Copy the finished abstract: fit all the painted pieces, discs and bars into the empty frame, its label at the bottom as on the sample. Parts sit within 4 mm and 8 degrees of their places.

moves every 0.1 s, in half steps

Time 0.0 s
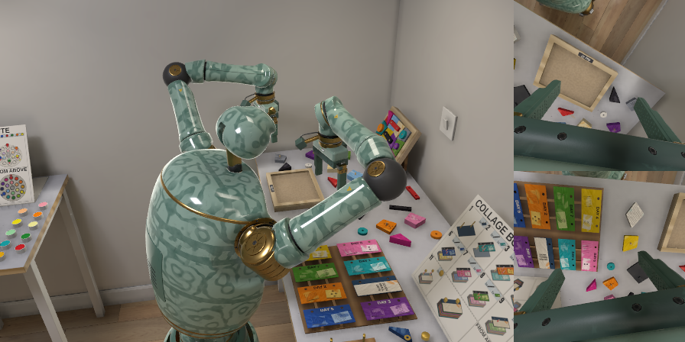C531 R542679528500600500460500592110e561633459 L497684620500600500459500591110e426622616

hold
R498492499 L498492499e500488494
R496478499e492480498 L497478497e499466483
R495462496501500498500e485464495 L495462496501500498500e498448479
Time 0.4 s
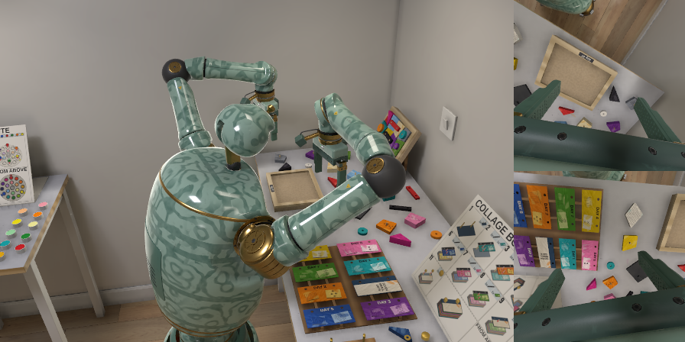C531 R542676528501600500460500592110e560631459 L497681620500600500459500591110e426619614

R495450496e481454494 L497450497e496446484
R496444499e479450494 L498444499e496464507
R500450500e480452496 L500450500e498466508
R502458501e485458495 L500458500e501456496
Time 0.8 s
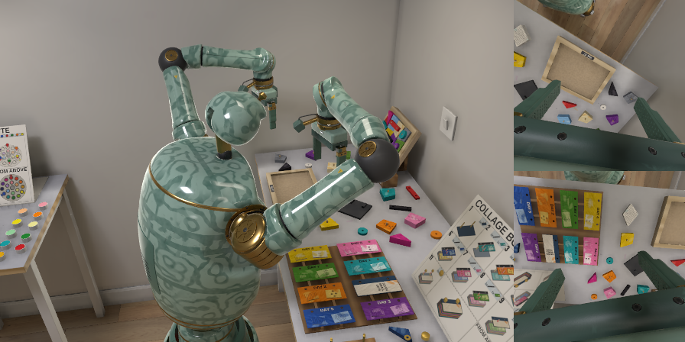C531 R542664528501600500460500592110e556620458 L497670620500600500459500591110e425609613

R500462500e486460498 L501460498e503448490
R500462500e486458498 L501462498e505448489
R502470501e489464496 L501470503e508446488
R504486501499500502500e494478498 L503486503500500500500e508466494
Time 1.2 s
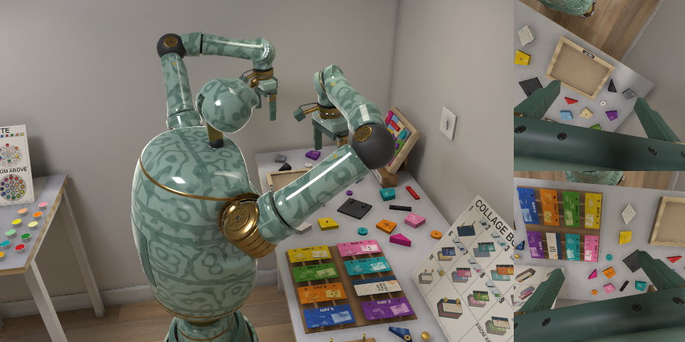C531 R542657528501600500460500592110e553612457 L497663620500600500459500591110e426598611

R502498501
hold
L500498500500500500500
hold
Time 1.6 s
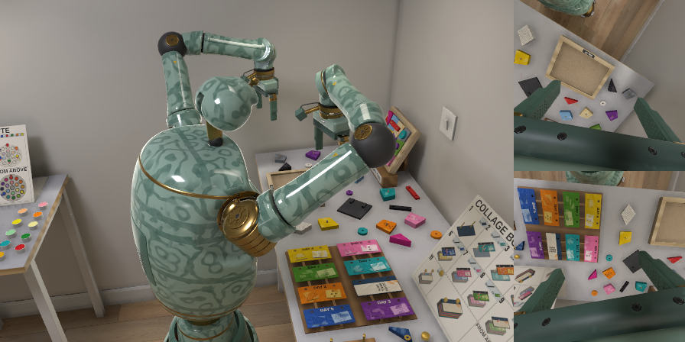C531 R542658528500600500460500592110e553611457 L498663620500600500459500591110e427596611

L499496497
L503498490e501502504
L508498480e505508512
L517500457e514510515
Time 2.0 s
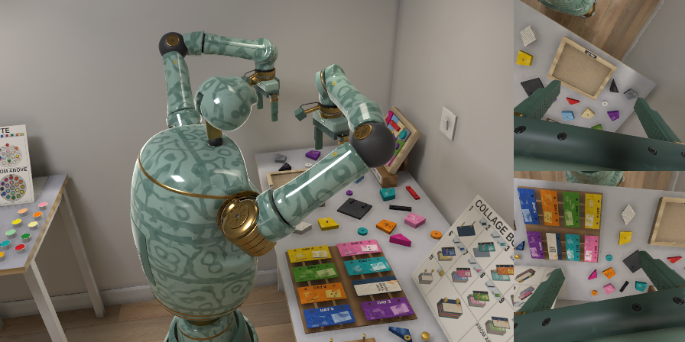C531 R542657528500600500460500592110e553611457 L499663617500600500459500591110e427597612

L529500434e528510517
L536498417e541508515
L540498410e551504510
L538502409e558506508
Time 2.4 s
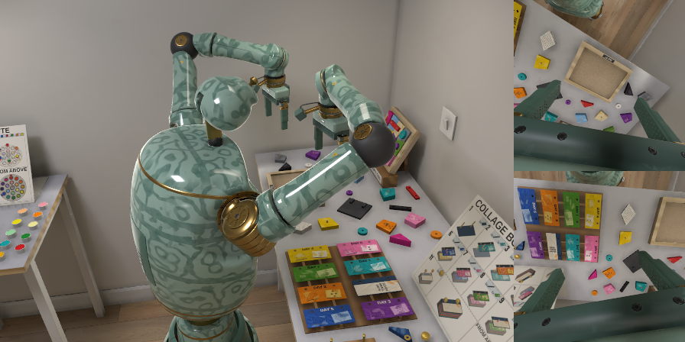C531 R542657528500600500460500592110e553611457 L507663599500600501459499591110e436598614

L537504415498500499500e562508509
L529508434e554512508
L520512456e539514510
L509510478e520512508
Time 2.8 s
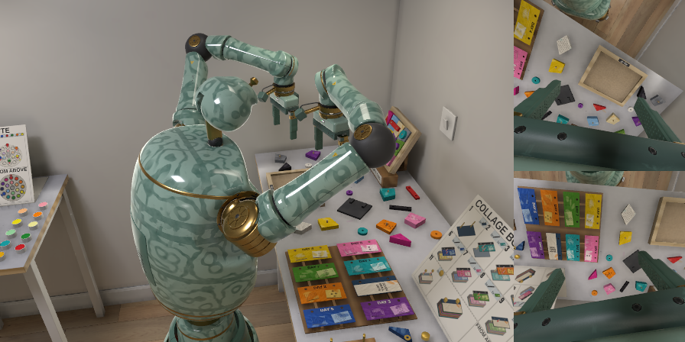C531 R542657528500600500460500592110e553611457 L513665587499600501459499591110e447600616

Le506506506
L499498497
hold
hold
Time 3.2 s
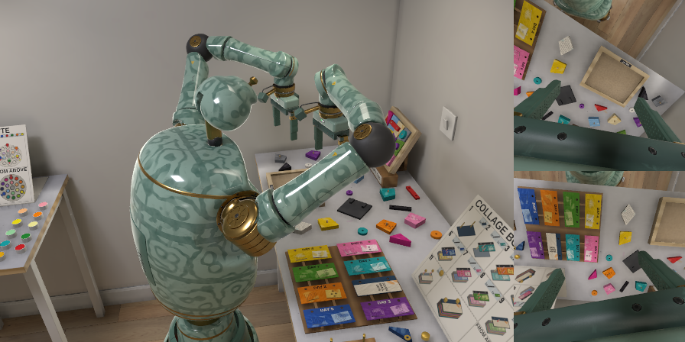C531 R542657528500600500460500592110e553611457 L513665586500600500459500591110e448601616

B500503504
B500511513
B499522523
B498532534
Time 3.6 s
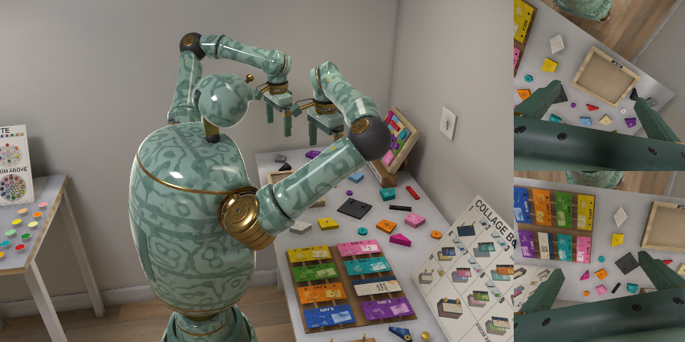C531 R538657538500600500455500589110e552611466 L506665595500600500454500589110e442601621

B497539543
B496545549
B496549554
B496551556
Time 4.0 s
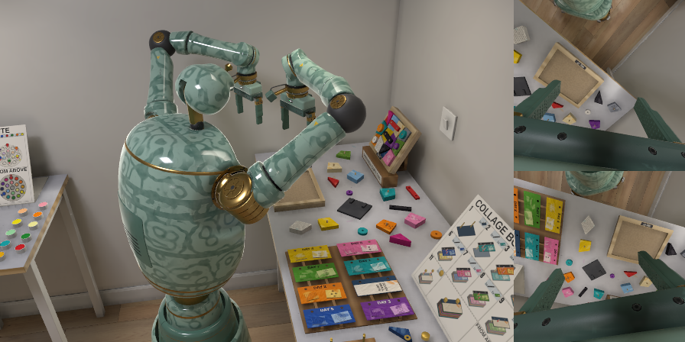C531 R520657570500600500442500582110e546611498 L479665621500600500441500581110e414601636

B496551556
B496548553
B497543547
B498536539
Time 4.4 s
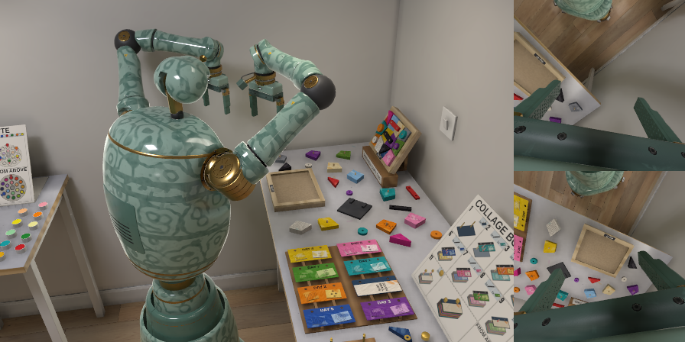C531 R497657598501600500430501572110e534611532 L449665643500600500430500571110e382601647

B498528530
R503500497 B499518519
B500508508
hold
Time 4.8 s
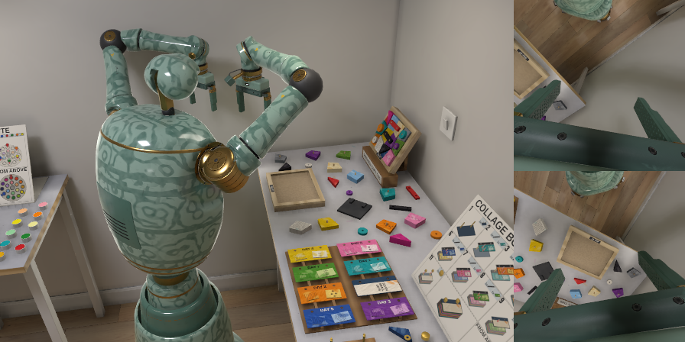C531 R489657607501600500427501568110e527611545 L439665649500600500426500568110e368601650

hold
hold
hold
hold
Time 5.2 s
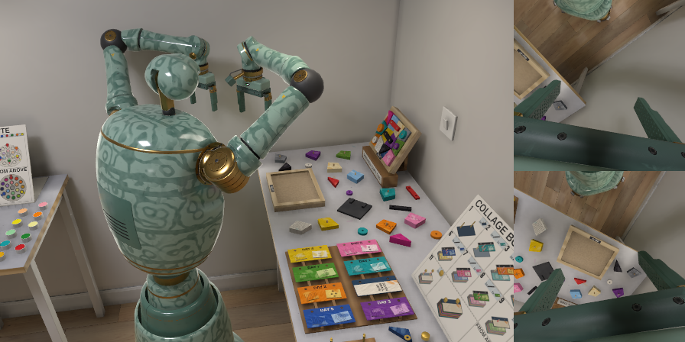C531 R490657606500600500427500568110e527611545 L440665648500600500426500568110e368601650

hold
R506500500500512500460
R512498502500528500460
R524498505500552500460
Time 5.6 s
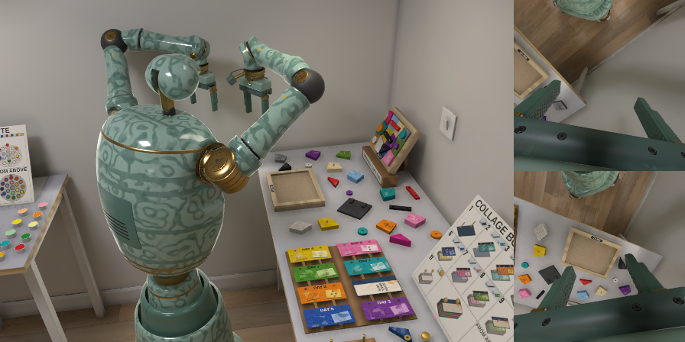C531 R492657607500600500438500579070e528611545 L440665648500600500426500568110e368601650

R536500507500574500468
R541500509500588500500
R543500509500592500500
R545498510500594500500
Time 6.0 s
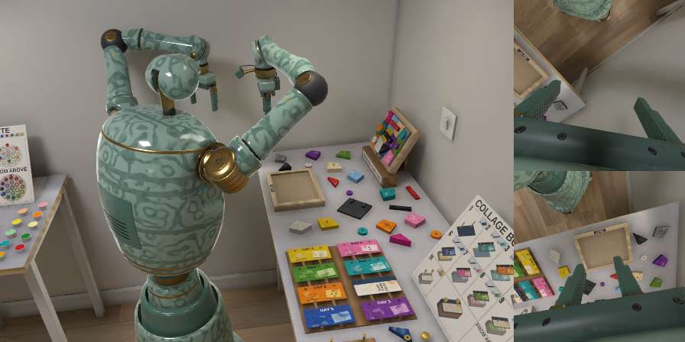C531 R501657609500600500500500600042e530612543 L440665648500600500426500568110e369601650

R545500510500596500500
R545500510501596498500
R545500510501596498500
R543498509500594500500
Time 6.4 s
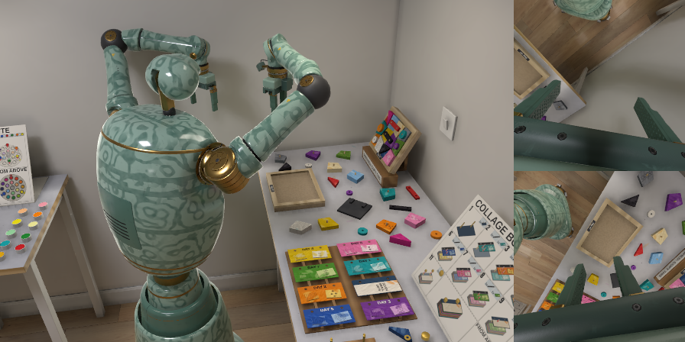C531 R511658611500600500566500575042e531614542 L440665648500600500426500568110e368601650

R543498509500594500500
R545500510500596500500
R545500510500596500500
R543500509498594499500
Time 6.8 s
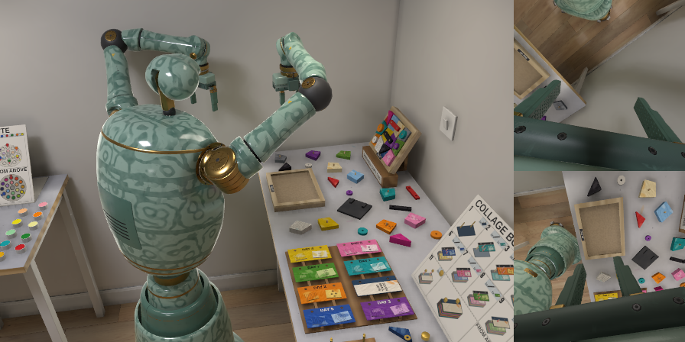C531 R521657613499600501599501512042e532616542 L440665648500600500426500568110e368601650

R543500509498594499500
R545502510501596498500
R545506510501596498500
R545512510500596500500
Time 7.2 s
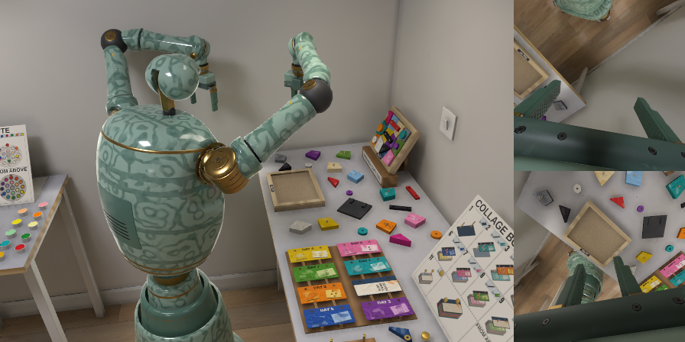C531 R531658615500600501582501443042e533618544 L440665648500600500426500568110e368601650

R543518509498594499500
R543526509498594499500
R545534510501596498500
R545542510501596498500
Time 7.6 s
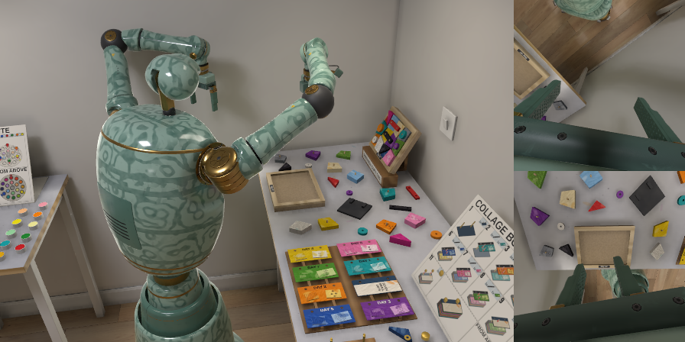C531 R541665617500600501523500403042e535623546 L440665648500600500426500568110e368601650

R545550510500596500500
R545562510500596500500
R545576510498594499500
R545594510498594499500
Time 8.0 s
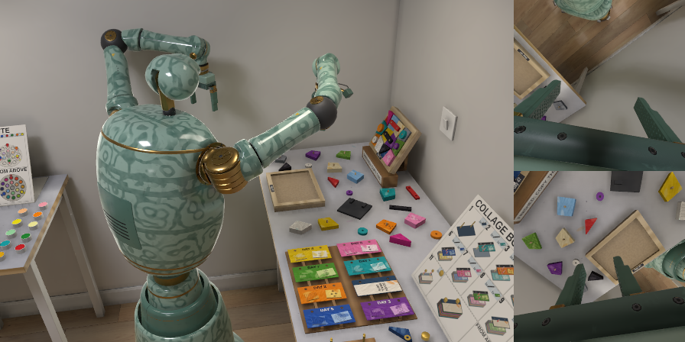C531 R551680619500600500454500411042e537632549 L440665648500600500426500568110e368601650

R541606509500592500500
R534604506501574498500
R524596503501554498500
R518590503500544500500
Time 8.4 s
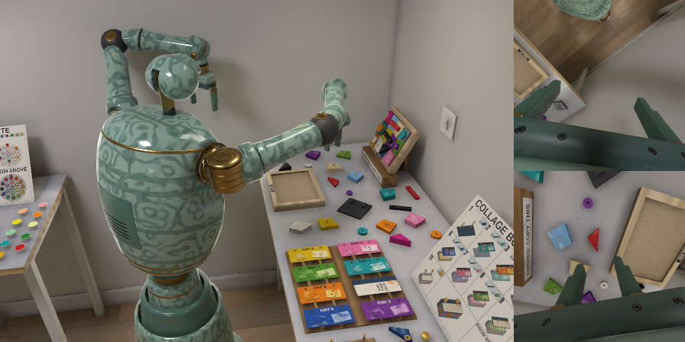C531 R558703621500600500416500446042e539646551 L440665648500600500426500568110e368601650

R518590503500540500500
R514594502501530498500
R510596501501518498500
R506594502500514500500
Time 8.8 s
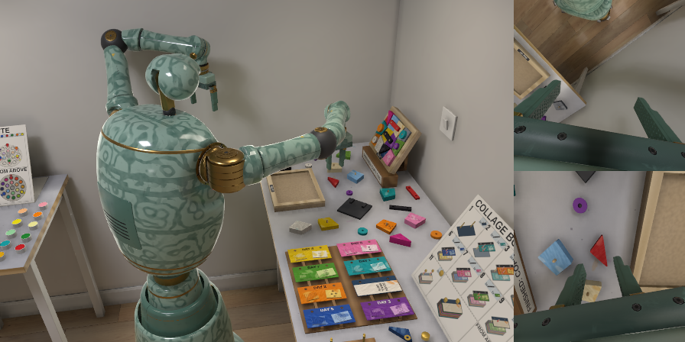C531 R561723621500600499407500464042e538659553 L440665648500600500426500568110e368601650

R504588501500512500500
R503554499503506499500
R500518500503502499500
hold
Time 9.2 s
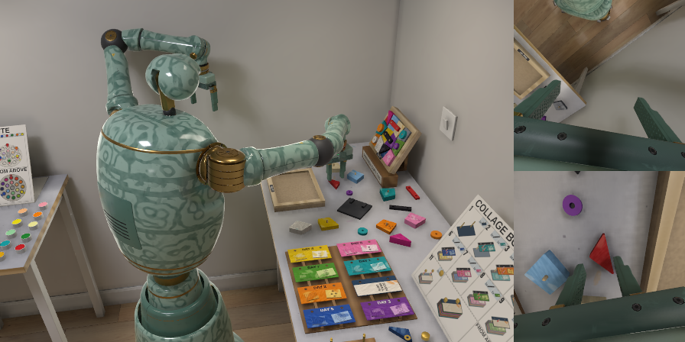C531 R562733621500600500405500469042e537666554 L440665648500600500426500568110e368601650

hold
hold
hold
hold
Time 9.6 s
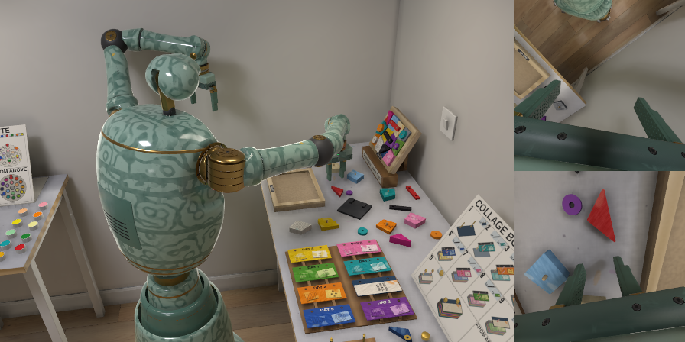C531 R562733621501600500405501469042e536666555 L440665648500600500426500568110e369601650

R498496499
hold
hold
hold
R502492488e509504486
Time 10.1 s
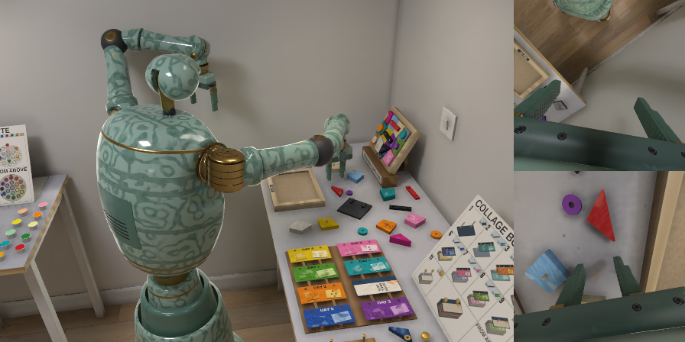C531 R562733621501600500405501469042e537666554 L440665648500600500426500568110e369601650

R503488471500498500500
R506492445500496500500
R510498428500494500500
R507508437500496500500
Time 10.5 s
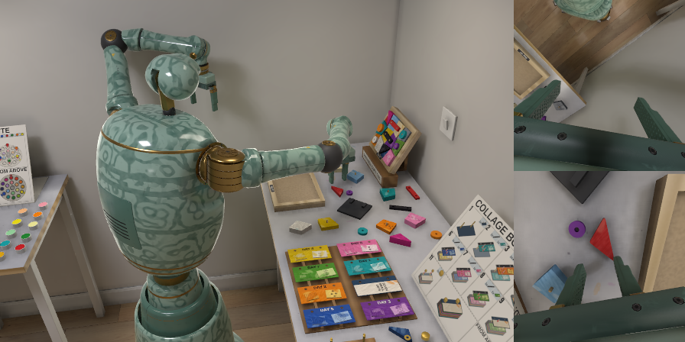C531 R563732611501600500406501466042e543666542 L440665648500600500426500568110e368601650

R504514459500496500500
R501512482
R500504494
hold
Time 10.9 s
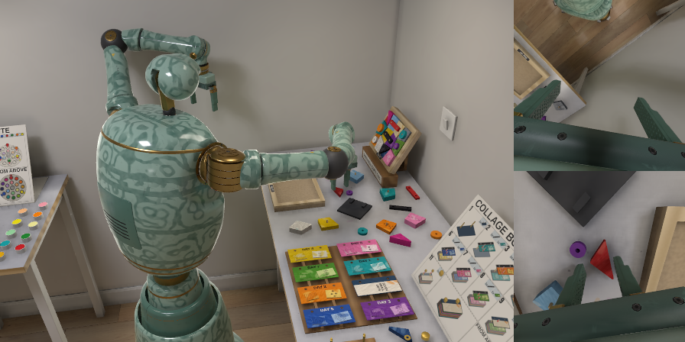C531 R563734606501600500407501464042e545667537 L440665648500600500426500568110e368601650

hold
R498508499
R498516499498500499500
R498514499
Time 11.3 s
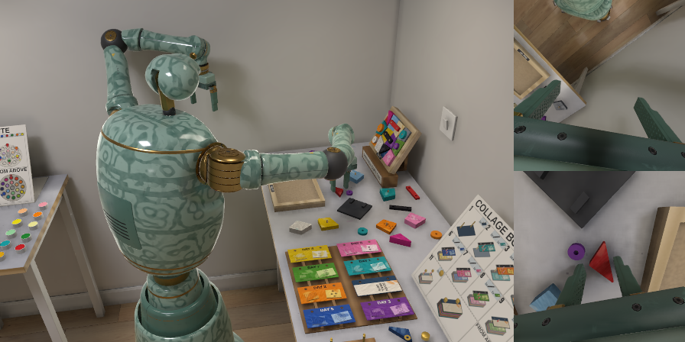C531 R563736606501600499407501464042e544668537 L440665648500600500426500568110e369601650

R498508499
hold
hold
R500498500500500500494
hold
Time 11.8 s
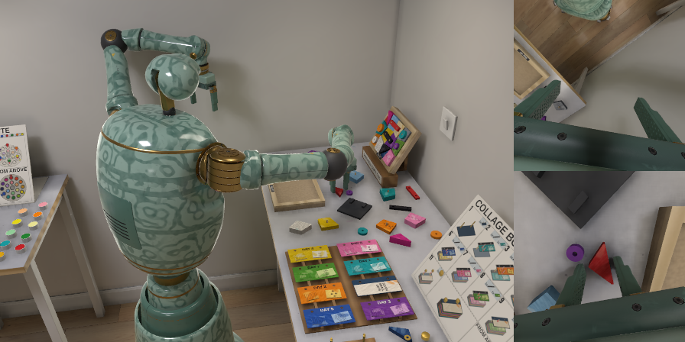C531 R563737606501600499407501464042e544668538 L440665648500600500426500568110e369601650

hold
R501500498500500500494
hold
R498498499500500500494
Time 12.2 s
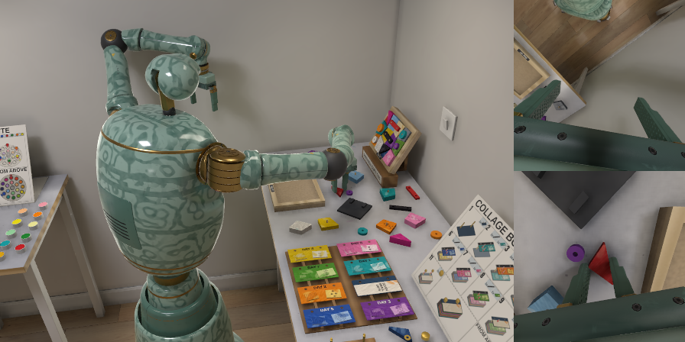C531 R563737606501600499407501464030e544668538 L440665648500600500426500568110e369601650

R498498499
R500498500500500500494
hold
hold
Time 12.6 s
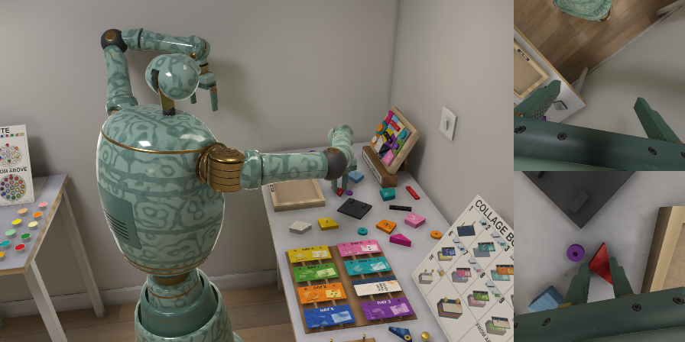C531 R563737606501600499407500464029e544668538 L440665648500600500426500568110e369601650

R498484499
R498468499500498500500
R493464502500490500500
R486468510500476500500
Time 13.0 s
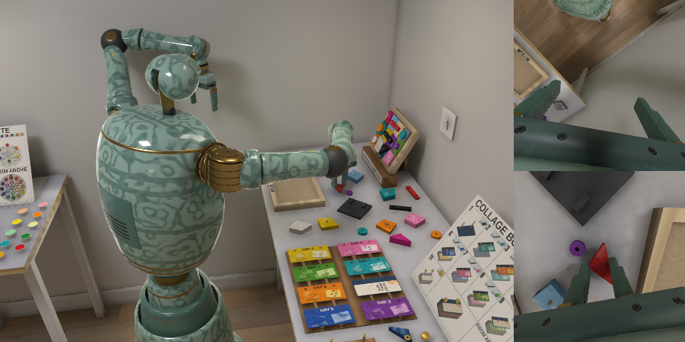C531 R562732606501600499408501461029e545665537 L440665648500600500426500568110e369601650

R473472521500452500500
R460476529500432500500
R454484534500420500500
R451492537500416500500
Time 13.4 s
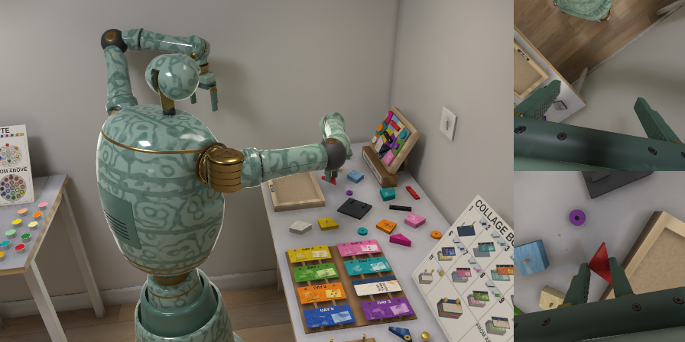C531 R555727612501600499435500424029e544662542 L440665648500600500426500568110e369601650

R449498537499414502500
R450498539499412502500
R450498539502412501500
R449498537502412501500
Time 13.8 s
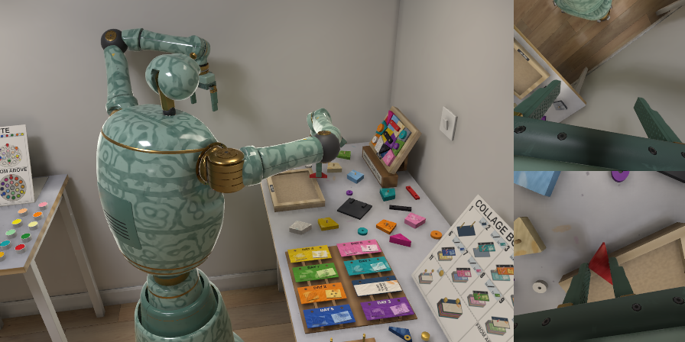C531 R544727621501600499496499400029e540660550 L440665648500600500426500568110e369601650

R449500537502412501500
R451500537502414501500
R453502536500418500500
R456504533500424500500
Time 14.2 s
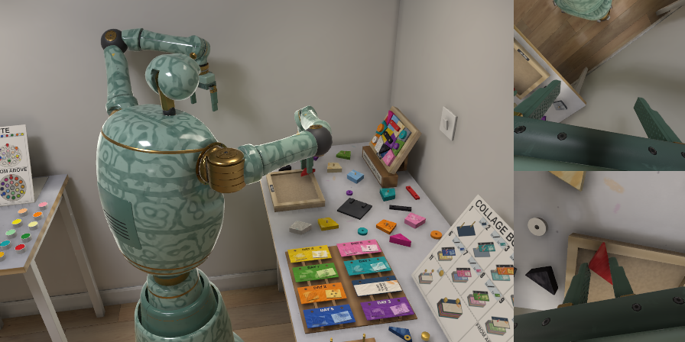C531 R534727629501600500557499418029e535658558 L440665648500600500426500568110e369601650

R468506524502444501500
R481506513502466501500
R492504506500484500500
R497500501500494500500
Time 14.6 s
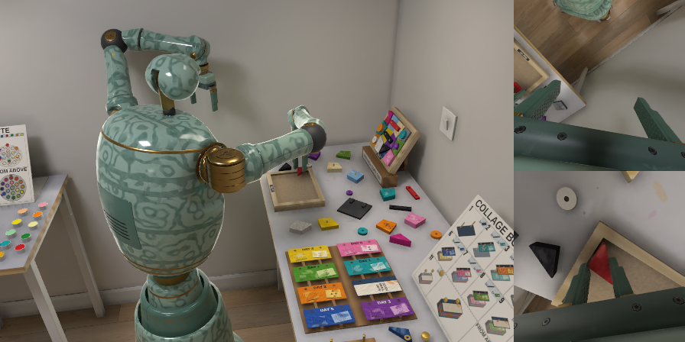C531 R529729633501600500579499439029e532659562 L440665648500600500426500568110e369601650

hold
hold
hold
R500504500501500498500
R498508499
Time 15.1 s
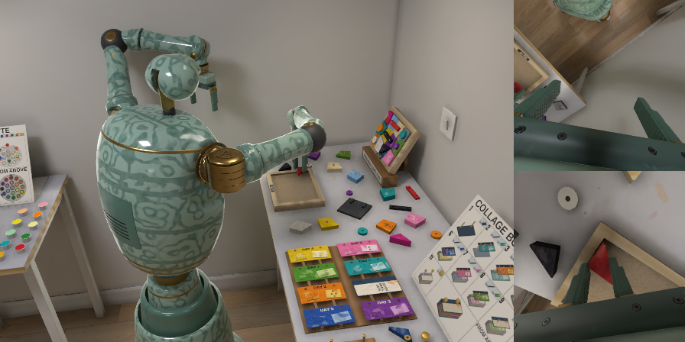C531 R529729633501600500579499439029e532659562 L440665648500600500426500568110e368601650

R498508499501500498500
R501508498
R501510498
R500510500
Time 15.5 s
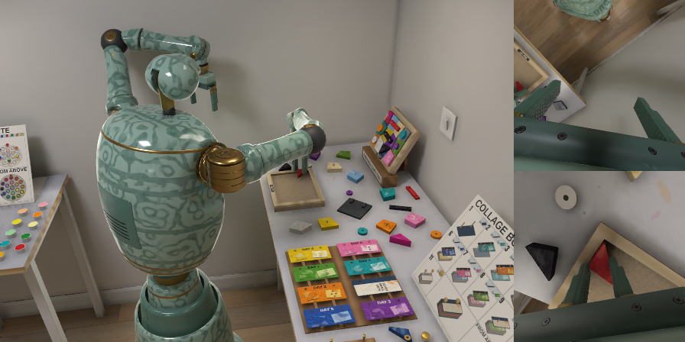C531 R529731633502600500579499439029e532660562 L440665648500600500426500568110e369601650

R498508499
R498508499
hold
R500498500
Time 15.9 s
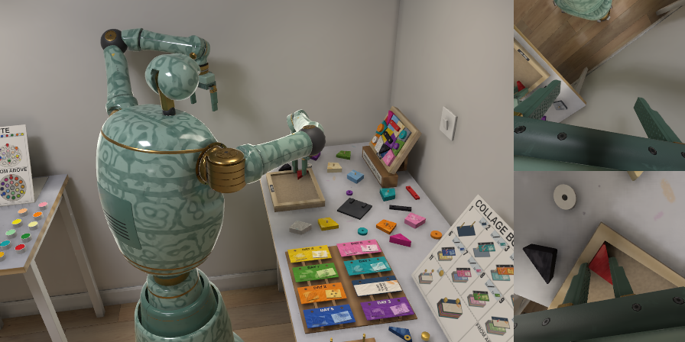C531 R529733633502600500579499439029e531661562 L440665648500600500426500568110e369601650

hold
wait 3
R498500499
R498500499500500500510
R498498499500500500505
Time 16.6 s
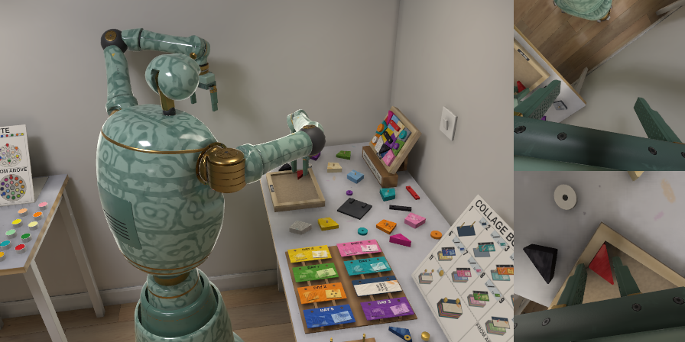C531 R529733633502600500579499439039e531661563 L440665648500600500426500568110e369601650

hold
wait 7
R501500498
hold
R499500497
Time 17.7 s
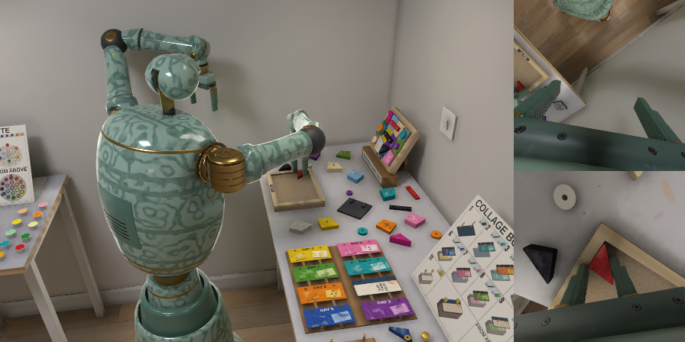C531 R529733633502600500579499439034e531661562 L440665648500600500426500568110e369601650

hold
hold
R501490498
R501476496
R509454486500494500500
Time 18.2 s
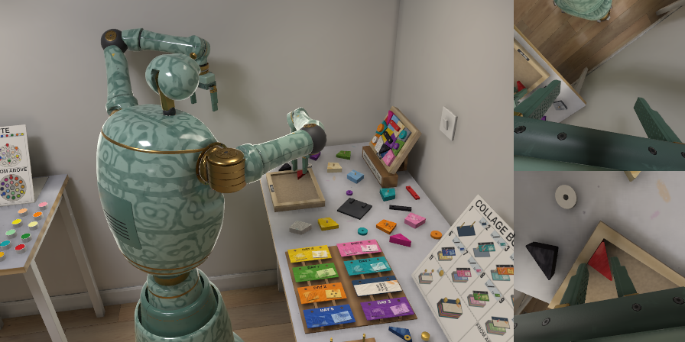C531 R529729632502600500580499440034e532659562 L440665648500600500426500568110e369601650

R519436472500486500500
R537438447500474500500
R555450423500462500506
R566470407500454500500
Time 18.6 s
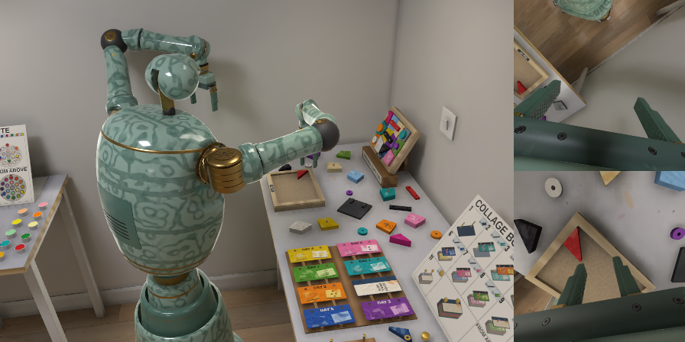C531 R538717619502600501591498459040e540651550 L440665648500600500426500568110e368601650

R570486402498450499500
R570496402498450499500
R570498400497450501500
R571500398497450501500
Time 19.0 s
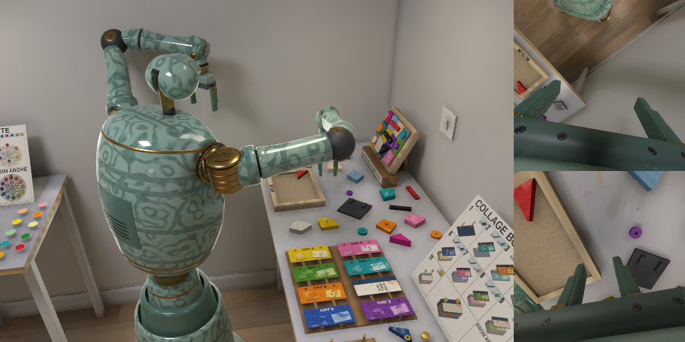C531 R553717598502600501600498496040e547647529 L440665648500600500426500568110e368601650

R571500398498450499500
R570500400498450499500
R570498402498450499500
R570500402497450501500
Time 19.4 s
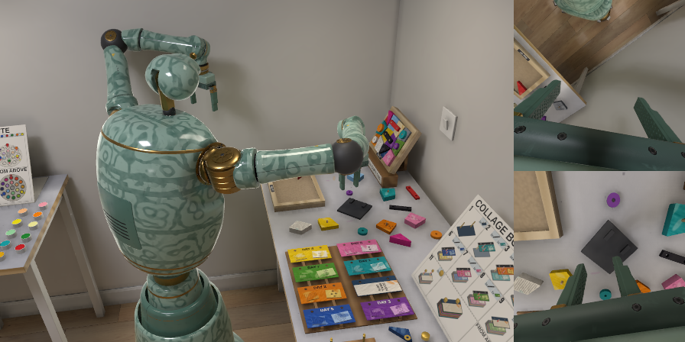C531 R568717576501600501594498533040e549646510 L440665648500600500426500568110e368601650

R570500400498450499500
R570500400498450499500
R568500402498450499500
R568502402498452499500
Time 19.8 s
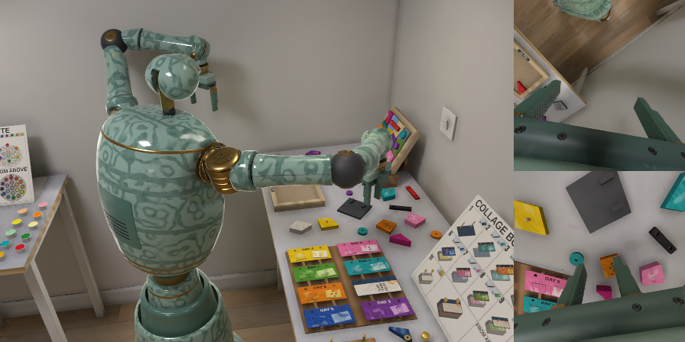C531 R583717554501600501576499566040e547647495 L440665648500600500426500568110e368601650

R570508402500452500500
R567526405498452499500
R560546414498456499500
R544562438498468499500
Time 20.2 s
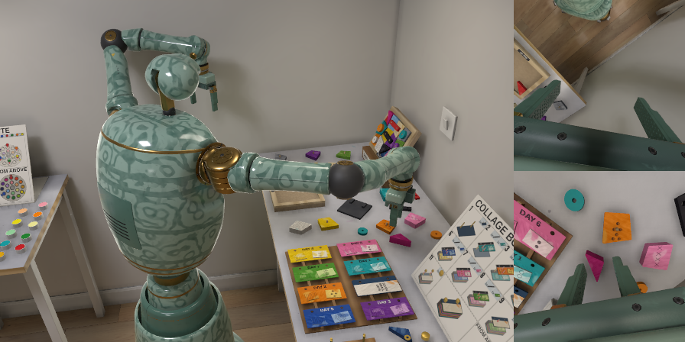C531 R597724535500600500550500587040e545650488 L440665648500600500426500568110e368601650

R528566463498480499500
R512542483
R503514497
hold
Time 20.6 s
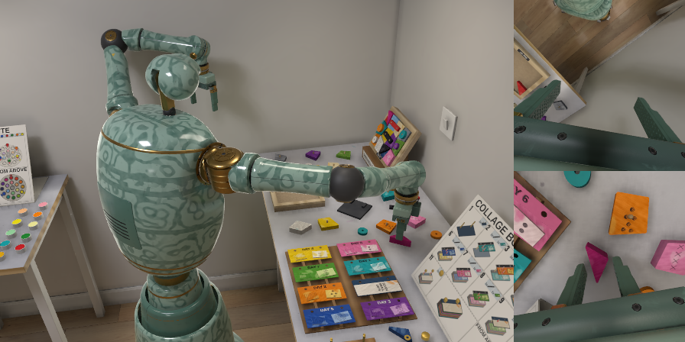C531 R599732532500600500545500589040e546654489 L440665648500600500426500568110e368601650

hold
R498500499500498500500
hold
R498506499
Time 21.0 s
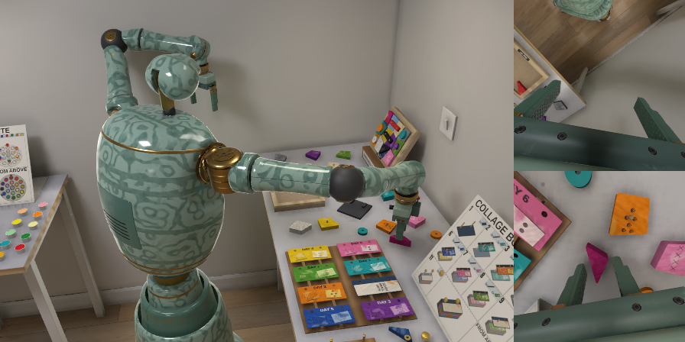C531 R599732532500600500544500590040e546654489 L440665648500600500426500568110e369601650

R497518501
R499522502
R500514500
R500506500503500499500
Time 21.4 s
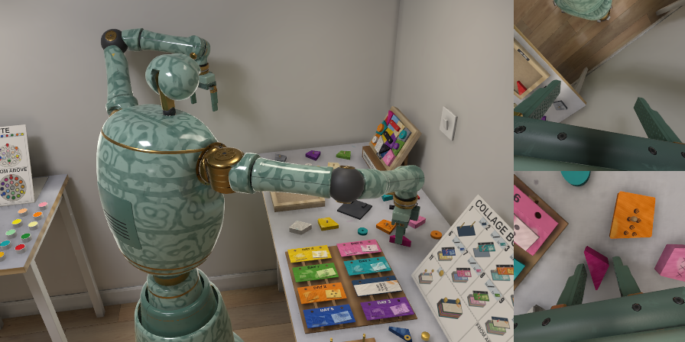C531 R599736532500600500544500590040e546655490 L440665648500600500426500568110e369601650

hold
R498498499500500500500
hold
R500500500500500500460
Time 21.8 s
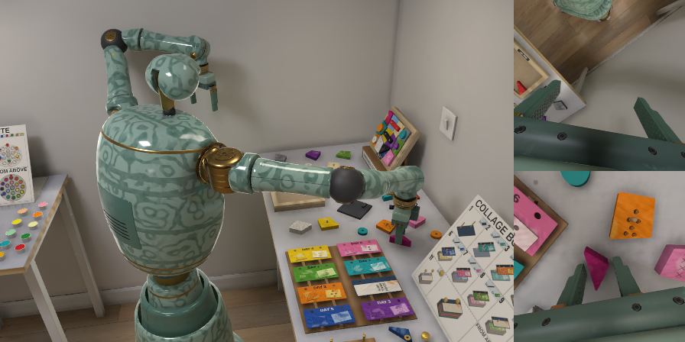C531 R599736532501600500544500590040e546655490 L440665648500600500426500568110e369601650

hold
hold
R498498499
hold
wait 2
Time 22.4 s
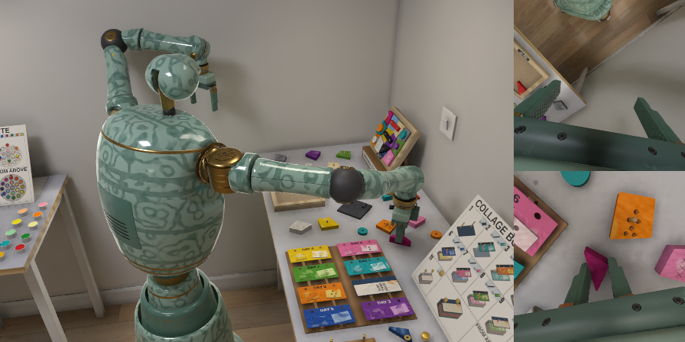C531 R599736532501600500544500590027e546655490 L440665648500600500426500568110e369601650

R500488500
R497474501
R490456512500506500500e499478496
R479446527500516500500
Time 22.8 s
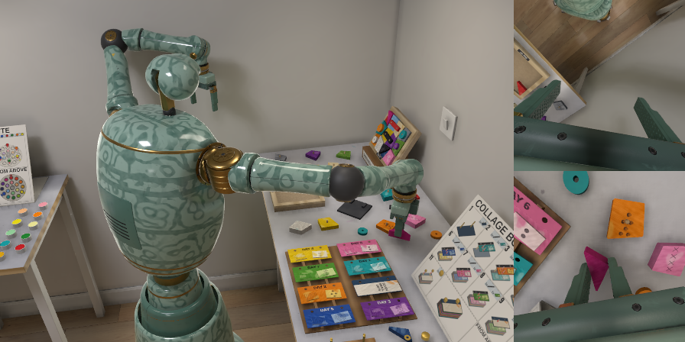C531 R598729534501600500547499588027e546653488 L440665648500600500426500568110e369601650

R461452557500530500500
R444466581499542502500
R435482597499550502500
R430492604500556500500
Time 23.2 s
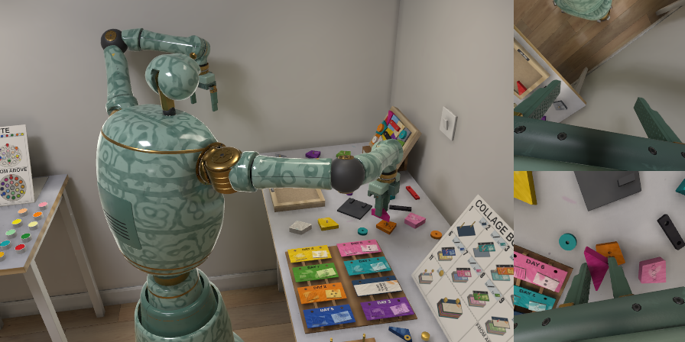C531 R586723552501600500573500568027e547649493 L440665648500600500426500568110e369601650

R428498603500556500500
R426500605502556501500
R428500605502556501500
R428500603502556501500e505496579
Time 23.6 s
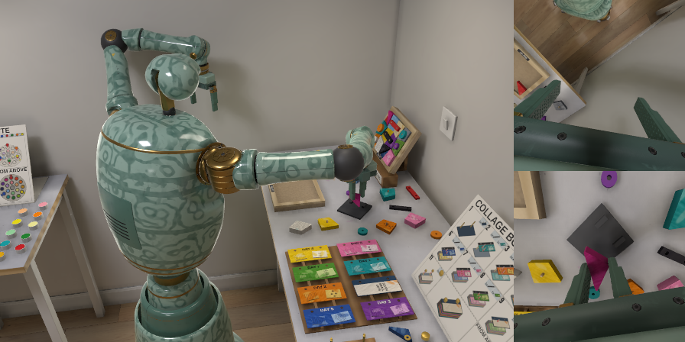C531 R571723575501600499595499532027e549649507 L440665648500600500426500568110e369601650

R428498605502556501500
R428498605502556501500
R428500603500556500500
R428498603500556500500
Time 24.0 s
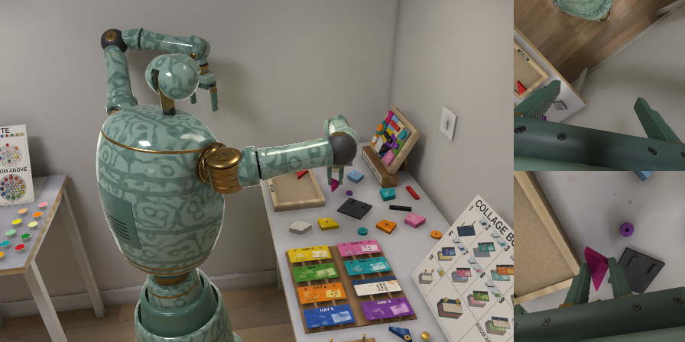C531 R555723598501600499600499490027e548650527 L440665648500600500426500568110e369601650

R428498603502556501500
R428500603503556499500
R432502598501554498500
R437508589500548500500
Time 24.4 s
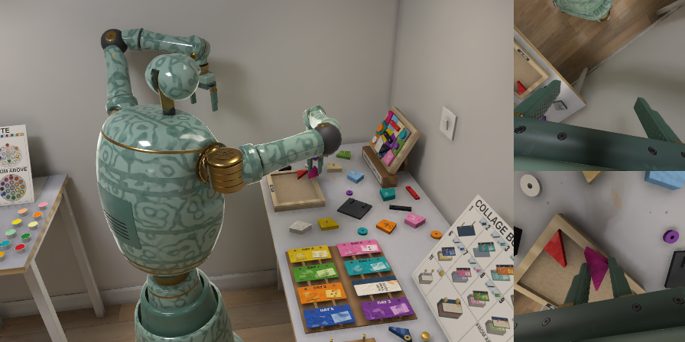C531 R540723621501600499587499451027e541653548 L440665648500600500426500568110e369601650

R455516566502536501500
R474520538503522499500
R490512518503510499500
hold
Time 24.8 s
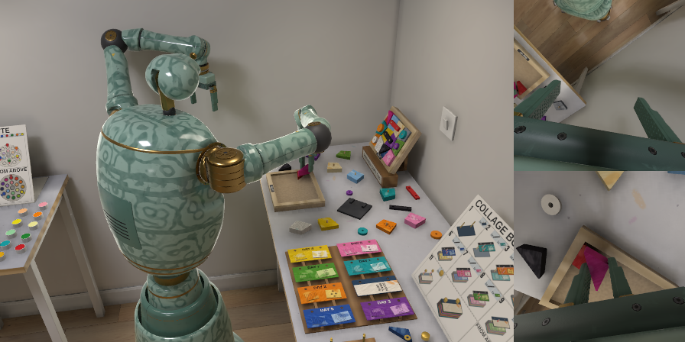C531 R535727629501600500579499439027e535656558 L440665648500600500426500568110e369601650

hold
R501500498
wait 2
R501500498
R501504498
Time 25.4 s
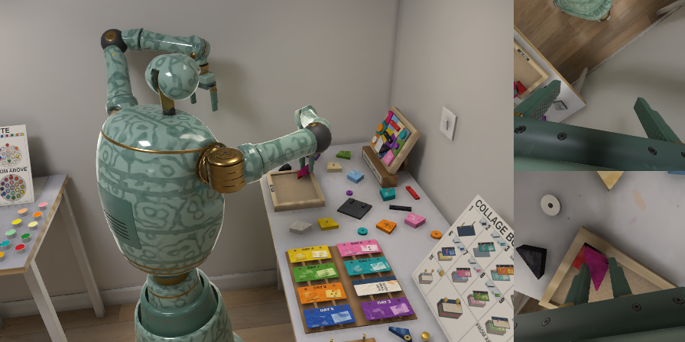C531 R535727629501600500579499439027e535657558 L440665648500600500426500568110e368601650

R498506499
R498508499
R500508500
R501508498
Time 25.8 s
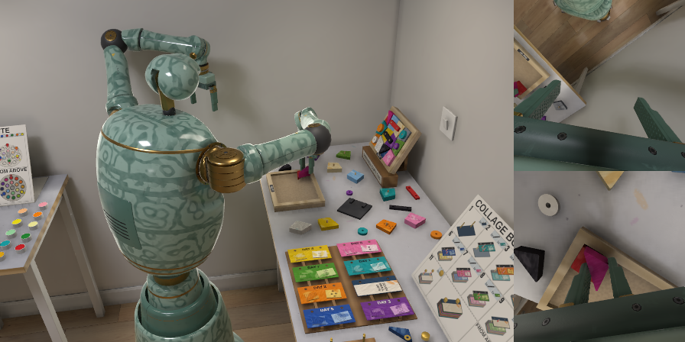C531 R535729629501600500579499439027e535658558 L440665648500600500426500568110e369601650

R499508497
R498510499
R500510500
R500508500
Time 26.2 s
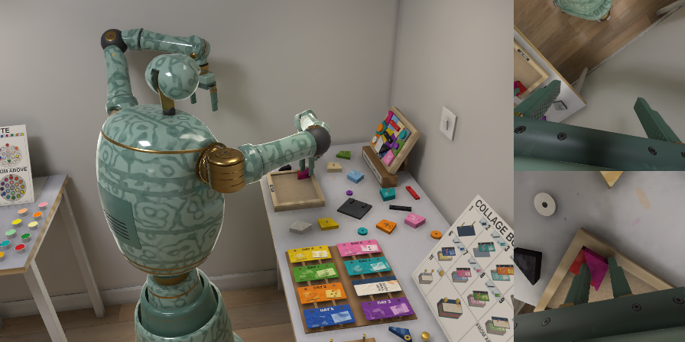C531 R535731628501600500579499439027e535659558 L440665648500600500426500568110e369601650

R498506499
R500498500
hold
hold
R499498497
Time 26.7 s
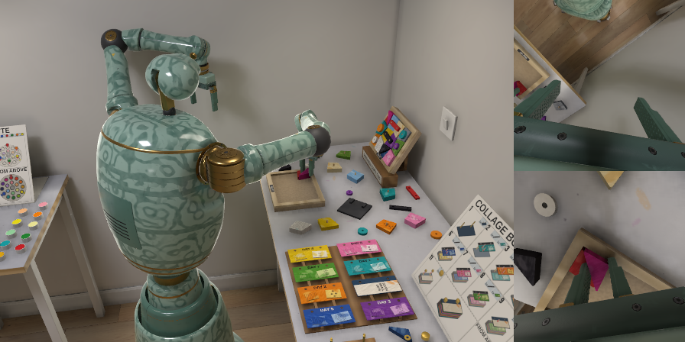C531 R535731629501600500579499439027e535659558 L440665648500600500426500568110e369601650

hold
hold
R497500501
hold
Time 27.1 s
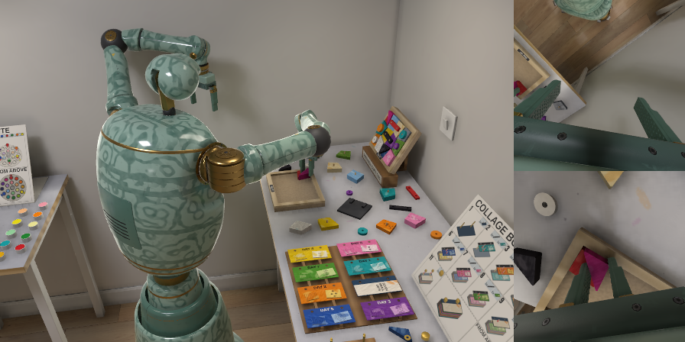C531 R535731629501600500579499439027e535659558 L440665648500600500426500568110e369601650

hold
R499498502500500500510
R500498500500500500507
hold
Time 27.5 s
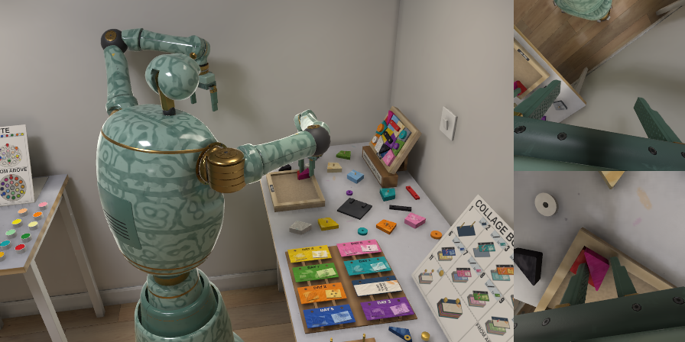C531 R535731629501600500579499439034e534659559 L440665648500600500426500568110e369601650

hold
hold
hold
R498484499
R499466497
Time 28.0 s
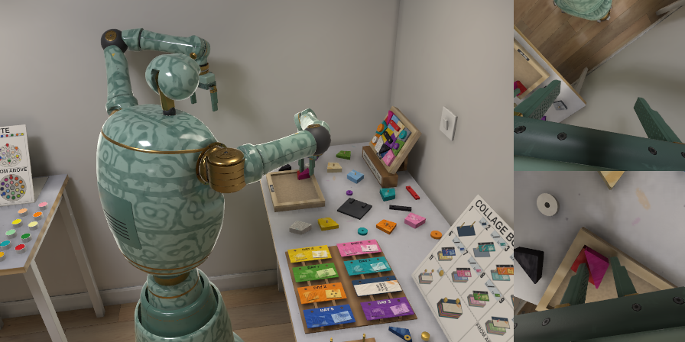C531 R535729629501600500579499439034e535658558 L440665648500600500426500568110e369601650

R503444484500504500500
R508430467500510500500
R516430436500520500500
R523440406500528500509
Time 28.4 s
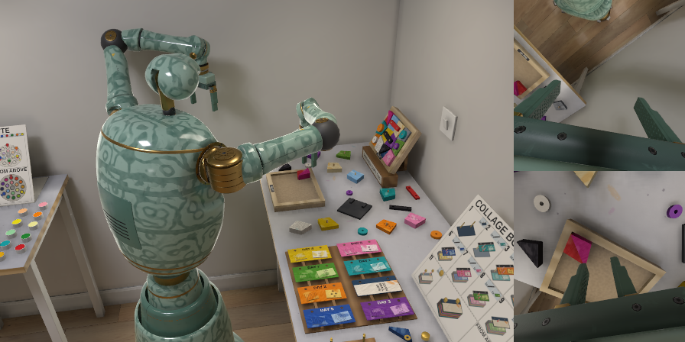C531 R537715619502600501572499431034e540650550 L440665648500600500426500568110e369601650

R526460389497532501500
R528480383497534501500
R529494379497536501500
R529498379499536502500
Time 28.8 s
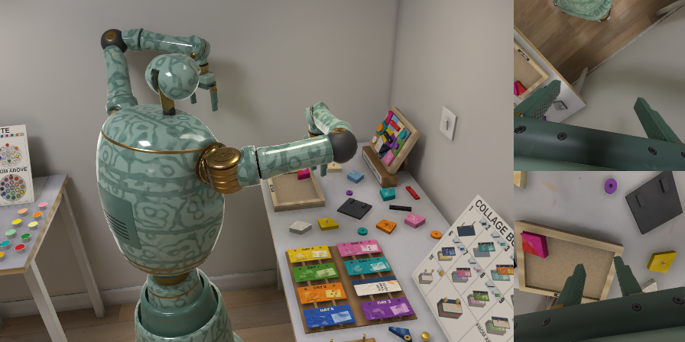C531 R543711594501600501553500415043e548647525 L440665648500600500426500568110e368601650

R527500379497536501500
R528500377498536499500
R529500379498536499500
R529500379497536501500
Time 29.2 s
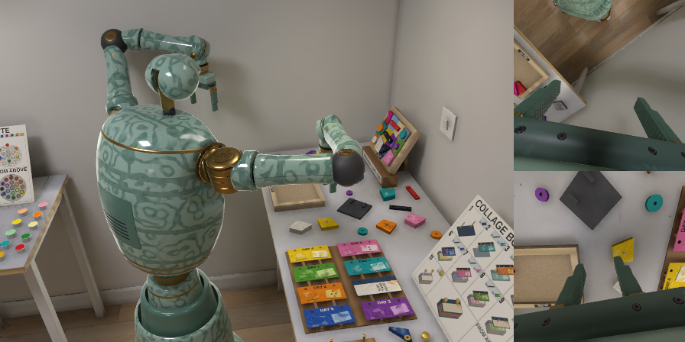C531 R549711568501600501528500404043e548648499 L440665648500600500426500568110e368601650

R527500379497536501500
R527502379497536501500
R527502379497536501500
R529500379498536499500
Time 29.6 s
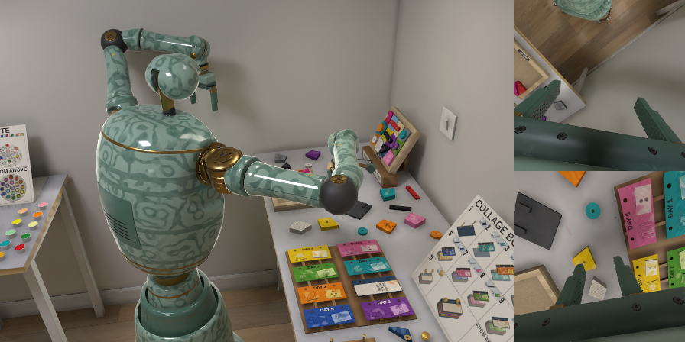C531 R555712542500600500501500400043e539652475 L440665648500600500426500568110e368601650

R529500379498536499500
R527500379498536499500
R527500379497536501500
R529502379497536501500e434524436
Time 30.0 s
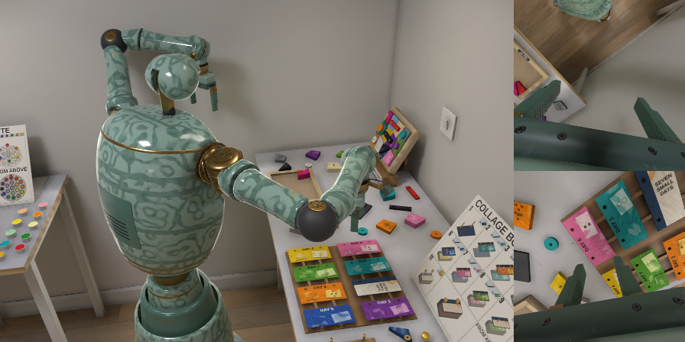C531 R561712516500600500475500403043e525657456 L440665648500600500426500568110e368601650

R529500379498536499500e435522445
R529500379498536499500e440516456
R527500379500536500500e444510464
R527502379500536500500e454508473
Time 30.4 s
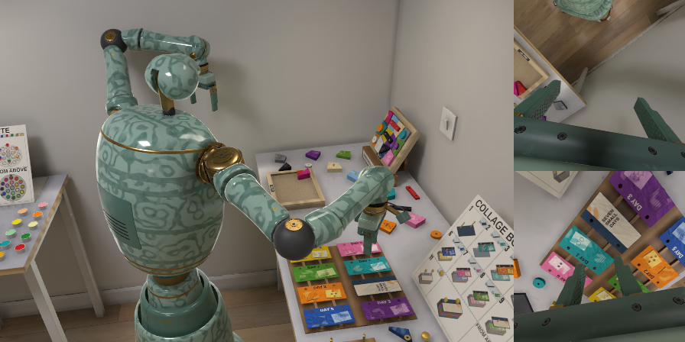C531 R567712491500600501450501413043e512661446 L440665648500600500426500568110e368601650

R529500379497536501500e459502477
R529502379497536501500e469504484
R529512379498536499500
R527524379498536499500
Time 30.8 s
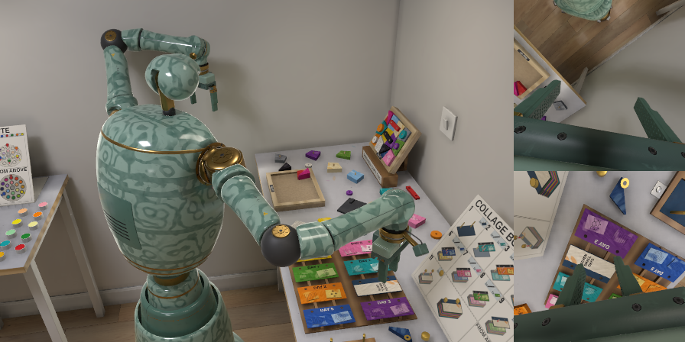C531 R573714465500600501429500430043e505662442 L440665648500600500426500568110e368601650

R527546385498534499500
R524566394498530499500e503522503
R518580422498522499500e508532509 Le500500500
R511582451496514499500e505532510
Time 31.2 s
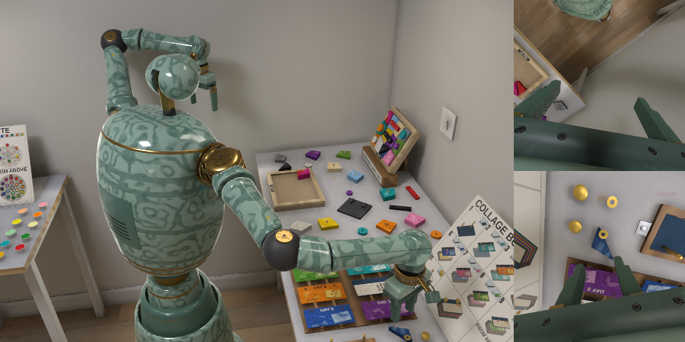C531 R577729446499600501417500445043e505666443 L440665648500600500426500568110e368601650

R506552475
R501518490499502497500
hold
hold
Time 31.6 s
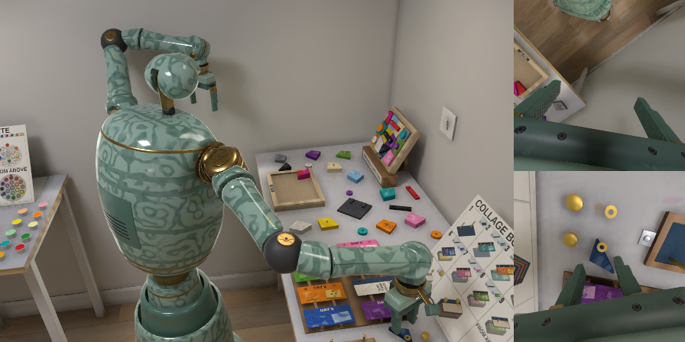C531 R578733444500600500416500446043e506668444 L440665648500600500426500568110e369600650

R498500499500498500500
R500504500500484500500
R500510500498474499500
R500512500498480499500
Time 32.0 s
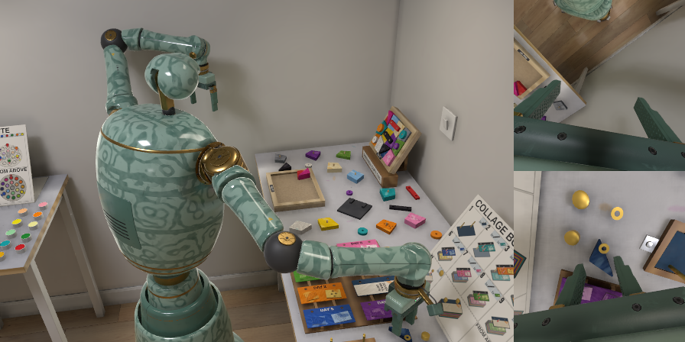C531 R578735444500600499423500436043e506668444 L440665648500600500426500568110e369600650

R500510500500492500500
R500510500
R500510500
R500508500
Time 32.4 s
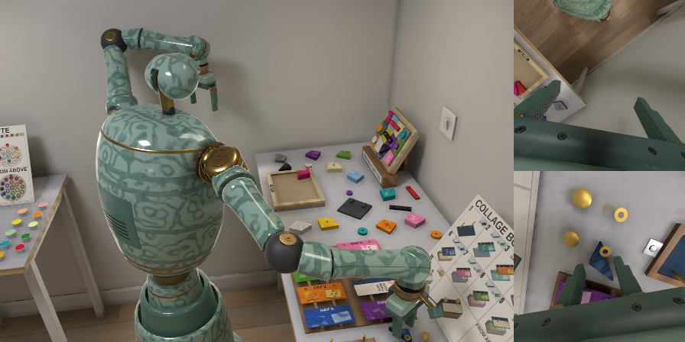C531 R578737444500600500424500435043e506669444 L440665648500600500426500568110e369600650

R500506500
R500504500
hold
hold
R500500500500500500494
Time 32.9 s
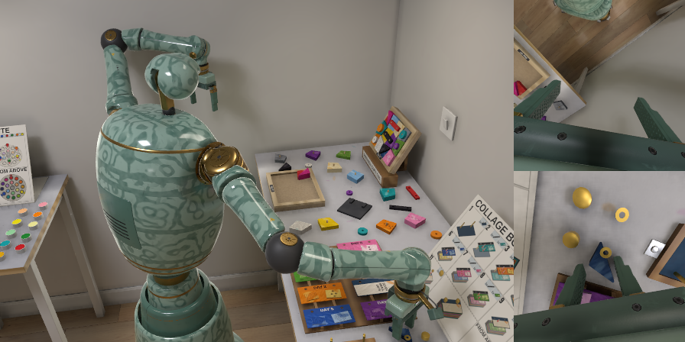C531 R578738444500600500424500435043e507669445 L440665648500600500426500568110e369600650

hold
hold
R498498499500500500494
hold
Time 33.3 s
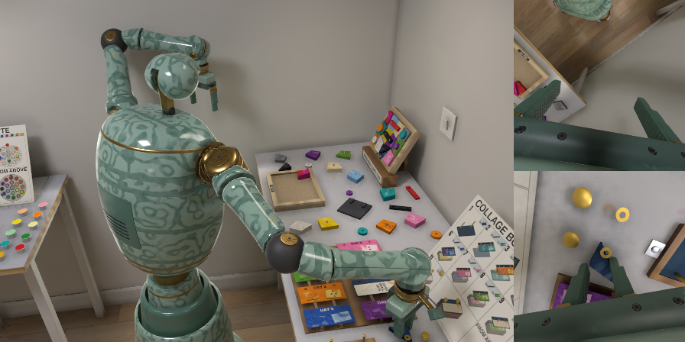C531 R578738444500600500424500435031e507669445 L440665648500600500426500568110e369600650

R498498499500500500494
R500500500
R500500500500500500494
hold
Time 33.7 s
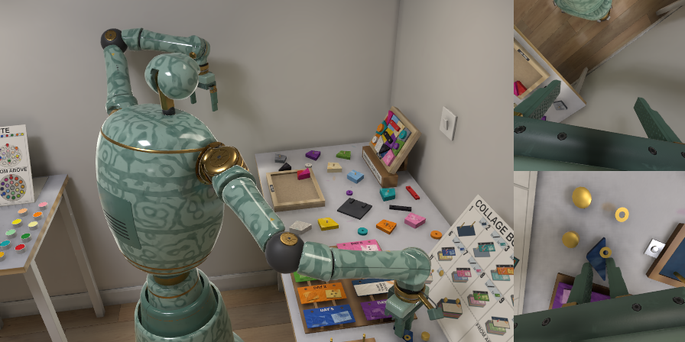C531 R578738444500600500424500435021e507669445 L440665648500600500426500568110e369600650

R500500500500500500494
hold
R500498500500500500494
hold
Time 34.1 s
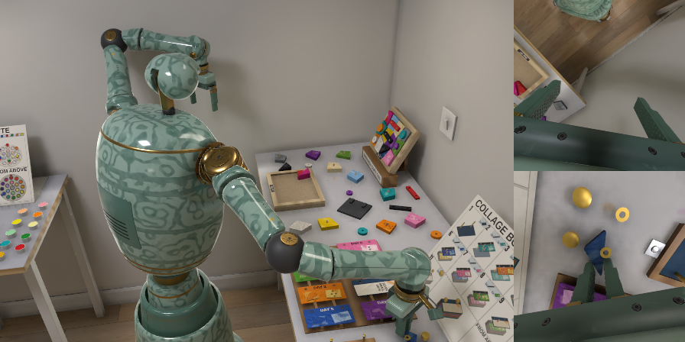C531 R578738444500600500424500435015e507669445 L440665648500600500426500568110e369600650

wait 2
R498500499500500500495
hold
R500500500500500500504
R500498500
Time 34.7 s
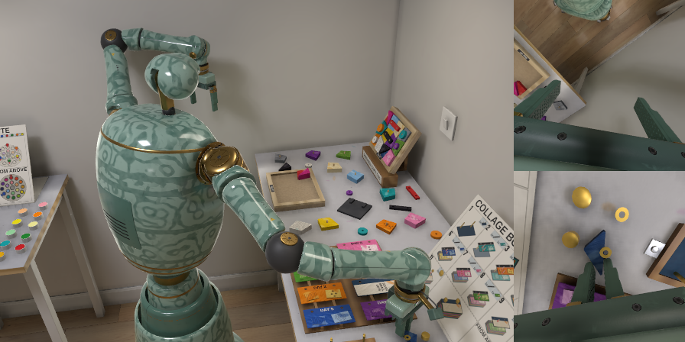C531 R578738444500600500424500435014e507669445 L440665648500600500426500568110e369600650

hold
R494498498500494500500
R490498497500486500500
R484498497500478500500e481504492
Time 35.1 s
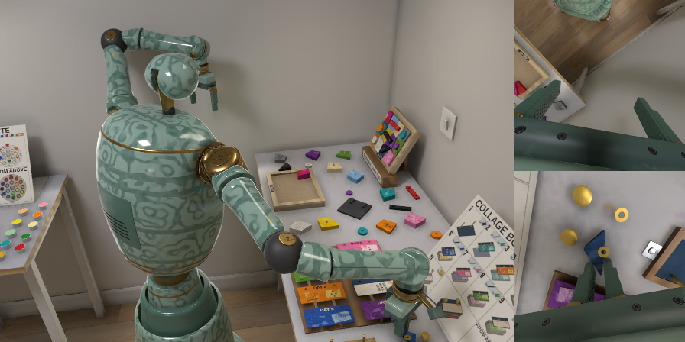C531 R576738444500600500429500430014e506668444 L440665648500600500426500568110e369600650

R476498497500470500500
R472498496500466500500
R472498496500464500500
R474500496500466500500
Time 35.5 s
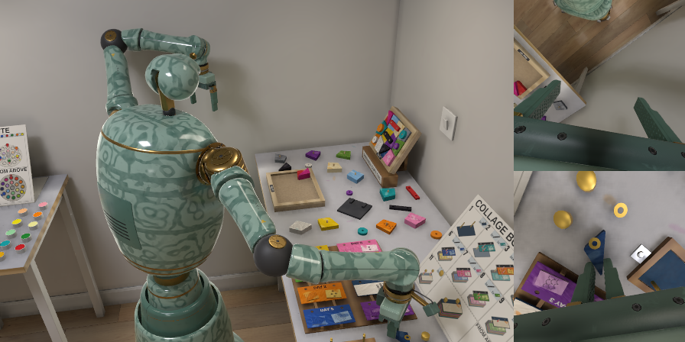C531 R571737443500600499449499414014e500668441 L440665648500600500426500568110e368601650

R476502495500468500500
R480500496502474501500
R484500497502480501500e485502493
R488500498500488500500
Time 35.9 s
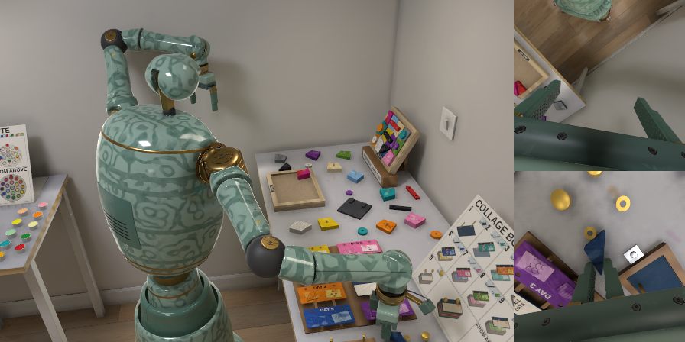C531 R567738442500600500466500406014e496667440 L440665648500600500426500568110e369601650

R496500501500494500510
hold
hold
R498494499
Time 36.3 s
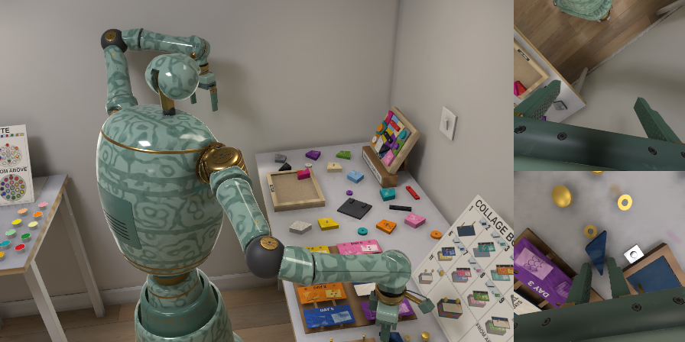C531 R566738443500600500467500406024e496667440 L440665648500600500426500568110e369601650

R498484499500502500514
R505478497500506500500
R512480495500514500500
R518486495500522500500
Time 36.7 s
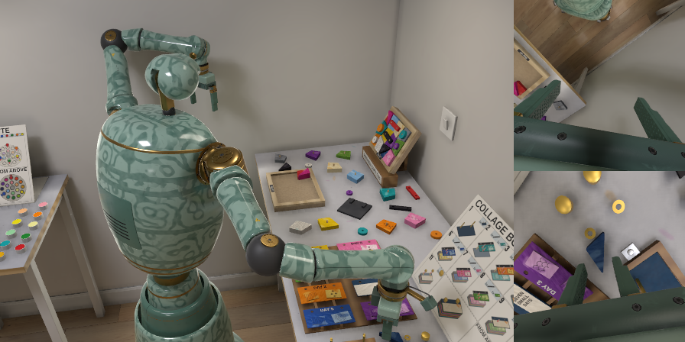C531 R568734442500600500460500408038e496666440 L440665648500600500426500568110e369601650

R520492496500528500500
R521494494500528500500
R518496495500524500500e517506505
R511500497500516500500e510510507
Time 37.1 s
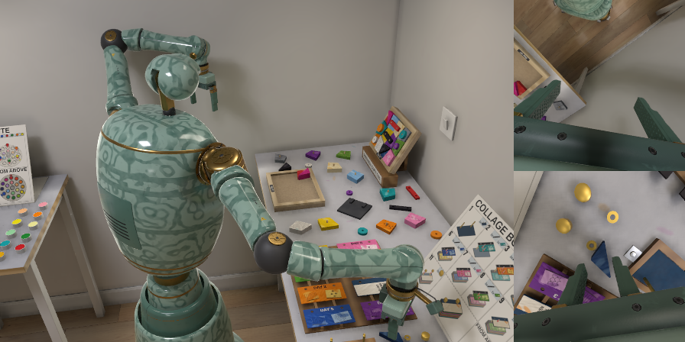C531 R572733441500600500443500418038e501666441 L440665648500600500426500568110e368601650

hold
hold
hold
R501502498
R501506498
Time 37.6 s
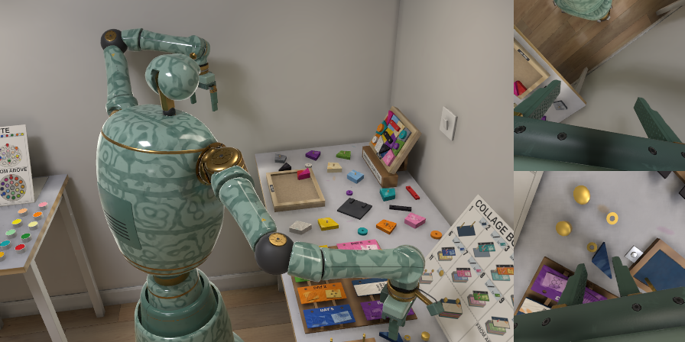C531 R573733441500600500442500418038e501667442 L440665648500600500426500568110e368601650

R498510499
R498510499500502500500
R500510500
R500510500
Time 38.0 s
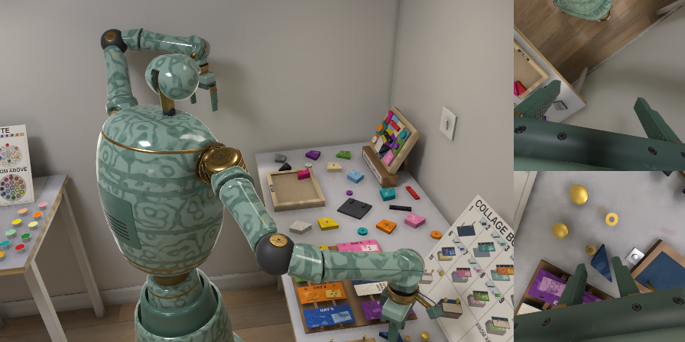C531 R573736440500600500442500419038e501667442 L440665648500600500426500568110e368601650

R498510499
R498508499
R498506499
hold
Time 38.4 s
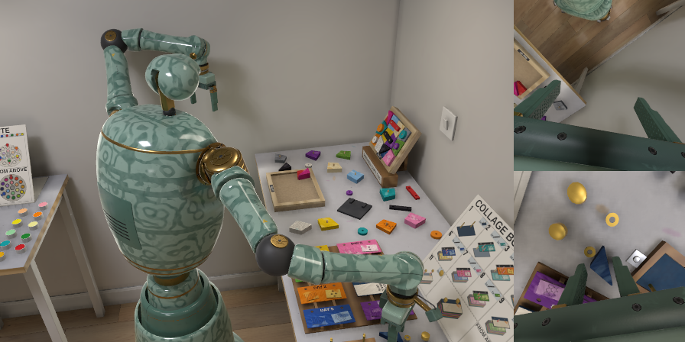C531 R572738440500600500442500419038e501668442 L440665648500600500426500568110e368601650

R500500500
hold
hold
R500500500500500500494
hold
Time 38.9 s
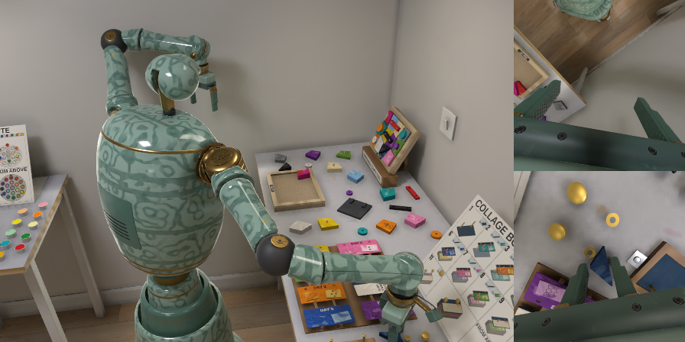C531 R572738440500600500442500419032e502668442 L440665648500600500426500568110e368601650

R500498500500500500494
hold
R500500500500500500494
hold
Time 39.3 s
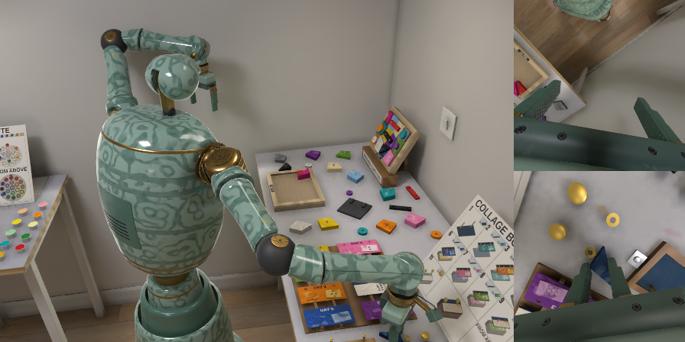C531 R572738440500600500442500419025e502668442 L440665648500600500426500568110e368601650

R498500499500500500494
hold
R500500500500500500494
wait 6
R500478500
R499452502
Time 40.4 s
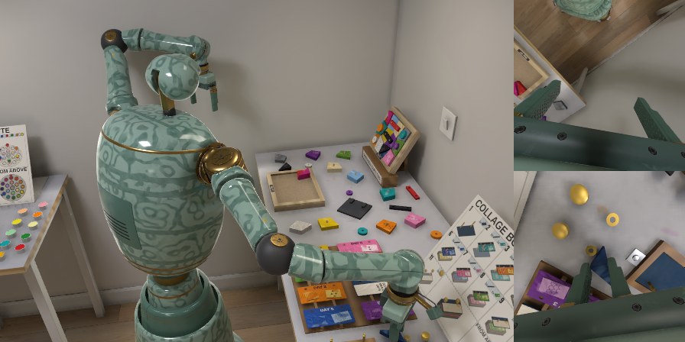C531 R573734440500600500442500419025e502667442 L440665648500600500426500568110e368601650

R491436514500492500500
R484432531500482500500e480478490
R476438557500468500500e480480490
R466452584499454502500e478482491
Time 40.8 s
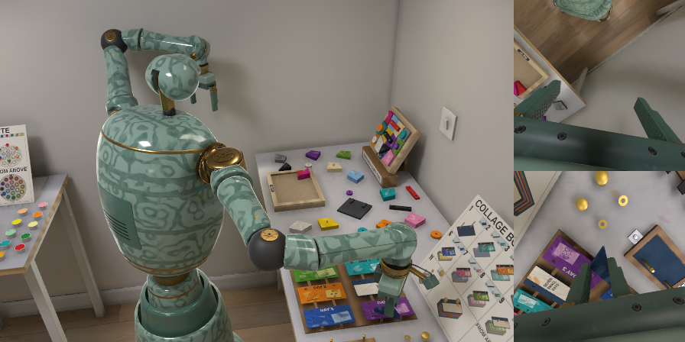C531 R569721450501600499457500410025e498662440 L440665648500600500426500568110e369601650

R457472600499444502500
R452488607501440503500
R453496611502438501500
R451500611502438501500e511498504
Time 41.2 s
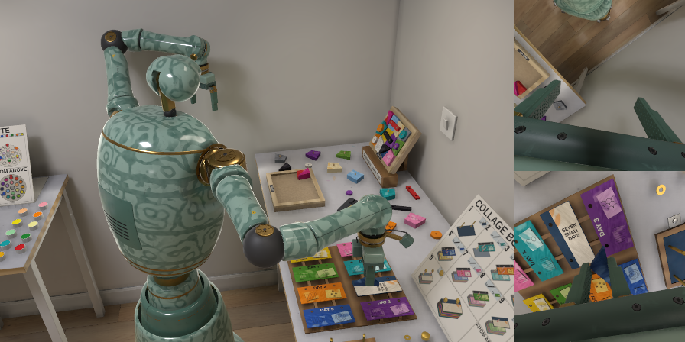C531 R559718473501600499501499400025e495659439 L440665648500600500426500568110e368601650

R451500611501438503500e521502506
R453500611501438503500e531498509
R453502611502438501500e541496517
R453500611502436501500e553496525
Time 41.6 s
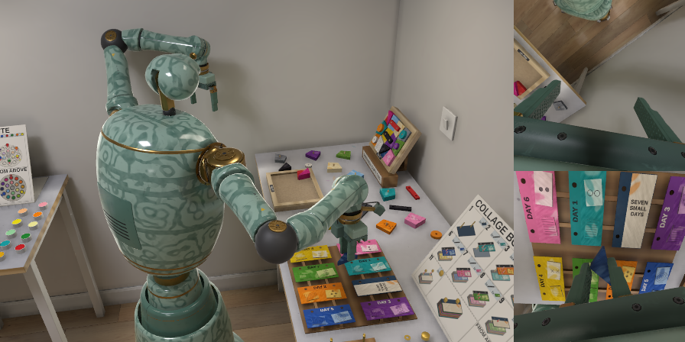C531 R549718497501600499545499411025e502658441 L440665648500600500426500568110e369601650

R451500611501436503500e565494533
R451500611501438503500e575494542
R453500611502438501500e582498554
R453498611502438501500
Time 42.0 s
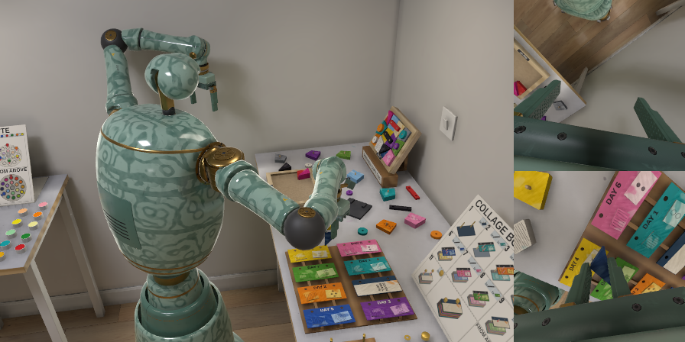C531 R540718521501600499581499441025e518657450 L440665648500600500426500568110e369600650

R451498612502438501500
R451500612502438501500
R453500611502438501500
R453500611502438501500
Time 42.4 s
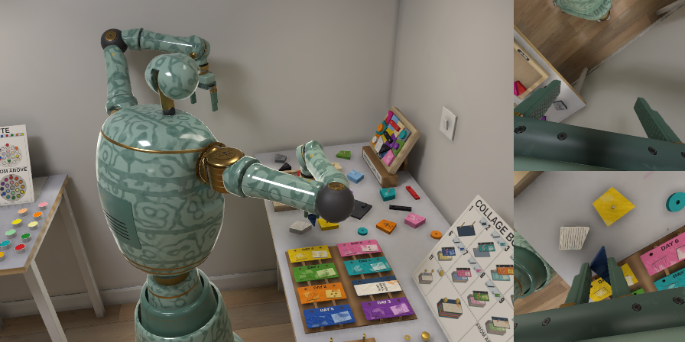C531 R530718545501600500599499483025e537655470 L440665648500600500426500568110e369600650

R451498611502438501500
R451498612502438501500
R451498612501438503500e536488641
R451500611499436502500
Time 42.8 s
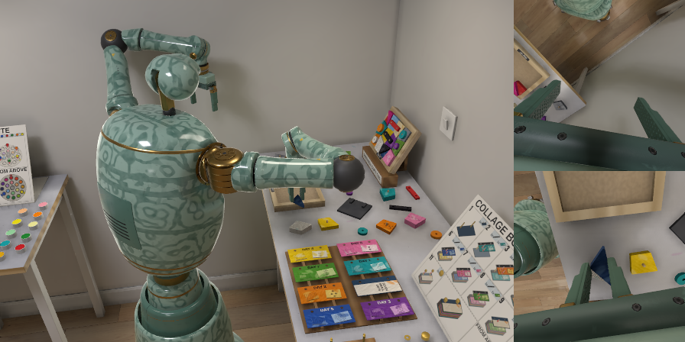C531 R520718569500600499596500529025e548653500 L440665648500600500426500568110e369601650

R453498611500438500500
R453502611502438501500
R455516605504440501500
R458534596502446501500
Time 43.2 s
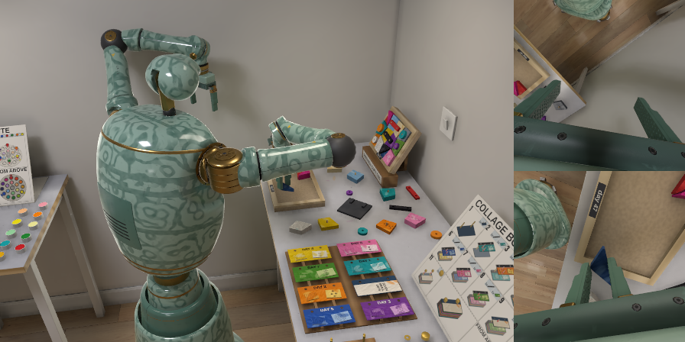C531 R510720592500600499573500568025e548652529 L440665648500600500426500568110e369601650

R470550570503460499500
R482556545503476499500
R492538520502488501500
hold
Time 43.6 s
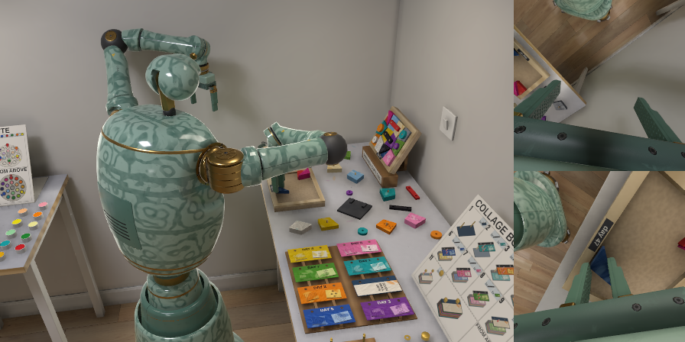C531 R507730600501600500561500579025e544657541 L440665648500600500426500568110e369601650

hold
hold
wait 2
R498500499
R498502499
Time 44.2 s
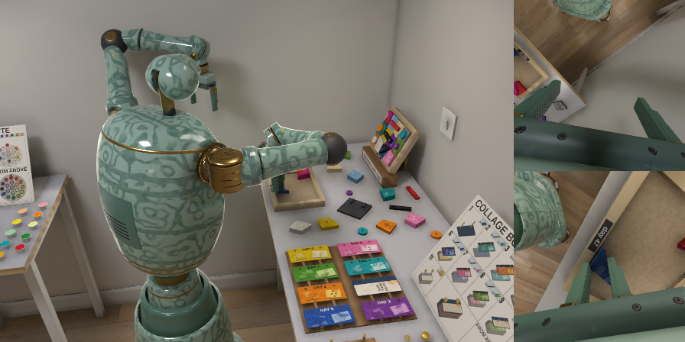C531 R507730600501600500561500579025e544657541 L440665648500600500426500568110e368601650

R498506499
R501508498
R501510498
R498510499
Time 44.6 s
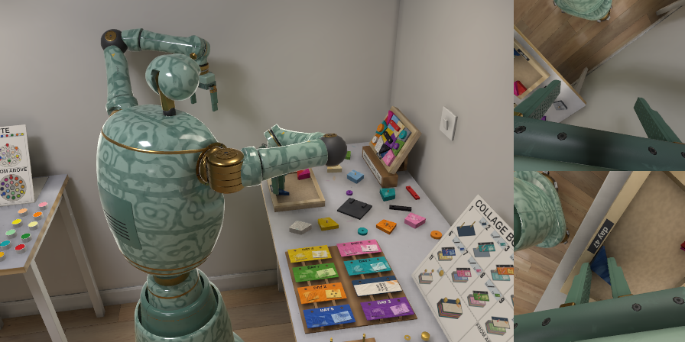C531 R507732600501600500561500579025e544658541 L440665648500600500426500568110e368601650

R498510499
R498508499
R501504498
R500500500
hold
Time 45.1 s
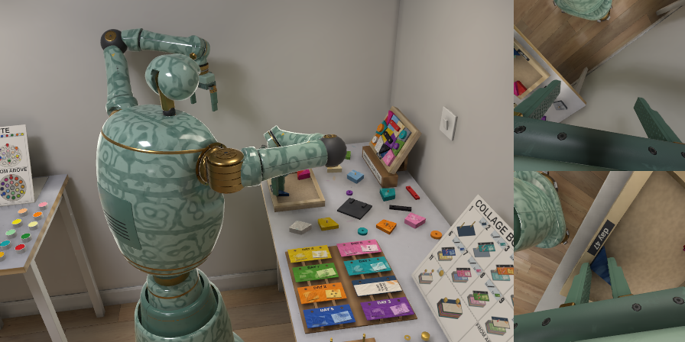C531 R507733600501600500561500579025e544659541 L440665648500600500426500568110e368601650

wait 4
R499500497500500500490
hold
R499500497500498500500
R499500497500498500510
R499500497500500500505
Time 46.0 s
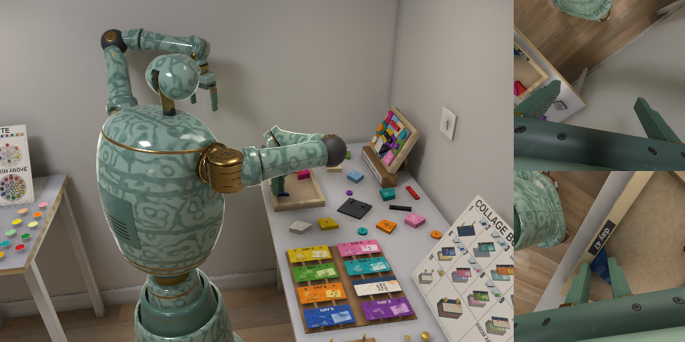C531 R507733600501600500561500579036e544659541 L440665648500600500426500568110e368601650

hold
R500498500
hold
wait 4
R500490500
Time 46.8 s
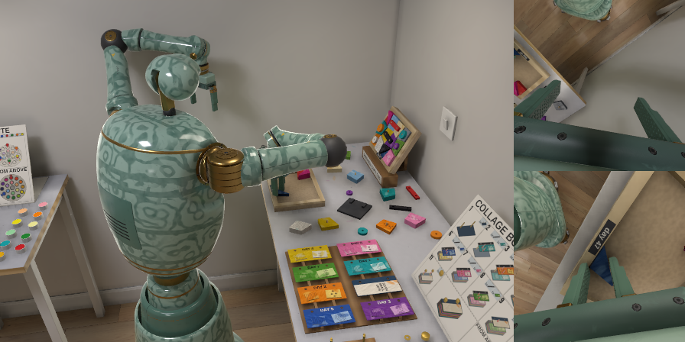C531 R507732600501600500561500579030e544659541 L440665648500600500426500568110e368601650

R499482502500502500500
R502480513500510500500
R506484529500524500500
R512488556500546500500
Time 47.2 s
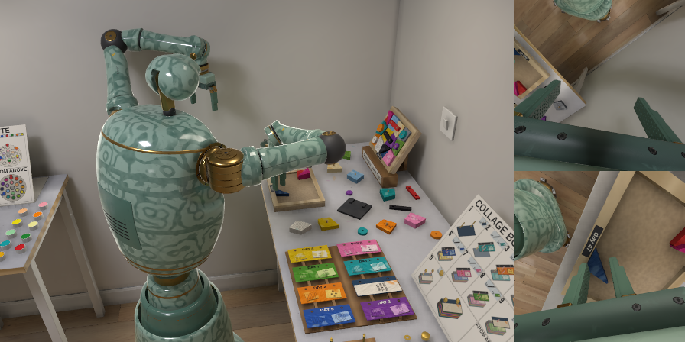C531 R508729605501600500571500570030e543658543 L440665648500600500426500568110e368601650

R516492583500568500518
R518496598500580500500
R520498605501586498500
R522498605501588498500
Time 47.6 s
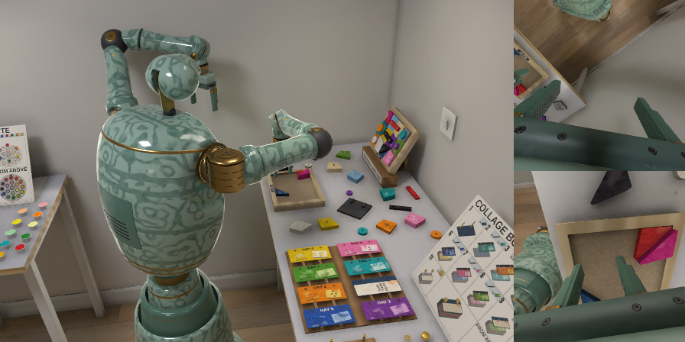C531 R512728626501600499598499517048e536660557 L440665648500600500426500568110e369601650

R520500605503586499500
R521506603503584499500
R519510594503576499500
R512518569503556499500
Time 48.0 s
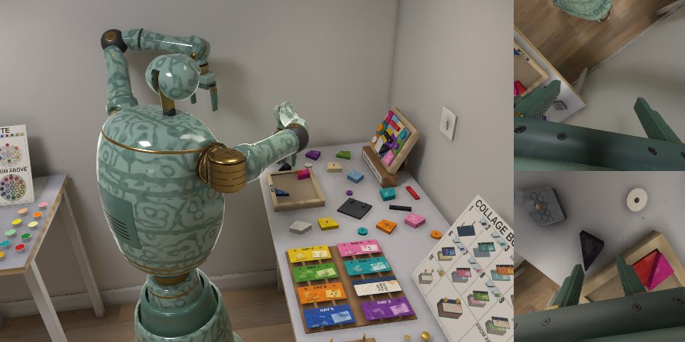C531 R517729647500600499592499460048e520664574 L440665648500600500426500568110e369601650

R508520542503534497500
R505514518503516497500
R503506505
hold
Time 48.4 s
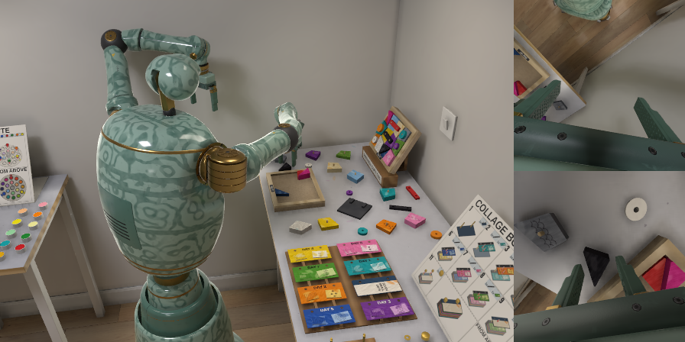C531 R518732650501600500587499450048e512666579 L440665648500600500426500568110e369601650

R500500500500500500500
hold
hold
R500508500
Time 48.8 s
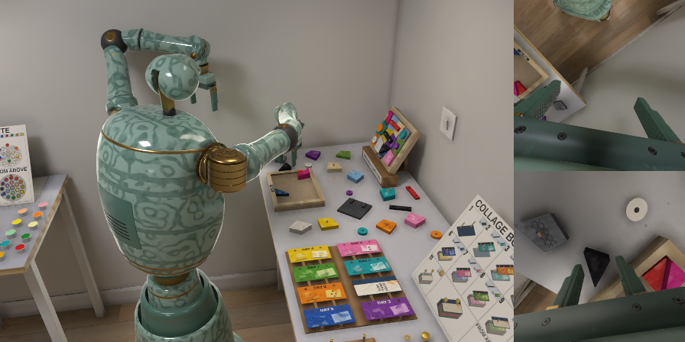C531 R518732651501600500587499450048e512666579 L440665648500600500426500568110e368601650

R500518500
R498518499
R498510499
hold
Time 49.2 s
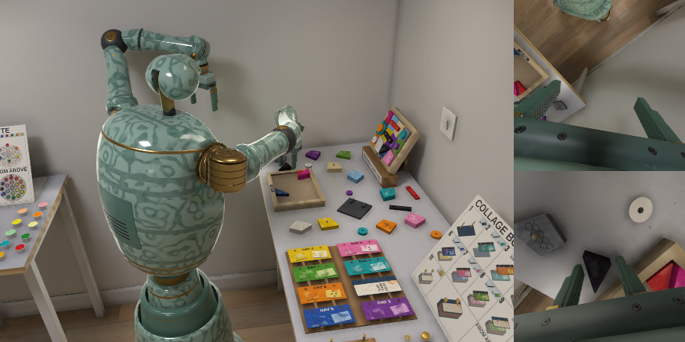C531 R518735651501600500587499450048e510668580 L440665648500600500426500568110e368601650

hold
R500498500501500498460
R501498498501500498460
R501498498500500500460
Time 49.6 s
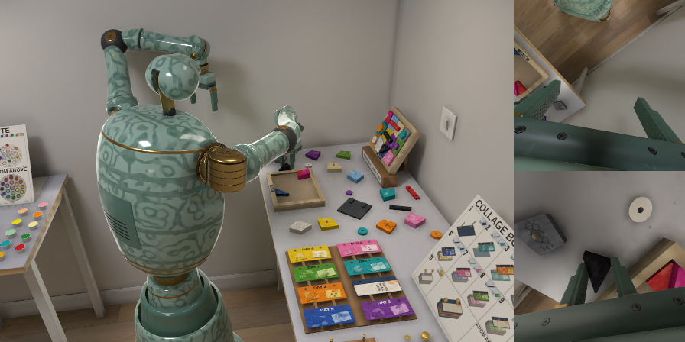C531 R518735651502600500587498450034e511668579 L440665648500600500426500568110e368601650

R500498500500500500490
R500500500500500500490
R498500499500500500490
hold
hold
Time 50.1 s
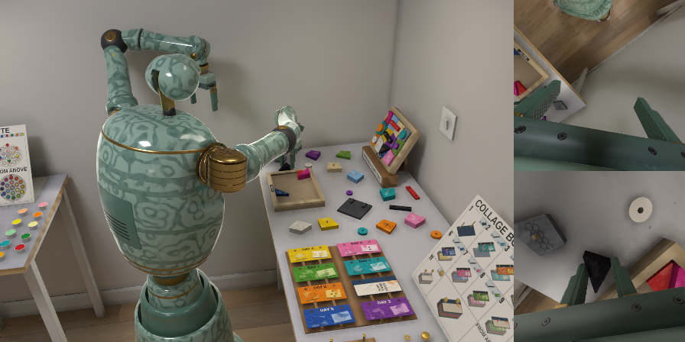C531 R518735651502600500587498450034e510668579 L440665648500600500426500568110e368601650

hold
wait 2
R501488498
R501476498500498500500
R500462487500488500500
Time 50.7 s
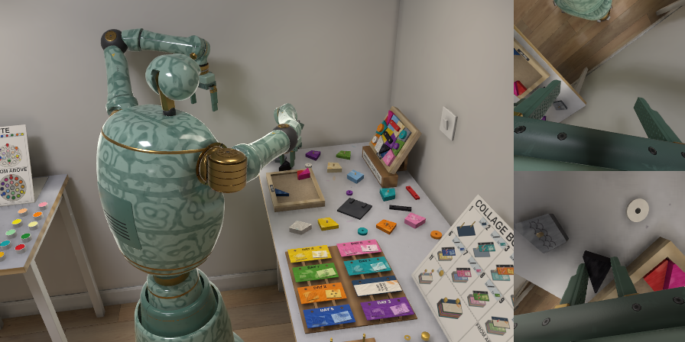C531 R518732650502600500587498452034e511667579 L440665648500600500426500568110e368601650

R496456474500476500500
R493460450499454502500
R489470426499434502500
R490484411499420502500
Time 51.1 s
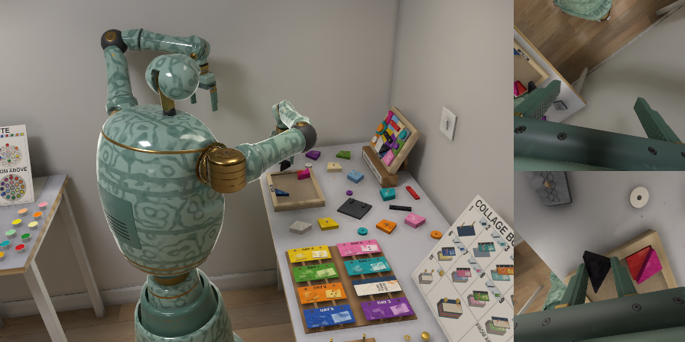C531 R516725638502600501599498489034e525661569 L440665648500600500426500568110e368601650

R489494407497414501500e564490430
R487500406497414501500
R485500407498414499500
R486502410498416499500
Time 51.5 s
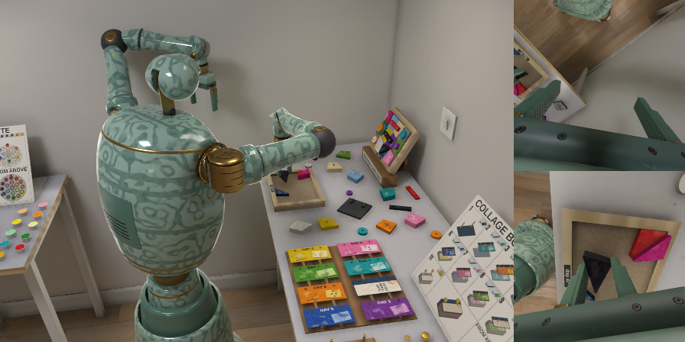C531 R513725618502600501586498551034e538658554 L440665648500600500426500568110e368601650

R488506417497424501500
R492510439497444501500
R495510463497466501500
R497508482497482501500
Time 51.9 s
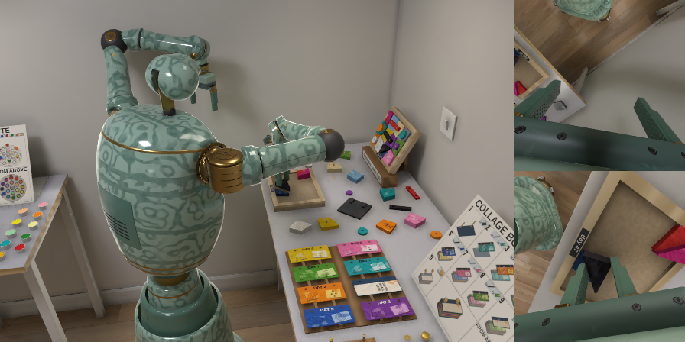C531 R511727607501600500562499578034e543656545 L440665648500600500426500568110e368601650

hold
R499500497
hold
hold
R500500500501500498500
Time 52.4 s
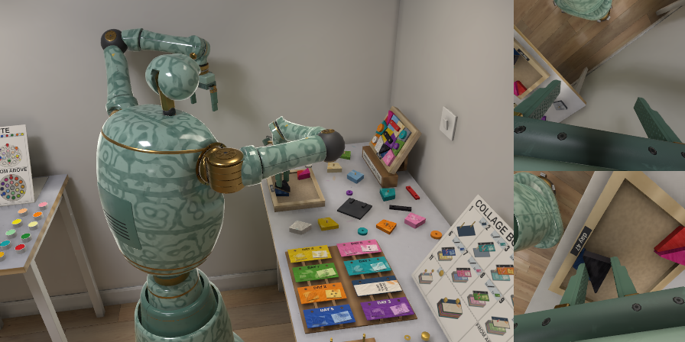C531 R511727607501600500561500579034e543656544 L440665648500600500426500568110e368601650

R498502499
R498506499
R499510497
R501510498
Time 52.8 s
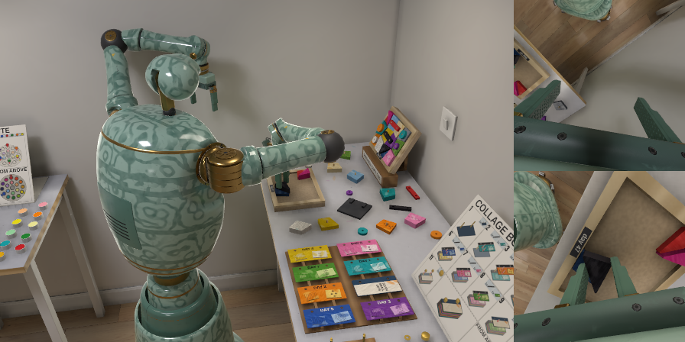C531 R511729607501600500561499579034e543657544 L440665648500600500426500568110e368601650

R500508500
R500508500
R498508499
R498508499
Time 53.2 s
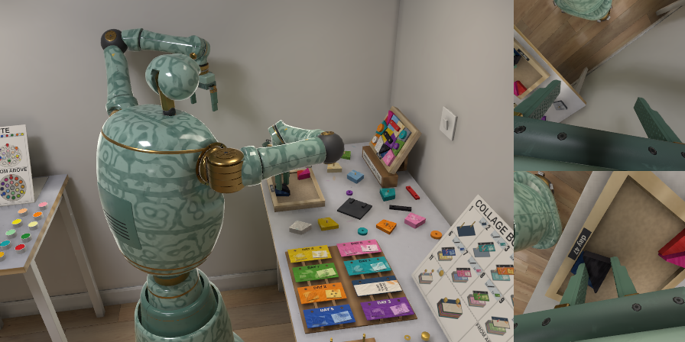C531 R511731607501600500561499579034e543658545 L440665648500600500426500568110e368601650

R500508500
R501506498
R500498500
hold
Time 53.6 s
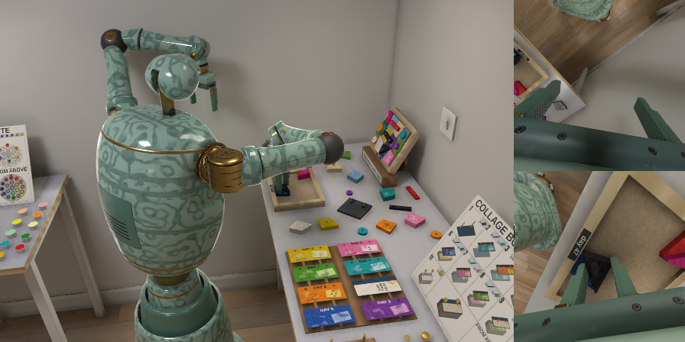C531 R511731607501600500561499579034e543659545 L440665648500600500426500568110e368601650

hold
R499500497
hold
hold
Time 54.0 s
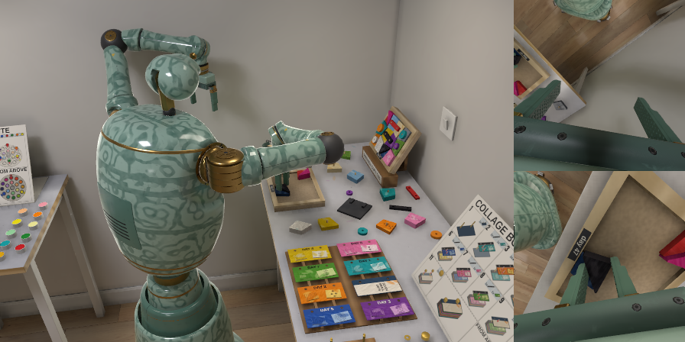C531 R511731607501600500561499579034e543659545 L440665648500600500426500568110e368601650

R501500498500500500510
R501500498500500500507
hold
hold
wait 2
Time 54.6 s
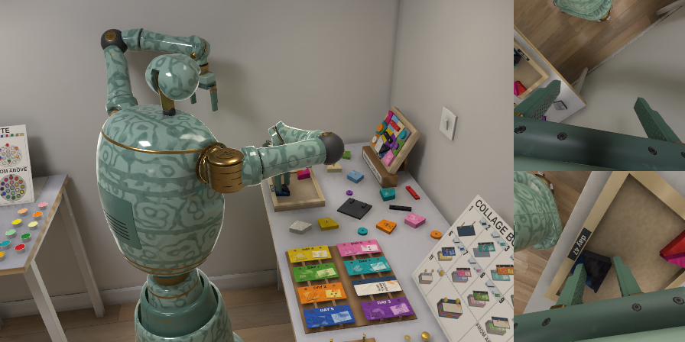C531 R511732607501600500561499579041e543659544 L440665648500600500426500568110e368601650

R500486500
R501474498500502500500
R502476488500512500500
R506486475500524500500
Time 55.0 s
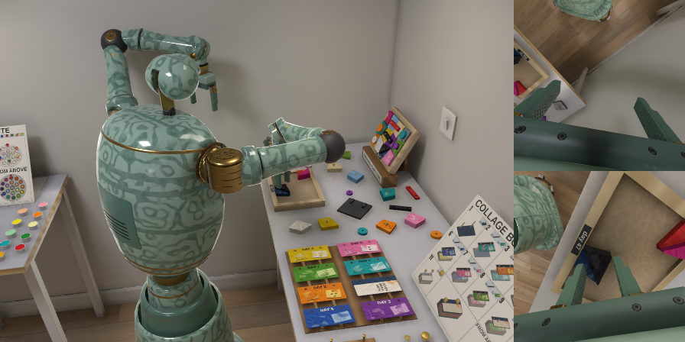C531 R511728605501600500566499575041e543657543 L440665648500600500426500568110e368601650

R513492452500548500500
R517494430500568500520
R521496419500580500500
R523498411500586500500
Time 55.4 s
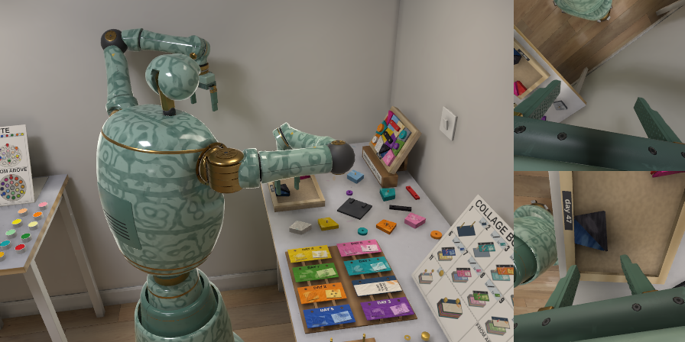C531 R515727590501600501595499532061e548658529 L440665648500600500426500568110e368601650

R524500409500588500500
R523500411500588500500
R523500411498588499500
R523502411497588501500
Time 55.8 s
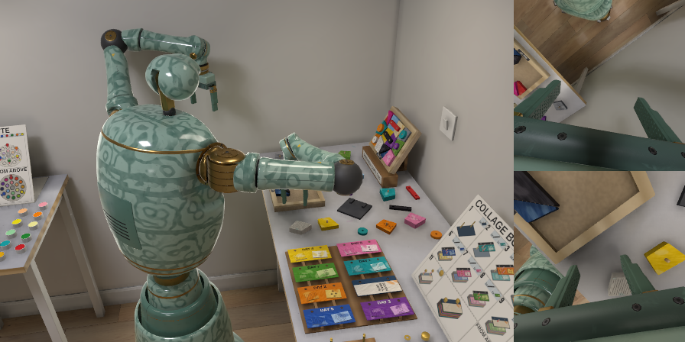C531 R520727570501600500594499466061e549661508 L440665648500600500426500568110e368601650

R522508415499584502500
R520518422500576500500
R513526443498554499500
R509530465498534499500
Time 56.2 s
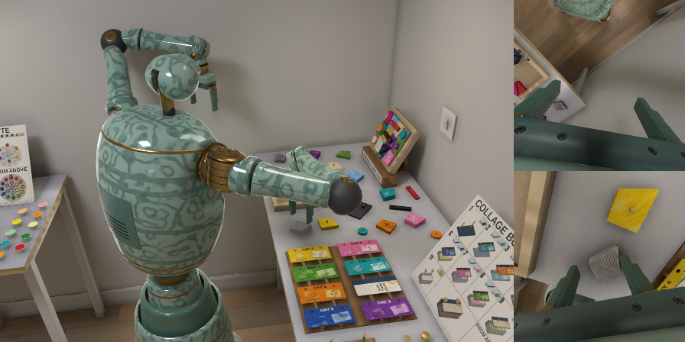C531 R524731556501600500567500426061e545663489 L440665648500600500426500568110e368601650

R505520485498516499500
R502506494500504500500
R499500497
hold
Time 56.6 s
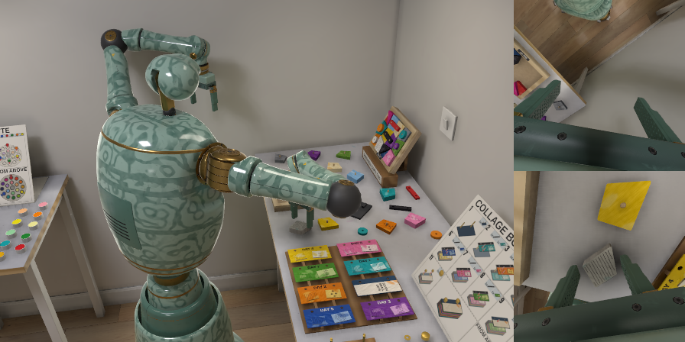C531 R524733554501600500564500423061e544664486 L440665648500600500426500568110e368601650

R497502501
R497512501
R496522501
R498520499
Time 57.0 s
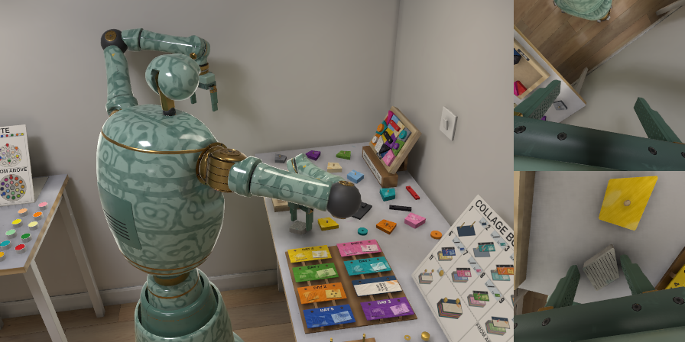C531 R523736555500600500564500423061e544665487 L440665648500600500426500568110e368601650

R500510500
hold
hold
R500500500500500500460
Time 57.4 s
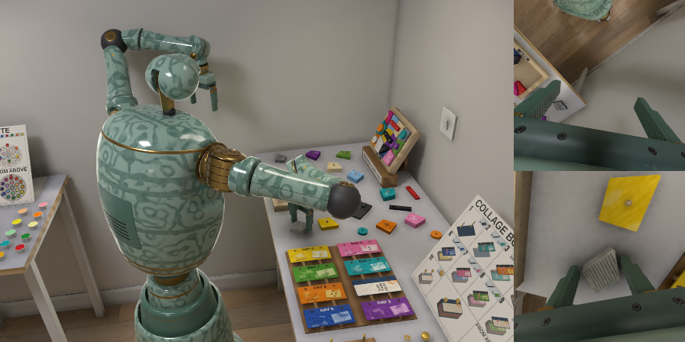C531 R524737555501600500564500423061e544665488 L440665648500600500426500568110e368601650

R500500500500500500460
R498498499500500500460
R498498499500500500490
R500500500500500500490
R500500500500500500490
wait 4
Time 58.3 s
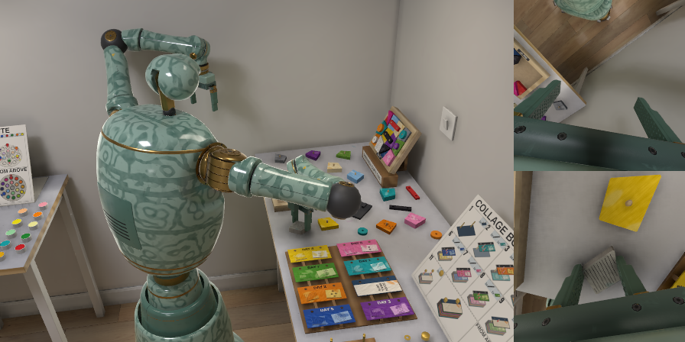C531 R523737555501600500564499423048e545665488 L440665648500600500426500568110e368601650

R500488500
R499474502
R496458511500494500500
R491448529500488500500
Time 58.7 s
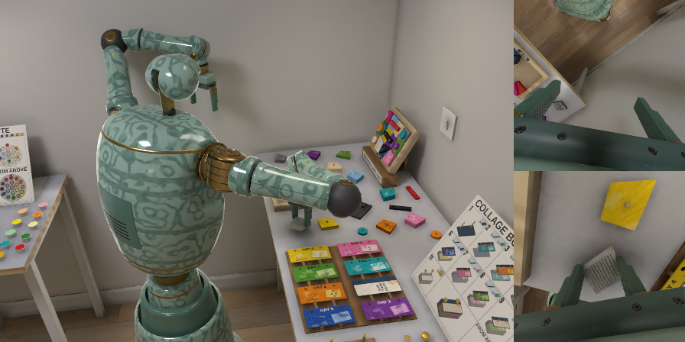C531 R523732556501600500565500424048e545664488 L440665648500600500426500568110e368601650

R482452557500480500500
R478464585500472500500e522490599
R473480601500466500500e518490619
R471494606500462500500e507498619
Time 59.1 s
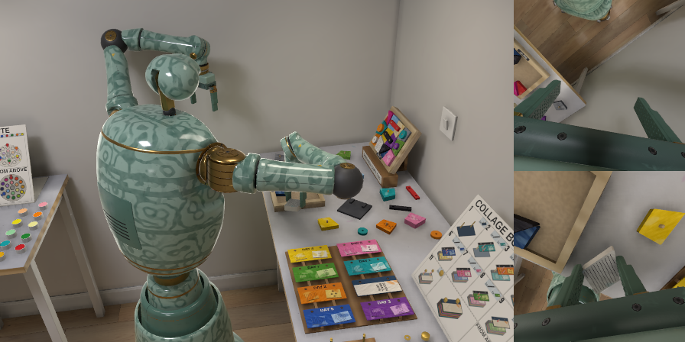C531 R519724572501600499579499438048e549662508 L440665648500600500426500568110e369601650

R471498606502462501500
R471500606502462501500
R473500607502462501500
R473500609502462501500
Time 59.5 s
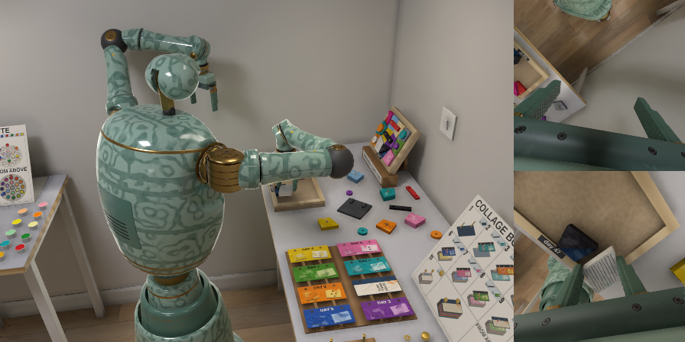C531 R513724596501600499593499463048e547662533 L440665648500600500426500568110e369601650

R473502602503464499500
R476506593503466499500
R483508568502476501500
R489510543502486501500
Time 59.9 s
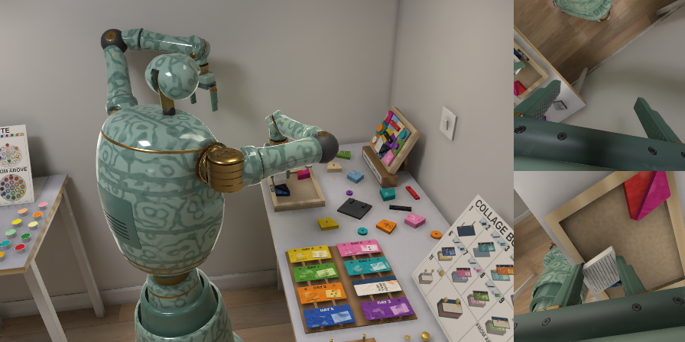C531 R509725616501600499599499487048e539661551 L440665648500600500426500568110e369601650

R497508518502492501500
R499504504
hold
hold
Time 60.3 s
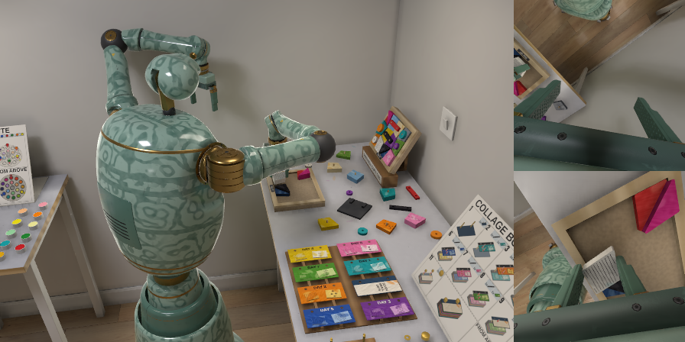C531 R508726618501600500600499490048e538662553 L440665648500600500426500568110e369601650

hold
R501502498
R501504498501500498500
R500506500
R498508499
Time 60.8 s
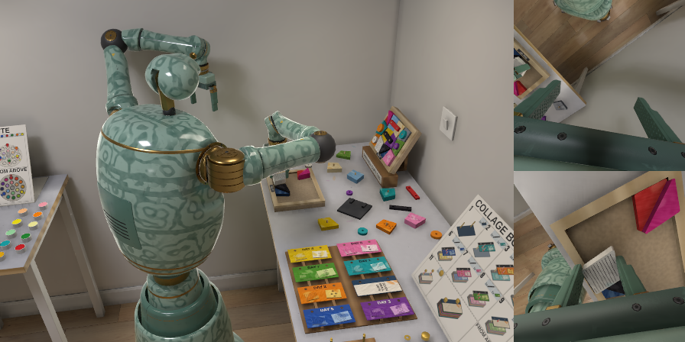C531 R508727618502600500600498490048e538662553 L440665648500600500426500568110e369601650

R498508499
R500508500
R500508500
R501508498
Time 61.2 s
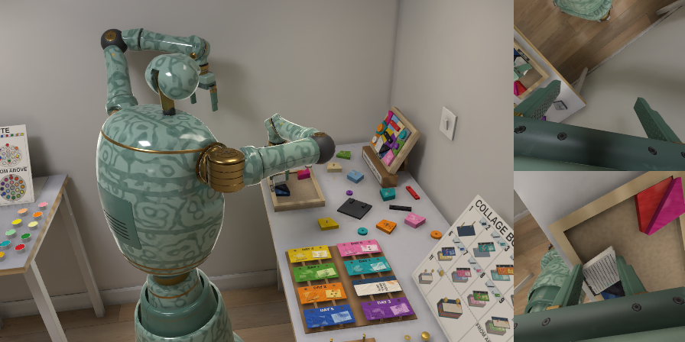C531 R508729618502600500600498490048e537663553 L440665648500600500426500568110e369601650

R501508498
R498508499
R498508499
R498510499
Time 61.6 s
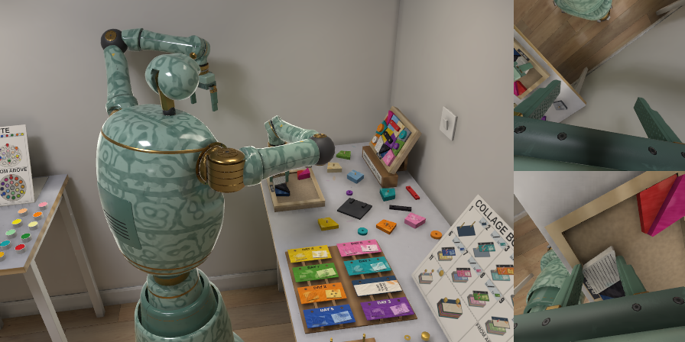C531 R508731618502600500600498490048e537664553 L440665648500600500426500568110e369601650

R500510500
R500508500
R500498500
hold
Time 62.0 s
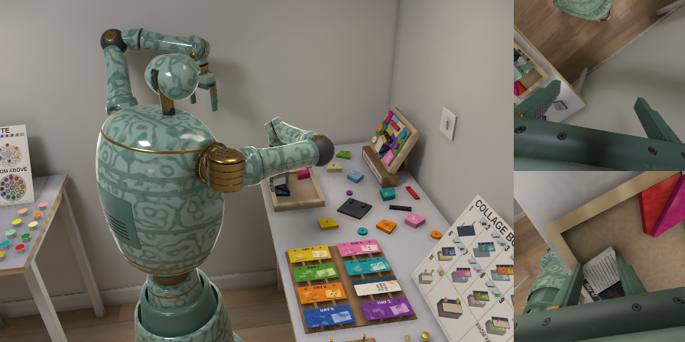C531 R508732618501600500600499490048e537665554 L440665648500600500426500568110e369601650

hold
hold
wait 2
R499500497500500500510
R499500497500500500507
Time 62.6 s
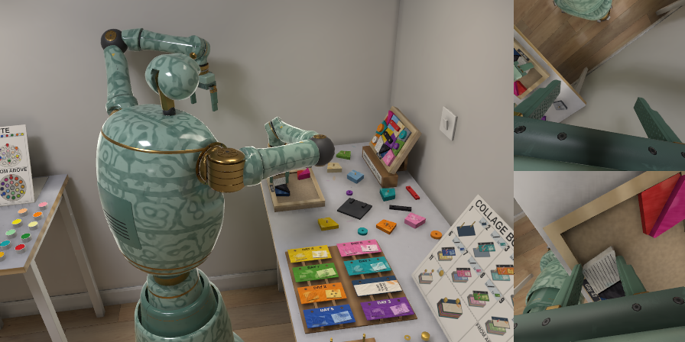C531 R508733618502600500600498490058e537665553 L440665648500600500426500568110e369601650

hold
hold
R500498500
hold
hold
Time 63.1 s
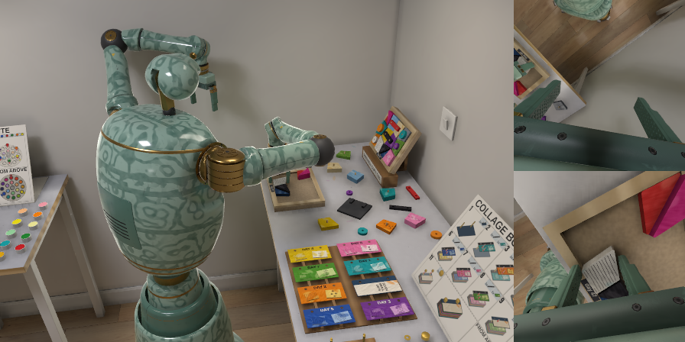C531 R508732618502600500600498490055e537665553 L440665648500600500426500568110e369601650

R500486500
R501472496
R507468485500492500500
R518470470500480500500
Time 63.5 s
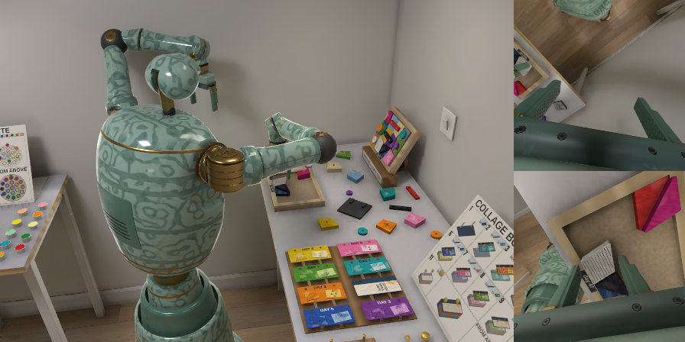C531 R509727616502600500600498495055e538662552 L440665648500600500426500568110e369601650

R534478444500460500500
R551486417500442500462
R562494402498430499500
R565498397498424499500
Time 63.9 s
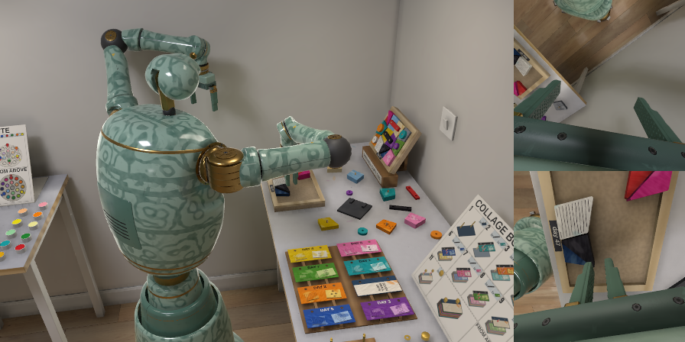C531 R520725598502600501592498539017e546656535 L440665648500600500426500568110e368601650

R566500395497424501500
R564500394497424501500
R565500392498424499500
R567502393498424499500
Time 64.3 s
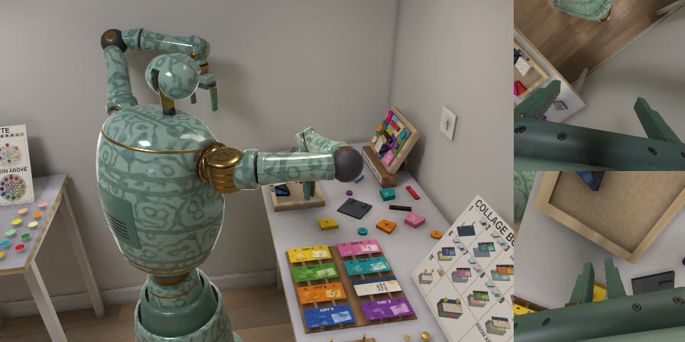C531 R534725575501600501557499582017e549652510 L440665648500600500426500568110e368601650

R563508398498428499500
R555516408498434499500
R542528431498452499500
R528536458498470499500
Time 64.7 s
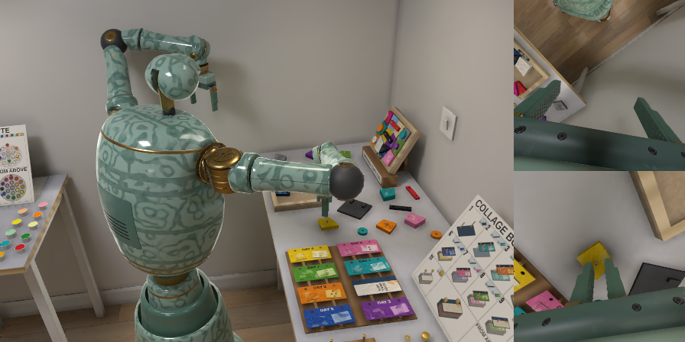C531 R544729558500600501518499598017e546652489 L440665648500600500426500568110e368601650

R512526481498486499500
R504510493
hold
hold
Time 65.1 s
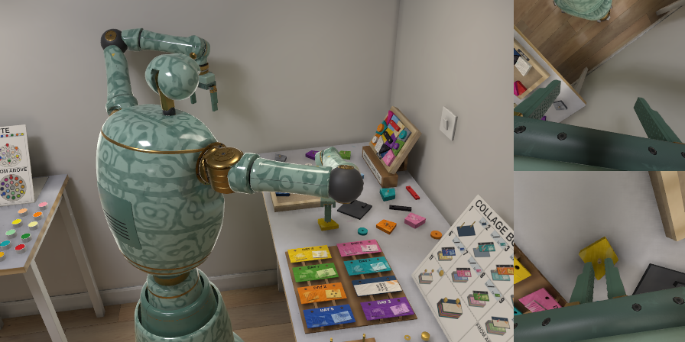C531 R546732556500600500514500599017e545654488 L440665648500600500426500568110e369601650

R497510501
R497522501
R497518501
R498510499
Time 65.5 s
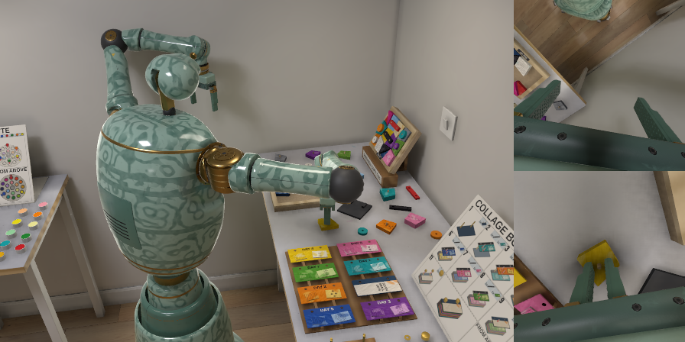C531 R545735557500600500514500599017e546655489 L440665648500600500426500568110e369601650

hold
hold
R500498500500500500483
hold
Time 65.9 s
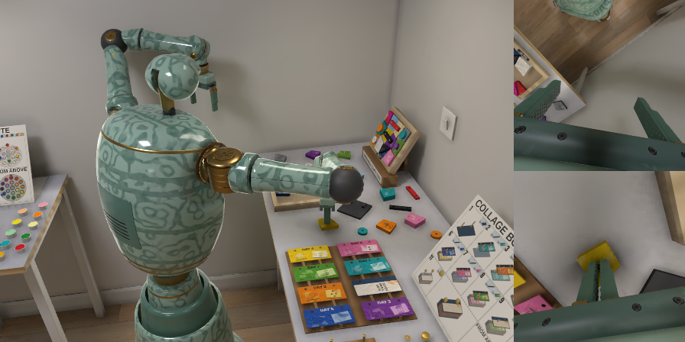C531 R545736557500600500514500599005e546655489 L440665648500600500426500568110e369601650

hold
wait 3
R500488500
R499474502
R495458511
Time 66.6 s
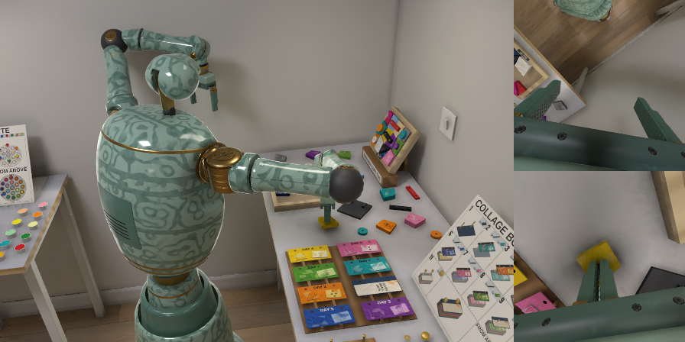C531 R545733557500600500514500599004e546654488 L440665648500600500426500568110e369601650

R487448527500504500500
R475450555499508502500
R465460579499510502500
R459478592500512500500
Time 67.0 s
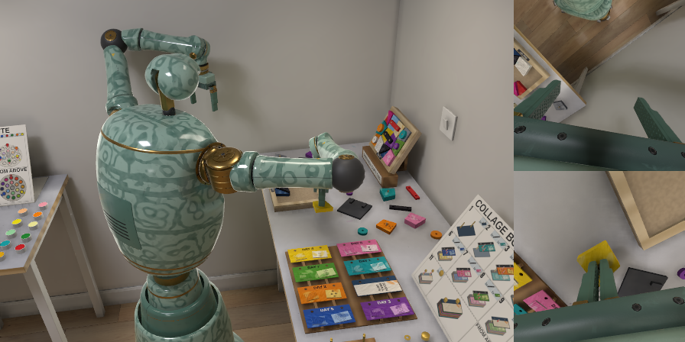C531 R541723568500600500519500598004e548650498 L440665648500600500426500568110e369601650

R457494598500512500500e509490605
R457500600500512500500
R456498602503514499500
R456500602503514499500
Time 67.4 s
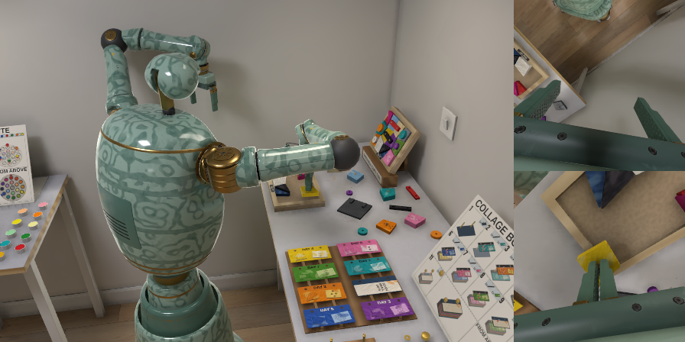C531 R532722590501600499529501596004e549649522 L440665648500600500426500568110e369600650

R456500602502514501500
R458502596502512501500
R463506587503510499500
R474510565503508499500
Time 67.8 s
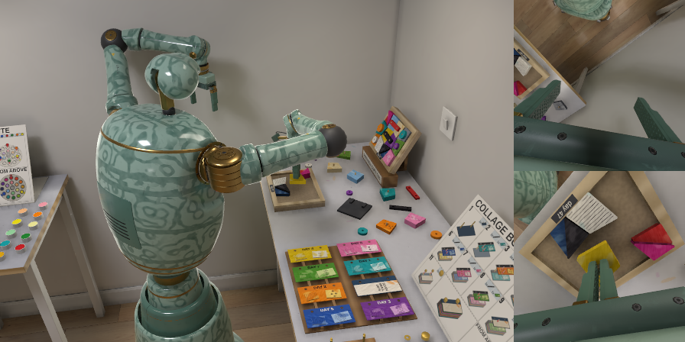C531 R523723611501600499537500593004e543651544 L440665648500600500426500568110e369600650

R484512539502506501500
R493506517
R499502504
R500500500
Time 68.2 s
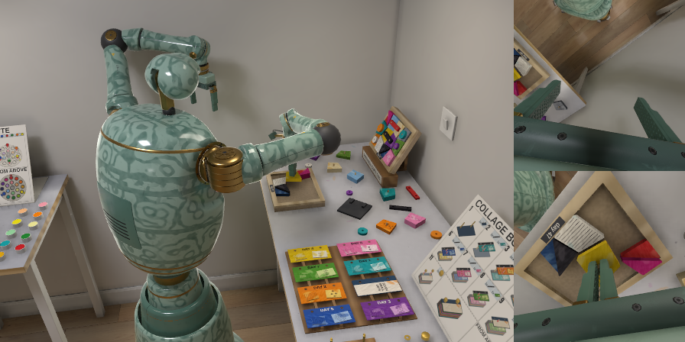C531 R521724616501600500540500592004e541653549 L440665648500600500426500568110e369600650

hold
hold
R501502498505500497500
R501506498508500496500
R499508497
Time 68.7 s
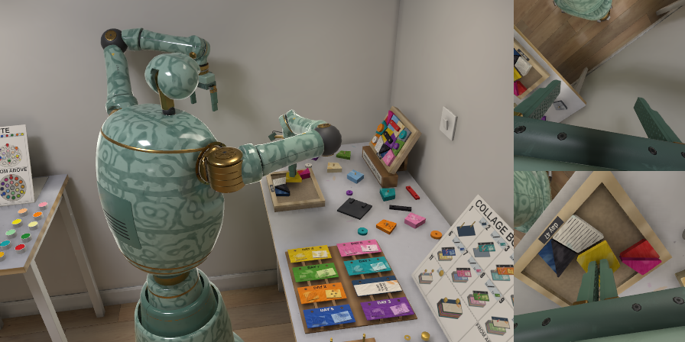C531 R521725616502600503540496592004e541654548 L440665648500600500426500568110e369600650

R501508498
R500510500
R500510500
R501508498
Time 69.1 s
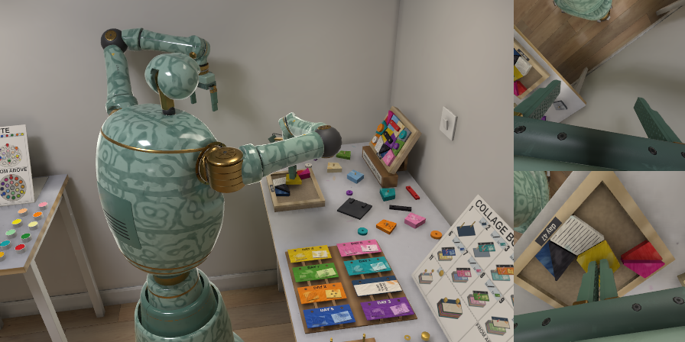C531 R521727616502600503540496592004e541655548 L440665648500600500426500568110e369600650

R501508498
R498510499
R498510499
R500508500
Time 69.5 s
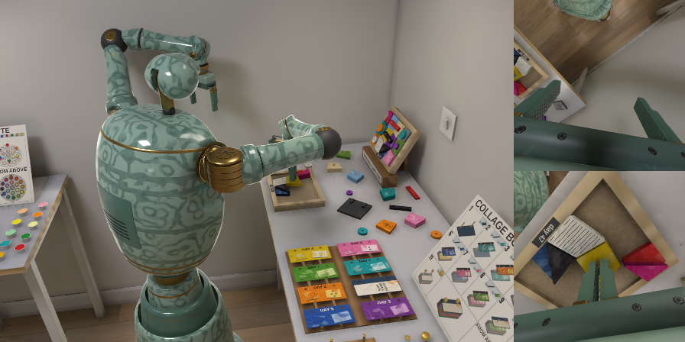C531 R521730616502600503540496592004e541656548 L440665648500600500426500568110e369600650

R500508500
R498508499
R499508497
R498498499
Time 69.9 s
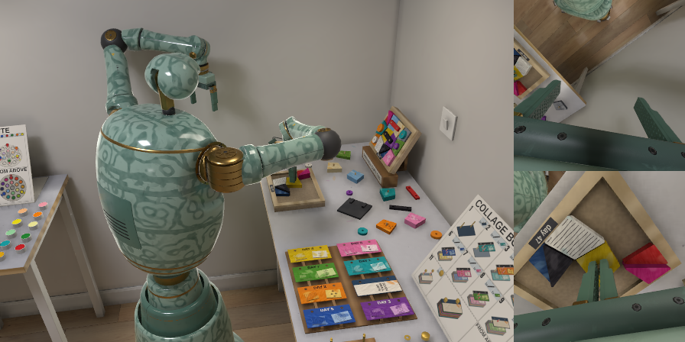C531 R521731616502600503540496592004e541657548 L440665648500600500426500568110e369600650

R499498497
hold
hold
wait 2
R500498500500500500510
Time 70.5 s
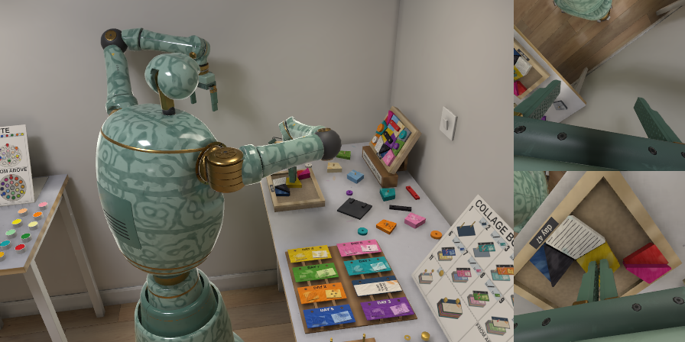C531 R521731616502600503540496592004e541657548 L440665648500600500426500568110e369600650

R500498500500500500509
hold
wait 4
R498498499
R499486497
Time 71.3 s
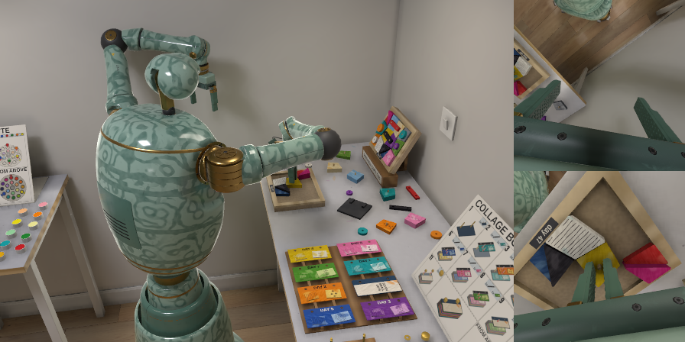C531 R521731616502600503540496592013e541657548 L440665648500600500426500568110e369600650

R501472496
R512460489
R525456479
R549462457
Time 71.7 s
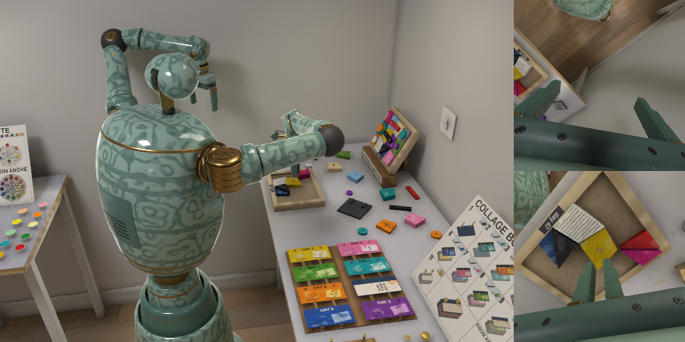C531 R525722613502600504540496592013e543652544 L440665648500600500426500568110e369600650

R570474436498500499504
R584488423
R590496419
R590500417497500501500
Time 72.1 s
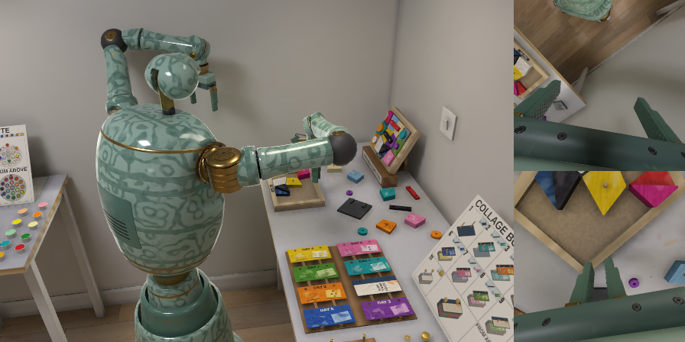C531 R543720596502600503540496592017e548649526 L440665648500600500426500568110e369600650

R590500419
R590500419
R590500417498500499500
R590500417
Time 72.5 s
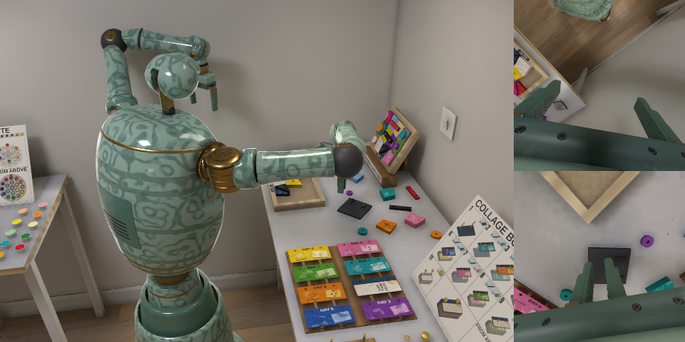C531 R563720578501600502539498592017e549649509 L440665648500600500426500568110e368600650

R590498419497500501500
R592498419
R590502419498500499500
R584518423
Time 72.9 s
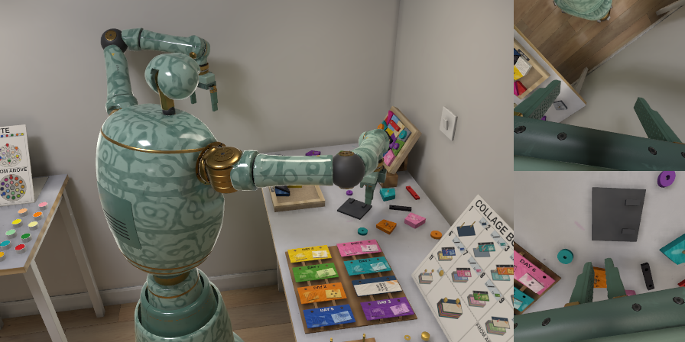C531 R582721560500600501539499592017e548650498 L440665648500600500426500568110e369600650

R578534430498500499500
R558552449
R535558469
R517538486
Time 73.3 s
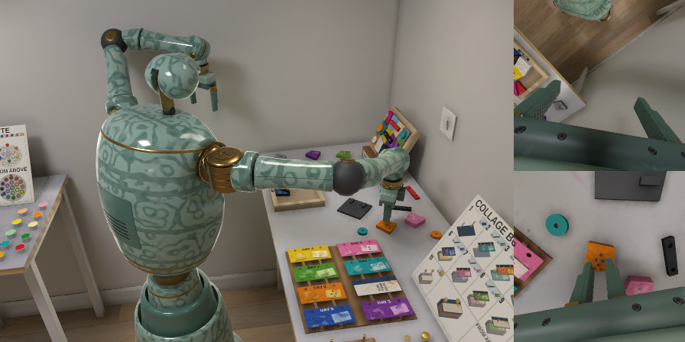C531 R593731550500600500539500592017e548654497 L440665648500600500426500568110e369600650

R503512497
hold
hold
R500500500
hold
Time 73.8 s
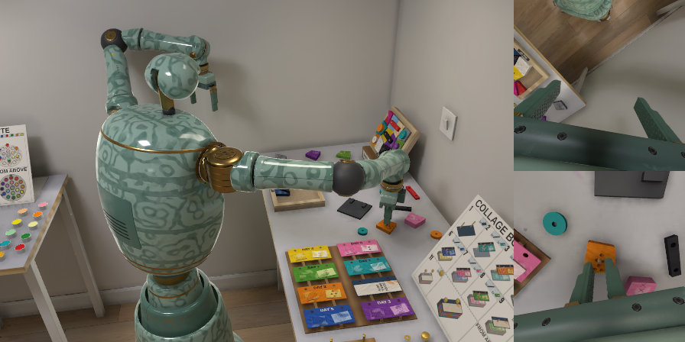C531 R594732550501600500539500592017e548655498 L440665648500600500426500568110e369600650

R499506502
R497518501498500499500
R497522501
R500514500
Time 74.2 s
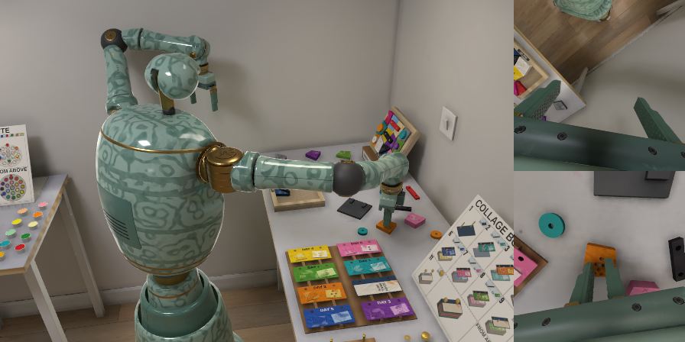C531 R593735550501600499539500592017e548656499 L440665648500600500426500568110e369600650

R500506500
hold
hold
R501498498500500500483
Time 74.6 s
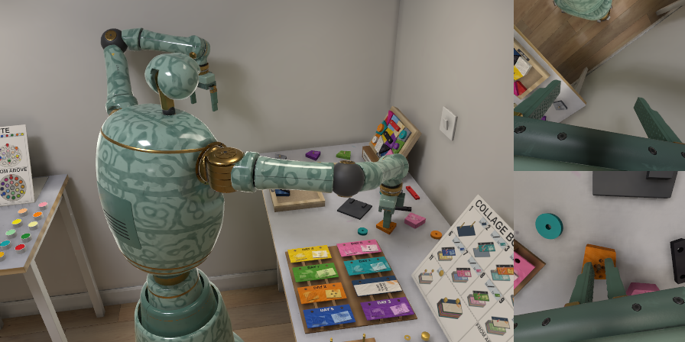C531 R593736550501600499539500592017e548657499 L440665648500600500426500568110e369600650

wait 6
R498498499
hold
hold
R498486499
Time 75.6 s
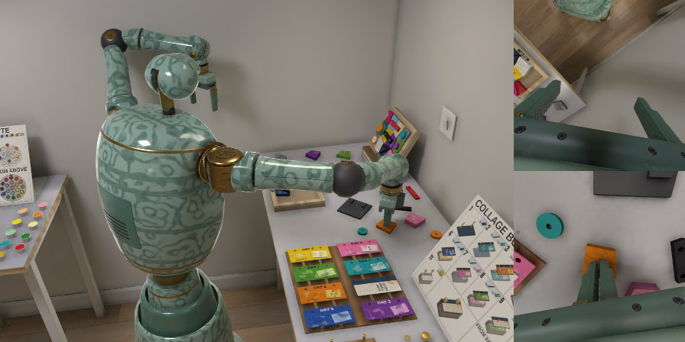C531 R593736550501600499539500592004e548657499 L440665648500600500426500568110e369600650

R497472501
R489450509500502500500
R475430520500504500500
R452428540500510500500
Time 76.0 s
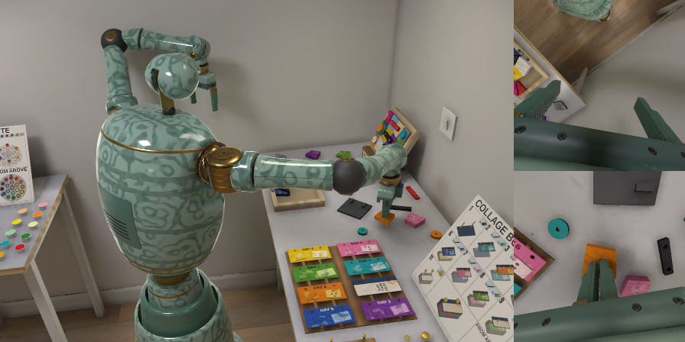C531 R591726552501600500540500591004e548653497 L440665648500600500426500568110e369600650

R432440558499514502500
R420460570499516502500e503476524
R417478573499516502500
R414490574500516500500
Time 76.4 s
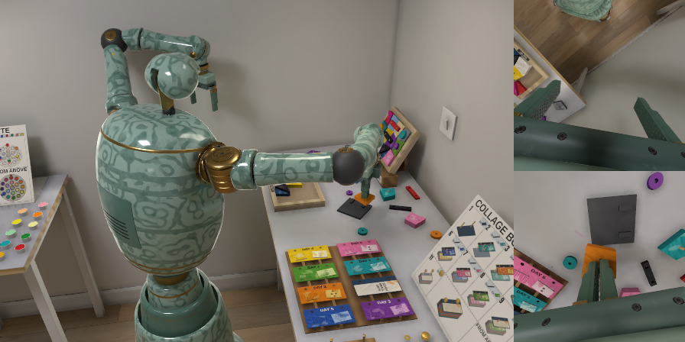C531 R575717566501600499551500586004e548648501 L440665648500600500426500568110e369600650

R412498573502518501500
R412500575502518501500
R414500576502516501500
R412500573499516502500
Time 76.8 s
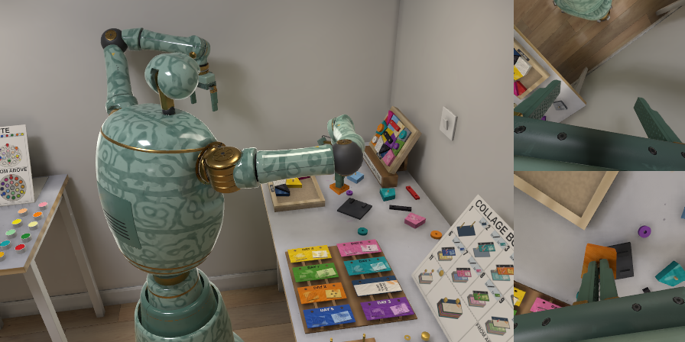C531 R556716583501600500562499579004e549648513 L440665648500600500426500568110e369600650

R412498573501518503500
R414498574502518501500
R414500574502516501500
R414500574502516501500
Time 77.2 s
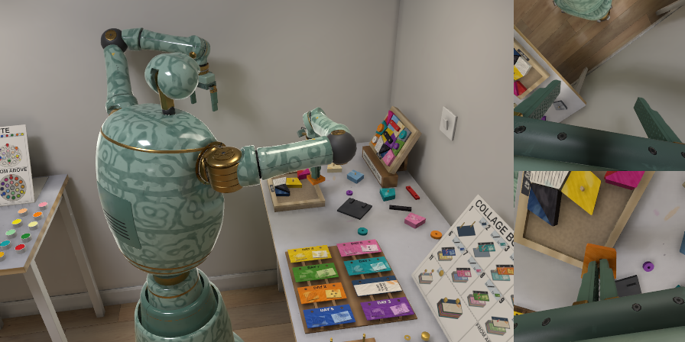C531 R538716599501600500571500570004e547649529 L440665648500600500426500568110e369600650

R414498574500518500500
R415498572500518500500
R415500572502516501500
R418512569502516501500
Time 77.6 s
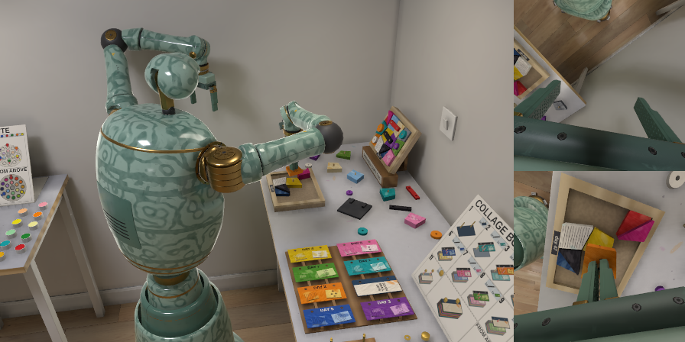C531 R519717616501600499580500560004e541651548 L440665648500600500426500568110e369600650

R426524563502514501500
R446538546503510499500
R468546528503506499500
R486532512
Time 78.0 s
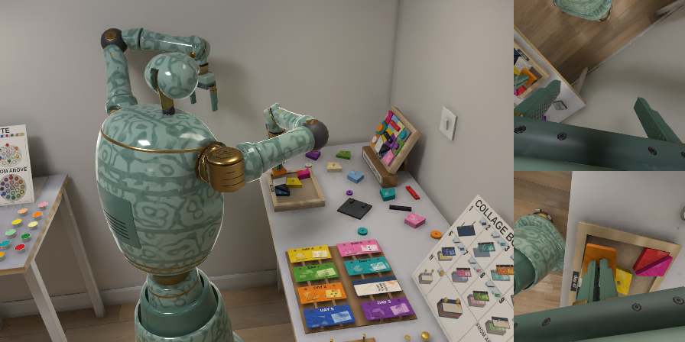C531 R507724627501600500585499553004e533656561 L440665648500600500426500568110e369600650

hold
hold
hold
R501502498
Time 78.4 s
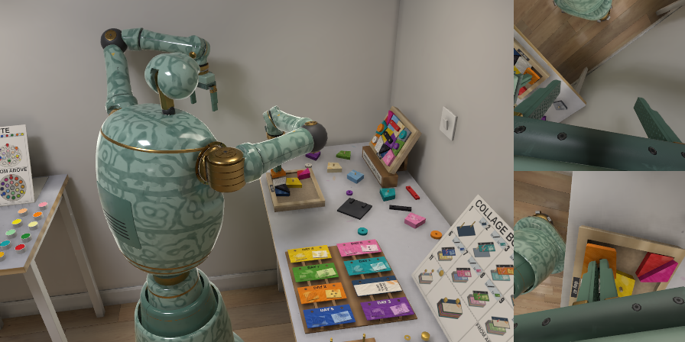C531 R507726627501600500585499553004e533657561 L440665648500600500426500568110e369600650

R501504498497500501500
R500506500
R500508500
R500510500
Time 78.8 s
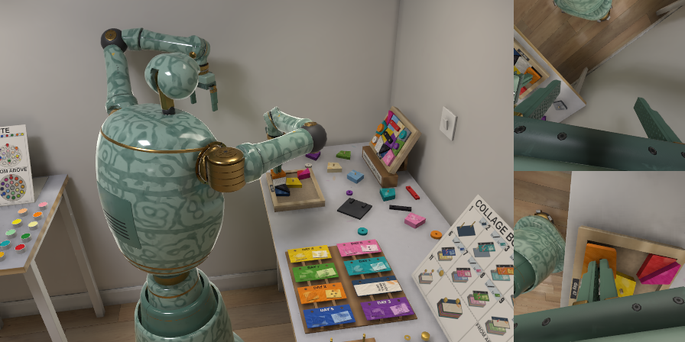C531 R507727627501600499585500553004e532658561 L440665648500600500426500568110e369600650

R501508498
R500508500
R500510500
R498510499
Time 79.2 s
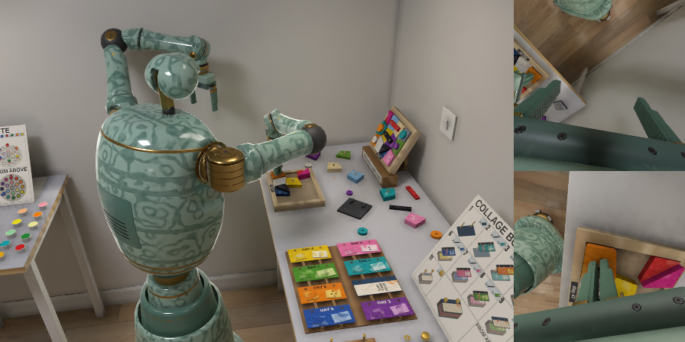C531 R507729627501600499585500553004e532659562 L440665648500600500426500568110e369600650

R499510497
R501510498
R500510500
R498506499
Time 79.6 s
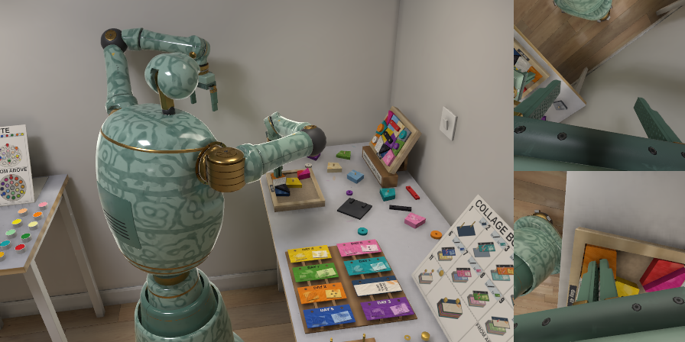C531 R507732627501600499585500553004e532661562 L440665648500600500426500568110e369600650

R500498500
hold
hold
R499500497
hold
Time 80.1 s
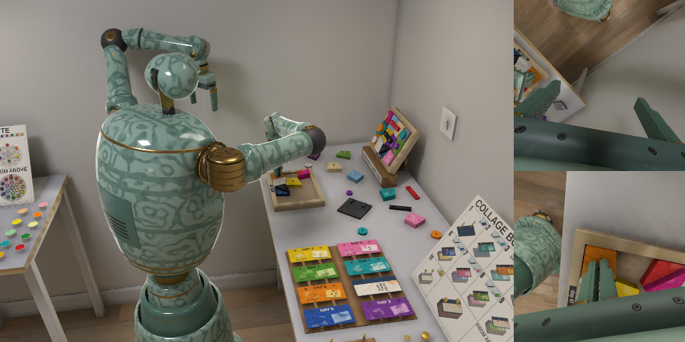C531 R507732627501600499585500553004e532661562 L440665648500600500426500568110e369600650

hold
R498498499500502500500
R496498499
hold
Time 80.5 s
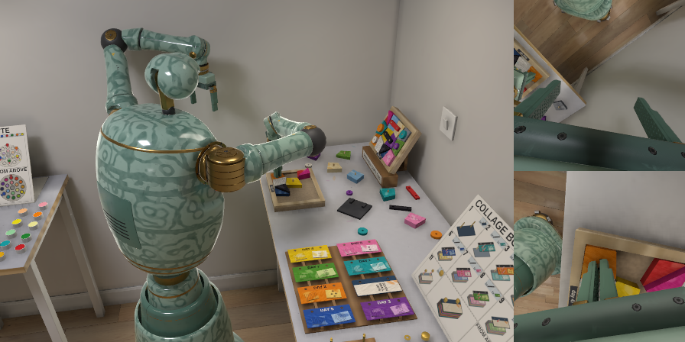C531 R507732627501600499585500552004e532661562 L440665648500600500426500568110e369600650

R498500499500500500510
R500500500500500500509
hold
hold
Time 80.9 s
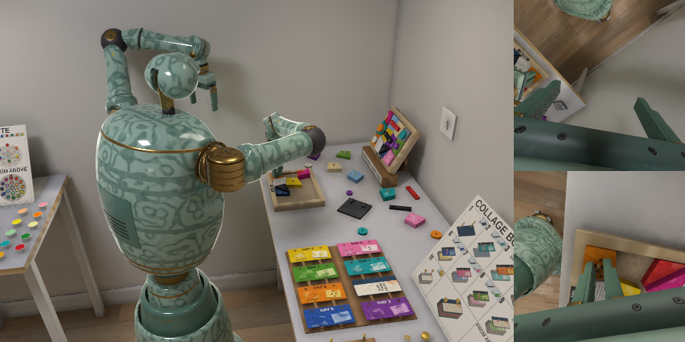C531 R507732627501600499585500552013e532661562 L440665648500600500426500568110e369600650

hold
hold
R499488497
R499472497
R500448500
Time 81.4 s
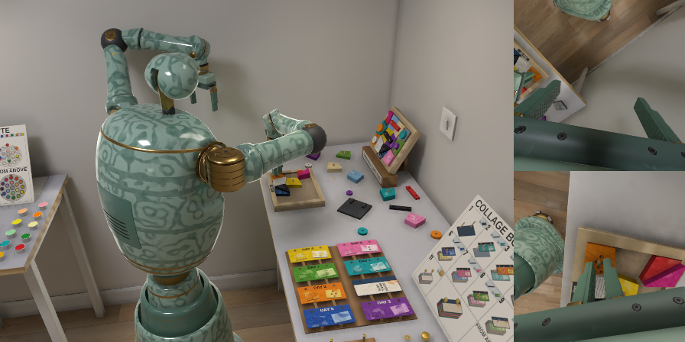C531 R507728627501600499585500552013e532659561 L440665648500600500426500568110e369600650

R500432500
R500442500
R499464497
R500482500
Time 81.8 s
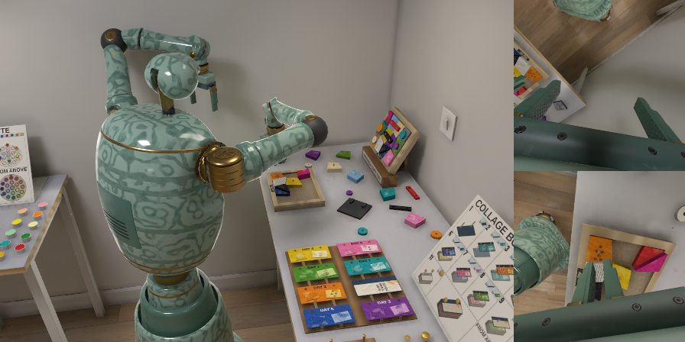C531 R507717627501600500585499552013e533652561 L440665648500600500426500568110e369600650

R500494500
hold
hold
B501499501
B503498503
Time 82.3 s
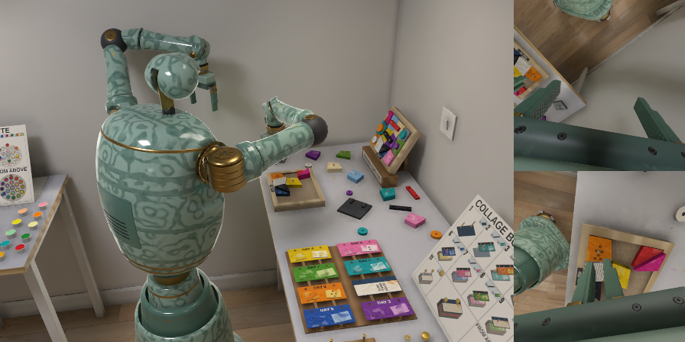C531 R507717627501600499585500552013e533652561 L440665648500600500426500568110e369600650

B507495505
B511493508
B514490511
B517488513
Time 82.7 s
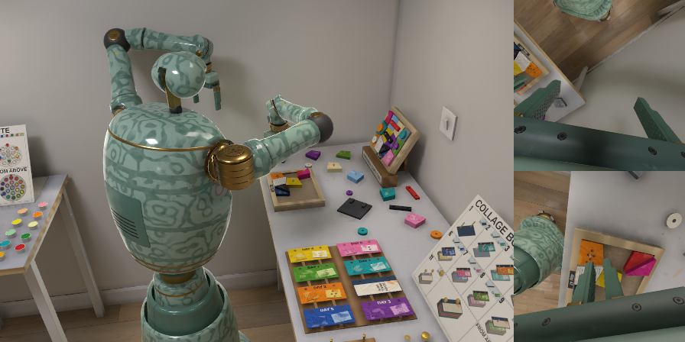C531 R510717631501600499584500555013e537652565 L443665651500600500424500565110e371600651

B519487515
B521486517
B523484518
B524484518
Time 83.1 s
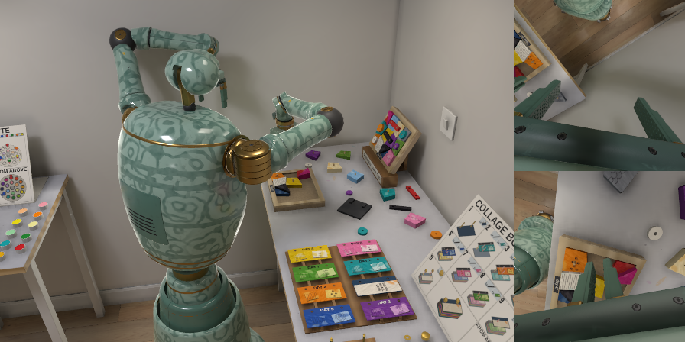C531 R517717639501600499581500559013e547652574 L448665655500600500421500562110e376600651

B523484518
B523484518
B522485518
B520486516
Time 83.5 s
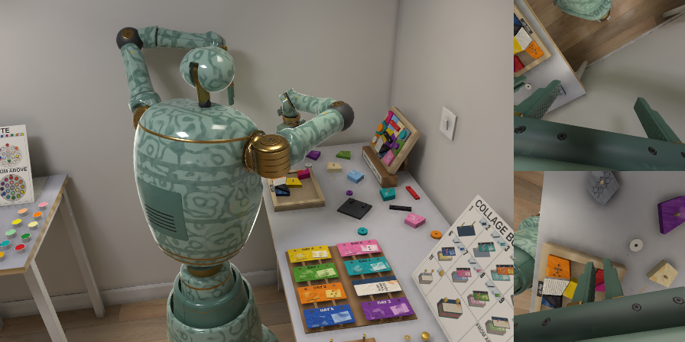C531 R523717647501600499577500563013e556652584 L454665659500600500418500557110e382600652

B518488514
B515490512
B512491509
B509494506
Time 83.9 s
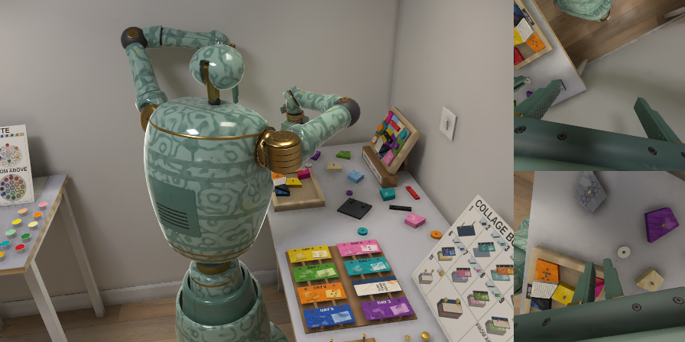C531 R526717652501600499575500566013e562652591 L457665662500600500416500554110e386600652

B505497504
hold
hold
hold
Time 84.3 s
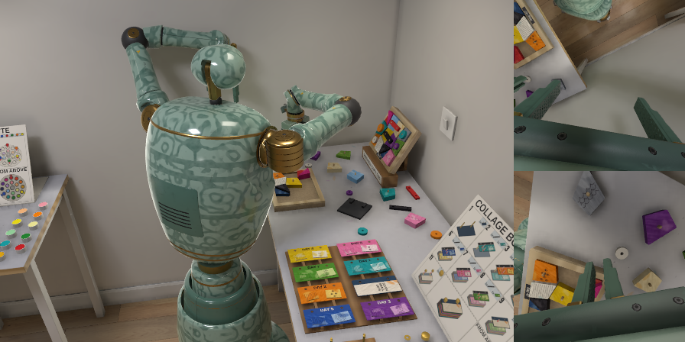C531 R526717653501600500575500566013e564652592 L457665662500600500416500554110e386600652

hold
hold
hold
R495498503500488500504
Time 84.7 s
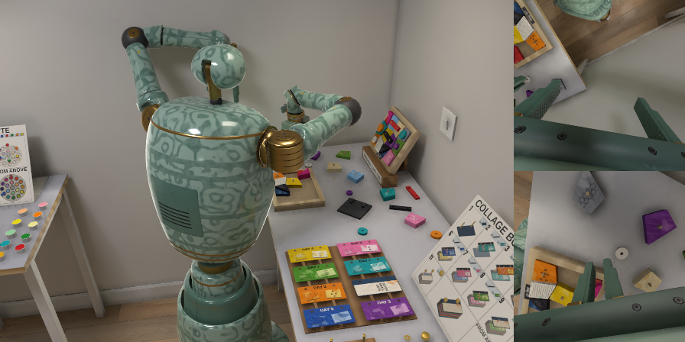C531 R526717653501600500574500567015e564652592 L457665662500600500416500554110e386600652

R490500512500474500500
R481500521500452500500
R474498532502430501500
R468498536502418501500
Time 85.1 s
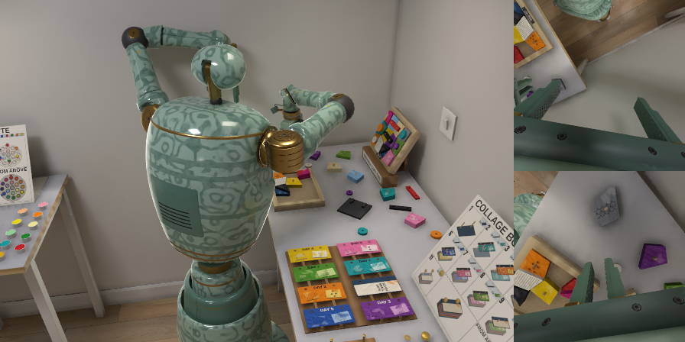C531 R522717659501600500541500591017e559650596 L457665662500600500416500554110e386600652

R465500537500414500500
R465504539502422501500
R467512540502438501500
R468530536502466501500
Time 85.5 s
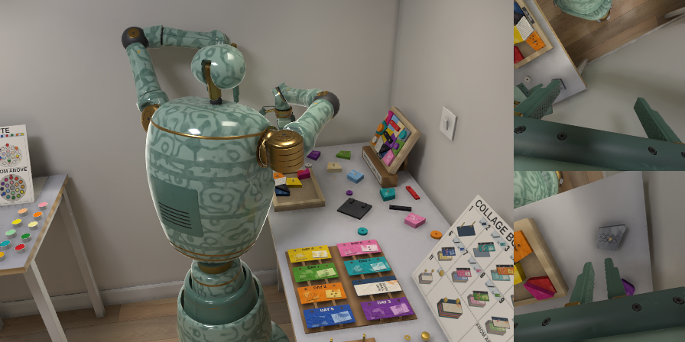C531 R515719667501600500490500599017e548650603 L457665662500600500416500554110e386600652

R469544534502488501500
R478556525
R487558515
R494538506
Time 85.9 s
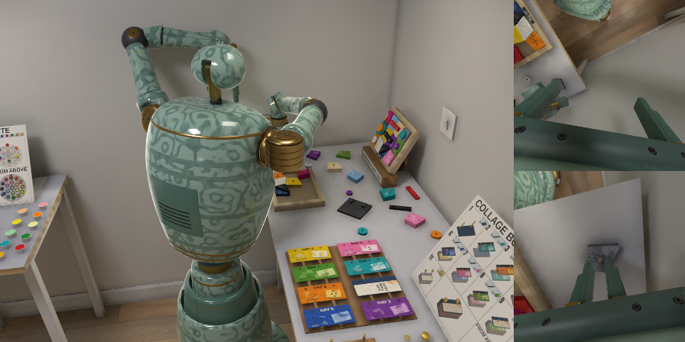C531 R511731672501600500487500599017e538658607 L457665663500600500416500554110e386600652

hold
R501500498
hold
R500502500
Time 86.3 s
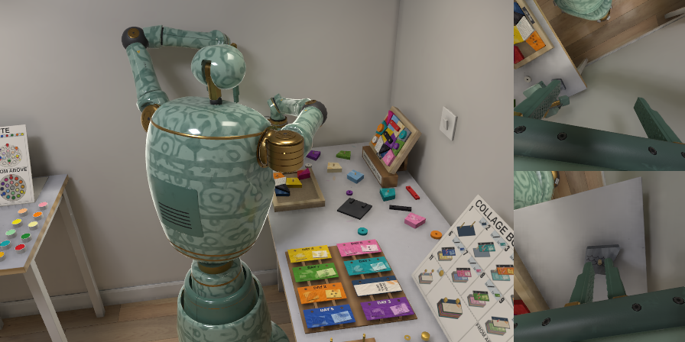C531 R511731672501600501488499599017e538659607 L457665662500600500416500554110e386600652

R500512500
R501520498
R503518499501502498500
R502510501
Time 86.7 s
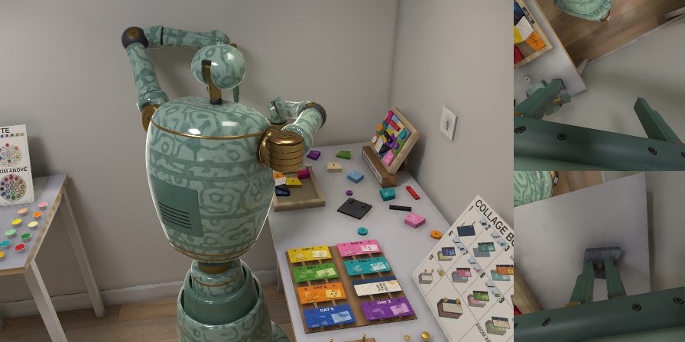C531 R511735672501600501488499599017e537661608 L457665662500600500416500554110e386600652

R500502500500500500500
hold
hold
R500500500500500500483
hold
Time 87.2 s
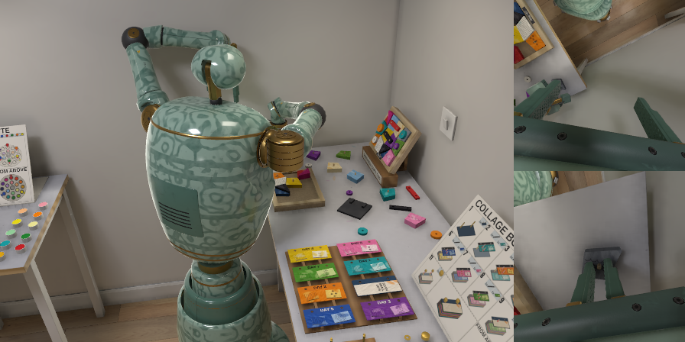C531 R511735673501600501488499599004e537662608 L457665662500600500416500554110e386600652

hold
hold
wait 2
R501488498
R501474496
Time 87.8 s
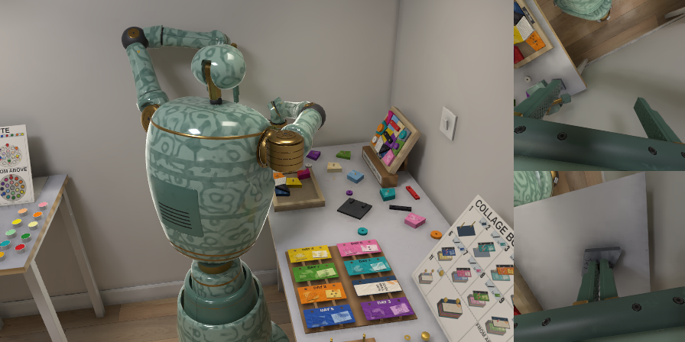C531 R511734673501600501488499599004e537661608 L457665663500600500416500554110e386600652

R505454485
R508444467
R519448437
R530462411e591470450
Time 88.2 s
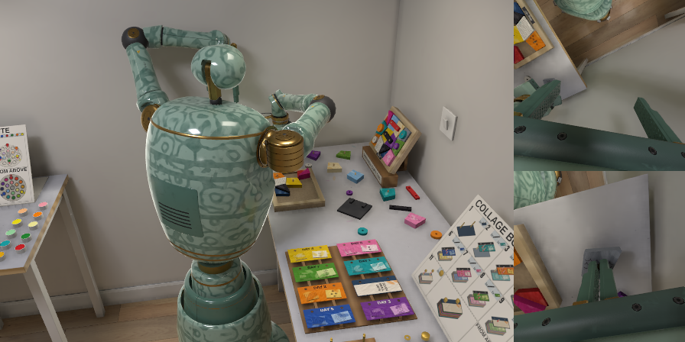C531 R513724665501600501488499599004e548653603 L457665663500600500416500554110e386600652

R535478394498494499500
R537492386498488499500
R538498384497484501500
R536500383497480501500
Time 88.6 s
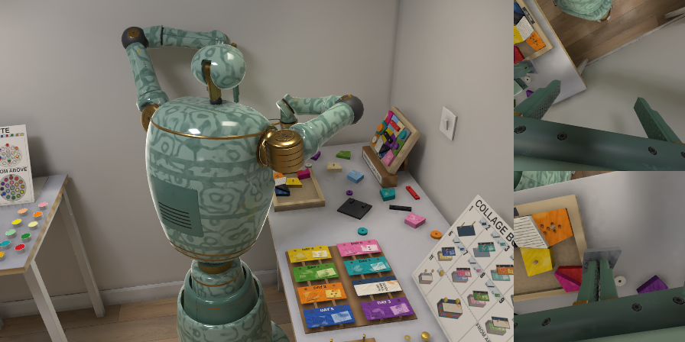C531 R521722642501600502481498598004e567649589 L457665663500600500416500554110e386600652

R536500383496478499500
R538500384496478499500
R538500384497478501500
R537500386498478499500
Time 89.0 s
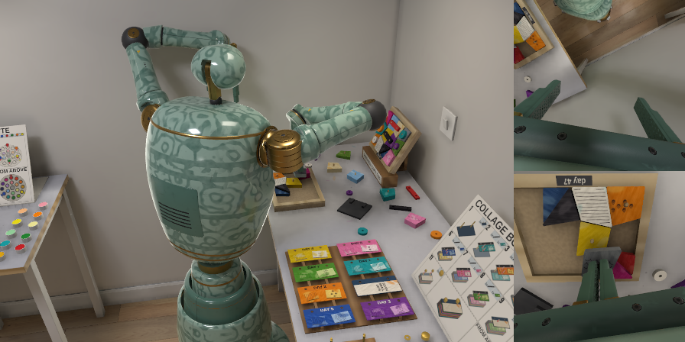C531 R528722617500600501465499594004e580647570 L457665663500600500416500554110e386600652

R535506387498480499500
R531514399498482499500
R523526425498486499500
R514532454498490499500
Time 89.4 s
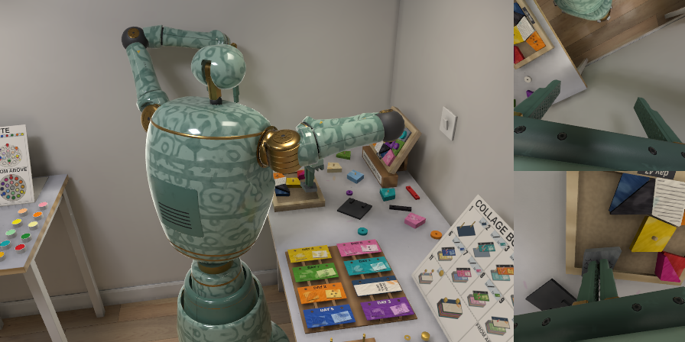C531 R535725596500600501453499588004e587647552 L457665662500600500416500554110e386600652

R507522477
hold
hold
hold
R500500500
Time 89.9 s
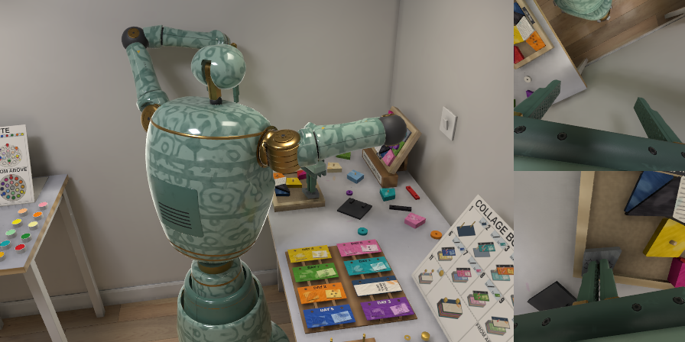C531 R536728593500600500451500587004e588649549 L457665662500600500416500554110e386600652

R500502500
R500506500499500502500
R500508500
R500508500
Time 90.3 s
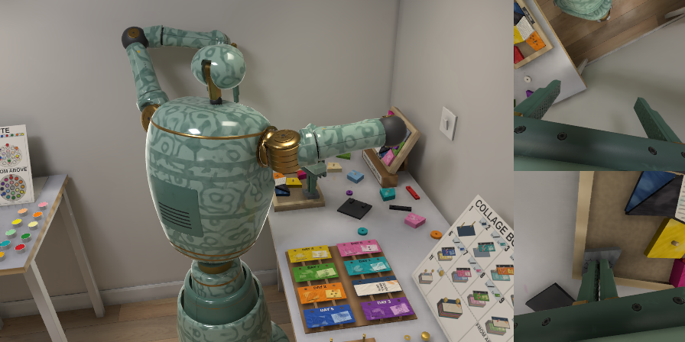C531 R536729593499600500451500587004e588649549 L457665662500600500416500554110e386600652

R500508500
R498510499
R498510499
R500506500
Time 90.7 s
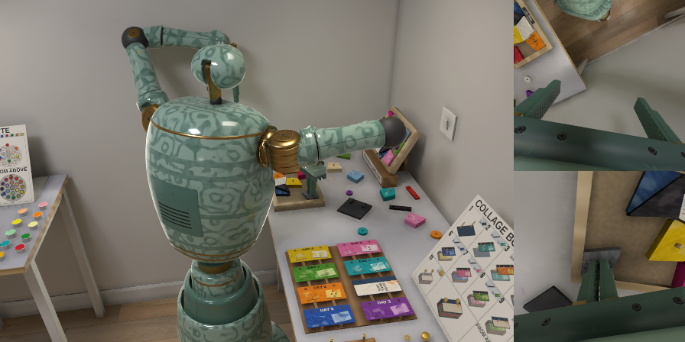C531 R535731593499600500451500587004e588651550 L457665662500600500416500554110e386600652

R500498500
hold
hold
R501500498
hold
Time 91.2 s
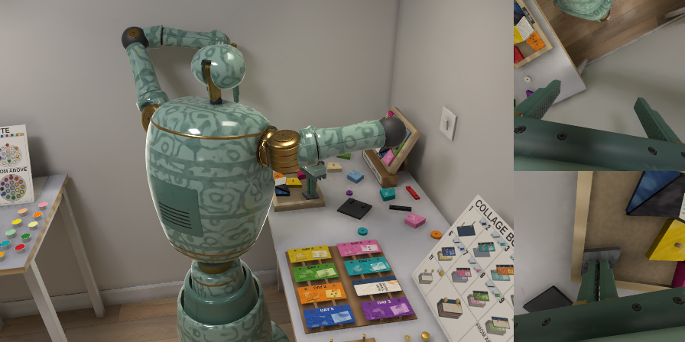C531 R536731593499600500451500587004e588651550 L457665662500600500416500554110e386600652

hold
R500500500500500500510
R500500500500500500509
hold
hold
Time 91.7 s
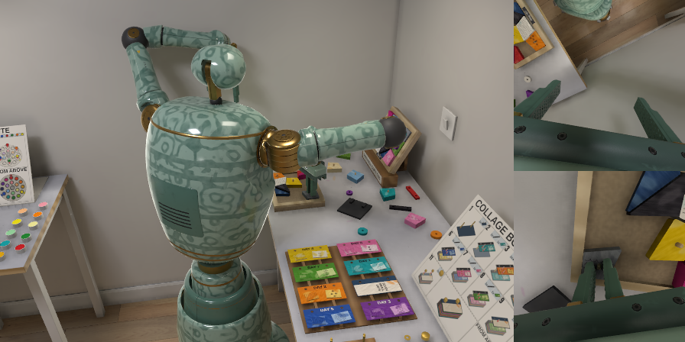C531 R536731593499600500451500587013e588651550 L457665662500600500416500554110e386600652

hold
hold
R500486500
R502474501
R512476508
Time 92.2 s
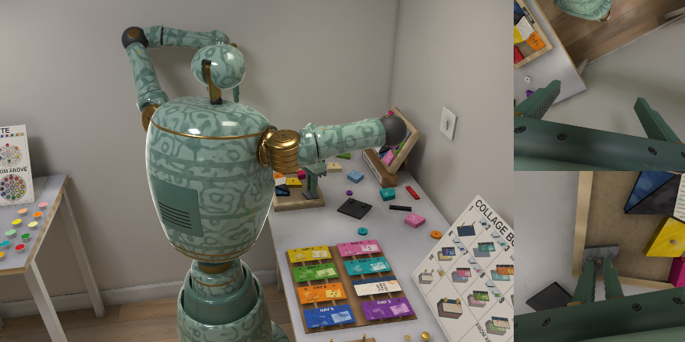C531 R536728594499600500451500587013e588649549 L457665662500600500416500554110e386600652

R526484518500498500500
R551490539500494500500
R574494558501494498504
R588496569501494498500
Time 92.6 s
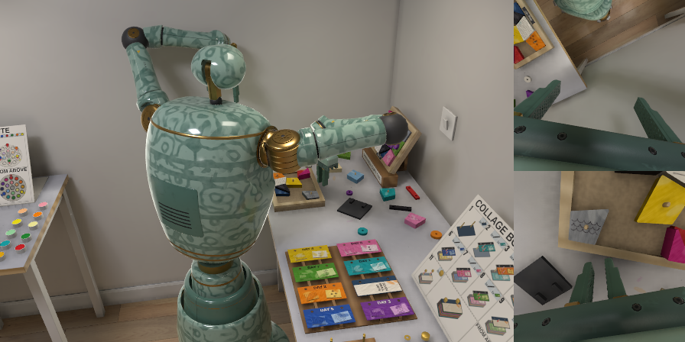C531 R549726604500600500448500585017e588647547 L457665662500600500416500554110e386600652

R593498573500492500500
R595500573500492500500
R595500573501492498500
R591504570501492498500
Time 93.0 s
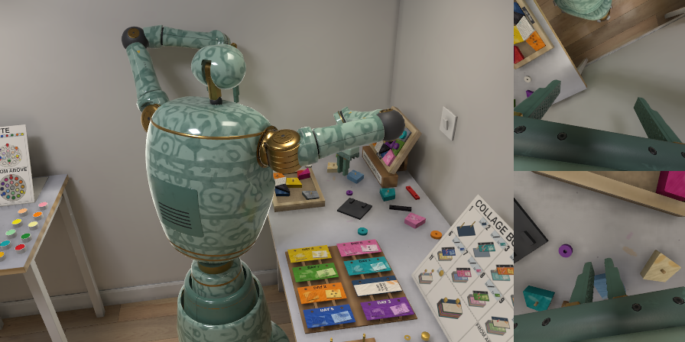C531 R570726619500600500443500582017e587646552 L457665662500600500416500554110e386600652

R583510563501492498500
R561520546
R535526528501498498500
R517516514
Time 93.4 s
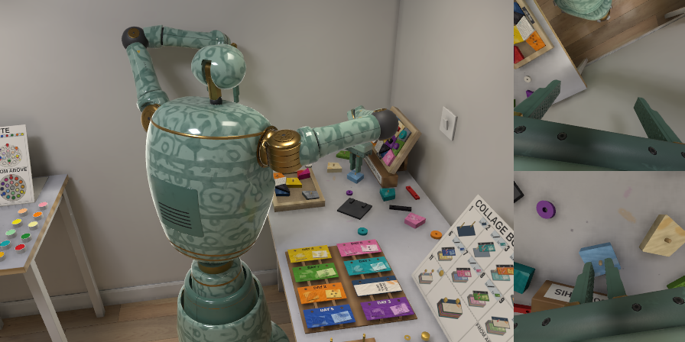C531 R582730628500600499440501580017e585649560 L457665662500600500416500554110e386600652

hold
R498500499503498499500
R498500499
hold
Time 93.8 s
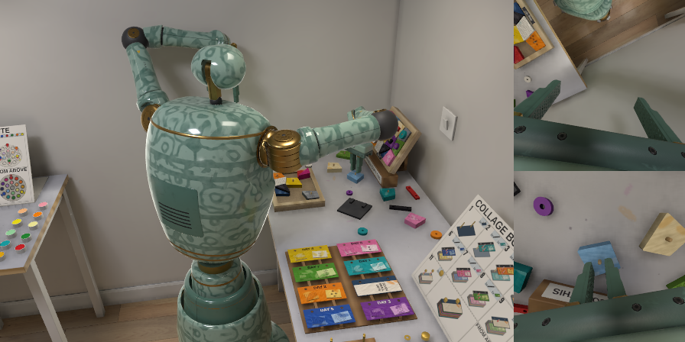C531 R582730628501600500439500580017e585650561 L457665662500600500416500554110e386600652

R500502500
R498512499
R498520499500502500500
R500518500
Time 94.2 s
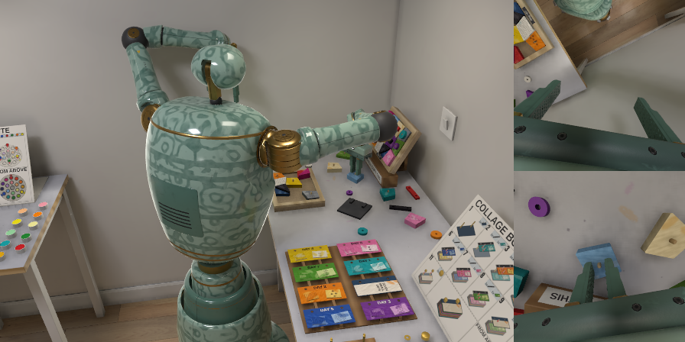C531 R582734628500600500440500580017e584651561 L457665662500600500416500554110e386600652

R500510500
hold
hold
R501500498501500498483
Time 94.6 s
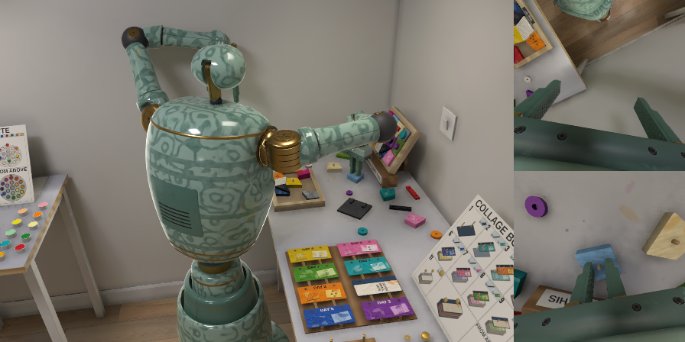C531 R582734628501600500440500580015e584652562 L457665662500600500416500554110e386600652

hold
R500498500500500500500
hold
hold
hold
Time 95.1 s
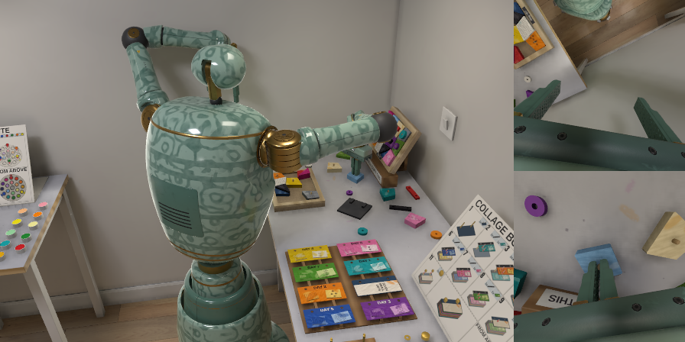C531 R582734628501600500440500580004e584652562 L457665662500600500416500554110e386600652

R499488497
R499476497500502500500
R494466498500512500500
R486462498500524500500
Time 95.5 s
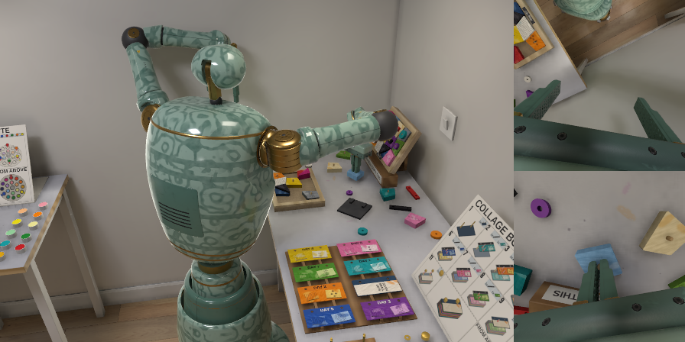C531 R581730628501600500443500582004e585650561 L457665662500600500416500554110e386600652

R476460495500548500500
R467464492500572500500
R461472490500586500500
R457480489499590502500
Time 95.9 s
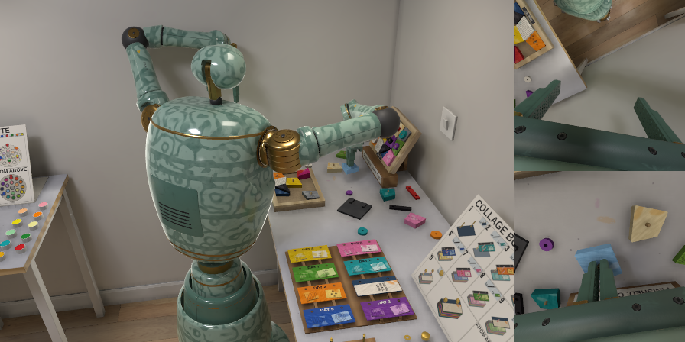C531 R575723627502600501489500599004e585647559 L457665662500600500416500554110e386600652

R455488488499592502500
R457492491500592500500
R457496491500594500500
R457498489500594500500e499506502
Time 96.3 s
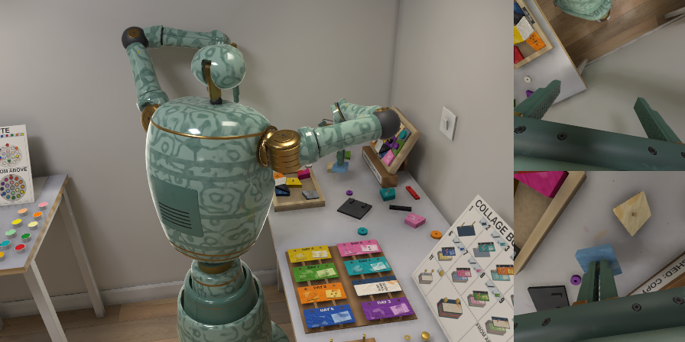C531 R565721625501600500555499583004e585648558 L457665662500600500416500554110e386600652

R457500489500594500500e499506504
R455500490502592501500
R457500491502592501500
R457498489499592502500
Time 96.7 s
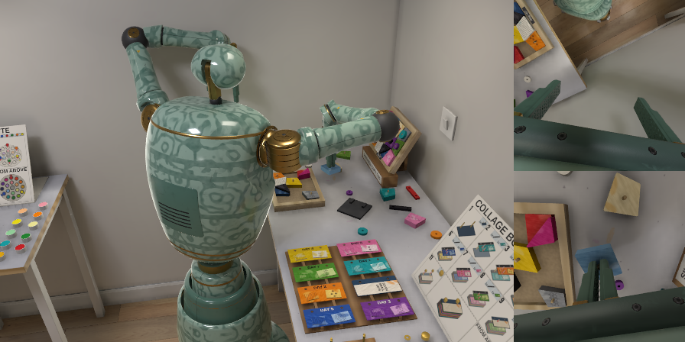C531 R556721623501600500596499528004e585650559 L457665662500600500416500554110e386600652

R457498491499592502500
R457500491500594500500
R455500488500594500500
R457500489500594500500
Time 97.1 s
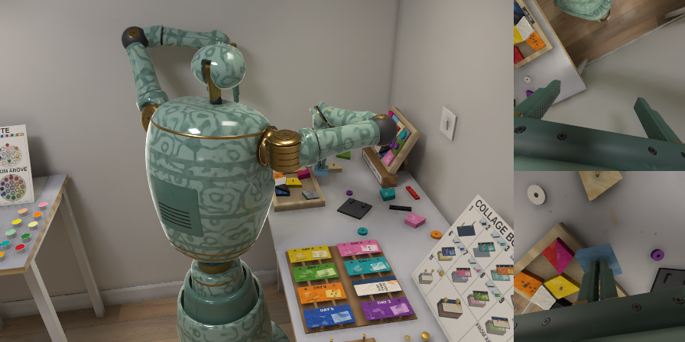C531 R546721621501600500591499459004e585655561 L457665662500600500416500554110e386600652

R457500491500592500500
R457502491500592500500
R459504491500588500500
R463506491500580500500
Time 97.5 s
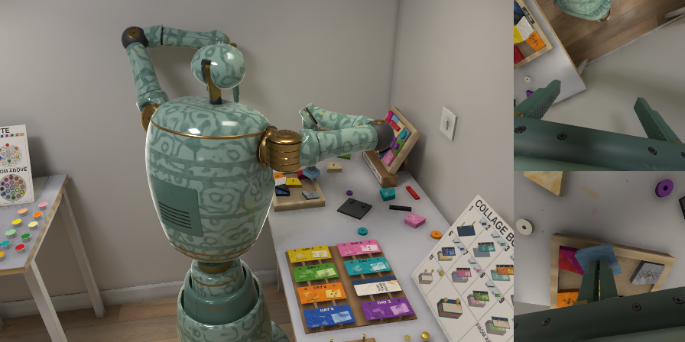C531 R537722619501600500545500410004e583661564 L457665662500600500416500554110e386600652

R473508494500560500500
R483508495500538500500
R492504498500518500500
hold
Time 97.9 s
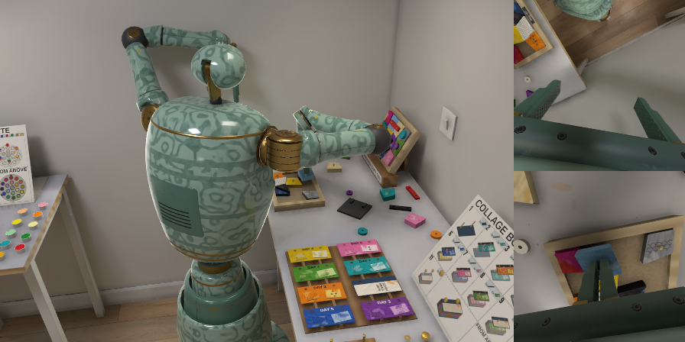C531 R533723618501600500514500401004e582665566 L457665662500600500416500554110e386600652

hold
hold
R498502499501500503500
R498504499
R499506497
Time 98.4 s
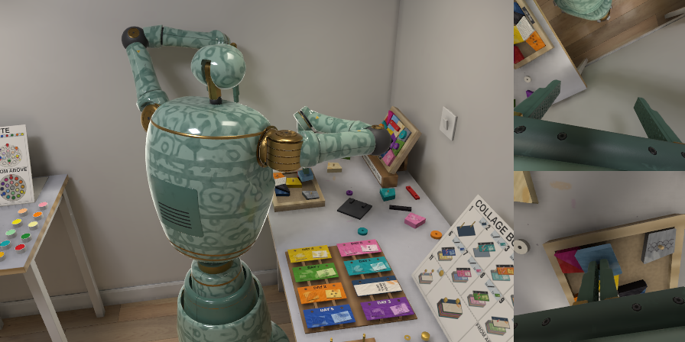C531 R533724618500600500514500401004e582665565 L457665662500600500416500554110e386600652

R501508498
R500510500
R500510500
R498510499
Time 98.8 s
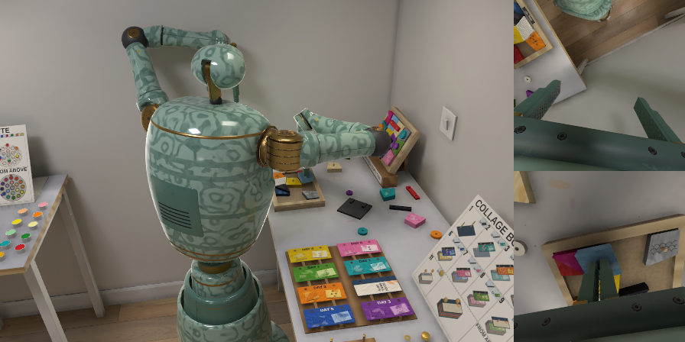C531 R533726618500600500514500401004e582666565 L457665662500600500416500554110e386600652

R499510497
R499510497
R500508500
R500508500
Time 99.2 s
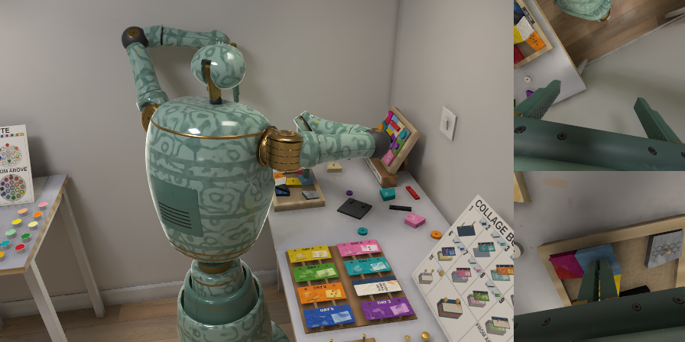C531 R533728618500600500514500401004e581668565 L457665662500600500416500554110e386600652

R500510500
R500510500
R498508499
R500498500
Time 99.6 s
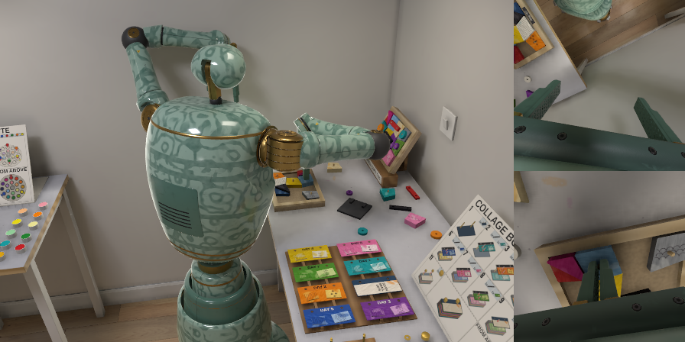C531 R533730618500600500514500401004e581669565 L457665662500600500416500554110e386600652

hold
hold
R499500497
hold
hold
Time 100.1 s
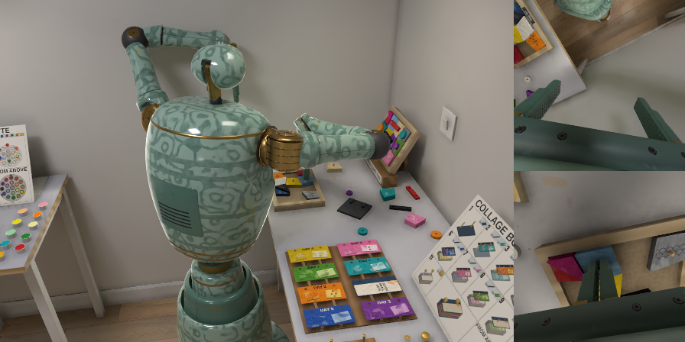C531 R533730618500600501514501401004e581669565 L457665662500600500416500554110e386600652

R500498500500500500510
R500498500500500500509
hold
hold
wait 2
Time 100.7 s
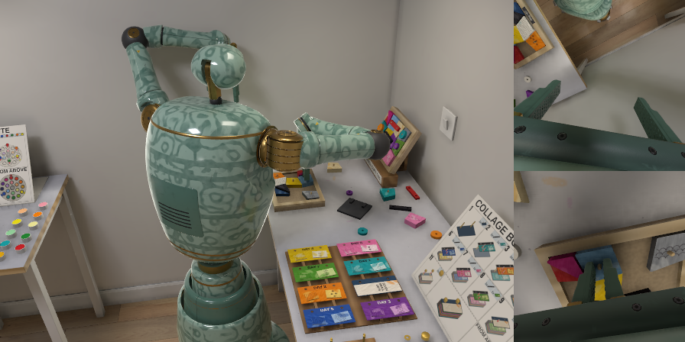C531 R533730618500600500514500401013e581669565 L457665662500600500416500554110e386600652

R499486497
R500474500500502500500
R510476509500508500500
R523486522500518500500
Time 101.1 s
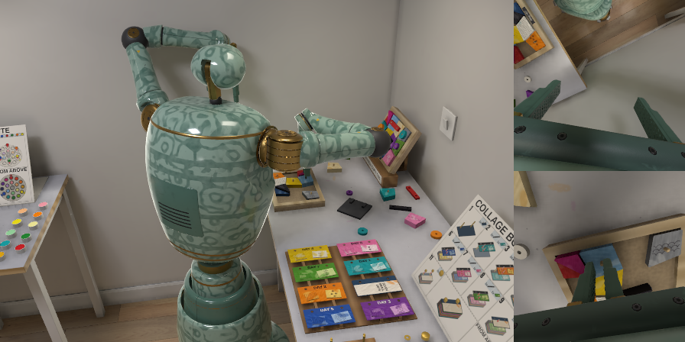C531 R534726620500600501510501400013e582667565 L457665662500600500416500554110e386600652

R545492543500534500500
R563494561498548499504
R576496574498558499500
R581498577501562498500
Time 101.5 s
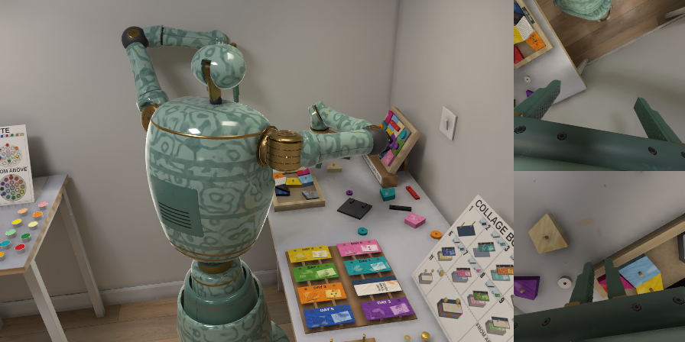C531 R549725634500600499472499404017e580666568 L457665662500600500416500554110e386600652

R578504574501560498500
R571512568501554498500
R554524550503540499500
R534532531503526499500
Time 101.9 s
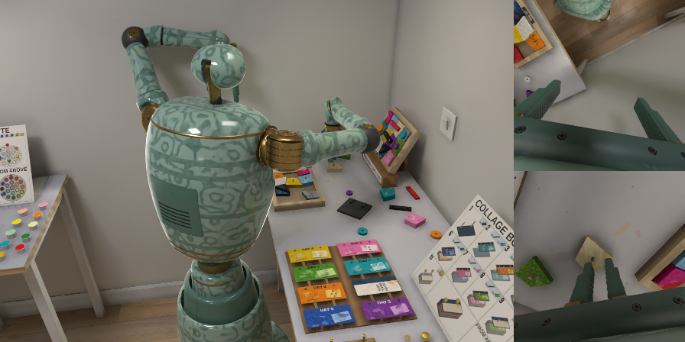C531 R562729646500600499441499419017e576668575 L457665663500600500416500554110e386600652

R517522514
hold
R500500500501500498500
hold
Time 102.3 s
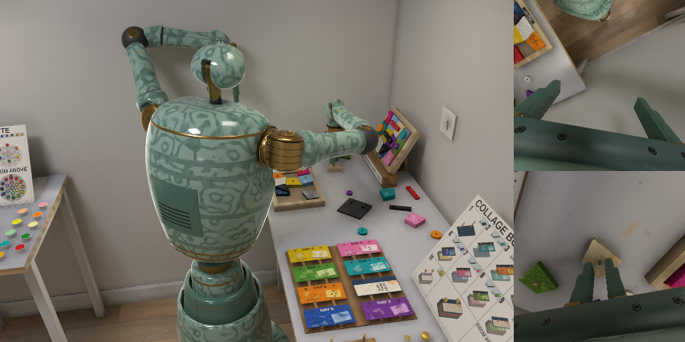C531 R564731647501600500439500421017e575670576 L457665662500600500416500554110e386600652

hold
R498510499
R498522499
R498520499
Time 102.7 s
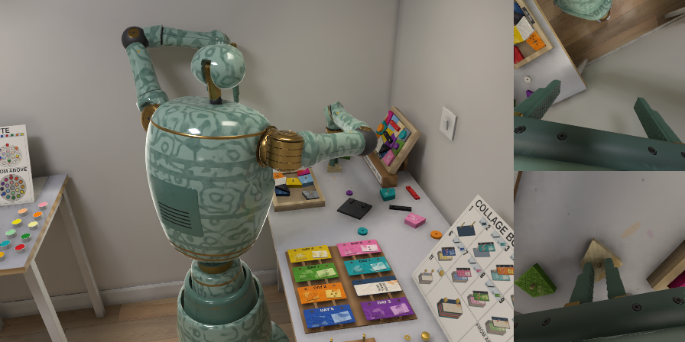C531 R563734647501600500439500421017e574671576 L457665662500600500416500554110e386600652

R500510500
R500502500503500499500
hold
hold
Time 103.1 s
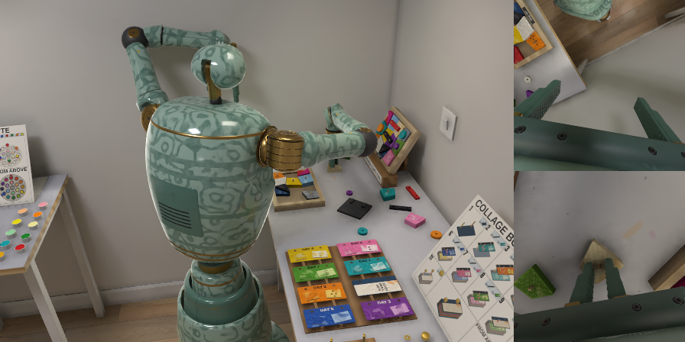C531 R563734647501600501439501421017e574672576 L457665662500600500416500554110e386600652

hold
R498500499500502500483
hold
R501498498
R501498498
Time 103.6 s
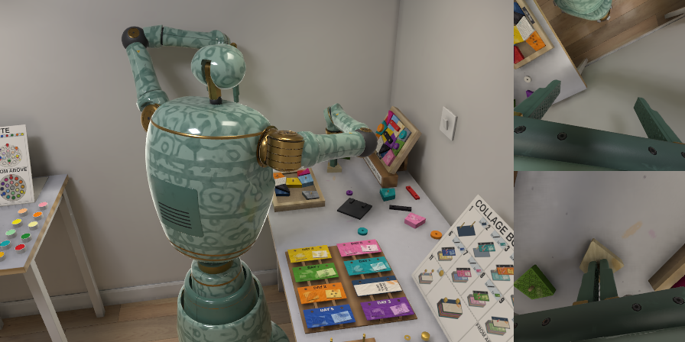C531 R563735647501600501438501421004e574672576 L457665662500600500416500554110e386600652

hold
hold
R500488500
R499474497500498500500
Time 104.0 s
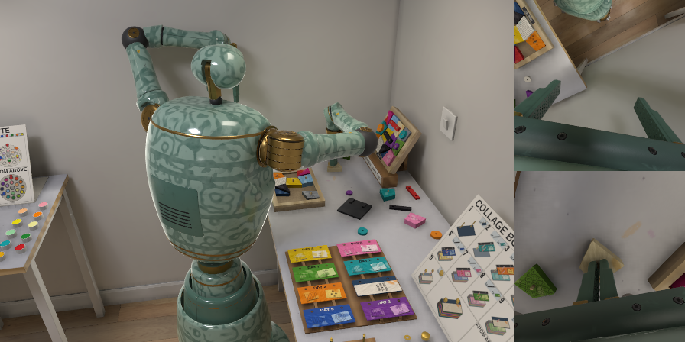C531 R563733647501600501438501421004e575672576 L457665663500600500416500554110e386600652

R493458489500488500500
R486446479500476500500
R474448461498456499500
R461458442497436501500
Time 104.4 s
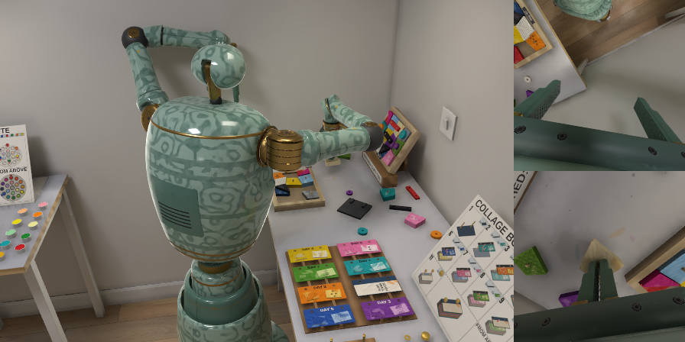C531 R559723641502600501460501408004e578666573 L457665663500600500416500554110e386600652

R454472431497424501500
R453486427498418499500
R452496425498416499500
R450498426497416501500
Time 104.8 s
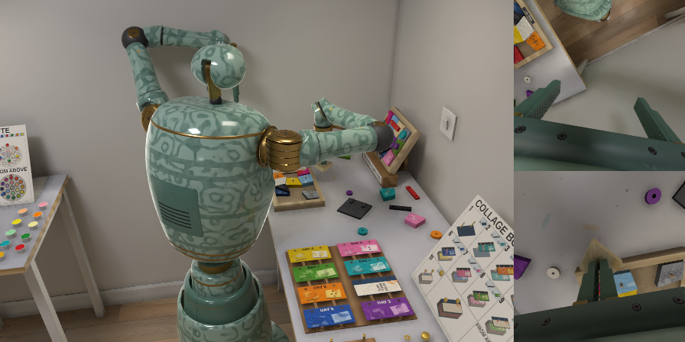C531 R549720626502600501520501402004e583661563 L457665662500600500416500554110e386600652

R450500426497416501500
R452502426497418501500
R453506429499420502500
R457512435499428502500
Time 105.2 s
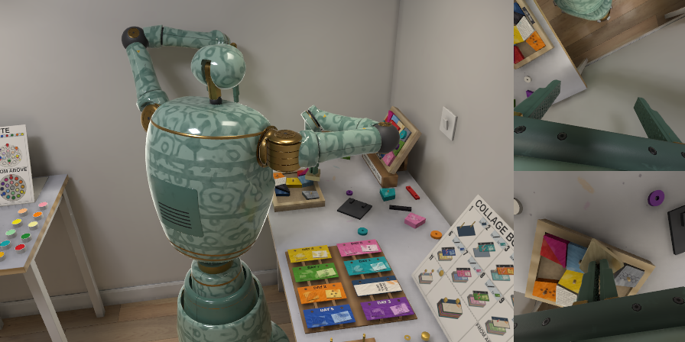C531 R538721610501600501572500431004e586659557 L457665662500600500416500554110e386600652

R467518450498446499500
R480520471498466499500
R490514486499484502500
hold
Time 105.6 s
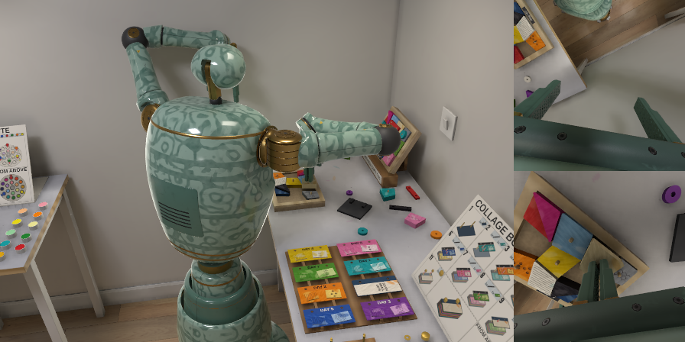C531 R535724605500600500586500448004e586660555 L457665663500600500416500554110e386600652

hold
hold
hold
R498500499499500497500
R497500497497500497500
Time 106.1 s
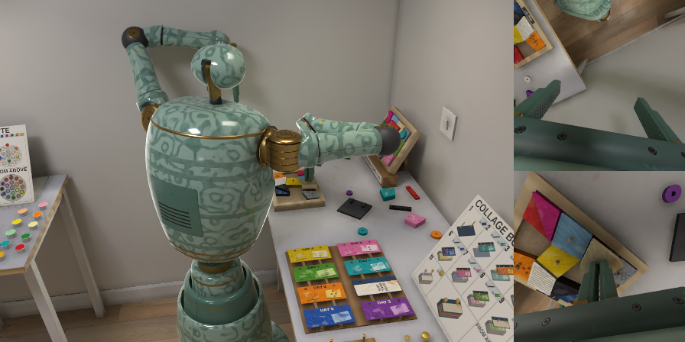C531 R534725605501600500586499448004e586660556 L457665662500600500416500554110e386600652

R497502497
R498506499
R498510499
R498510499
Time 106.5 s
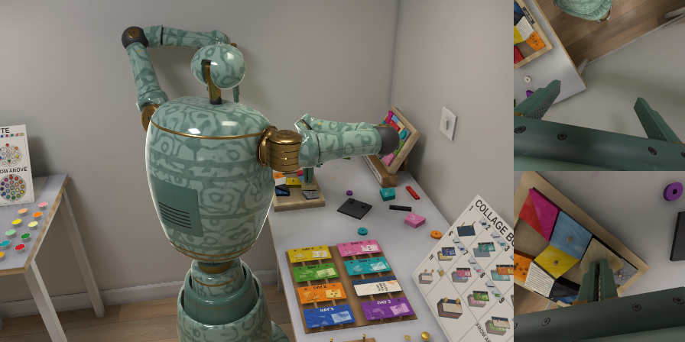C531 R534726604501600499585498448004e586661557 L457665662500600500416500554110e386600652

R500510500
R500510500
R501510498
R499508497
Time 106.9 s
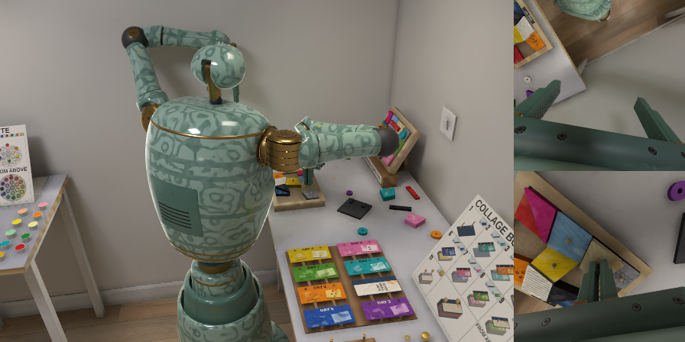C531 R534728605501600499586498448004e585662557 L457665662500600500416500554110e386600652

R498504499
hold
hold
hold
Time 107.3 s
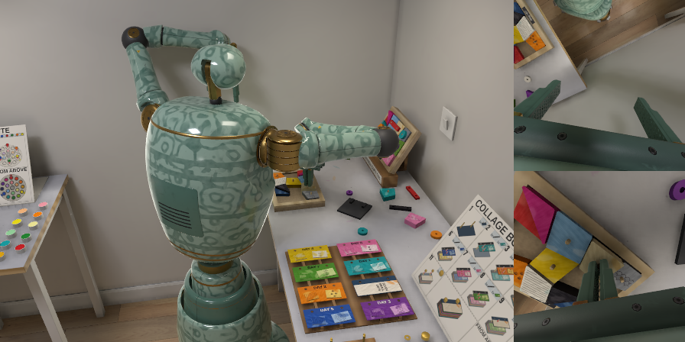C531 R534729605501600499585498448004e585662557 L457665662500600500416500554110e386600652

R501500498500500500510
R501500498500500500509
hold
hold
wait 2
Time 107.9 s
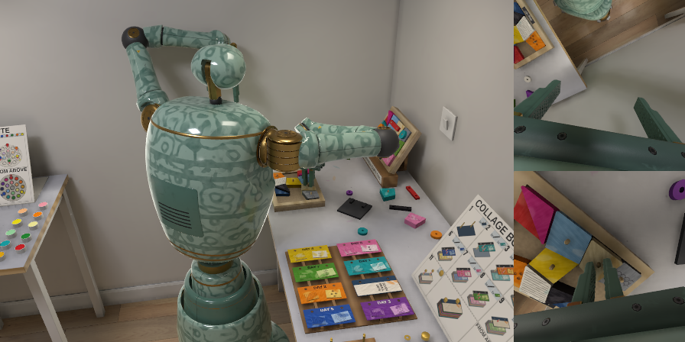C531 R534729604501600499585498448013e585662557 L457665662500600500416500554110e386600652

R500490500
R499482502
R500482513500502500500
R501486530500506500500
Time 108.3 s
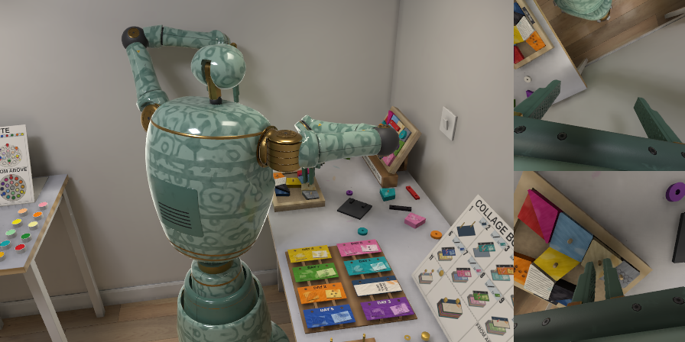C531 R534726606501600499585498448013e585661557 L457665662500600500416500554110e386600652

R505490558502512501500
R506494583502518501527
R507496599500522500500
R509498605500522500500
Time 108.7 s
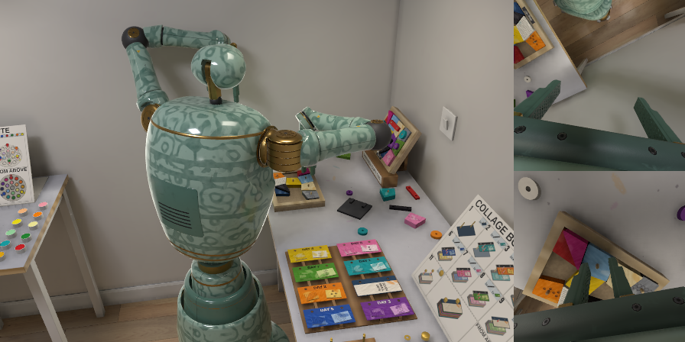C531 R536725622501600499578498437041e581661568 L457665662500600500416500554110e387600652

R509498605502522501500
R509500605504524499500
R509512601503522499500
R507528594503520499500
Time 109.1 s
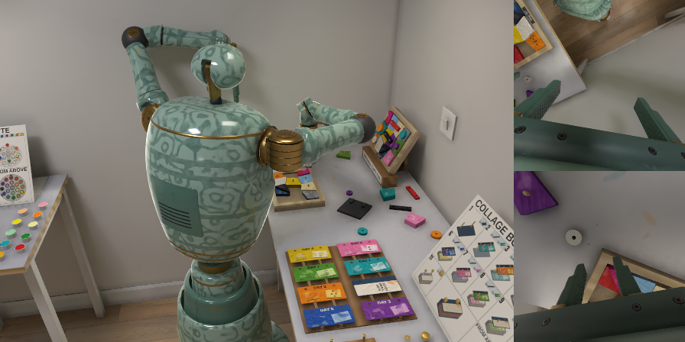C531 R538726645501600499567499425040e572662583 L457665662500600500416500554110e387600652

R506544569503516499500
R504550541503510499500
R502534520
hold
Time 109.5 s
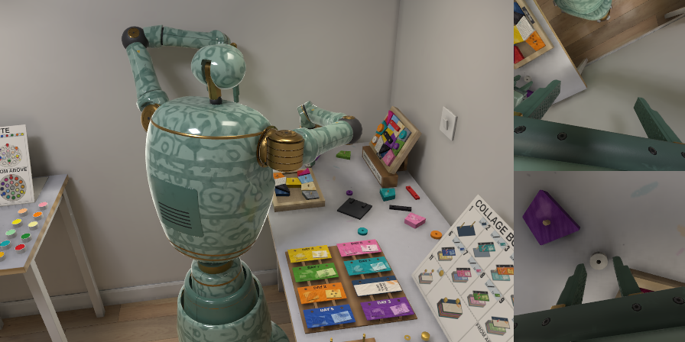C531 R539735656501600499560499420040e564667590 L457665663500600500416500554110e386600652

hold
hold
R501512498502500501500
R501522498
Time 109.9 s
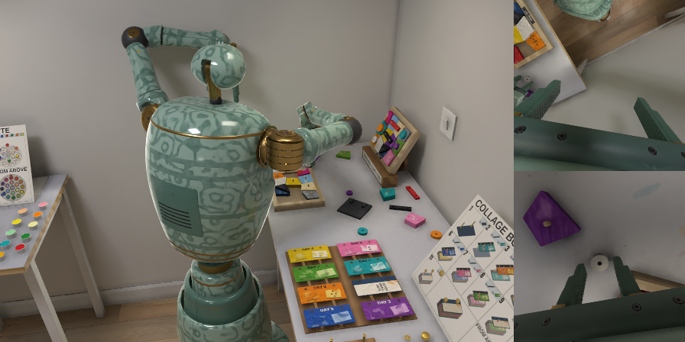C531 R539736656501600500560500420040e564668589 L457665662500600500416500554110e386600652

R501520498
R500510500
hold
hold
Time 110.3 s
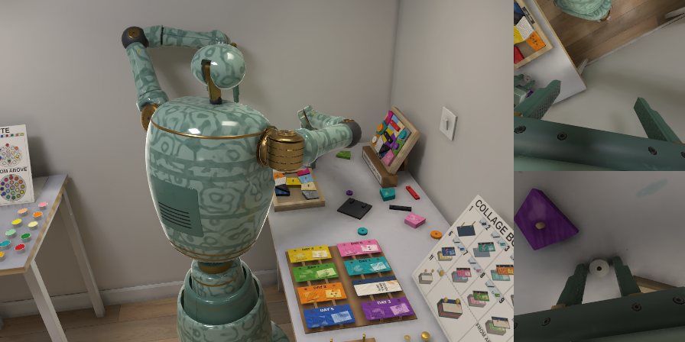C531 R539739656501600500560500420040e564670589 L457665662500600500416500554110e386600652

R501500498500500500460
hold
hold
R498498499
hold
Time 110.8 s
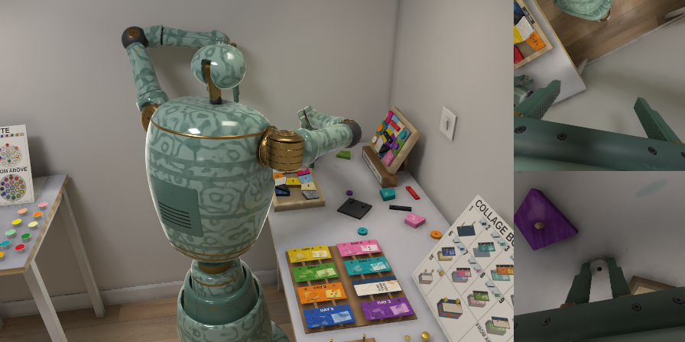C531 R539739656501600500560500420025e564670589 L457665662500600500416500554110e386600652

hold
hold
R500488500
R499474497500498500500
R489456488500492500500
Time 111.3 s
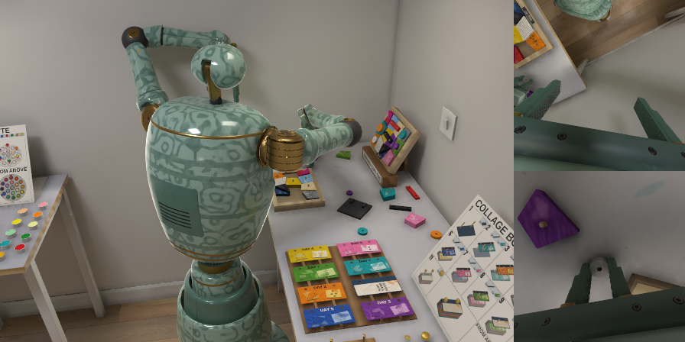C531 R539736656501600501561500421025e565669589 L457665663500600500416500554110e386600652

R475446478500482500500
R452452458500468500500
R429464438497454501500
R417480428498444499500
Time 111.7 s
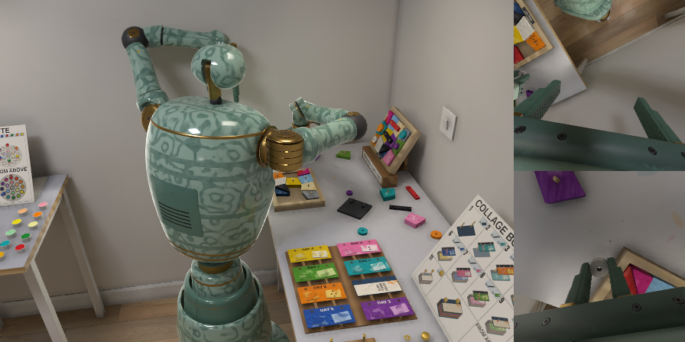C531 R529727647501600501577500436025e568662587 L457665662500600500416500554110e386600652

R414494425498440499500
R414502425497440501500
R421506430497446501500
R441510448499460502500
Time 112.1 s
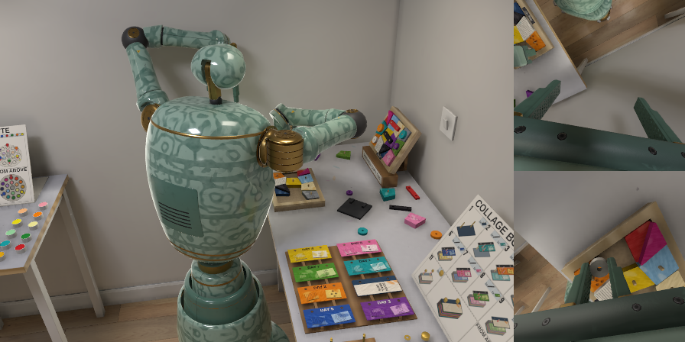C531 R511726632501600501597499475025e567661588 L457665662500600500416500554110e386600652

R464512468499476502500
R484508485497488501500
hold
R498500499500500500500
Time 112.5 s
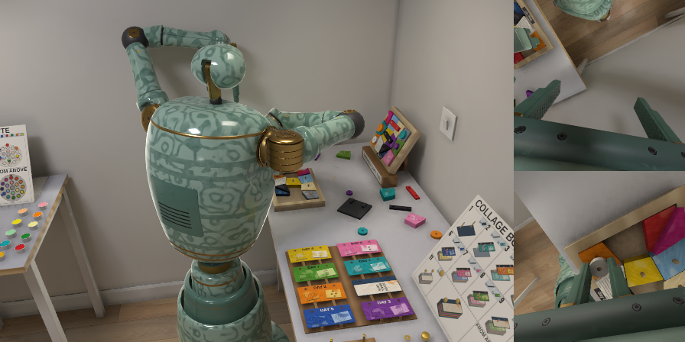C531 R506728628501600500599499486025e566662589 L457665662500600500416500554110e386600652

hold
hold
hold
R500500500
R500504500
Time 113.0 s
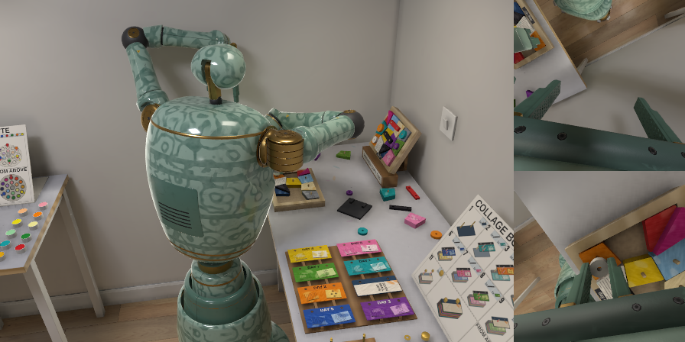C531 R506728628501600500599499486025e566662589 L457665662500600500416500554110e386600652

R500508500
R500508500
R501508498
R501510498
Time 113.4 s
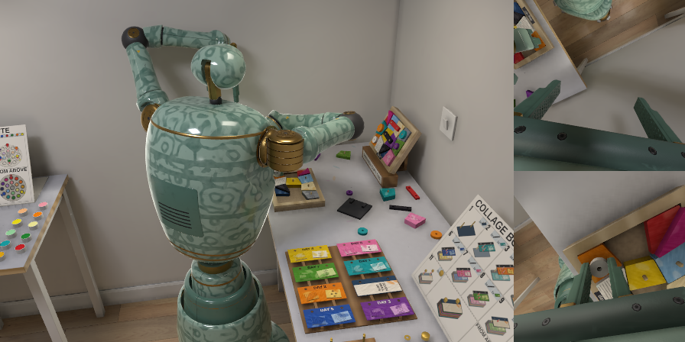C531 R506731628501600500599499486025e566663589 L457665662500600500416500554110e386600652

R498510499
R498508499
hold
R500500500
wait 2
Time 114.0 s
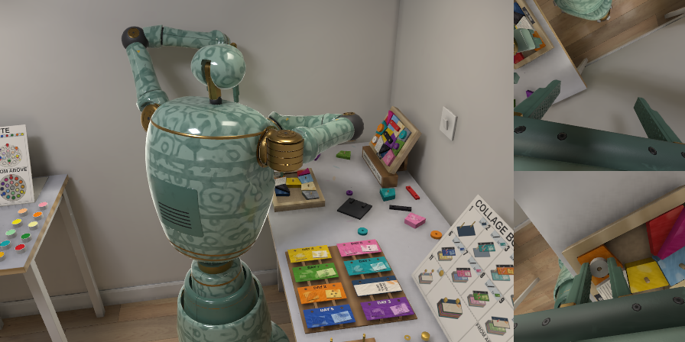C531 R506732628501600500599499486025e566664589 L457665662500600500416500554110e386600652

hold
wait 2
R501500498500500500510
R501500498502500501507
hold
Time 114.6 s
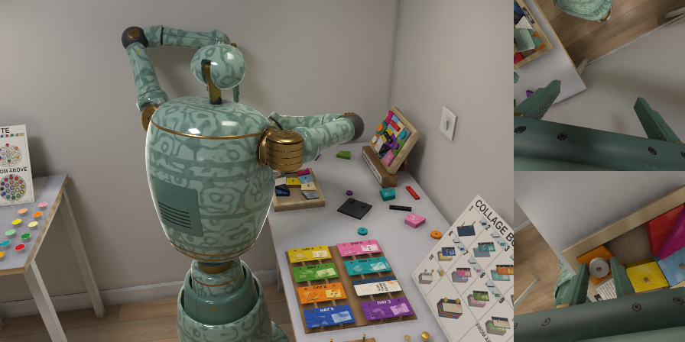C531 R506732628500600501599500486032e566664589 L457665662500600500416500554110e386600652

hold
hold
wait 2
R500484500
R501470498501498498500
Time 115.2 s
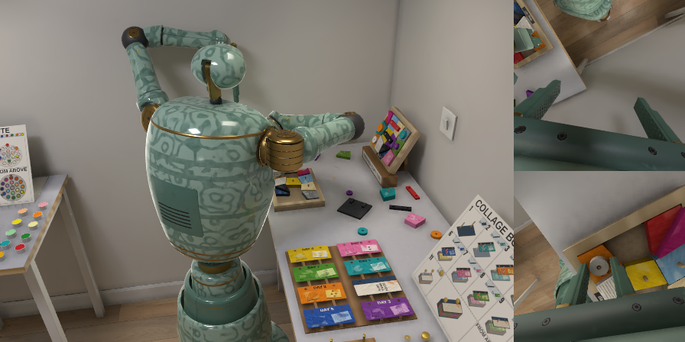C531 R506730628500600501599500486032e566663589 L457665662500600500416500554110e386600652

R512456495501488498500
R530452490498474499500
R558460480498452499500
R584472473500430500485
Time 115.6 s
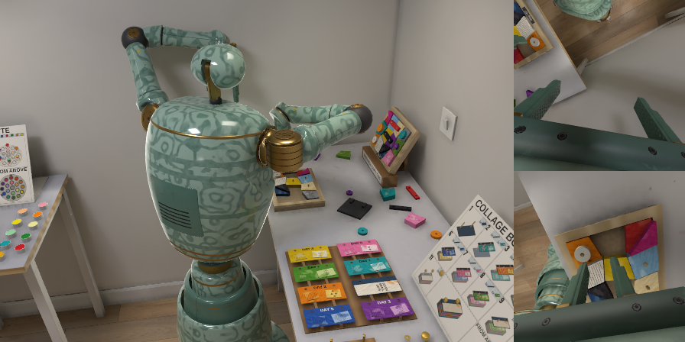C531 R516721625501600501599499514029e571655584 L457665663500600500416500554110e386600652

R600486468500416500500
R607494466500410500500
R609498467498406499500
R609500467498406499500
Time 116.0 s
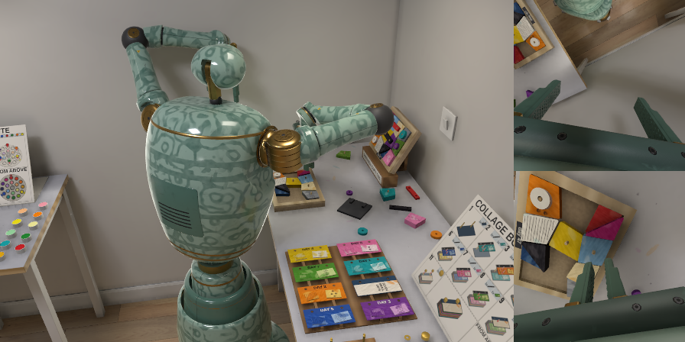C531 R539720617500600501568500573017e582647565 L457665662500600500416500554110e386600652

R607500466500408500500
R607498464501408498500
R609498465499408497500
R609498467499406497500
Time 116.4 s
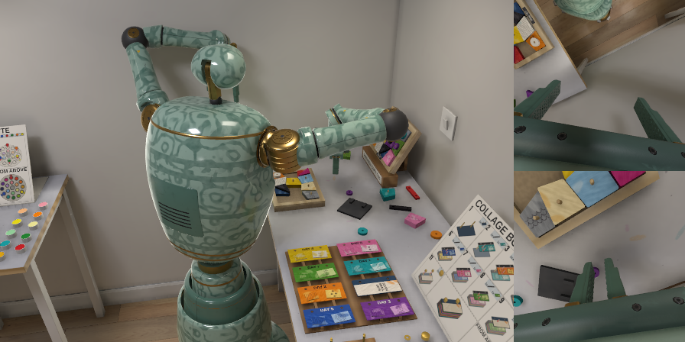C531 R562720610500600501506499600017e588644547 L457665662500600500416500554110e386600652

R609500467499406497500
R609500465499410497500
R609500465498424499500
R607502466498442499500
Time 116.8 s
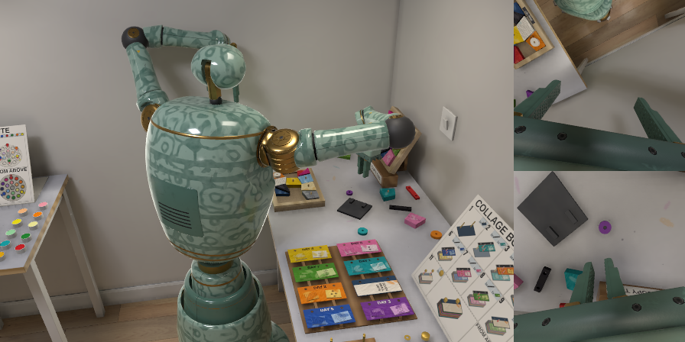C531 R586720602499600500447499585017e589643534 L457665662500600500416500554110e386600652

R604514469501468498500
R595530471
R570548478
R544554486499500497500
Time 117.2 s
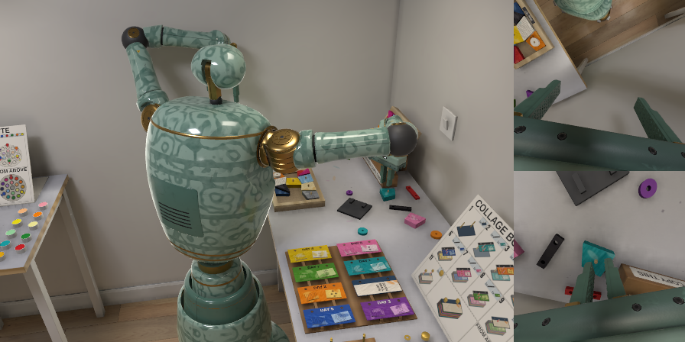C531 R604728596499600501440499580017e589646529 L457665662500600500416500554110e386600652

R520536496
hold
hold
hold
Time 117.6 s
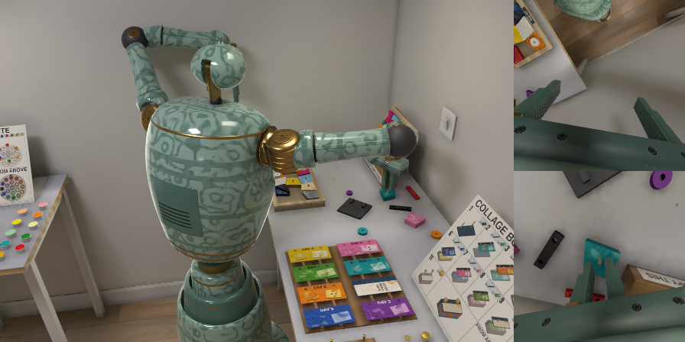C531 R605731596500600500440500580017e589648531 L457665662500600500416500554110e386600652

R500512500
R498522499
R498518499
R498508499
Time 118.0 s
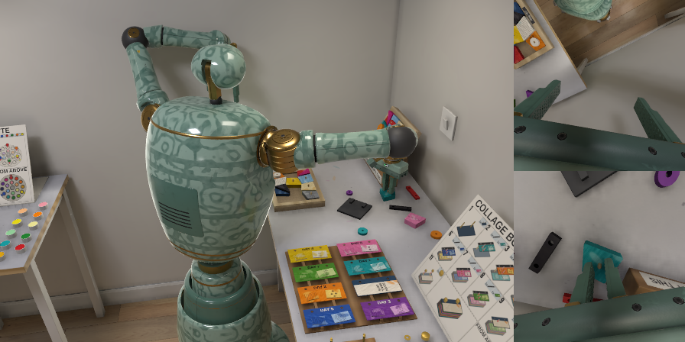C531 R605734596500600500440500580017e589649532 L457665662500600500416500554110e386600652

R498504499
hold
hold
R500498500500500500483
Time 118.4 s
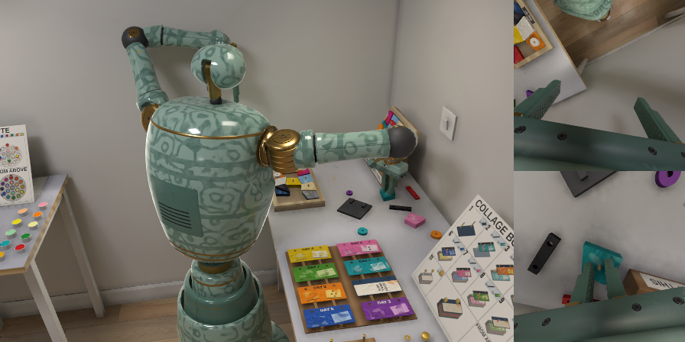C531 R605735596500600500440500580016e589650532 L457665662500600500416500554110e386600652

hold
hold
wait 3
R498488499
R496472499
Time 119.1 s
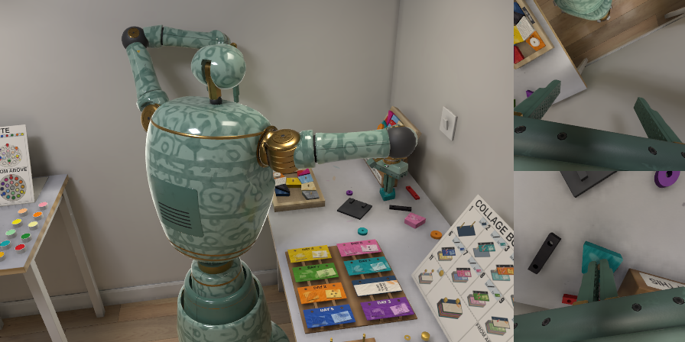C531 R605734596500600500440500580004e589649532 L457665662500600500416500554110e386600652

R477446501e498474487
R453426504e496466484
R431434506e496468486
R420454507e497482495
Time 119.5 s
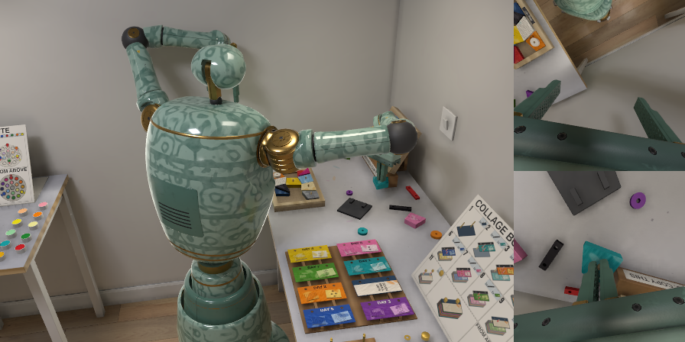C531 R596721597501600501440500580004e588643528 L457665662500600500416500554110e386600652

R418464508e498484506
R415468510
R413474511500502500500
R412484508500504500500
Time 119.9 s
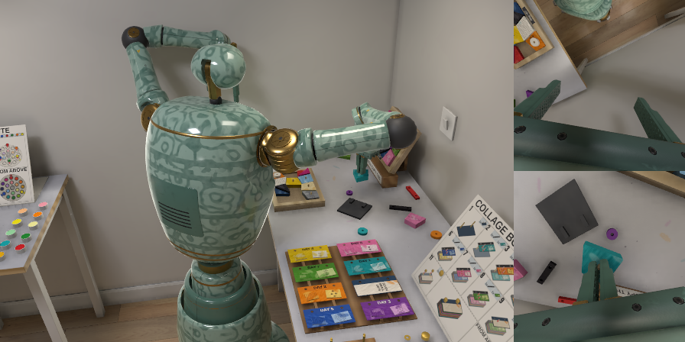C531 R578714599501600500440501580004e588640530 L457665662500600500416500554110e387600652

R412490508499504502500
R407492511499508502500
R384494517499524502500
R363496523502542501500
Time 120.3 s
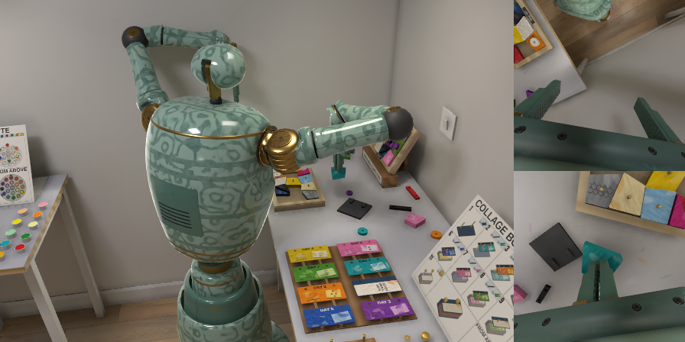C531 R557713602501600500448501586004e588638540 L457665662500600500416500554110e387600652

R362500527502552501500
R375500526501554503500
R391500527501554504500e467508599
R409500531501554503500
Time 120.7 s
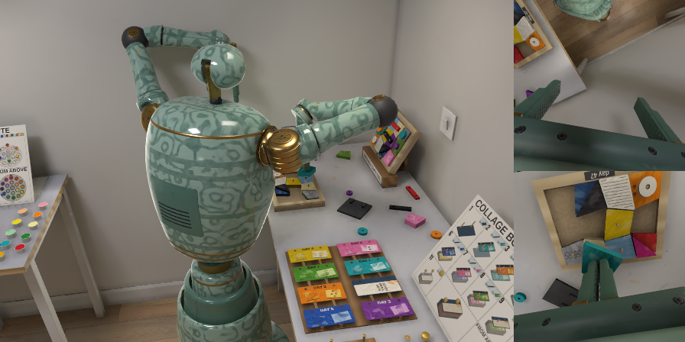C531 R530713608501600500486501599004e582639563 L457665662500600500416500554110e387600652

R429500535501554503500
R443500537501554503500
R461500538502554501500
R477498541502552501500
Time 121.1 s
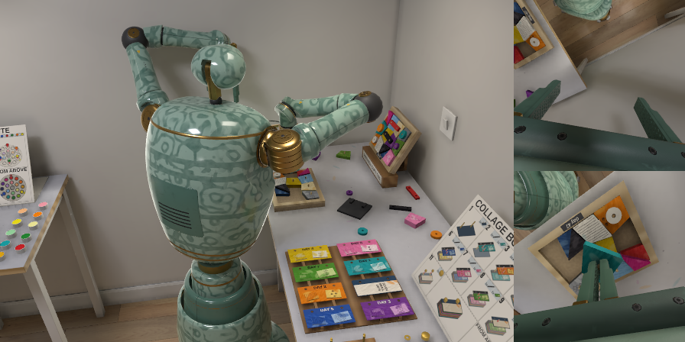C531 R517713616501600500526500597004e575642577 L457665662500600500416500554110e387600652

R491498541502552501500
R502502542502552501500
R510514541500550500500
R514528538500546500500
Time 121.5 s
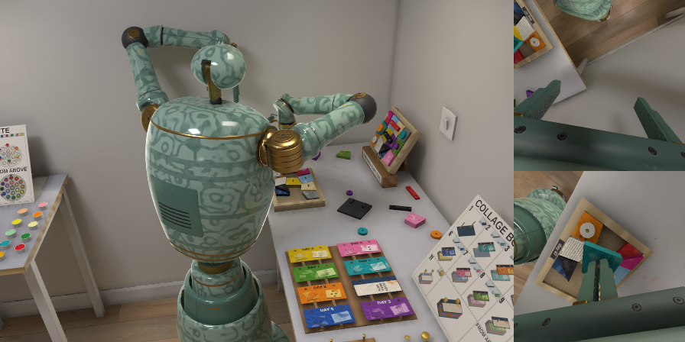C531 R517714625501600500561500579004e573645582 L457665662500600500416500554110e386600652

R512546529502534501500
R507554517502520501500
R504536508503508499500
hold
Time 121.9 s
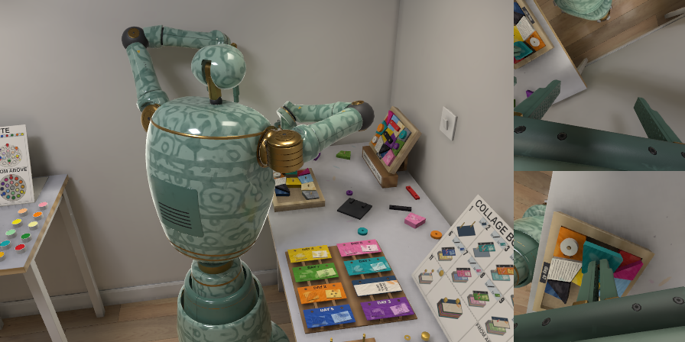C531 R519724630501600500574499567004e572652583 L457665663500600500416500554110e386600652

R499498497500500500500
R499498497
hold
R500502500
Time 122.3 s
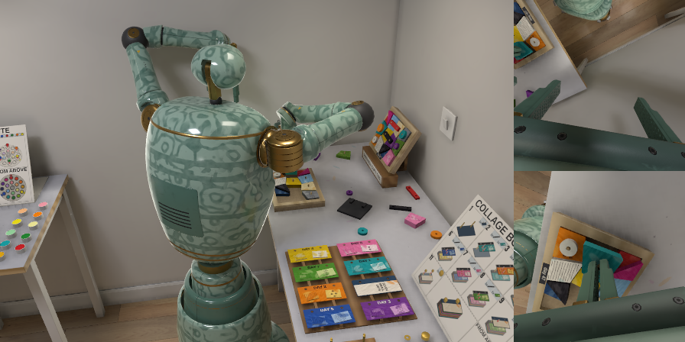C531 R519724630501600500574499567004e572652583 L457665662500600500416500554110e386600652

R498506499
R499508497
R501508498
R501508498
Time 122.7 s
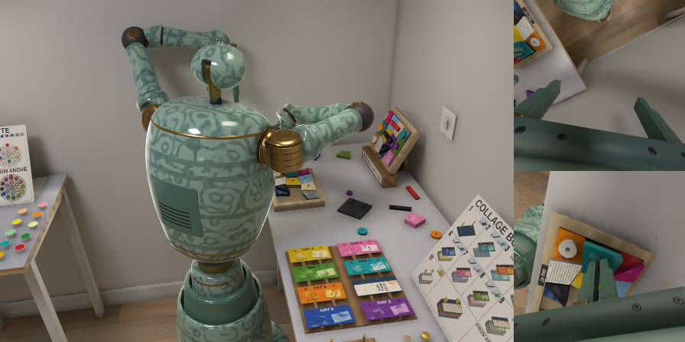C531 R519725630501600500574499567004e572653584 L457665662500600500416500554110e386600652

R500510500
R500510500
R500508500
R500508500
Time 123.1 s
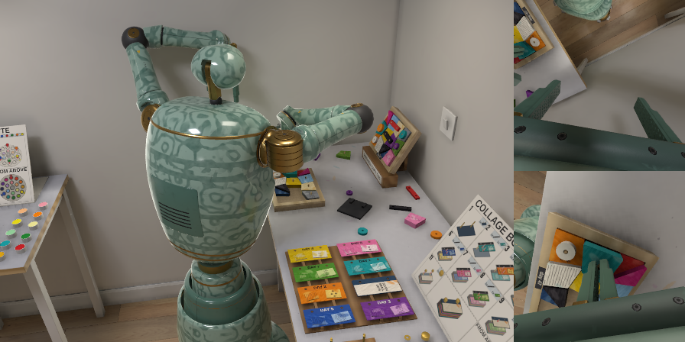C531 R519727630501600500574500567004e572654584 L457665662500600500416500554110e386600652

R499508497
R499508497
R500508500
R500508500
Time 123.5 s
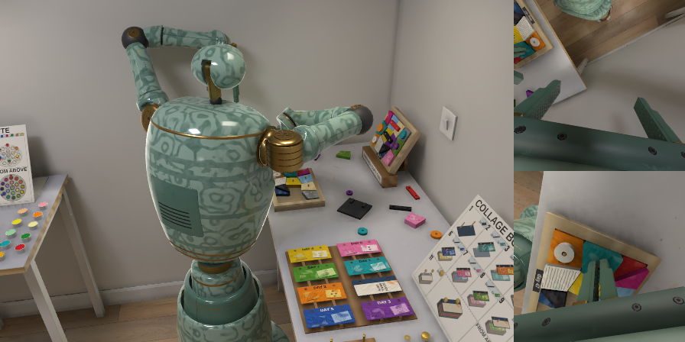C531 R519729630501600500574499567004e571656584 L457665662500600500416500554110e386600652

R498508499
hold
R500498500
hold
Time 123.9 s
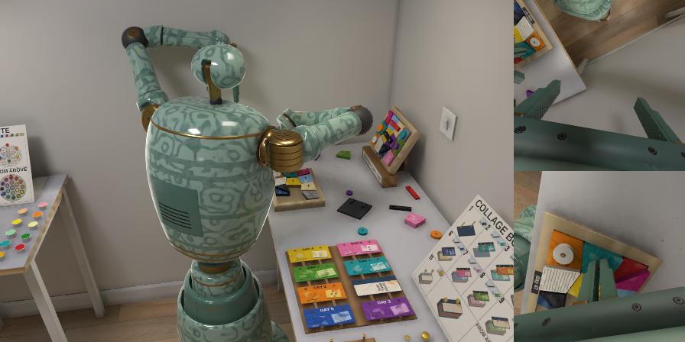C531 R519730630501600500574499567004e571656584 L457665662500600500416500554110e386600652

hold
R499500497
hold
hold
R501500498500500500510
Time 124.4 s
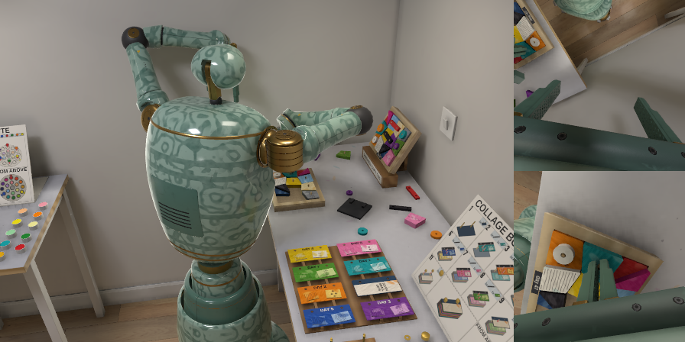C531 R519730630501600500574499567004e571656584 L457665662500600500416500554110e386600652

R501500498500500500509
hold
R500498500
hold
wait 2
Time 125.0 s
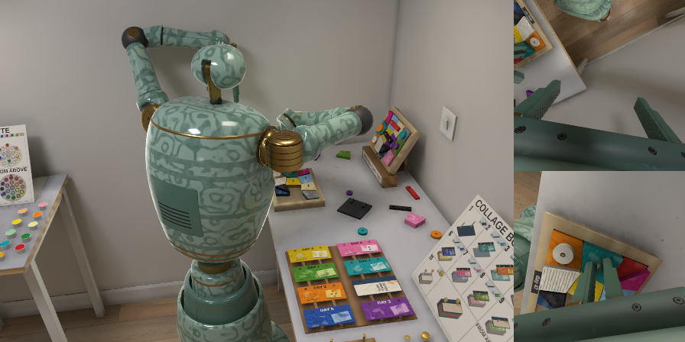C531 R519730630501600500574499567013e571656584 L457665662500600500416500554110e386600652

R498486499
R501472498
R511462493500498500500
R523462486500494500500
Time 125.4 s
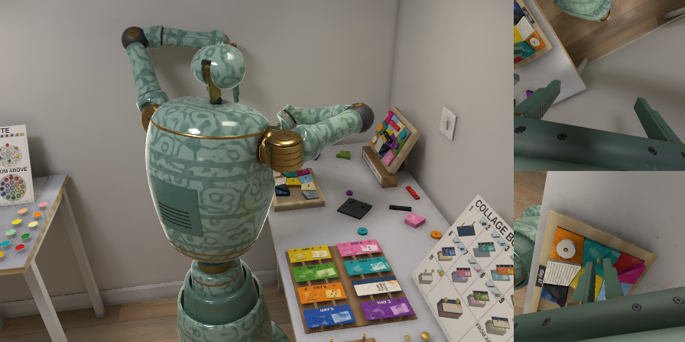C531 R520725629501600500574499568013e572653583 L457665663500600500416500554110e386600652

R546468472500488500500
R567478460500484500531
R578490451498480499500
R580498443498478499500
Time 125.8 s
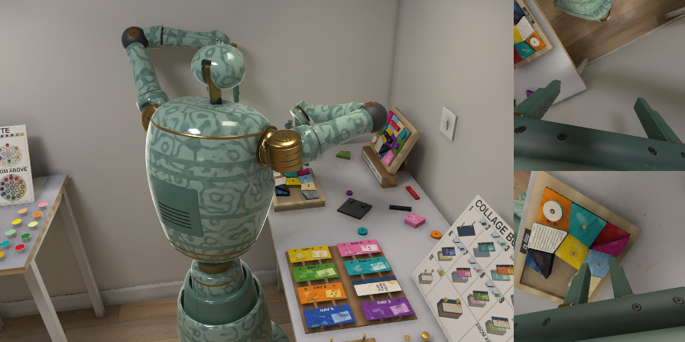C531 R533720621501600500565499576043e581648570 L457665662500600500416500554110e386600652

R578500438500478500500
R575500433500478500500
R570500423498478499500
R566498416498478499500
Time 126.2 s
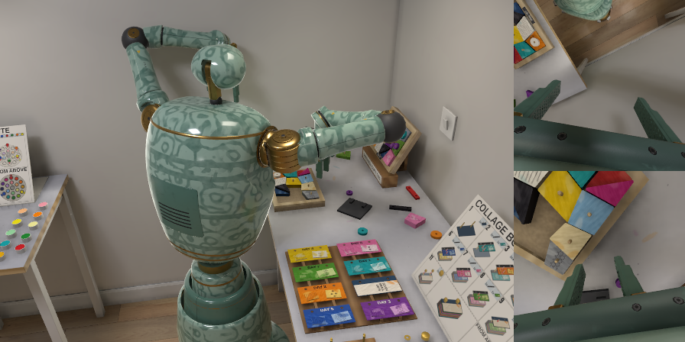C531 R549720606500600501552500585044e588647548 L457665662500600500416500554110e386600652

R562498408498478499500
R555500402498478499500
R549500394498478499500
R545500386499478497500
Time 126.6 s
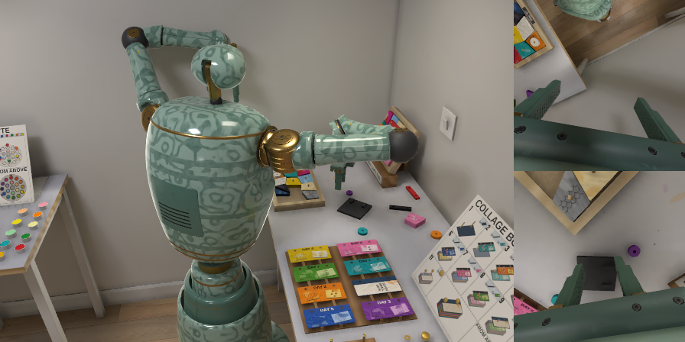C531 R561720585499600501537500593044e588649520 L457665662500600500416500554110e386600652

R542504377499478497500
R539510374498478499500
R534526377498480499500
R528546383498482499500e404548383
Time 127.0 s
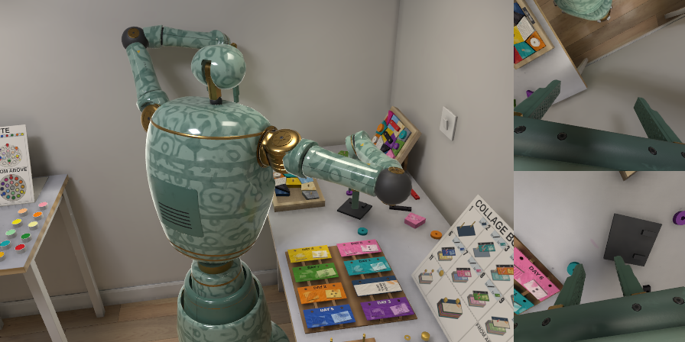C531 R569723559499600502521499598044e573659487 L457665662500600500416500554110e386600652

R521562412496486499500e430524422
R513566445496492499500e467500465
R506542473e491490489
R503514490
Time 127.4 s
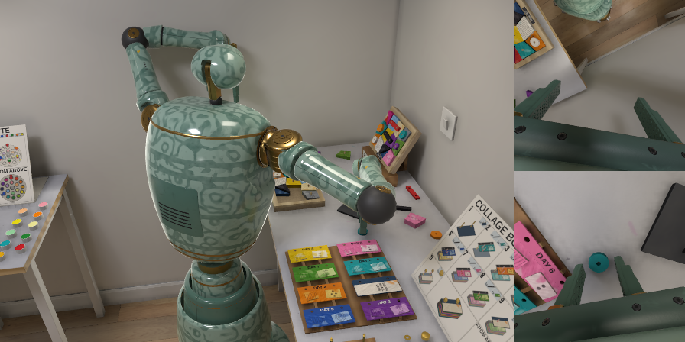C531 R572735546499600500514500599044e563662476 L457665662500600500416500554110e386600652

R501500498501500498500
hold
hold
hold
hold
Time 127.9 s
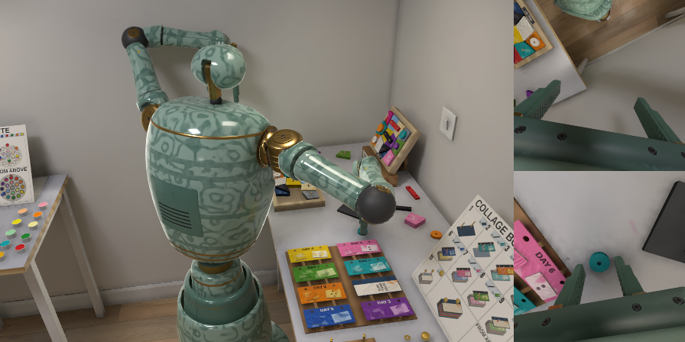C531 R572735546500600501514499599044e563662476 L457665662500600500416500554110e386600652

R500512500e510492507
R502524501e517486514
R502520501e514490510
R500508500500500500500e508494507
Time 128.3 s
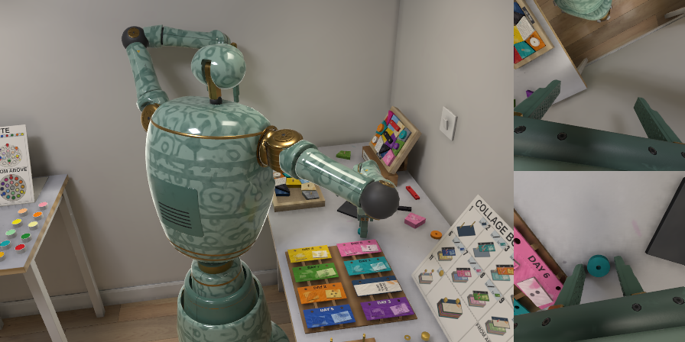C531 R572739546500600500514500599044e565660478 L457665662500600500416500554110e386600652

R498502499e505496504
hold
hold
R501500498500500500460
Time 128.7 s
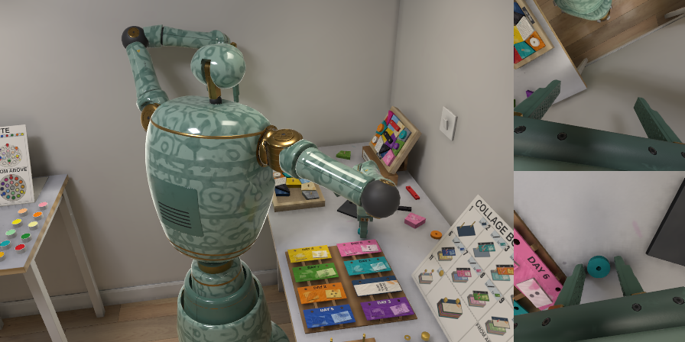C531 R572739546500600500514500599042e565659478 L457665662500600500416500554110e386600652

R501500498500500500460
R500498500500500500471
hold
hold
R498500499
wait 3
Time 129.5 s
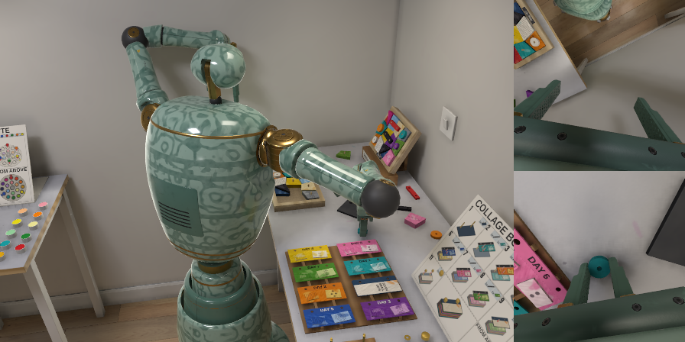C531 R572739546500600500514500599029e565659478 L457665662500600500416500554110e386600652

R501488498
R499474502500498500500
R499454516500492500500
R497442537500484500500
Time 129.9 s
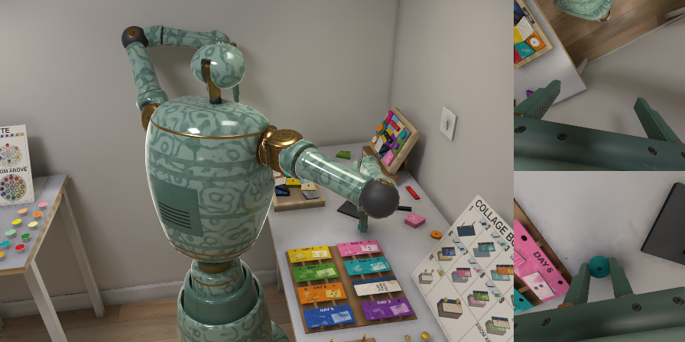C531 R572734547500600501511499599029e565658478 L457665662500600500416500554110e386600652

R495448570500468500500
R493460598499452502500
R483476610499444502500
R471490608500440500500
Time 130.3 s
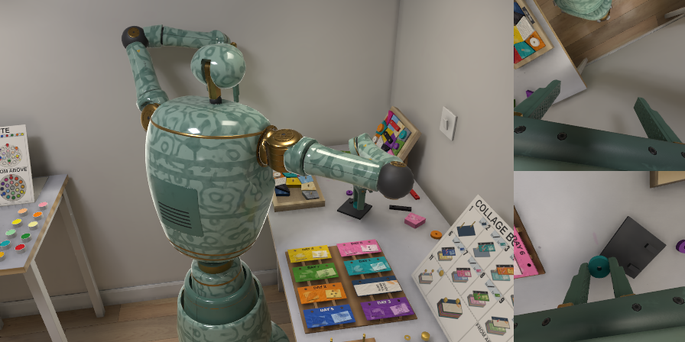C531 R571725566499600499479500598029e579655496 L457665662500600500416500554110e387600652

R453498597503438499500
R439500584502438501500
R422500568502440501500
R407500557502440501500e518486610
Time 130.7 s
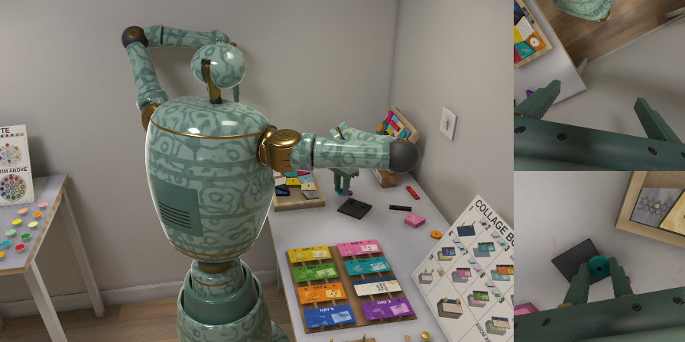C531 R558725585500600499438501578029e588653522 L457665662500600500416500554110e387600652

R399502544502442501500e506492615
R400506532499446502500e501498607
R421512520501460503500
R449518509501476503500
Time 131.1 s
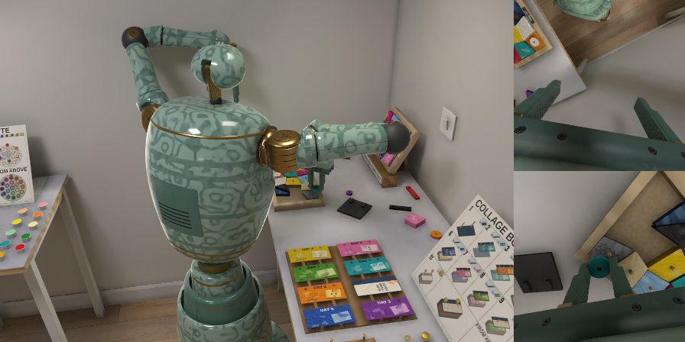C531 R538726593501600500413501549029e589652545 L457665663500600500416500554110e387600652

R476512503
R492504500500496500500
hold
hold
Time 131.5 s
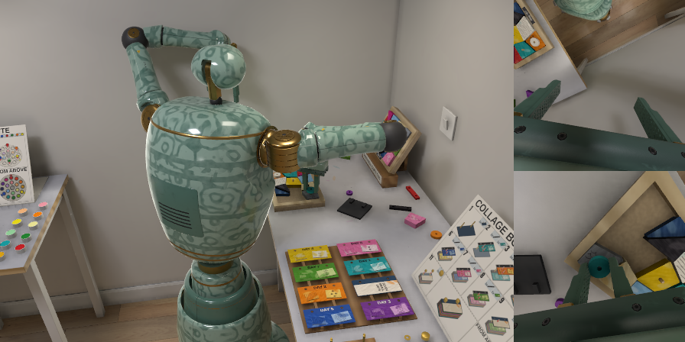C531 R535728593500600500410500544029e588653548 L457665662500600500416500554110e386600652

hold
R503502499502500501500
R503504499
R501506498
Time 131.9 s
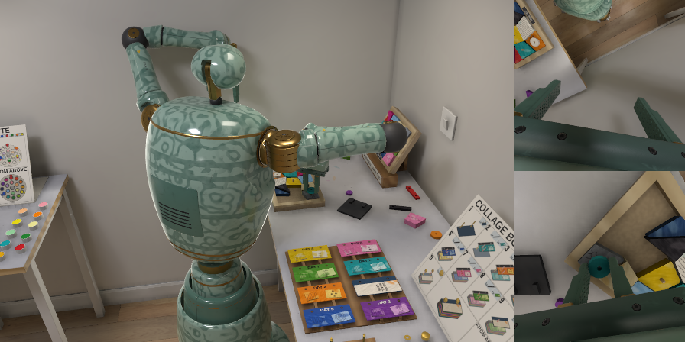C531 R536728593500600500410500544029e588654548 L457665662500600500416500554110e386600652

R498508499
R498510499
R500510500
R500510500
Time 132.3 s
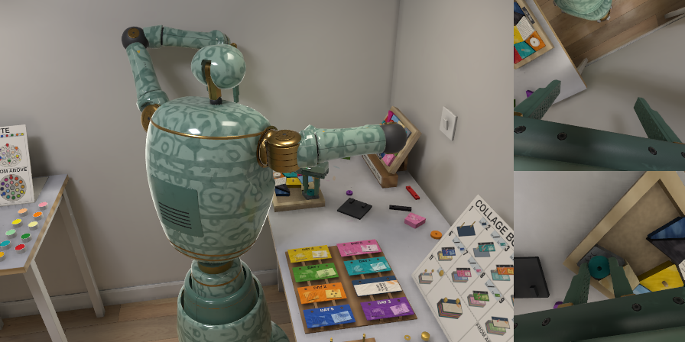C531 R535730593500600500410500544029e588655548 L457665662500600500416500554110e386600652

R500508500
R500504500
R500500500
hold
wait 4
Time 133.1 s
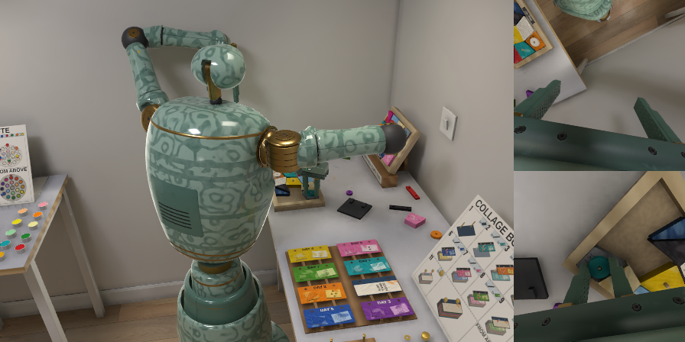C531 R535731593500600500410500544029e588655548 L457665662500600500416500554110e386600652

R500500500500500500510
R500500500500500500505
hold
hold
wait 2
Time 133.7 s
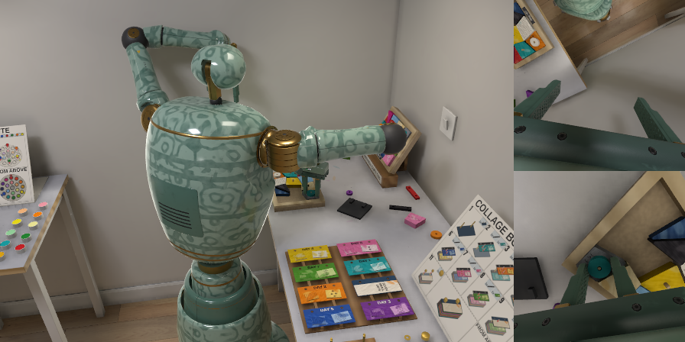C531 R536731593500600500410500544034e588655548 L457665662500600500416500554110e386600652

R501484498
R498472499500500500466
R489472507500492500500
R478480518500482500500
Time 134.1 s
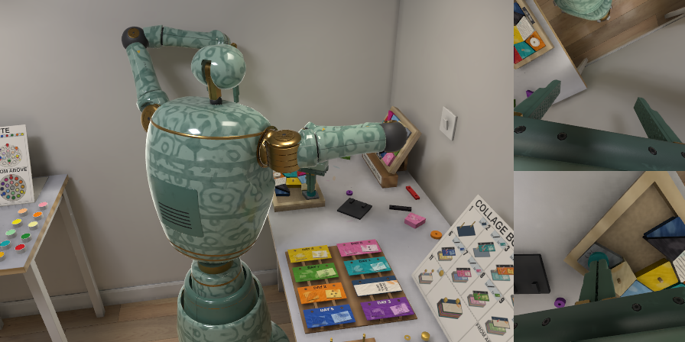C531 R535727594500600500409500542000e588653549 L457665662500600500416500554110e386600652

R459490538500466500500
R447500551500452500500
R455512543500460500500
R471522527500476500500
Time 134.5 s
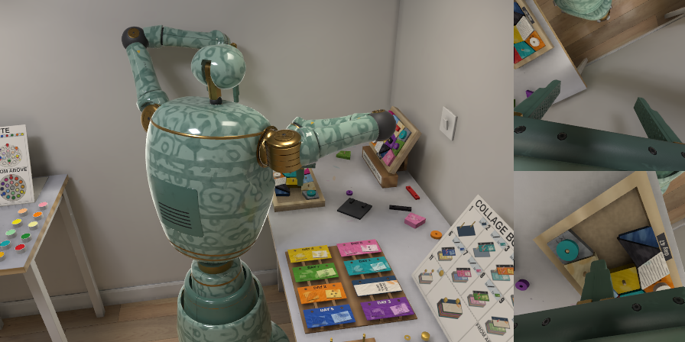C531 R526727603500600500401500515000e583652564 L457665663500600500416500554110e387600652

R486516510500488500500
hold
R500500500
hold
hold
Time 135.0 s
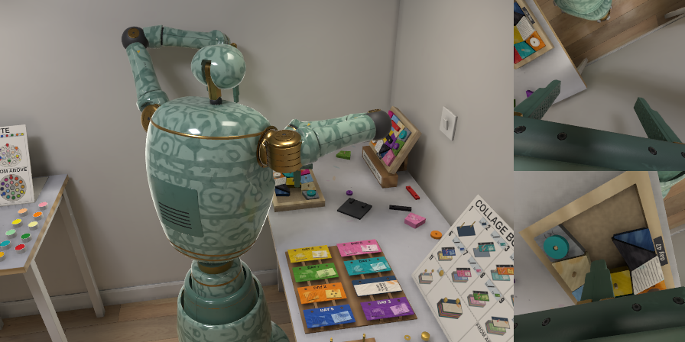C531 R524729604500600500401500510000e582653568 L457665662500600500416500554110e386600652

hold
R501506498
R503512499
R502512501
R502510501
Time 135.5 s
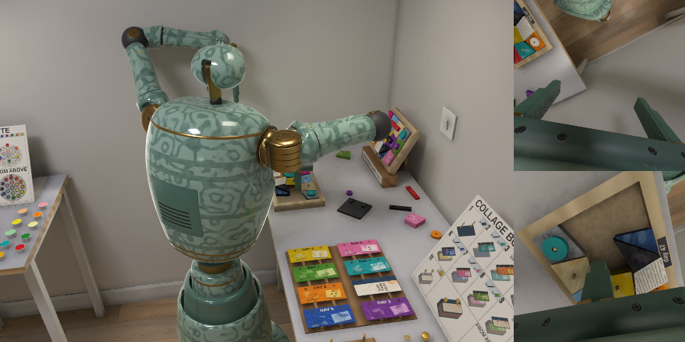C531 R524731604500600500401500510000e582654567 L457665662500600500416500554110e386600652

R503506499
R505500497
R506498500
hold
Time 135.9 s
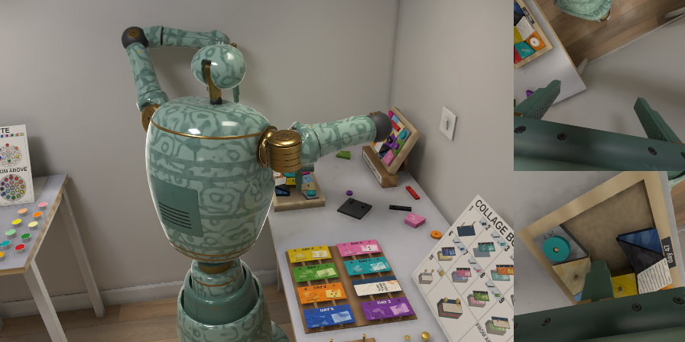C531 R525732604500600500401500510000e582654567 L457665662500600500416500554110e386600652

R503500499
hold
R498498499
R494494500
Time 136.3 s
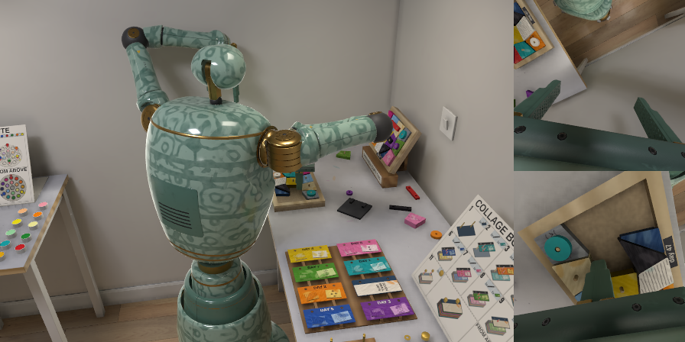C531 R526732604500600500401500510000e582654566 L457665662500600500416500554110e386600652

R496484501
R498478499
R501484498
hold
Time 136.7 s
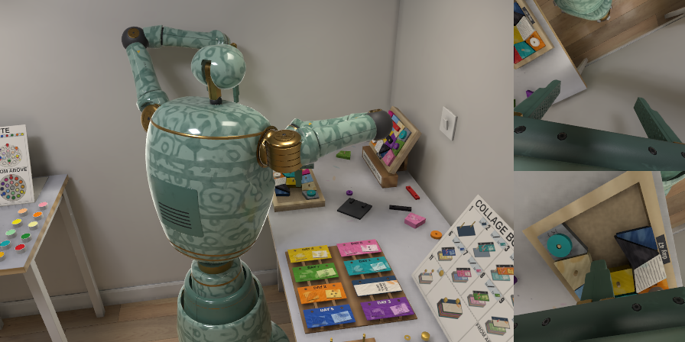C531 R525729604500600500401500510000e582652566 L457665662500600500416500554110e386600652

hold
hold
R503488511500506500517
R508478530500516500500
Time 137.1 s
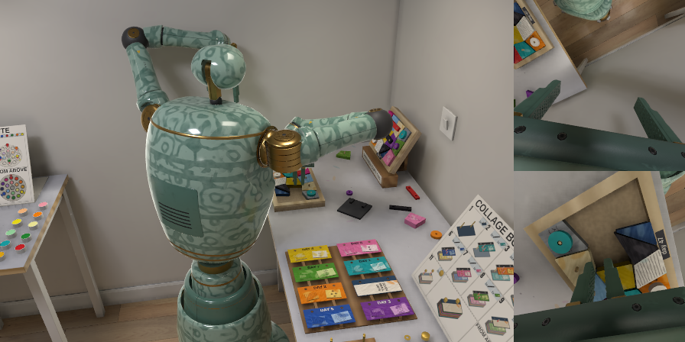C531 R526727606500600500401500514017e582652566 L457665662500600500416500554110e386600652

R514480557500530500500
R521486580500542500500
R527492594500550500500
R529496601502556501500
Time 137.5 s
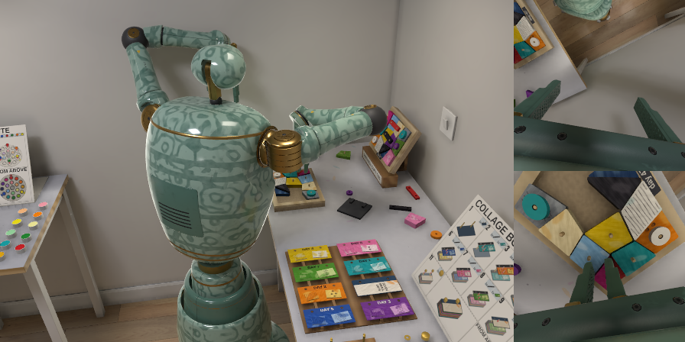C531 R531724624500600499411501545017e579651572 L457665662500600500416500554110e386600652

R529500603502556501500
R529500603503556499500
R529500603501556498500
R529498603503556499500
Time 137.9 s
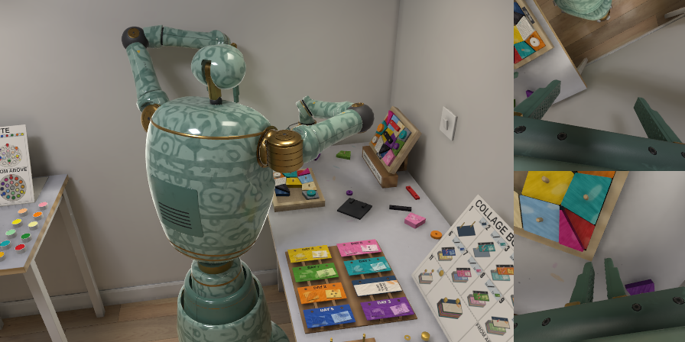C531 R538724647500600499437501578017e572654583 L457665662500600500416500554110e386600652

R529498603503556499500
R529500603503556499500
R528510599503554499500
R527518590503548499500
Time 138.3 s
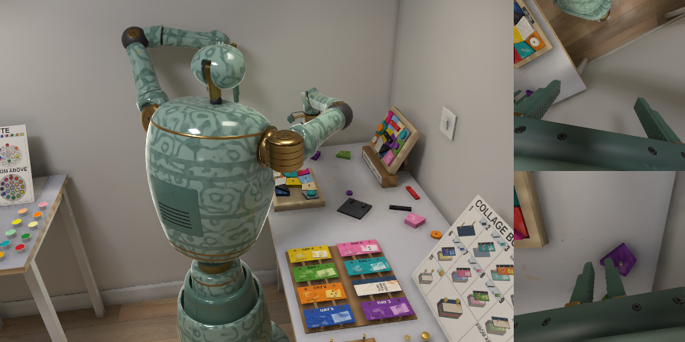C531 R544725669500600499474501597017e558657597 L457665663500600500416500554110e386600652

R519532567503534499500
R512538541503522499500
R507526519
hold
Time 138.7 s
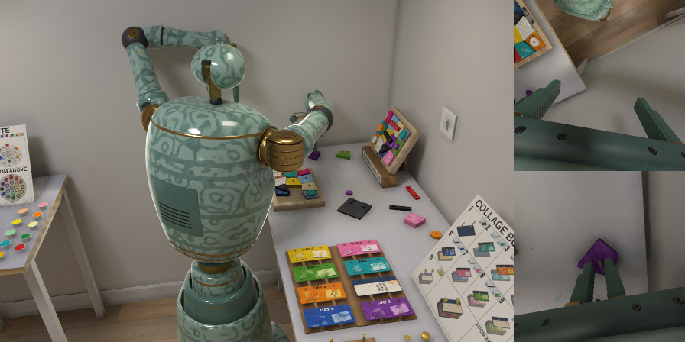C531 R546731676500600500487500599017e543663605 L457665663500600500416500554110e386600652

R502500501
R502500501501500498500
R500500500
R498502499
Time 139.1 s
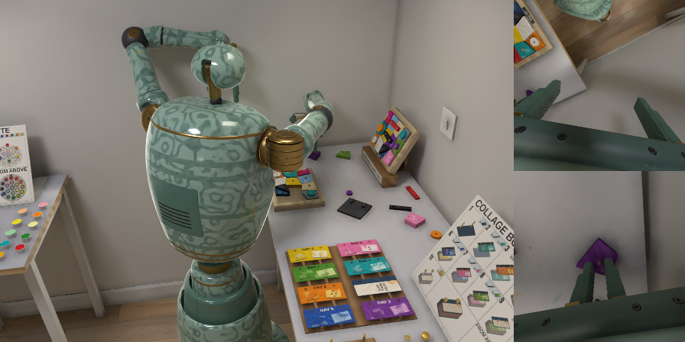C531 R546731676501600500487500599017e543663605 L457665663500600500416500554110e386600652

R500512500
R500520500501502498500
R500518500
R501510498
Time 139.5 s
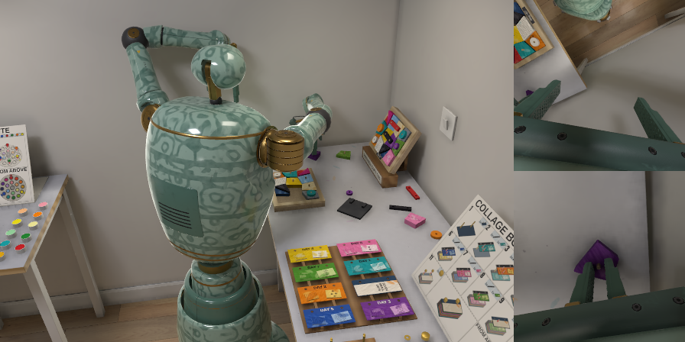C531 R547735677502600500488500599017e541665605 L457665663500600500416500554110e386600652

hold
hold
hold
R500500500500500500483
hold
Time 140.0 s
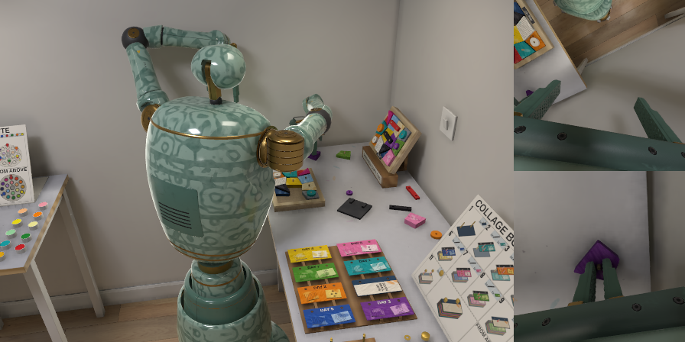C531 R547735677502600501488500599005e541666605 L457665662500600500416500554110e386600652

hold
hold
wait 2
R498488499
R499474497
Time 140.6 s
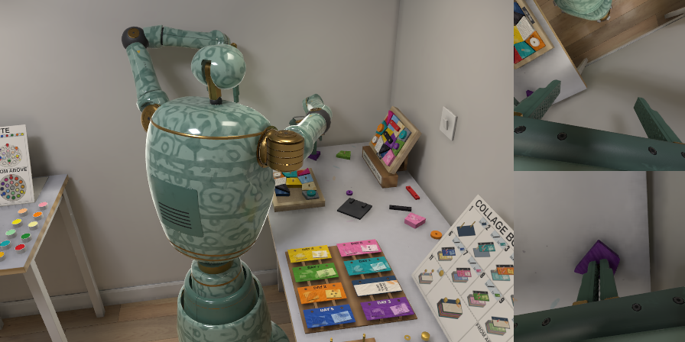C531 R546734677502600500488500599004e541665605 L457665663500600500416500554110e386600652

R498456487500510500500
R492446472500524500500
R484446451502548501500e580470458
R476456430499568502500
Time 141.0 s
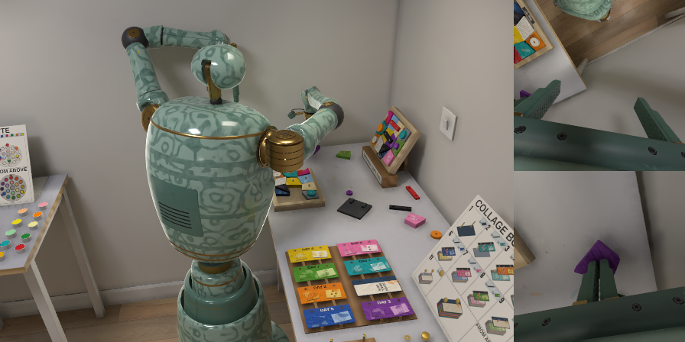C531 R544725671503600501508499600004e554659600 L457665663500600500416500554110e386600652

R472472416499580502500
R469488409499586502500
R468496406499588502500
R468498406497590501500
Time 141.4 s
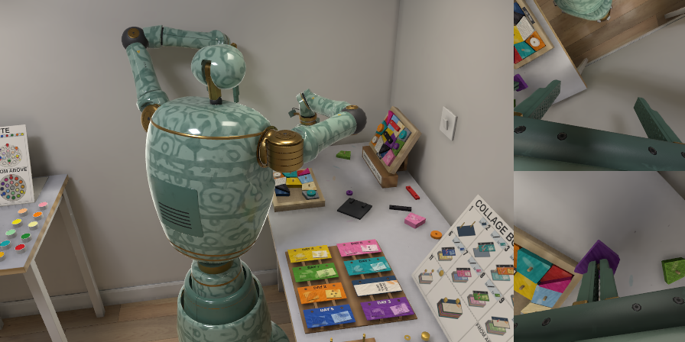C531 R538721652502600502564498577004e569658587 L457665662500600500416500554110e386600652

R468500406497590501500
R468502408499588502500
R469500409499588502500e527536454
R469500409497588501500
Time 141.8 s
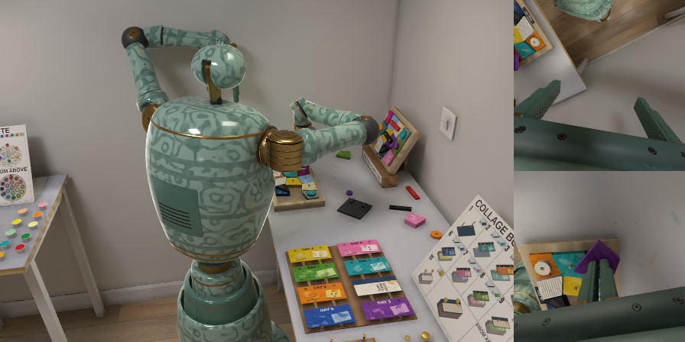C531 R531721632501600501598498520004e576664576 L457665662500600500416500554110e386600652

R468500408497590501500
R468502408499588502500
R470506413499584502500
R474510421497576501500
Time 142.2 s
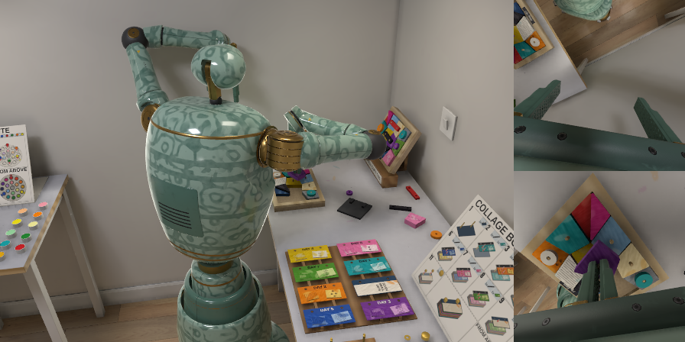C531 R524722613501600501590500457004e580672567 L457665662500600500416500554110e386600652

R480516442498558499500
R486520462498536499500
R493514483498516499500
R497504495
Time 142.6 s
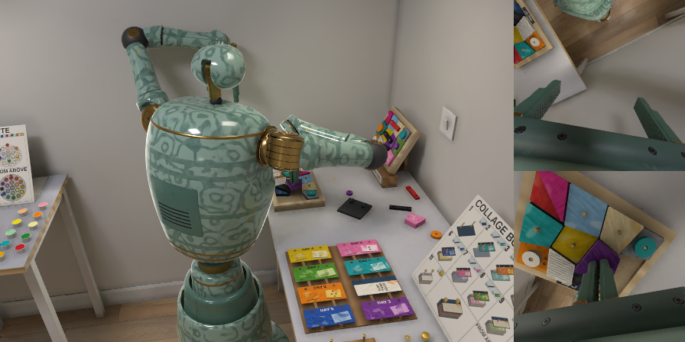C531 R521725604501600500574499432004e580677563 L457665662500600500416500554110e386600652

hold
hold
R499500497499500502500
R499502497501502503500
R499504497
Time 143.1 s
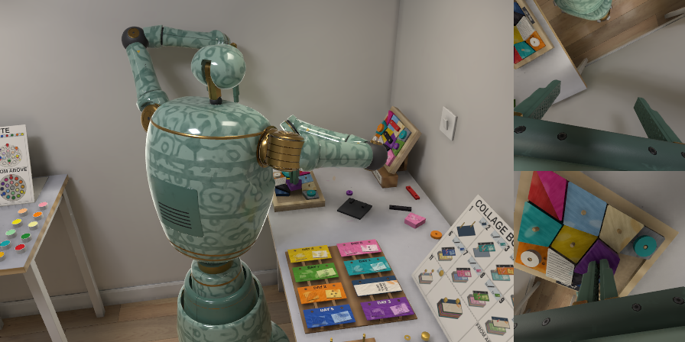C531 R521726604500600500573500432004e580677563 L457665662500600500416500554110e386600652

R498506499
R500508500
R500508500
R500508500
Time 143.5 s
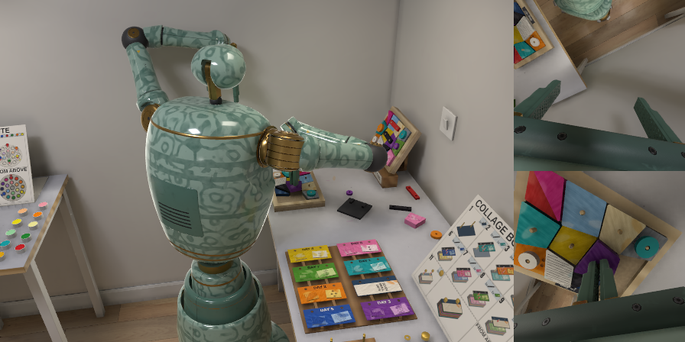C531 R521727604500600500573500432004e580678562 L457665662500600500416500554110e386600652

R498510499
R499510497
R501508498
R500508500
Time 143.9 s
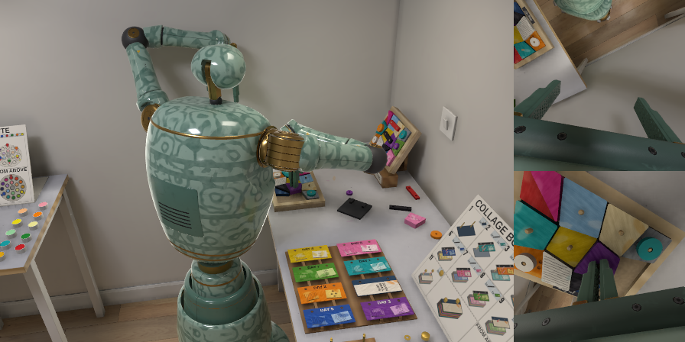C531 R521730604500600500573500432004e579680562 L457665662500600500416500554110e386600652

R500508500
R500508500
R500508500
R500508500
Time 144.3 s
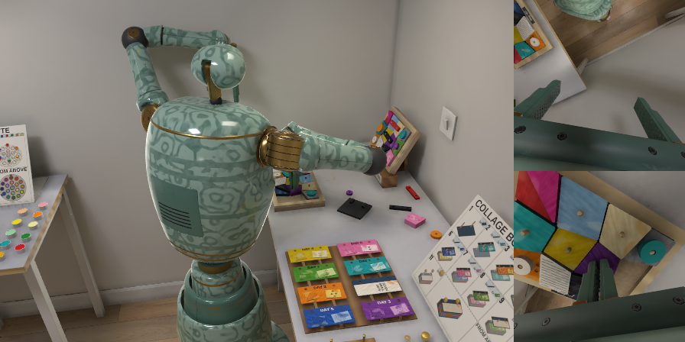C531 R521731604500600500573500432004e579681562 L457665662500600500416500554110e386600652

R500500500
hold
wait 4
R499500497500500500510
R499500497500500500509
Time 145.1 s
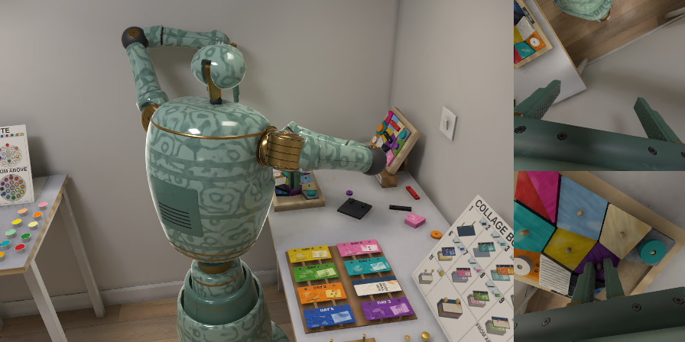C531 R521732604500600500573500432014e579681562 L457665662500600500416500554110e386600652

hold
R500498500
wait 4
R500486500
R503472499
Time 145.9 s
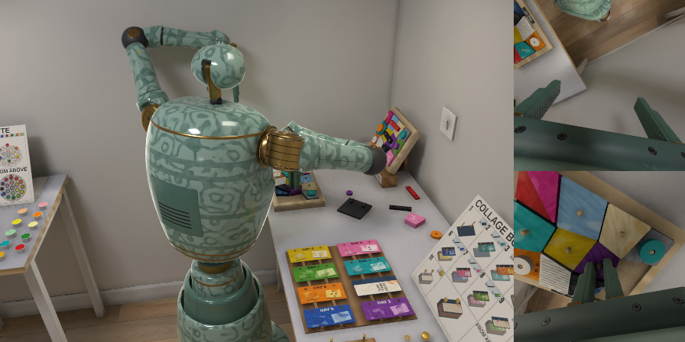C531 R521730604500600500573500432013e579680562 L457665662500600500416500554110e386600652

R512460495500504500500
R531458489500510500500
R563466480500520500500
R589478471500530500514
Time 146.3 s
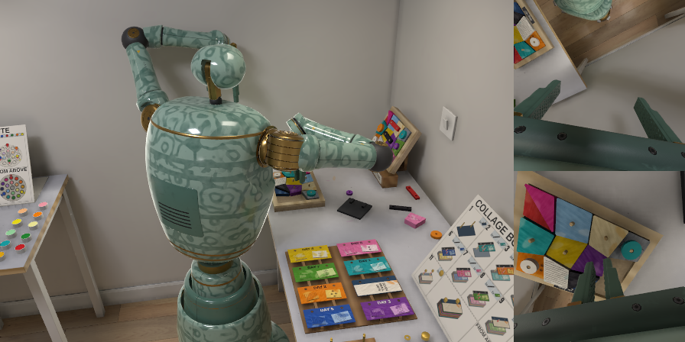C531 R528722602500600501567501426013e583675555 L457665663500600500416500554110e386600652

R605490465498536499500
R611498465498538499500
R614500464500538500500
R614500464500538500500
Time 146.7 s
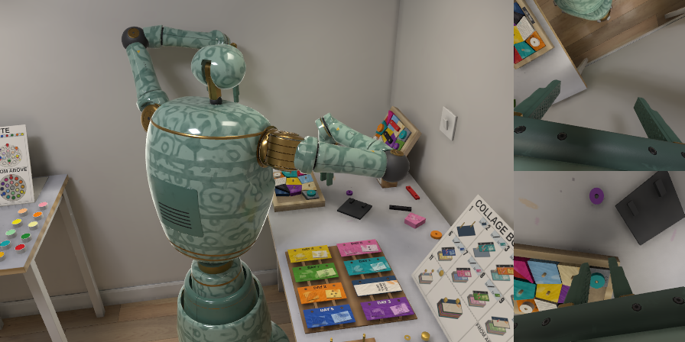C531 R552721594499600501544501410027e588669531 L457665662500600500416500554110e386600652

R614498464499538497500
R614498464499538497500
R614500464498538499500
R614500464500538500500
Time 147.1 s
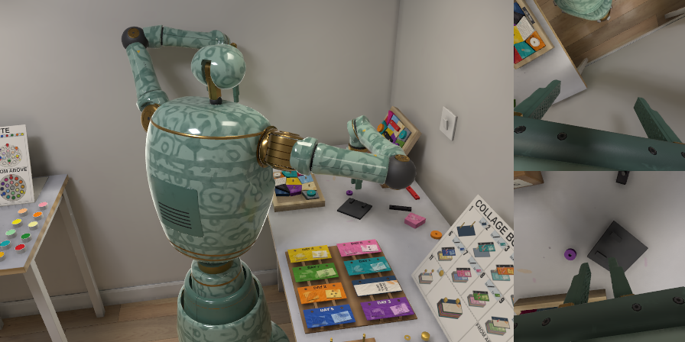C531 R577721586499600500516500401027e586664515 L457665662500600500416500554110e386600652

R614502464501538498500
R614506464499538497500
R609522467499536497500
R597542469501532498500
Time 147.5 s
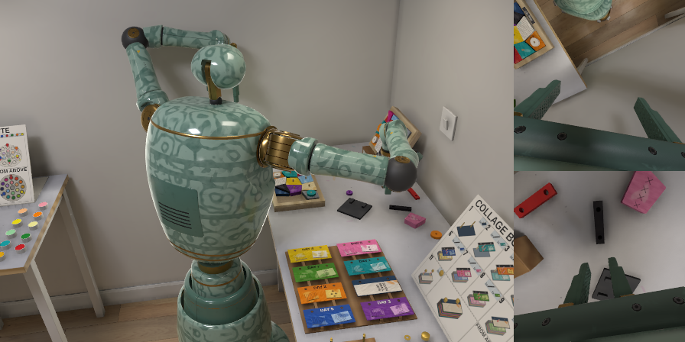C531 R602723578499600500488500401027e585661509 L457665662500600500416500554110e386600652

R572560478501524498500
R544566486499516497500
R518544495
hold
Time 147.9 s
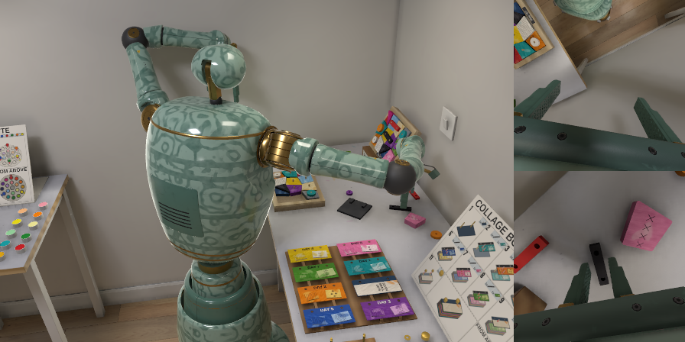C531 R613735575500600499475499403027e585665510 L457665662500600500416500554110e386600652

R497500501501500498500
hold
hold
R493504502
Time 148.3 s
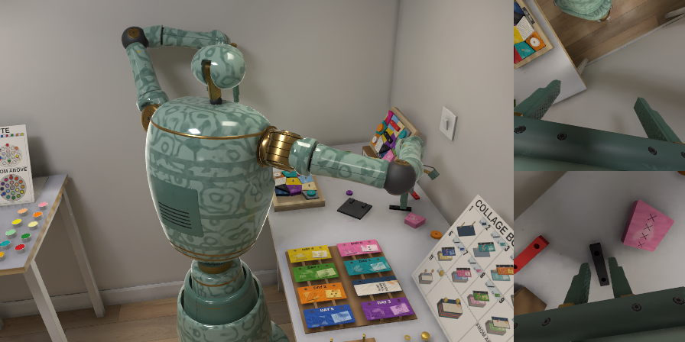C531 R613735575501600500475500403027e585665510 L457665662500600500416500554110e386600652

R486510504
R489514503
R496516501
R498514499
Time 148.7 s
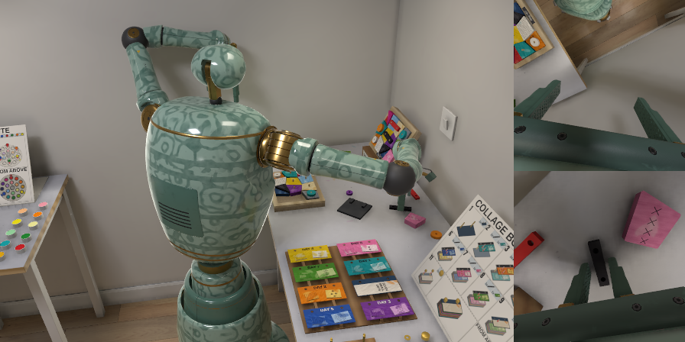C531 R611738575501600500475500403027e585666510 L457665662500600500416500554110e386600652

R498508499
hold
hold
R500500500500500500472
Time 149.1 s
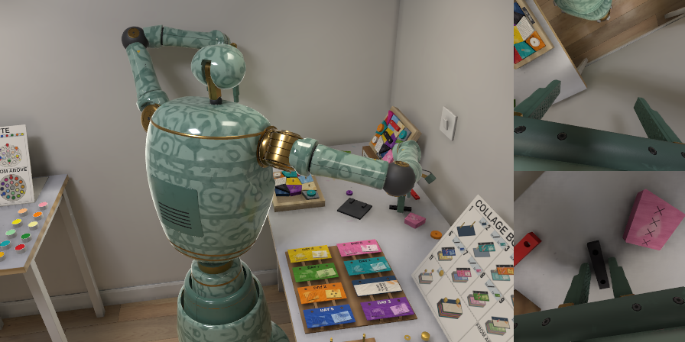C531 R611739575501600500475500403027e585666510 L457665662500600500416500554110e386600652

hold
hold
hold
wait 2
R500486500
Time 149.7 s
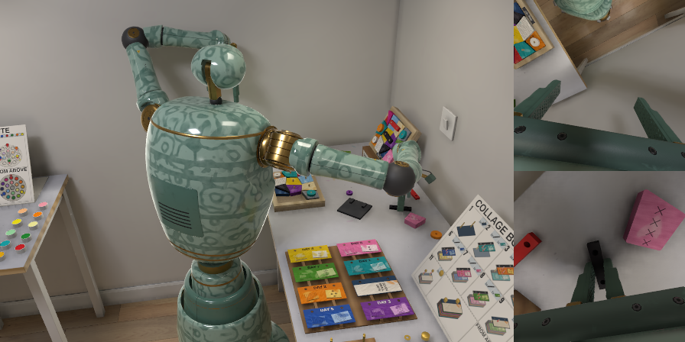C531 R611739575500600500475500403015e585666510 L457665662500600500416500554110e386600652

R498472499500498500500
R486454504500492500500
R467442511500482500500
R439446523500464500500
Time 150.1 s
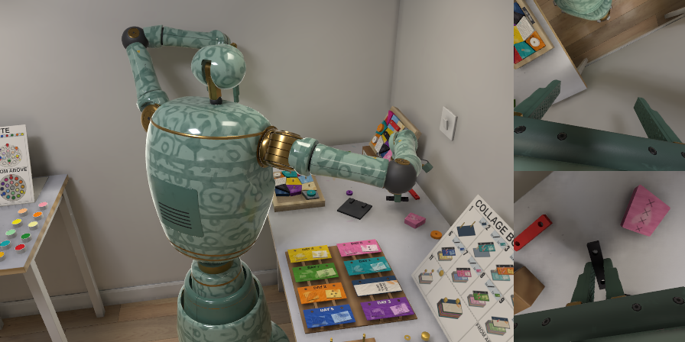C531 R606728577501600500485500401015e584663509 L457665662500600500416500554110e386600652

R413460532500448500500
R396478539499438502500
R388492543499434502500e509508532
R386500542499432502500
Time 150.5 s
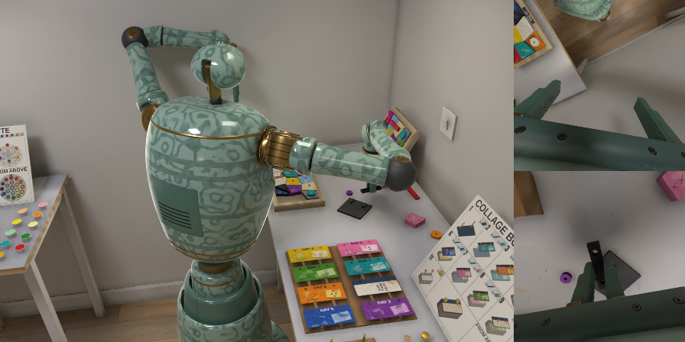C531 R584724586501600500532500405015e586663513 L457665662500600500416500554110e387600652

R385500542499432502500
R385500542499432502500
R386498542500432500500
R386500542500434500500
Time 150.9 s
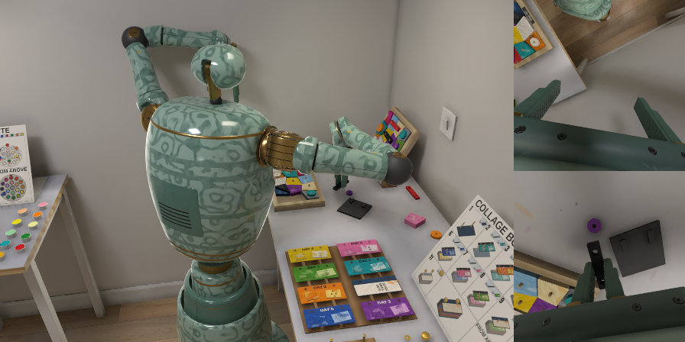C531 R559724596502600500574499433015e588668527 L457665662500600500416500554110e387600652

R388500543499434502500
R388500543499432502500
R388500543501434503500
R391502540501438503500
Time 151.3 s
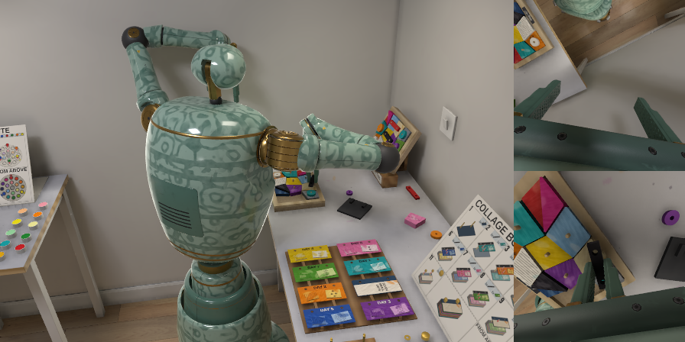C531 R535725605501600500597499477015e585672550 L457665662500600500416500554110e387600652

R401506534500442500500
R429512526500458500500
R457516516501474503500
R481512507501488503500
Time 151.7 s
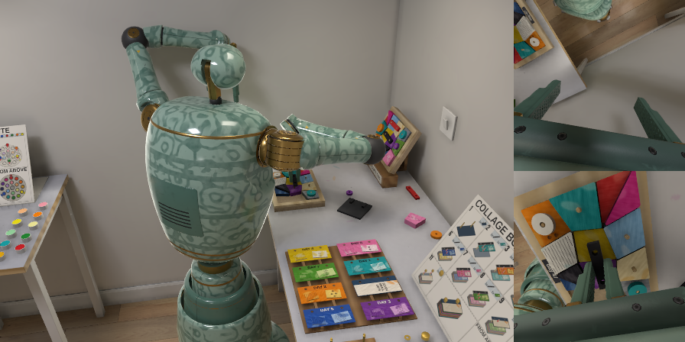C531 R521728610501600500600499506015e579674567 L457665663500600500416500554110e387600652

R494504500
hold
R500498500
hold
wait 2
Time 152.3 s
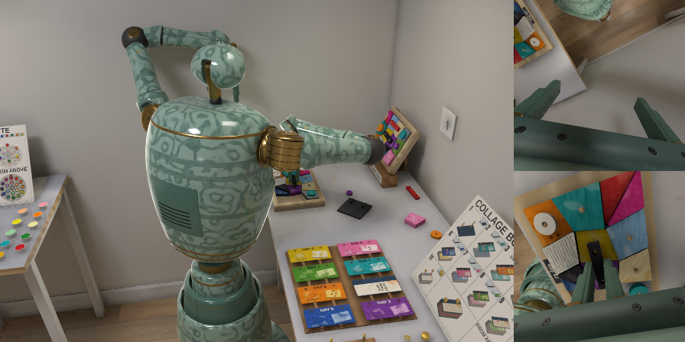C531 R521728610501600500600499506015e579675567 L457665662500600500416500554110e386600652

R501502498
R501506498498502499500
R500508500
R500508500500500500500
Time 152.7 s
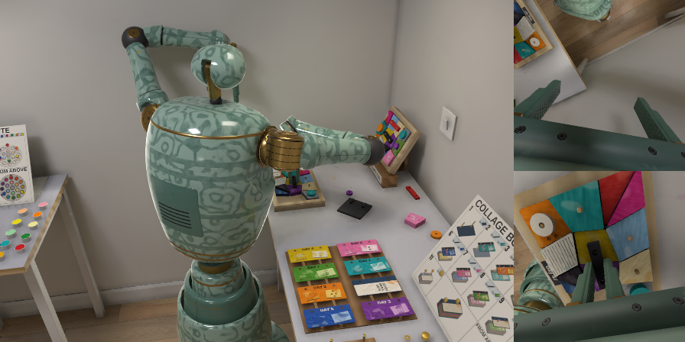C531 R521729610501600499600499505015e578675567 L457665662500600500416500554110e386600652

R500508500
R500510500
R498510499
R499508497
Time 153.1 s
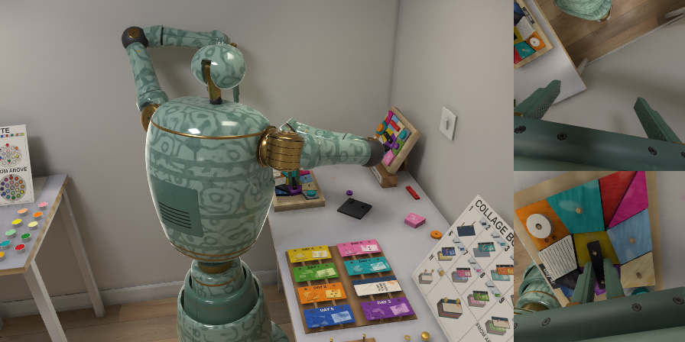C531 R521731610501600500600499505015e578676567 L457665662500600500416500554110e386600652

R500500500
R501498498
hold
hold
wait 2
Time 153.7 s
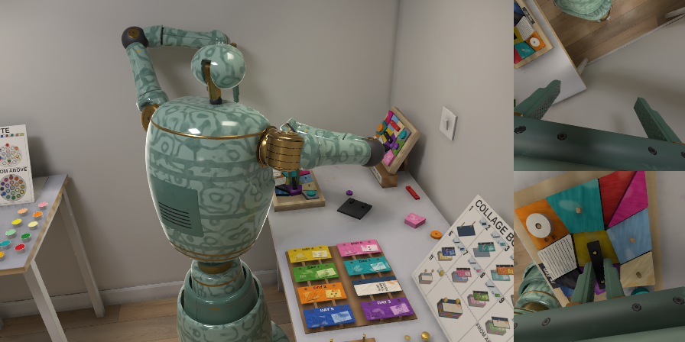C531 R521731610501600500600499505015e578676567 L457665662500600500416500554110e386600652

R498500499500500500510
R498500499500500500507
hold
hold
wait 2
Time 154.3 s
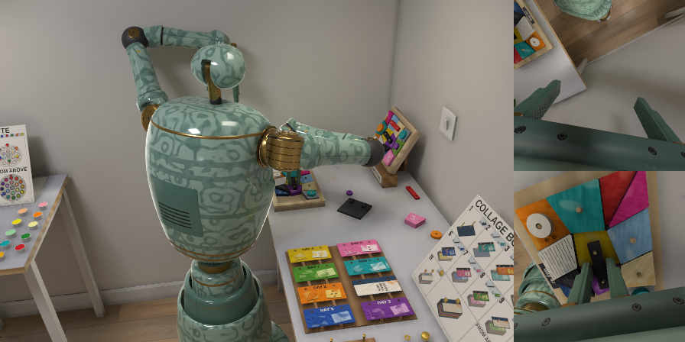C531 R521731610501600499600499505022e578676567 L457665662500600500416500554110e386600652

R501486498
R503470499
R511452491
R527440481
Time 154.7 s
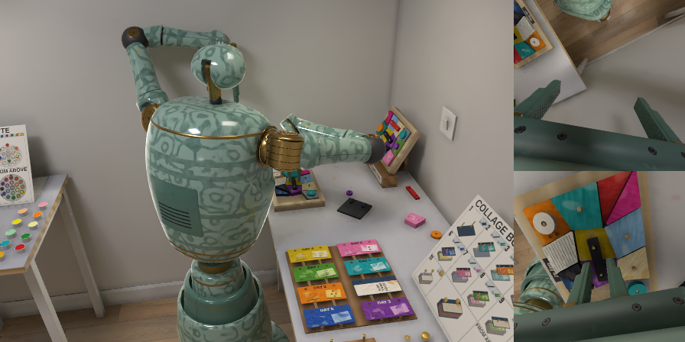C531 R522725610501600500600499505022e580673567 L457665663500600500416500554110e386600652

R552444466
R574456450500498500524
R588474439
R595490437
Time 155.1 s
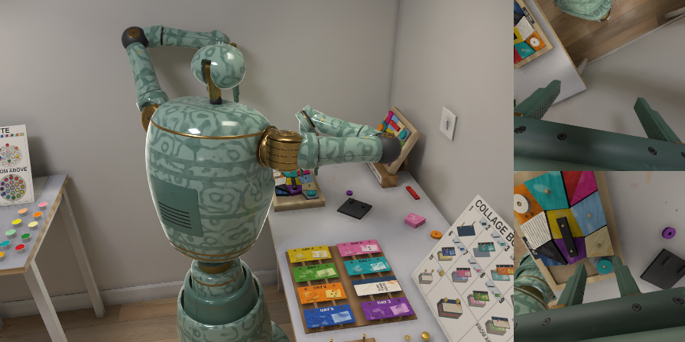C531 R537716600500600500600500506046e587664548 L457665662500600500416500554110e386600652

R597498436498498499500
R597500436
R595500435500498500500
R596500433
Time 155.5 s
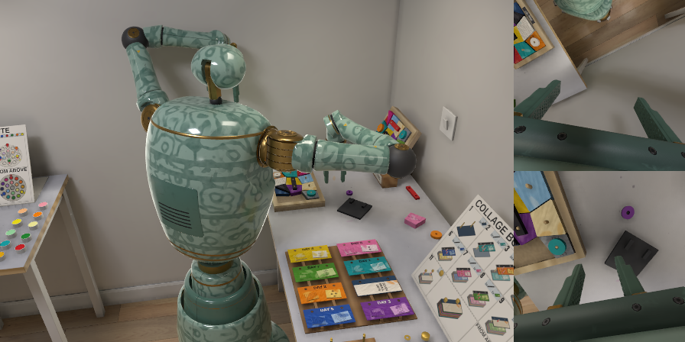C531 R557716586500600500600500507046e588659520 L457665662500600500416500554110e386600652

R596500433499498497500
R595500435499498497500
R597500438
R597498436500498500500
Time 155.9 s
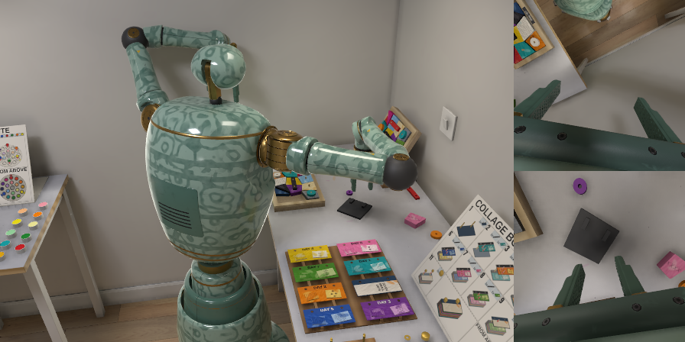C531 R578716572500600500600500509046e581655499 L457665662500600500416500554110e386600652

R595498435
R595500435
R595500437499498497500
R595502437
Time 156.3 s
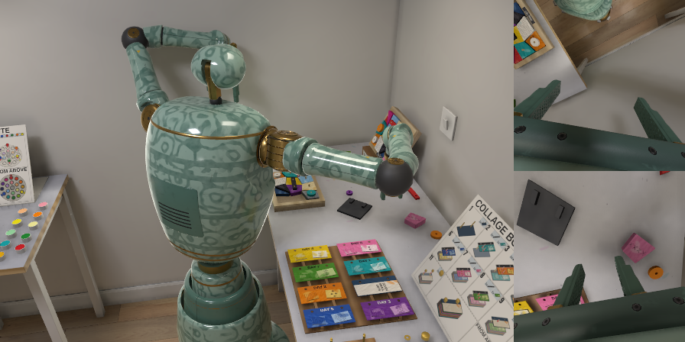C531 R599716557500600500599500510046e575651490 L457665662500600500416500554110e386600652

R597510438500498500500
R597520436500498500500
R592540438
R582562446499498497500
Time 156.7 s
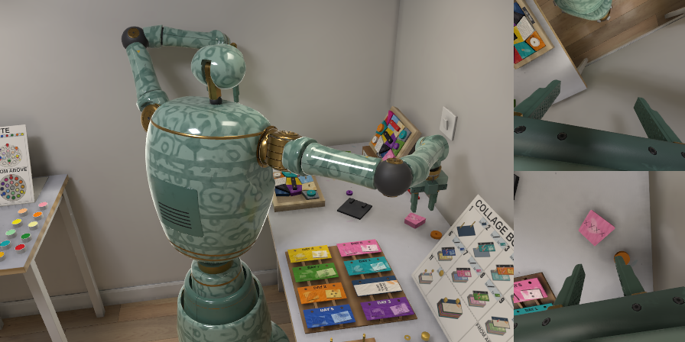C531 R620720543499600500599501511046e575651489 L457665662500600500416500554110e386600652

R560578462
R536578478
R518550489
hold
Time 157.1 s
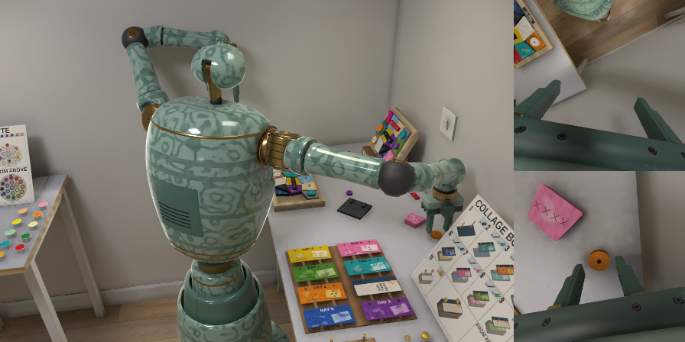C531 R629735537500600500599500512046e578654493 L457665662500600500416500554110e386600652

hold
hold
hold
hold
R497502501
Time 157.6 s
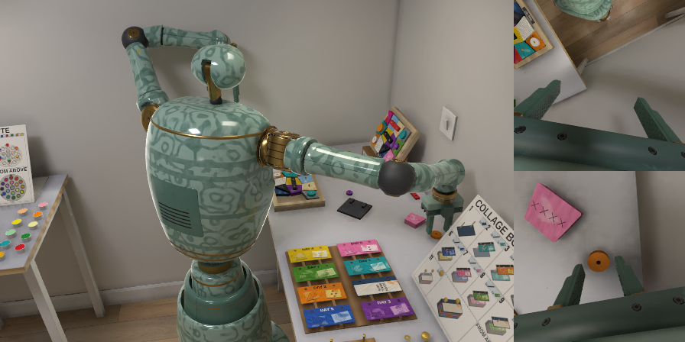C531 R629735537500600500599500512046e578654493 L457665662500600500416500554110e386600652

R497502503
hold
hold
hold
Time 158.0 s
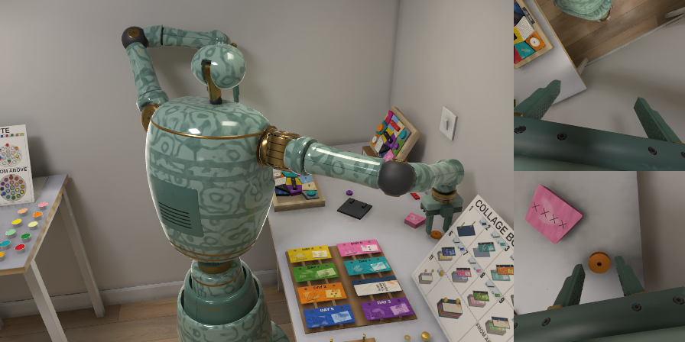C531 R629735537501600500599500512046e578654493 L457665662500600500416500554110e386600652

R500510500
R501520498
R501518498
R499510497
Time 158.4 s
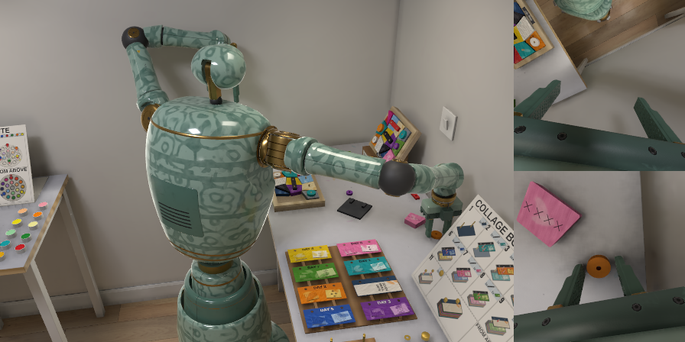C531 R629739537500600500599500512046e578655494 L457665662500600500416500554110e386600652

hold
hold
R500500500
R500500500500500500460
R500498500500500500460
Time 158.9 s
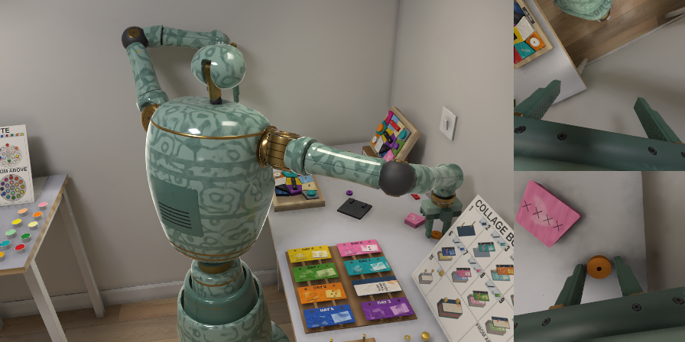C531 R629739537500600500599500512031e578655494 L457665662500600500416500554110e386600652

R500498500500500500469
hold
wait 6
R499498497
hold
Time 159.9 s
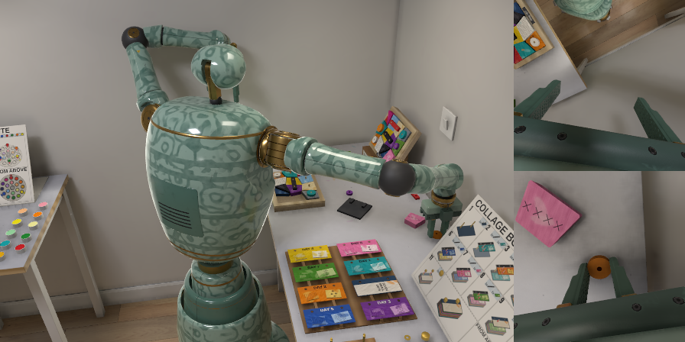C531 R629739537500600500599500512030e578655494 L457665662500600500416500554110e386600652

hold
hold
R500488500
R497474501
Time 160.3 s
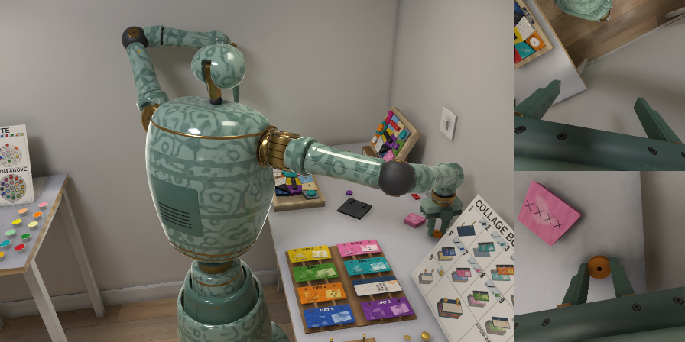C531 R629737537500600500599500512030e578655494 L457665662500600500416500554110e386600652

R487454509
R473440521
R447444542
R424458564
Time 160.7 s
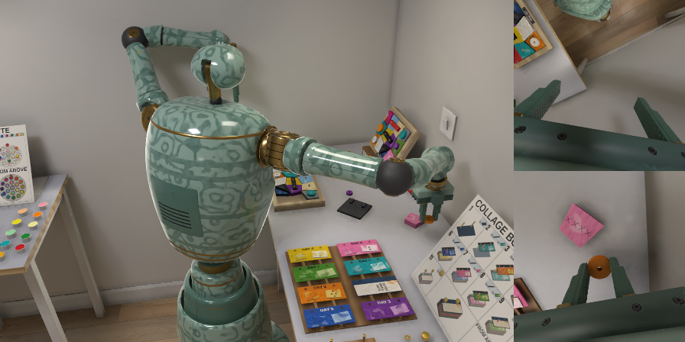C531 R621726544501600500599499512030e576652491 L457665662500600500416500554110e386600652

R410476575
R402492581
R399500582
R399500582
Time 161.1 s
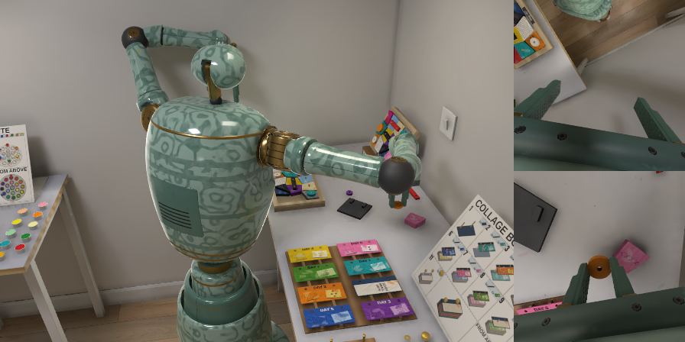C531 R600724562501600500599499512030e578653493 L457665662500600500416500554110e387600652

R399500582
R400500580
R402500581e529528568
R401500583
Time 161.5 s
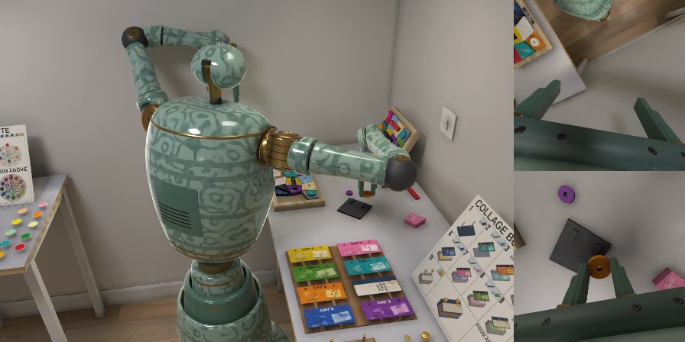C531 R579724580501600500599499512030e584659506 L457665662500600500416500554110e387600652

R401498583
R400500580
R402500581
R402500581502502501500
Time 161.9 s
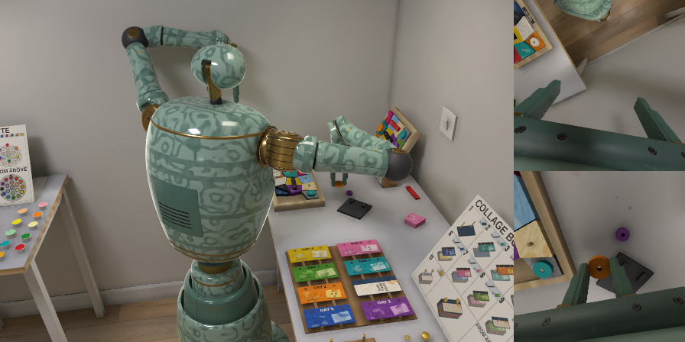C531 R557724598501600500599499512030e588666529 L457665662500600500416500554110e387600652

R402498581
R402498581
R402500581
R402500579
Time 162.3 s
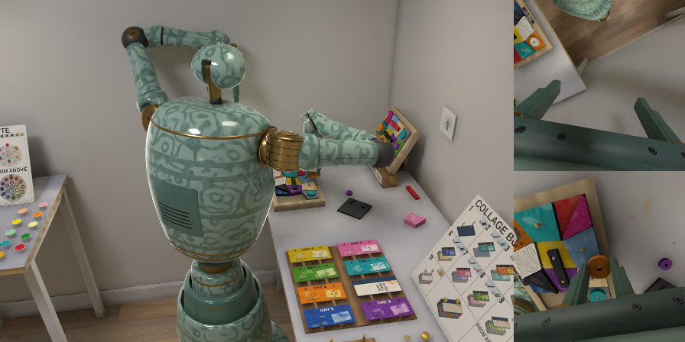C531 R536724616501600500599499511030e583672557 L457665662500600500416500554110e387600652

R406502576
R414504570
R439510550
R463514531
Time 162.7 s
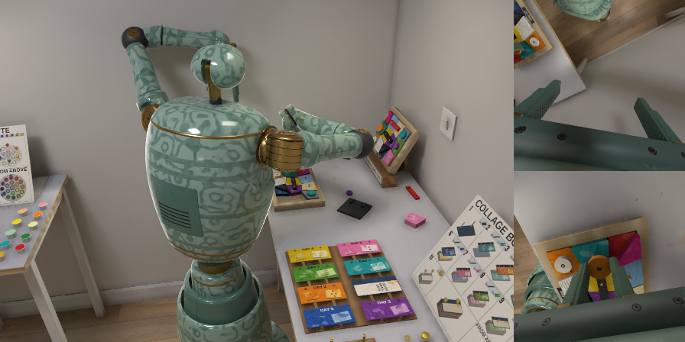C531 R520726629501600500599499511030e572674578 L457665663500600500416500554110e387600652

R483510514
hold
hold
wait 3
R501500498
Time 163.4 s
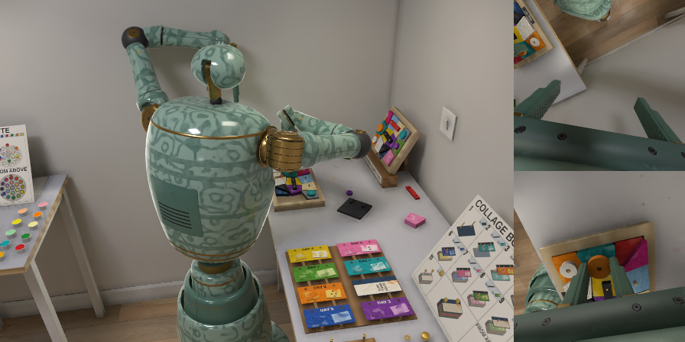C531 R519727630501600500599499511030e571675580 L457665662500600500416500554110e386600652

R501502498
R501506498
R501510498
R500510500
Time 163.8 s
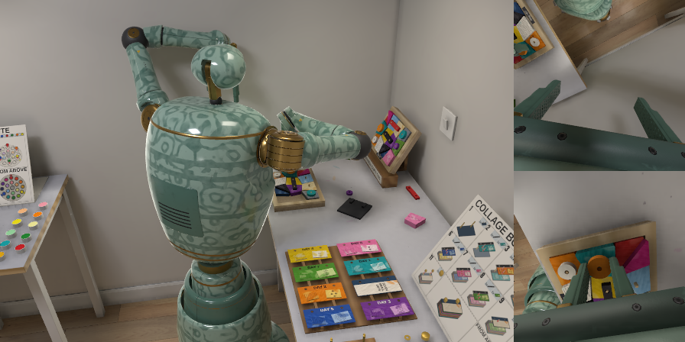C531 R519729630501600500599499511030e571676579 L457665662500600500416500554110e386600652

R500508500
R500508500
R500508500
R501506498
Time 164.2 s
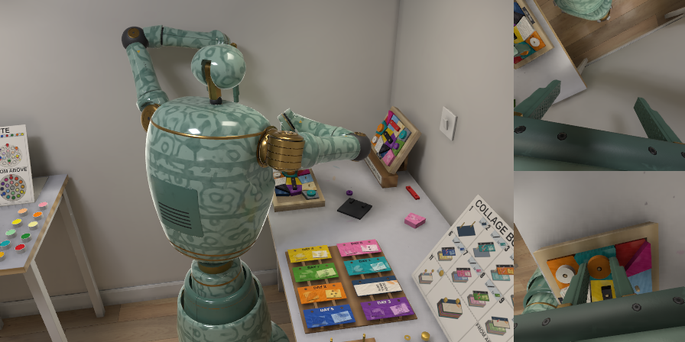C531 R519730630501600500599499511030e570677579 L457665662500600500416500554110e386600652

R500500500
hold
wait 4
R499500497500500500510
R499500497500500500507
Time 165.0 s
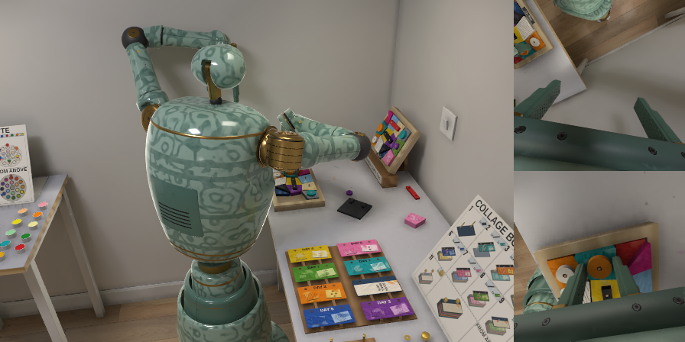C531 R519730630501600500599499511040e570677579 L457665662500600500416500554110e386600652

hold
hold
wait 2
R500484500
R503466499500502500500
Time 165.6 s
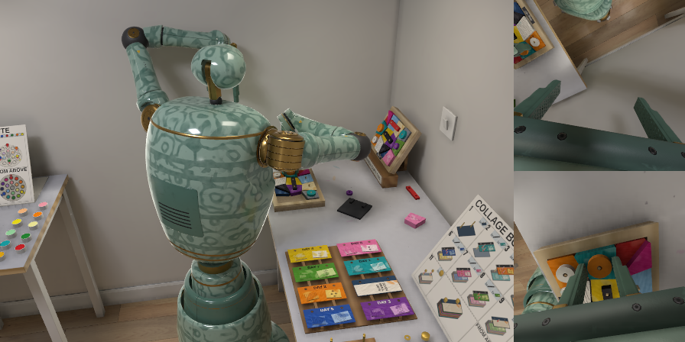C531 R519729630501600500599499511037e571677579 L457665662500600500416500554110e386600652

R512438495500510500500
R528416490500524500500
R554412481500546500500
R577418474500566500503
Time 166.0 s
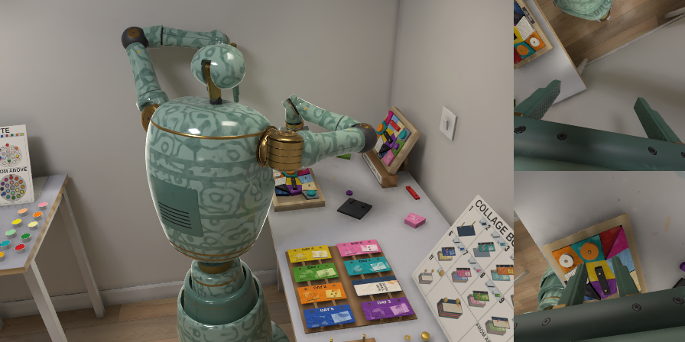C531 R526713628501600501600499492037e576668576 L457665663500600500416500554110e386600652

R592436468500580500500
R599454466499586502500
R600470466501586503500
R602482467502586501500e525508424
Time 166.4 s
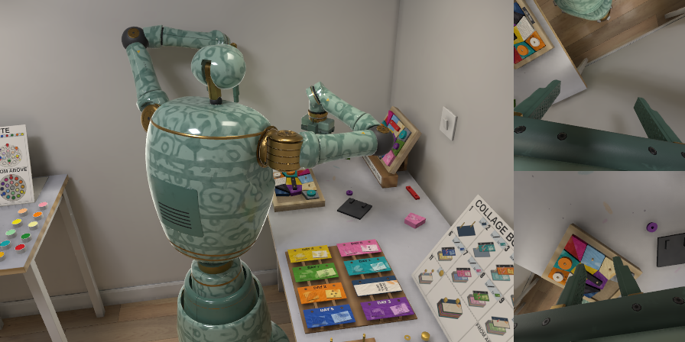C531 R546702621500600502577502436040e584664560 L457665662500600500416500554110e386600652

R602492467500588500500
R601498464499588502500
R601500464499588502500e514494429
R602502467499586502500e510494434
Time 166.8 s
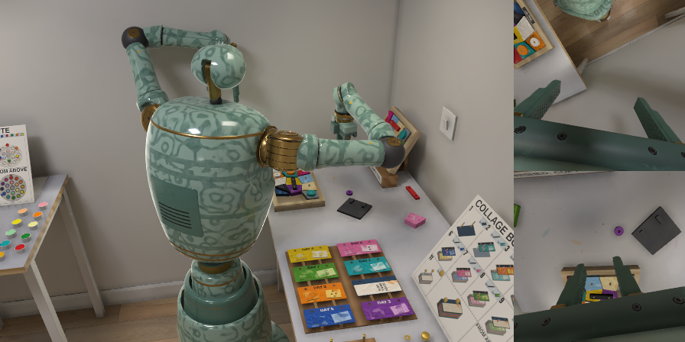C531 R568701613499600503521503402040e588665544 L457665662500600500416500554110e386600652

R600500466501586503500e506498441
R600502466501586503500
R600506466501586503500
R600514466499586502500
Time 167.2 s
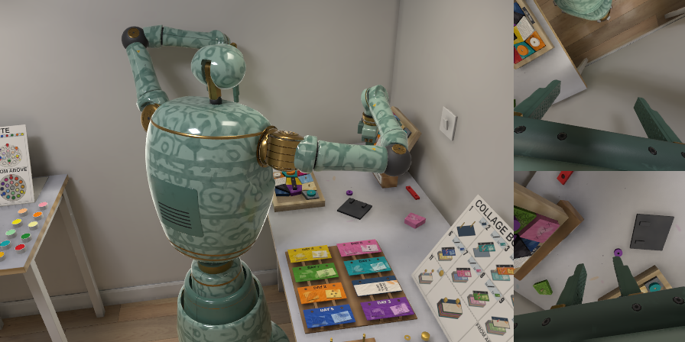C531 R590702606499600505457504410040e588665533 L457665662500600500416500554110e386600652

R600528466499586504500
R598542467501584504500
R594560468501580503500
R587576470501574503500
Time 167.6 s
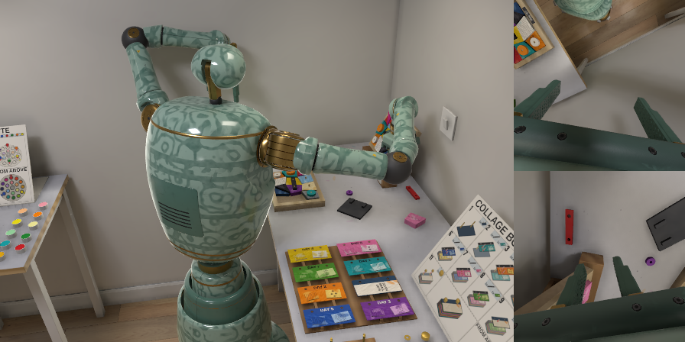C531 R612711598499600506412501453040e587669529 L457665662500600500416500554110e386600652

R565590478499556502500
R539592489500534500500
R521564498501514498500
R511534504
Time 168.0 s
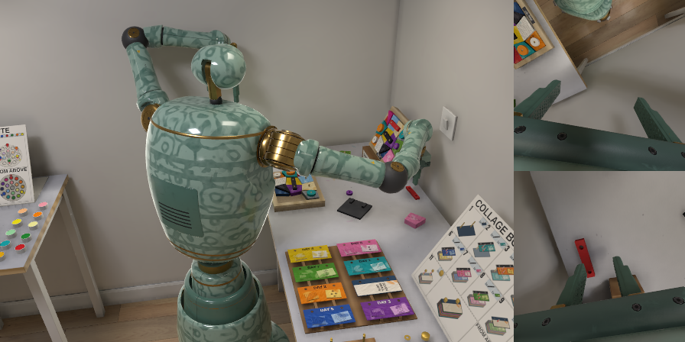C531 R622728595499600506402500481040e586677530 L457665662500600500416500554110e386600652

R510518507
R510516507
R510514507
R509512505
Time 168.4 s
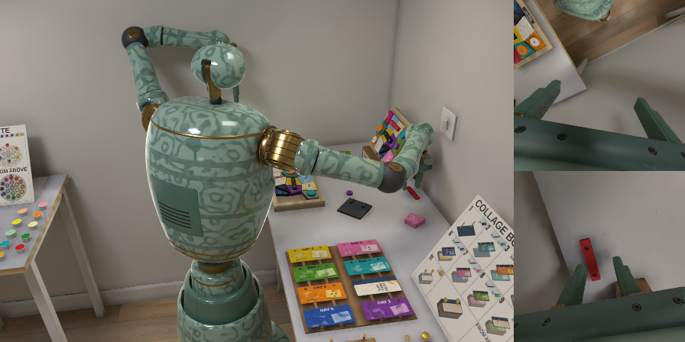C531 R625732597499600506402500481040e585678533 L457665662500600500416500554110e386600652

R505508504
hold
hold
hold
R500500500
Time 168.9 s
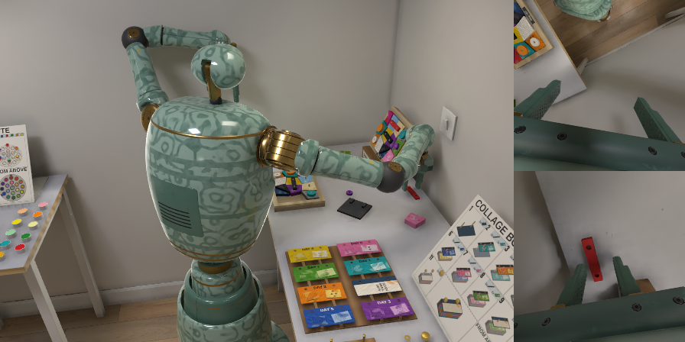C531 R625733597499600506402501481040e585679534 L457665662500600500416500554110e386600652

R502504501
R505508504
R505508504
hold
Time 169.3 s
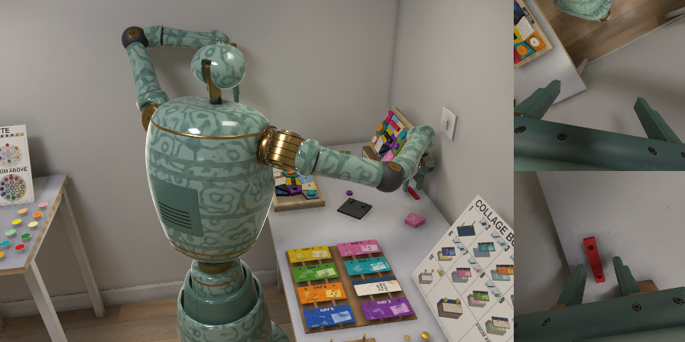C531 R626735598499600506402501481040e585679535 L457665662500600500416500554110e386600652

hold
hold
R498502499
R498506499500502500500
R500508500
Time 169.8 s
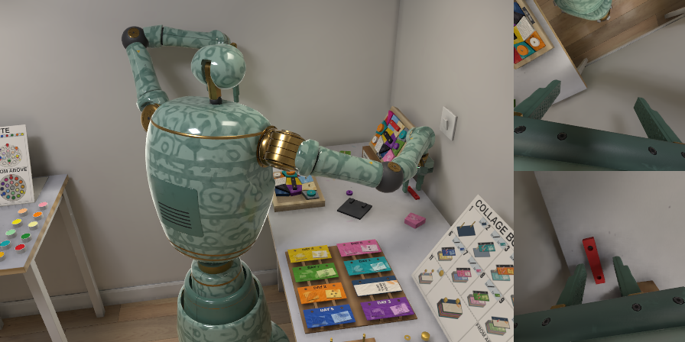C531 R626736598500600506402501481040e585680535 L457665662500600500416500554110e386600652

R501510498
R498510499
R498510499
R500508500
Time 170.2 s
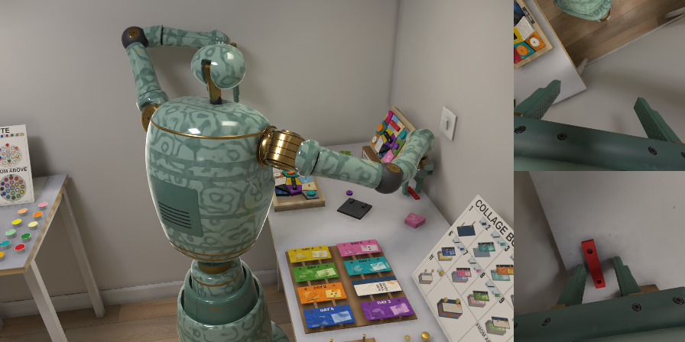C531 R626738598499600506402501481040e584681535 L457665662500600500416500554110e386600652

R500504500
hold
hold
R501500498502500501460
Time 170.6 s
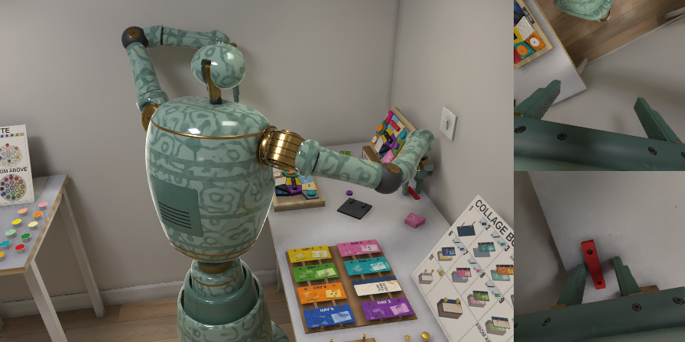C531 R626738598499600506402501481035e584681536 L457665662500600500416500554110e386600652

hold
hold
hold
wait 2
R498496499
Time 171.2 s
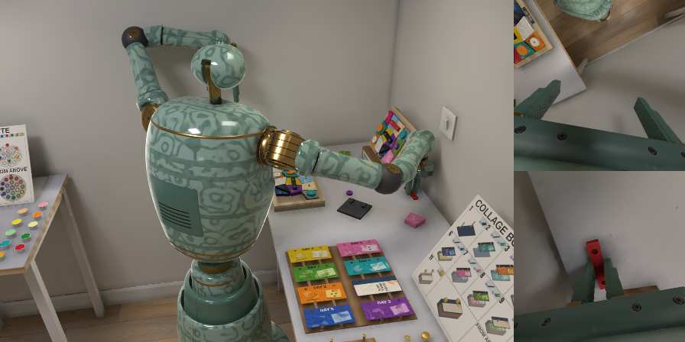C531 R626739598499600507402501481015e584681535 L457665662500600500416500554110e386600652

R498492499
R500488500
R500486500
R500488500
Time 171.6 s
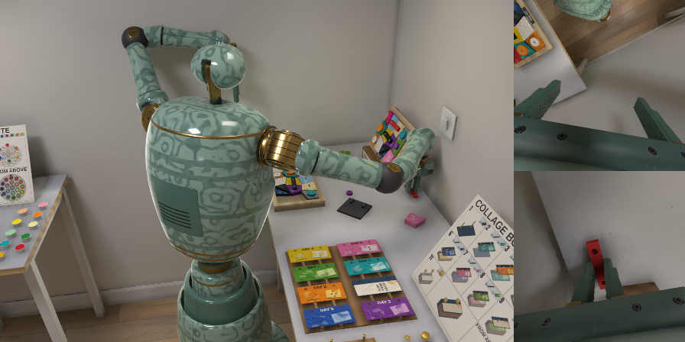C531 R626736598499600507402501481015e584680535 L457665662500600500416500554110e386600652

R500492500
hold
R499498497
hold
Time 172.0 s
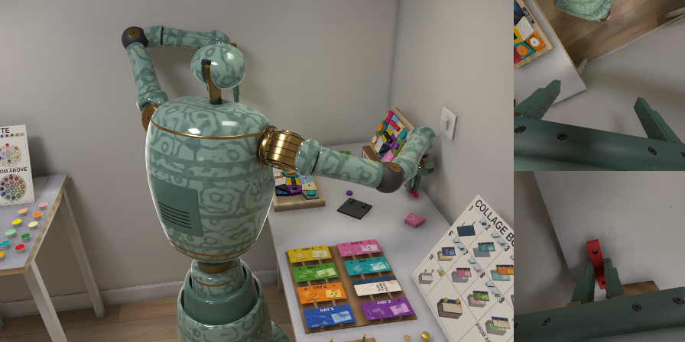C531 R626736598499600507402501481015e585680535 L457665662500600500416500554110e386600652

hold
R497494497
R492484491
R490478484
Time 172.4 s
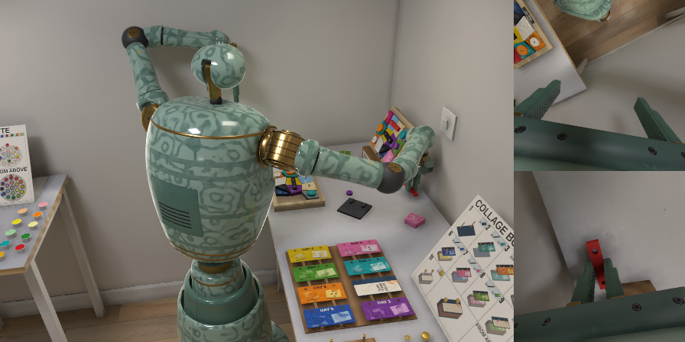C531 R625734597499600507402501481015e585679533 L457665662500600500416500554110e386600652

R491478482
R487472481
R482464476
R479466481499494502500
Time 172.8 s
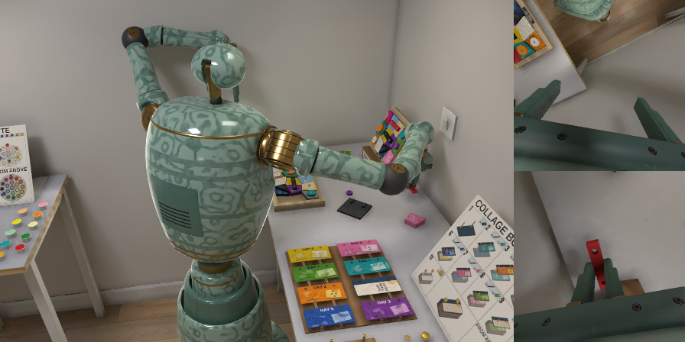C531 R622727592500600507402501481015e585676527 L457665662500600500416500554110e386600652

R475476492497484501500
R460486507497464501500
R439490515500440500500
R438492512502438501500
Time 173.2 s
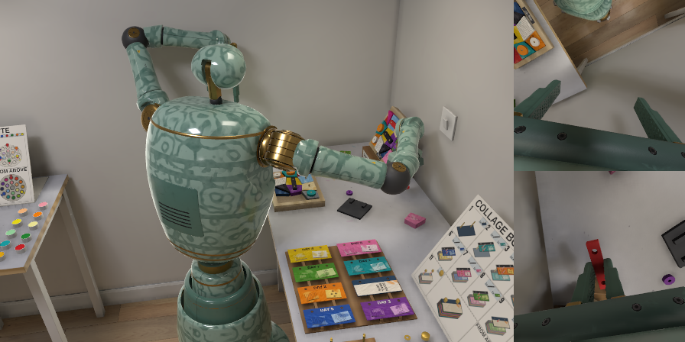C531 R612724594497600506413501450015e586674524 L457665663500600500416500554110e386600652

R453496509500456500500
R460500509499460502500
R450500512499450502500
R435498513500436500500
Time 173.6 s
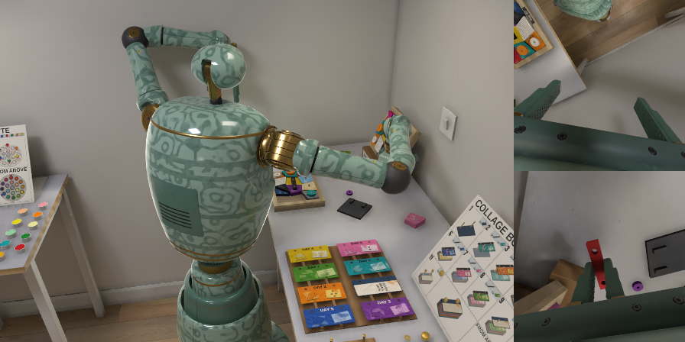C531 R602724596495600504437500423015e586673524 L457665662500600500416500554110e386600652

R422498516500424500500
R415500518499416502500
R412500519499414502500
R412498519501414503500
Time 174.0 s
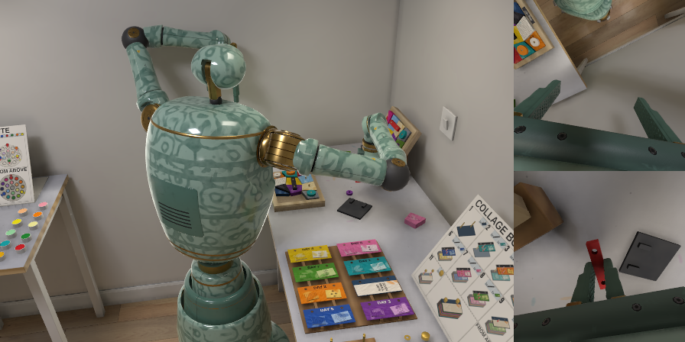C531 R583724600494600500495499400015e586673527 L457665662500600500416500554110e386600652

R413498517502414501500
R413500517500414500500
R414500520499414502500
R414498520499414502500
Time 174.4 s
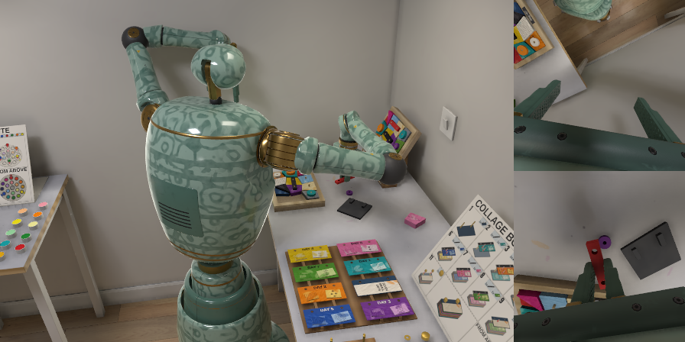C531 R565724605495600495557499418015e587674536 L457665662500600500416500554110e387600652

R415498518500414500500
R415498518500414500500
R414500520501414503500
R416502520501416503500e486504567
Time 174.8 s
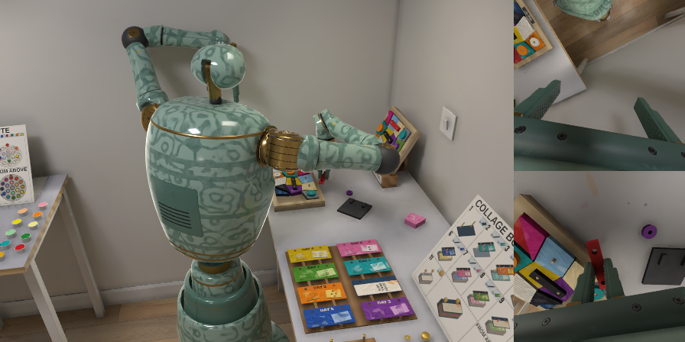C531 R546725609499600493596499470015e585673549 L457665662500600500416500554110e387600652

R421504518500420500500e481504567
R437506514500438500500
R460508509500458500500
R478508504501478503500
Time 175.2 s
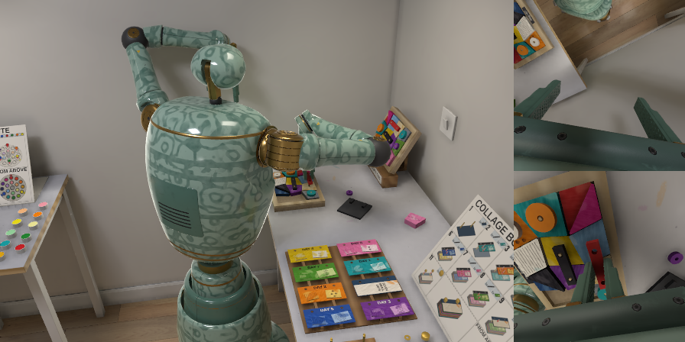C531 R534726612502600493599499512015e582673561 L457665662500600500416500554110e387600652

hold
hold
R501500498500500500500
hold
R500502500
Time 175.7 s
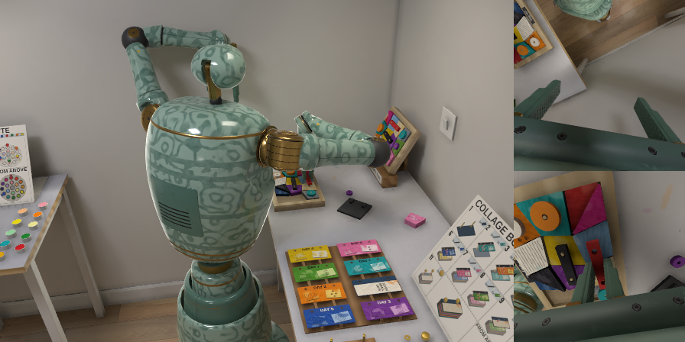C531 R534727612501600493599500513015e581674562 L457665662500600500416500554110e386600652

R500504500498500499500
R499506497
R499506497
R500508500
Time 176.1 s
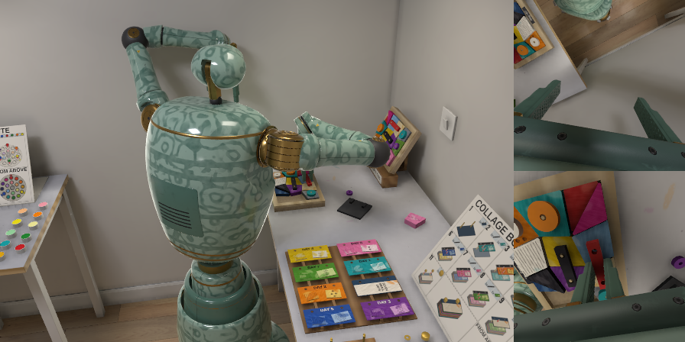C531 R534728612501600492599500513015e581674562 L457665662500600500416500554110e386600652

R500510500
R498510499
R500510500
R500506500
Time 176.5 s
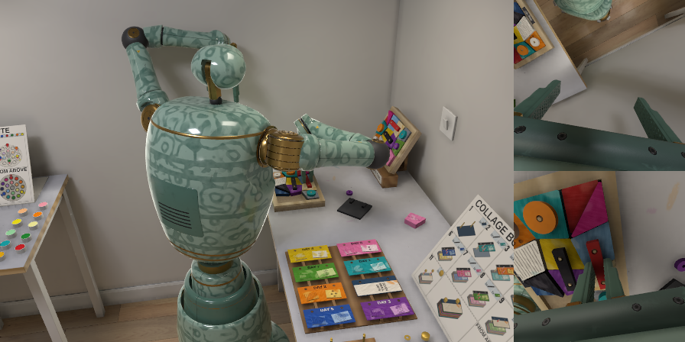C531 R534730612501600493599500513015e581675562 L457665662500600500416500554110e386600652

R500498500
hold
hold
hold
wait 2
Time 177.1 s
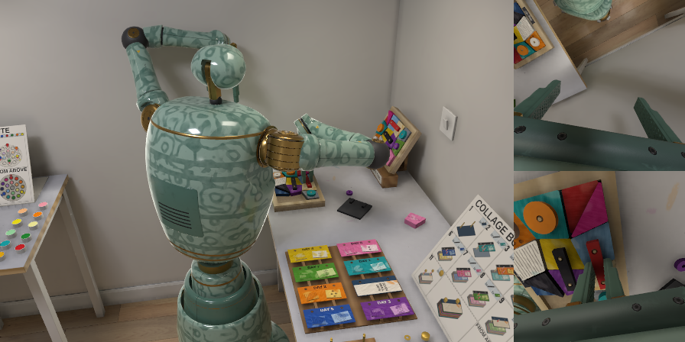C531 R534730612501600492599500513015e581675562 L457665662500600500416500554110e386600652

R501500498500500500510
R501500498500500500507
hold
hold
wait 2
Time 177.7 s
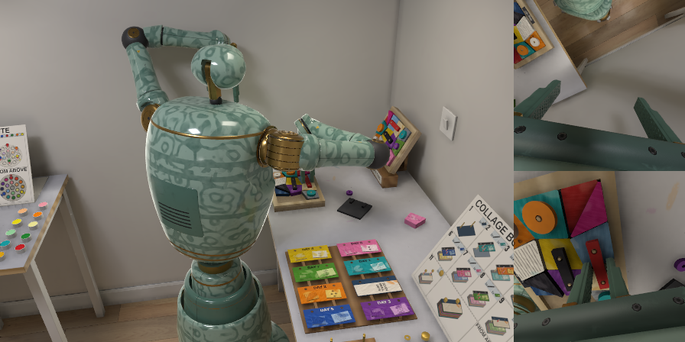C531 R534730612501600492599500513022e581675562 L457665662500600500416500554110e386600652

R498490499
R498478499
R500460500
R501448498
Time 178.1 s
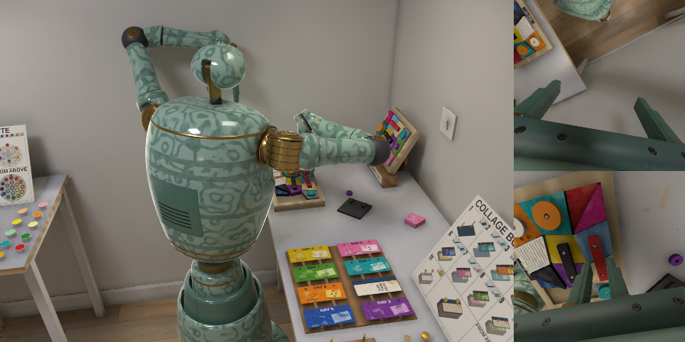C531 R534724612501600493599500513022e581673562 L457665662500600500416500554110e386600652

R501456498
R500472500
R498488499
hold
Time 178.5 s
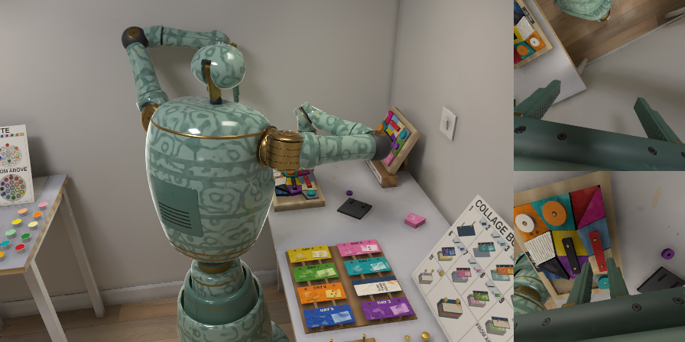C531 R534719612501600493599500513022e582669563 L457665662500600500416500554110e386600652

hold
hold
B498500495
B492498482
R501498498 B484496464
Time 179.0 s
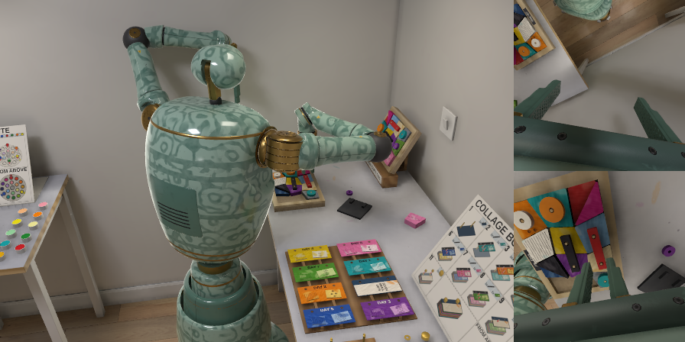C531 R534719609501600492599500511022e582669558 L459665662500600500417500556110e388600652

B477496450
B474495442
B474495442
B477496449
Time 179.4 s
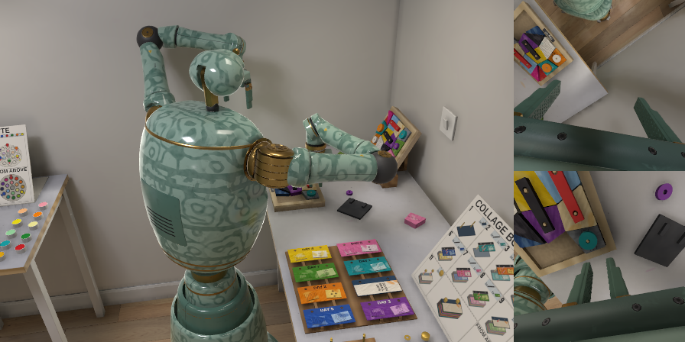C531 R539719583500600492600500494022e577669527 L473665647500600500427500569110e402600651

B484497463
B492498481
hold
hold
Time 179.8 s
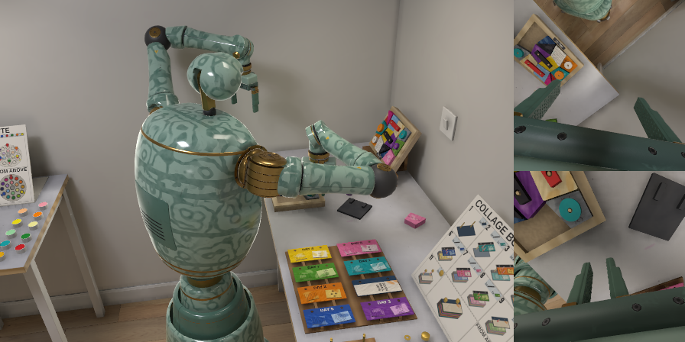C531 R539719573499600492599500487022e574669513 L478665642500600500432500574110e407600650

hold
hold
R512500495500512500539
R531500493500526500500
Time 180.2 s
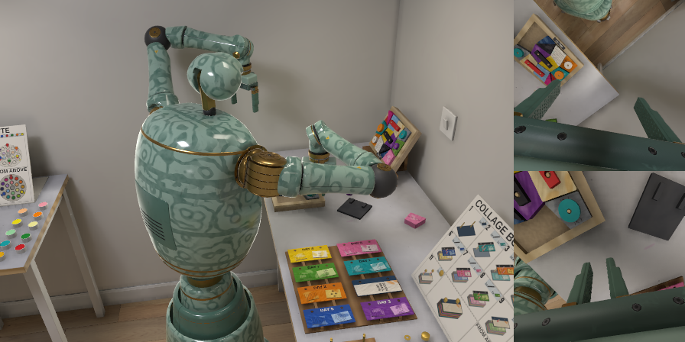C531 R540719573499600492599500484022e574669513 L478665642500600500432500574110e407600650

R560500487499550497500
R585498482499572497500
R599498478499586497500
R605500478499592496500
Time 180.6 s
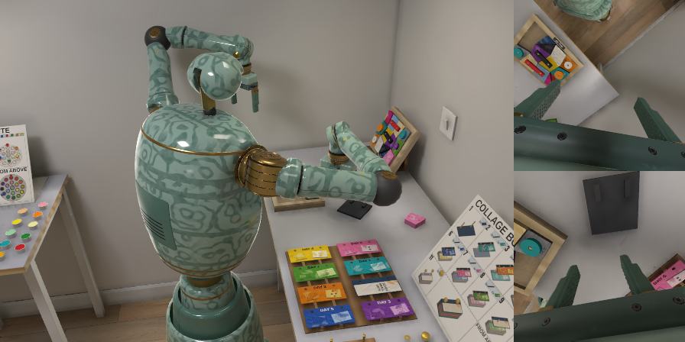C531 R557719569496600493579498439061e574669503 L478665642500600500432500574110e407600650

R608500477499592496500
R610500477500592494500
R610498477500594494500
R610500477500594494500
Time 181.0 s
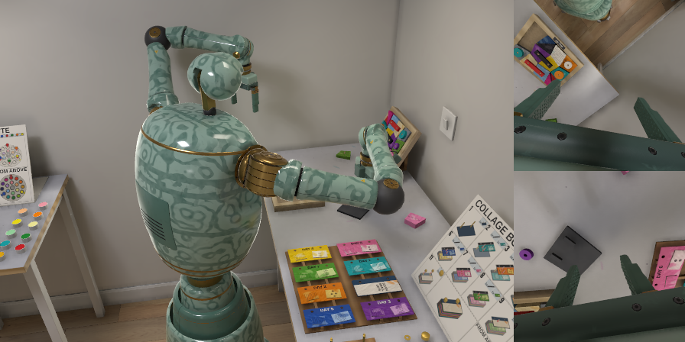C531 R581719564495600495520496402061e574670495 L478665642500600500432500574110e407600650

R611502480500592492500
R609508479500592492500
R605524480500588492500
R596542481502580492500
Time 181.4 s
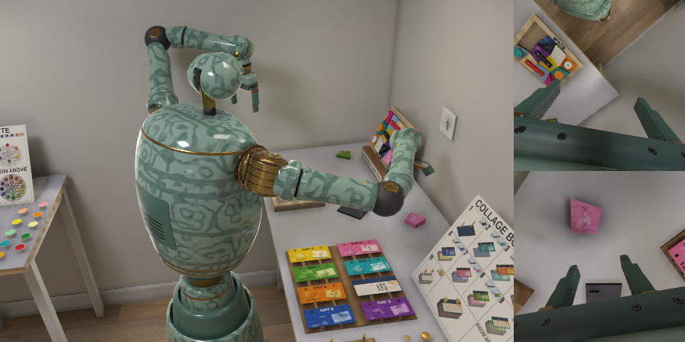C531 R605721559498600498453497412061e573672496 L478665642500600500432500574110e407600650

R569558486502558494500
R542562492501536496500
R520540498499518496500
R506514502
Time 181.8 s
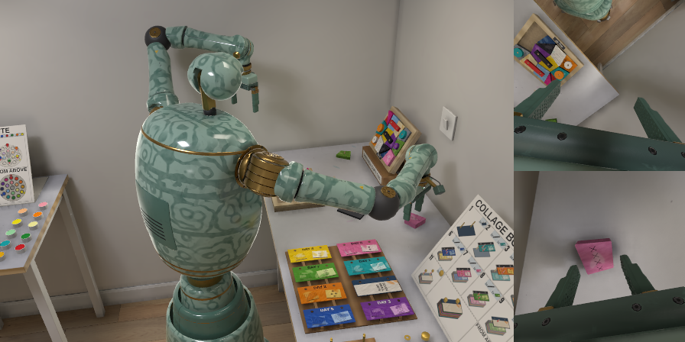C531 R616732557500600499428499431061e572677499 L478665642500600500432500574110e407600650

R499502502
hold
hold
hold
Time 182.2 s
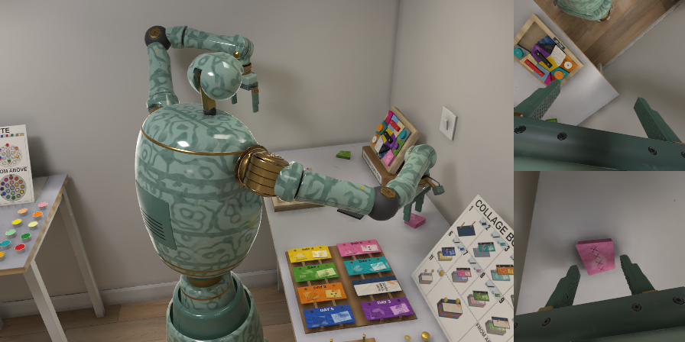C531 R616733557501600499428500431061e572677499 L478665642500600500432500574110e407600650

R498510499
R498522499503498499500
R499520502
R500510500
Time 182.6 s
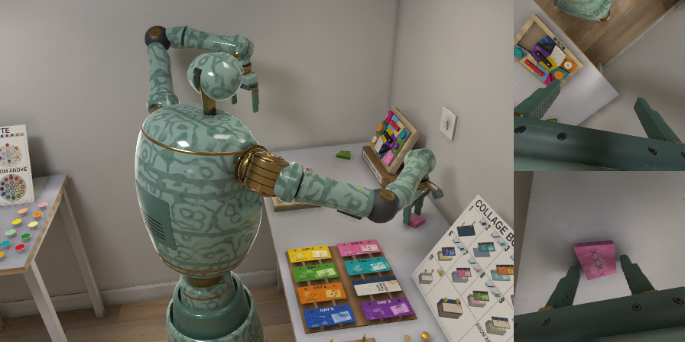C531 R616736557501600500428501430061e571679499 L478665642500600500432500574110e407600650

R498504499
hold
hold
R500498500500500500460
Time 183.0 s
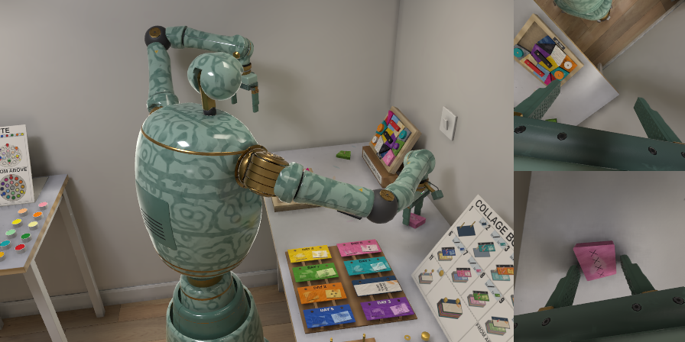C531 R615737557501600500428501430061e571680499 L478665642500600500432500574110e407600650

R500498500500500500460
R498498499500500500460
R498500499500500500490
R500500500500500500490
R500498500500500500490
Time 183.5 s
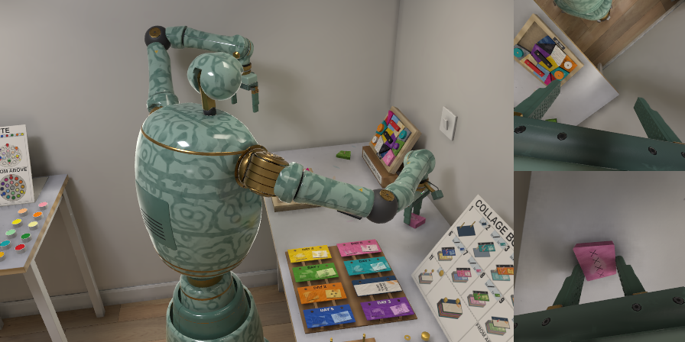C531 R615737557501600500428501430047e571680499 L478665642500600500432500574110e407600650

hold
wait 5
R499498497
hold
hold
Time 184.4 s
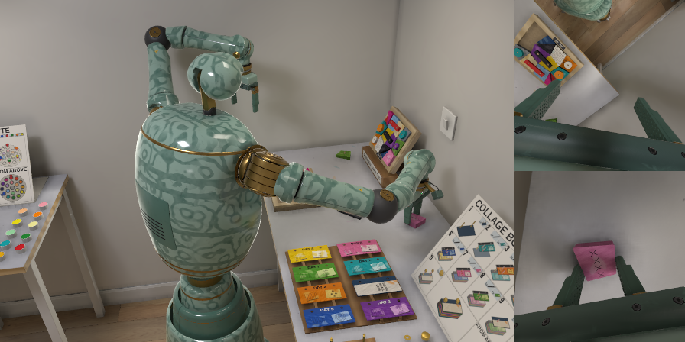C531 R615737557501600500428501430047e571679499 L478665642500600500432500574110e407600650

hold
R500488500
R498474499
R485456502500492500500
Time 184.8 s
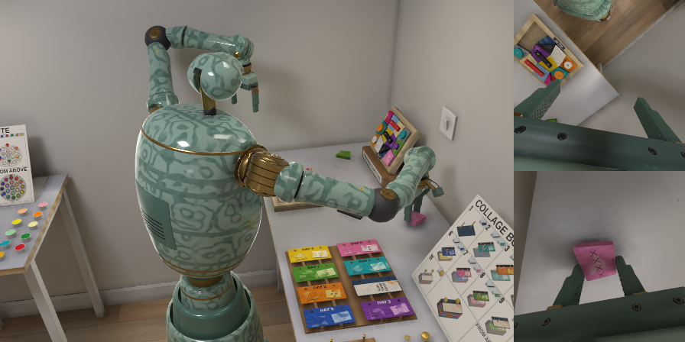C531 R615733557501600500429501430047e572678499 L478665642500600500432500574110e407600650

R466444508500478500500
R438446518500458500500
R410460527500442500500
R392480530499430502500
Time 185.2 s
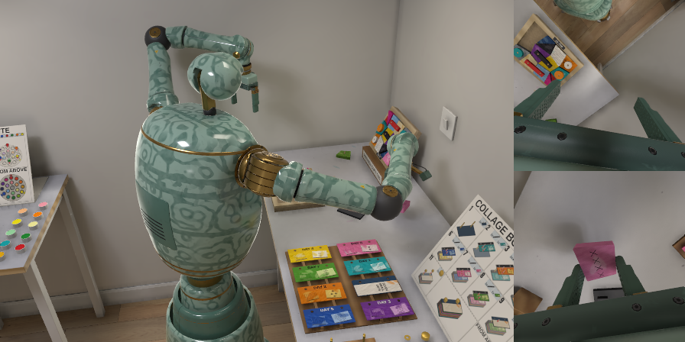C531 R600723562502600500457501410047e573674494 L478665642500600500432500574110e407600650

R386494532499424502500
R383498533499422502500
R382498535499422502500
R382498535499422502500
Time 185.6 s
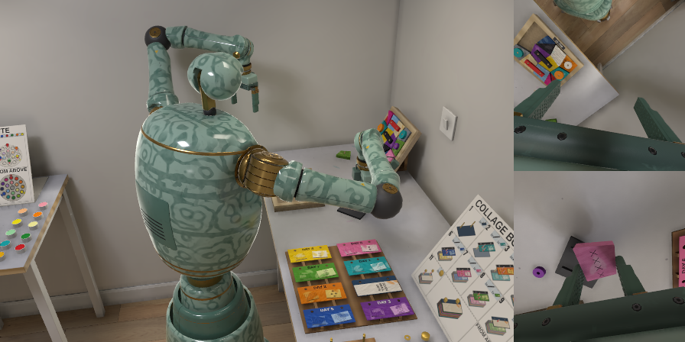C531 R575723569501600500514500401047e573674496 L478665642500600500432500574110e407600650

R381500532499424502500
R381500532500424500500
R382500535500422500500
R382498535499422502500
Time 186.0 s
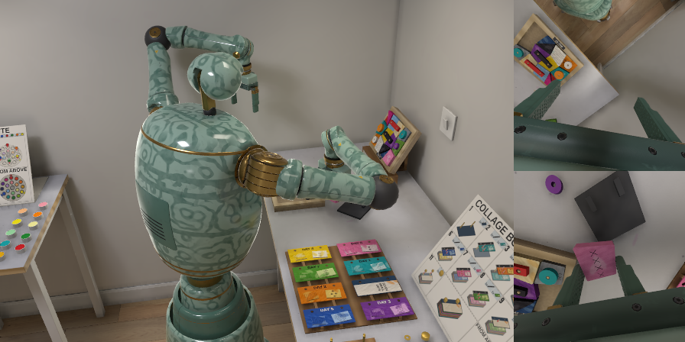C531 R550723576502600500565499424047e573674506 L478665642500600500432500574110e407600650

R381498532499422502500
R383498533499424502500
R385500534499424502500
R390502531501428503500
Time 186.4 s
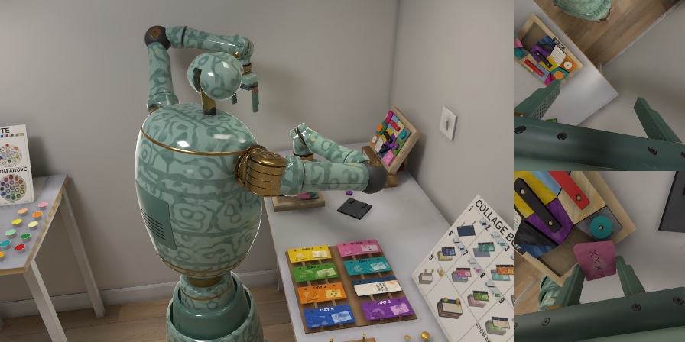C531 R525723584501600499596499472047e570673525 L478665642500600500432500574110e407600650

R399506528502434501500
R425512521500450500500
R454514513499470502500
R479510506501486503500
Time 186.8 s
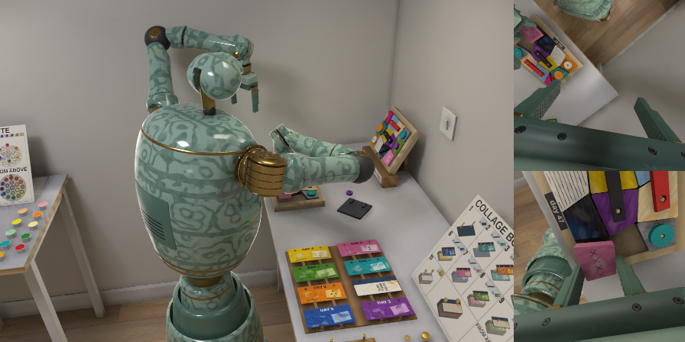C531 R511726588501600499600499504047e565673539 L478665642500600500432500574110e407600650

hold
R498498499
hold
hold
hold
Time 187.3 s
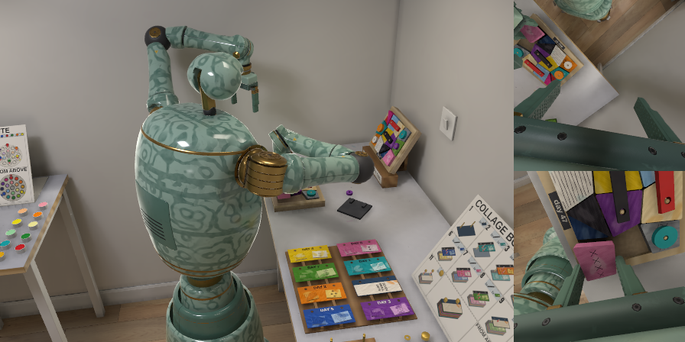C531 R511726588501600500600499505047e564673540 L478665642500600500432500574110e407600650

R500502500
R500506500500502500500
R500508500
R500508500
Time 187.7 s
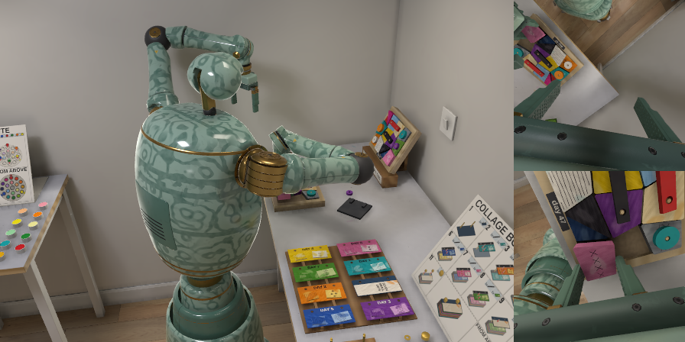C531 R511728588501600500600499504047e564674540 L478665642500600500432500574110e407600650

R500510500
R501510498
R501510498
R500510500
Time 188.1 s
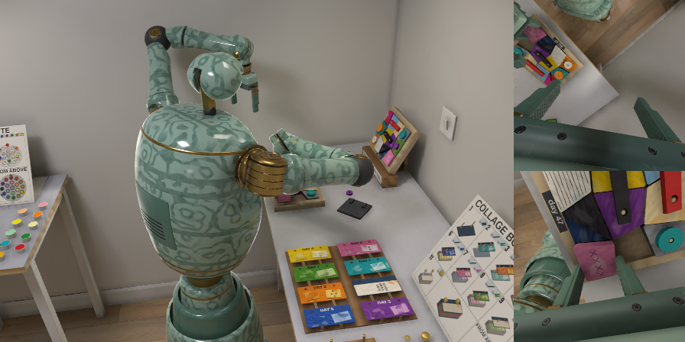C531 R511730588501600500600499504047e564675539 L478665642500600500432500574110e407600650

R500510500
R498510499
R498510499
R500510500
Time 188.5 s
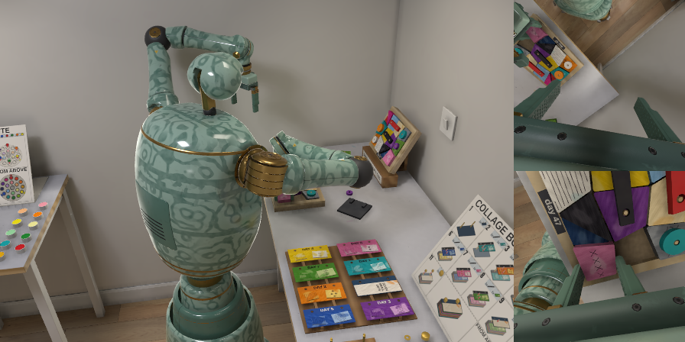C531 R511733588501600500600499504047e564677539 L478665642500600500432500574110e407600650

R500508500
R500500500
hold
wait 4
R501500498500500500510
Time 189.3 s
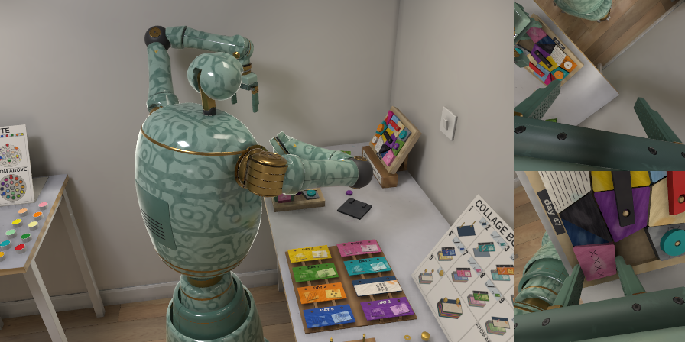C531 R511733588500600500600500504047e564677539 L478665642500600500432500574110e407600650

R501500498500500500507
hold
hold
R498498499
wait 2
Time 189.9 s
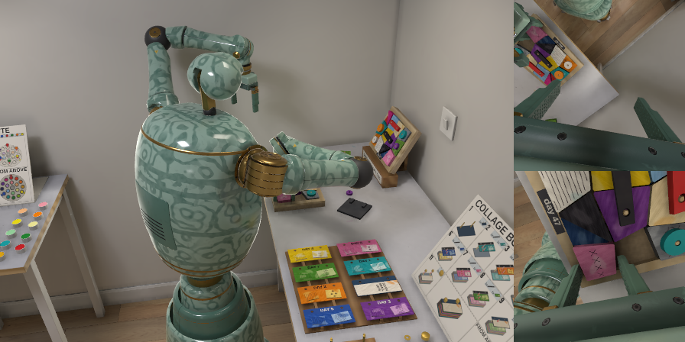C531 R511733588500600500600500504054e564677539 L478665642500600500432500574110e407600650

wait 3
R500500500
hold
hold
R500488500
R500470500
R498446499
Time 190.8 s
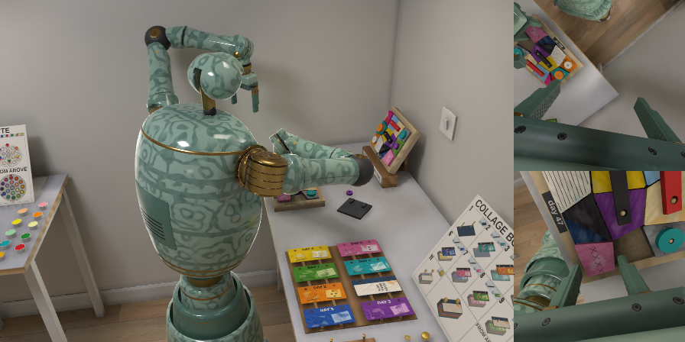C531 R511728588500600500600500504054e564675539 L478665642500600500432500574110e407600650

R498426499
R500416500
R501418498
R499440497
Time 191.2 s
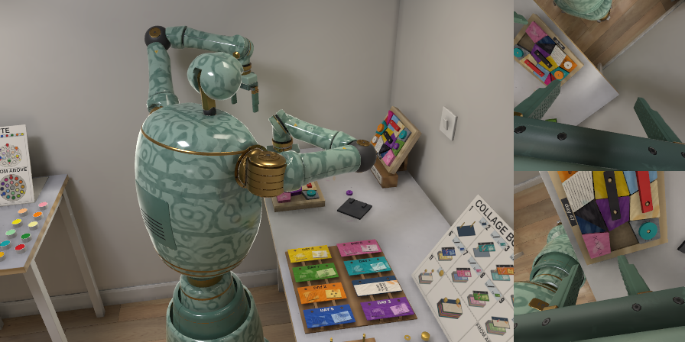C531 R511711588500600500600500504054e566665541 L478665642500600500432500574110e407600650

R498462499
R500482500
hold
hold
hold
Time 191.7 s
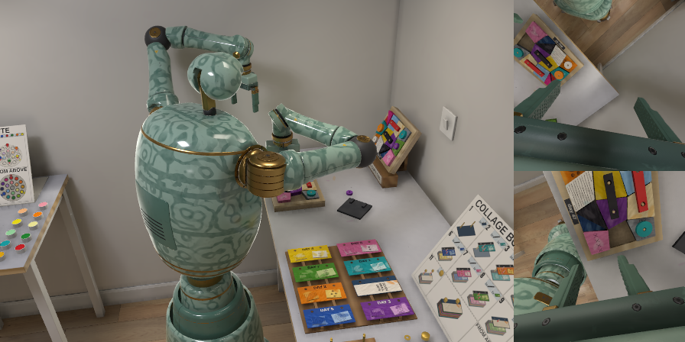C531 R511708588500600500600500504054e566661542 L478665642500600500432500574110e407600650

B500500498
B499502491
B498503481
B498505472
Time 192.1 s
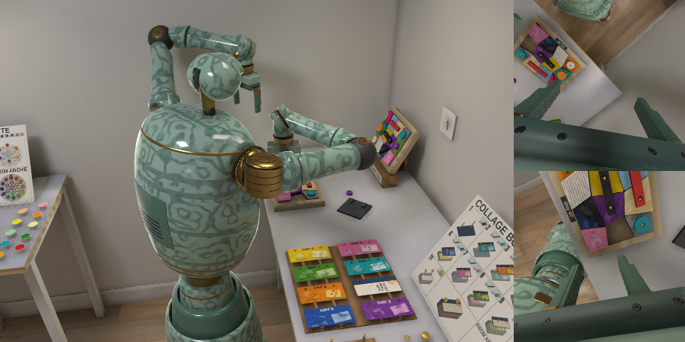C531 R512708586500600500600500500054e565661538 L481665641500600500435500576110e410600651

B497507463
B496508454
B496509445
B496511438
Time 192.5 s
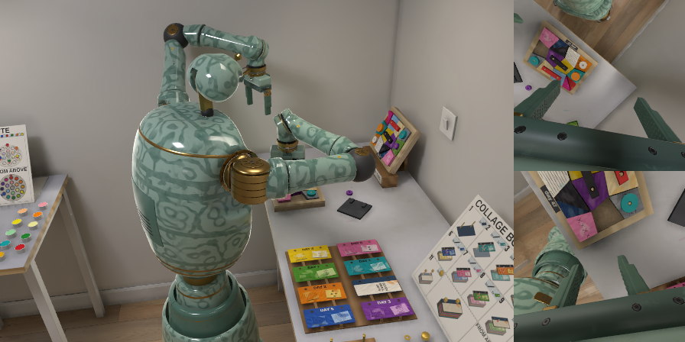C531 R515708576500600500599500485054e561661523 L493665635500600500447500585110e423600656

B495512432
B494512428
B494513424
B494514421
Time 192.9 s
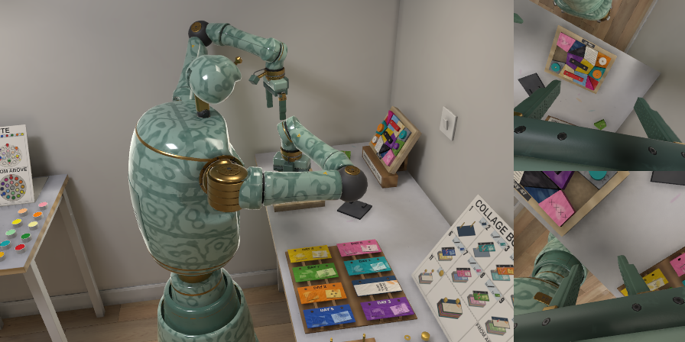C531 R517708561500600500593500463054e551661500 L509665624500600500468500595110e444600659

B494514419
B494514420
B494514422
B495514423
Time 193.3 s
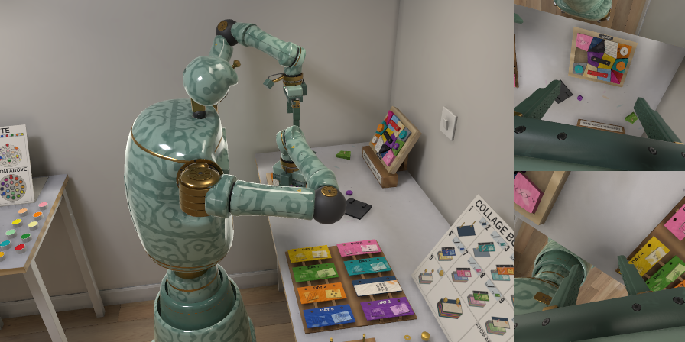C531 R516708545500600500582500442054e533662478 L522665608500600500491500600110e468600658

B495513427
B495512432
B495510438
B496509445
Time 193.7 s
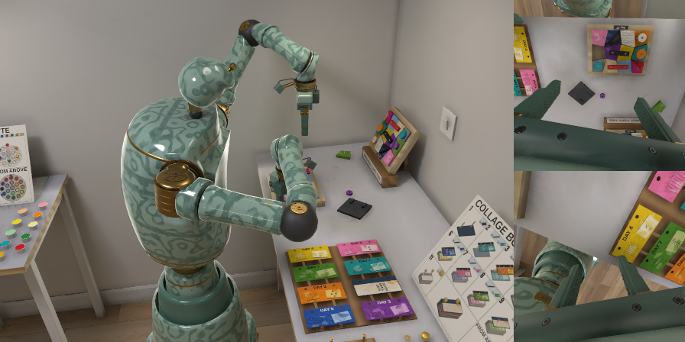C531 R512708533500600500568500427054e515662462 L531665592500600500511500599110e489600652

B496508454
B497507462
B498505471
B498503480
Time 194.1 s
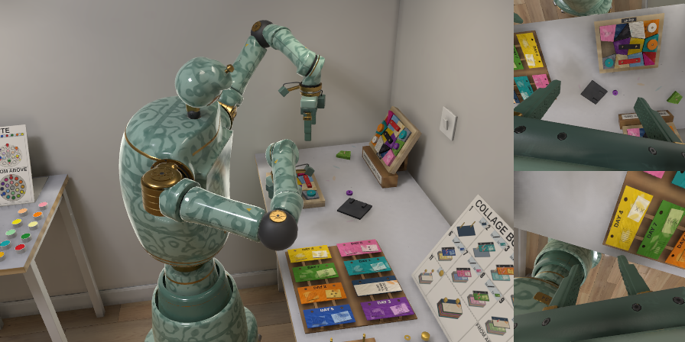C531 R509708526500600500560500420054e503661455 L534665584500600500522500598110e499600647

B499502490
hold
hold
hold
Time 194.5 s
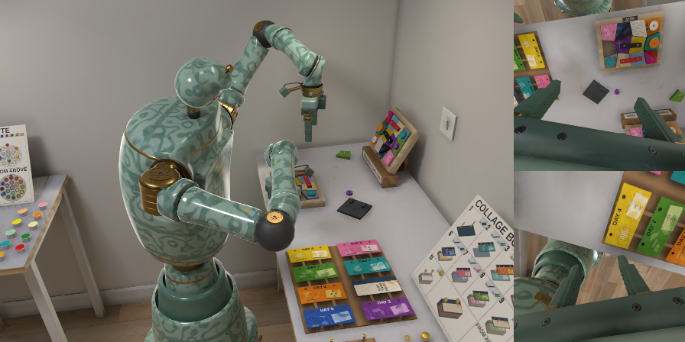C531 R509708526500600500559500420054e501661455 L534665583500600500523500597110e501600646

hold
L503498511500504500460e507514513
L511500526500508500460e510530528
L523500549500512500460e504540541
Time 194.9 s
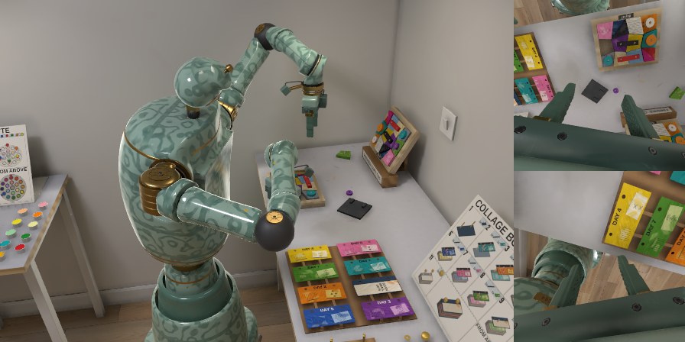C531 R508708526500600500560500420054e501661455 L536665587500600500527500596056e502603649

L533500571500518500460
L539500583500522500465
L540498588500524500500
L541498590500524500500
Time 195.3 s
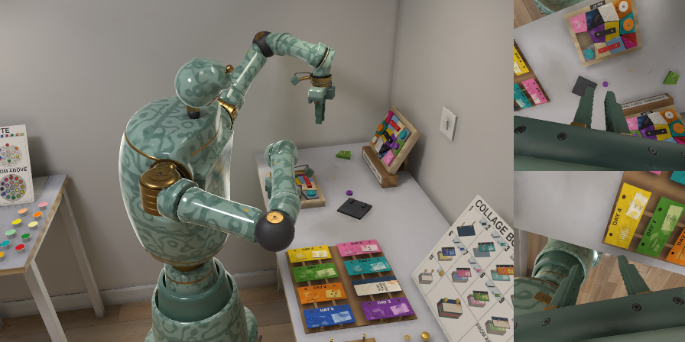C531 R508708526500600500560500420054e501662455 L544665605499600499542501591017e500613660

L541500590503524499500
L541500590503524499500
L541500590502524501500
L541500592502526501500
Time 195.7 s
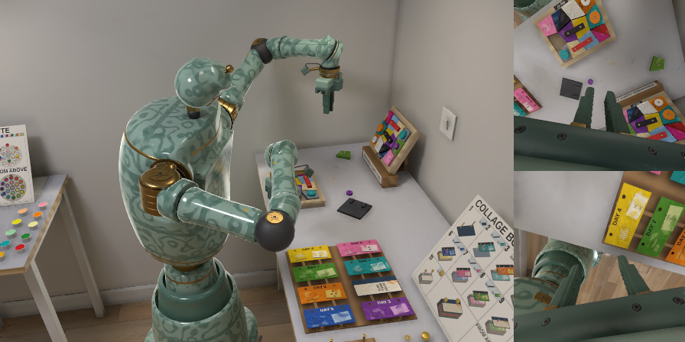C531 R508708526500600500559500420054e501662455 L553665624499600499558501581017e497620667

L541504590501526498500e499534518
L541514590501524498500e504538516
L541526590503524499500e507538513
L543542591503524499500
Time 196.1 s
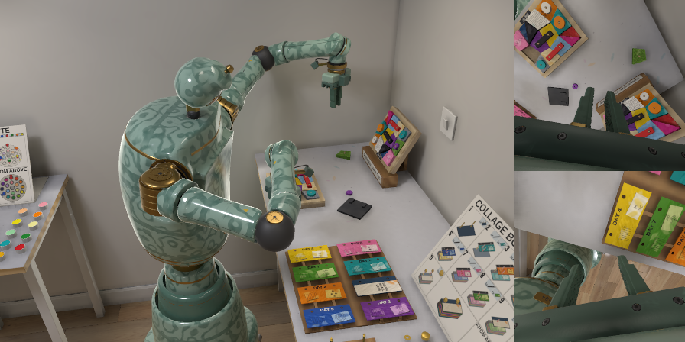C531 R509708526500600500559500420054e501662455 L562670644499600499572501569017e497628671

L543558591501524498500
L541582590501518498500
L540600588503510499500
L531604570
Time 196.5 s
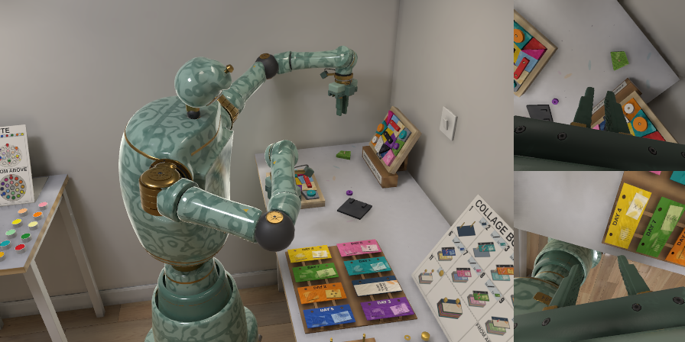C531 R509708526500600500559500420054e501661455 L571689663498600500579502561017e500636672

L523598549
L519594541
L518594537
L515600528
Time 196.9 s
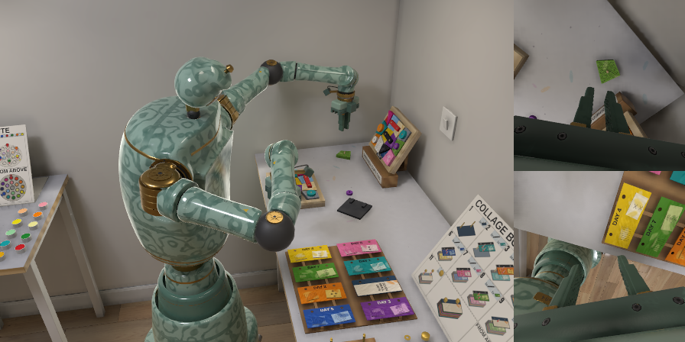C531 R508708526500600500559500420054e501661455 L574710672498600500580501561017e504642670

L509606518e528518485
L509606513e529518480
L507598513e532520476
L504560508e519514485
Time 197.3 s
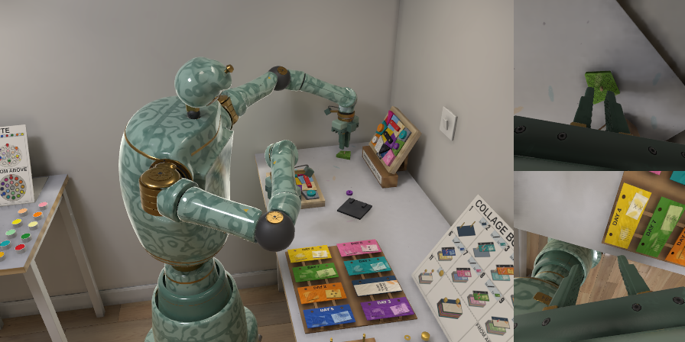C531 R509708526500600500559500420054e501661455 L575731675498600501580501560017e510647666

L503518503e508504494
L500500500
hold
hold
hold
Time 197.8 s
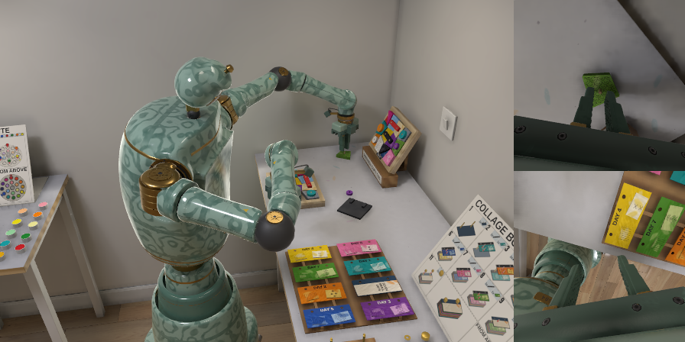C531 R509708526500600500560500420054e501661455 L576732675499600501580500560017e511647665

L501498498
hold
L501498498
hold
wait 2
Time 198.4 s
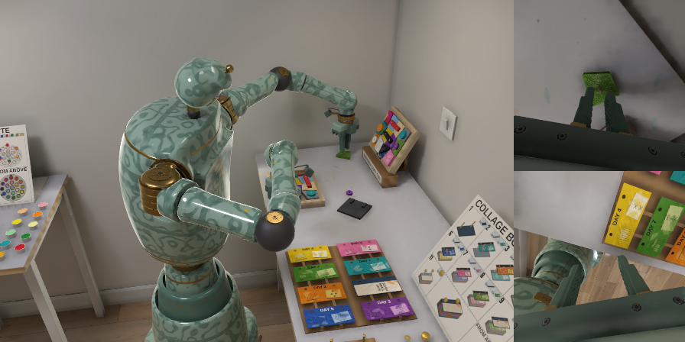C531 R508708526500600500560500420054e501661455 L576732675499600501580500560017e511647665

L500514500
L499528502
L499524502498500499500
L500512500
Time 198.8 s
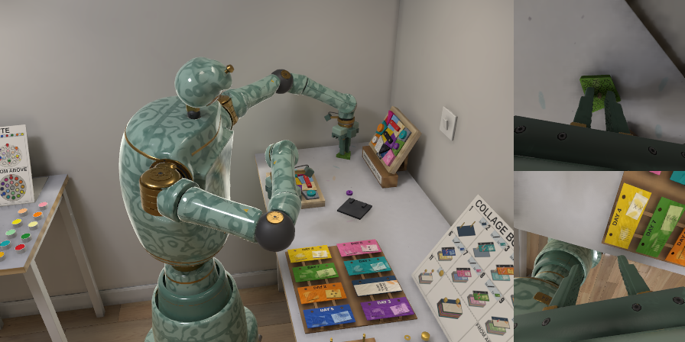C531 R509708526500600500559500420054e501662455 L576736675499600500580501560017e513649664

hold
hold
L500498500500500500483
hold
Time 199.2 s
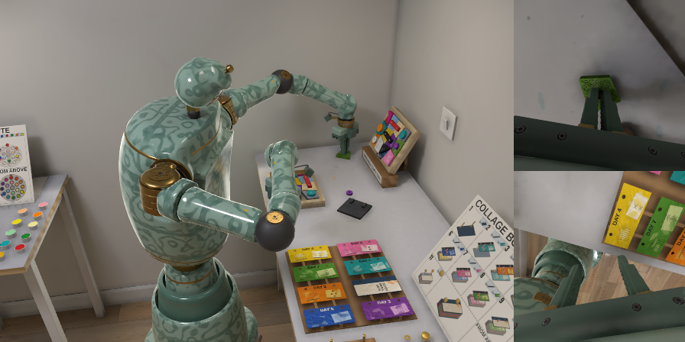C531 R508708526500600500560500420054e501661455 L576737675499600500580501560005e513650664

hold
hold
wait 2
L500488500
L498472499
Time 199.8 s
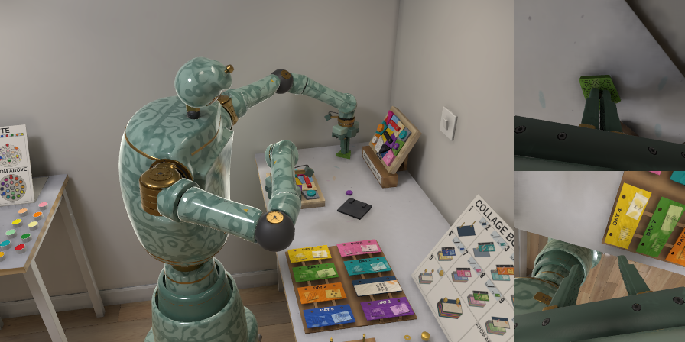C531 R509708526500600500559500420054e501662455 L576735675499600500580501560004e513649664

L497454491
L496442480
L492444458
L490456438
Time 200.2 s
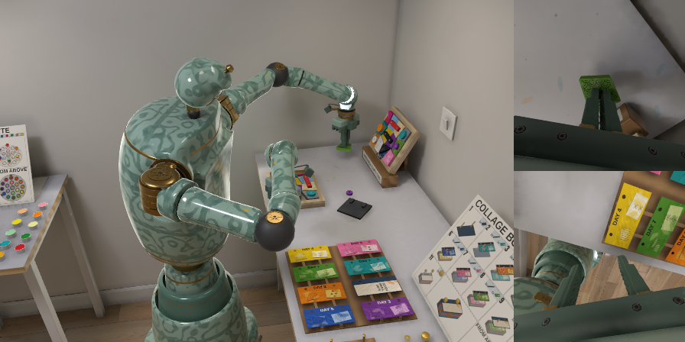C531 R508708526500600500560500420054e501661455 L575724668500600500580500560004e509644667

L484476428501496503500
L480490423499490502500
L475498419500484500500
L467500417500478500500
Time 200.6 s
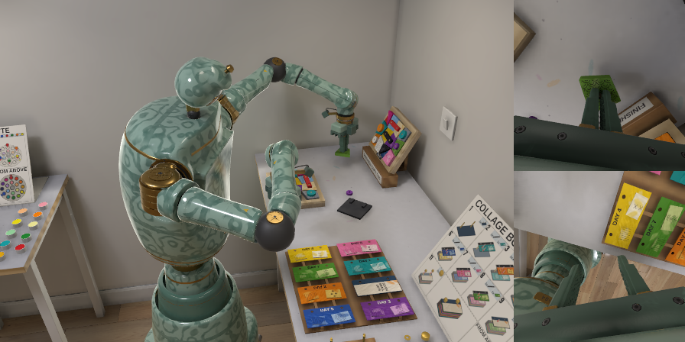C531 R509708526500600500559500420054e501662455 L571722651500600501574500567004e507639667

L458498414499478502500
L452498412497478501500
L442498409498476499500e496486499
L432500408500476500500
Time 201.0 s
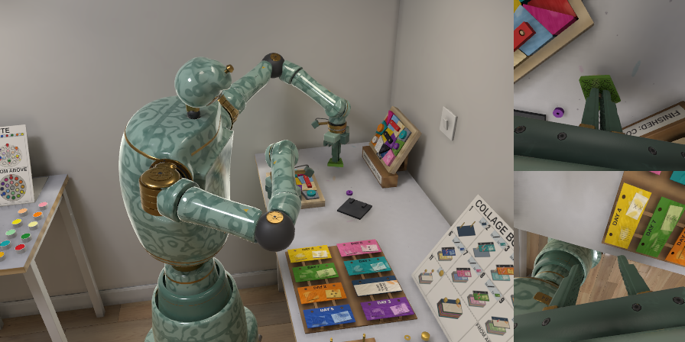C531 R509708526500600500560500420054e501661455 L560722632500600501561500579004e506634667

L423498405499476502500
L415498403499478502500
L408500398499478502500e520468470
L402500398499476502500
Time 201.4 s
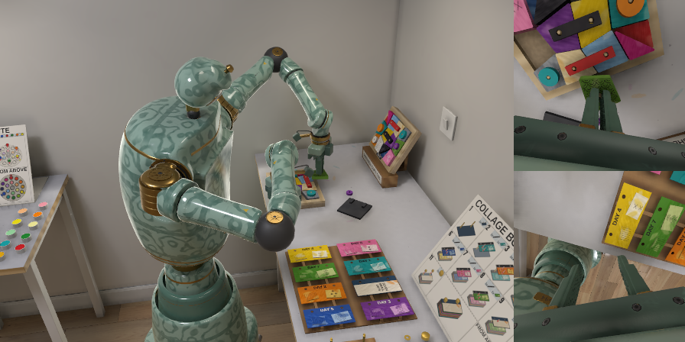C531 R508708526500600500559500420054e501661455 L541722610500600501546499589004e509628662

L401504400497478501500
L407508408498480499500e544470432
L429514432497486501500e540488439
L455516457497492501500e530508463
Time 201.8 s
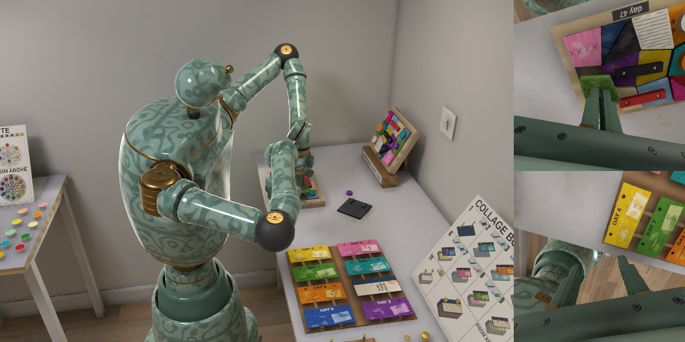C531 R508708526500600500559500420054e501662455 L524724593500600501534499594004e517621648

L479512479497496501500e517514486
L494504494e505510497
Le499506502
hold
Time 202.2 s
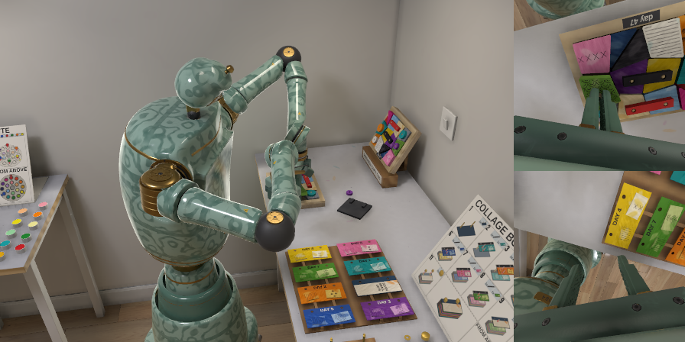C531 R508708526500600500559500420054e501662455 L523725592499600500533500594004e519623647

hold
L502502501501500504500
L506504502501498509500
L504506501501498509500
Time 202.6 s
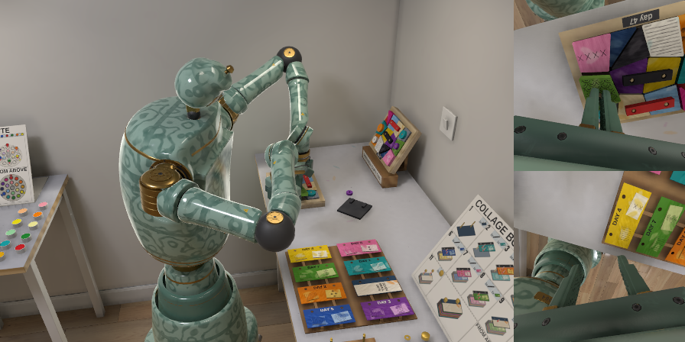C531 R508708526500600500559500420054e501662455 L523726592495600501532501595004e520623646

L502508501
L500508500
L500508500
L498510499
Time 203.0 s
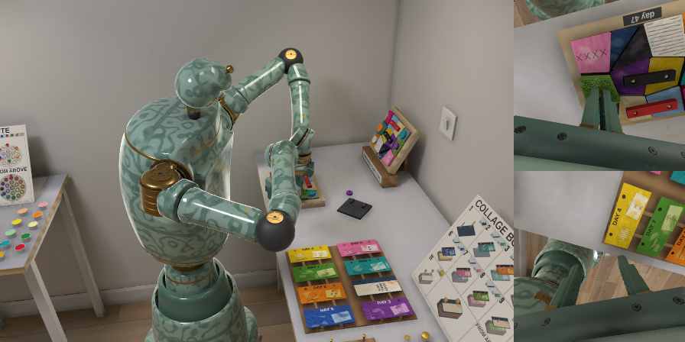C531 R508708526500600500560500420054e501662455 L524728592494600501532501595004e521624645

L498510499
L500508500
L500496500
hold
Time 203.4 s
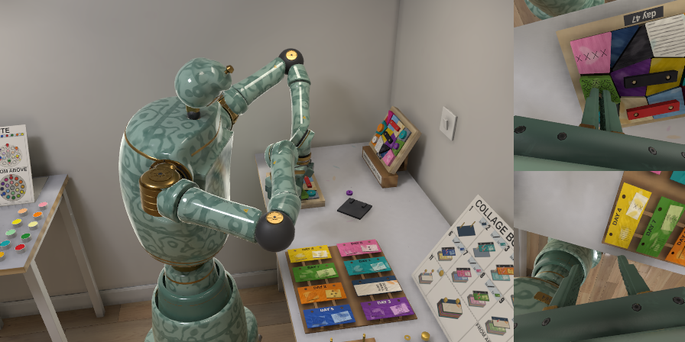C531 R508708526500600500560500420054e501662455 L524728592495600501532501595004e522625645

hold
hold
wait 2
L500496500
L500494500
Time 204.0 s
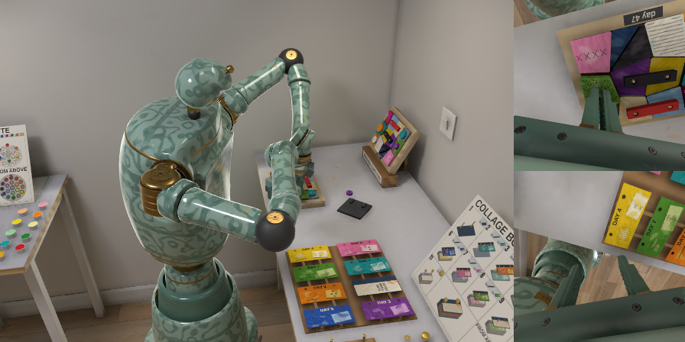C531 R509708526500600500560500420054e501662455 L524728592494600501532501595004e521625645

hold
hold
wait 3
L496500501
hold
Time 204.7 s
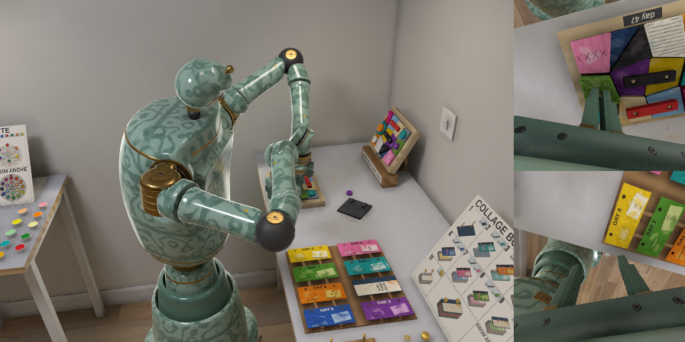C531 R508708526500600500559500420054e501662455 L523728592494600501532501595004e521624645

hold
hold
L500498500498500499500
L498498499494500500500
L496502501494500500500
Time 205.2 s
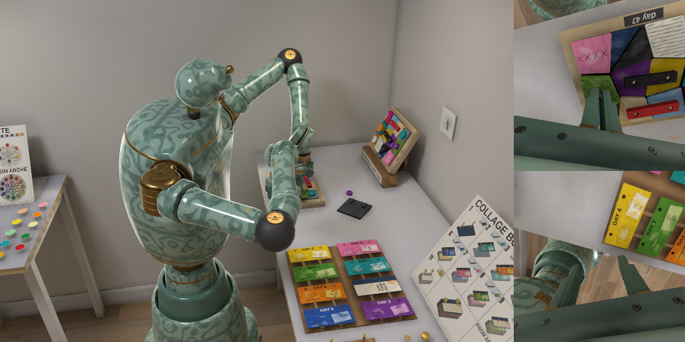C531 R508708526500600500560500420054e501662455 L523728592494600498532504595004e520625647

L497506501
L498508499
L500510500
L500498500
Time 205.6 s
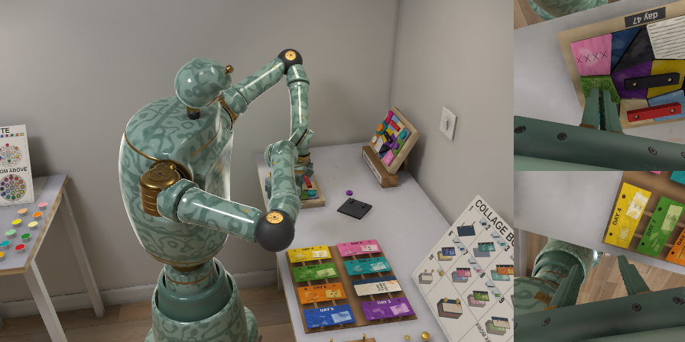C531 R508708526500600500559500420054e501662455 L523729592495600498532503595004e521626647

hold
hold
hold
hold
hold
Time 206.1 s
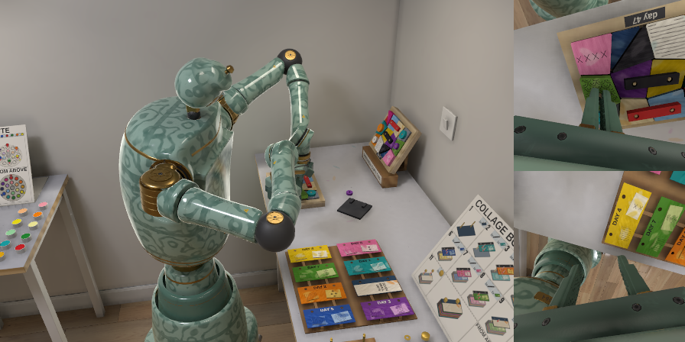C531 R508708526500600500559500420054e501662455 L523728592494600497532504595004e520626647

L498496499
L498494499
hold
hold
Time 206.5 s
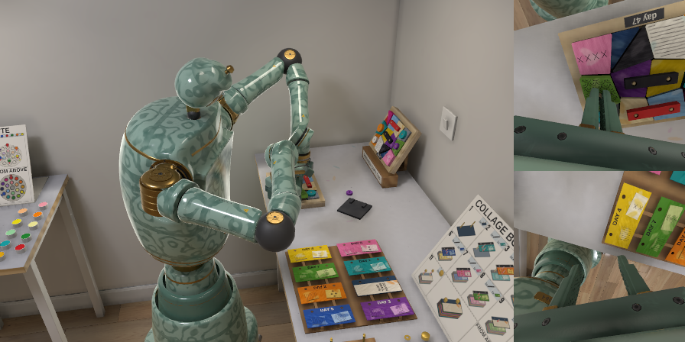C531 R508708526500600500560500420054e501662455 L523728592494600497532504595004e520625647

hold
L500498500499500502500
L502498501500500506500
L502502501500500506500
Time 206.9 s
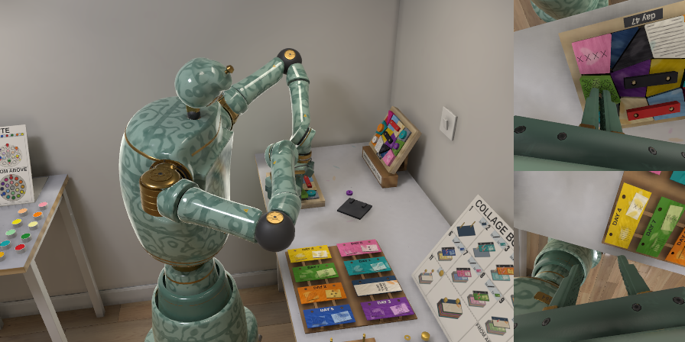C531 R508708526500600500560500420054e501662455 L523728592492600497532505595004e520625648

L501506498
L498508499
L500498500
hold
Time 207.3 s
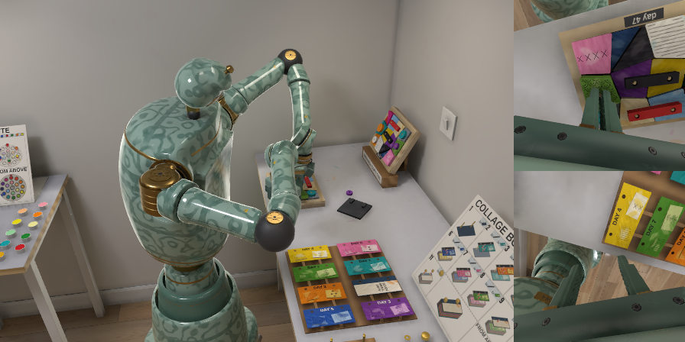C531 R508708526500600500560500420054e501662455 L523728592491600497532505595004e521626647

hold
hold
hold
hold
L498490499
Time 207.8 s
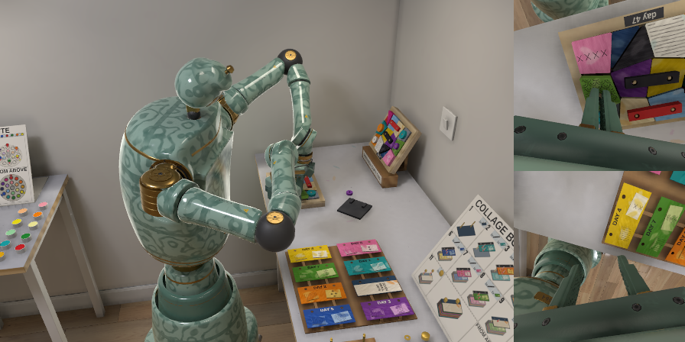C531 R508708526500600500559500420054e501662455 L523728592491600497532505595004e521626647

L498482499
L498486499
L500494500499500502500
hold
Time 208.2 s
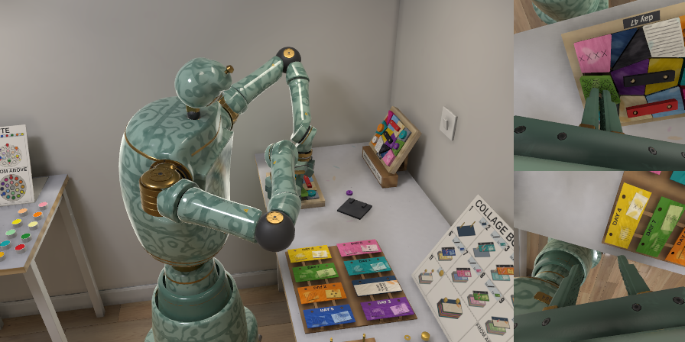C531 R508708526500600500560500420054e501662455 L523726592491600497532506595004e519624648

hold
hold
L499502502492500504500
L499504502487500509500
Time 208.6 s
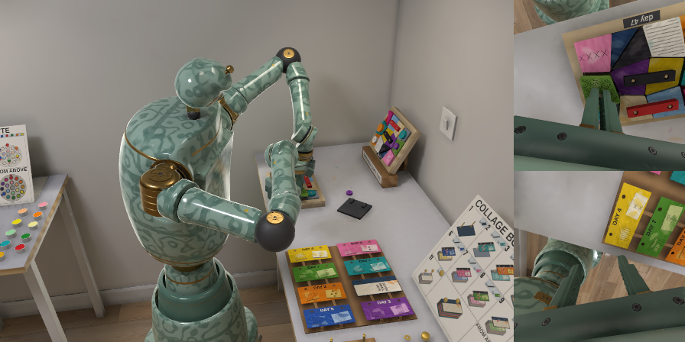C531 R508708526500600500560500420054e501662455 L523726592489599495532508594004e519625649

L499508502489500507500
L500510500
L498510499
L500508500
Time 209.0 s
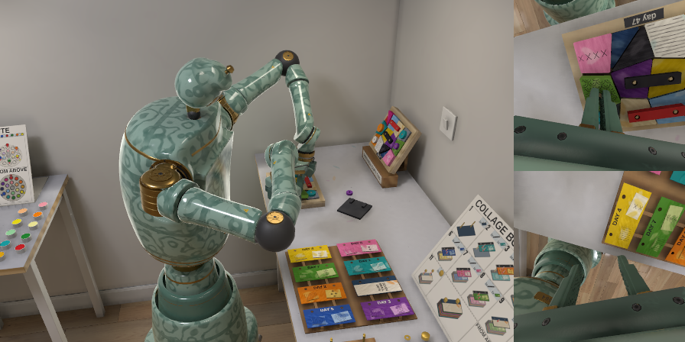C531 R508708526500600500559500420054e501662455 L524728592486599491532513594004e518628652

L500498500
hold
hold
hold
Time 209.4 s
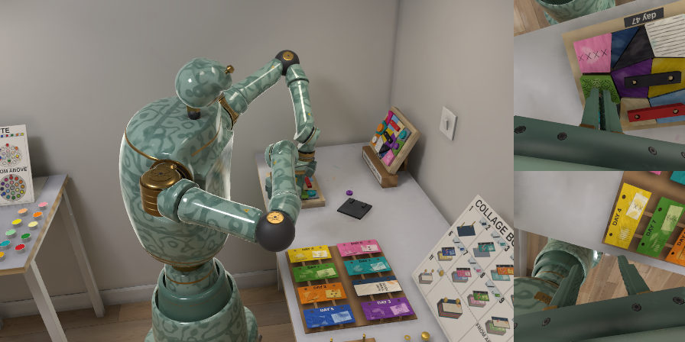C531 R509708526500600500559500420054e501662455 L524728592486599491532514594004e518628652

hold
hold
L498496499
L498494499
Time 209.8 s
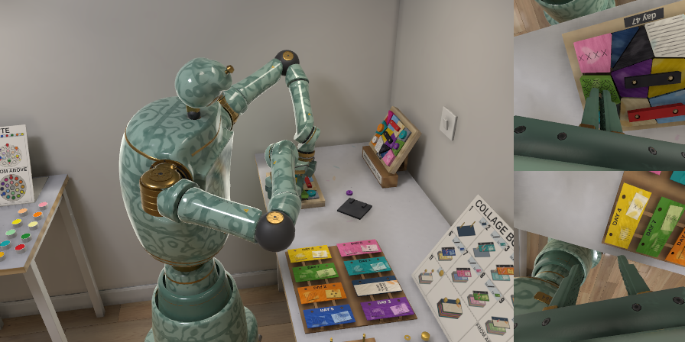C531 R509708526500600500560500420054e501662455 L524727592486599491532514594004e518628652

hold
L499496502
hold
hold
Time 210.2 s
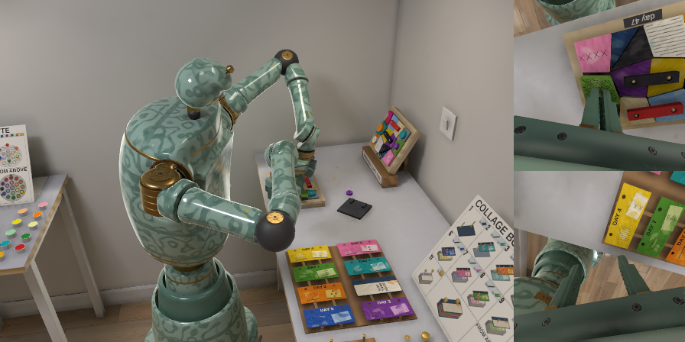C531 R508708526500600500560500420054e501662455 L524727592486599490532514594004e518628652

L498500499
L500500500496500505500
L500500500495500509500
L500502500496500507500
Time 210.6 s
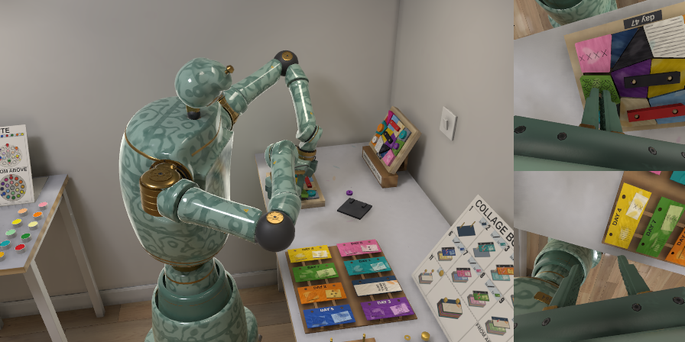C531 R508708526500600500560500420054e501662455 L524727592482598488531517594004e517629653

L501506498
L501510498
L498498499
hold
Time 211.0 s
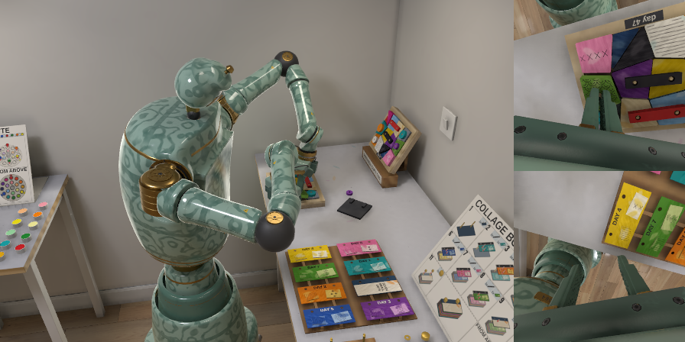C531 R508708526500600500560500420054e501662455 L524727592482598488531517593004e518629653

hold
hold
L500500500
hold
hold
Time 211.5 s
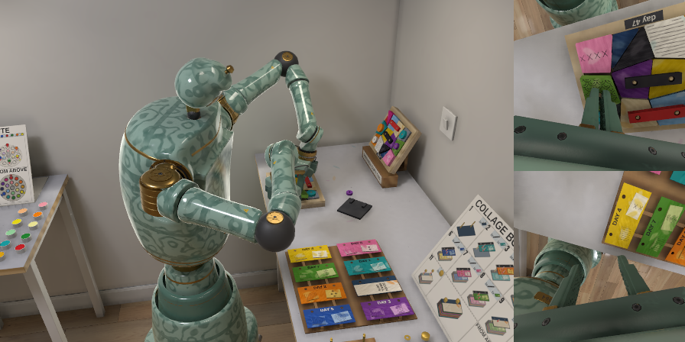C531 R508708526500600500559500420054e501662455 L524727592481597488531518593004e518629653

L500496500501500496500
L498494499504498493500
L496494499510496486500
L494496498514496481500
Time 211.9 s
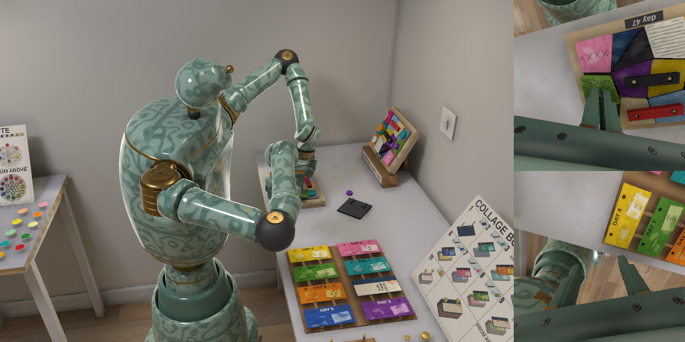C531 R508708526500600500560500420054e501662455 L524726592487599491530512594004e518626651

L492498498515494479500e512484474
L492500498512494481500e512498481
L496500499507498490500e509502492
L498498499503500497500
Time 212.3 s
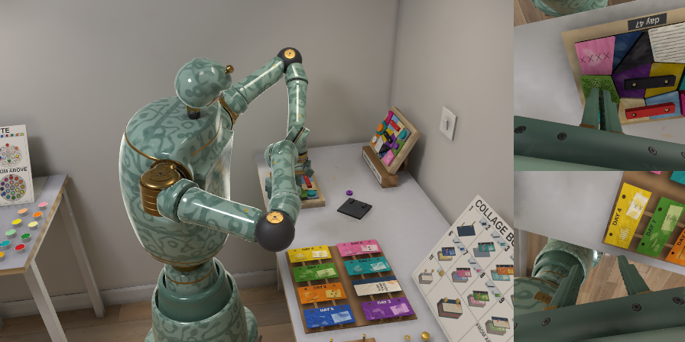C531 R508708526500600500560500420054e501662455 L522726592499600500528500596004e520624647

hold
hold
hold
L499502502499498502500
L499504502499498504500
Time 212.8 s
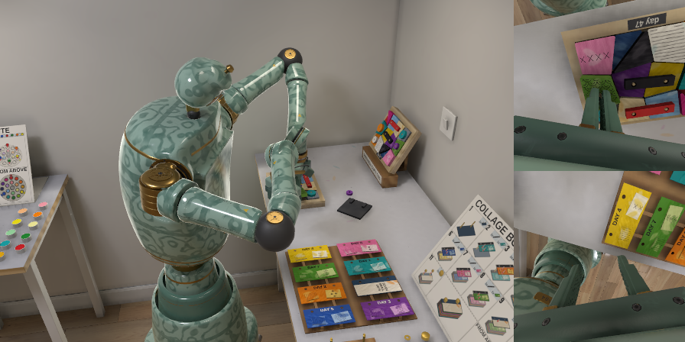C531 R508708526500600500560500420054e501661455 L522726592499600500528500596004e520625647

L499506502
L500508500
L500510500
L500510500
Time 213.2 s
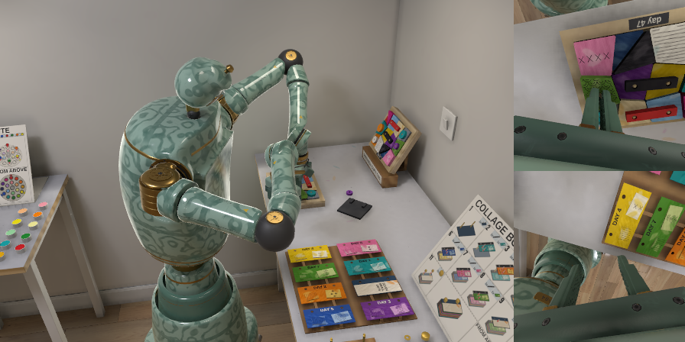C531 R508708526500600500559500420054e501661455 L523728592498600500527501596004e521626646

L498510499
L498510499
L500508500
L500508500
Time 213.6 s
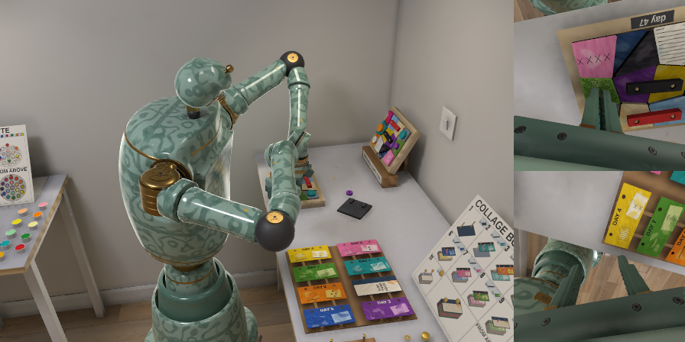C531 R508708526500600500559500420054e501661455 L523731592498600500527501596004e522628646

L500510500
L498510499
hold
L498500499
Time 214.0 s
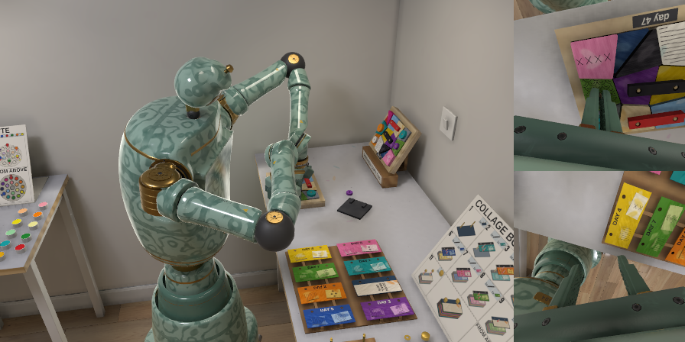C531 R508708526500600500560500420054e501661455 L523732592498600500527501596004e523628645

hold
hold
hold
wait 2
L497500501500500500510
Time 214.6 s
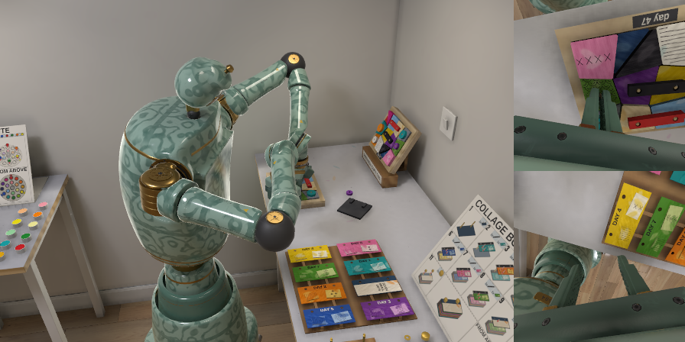C531 R508708526500600500560500420054e501662455 L523732592498600500527501596004e523628645

L497500501500500500509
hold
L500498500
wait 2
L500486500
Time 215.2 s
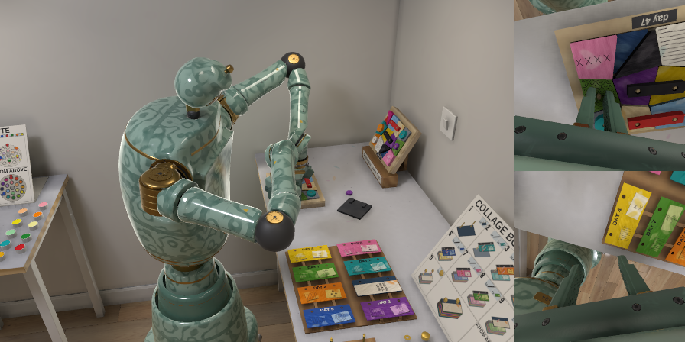C531 R508708526500600500560500420054e501661455 L522732592498600500527501596013e523628645

L502474501
L511472504
L527476506500498500500
L553482512500496500500
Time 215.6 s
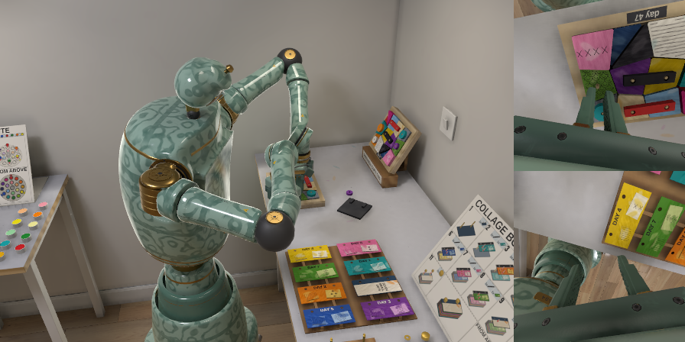C531 R508708526500600500560500420054e501661455 L526727593498600500527501596013e520625647

L576488517500494500523
L592494522501492498500e499510510
L597498524501492498500e505516504
L599500524501492498500e512520495
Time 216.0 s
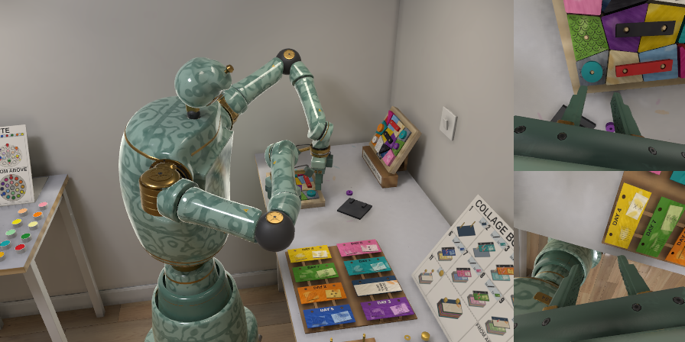C531 R508708526500600500559500420054e501662455 L544725597499600500522501598036e520626649

L600502522501492498500
L595514523501492498500
L586530520501492498500
L562544515
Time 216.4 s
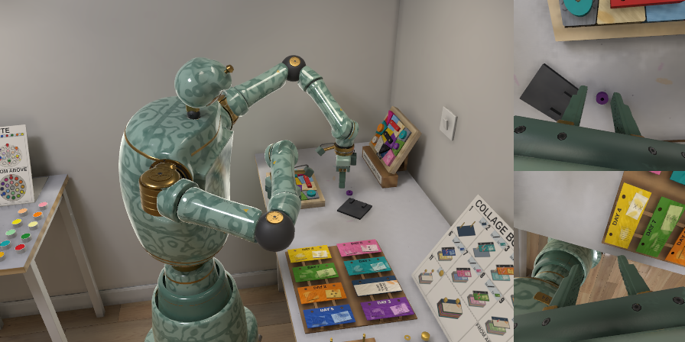C531 R508708526500600500560500420054e501662455 L565729602499600500516500599036e525632644

L539550510501498498500
L518532503
L504510501
L498500499
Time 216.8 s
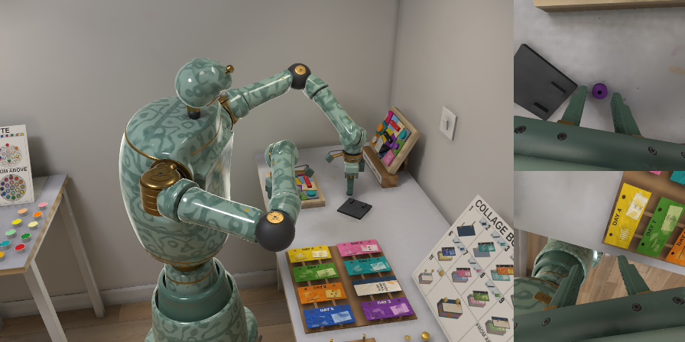C531 R509708526500600500560500420054e501662455 L571736604499600501515500599036e528637642

hold
L498502499
L500510500501498498500
L499516502
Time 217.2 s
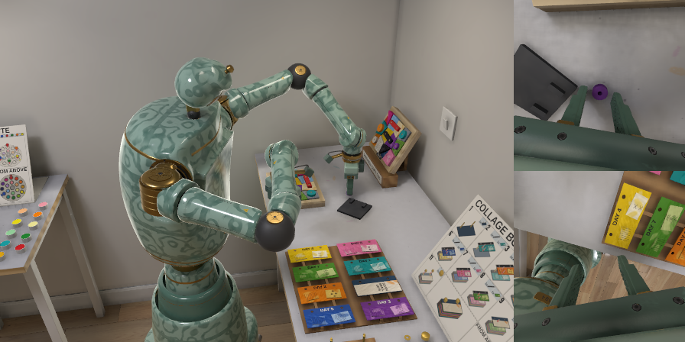C531 R508708526500600500560500420054e501662455 L571737604500600501514499599036e528638641

L499514502
L498508499498500499500
L498504499
hold
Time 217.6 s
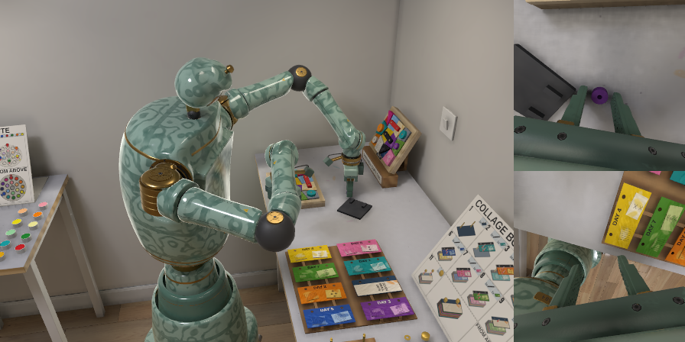C531 R508708526500600500560500420054e501662455 L570739604500600500514500599036e528639641

hold
L500498500500500500494
hold
L500498500500500500494
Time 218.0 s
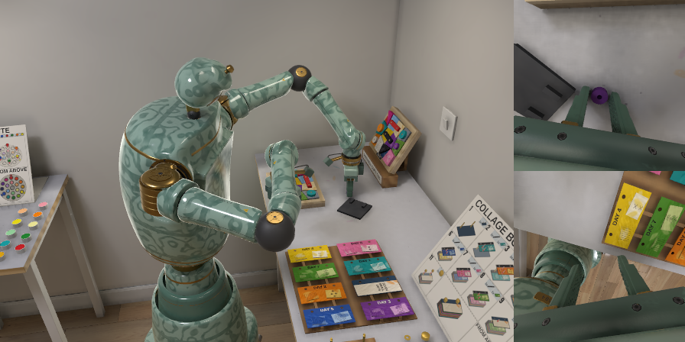C531 R509708526500600500559500420054e501662455 L571739604500600500514500599030e528639641

hold
L498498499500500500494
hold
L500500500500500500494
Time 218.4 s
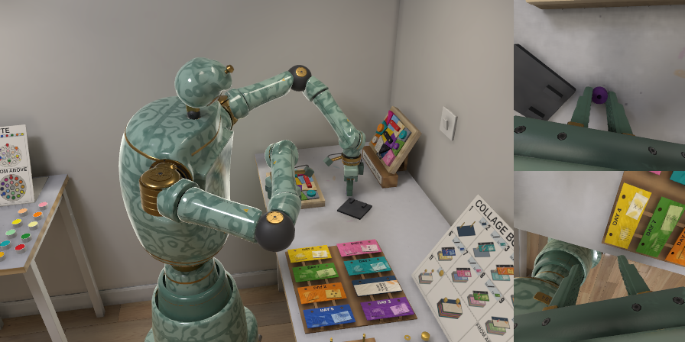C531 R508708526500600500559500420054e501662455 L571739604500600500514500599022e528639641

hold
hold
hold
L498488499
L496474499500502500500
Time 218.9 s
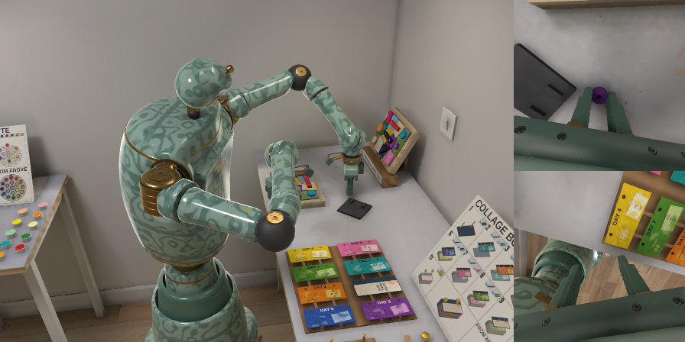C531 R509708526500600500560500420054e501662455 L571737604500600500514500599022e528639641

L488460498500512500500
L476450495500526500500
L455450490500548500500e474474532
L436456484502570501500e472482535
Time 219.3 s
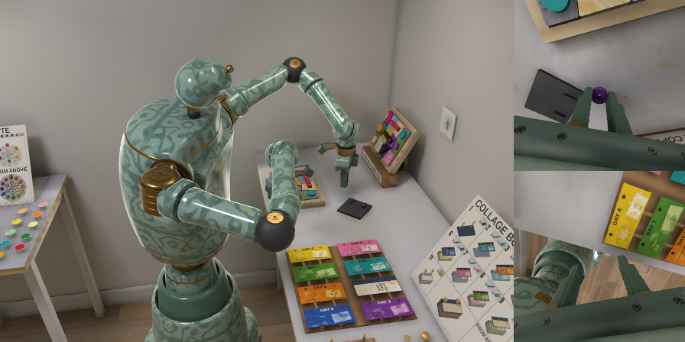C531 R509708526500600500560500420054e501662455 L563727602501600500541500591022e524633646

L424470483502582501500e474494536
L418486481499588502500
L416496480499590502500
L417498478500590500500
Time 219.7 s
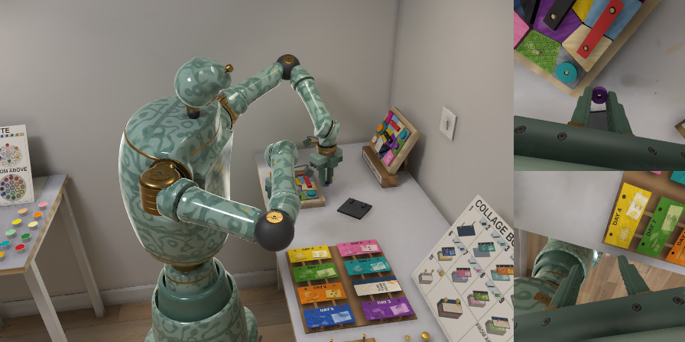C531 R508708526500600500560500420054e501661455 L546724598501600500588500547022e519632653

L417498478502590501500e491506516
L418500481502590501500e495510511
L422506482499586502500e499510504
L428512482499578502500e508510496
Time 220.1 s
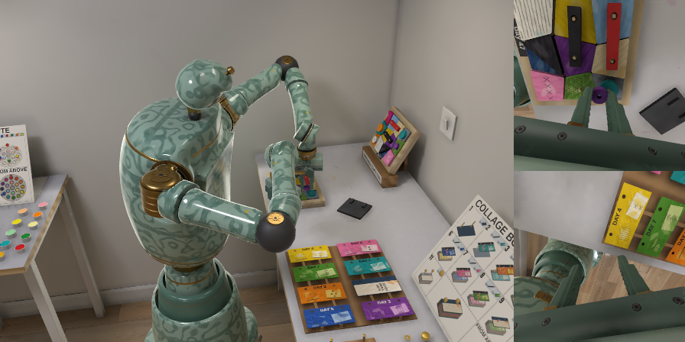C531 R509708526500600500559500420054e501662455 L529725593500600500598500482022e518634655

L446516485499556502500e510504486
L465518491500534500500e514496483
L484514497500516500500e507498492
L496502499
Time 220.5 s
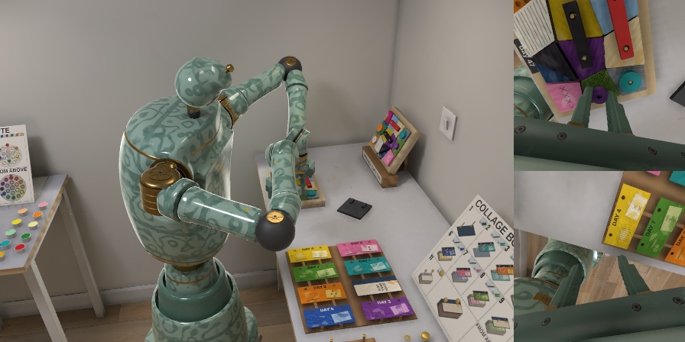C531 R509708526500600500560500420054e501661455 L523728592500600500592500460022e520634652

hold
hold
hold
hold
hold
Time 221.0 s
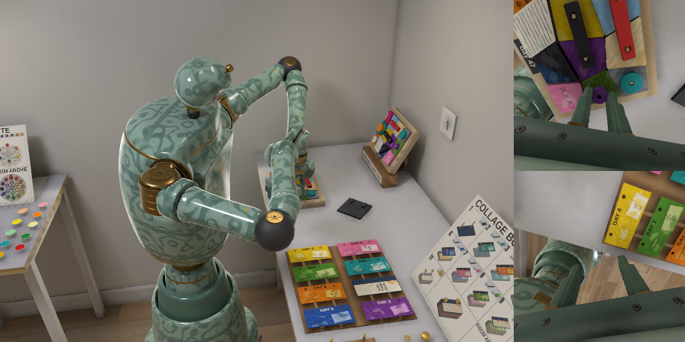C531 R508708526500600500560500420054e501661455 L522728592500600499592500460022e520634652

L500502500501500503500
L502504501
L500506500
L500508500
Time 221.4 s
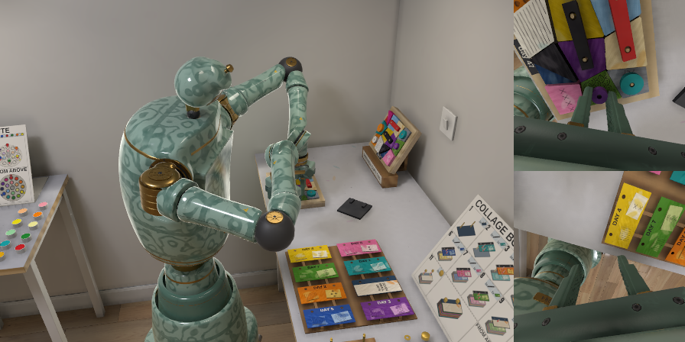C531 R508708526500600500559500420054e501661455 L523729592499600500592501460022e521634652

L500510500
L500510500
L500510500
L498506499
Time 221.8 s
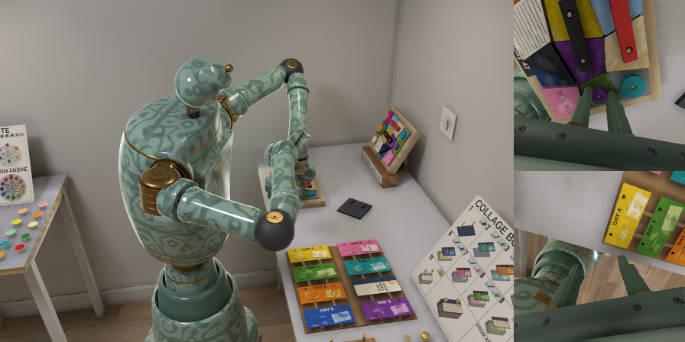C531 R508708526500600500560500420054e501661455 L523731592499600500592501460022e522636651

L500500500
hold
L498500499
hold
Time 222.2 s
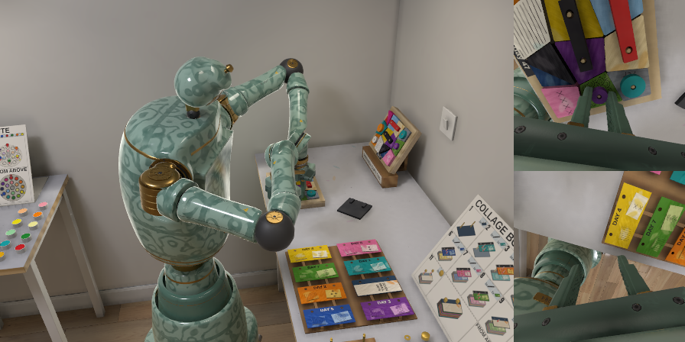C531 R508708526500600500560500420054e501661455 L523731592499600500592501460022e522635651

hold
hold
L499500502500500500510
L499500502500500500505
hold
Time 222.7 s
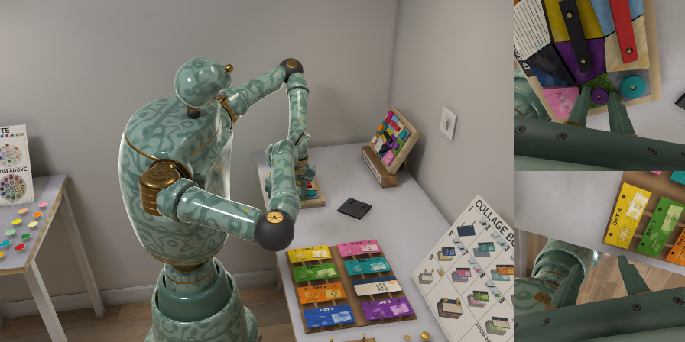C531 R508708526500600500559500420054e501661455 L523731592499600500592501460027e521636651

L498498499
hold
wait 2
R500500500500500500540 L500486500
R500500500500500500540 L500474500
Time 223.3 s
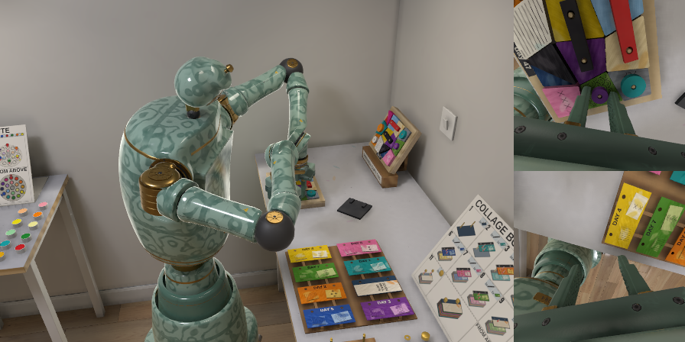C531 R509708526500600500560500420068e501661455 L523730592499600500592501460027e521635651

R498498499500500500532 L500468500
L498464499
L498442499
L498420499500500500540e467458517
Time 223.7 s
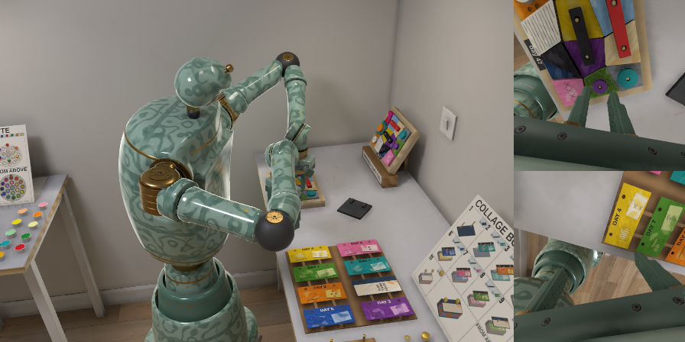C531 R509708526500600500560500420100e501661455 L523721592499600500592501460027e518629653

L498410499500500500540e462458520
L498414499500500500540e464458516
L500434500500500500533e472468508
L500458500e484482504
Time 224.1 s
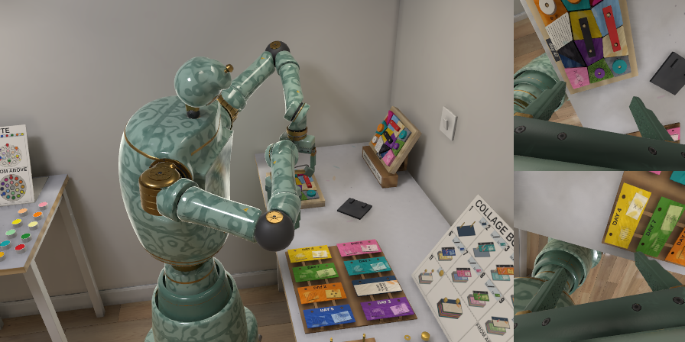C531 R508708526500600500560500420100e501661455 L523704591500600499592500460100e510620657

L500480500
hold
hold
hold
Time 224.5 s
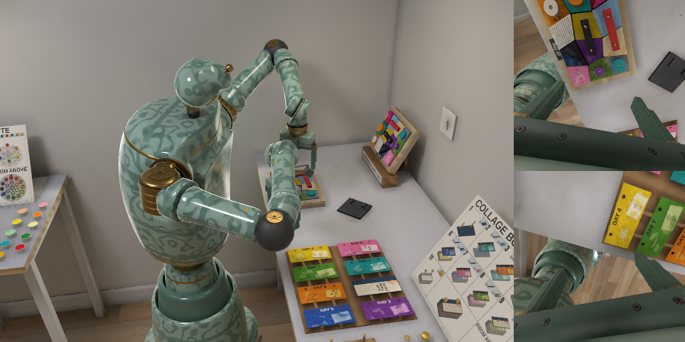C531 R508708526500600500560500420100e501661455 L523701591499600500592500460100e509619657

hold
hold
hold
hold
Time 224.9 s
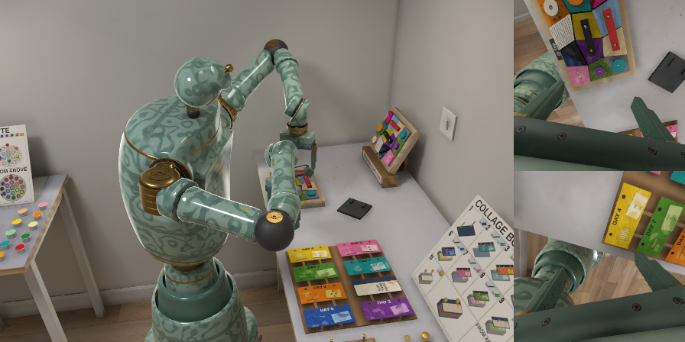C531 R508708526500600500560500420100e501661455 L523701591499600500592500460100e509619657

hold
hold
hold
hold
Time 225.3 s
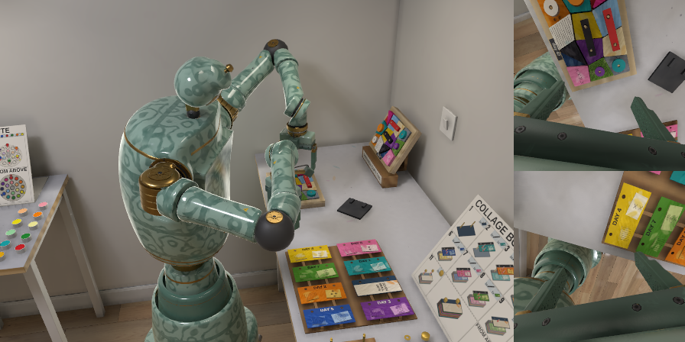C531 R508708526500600500560500420100e501661455 L523701591499600500592500460100e509619657

done
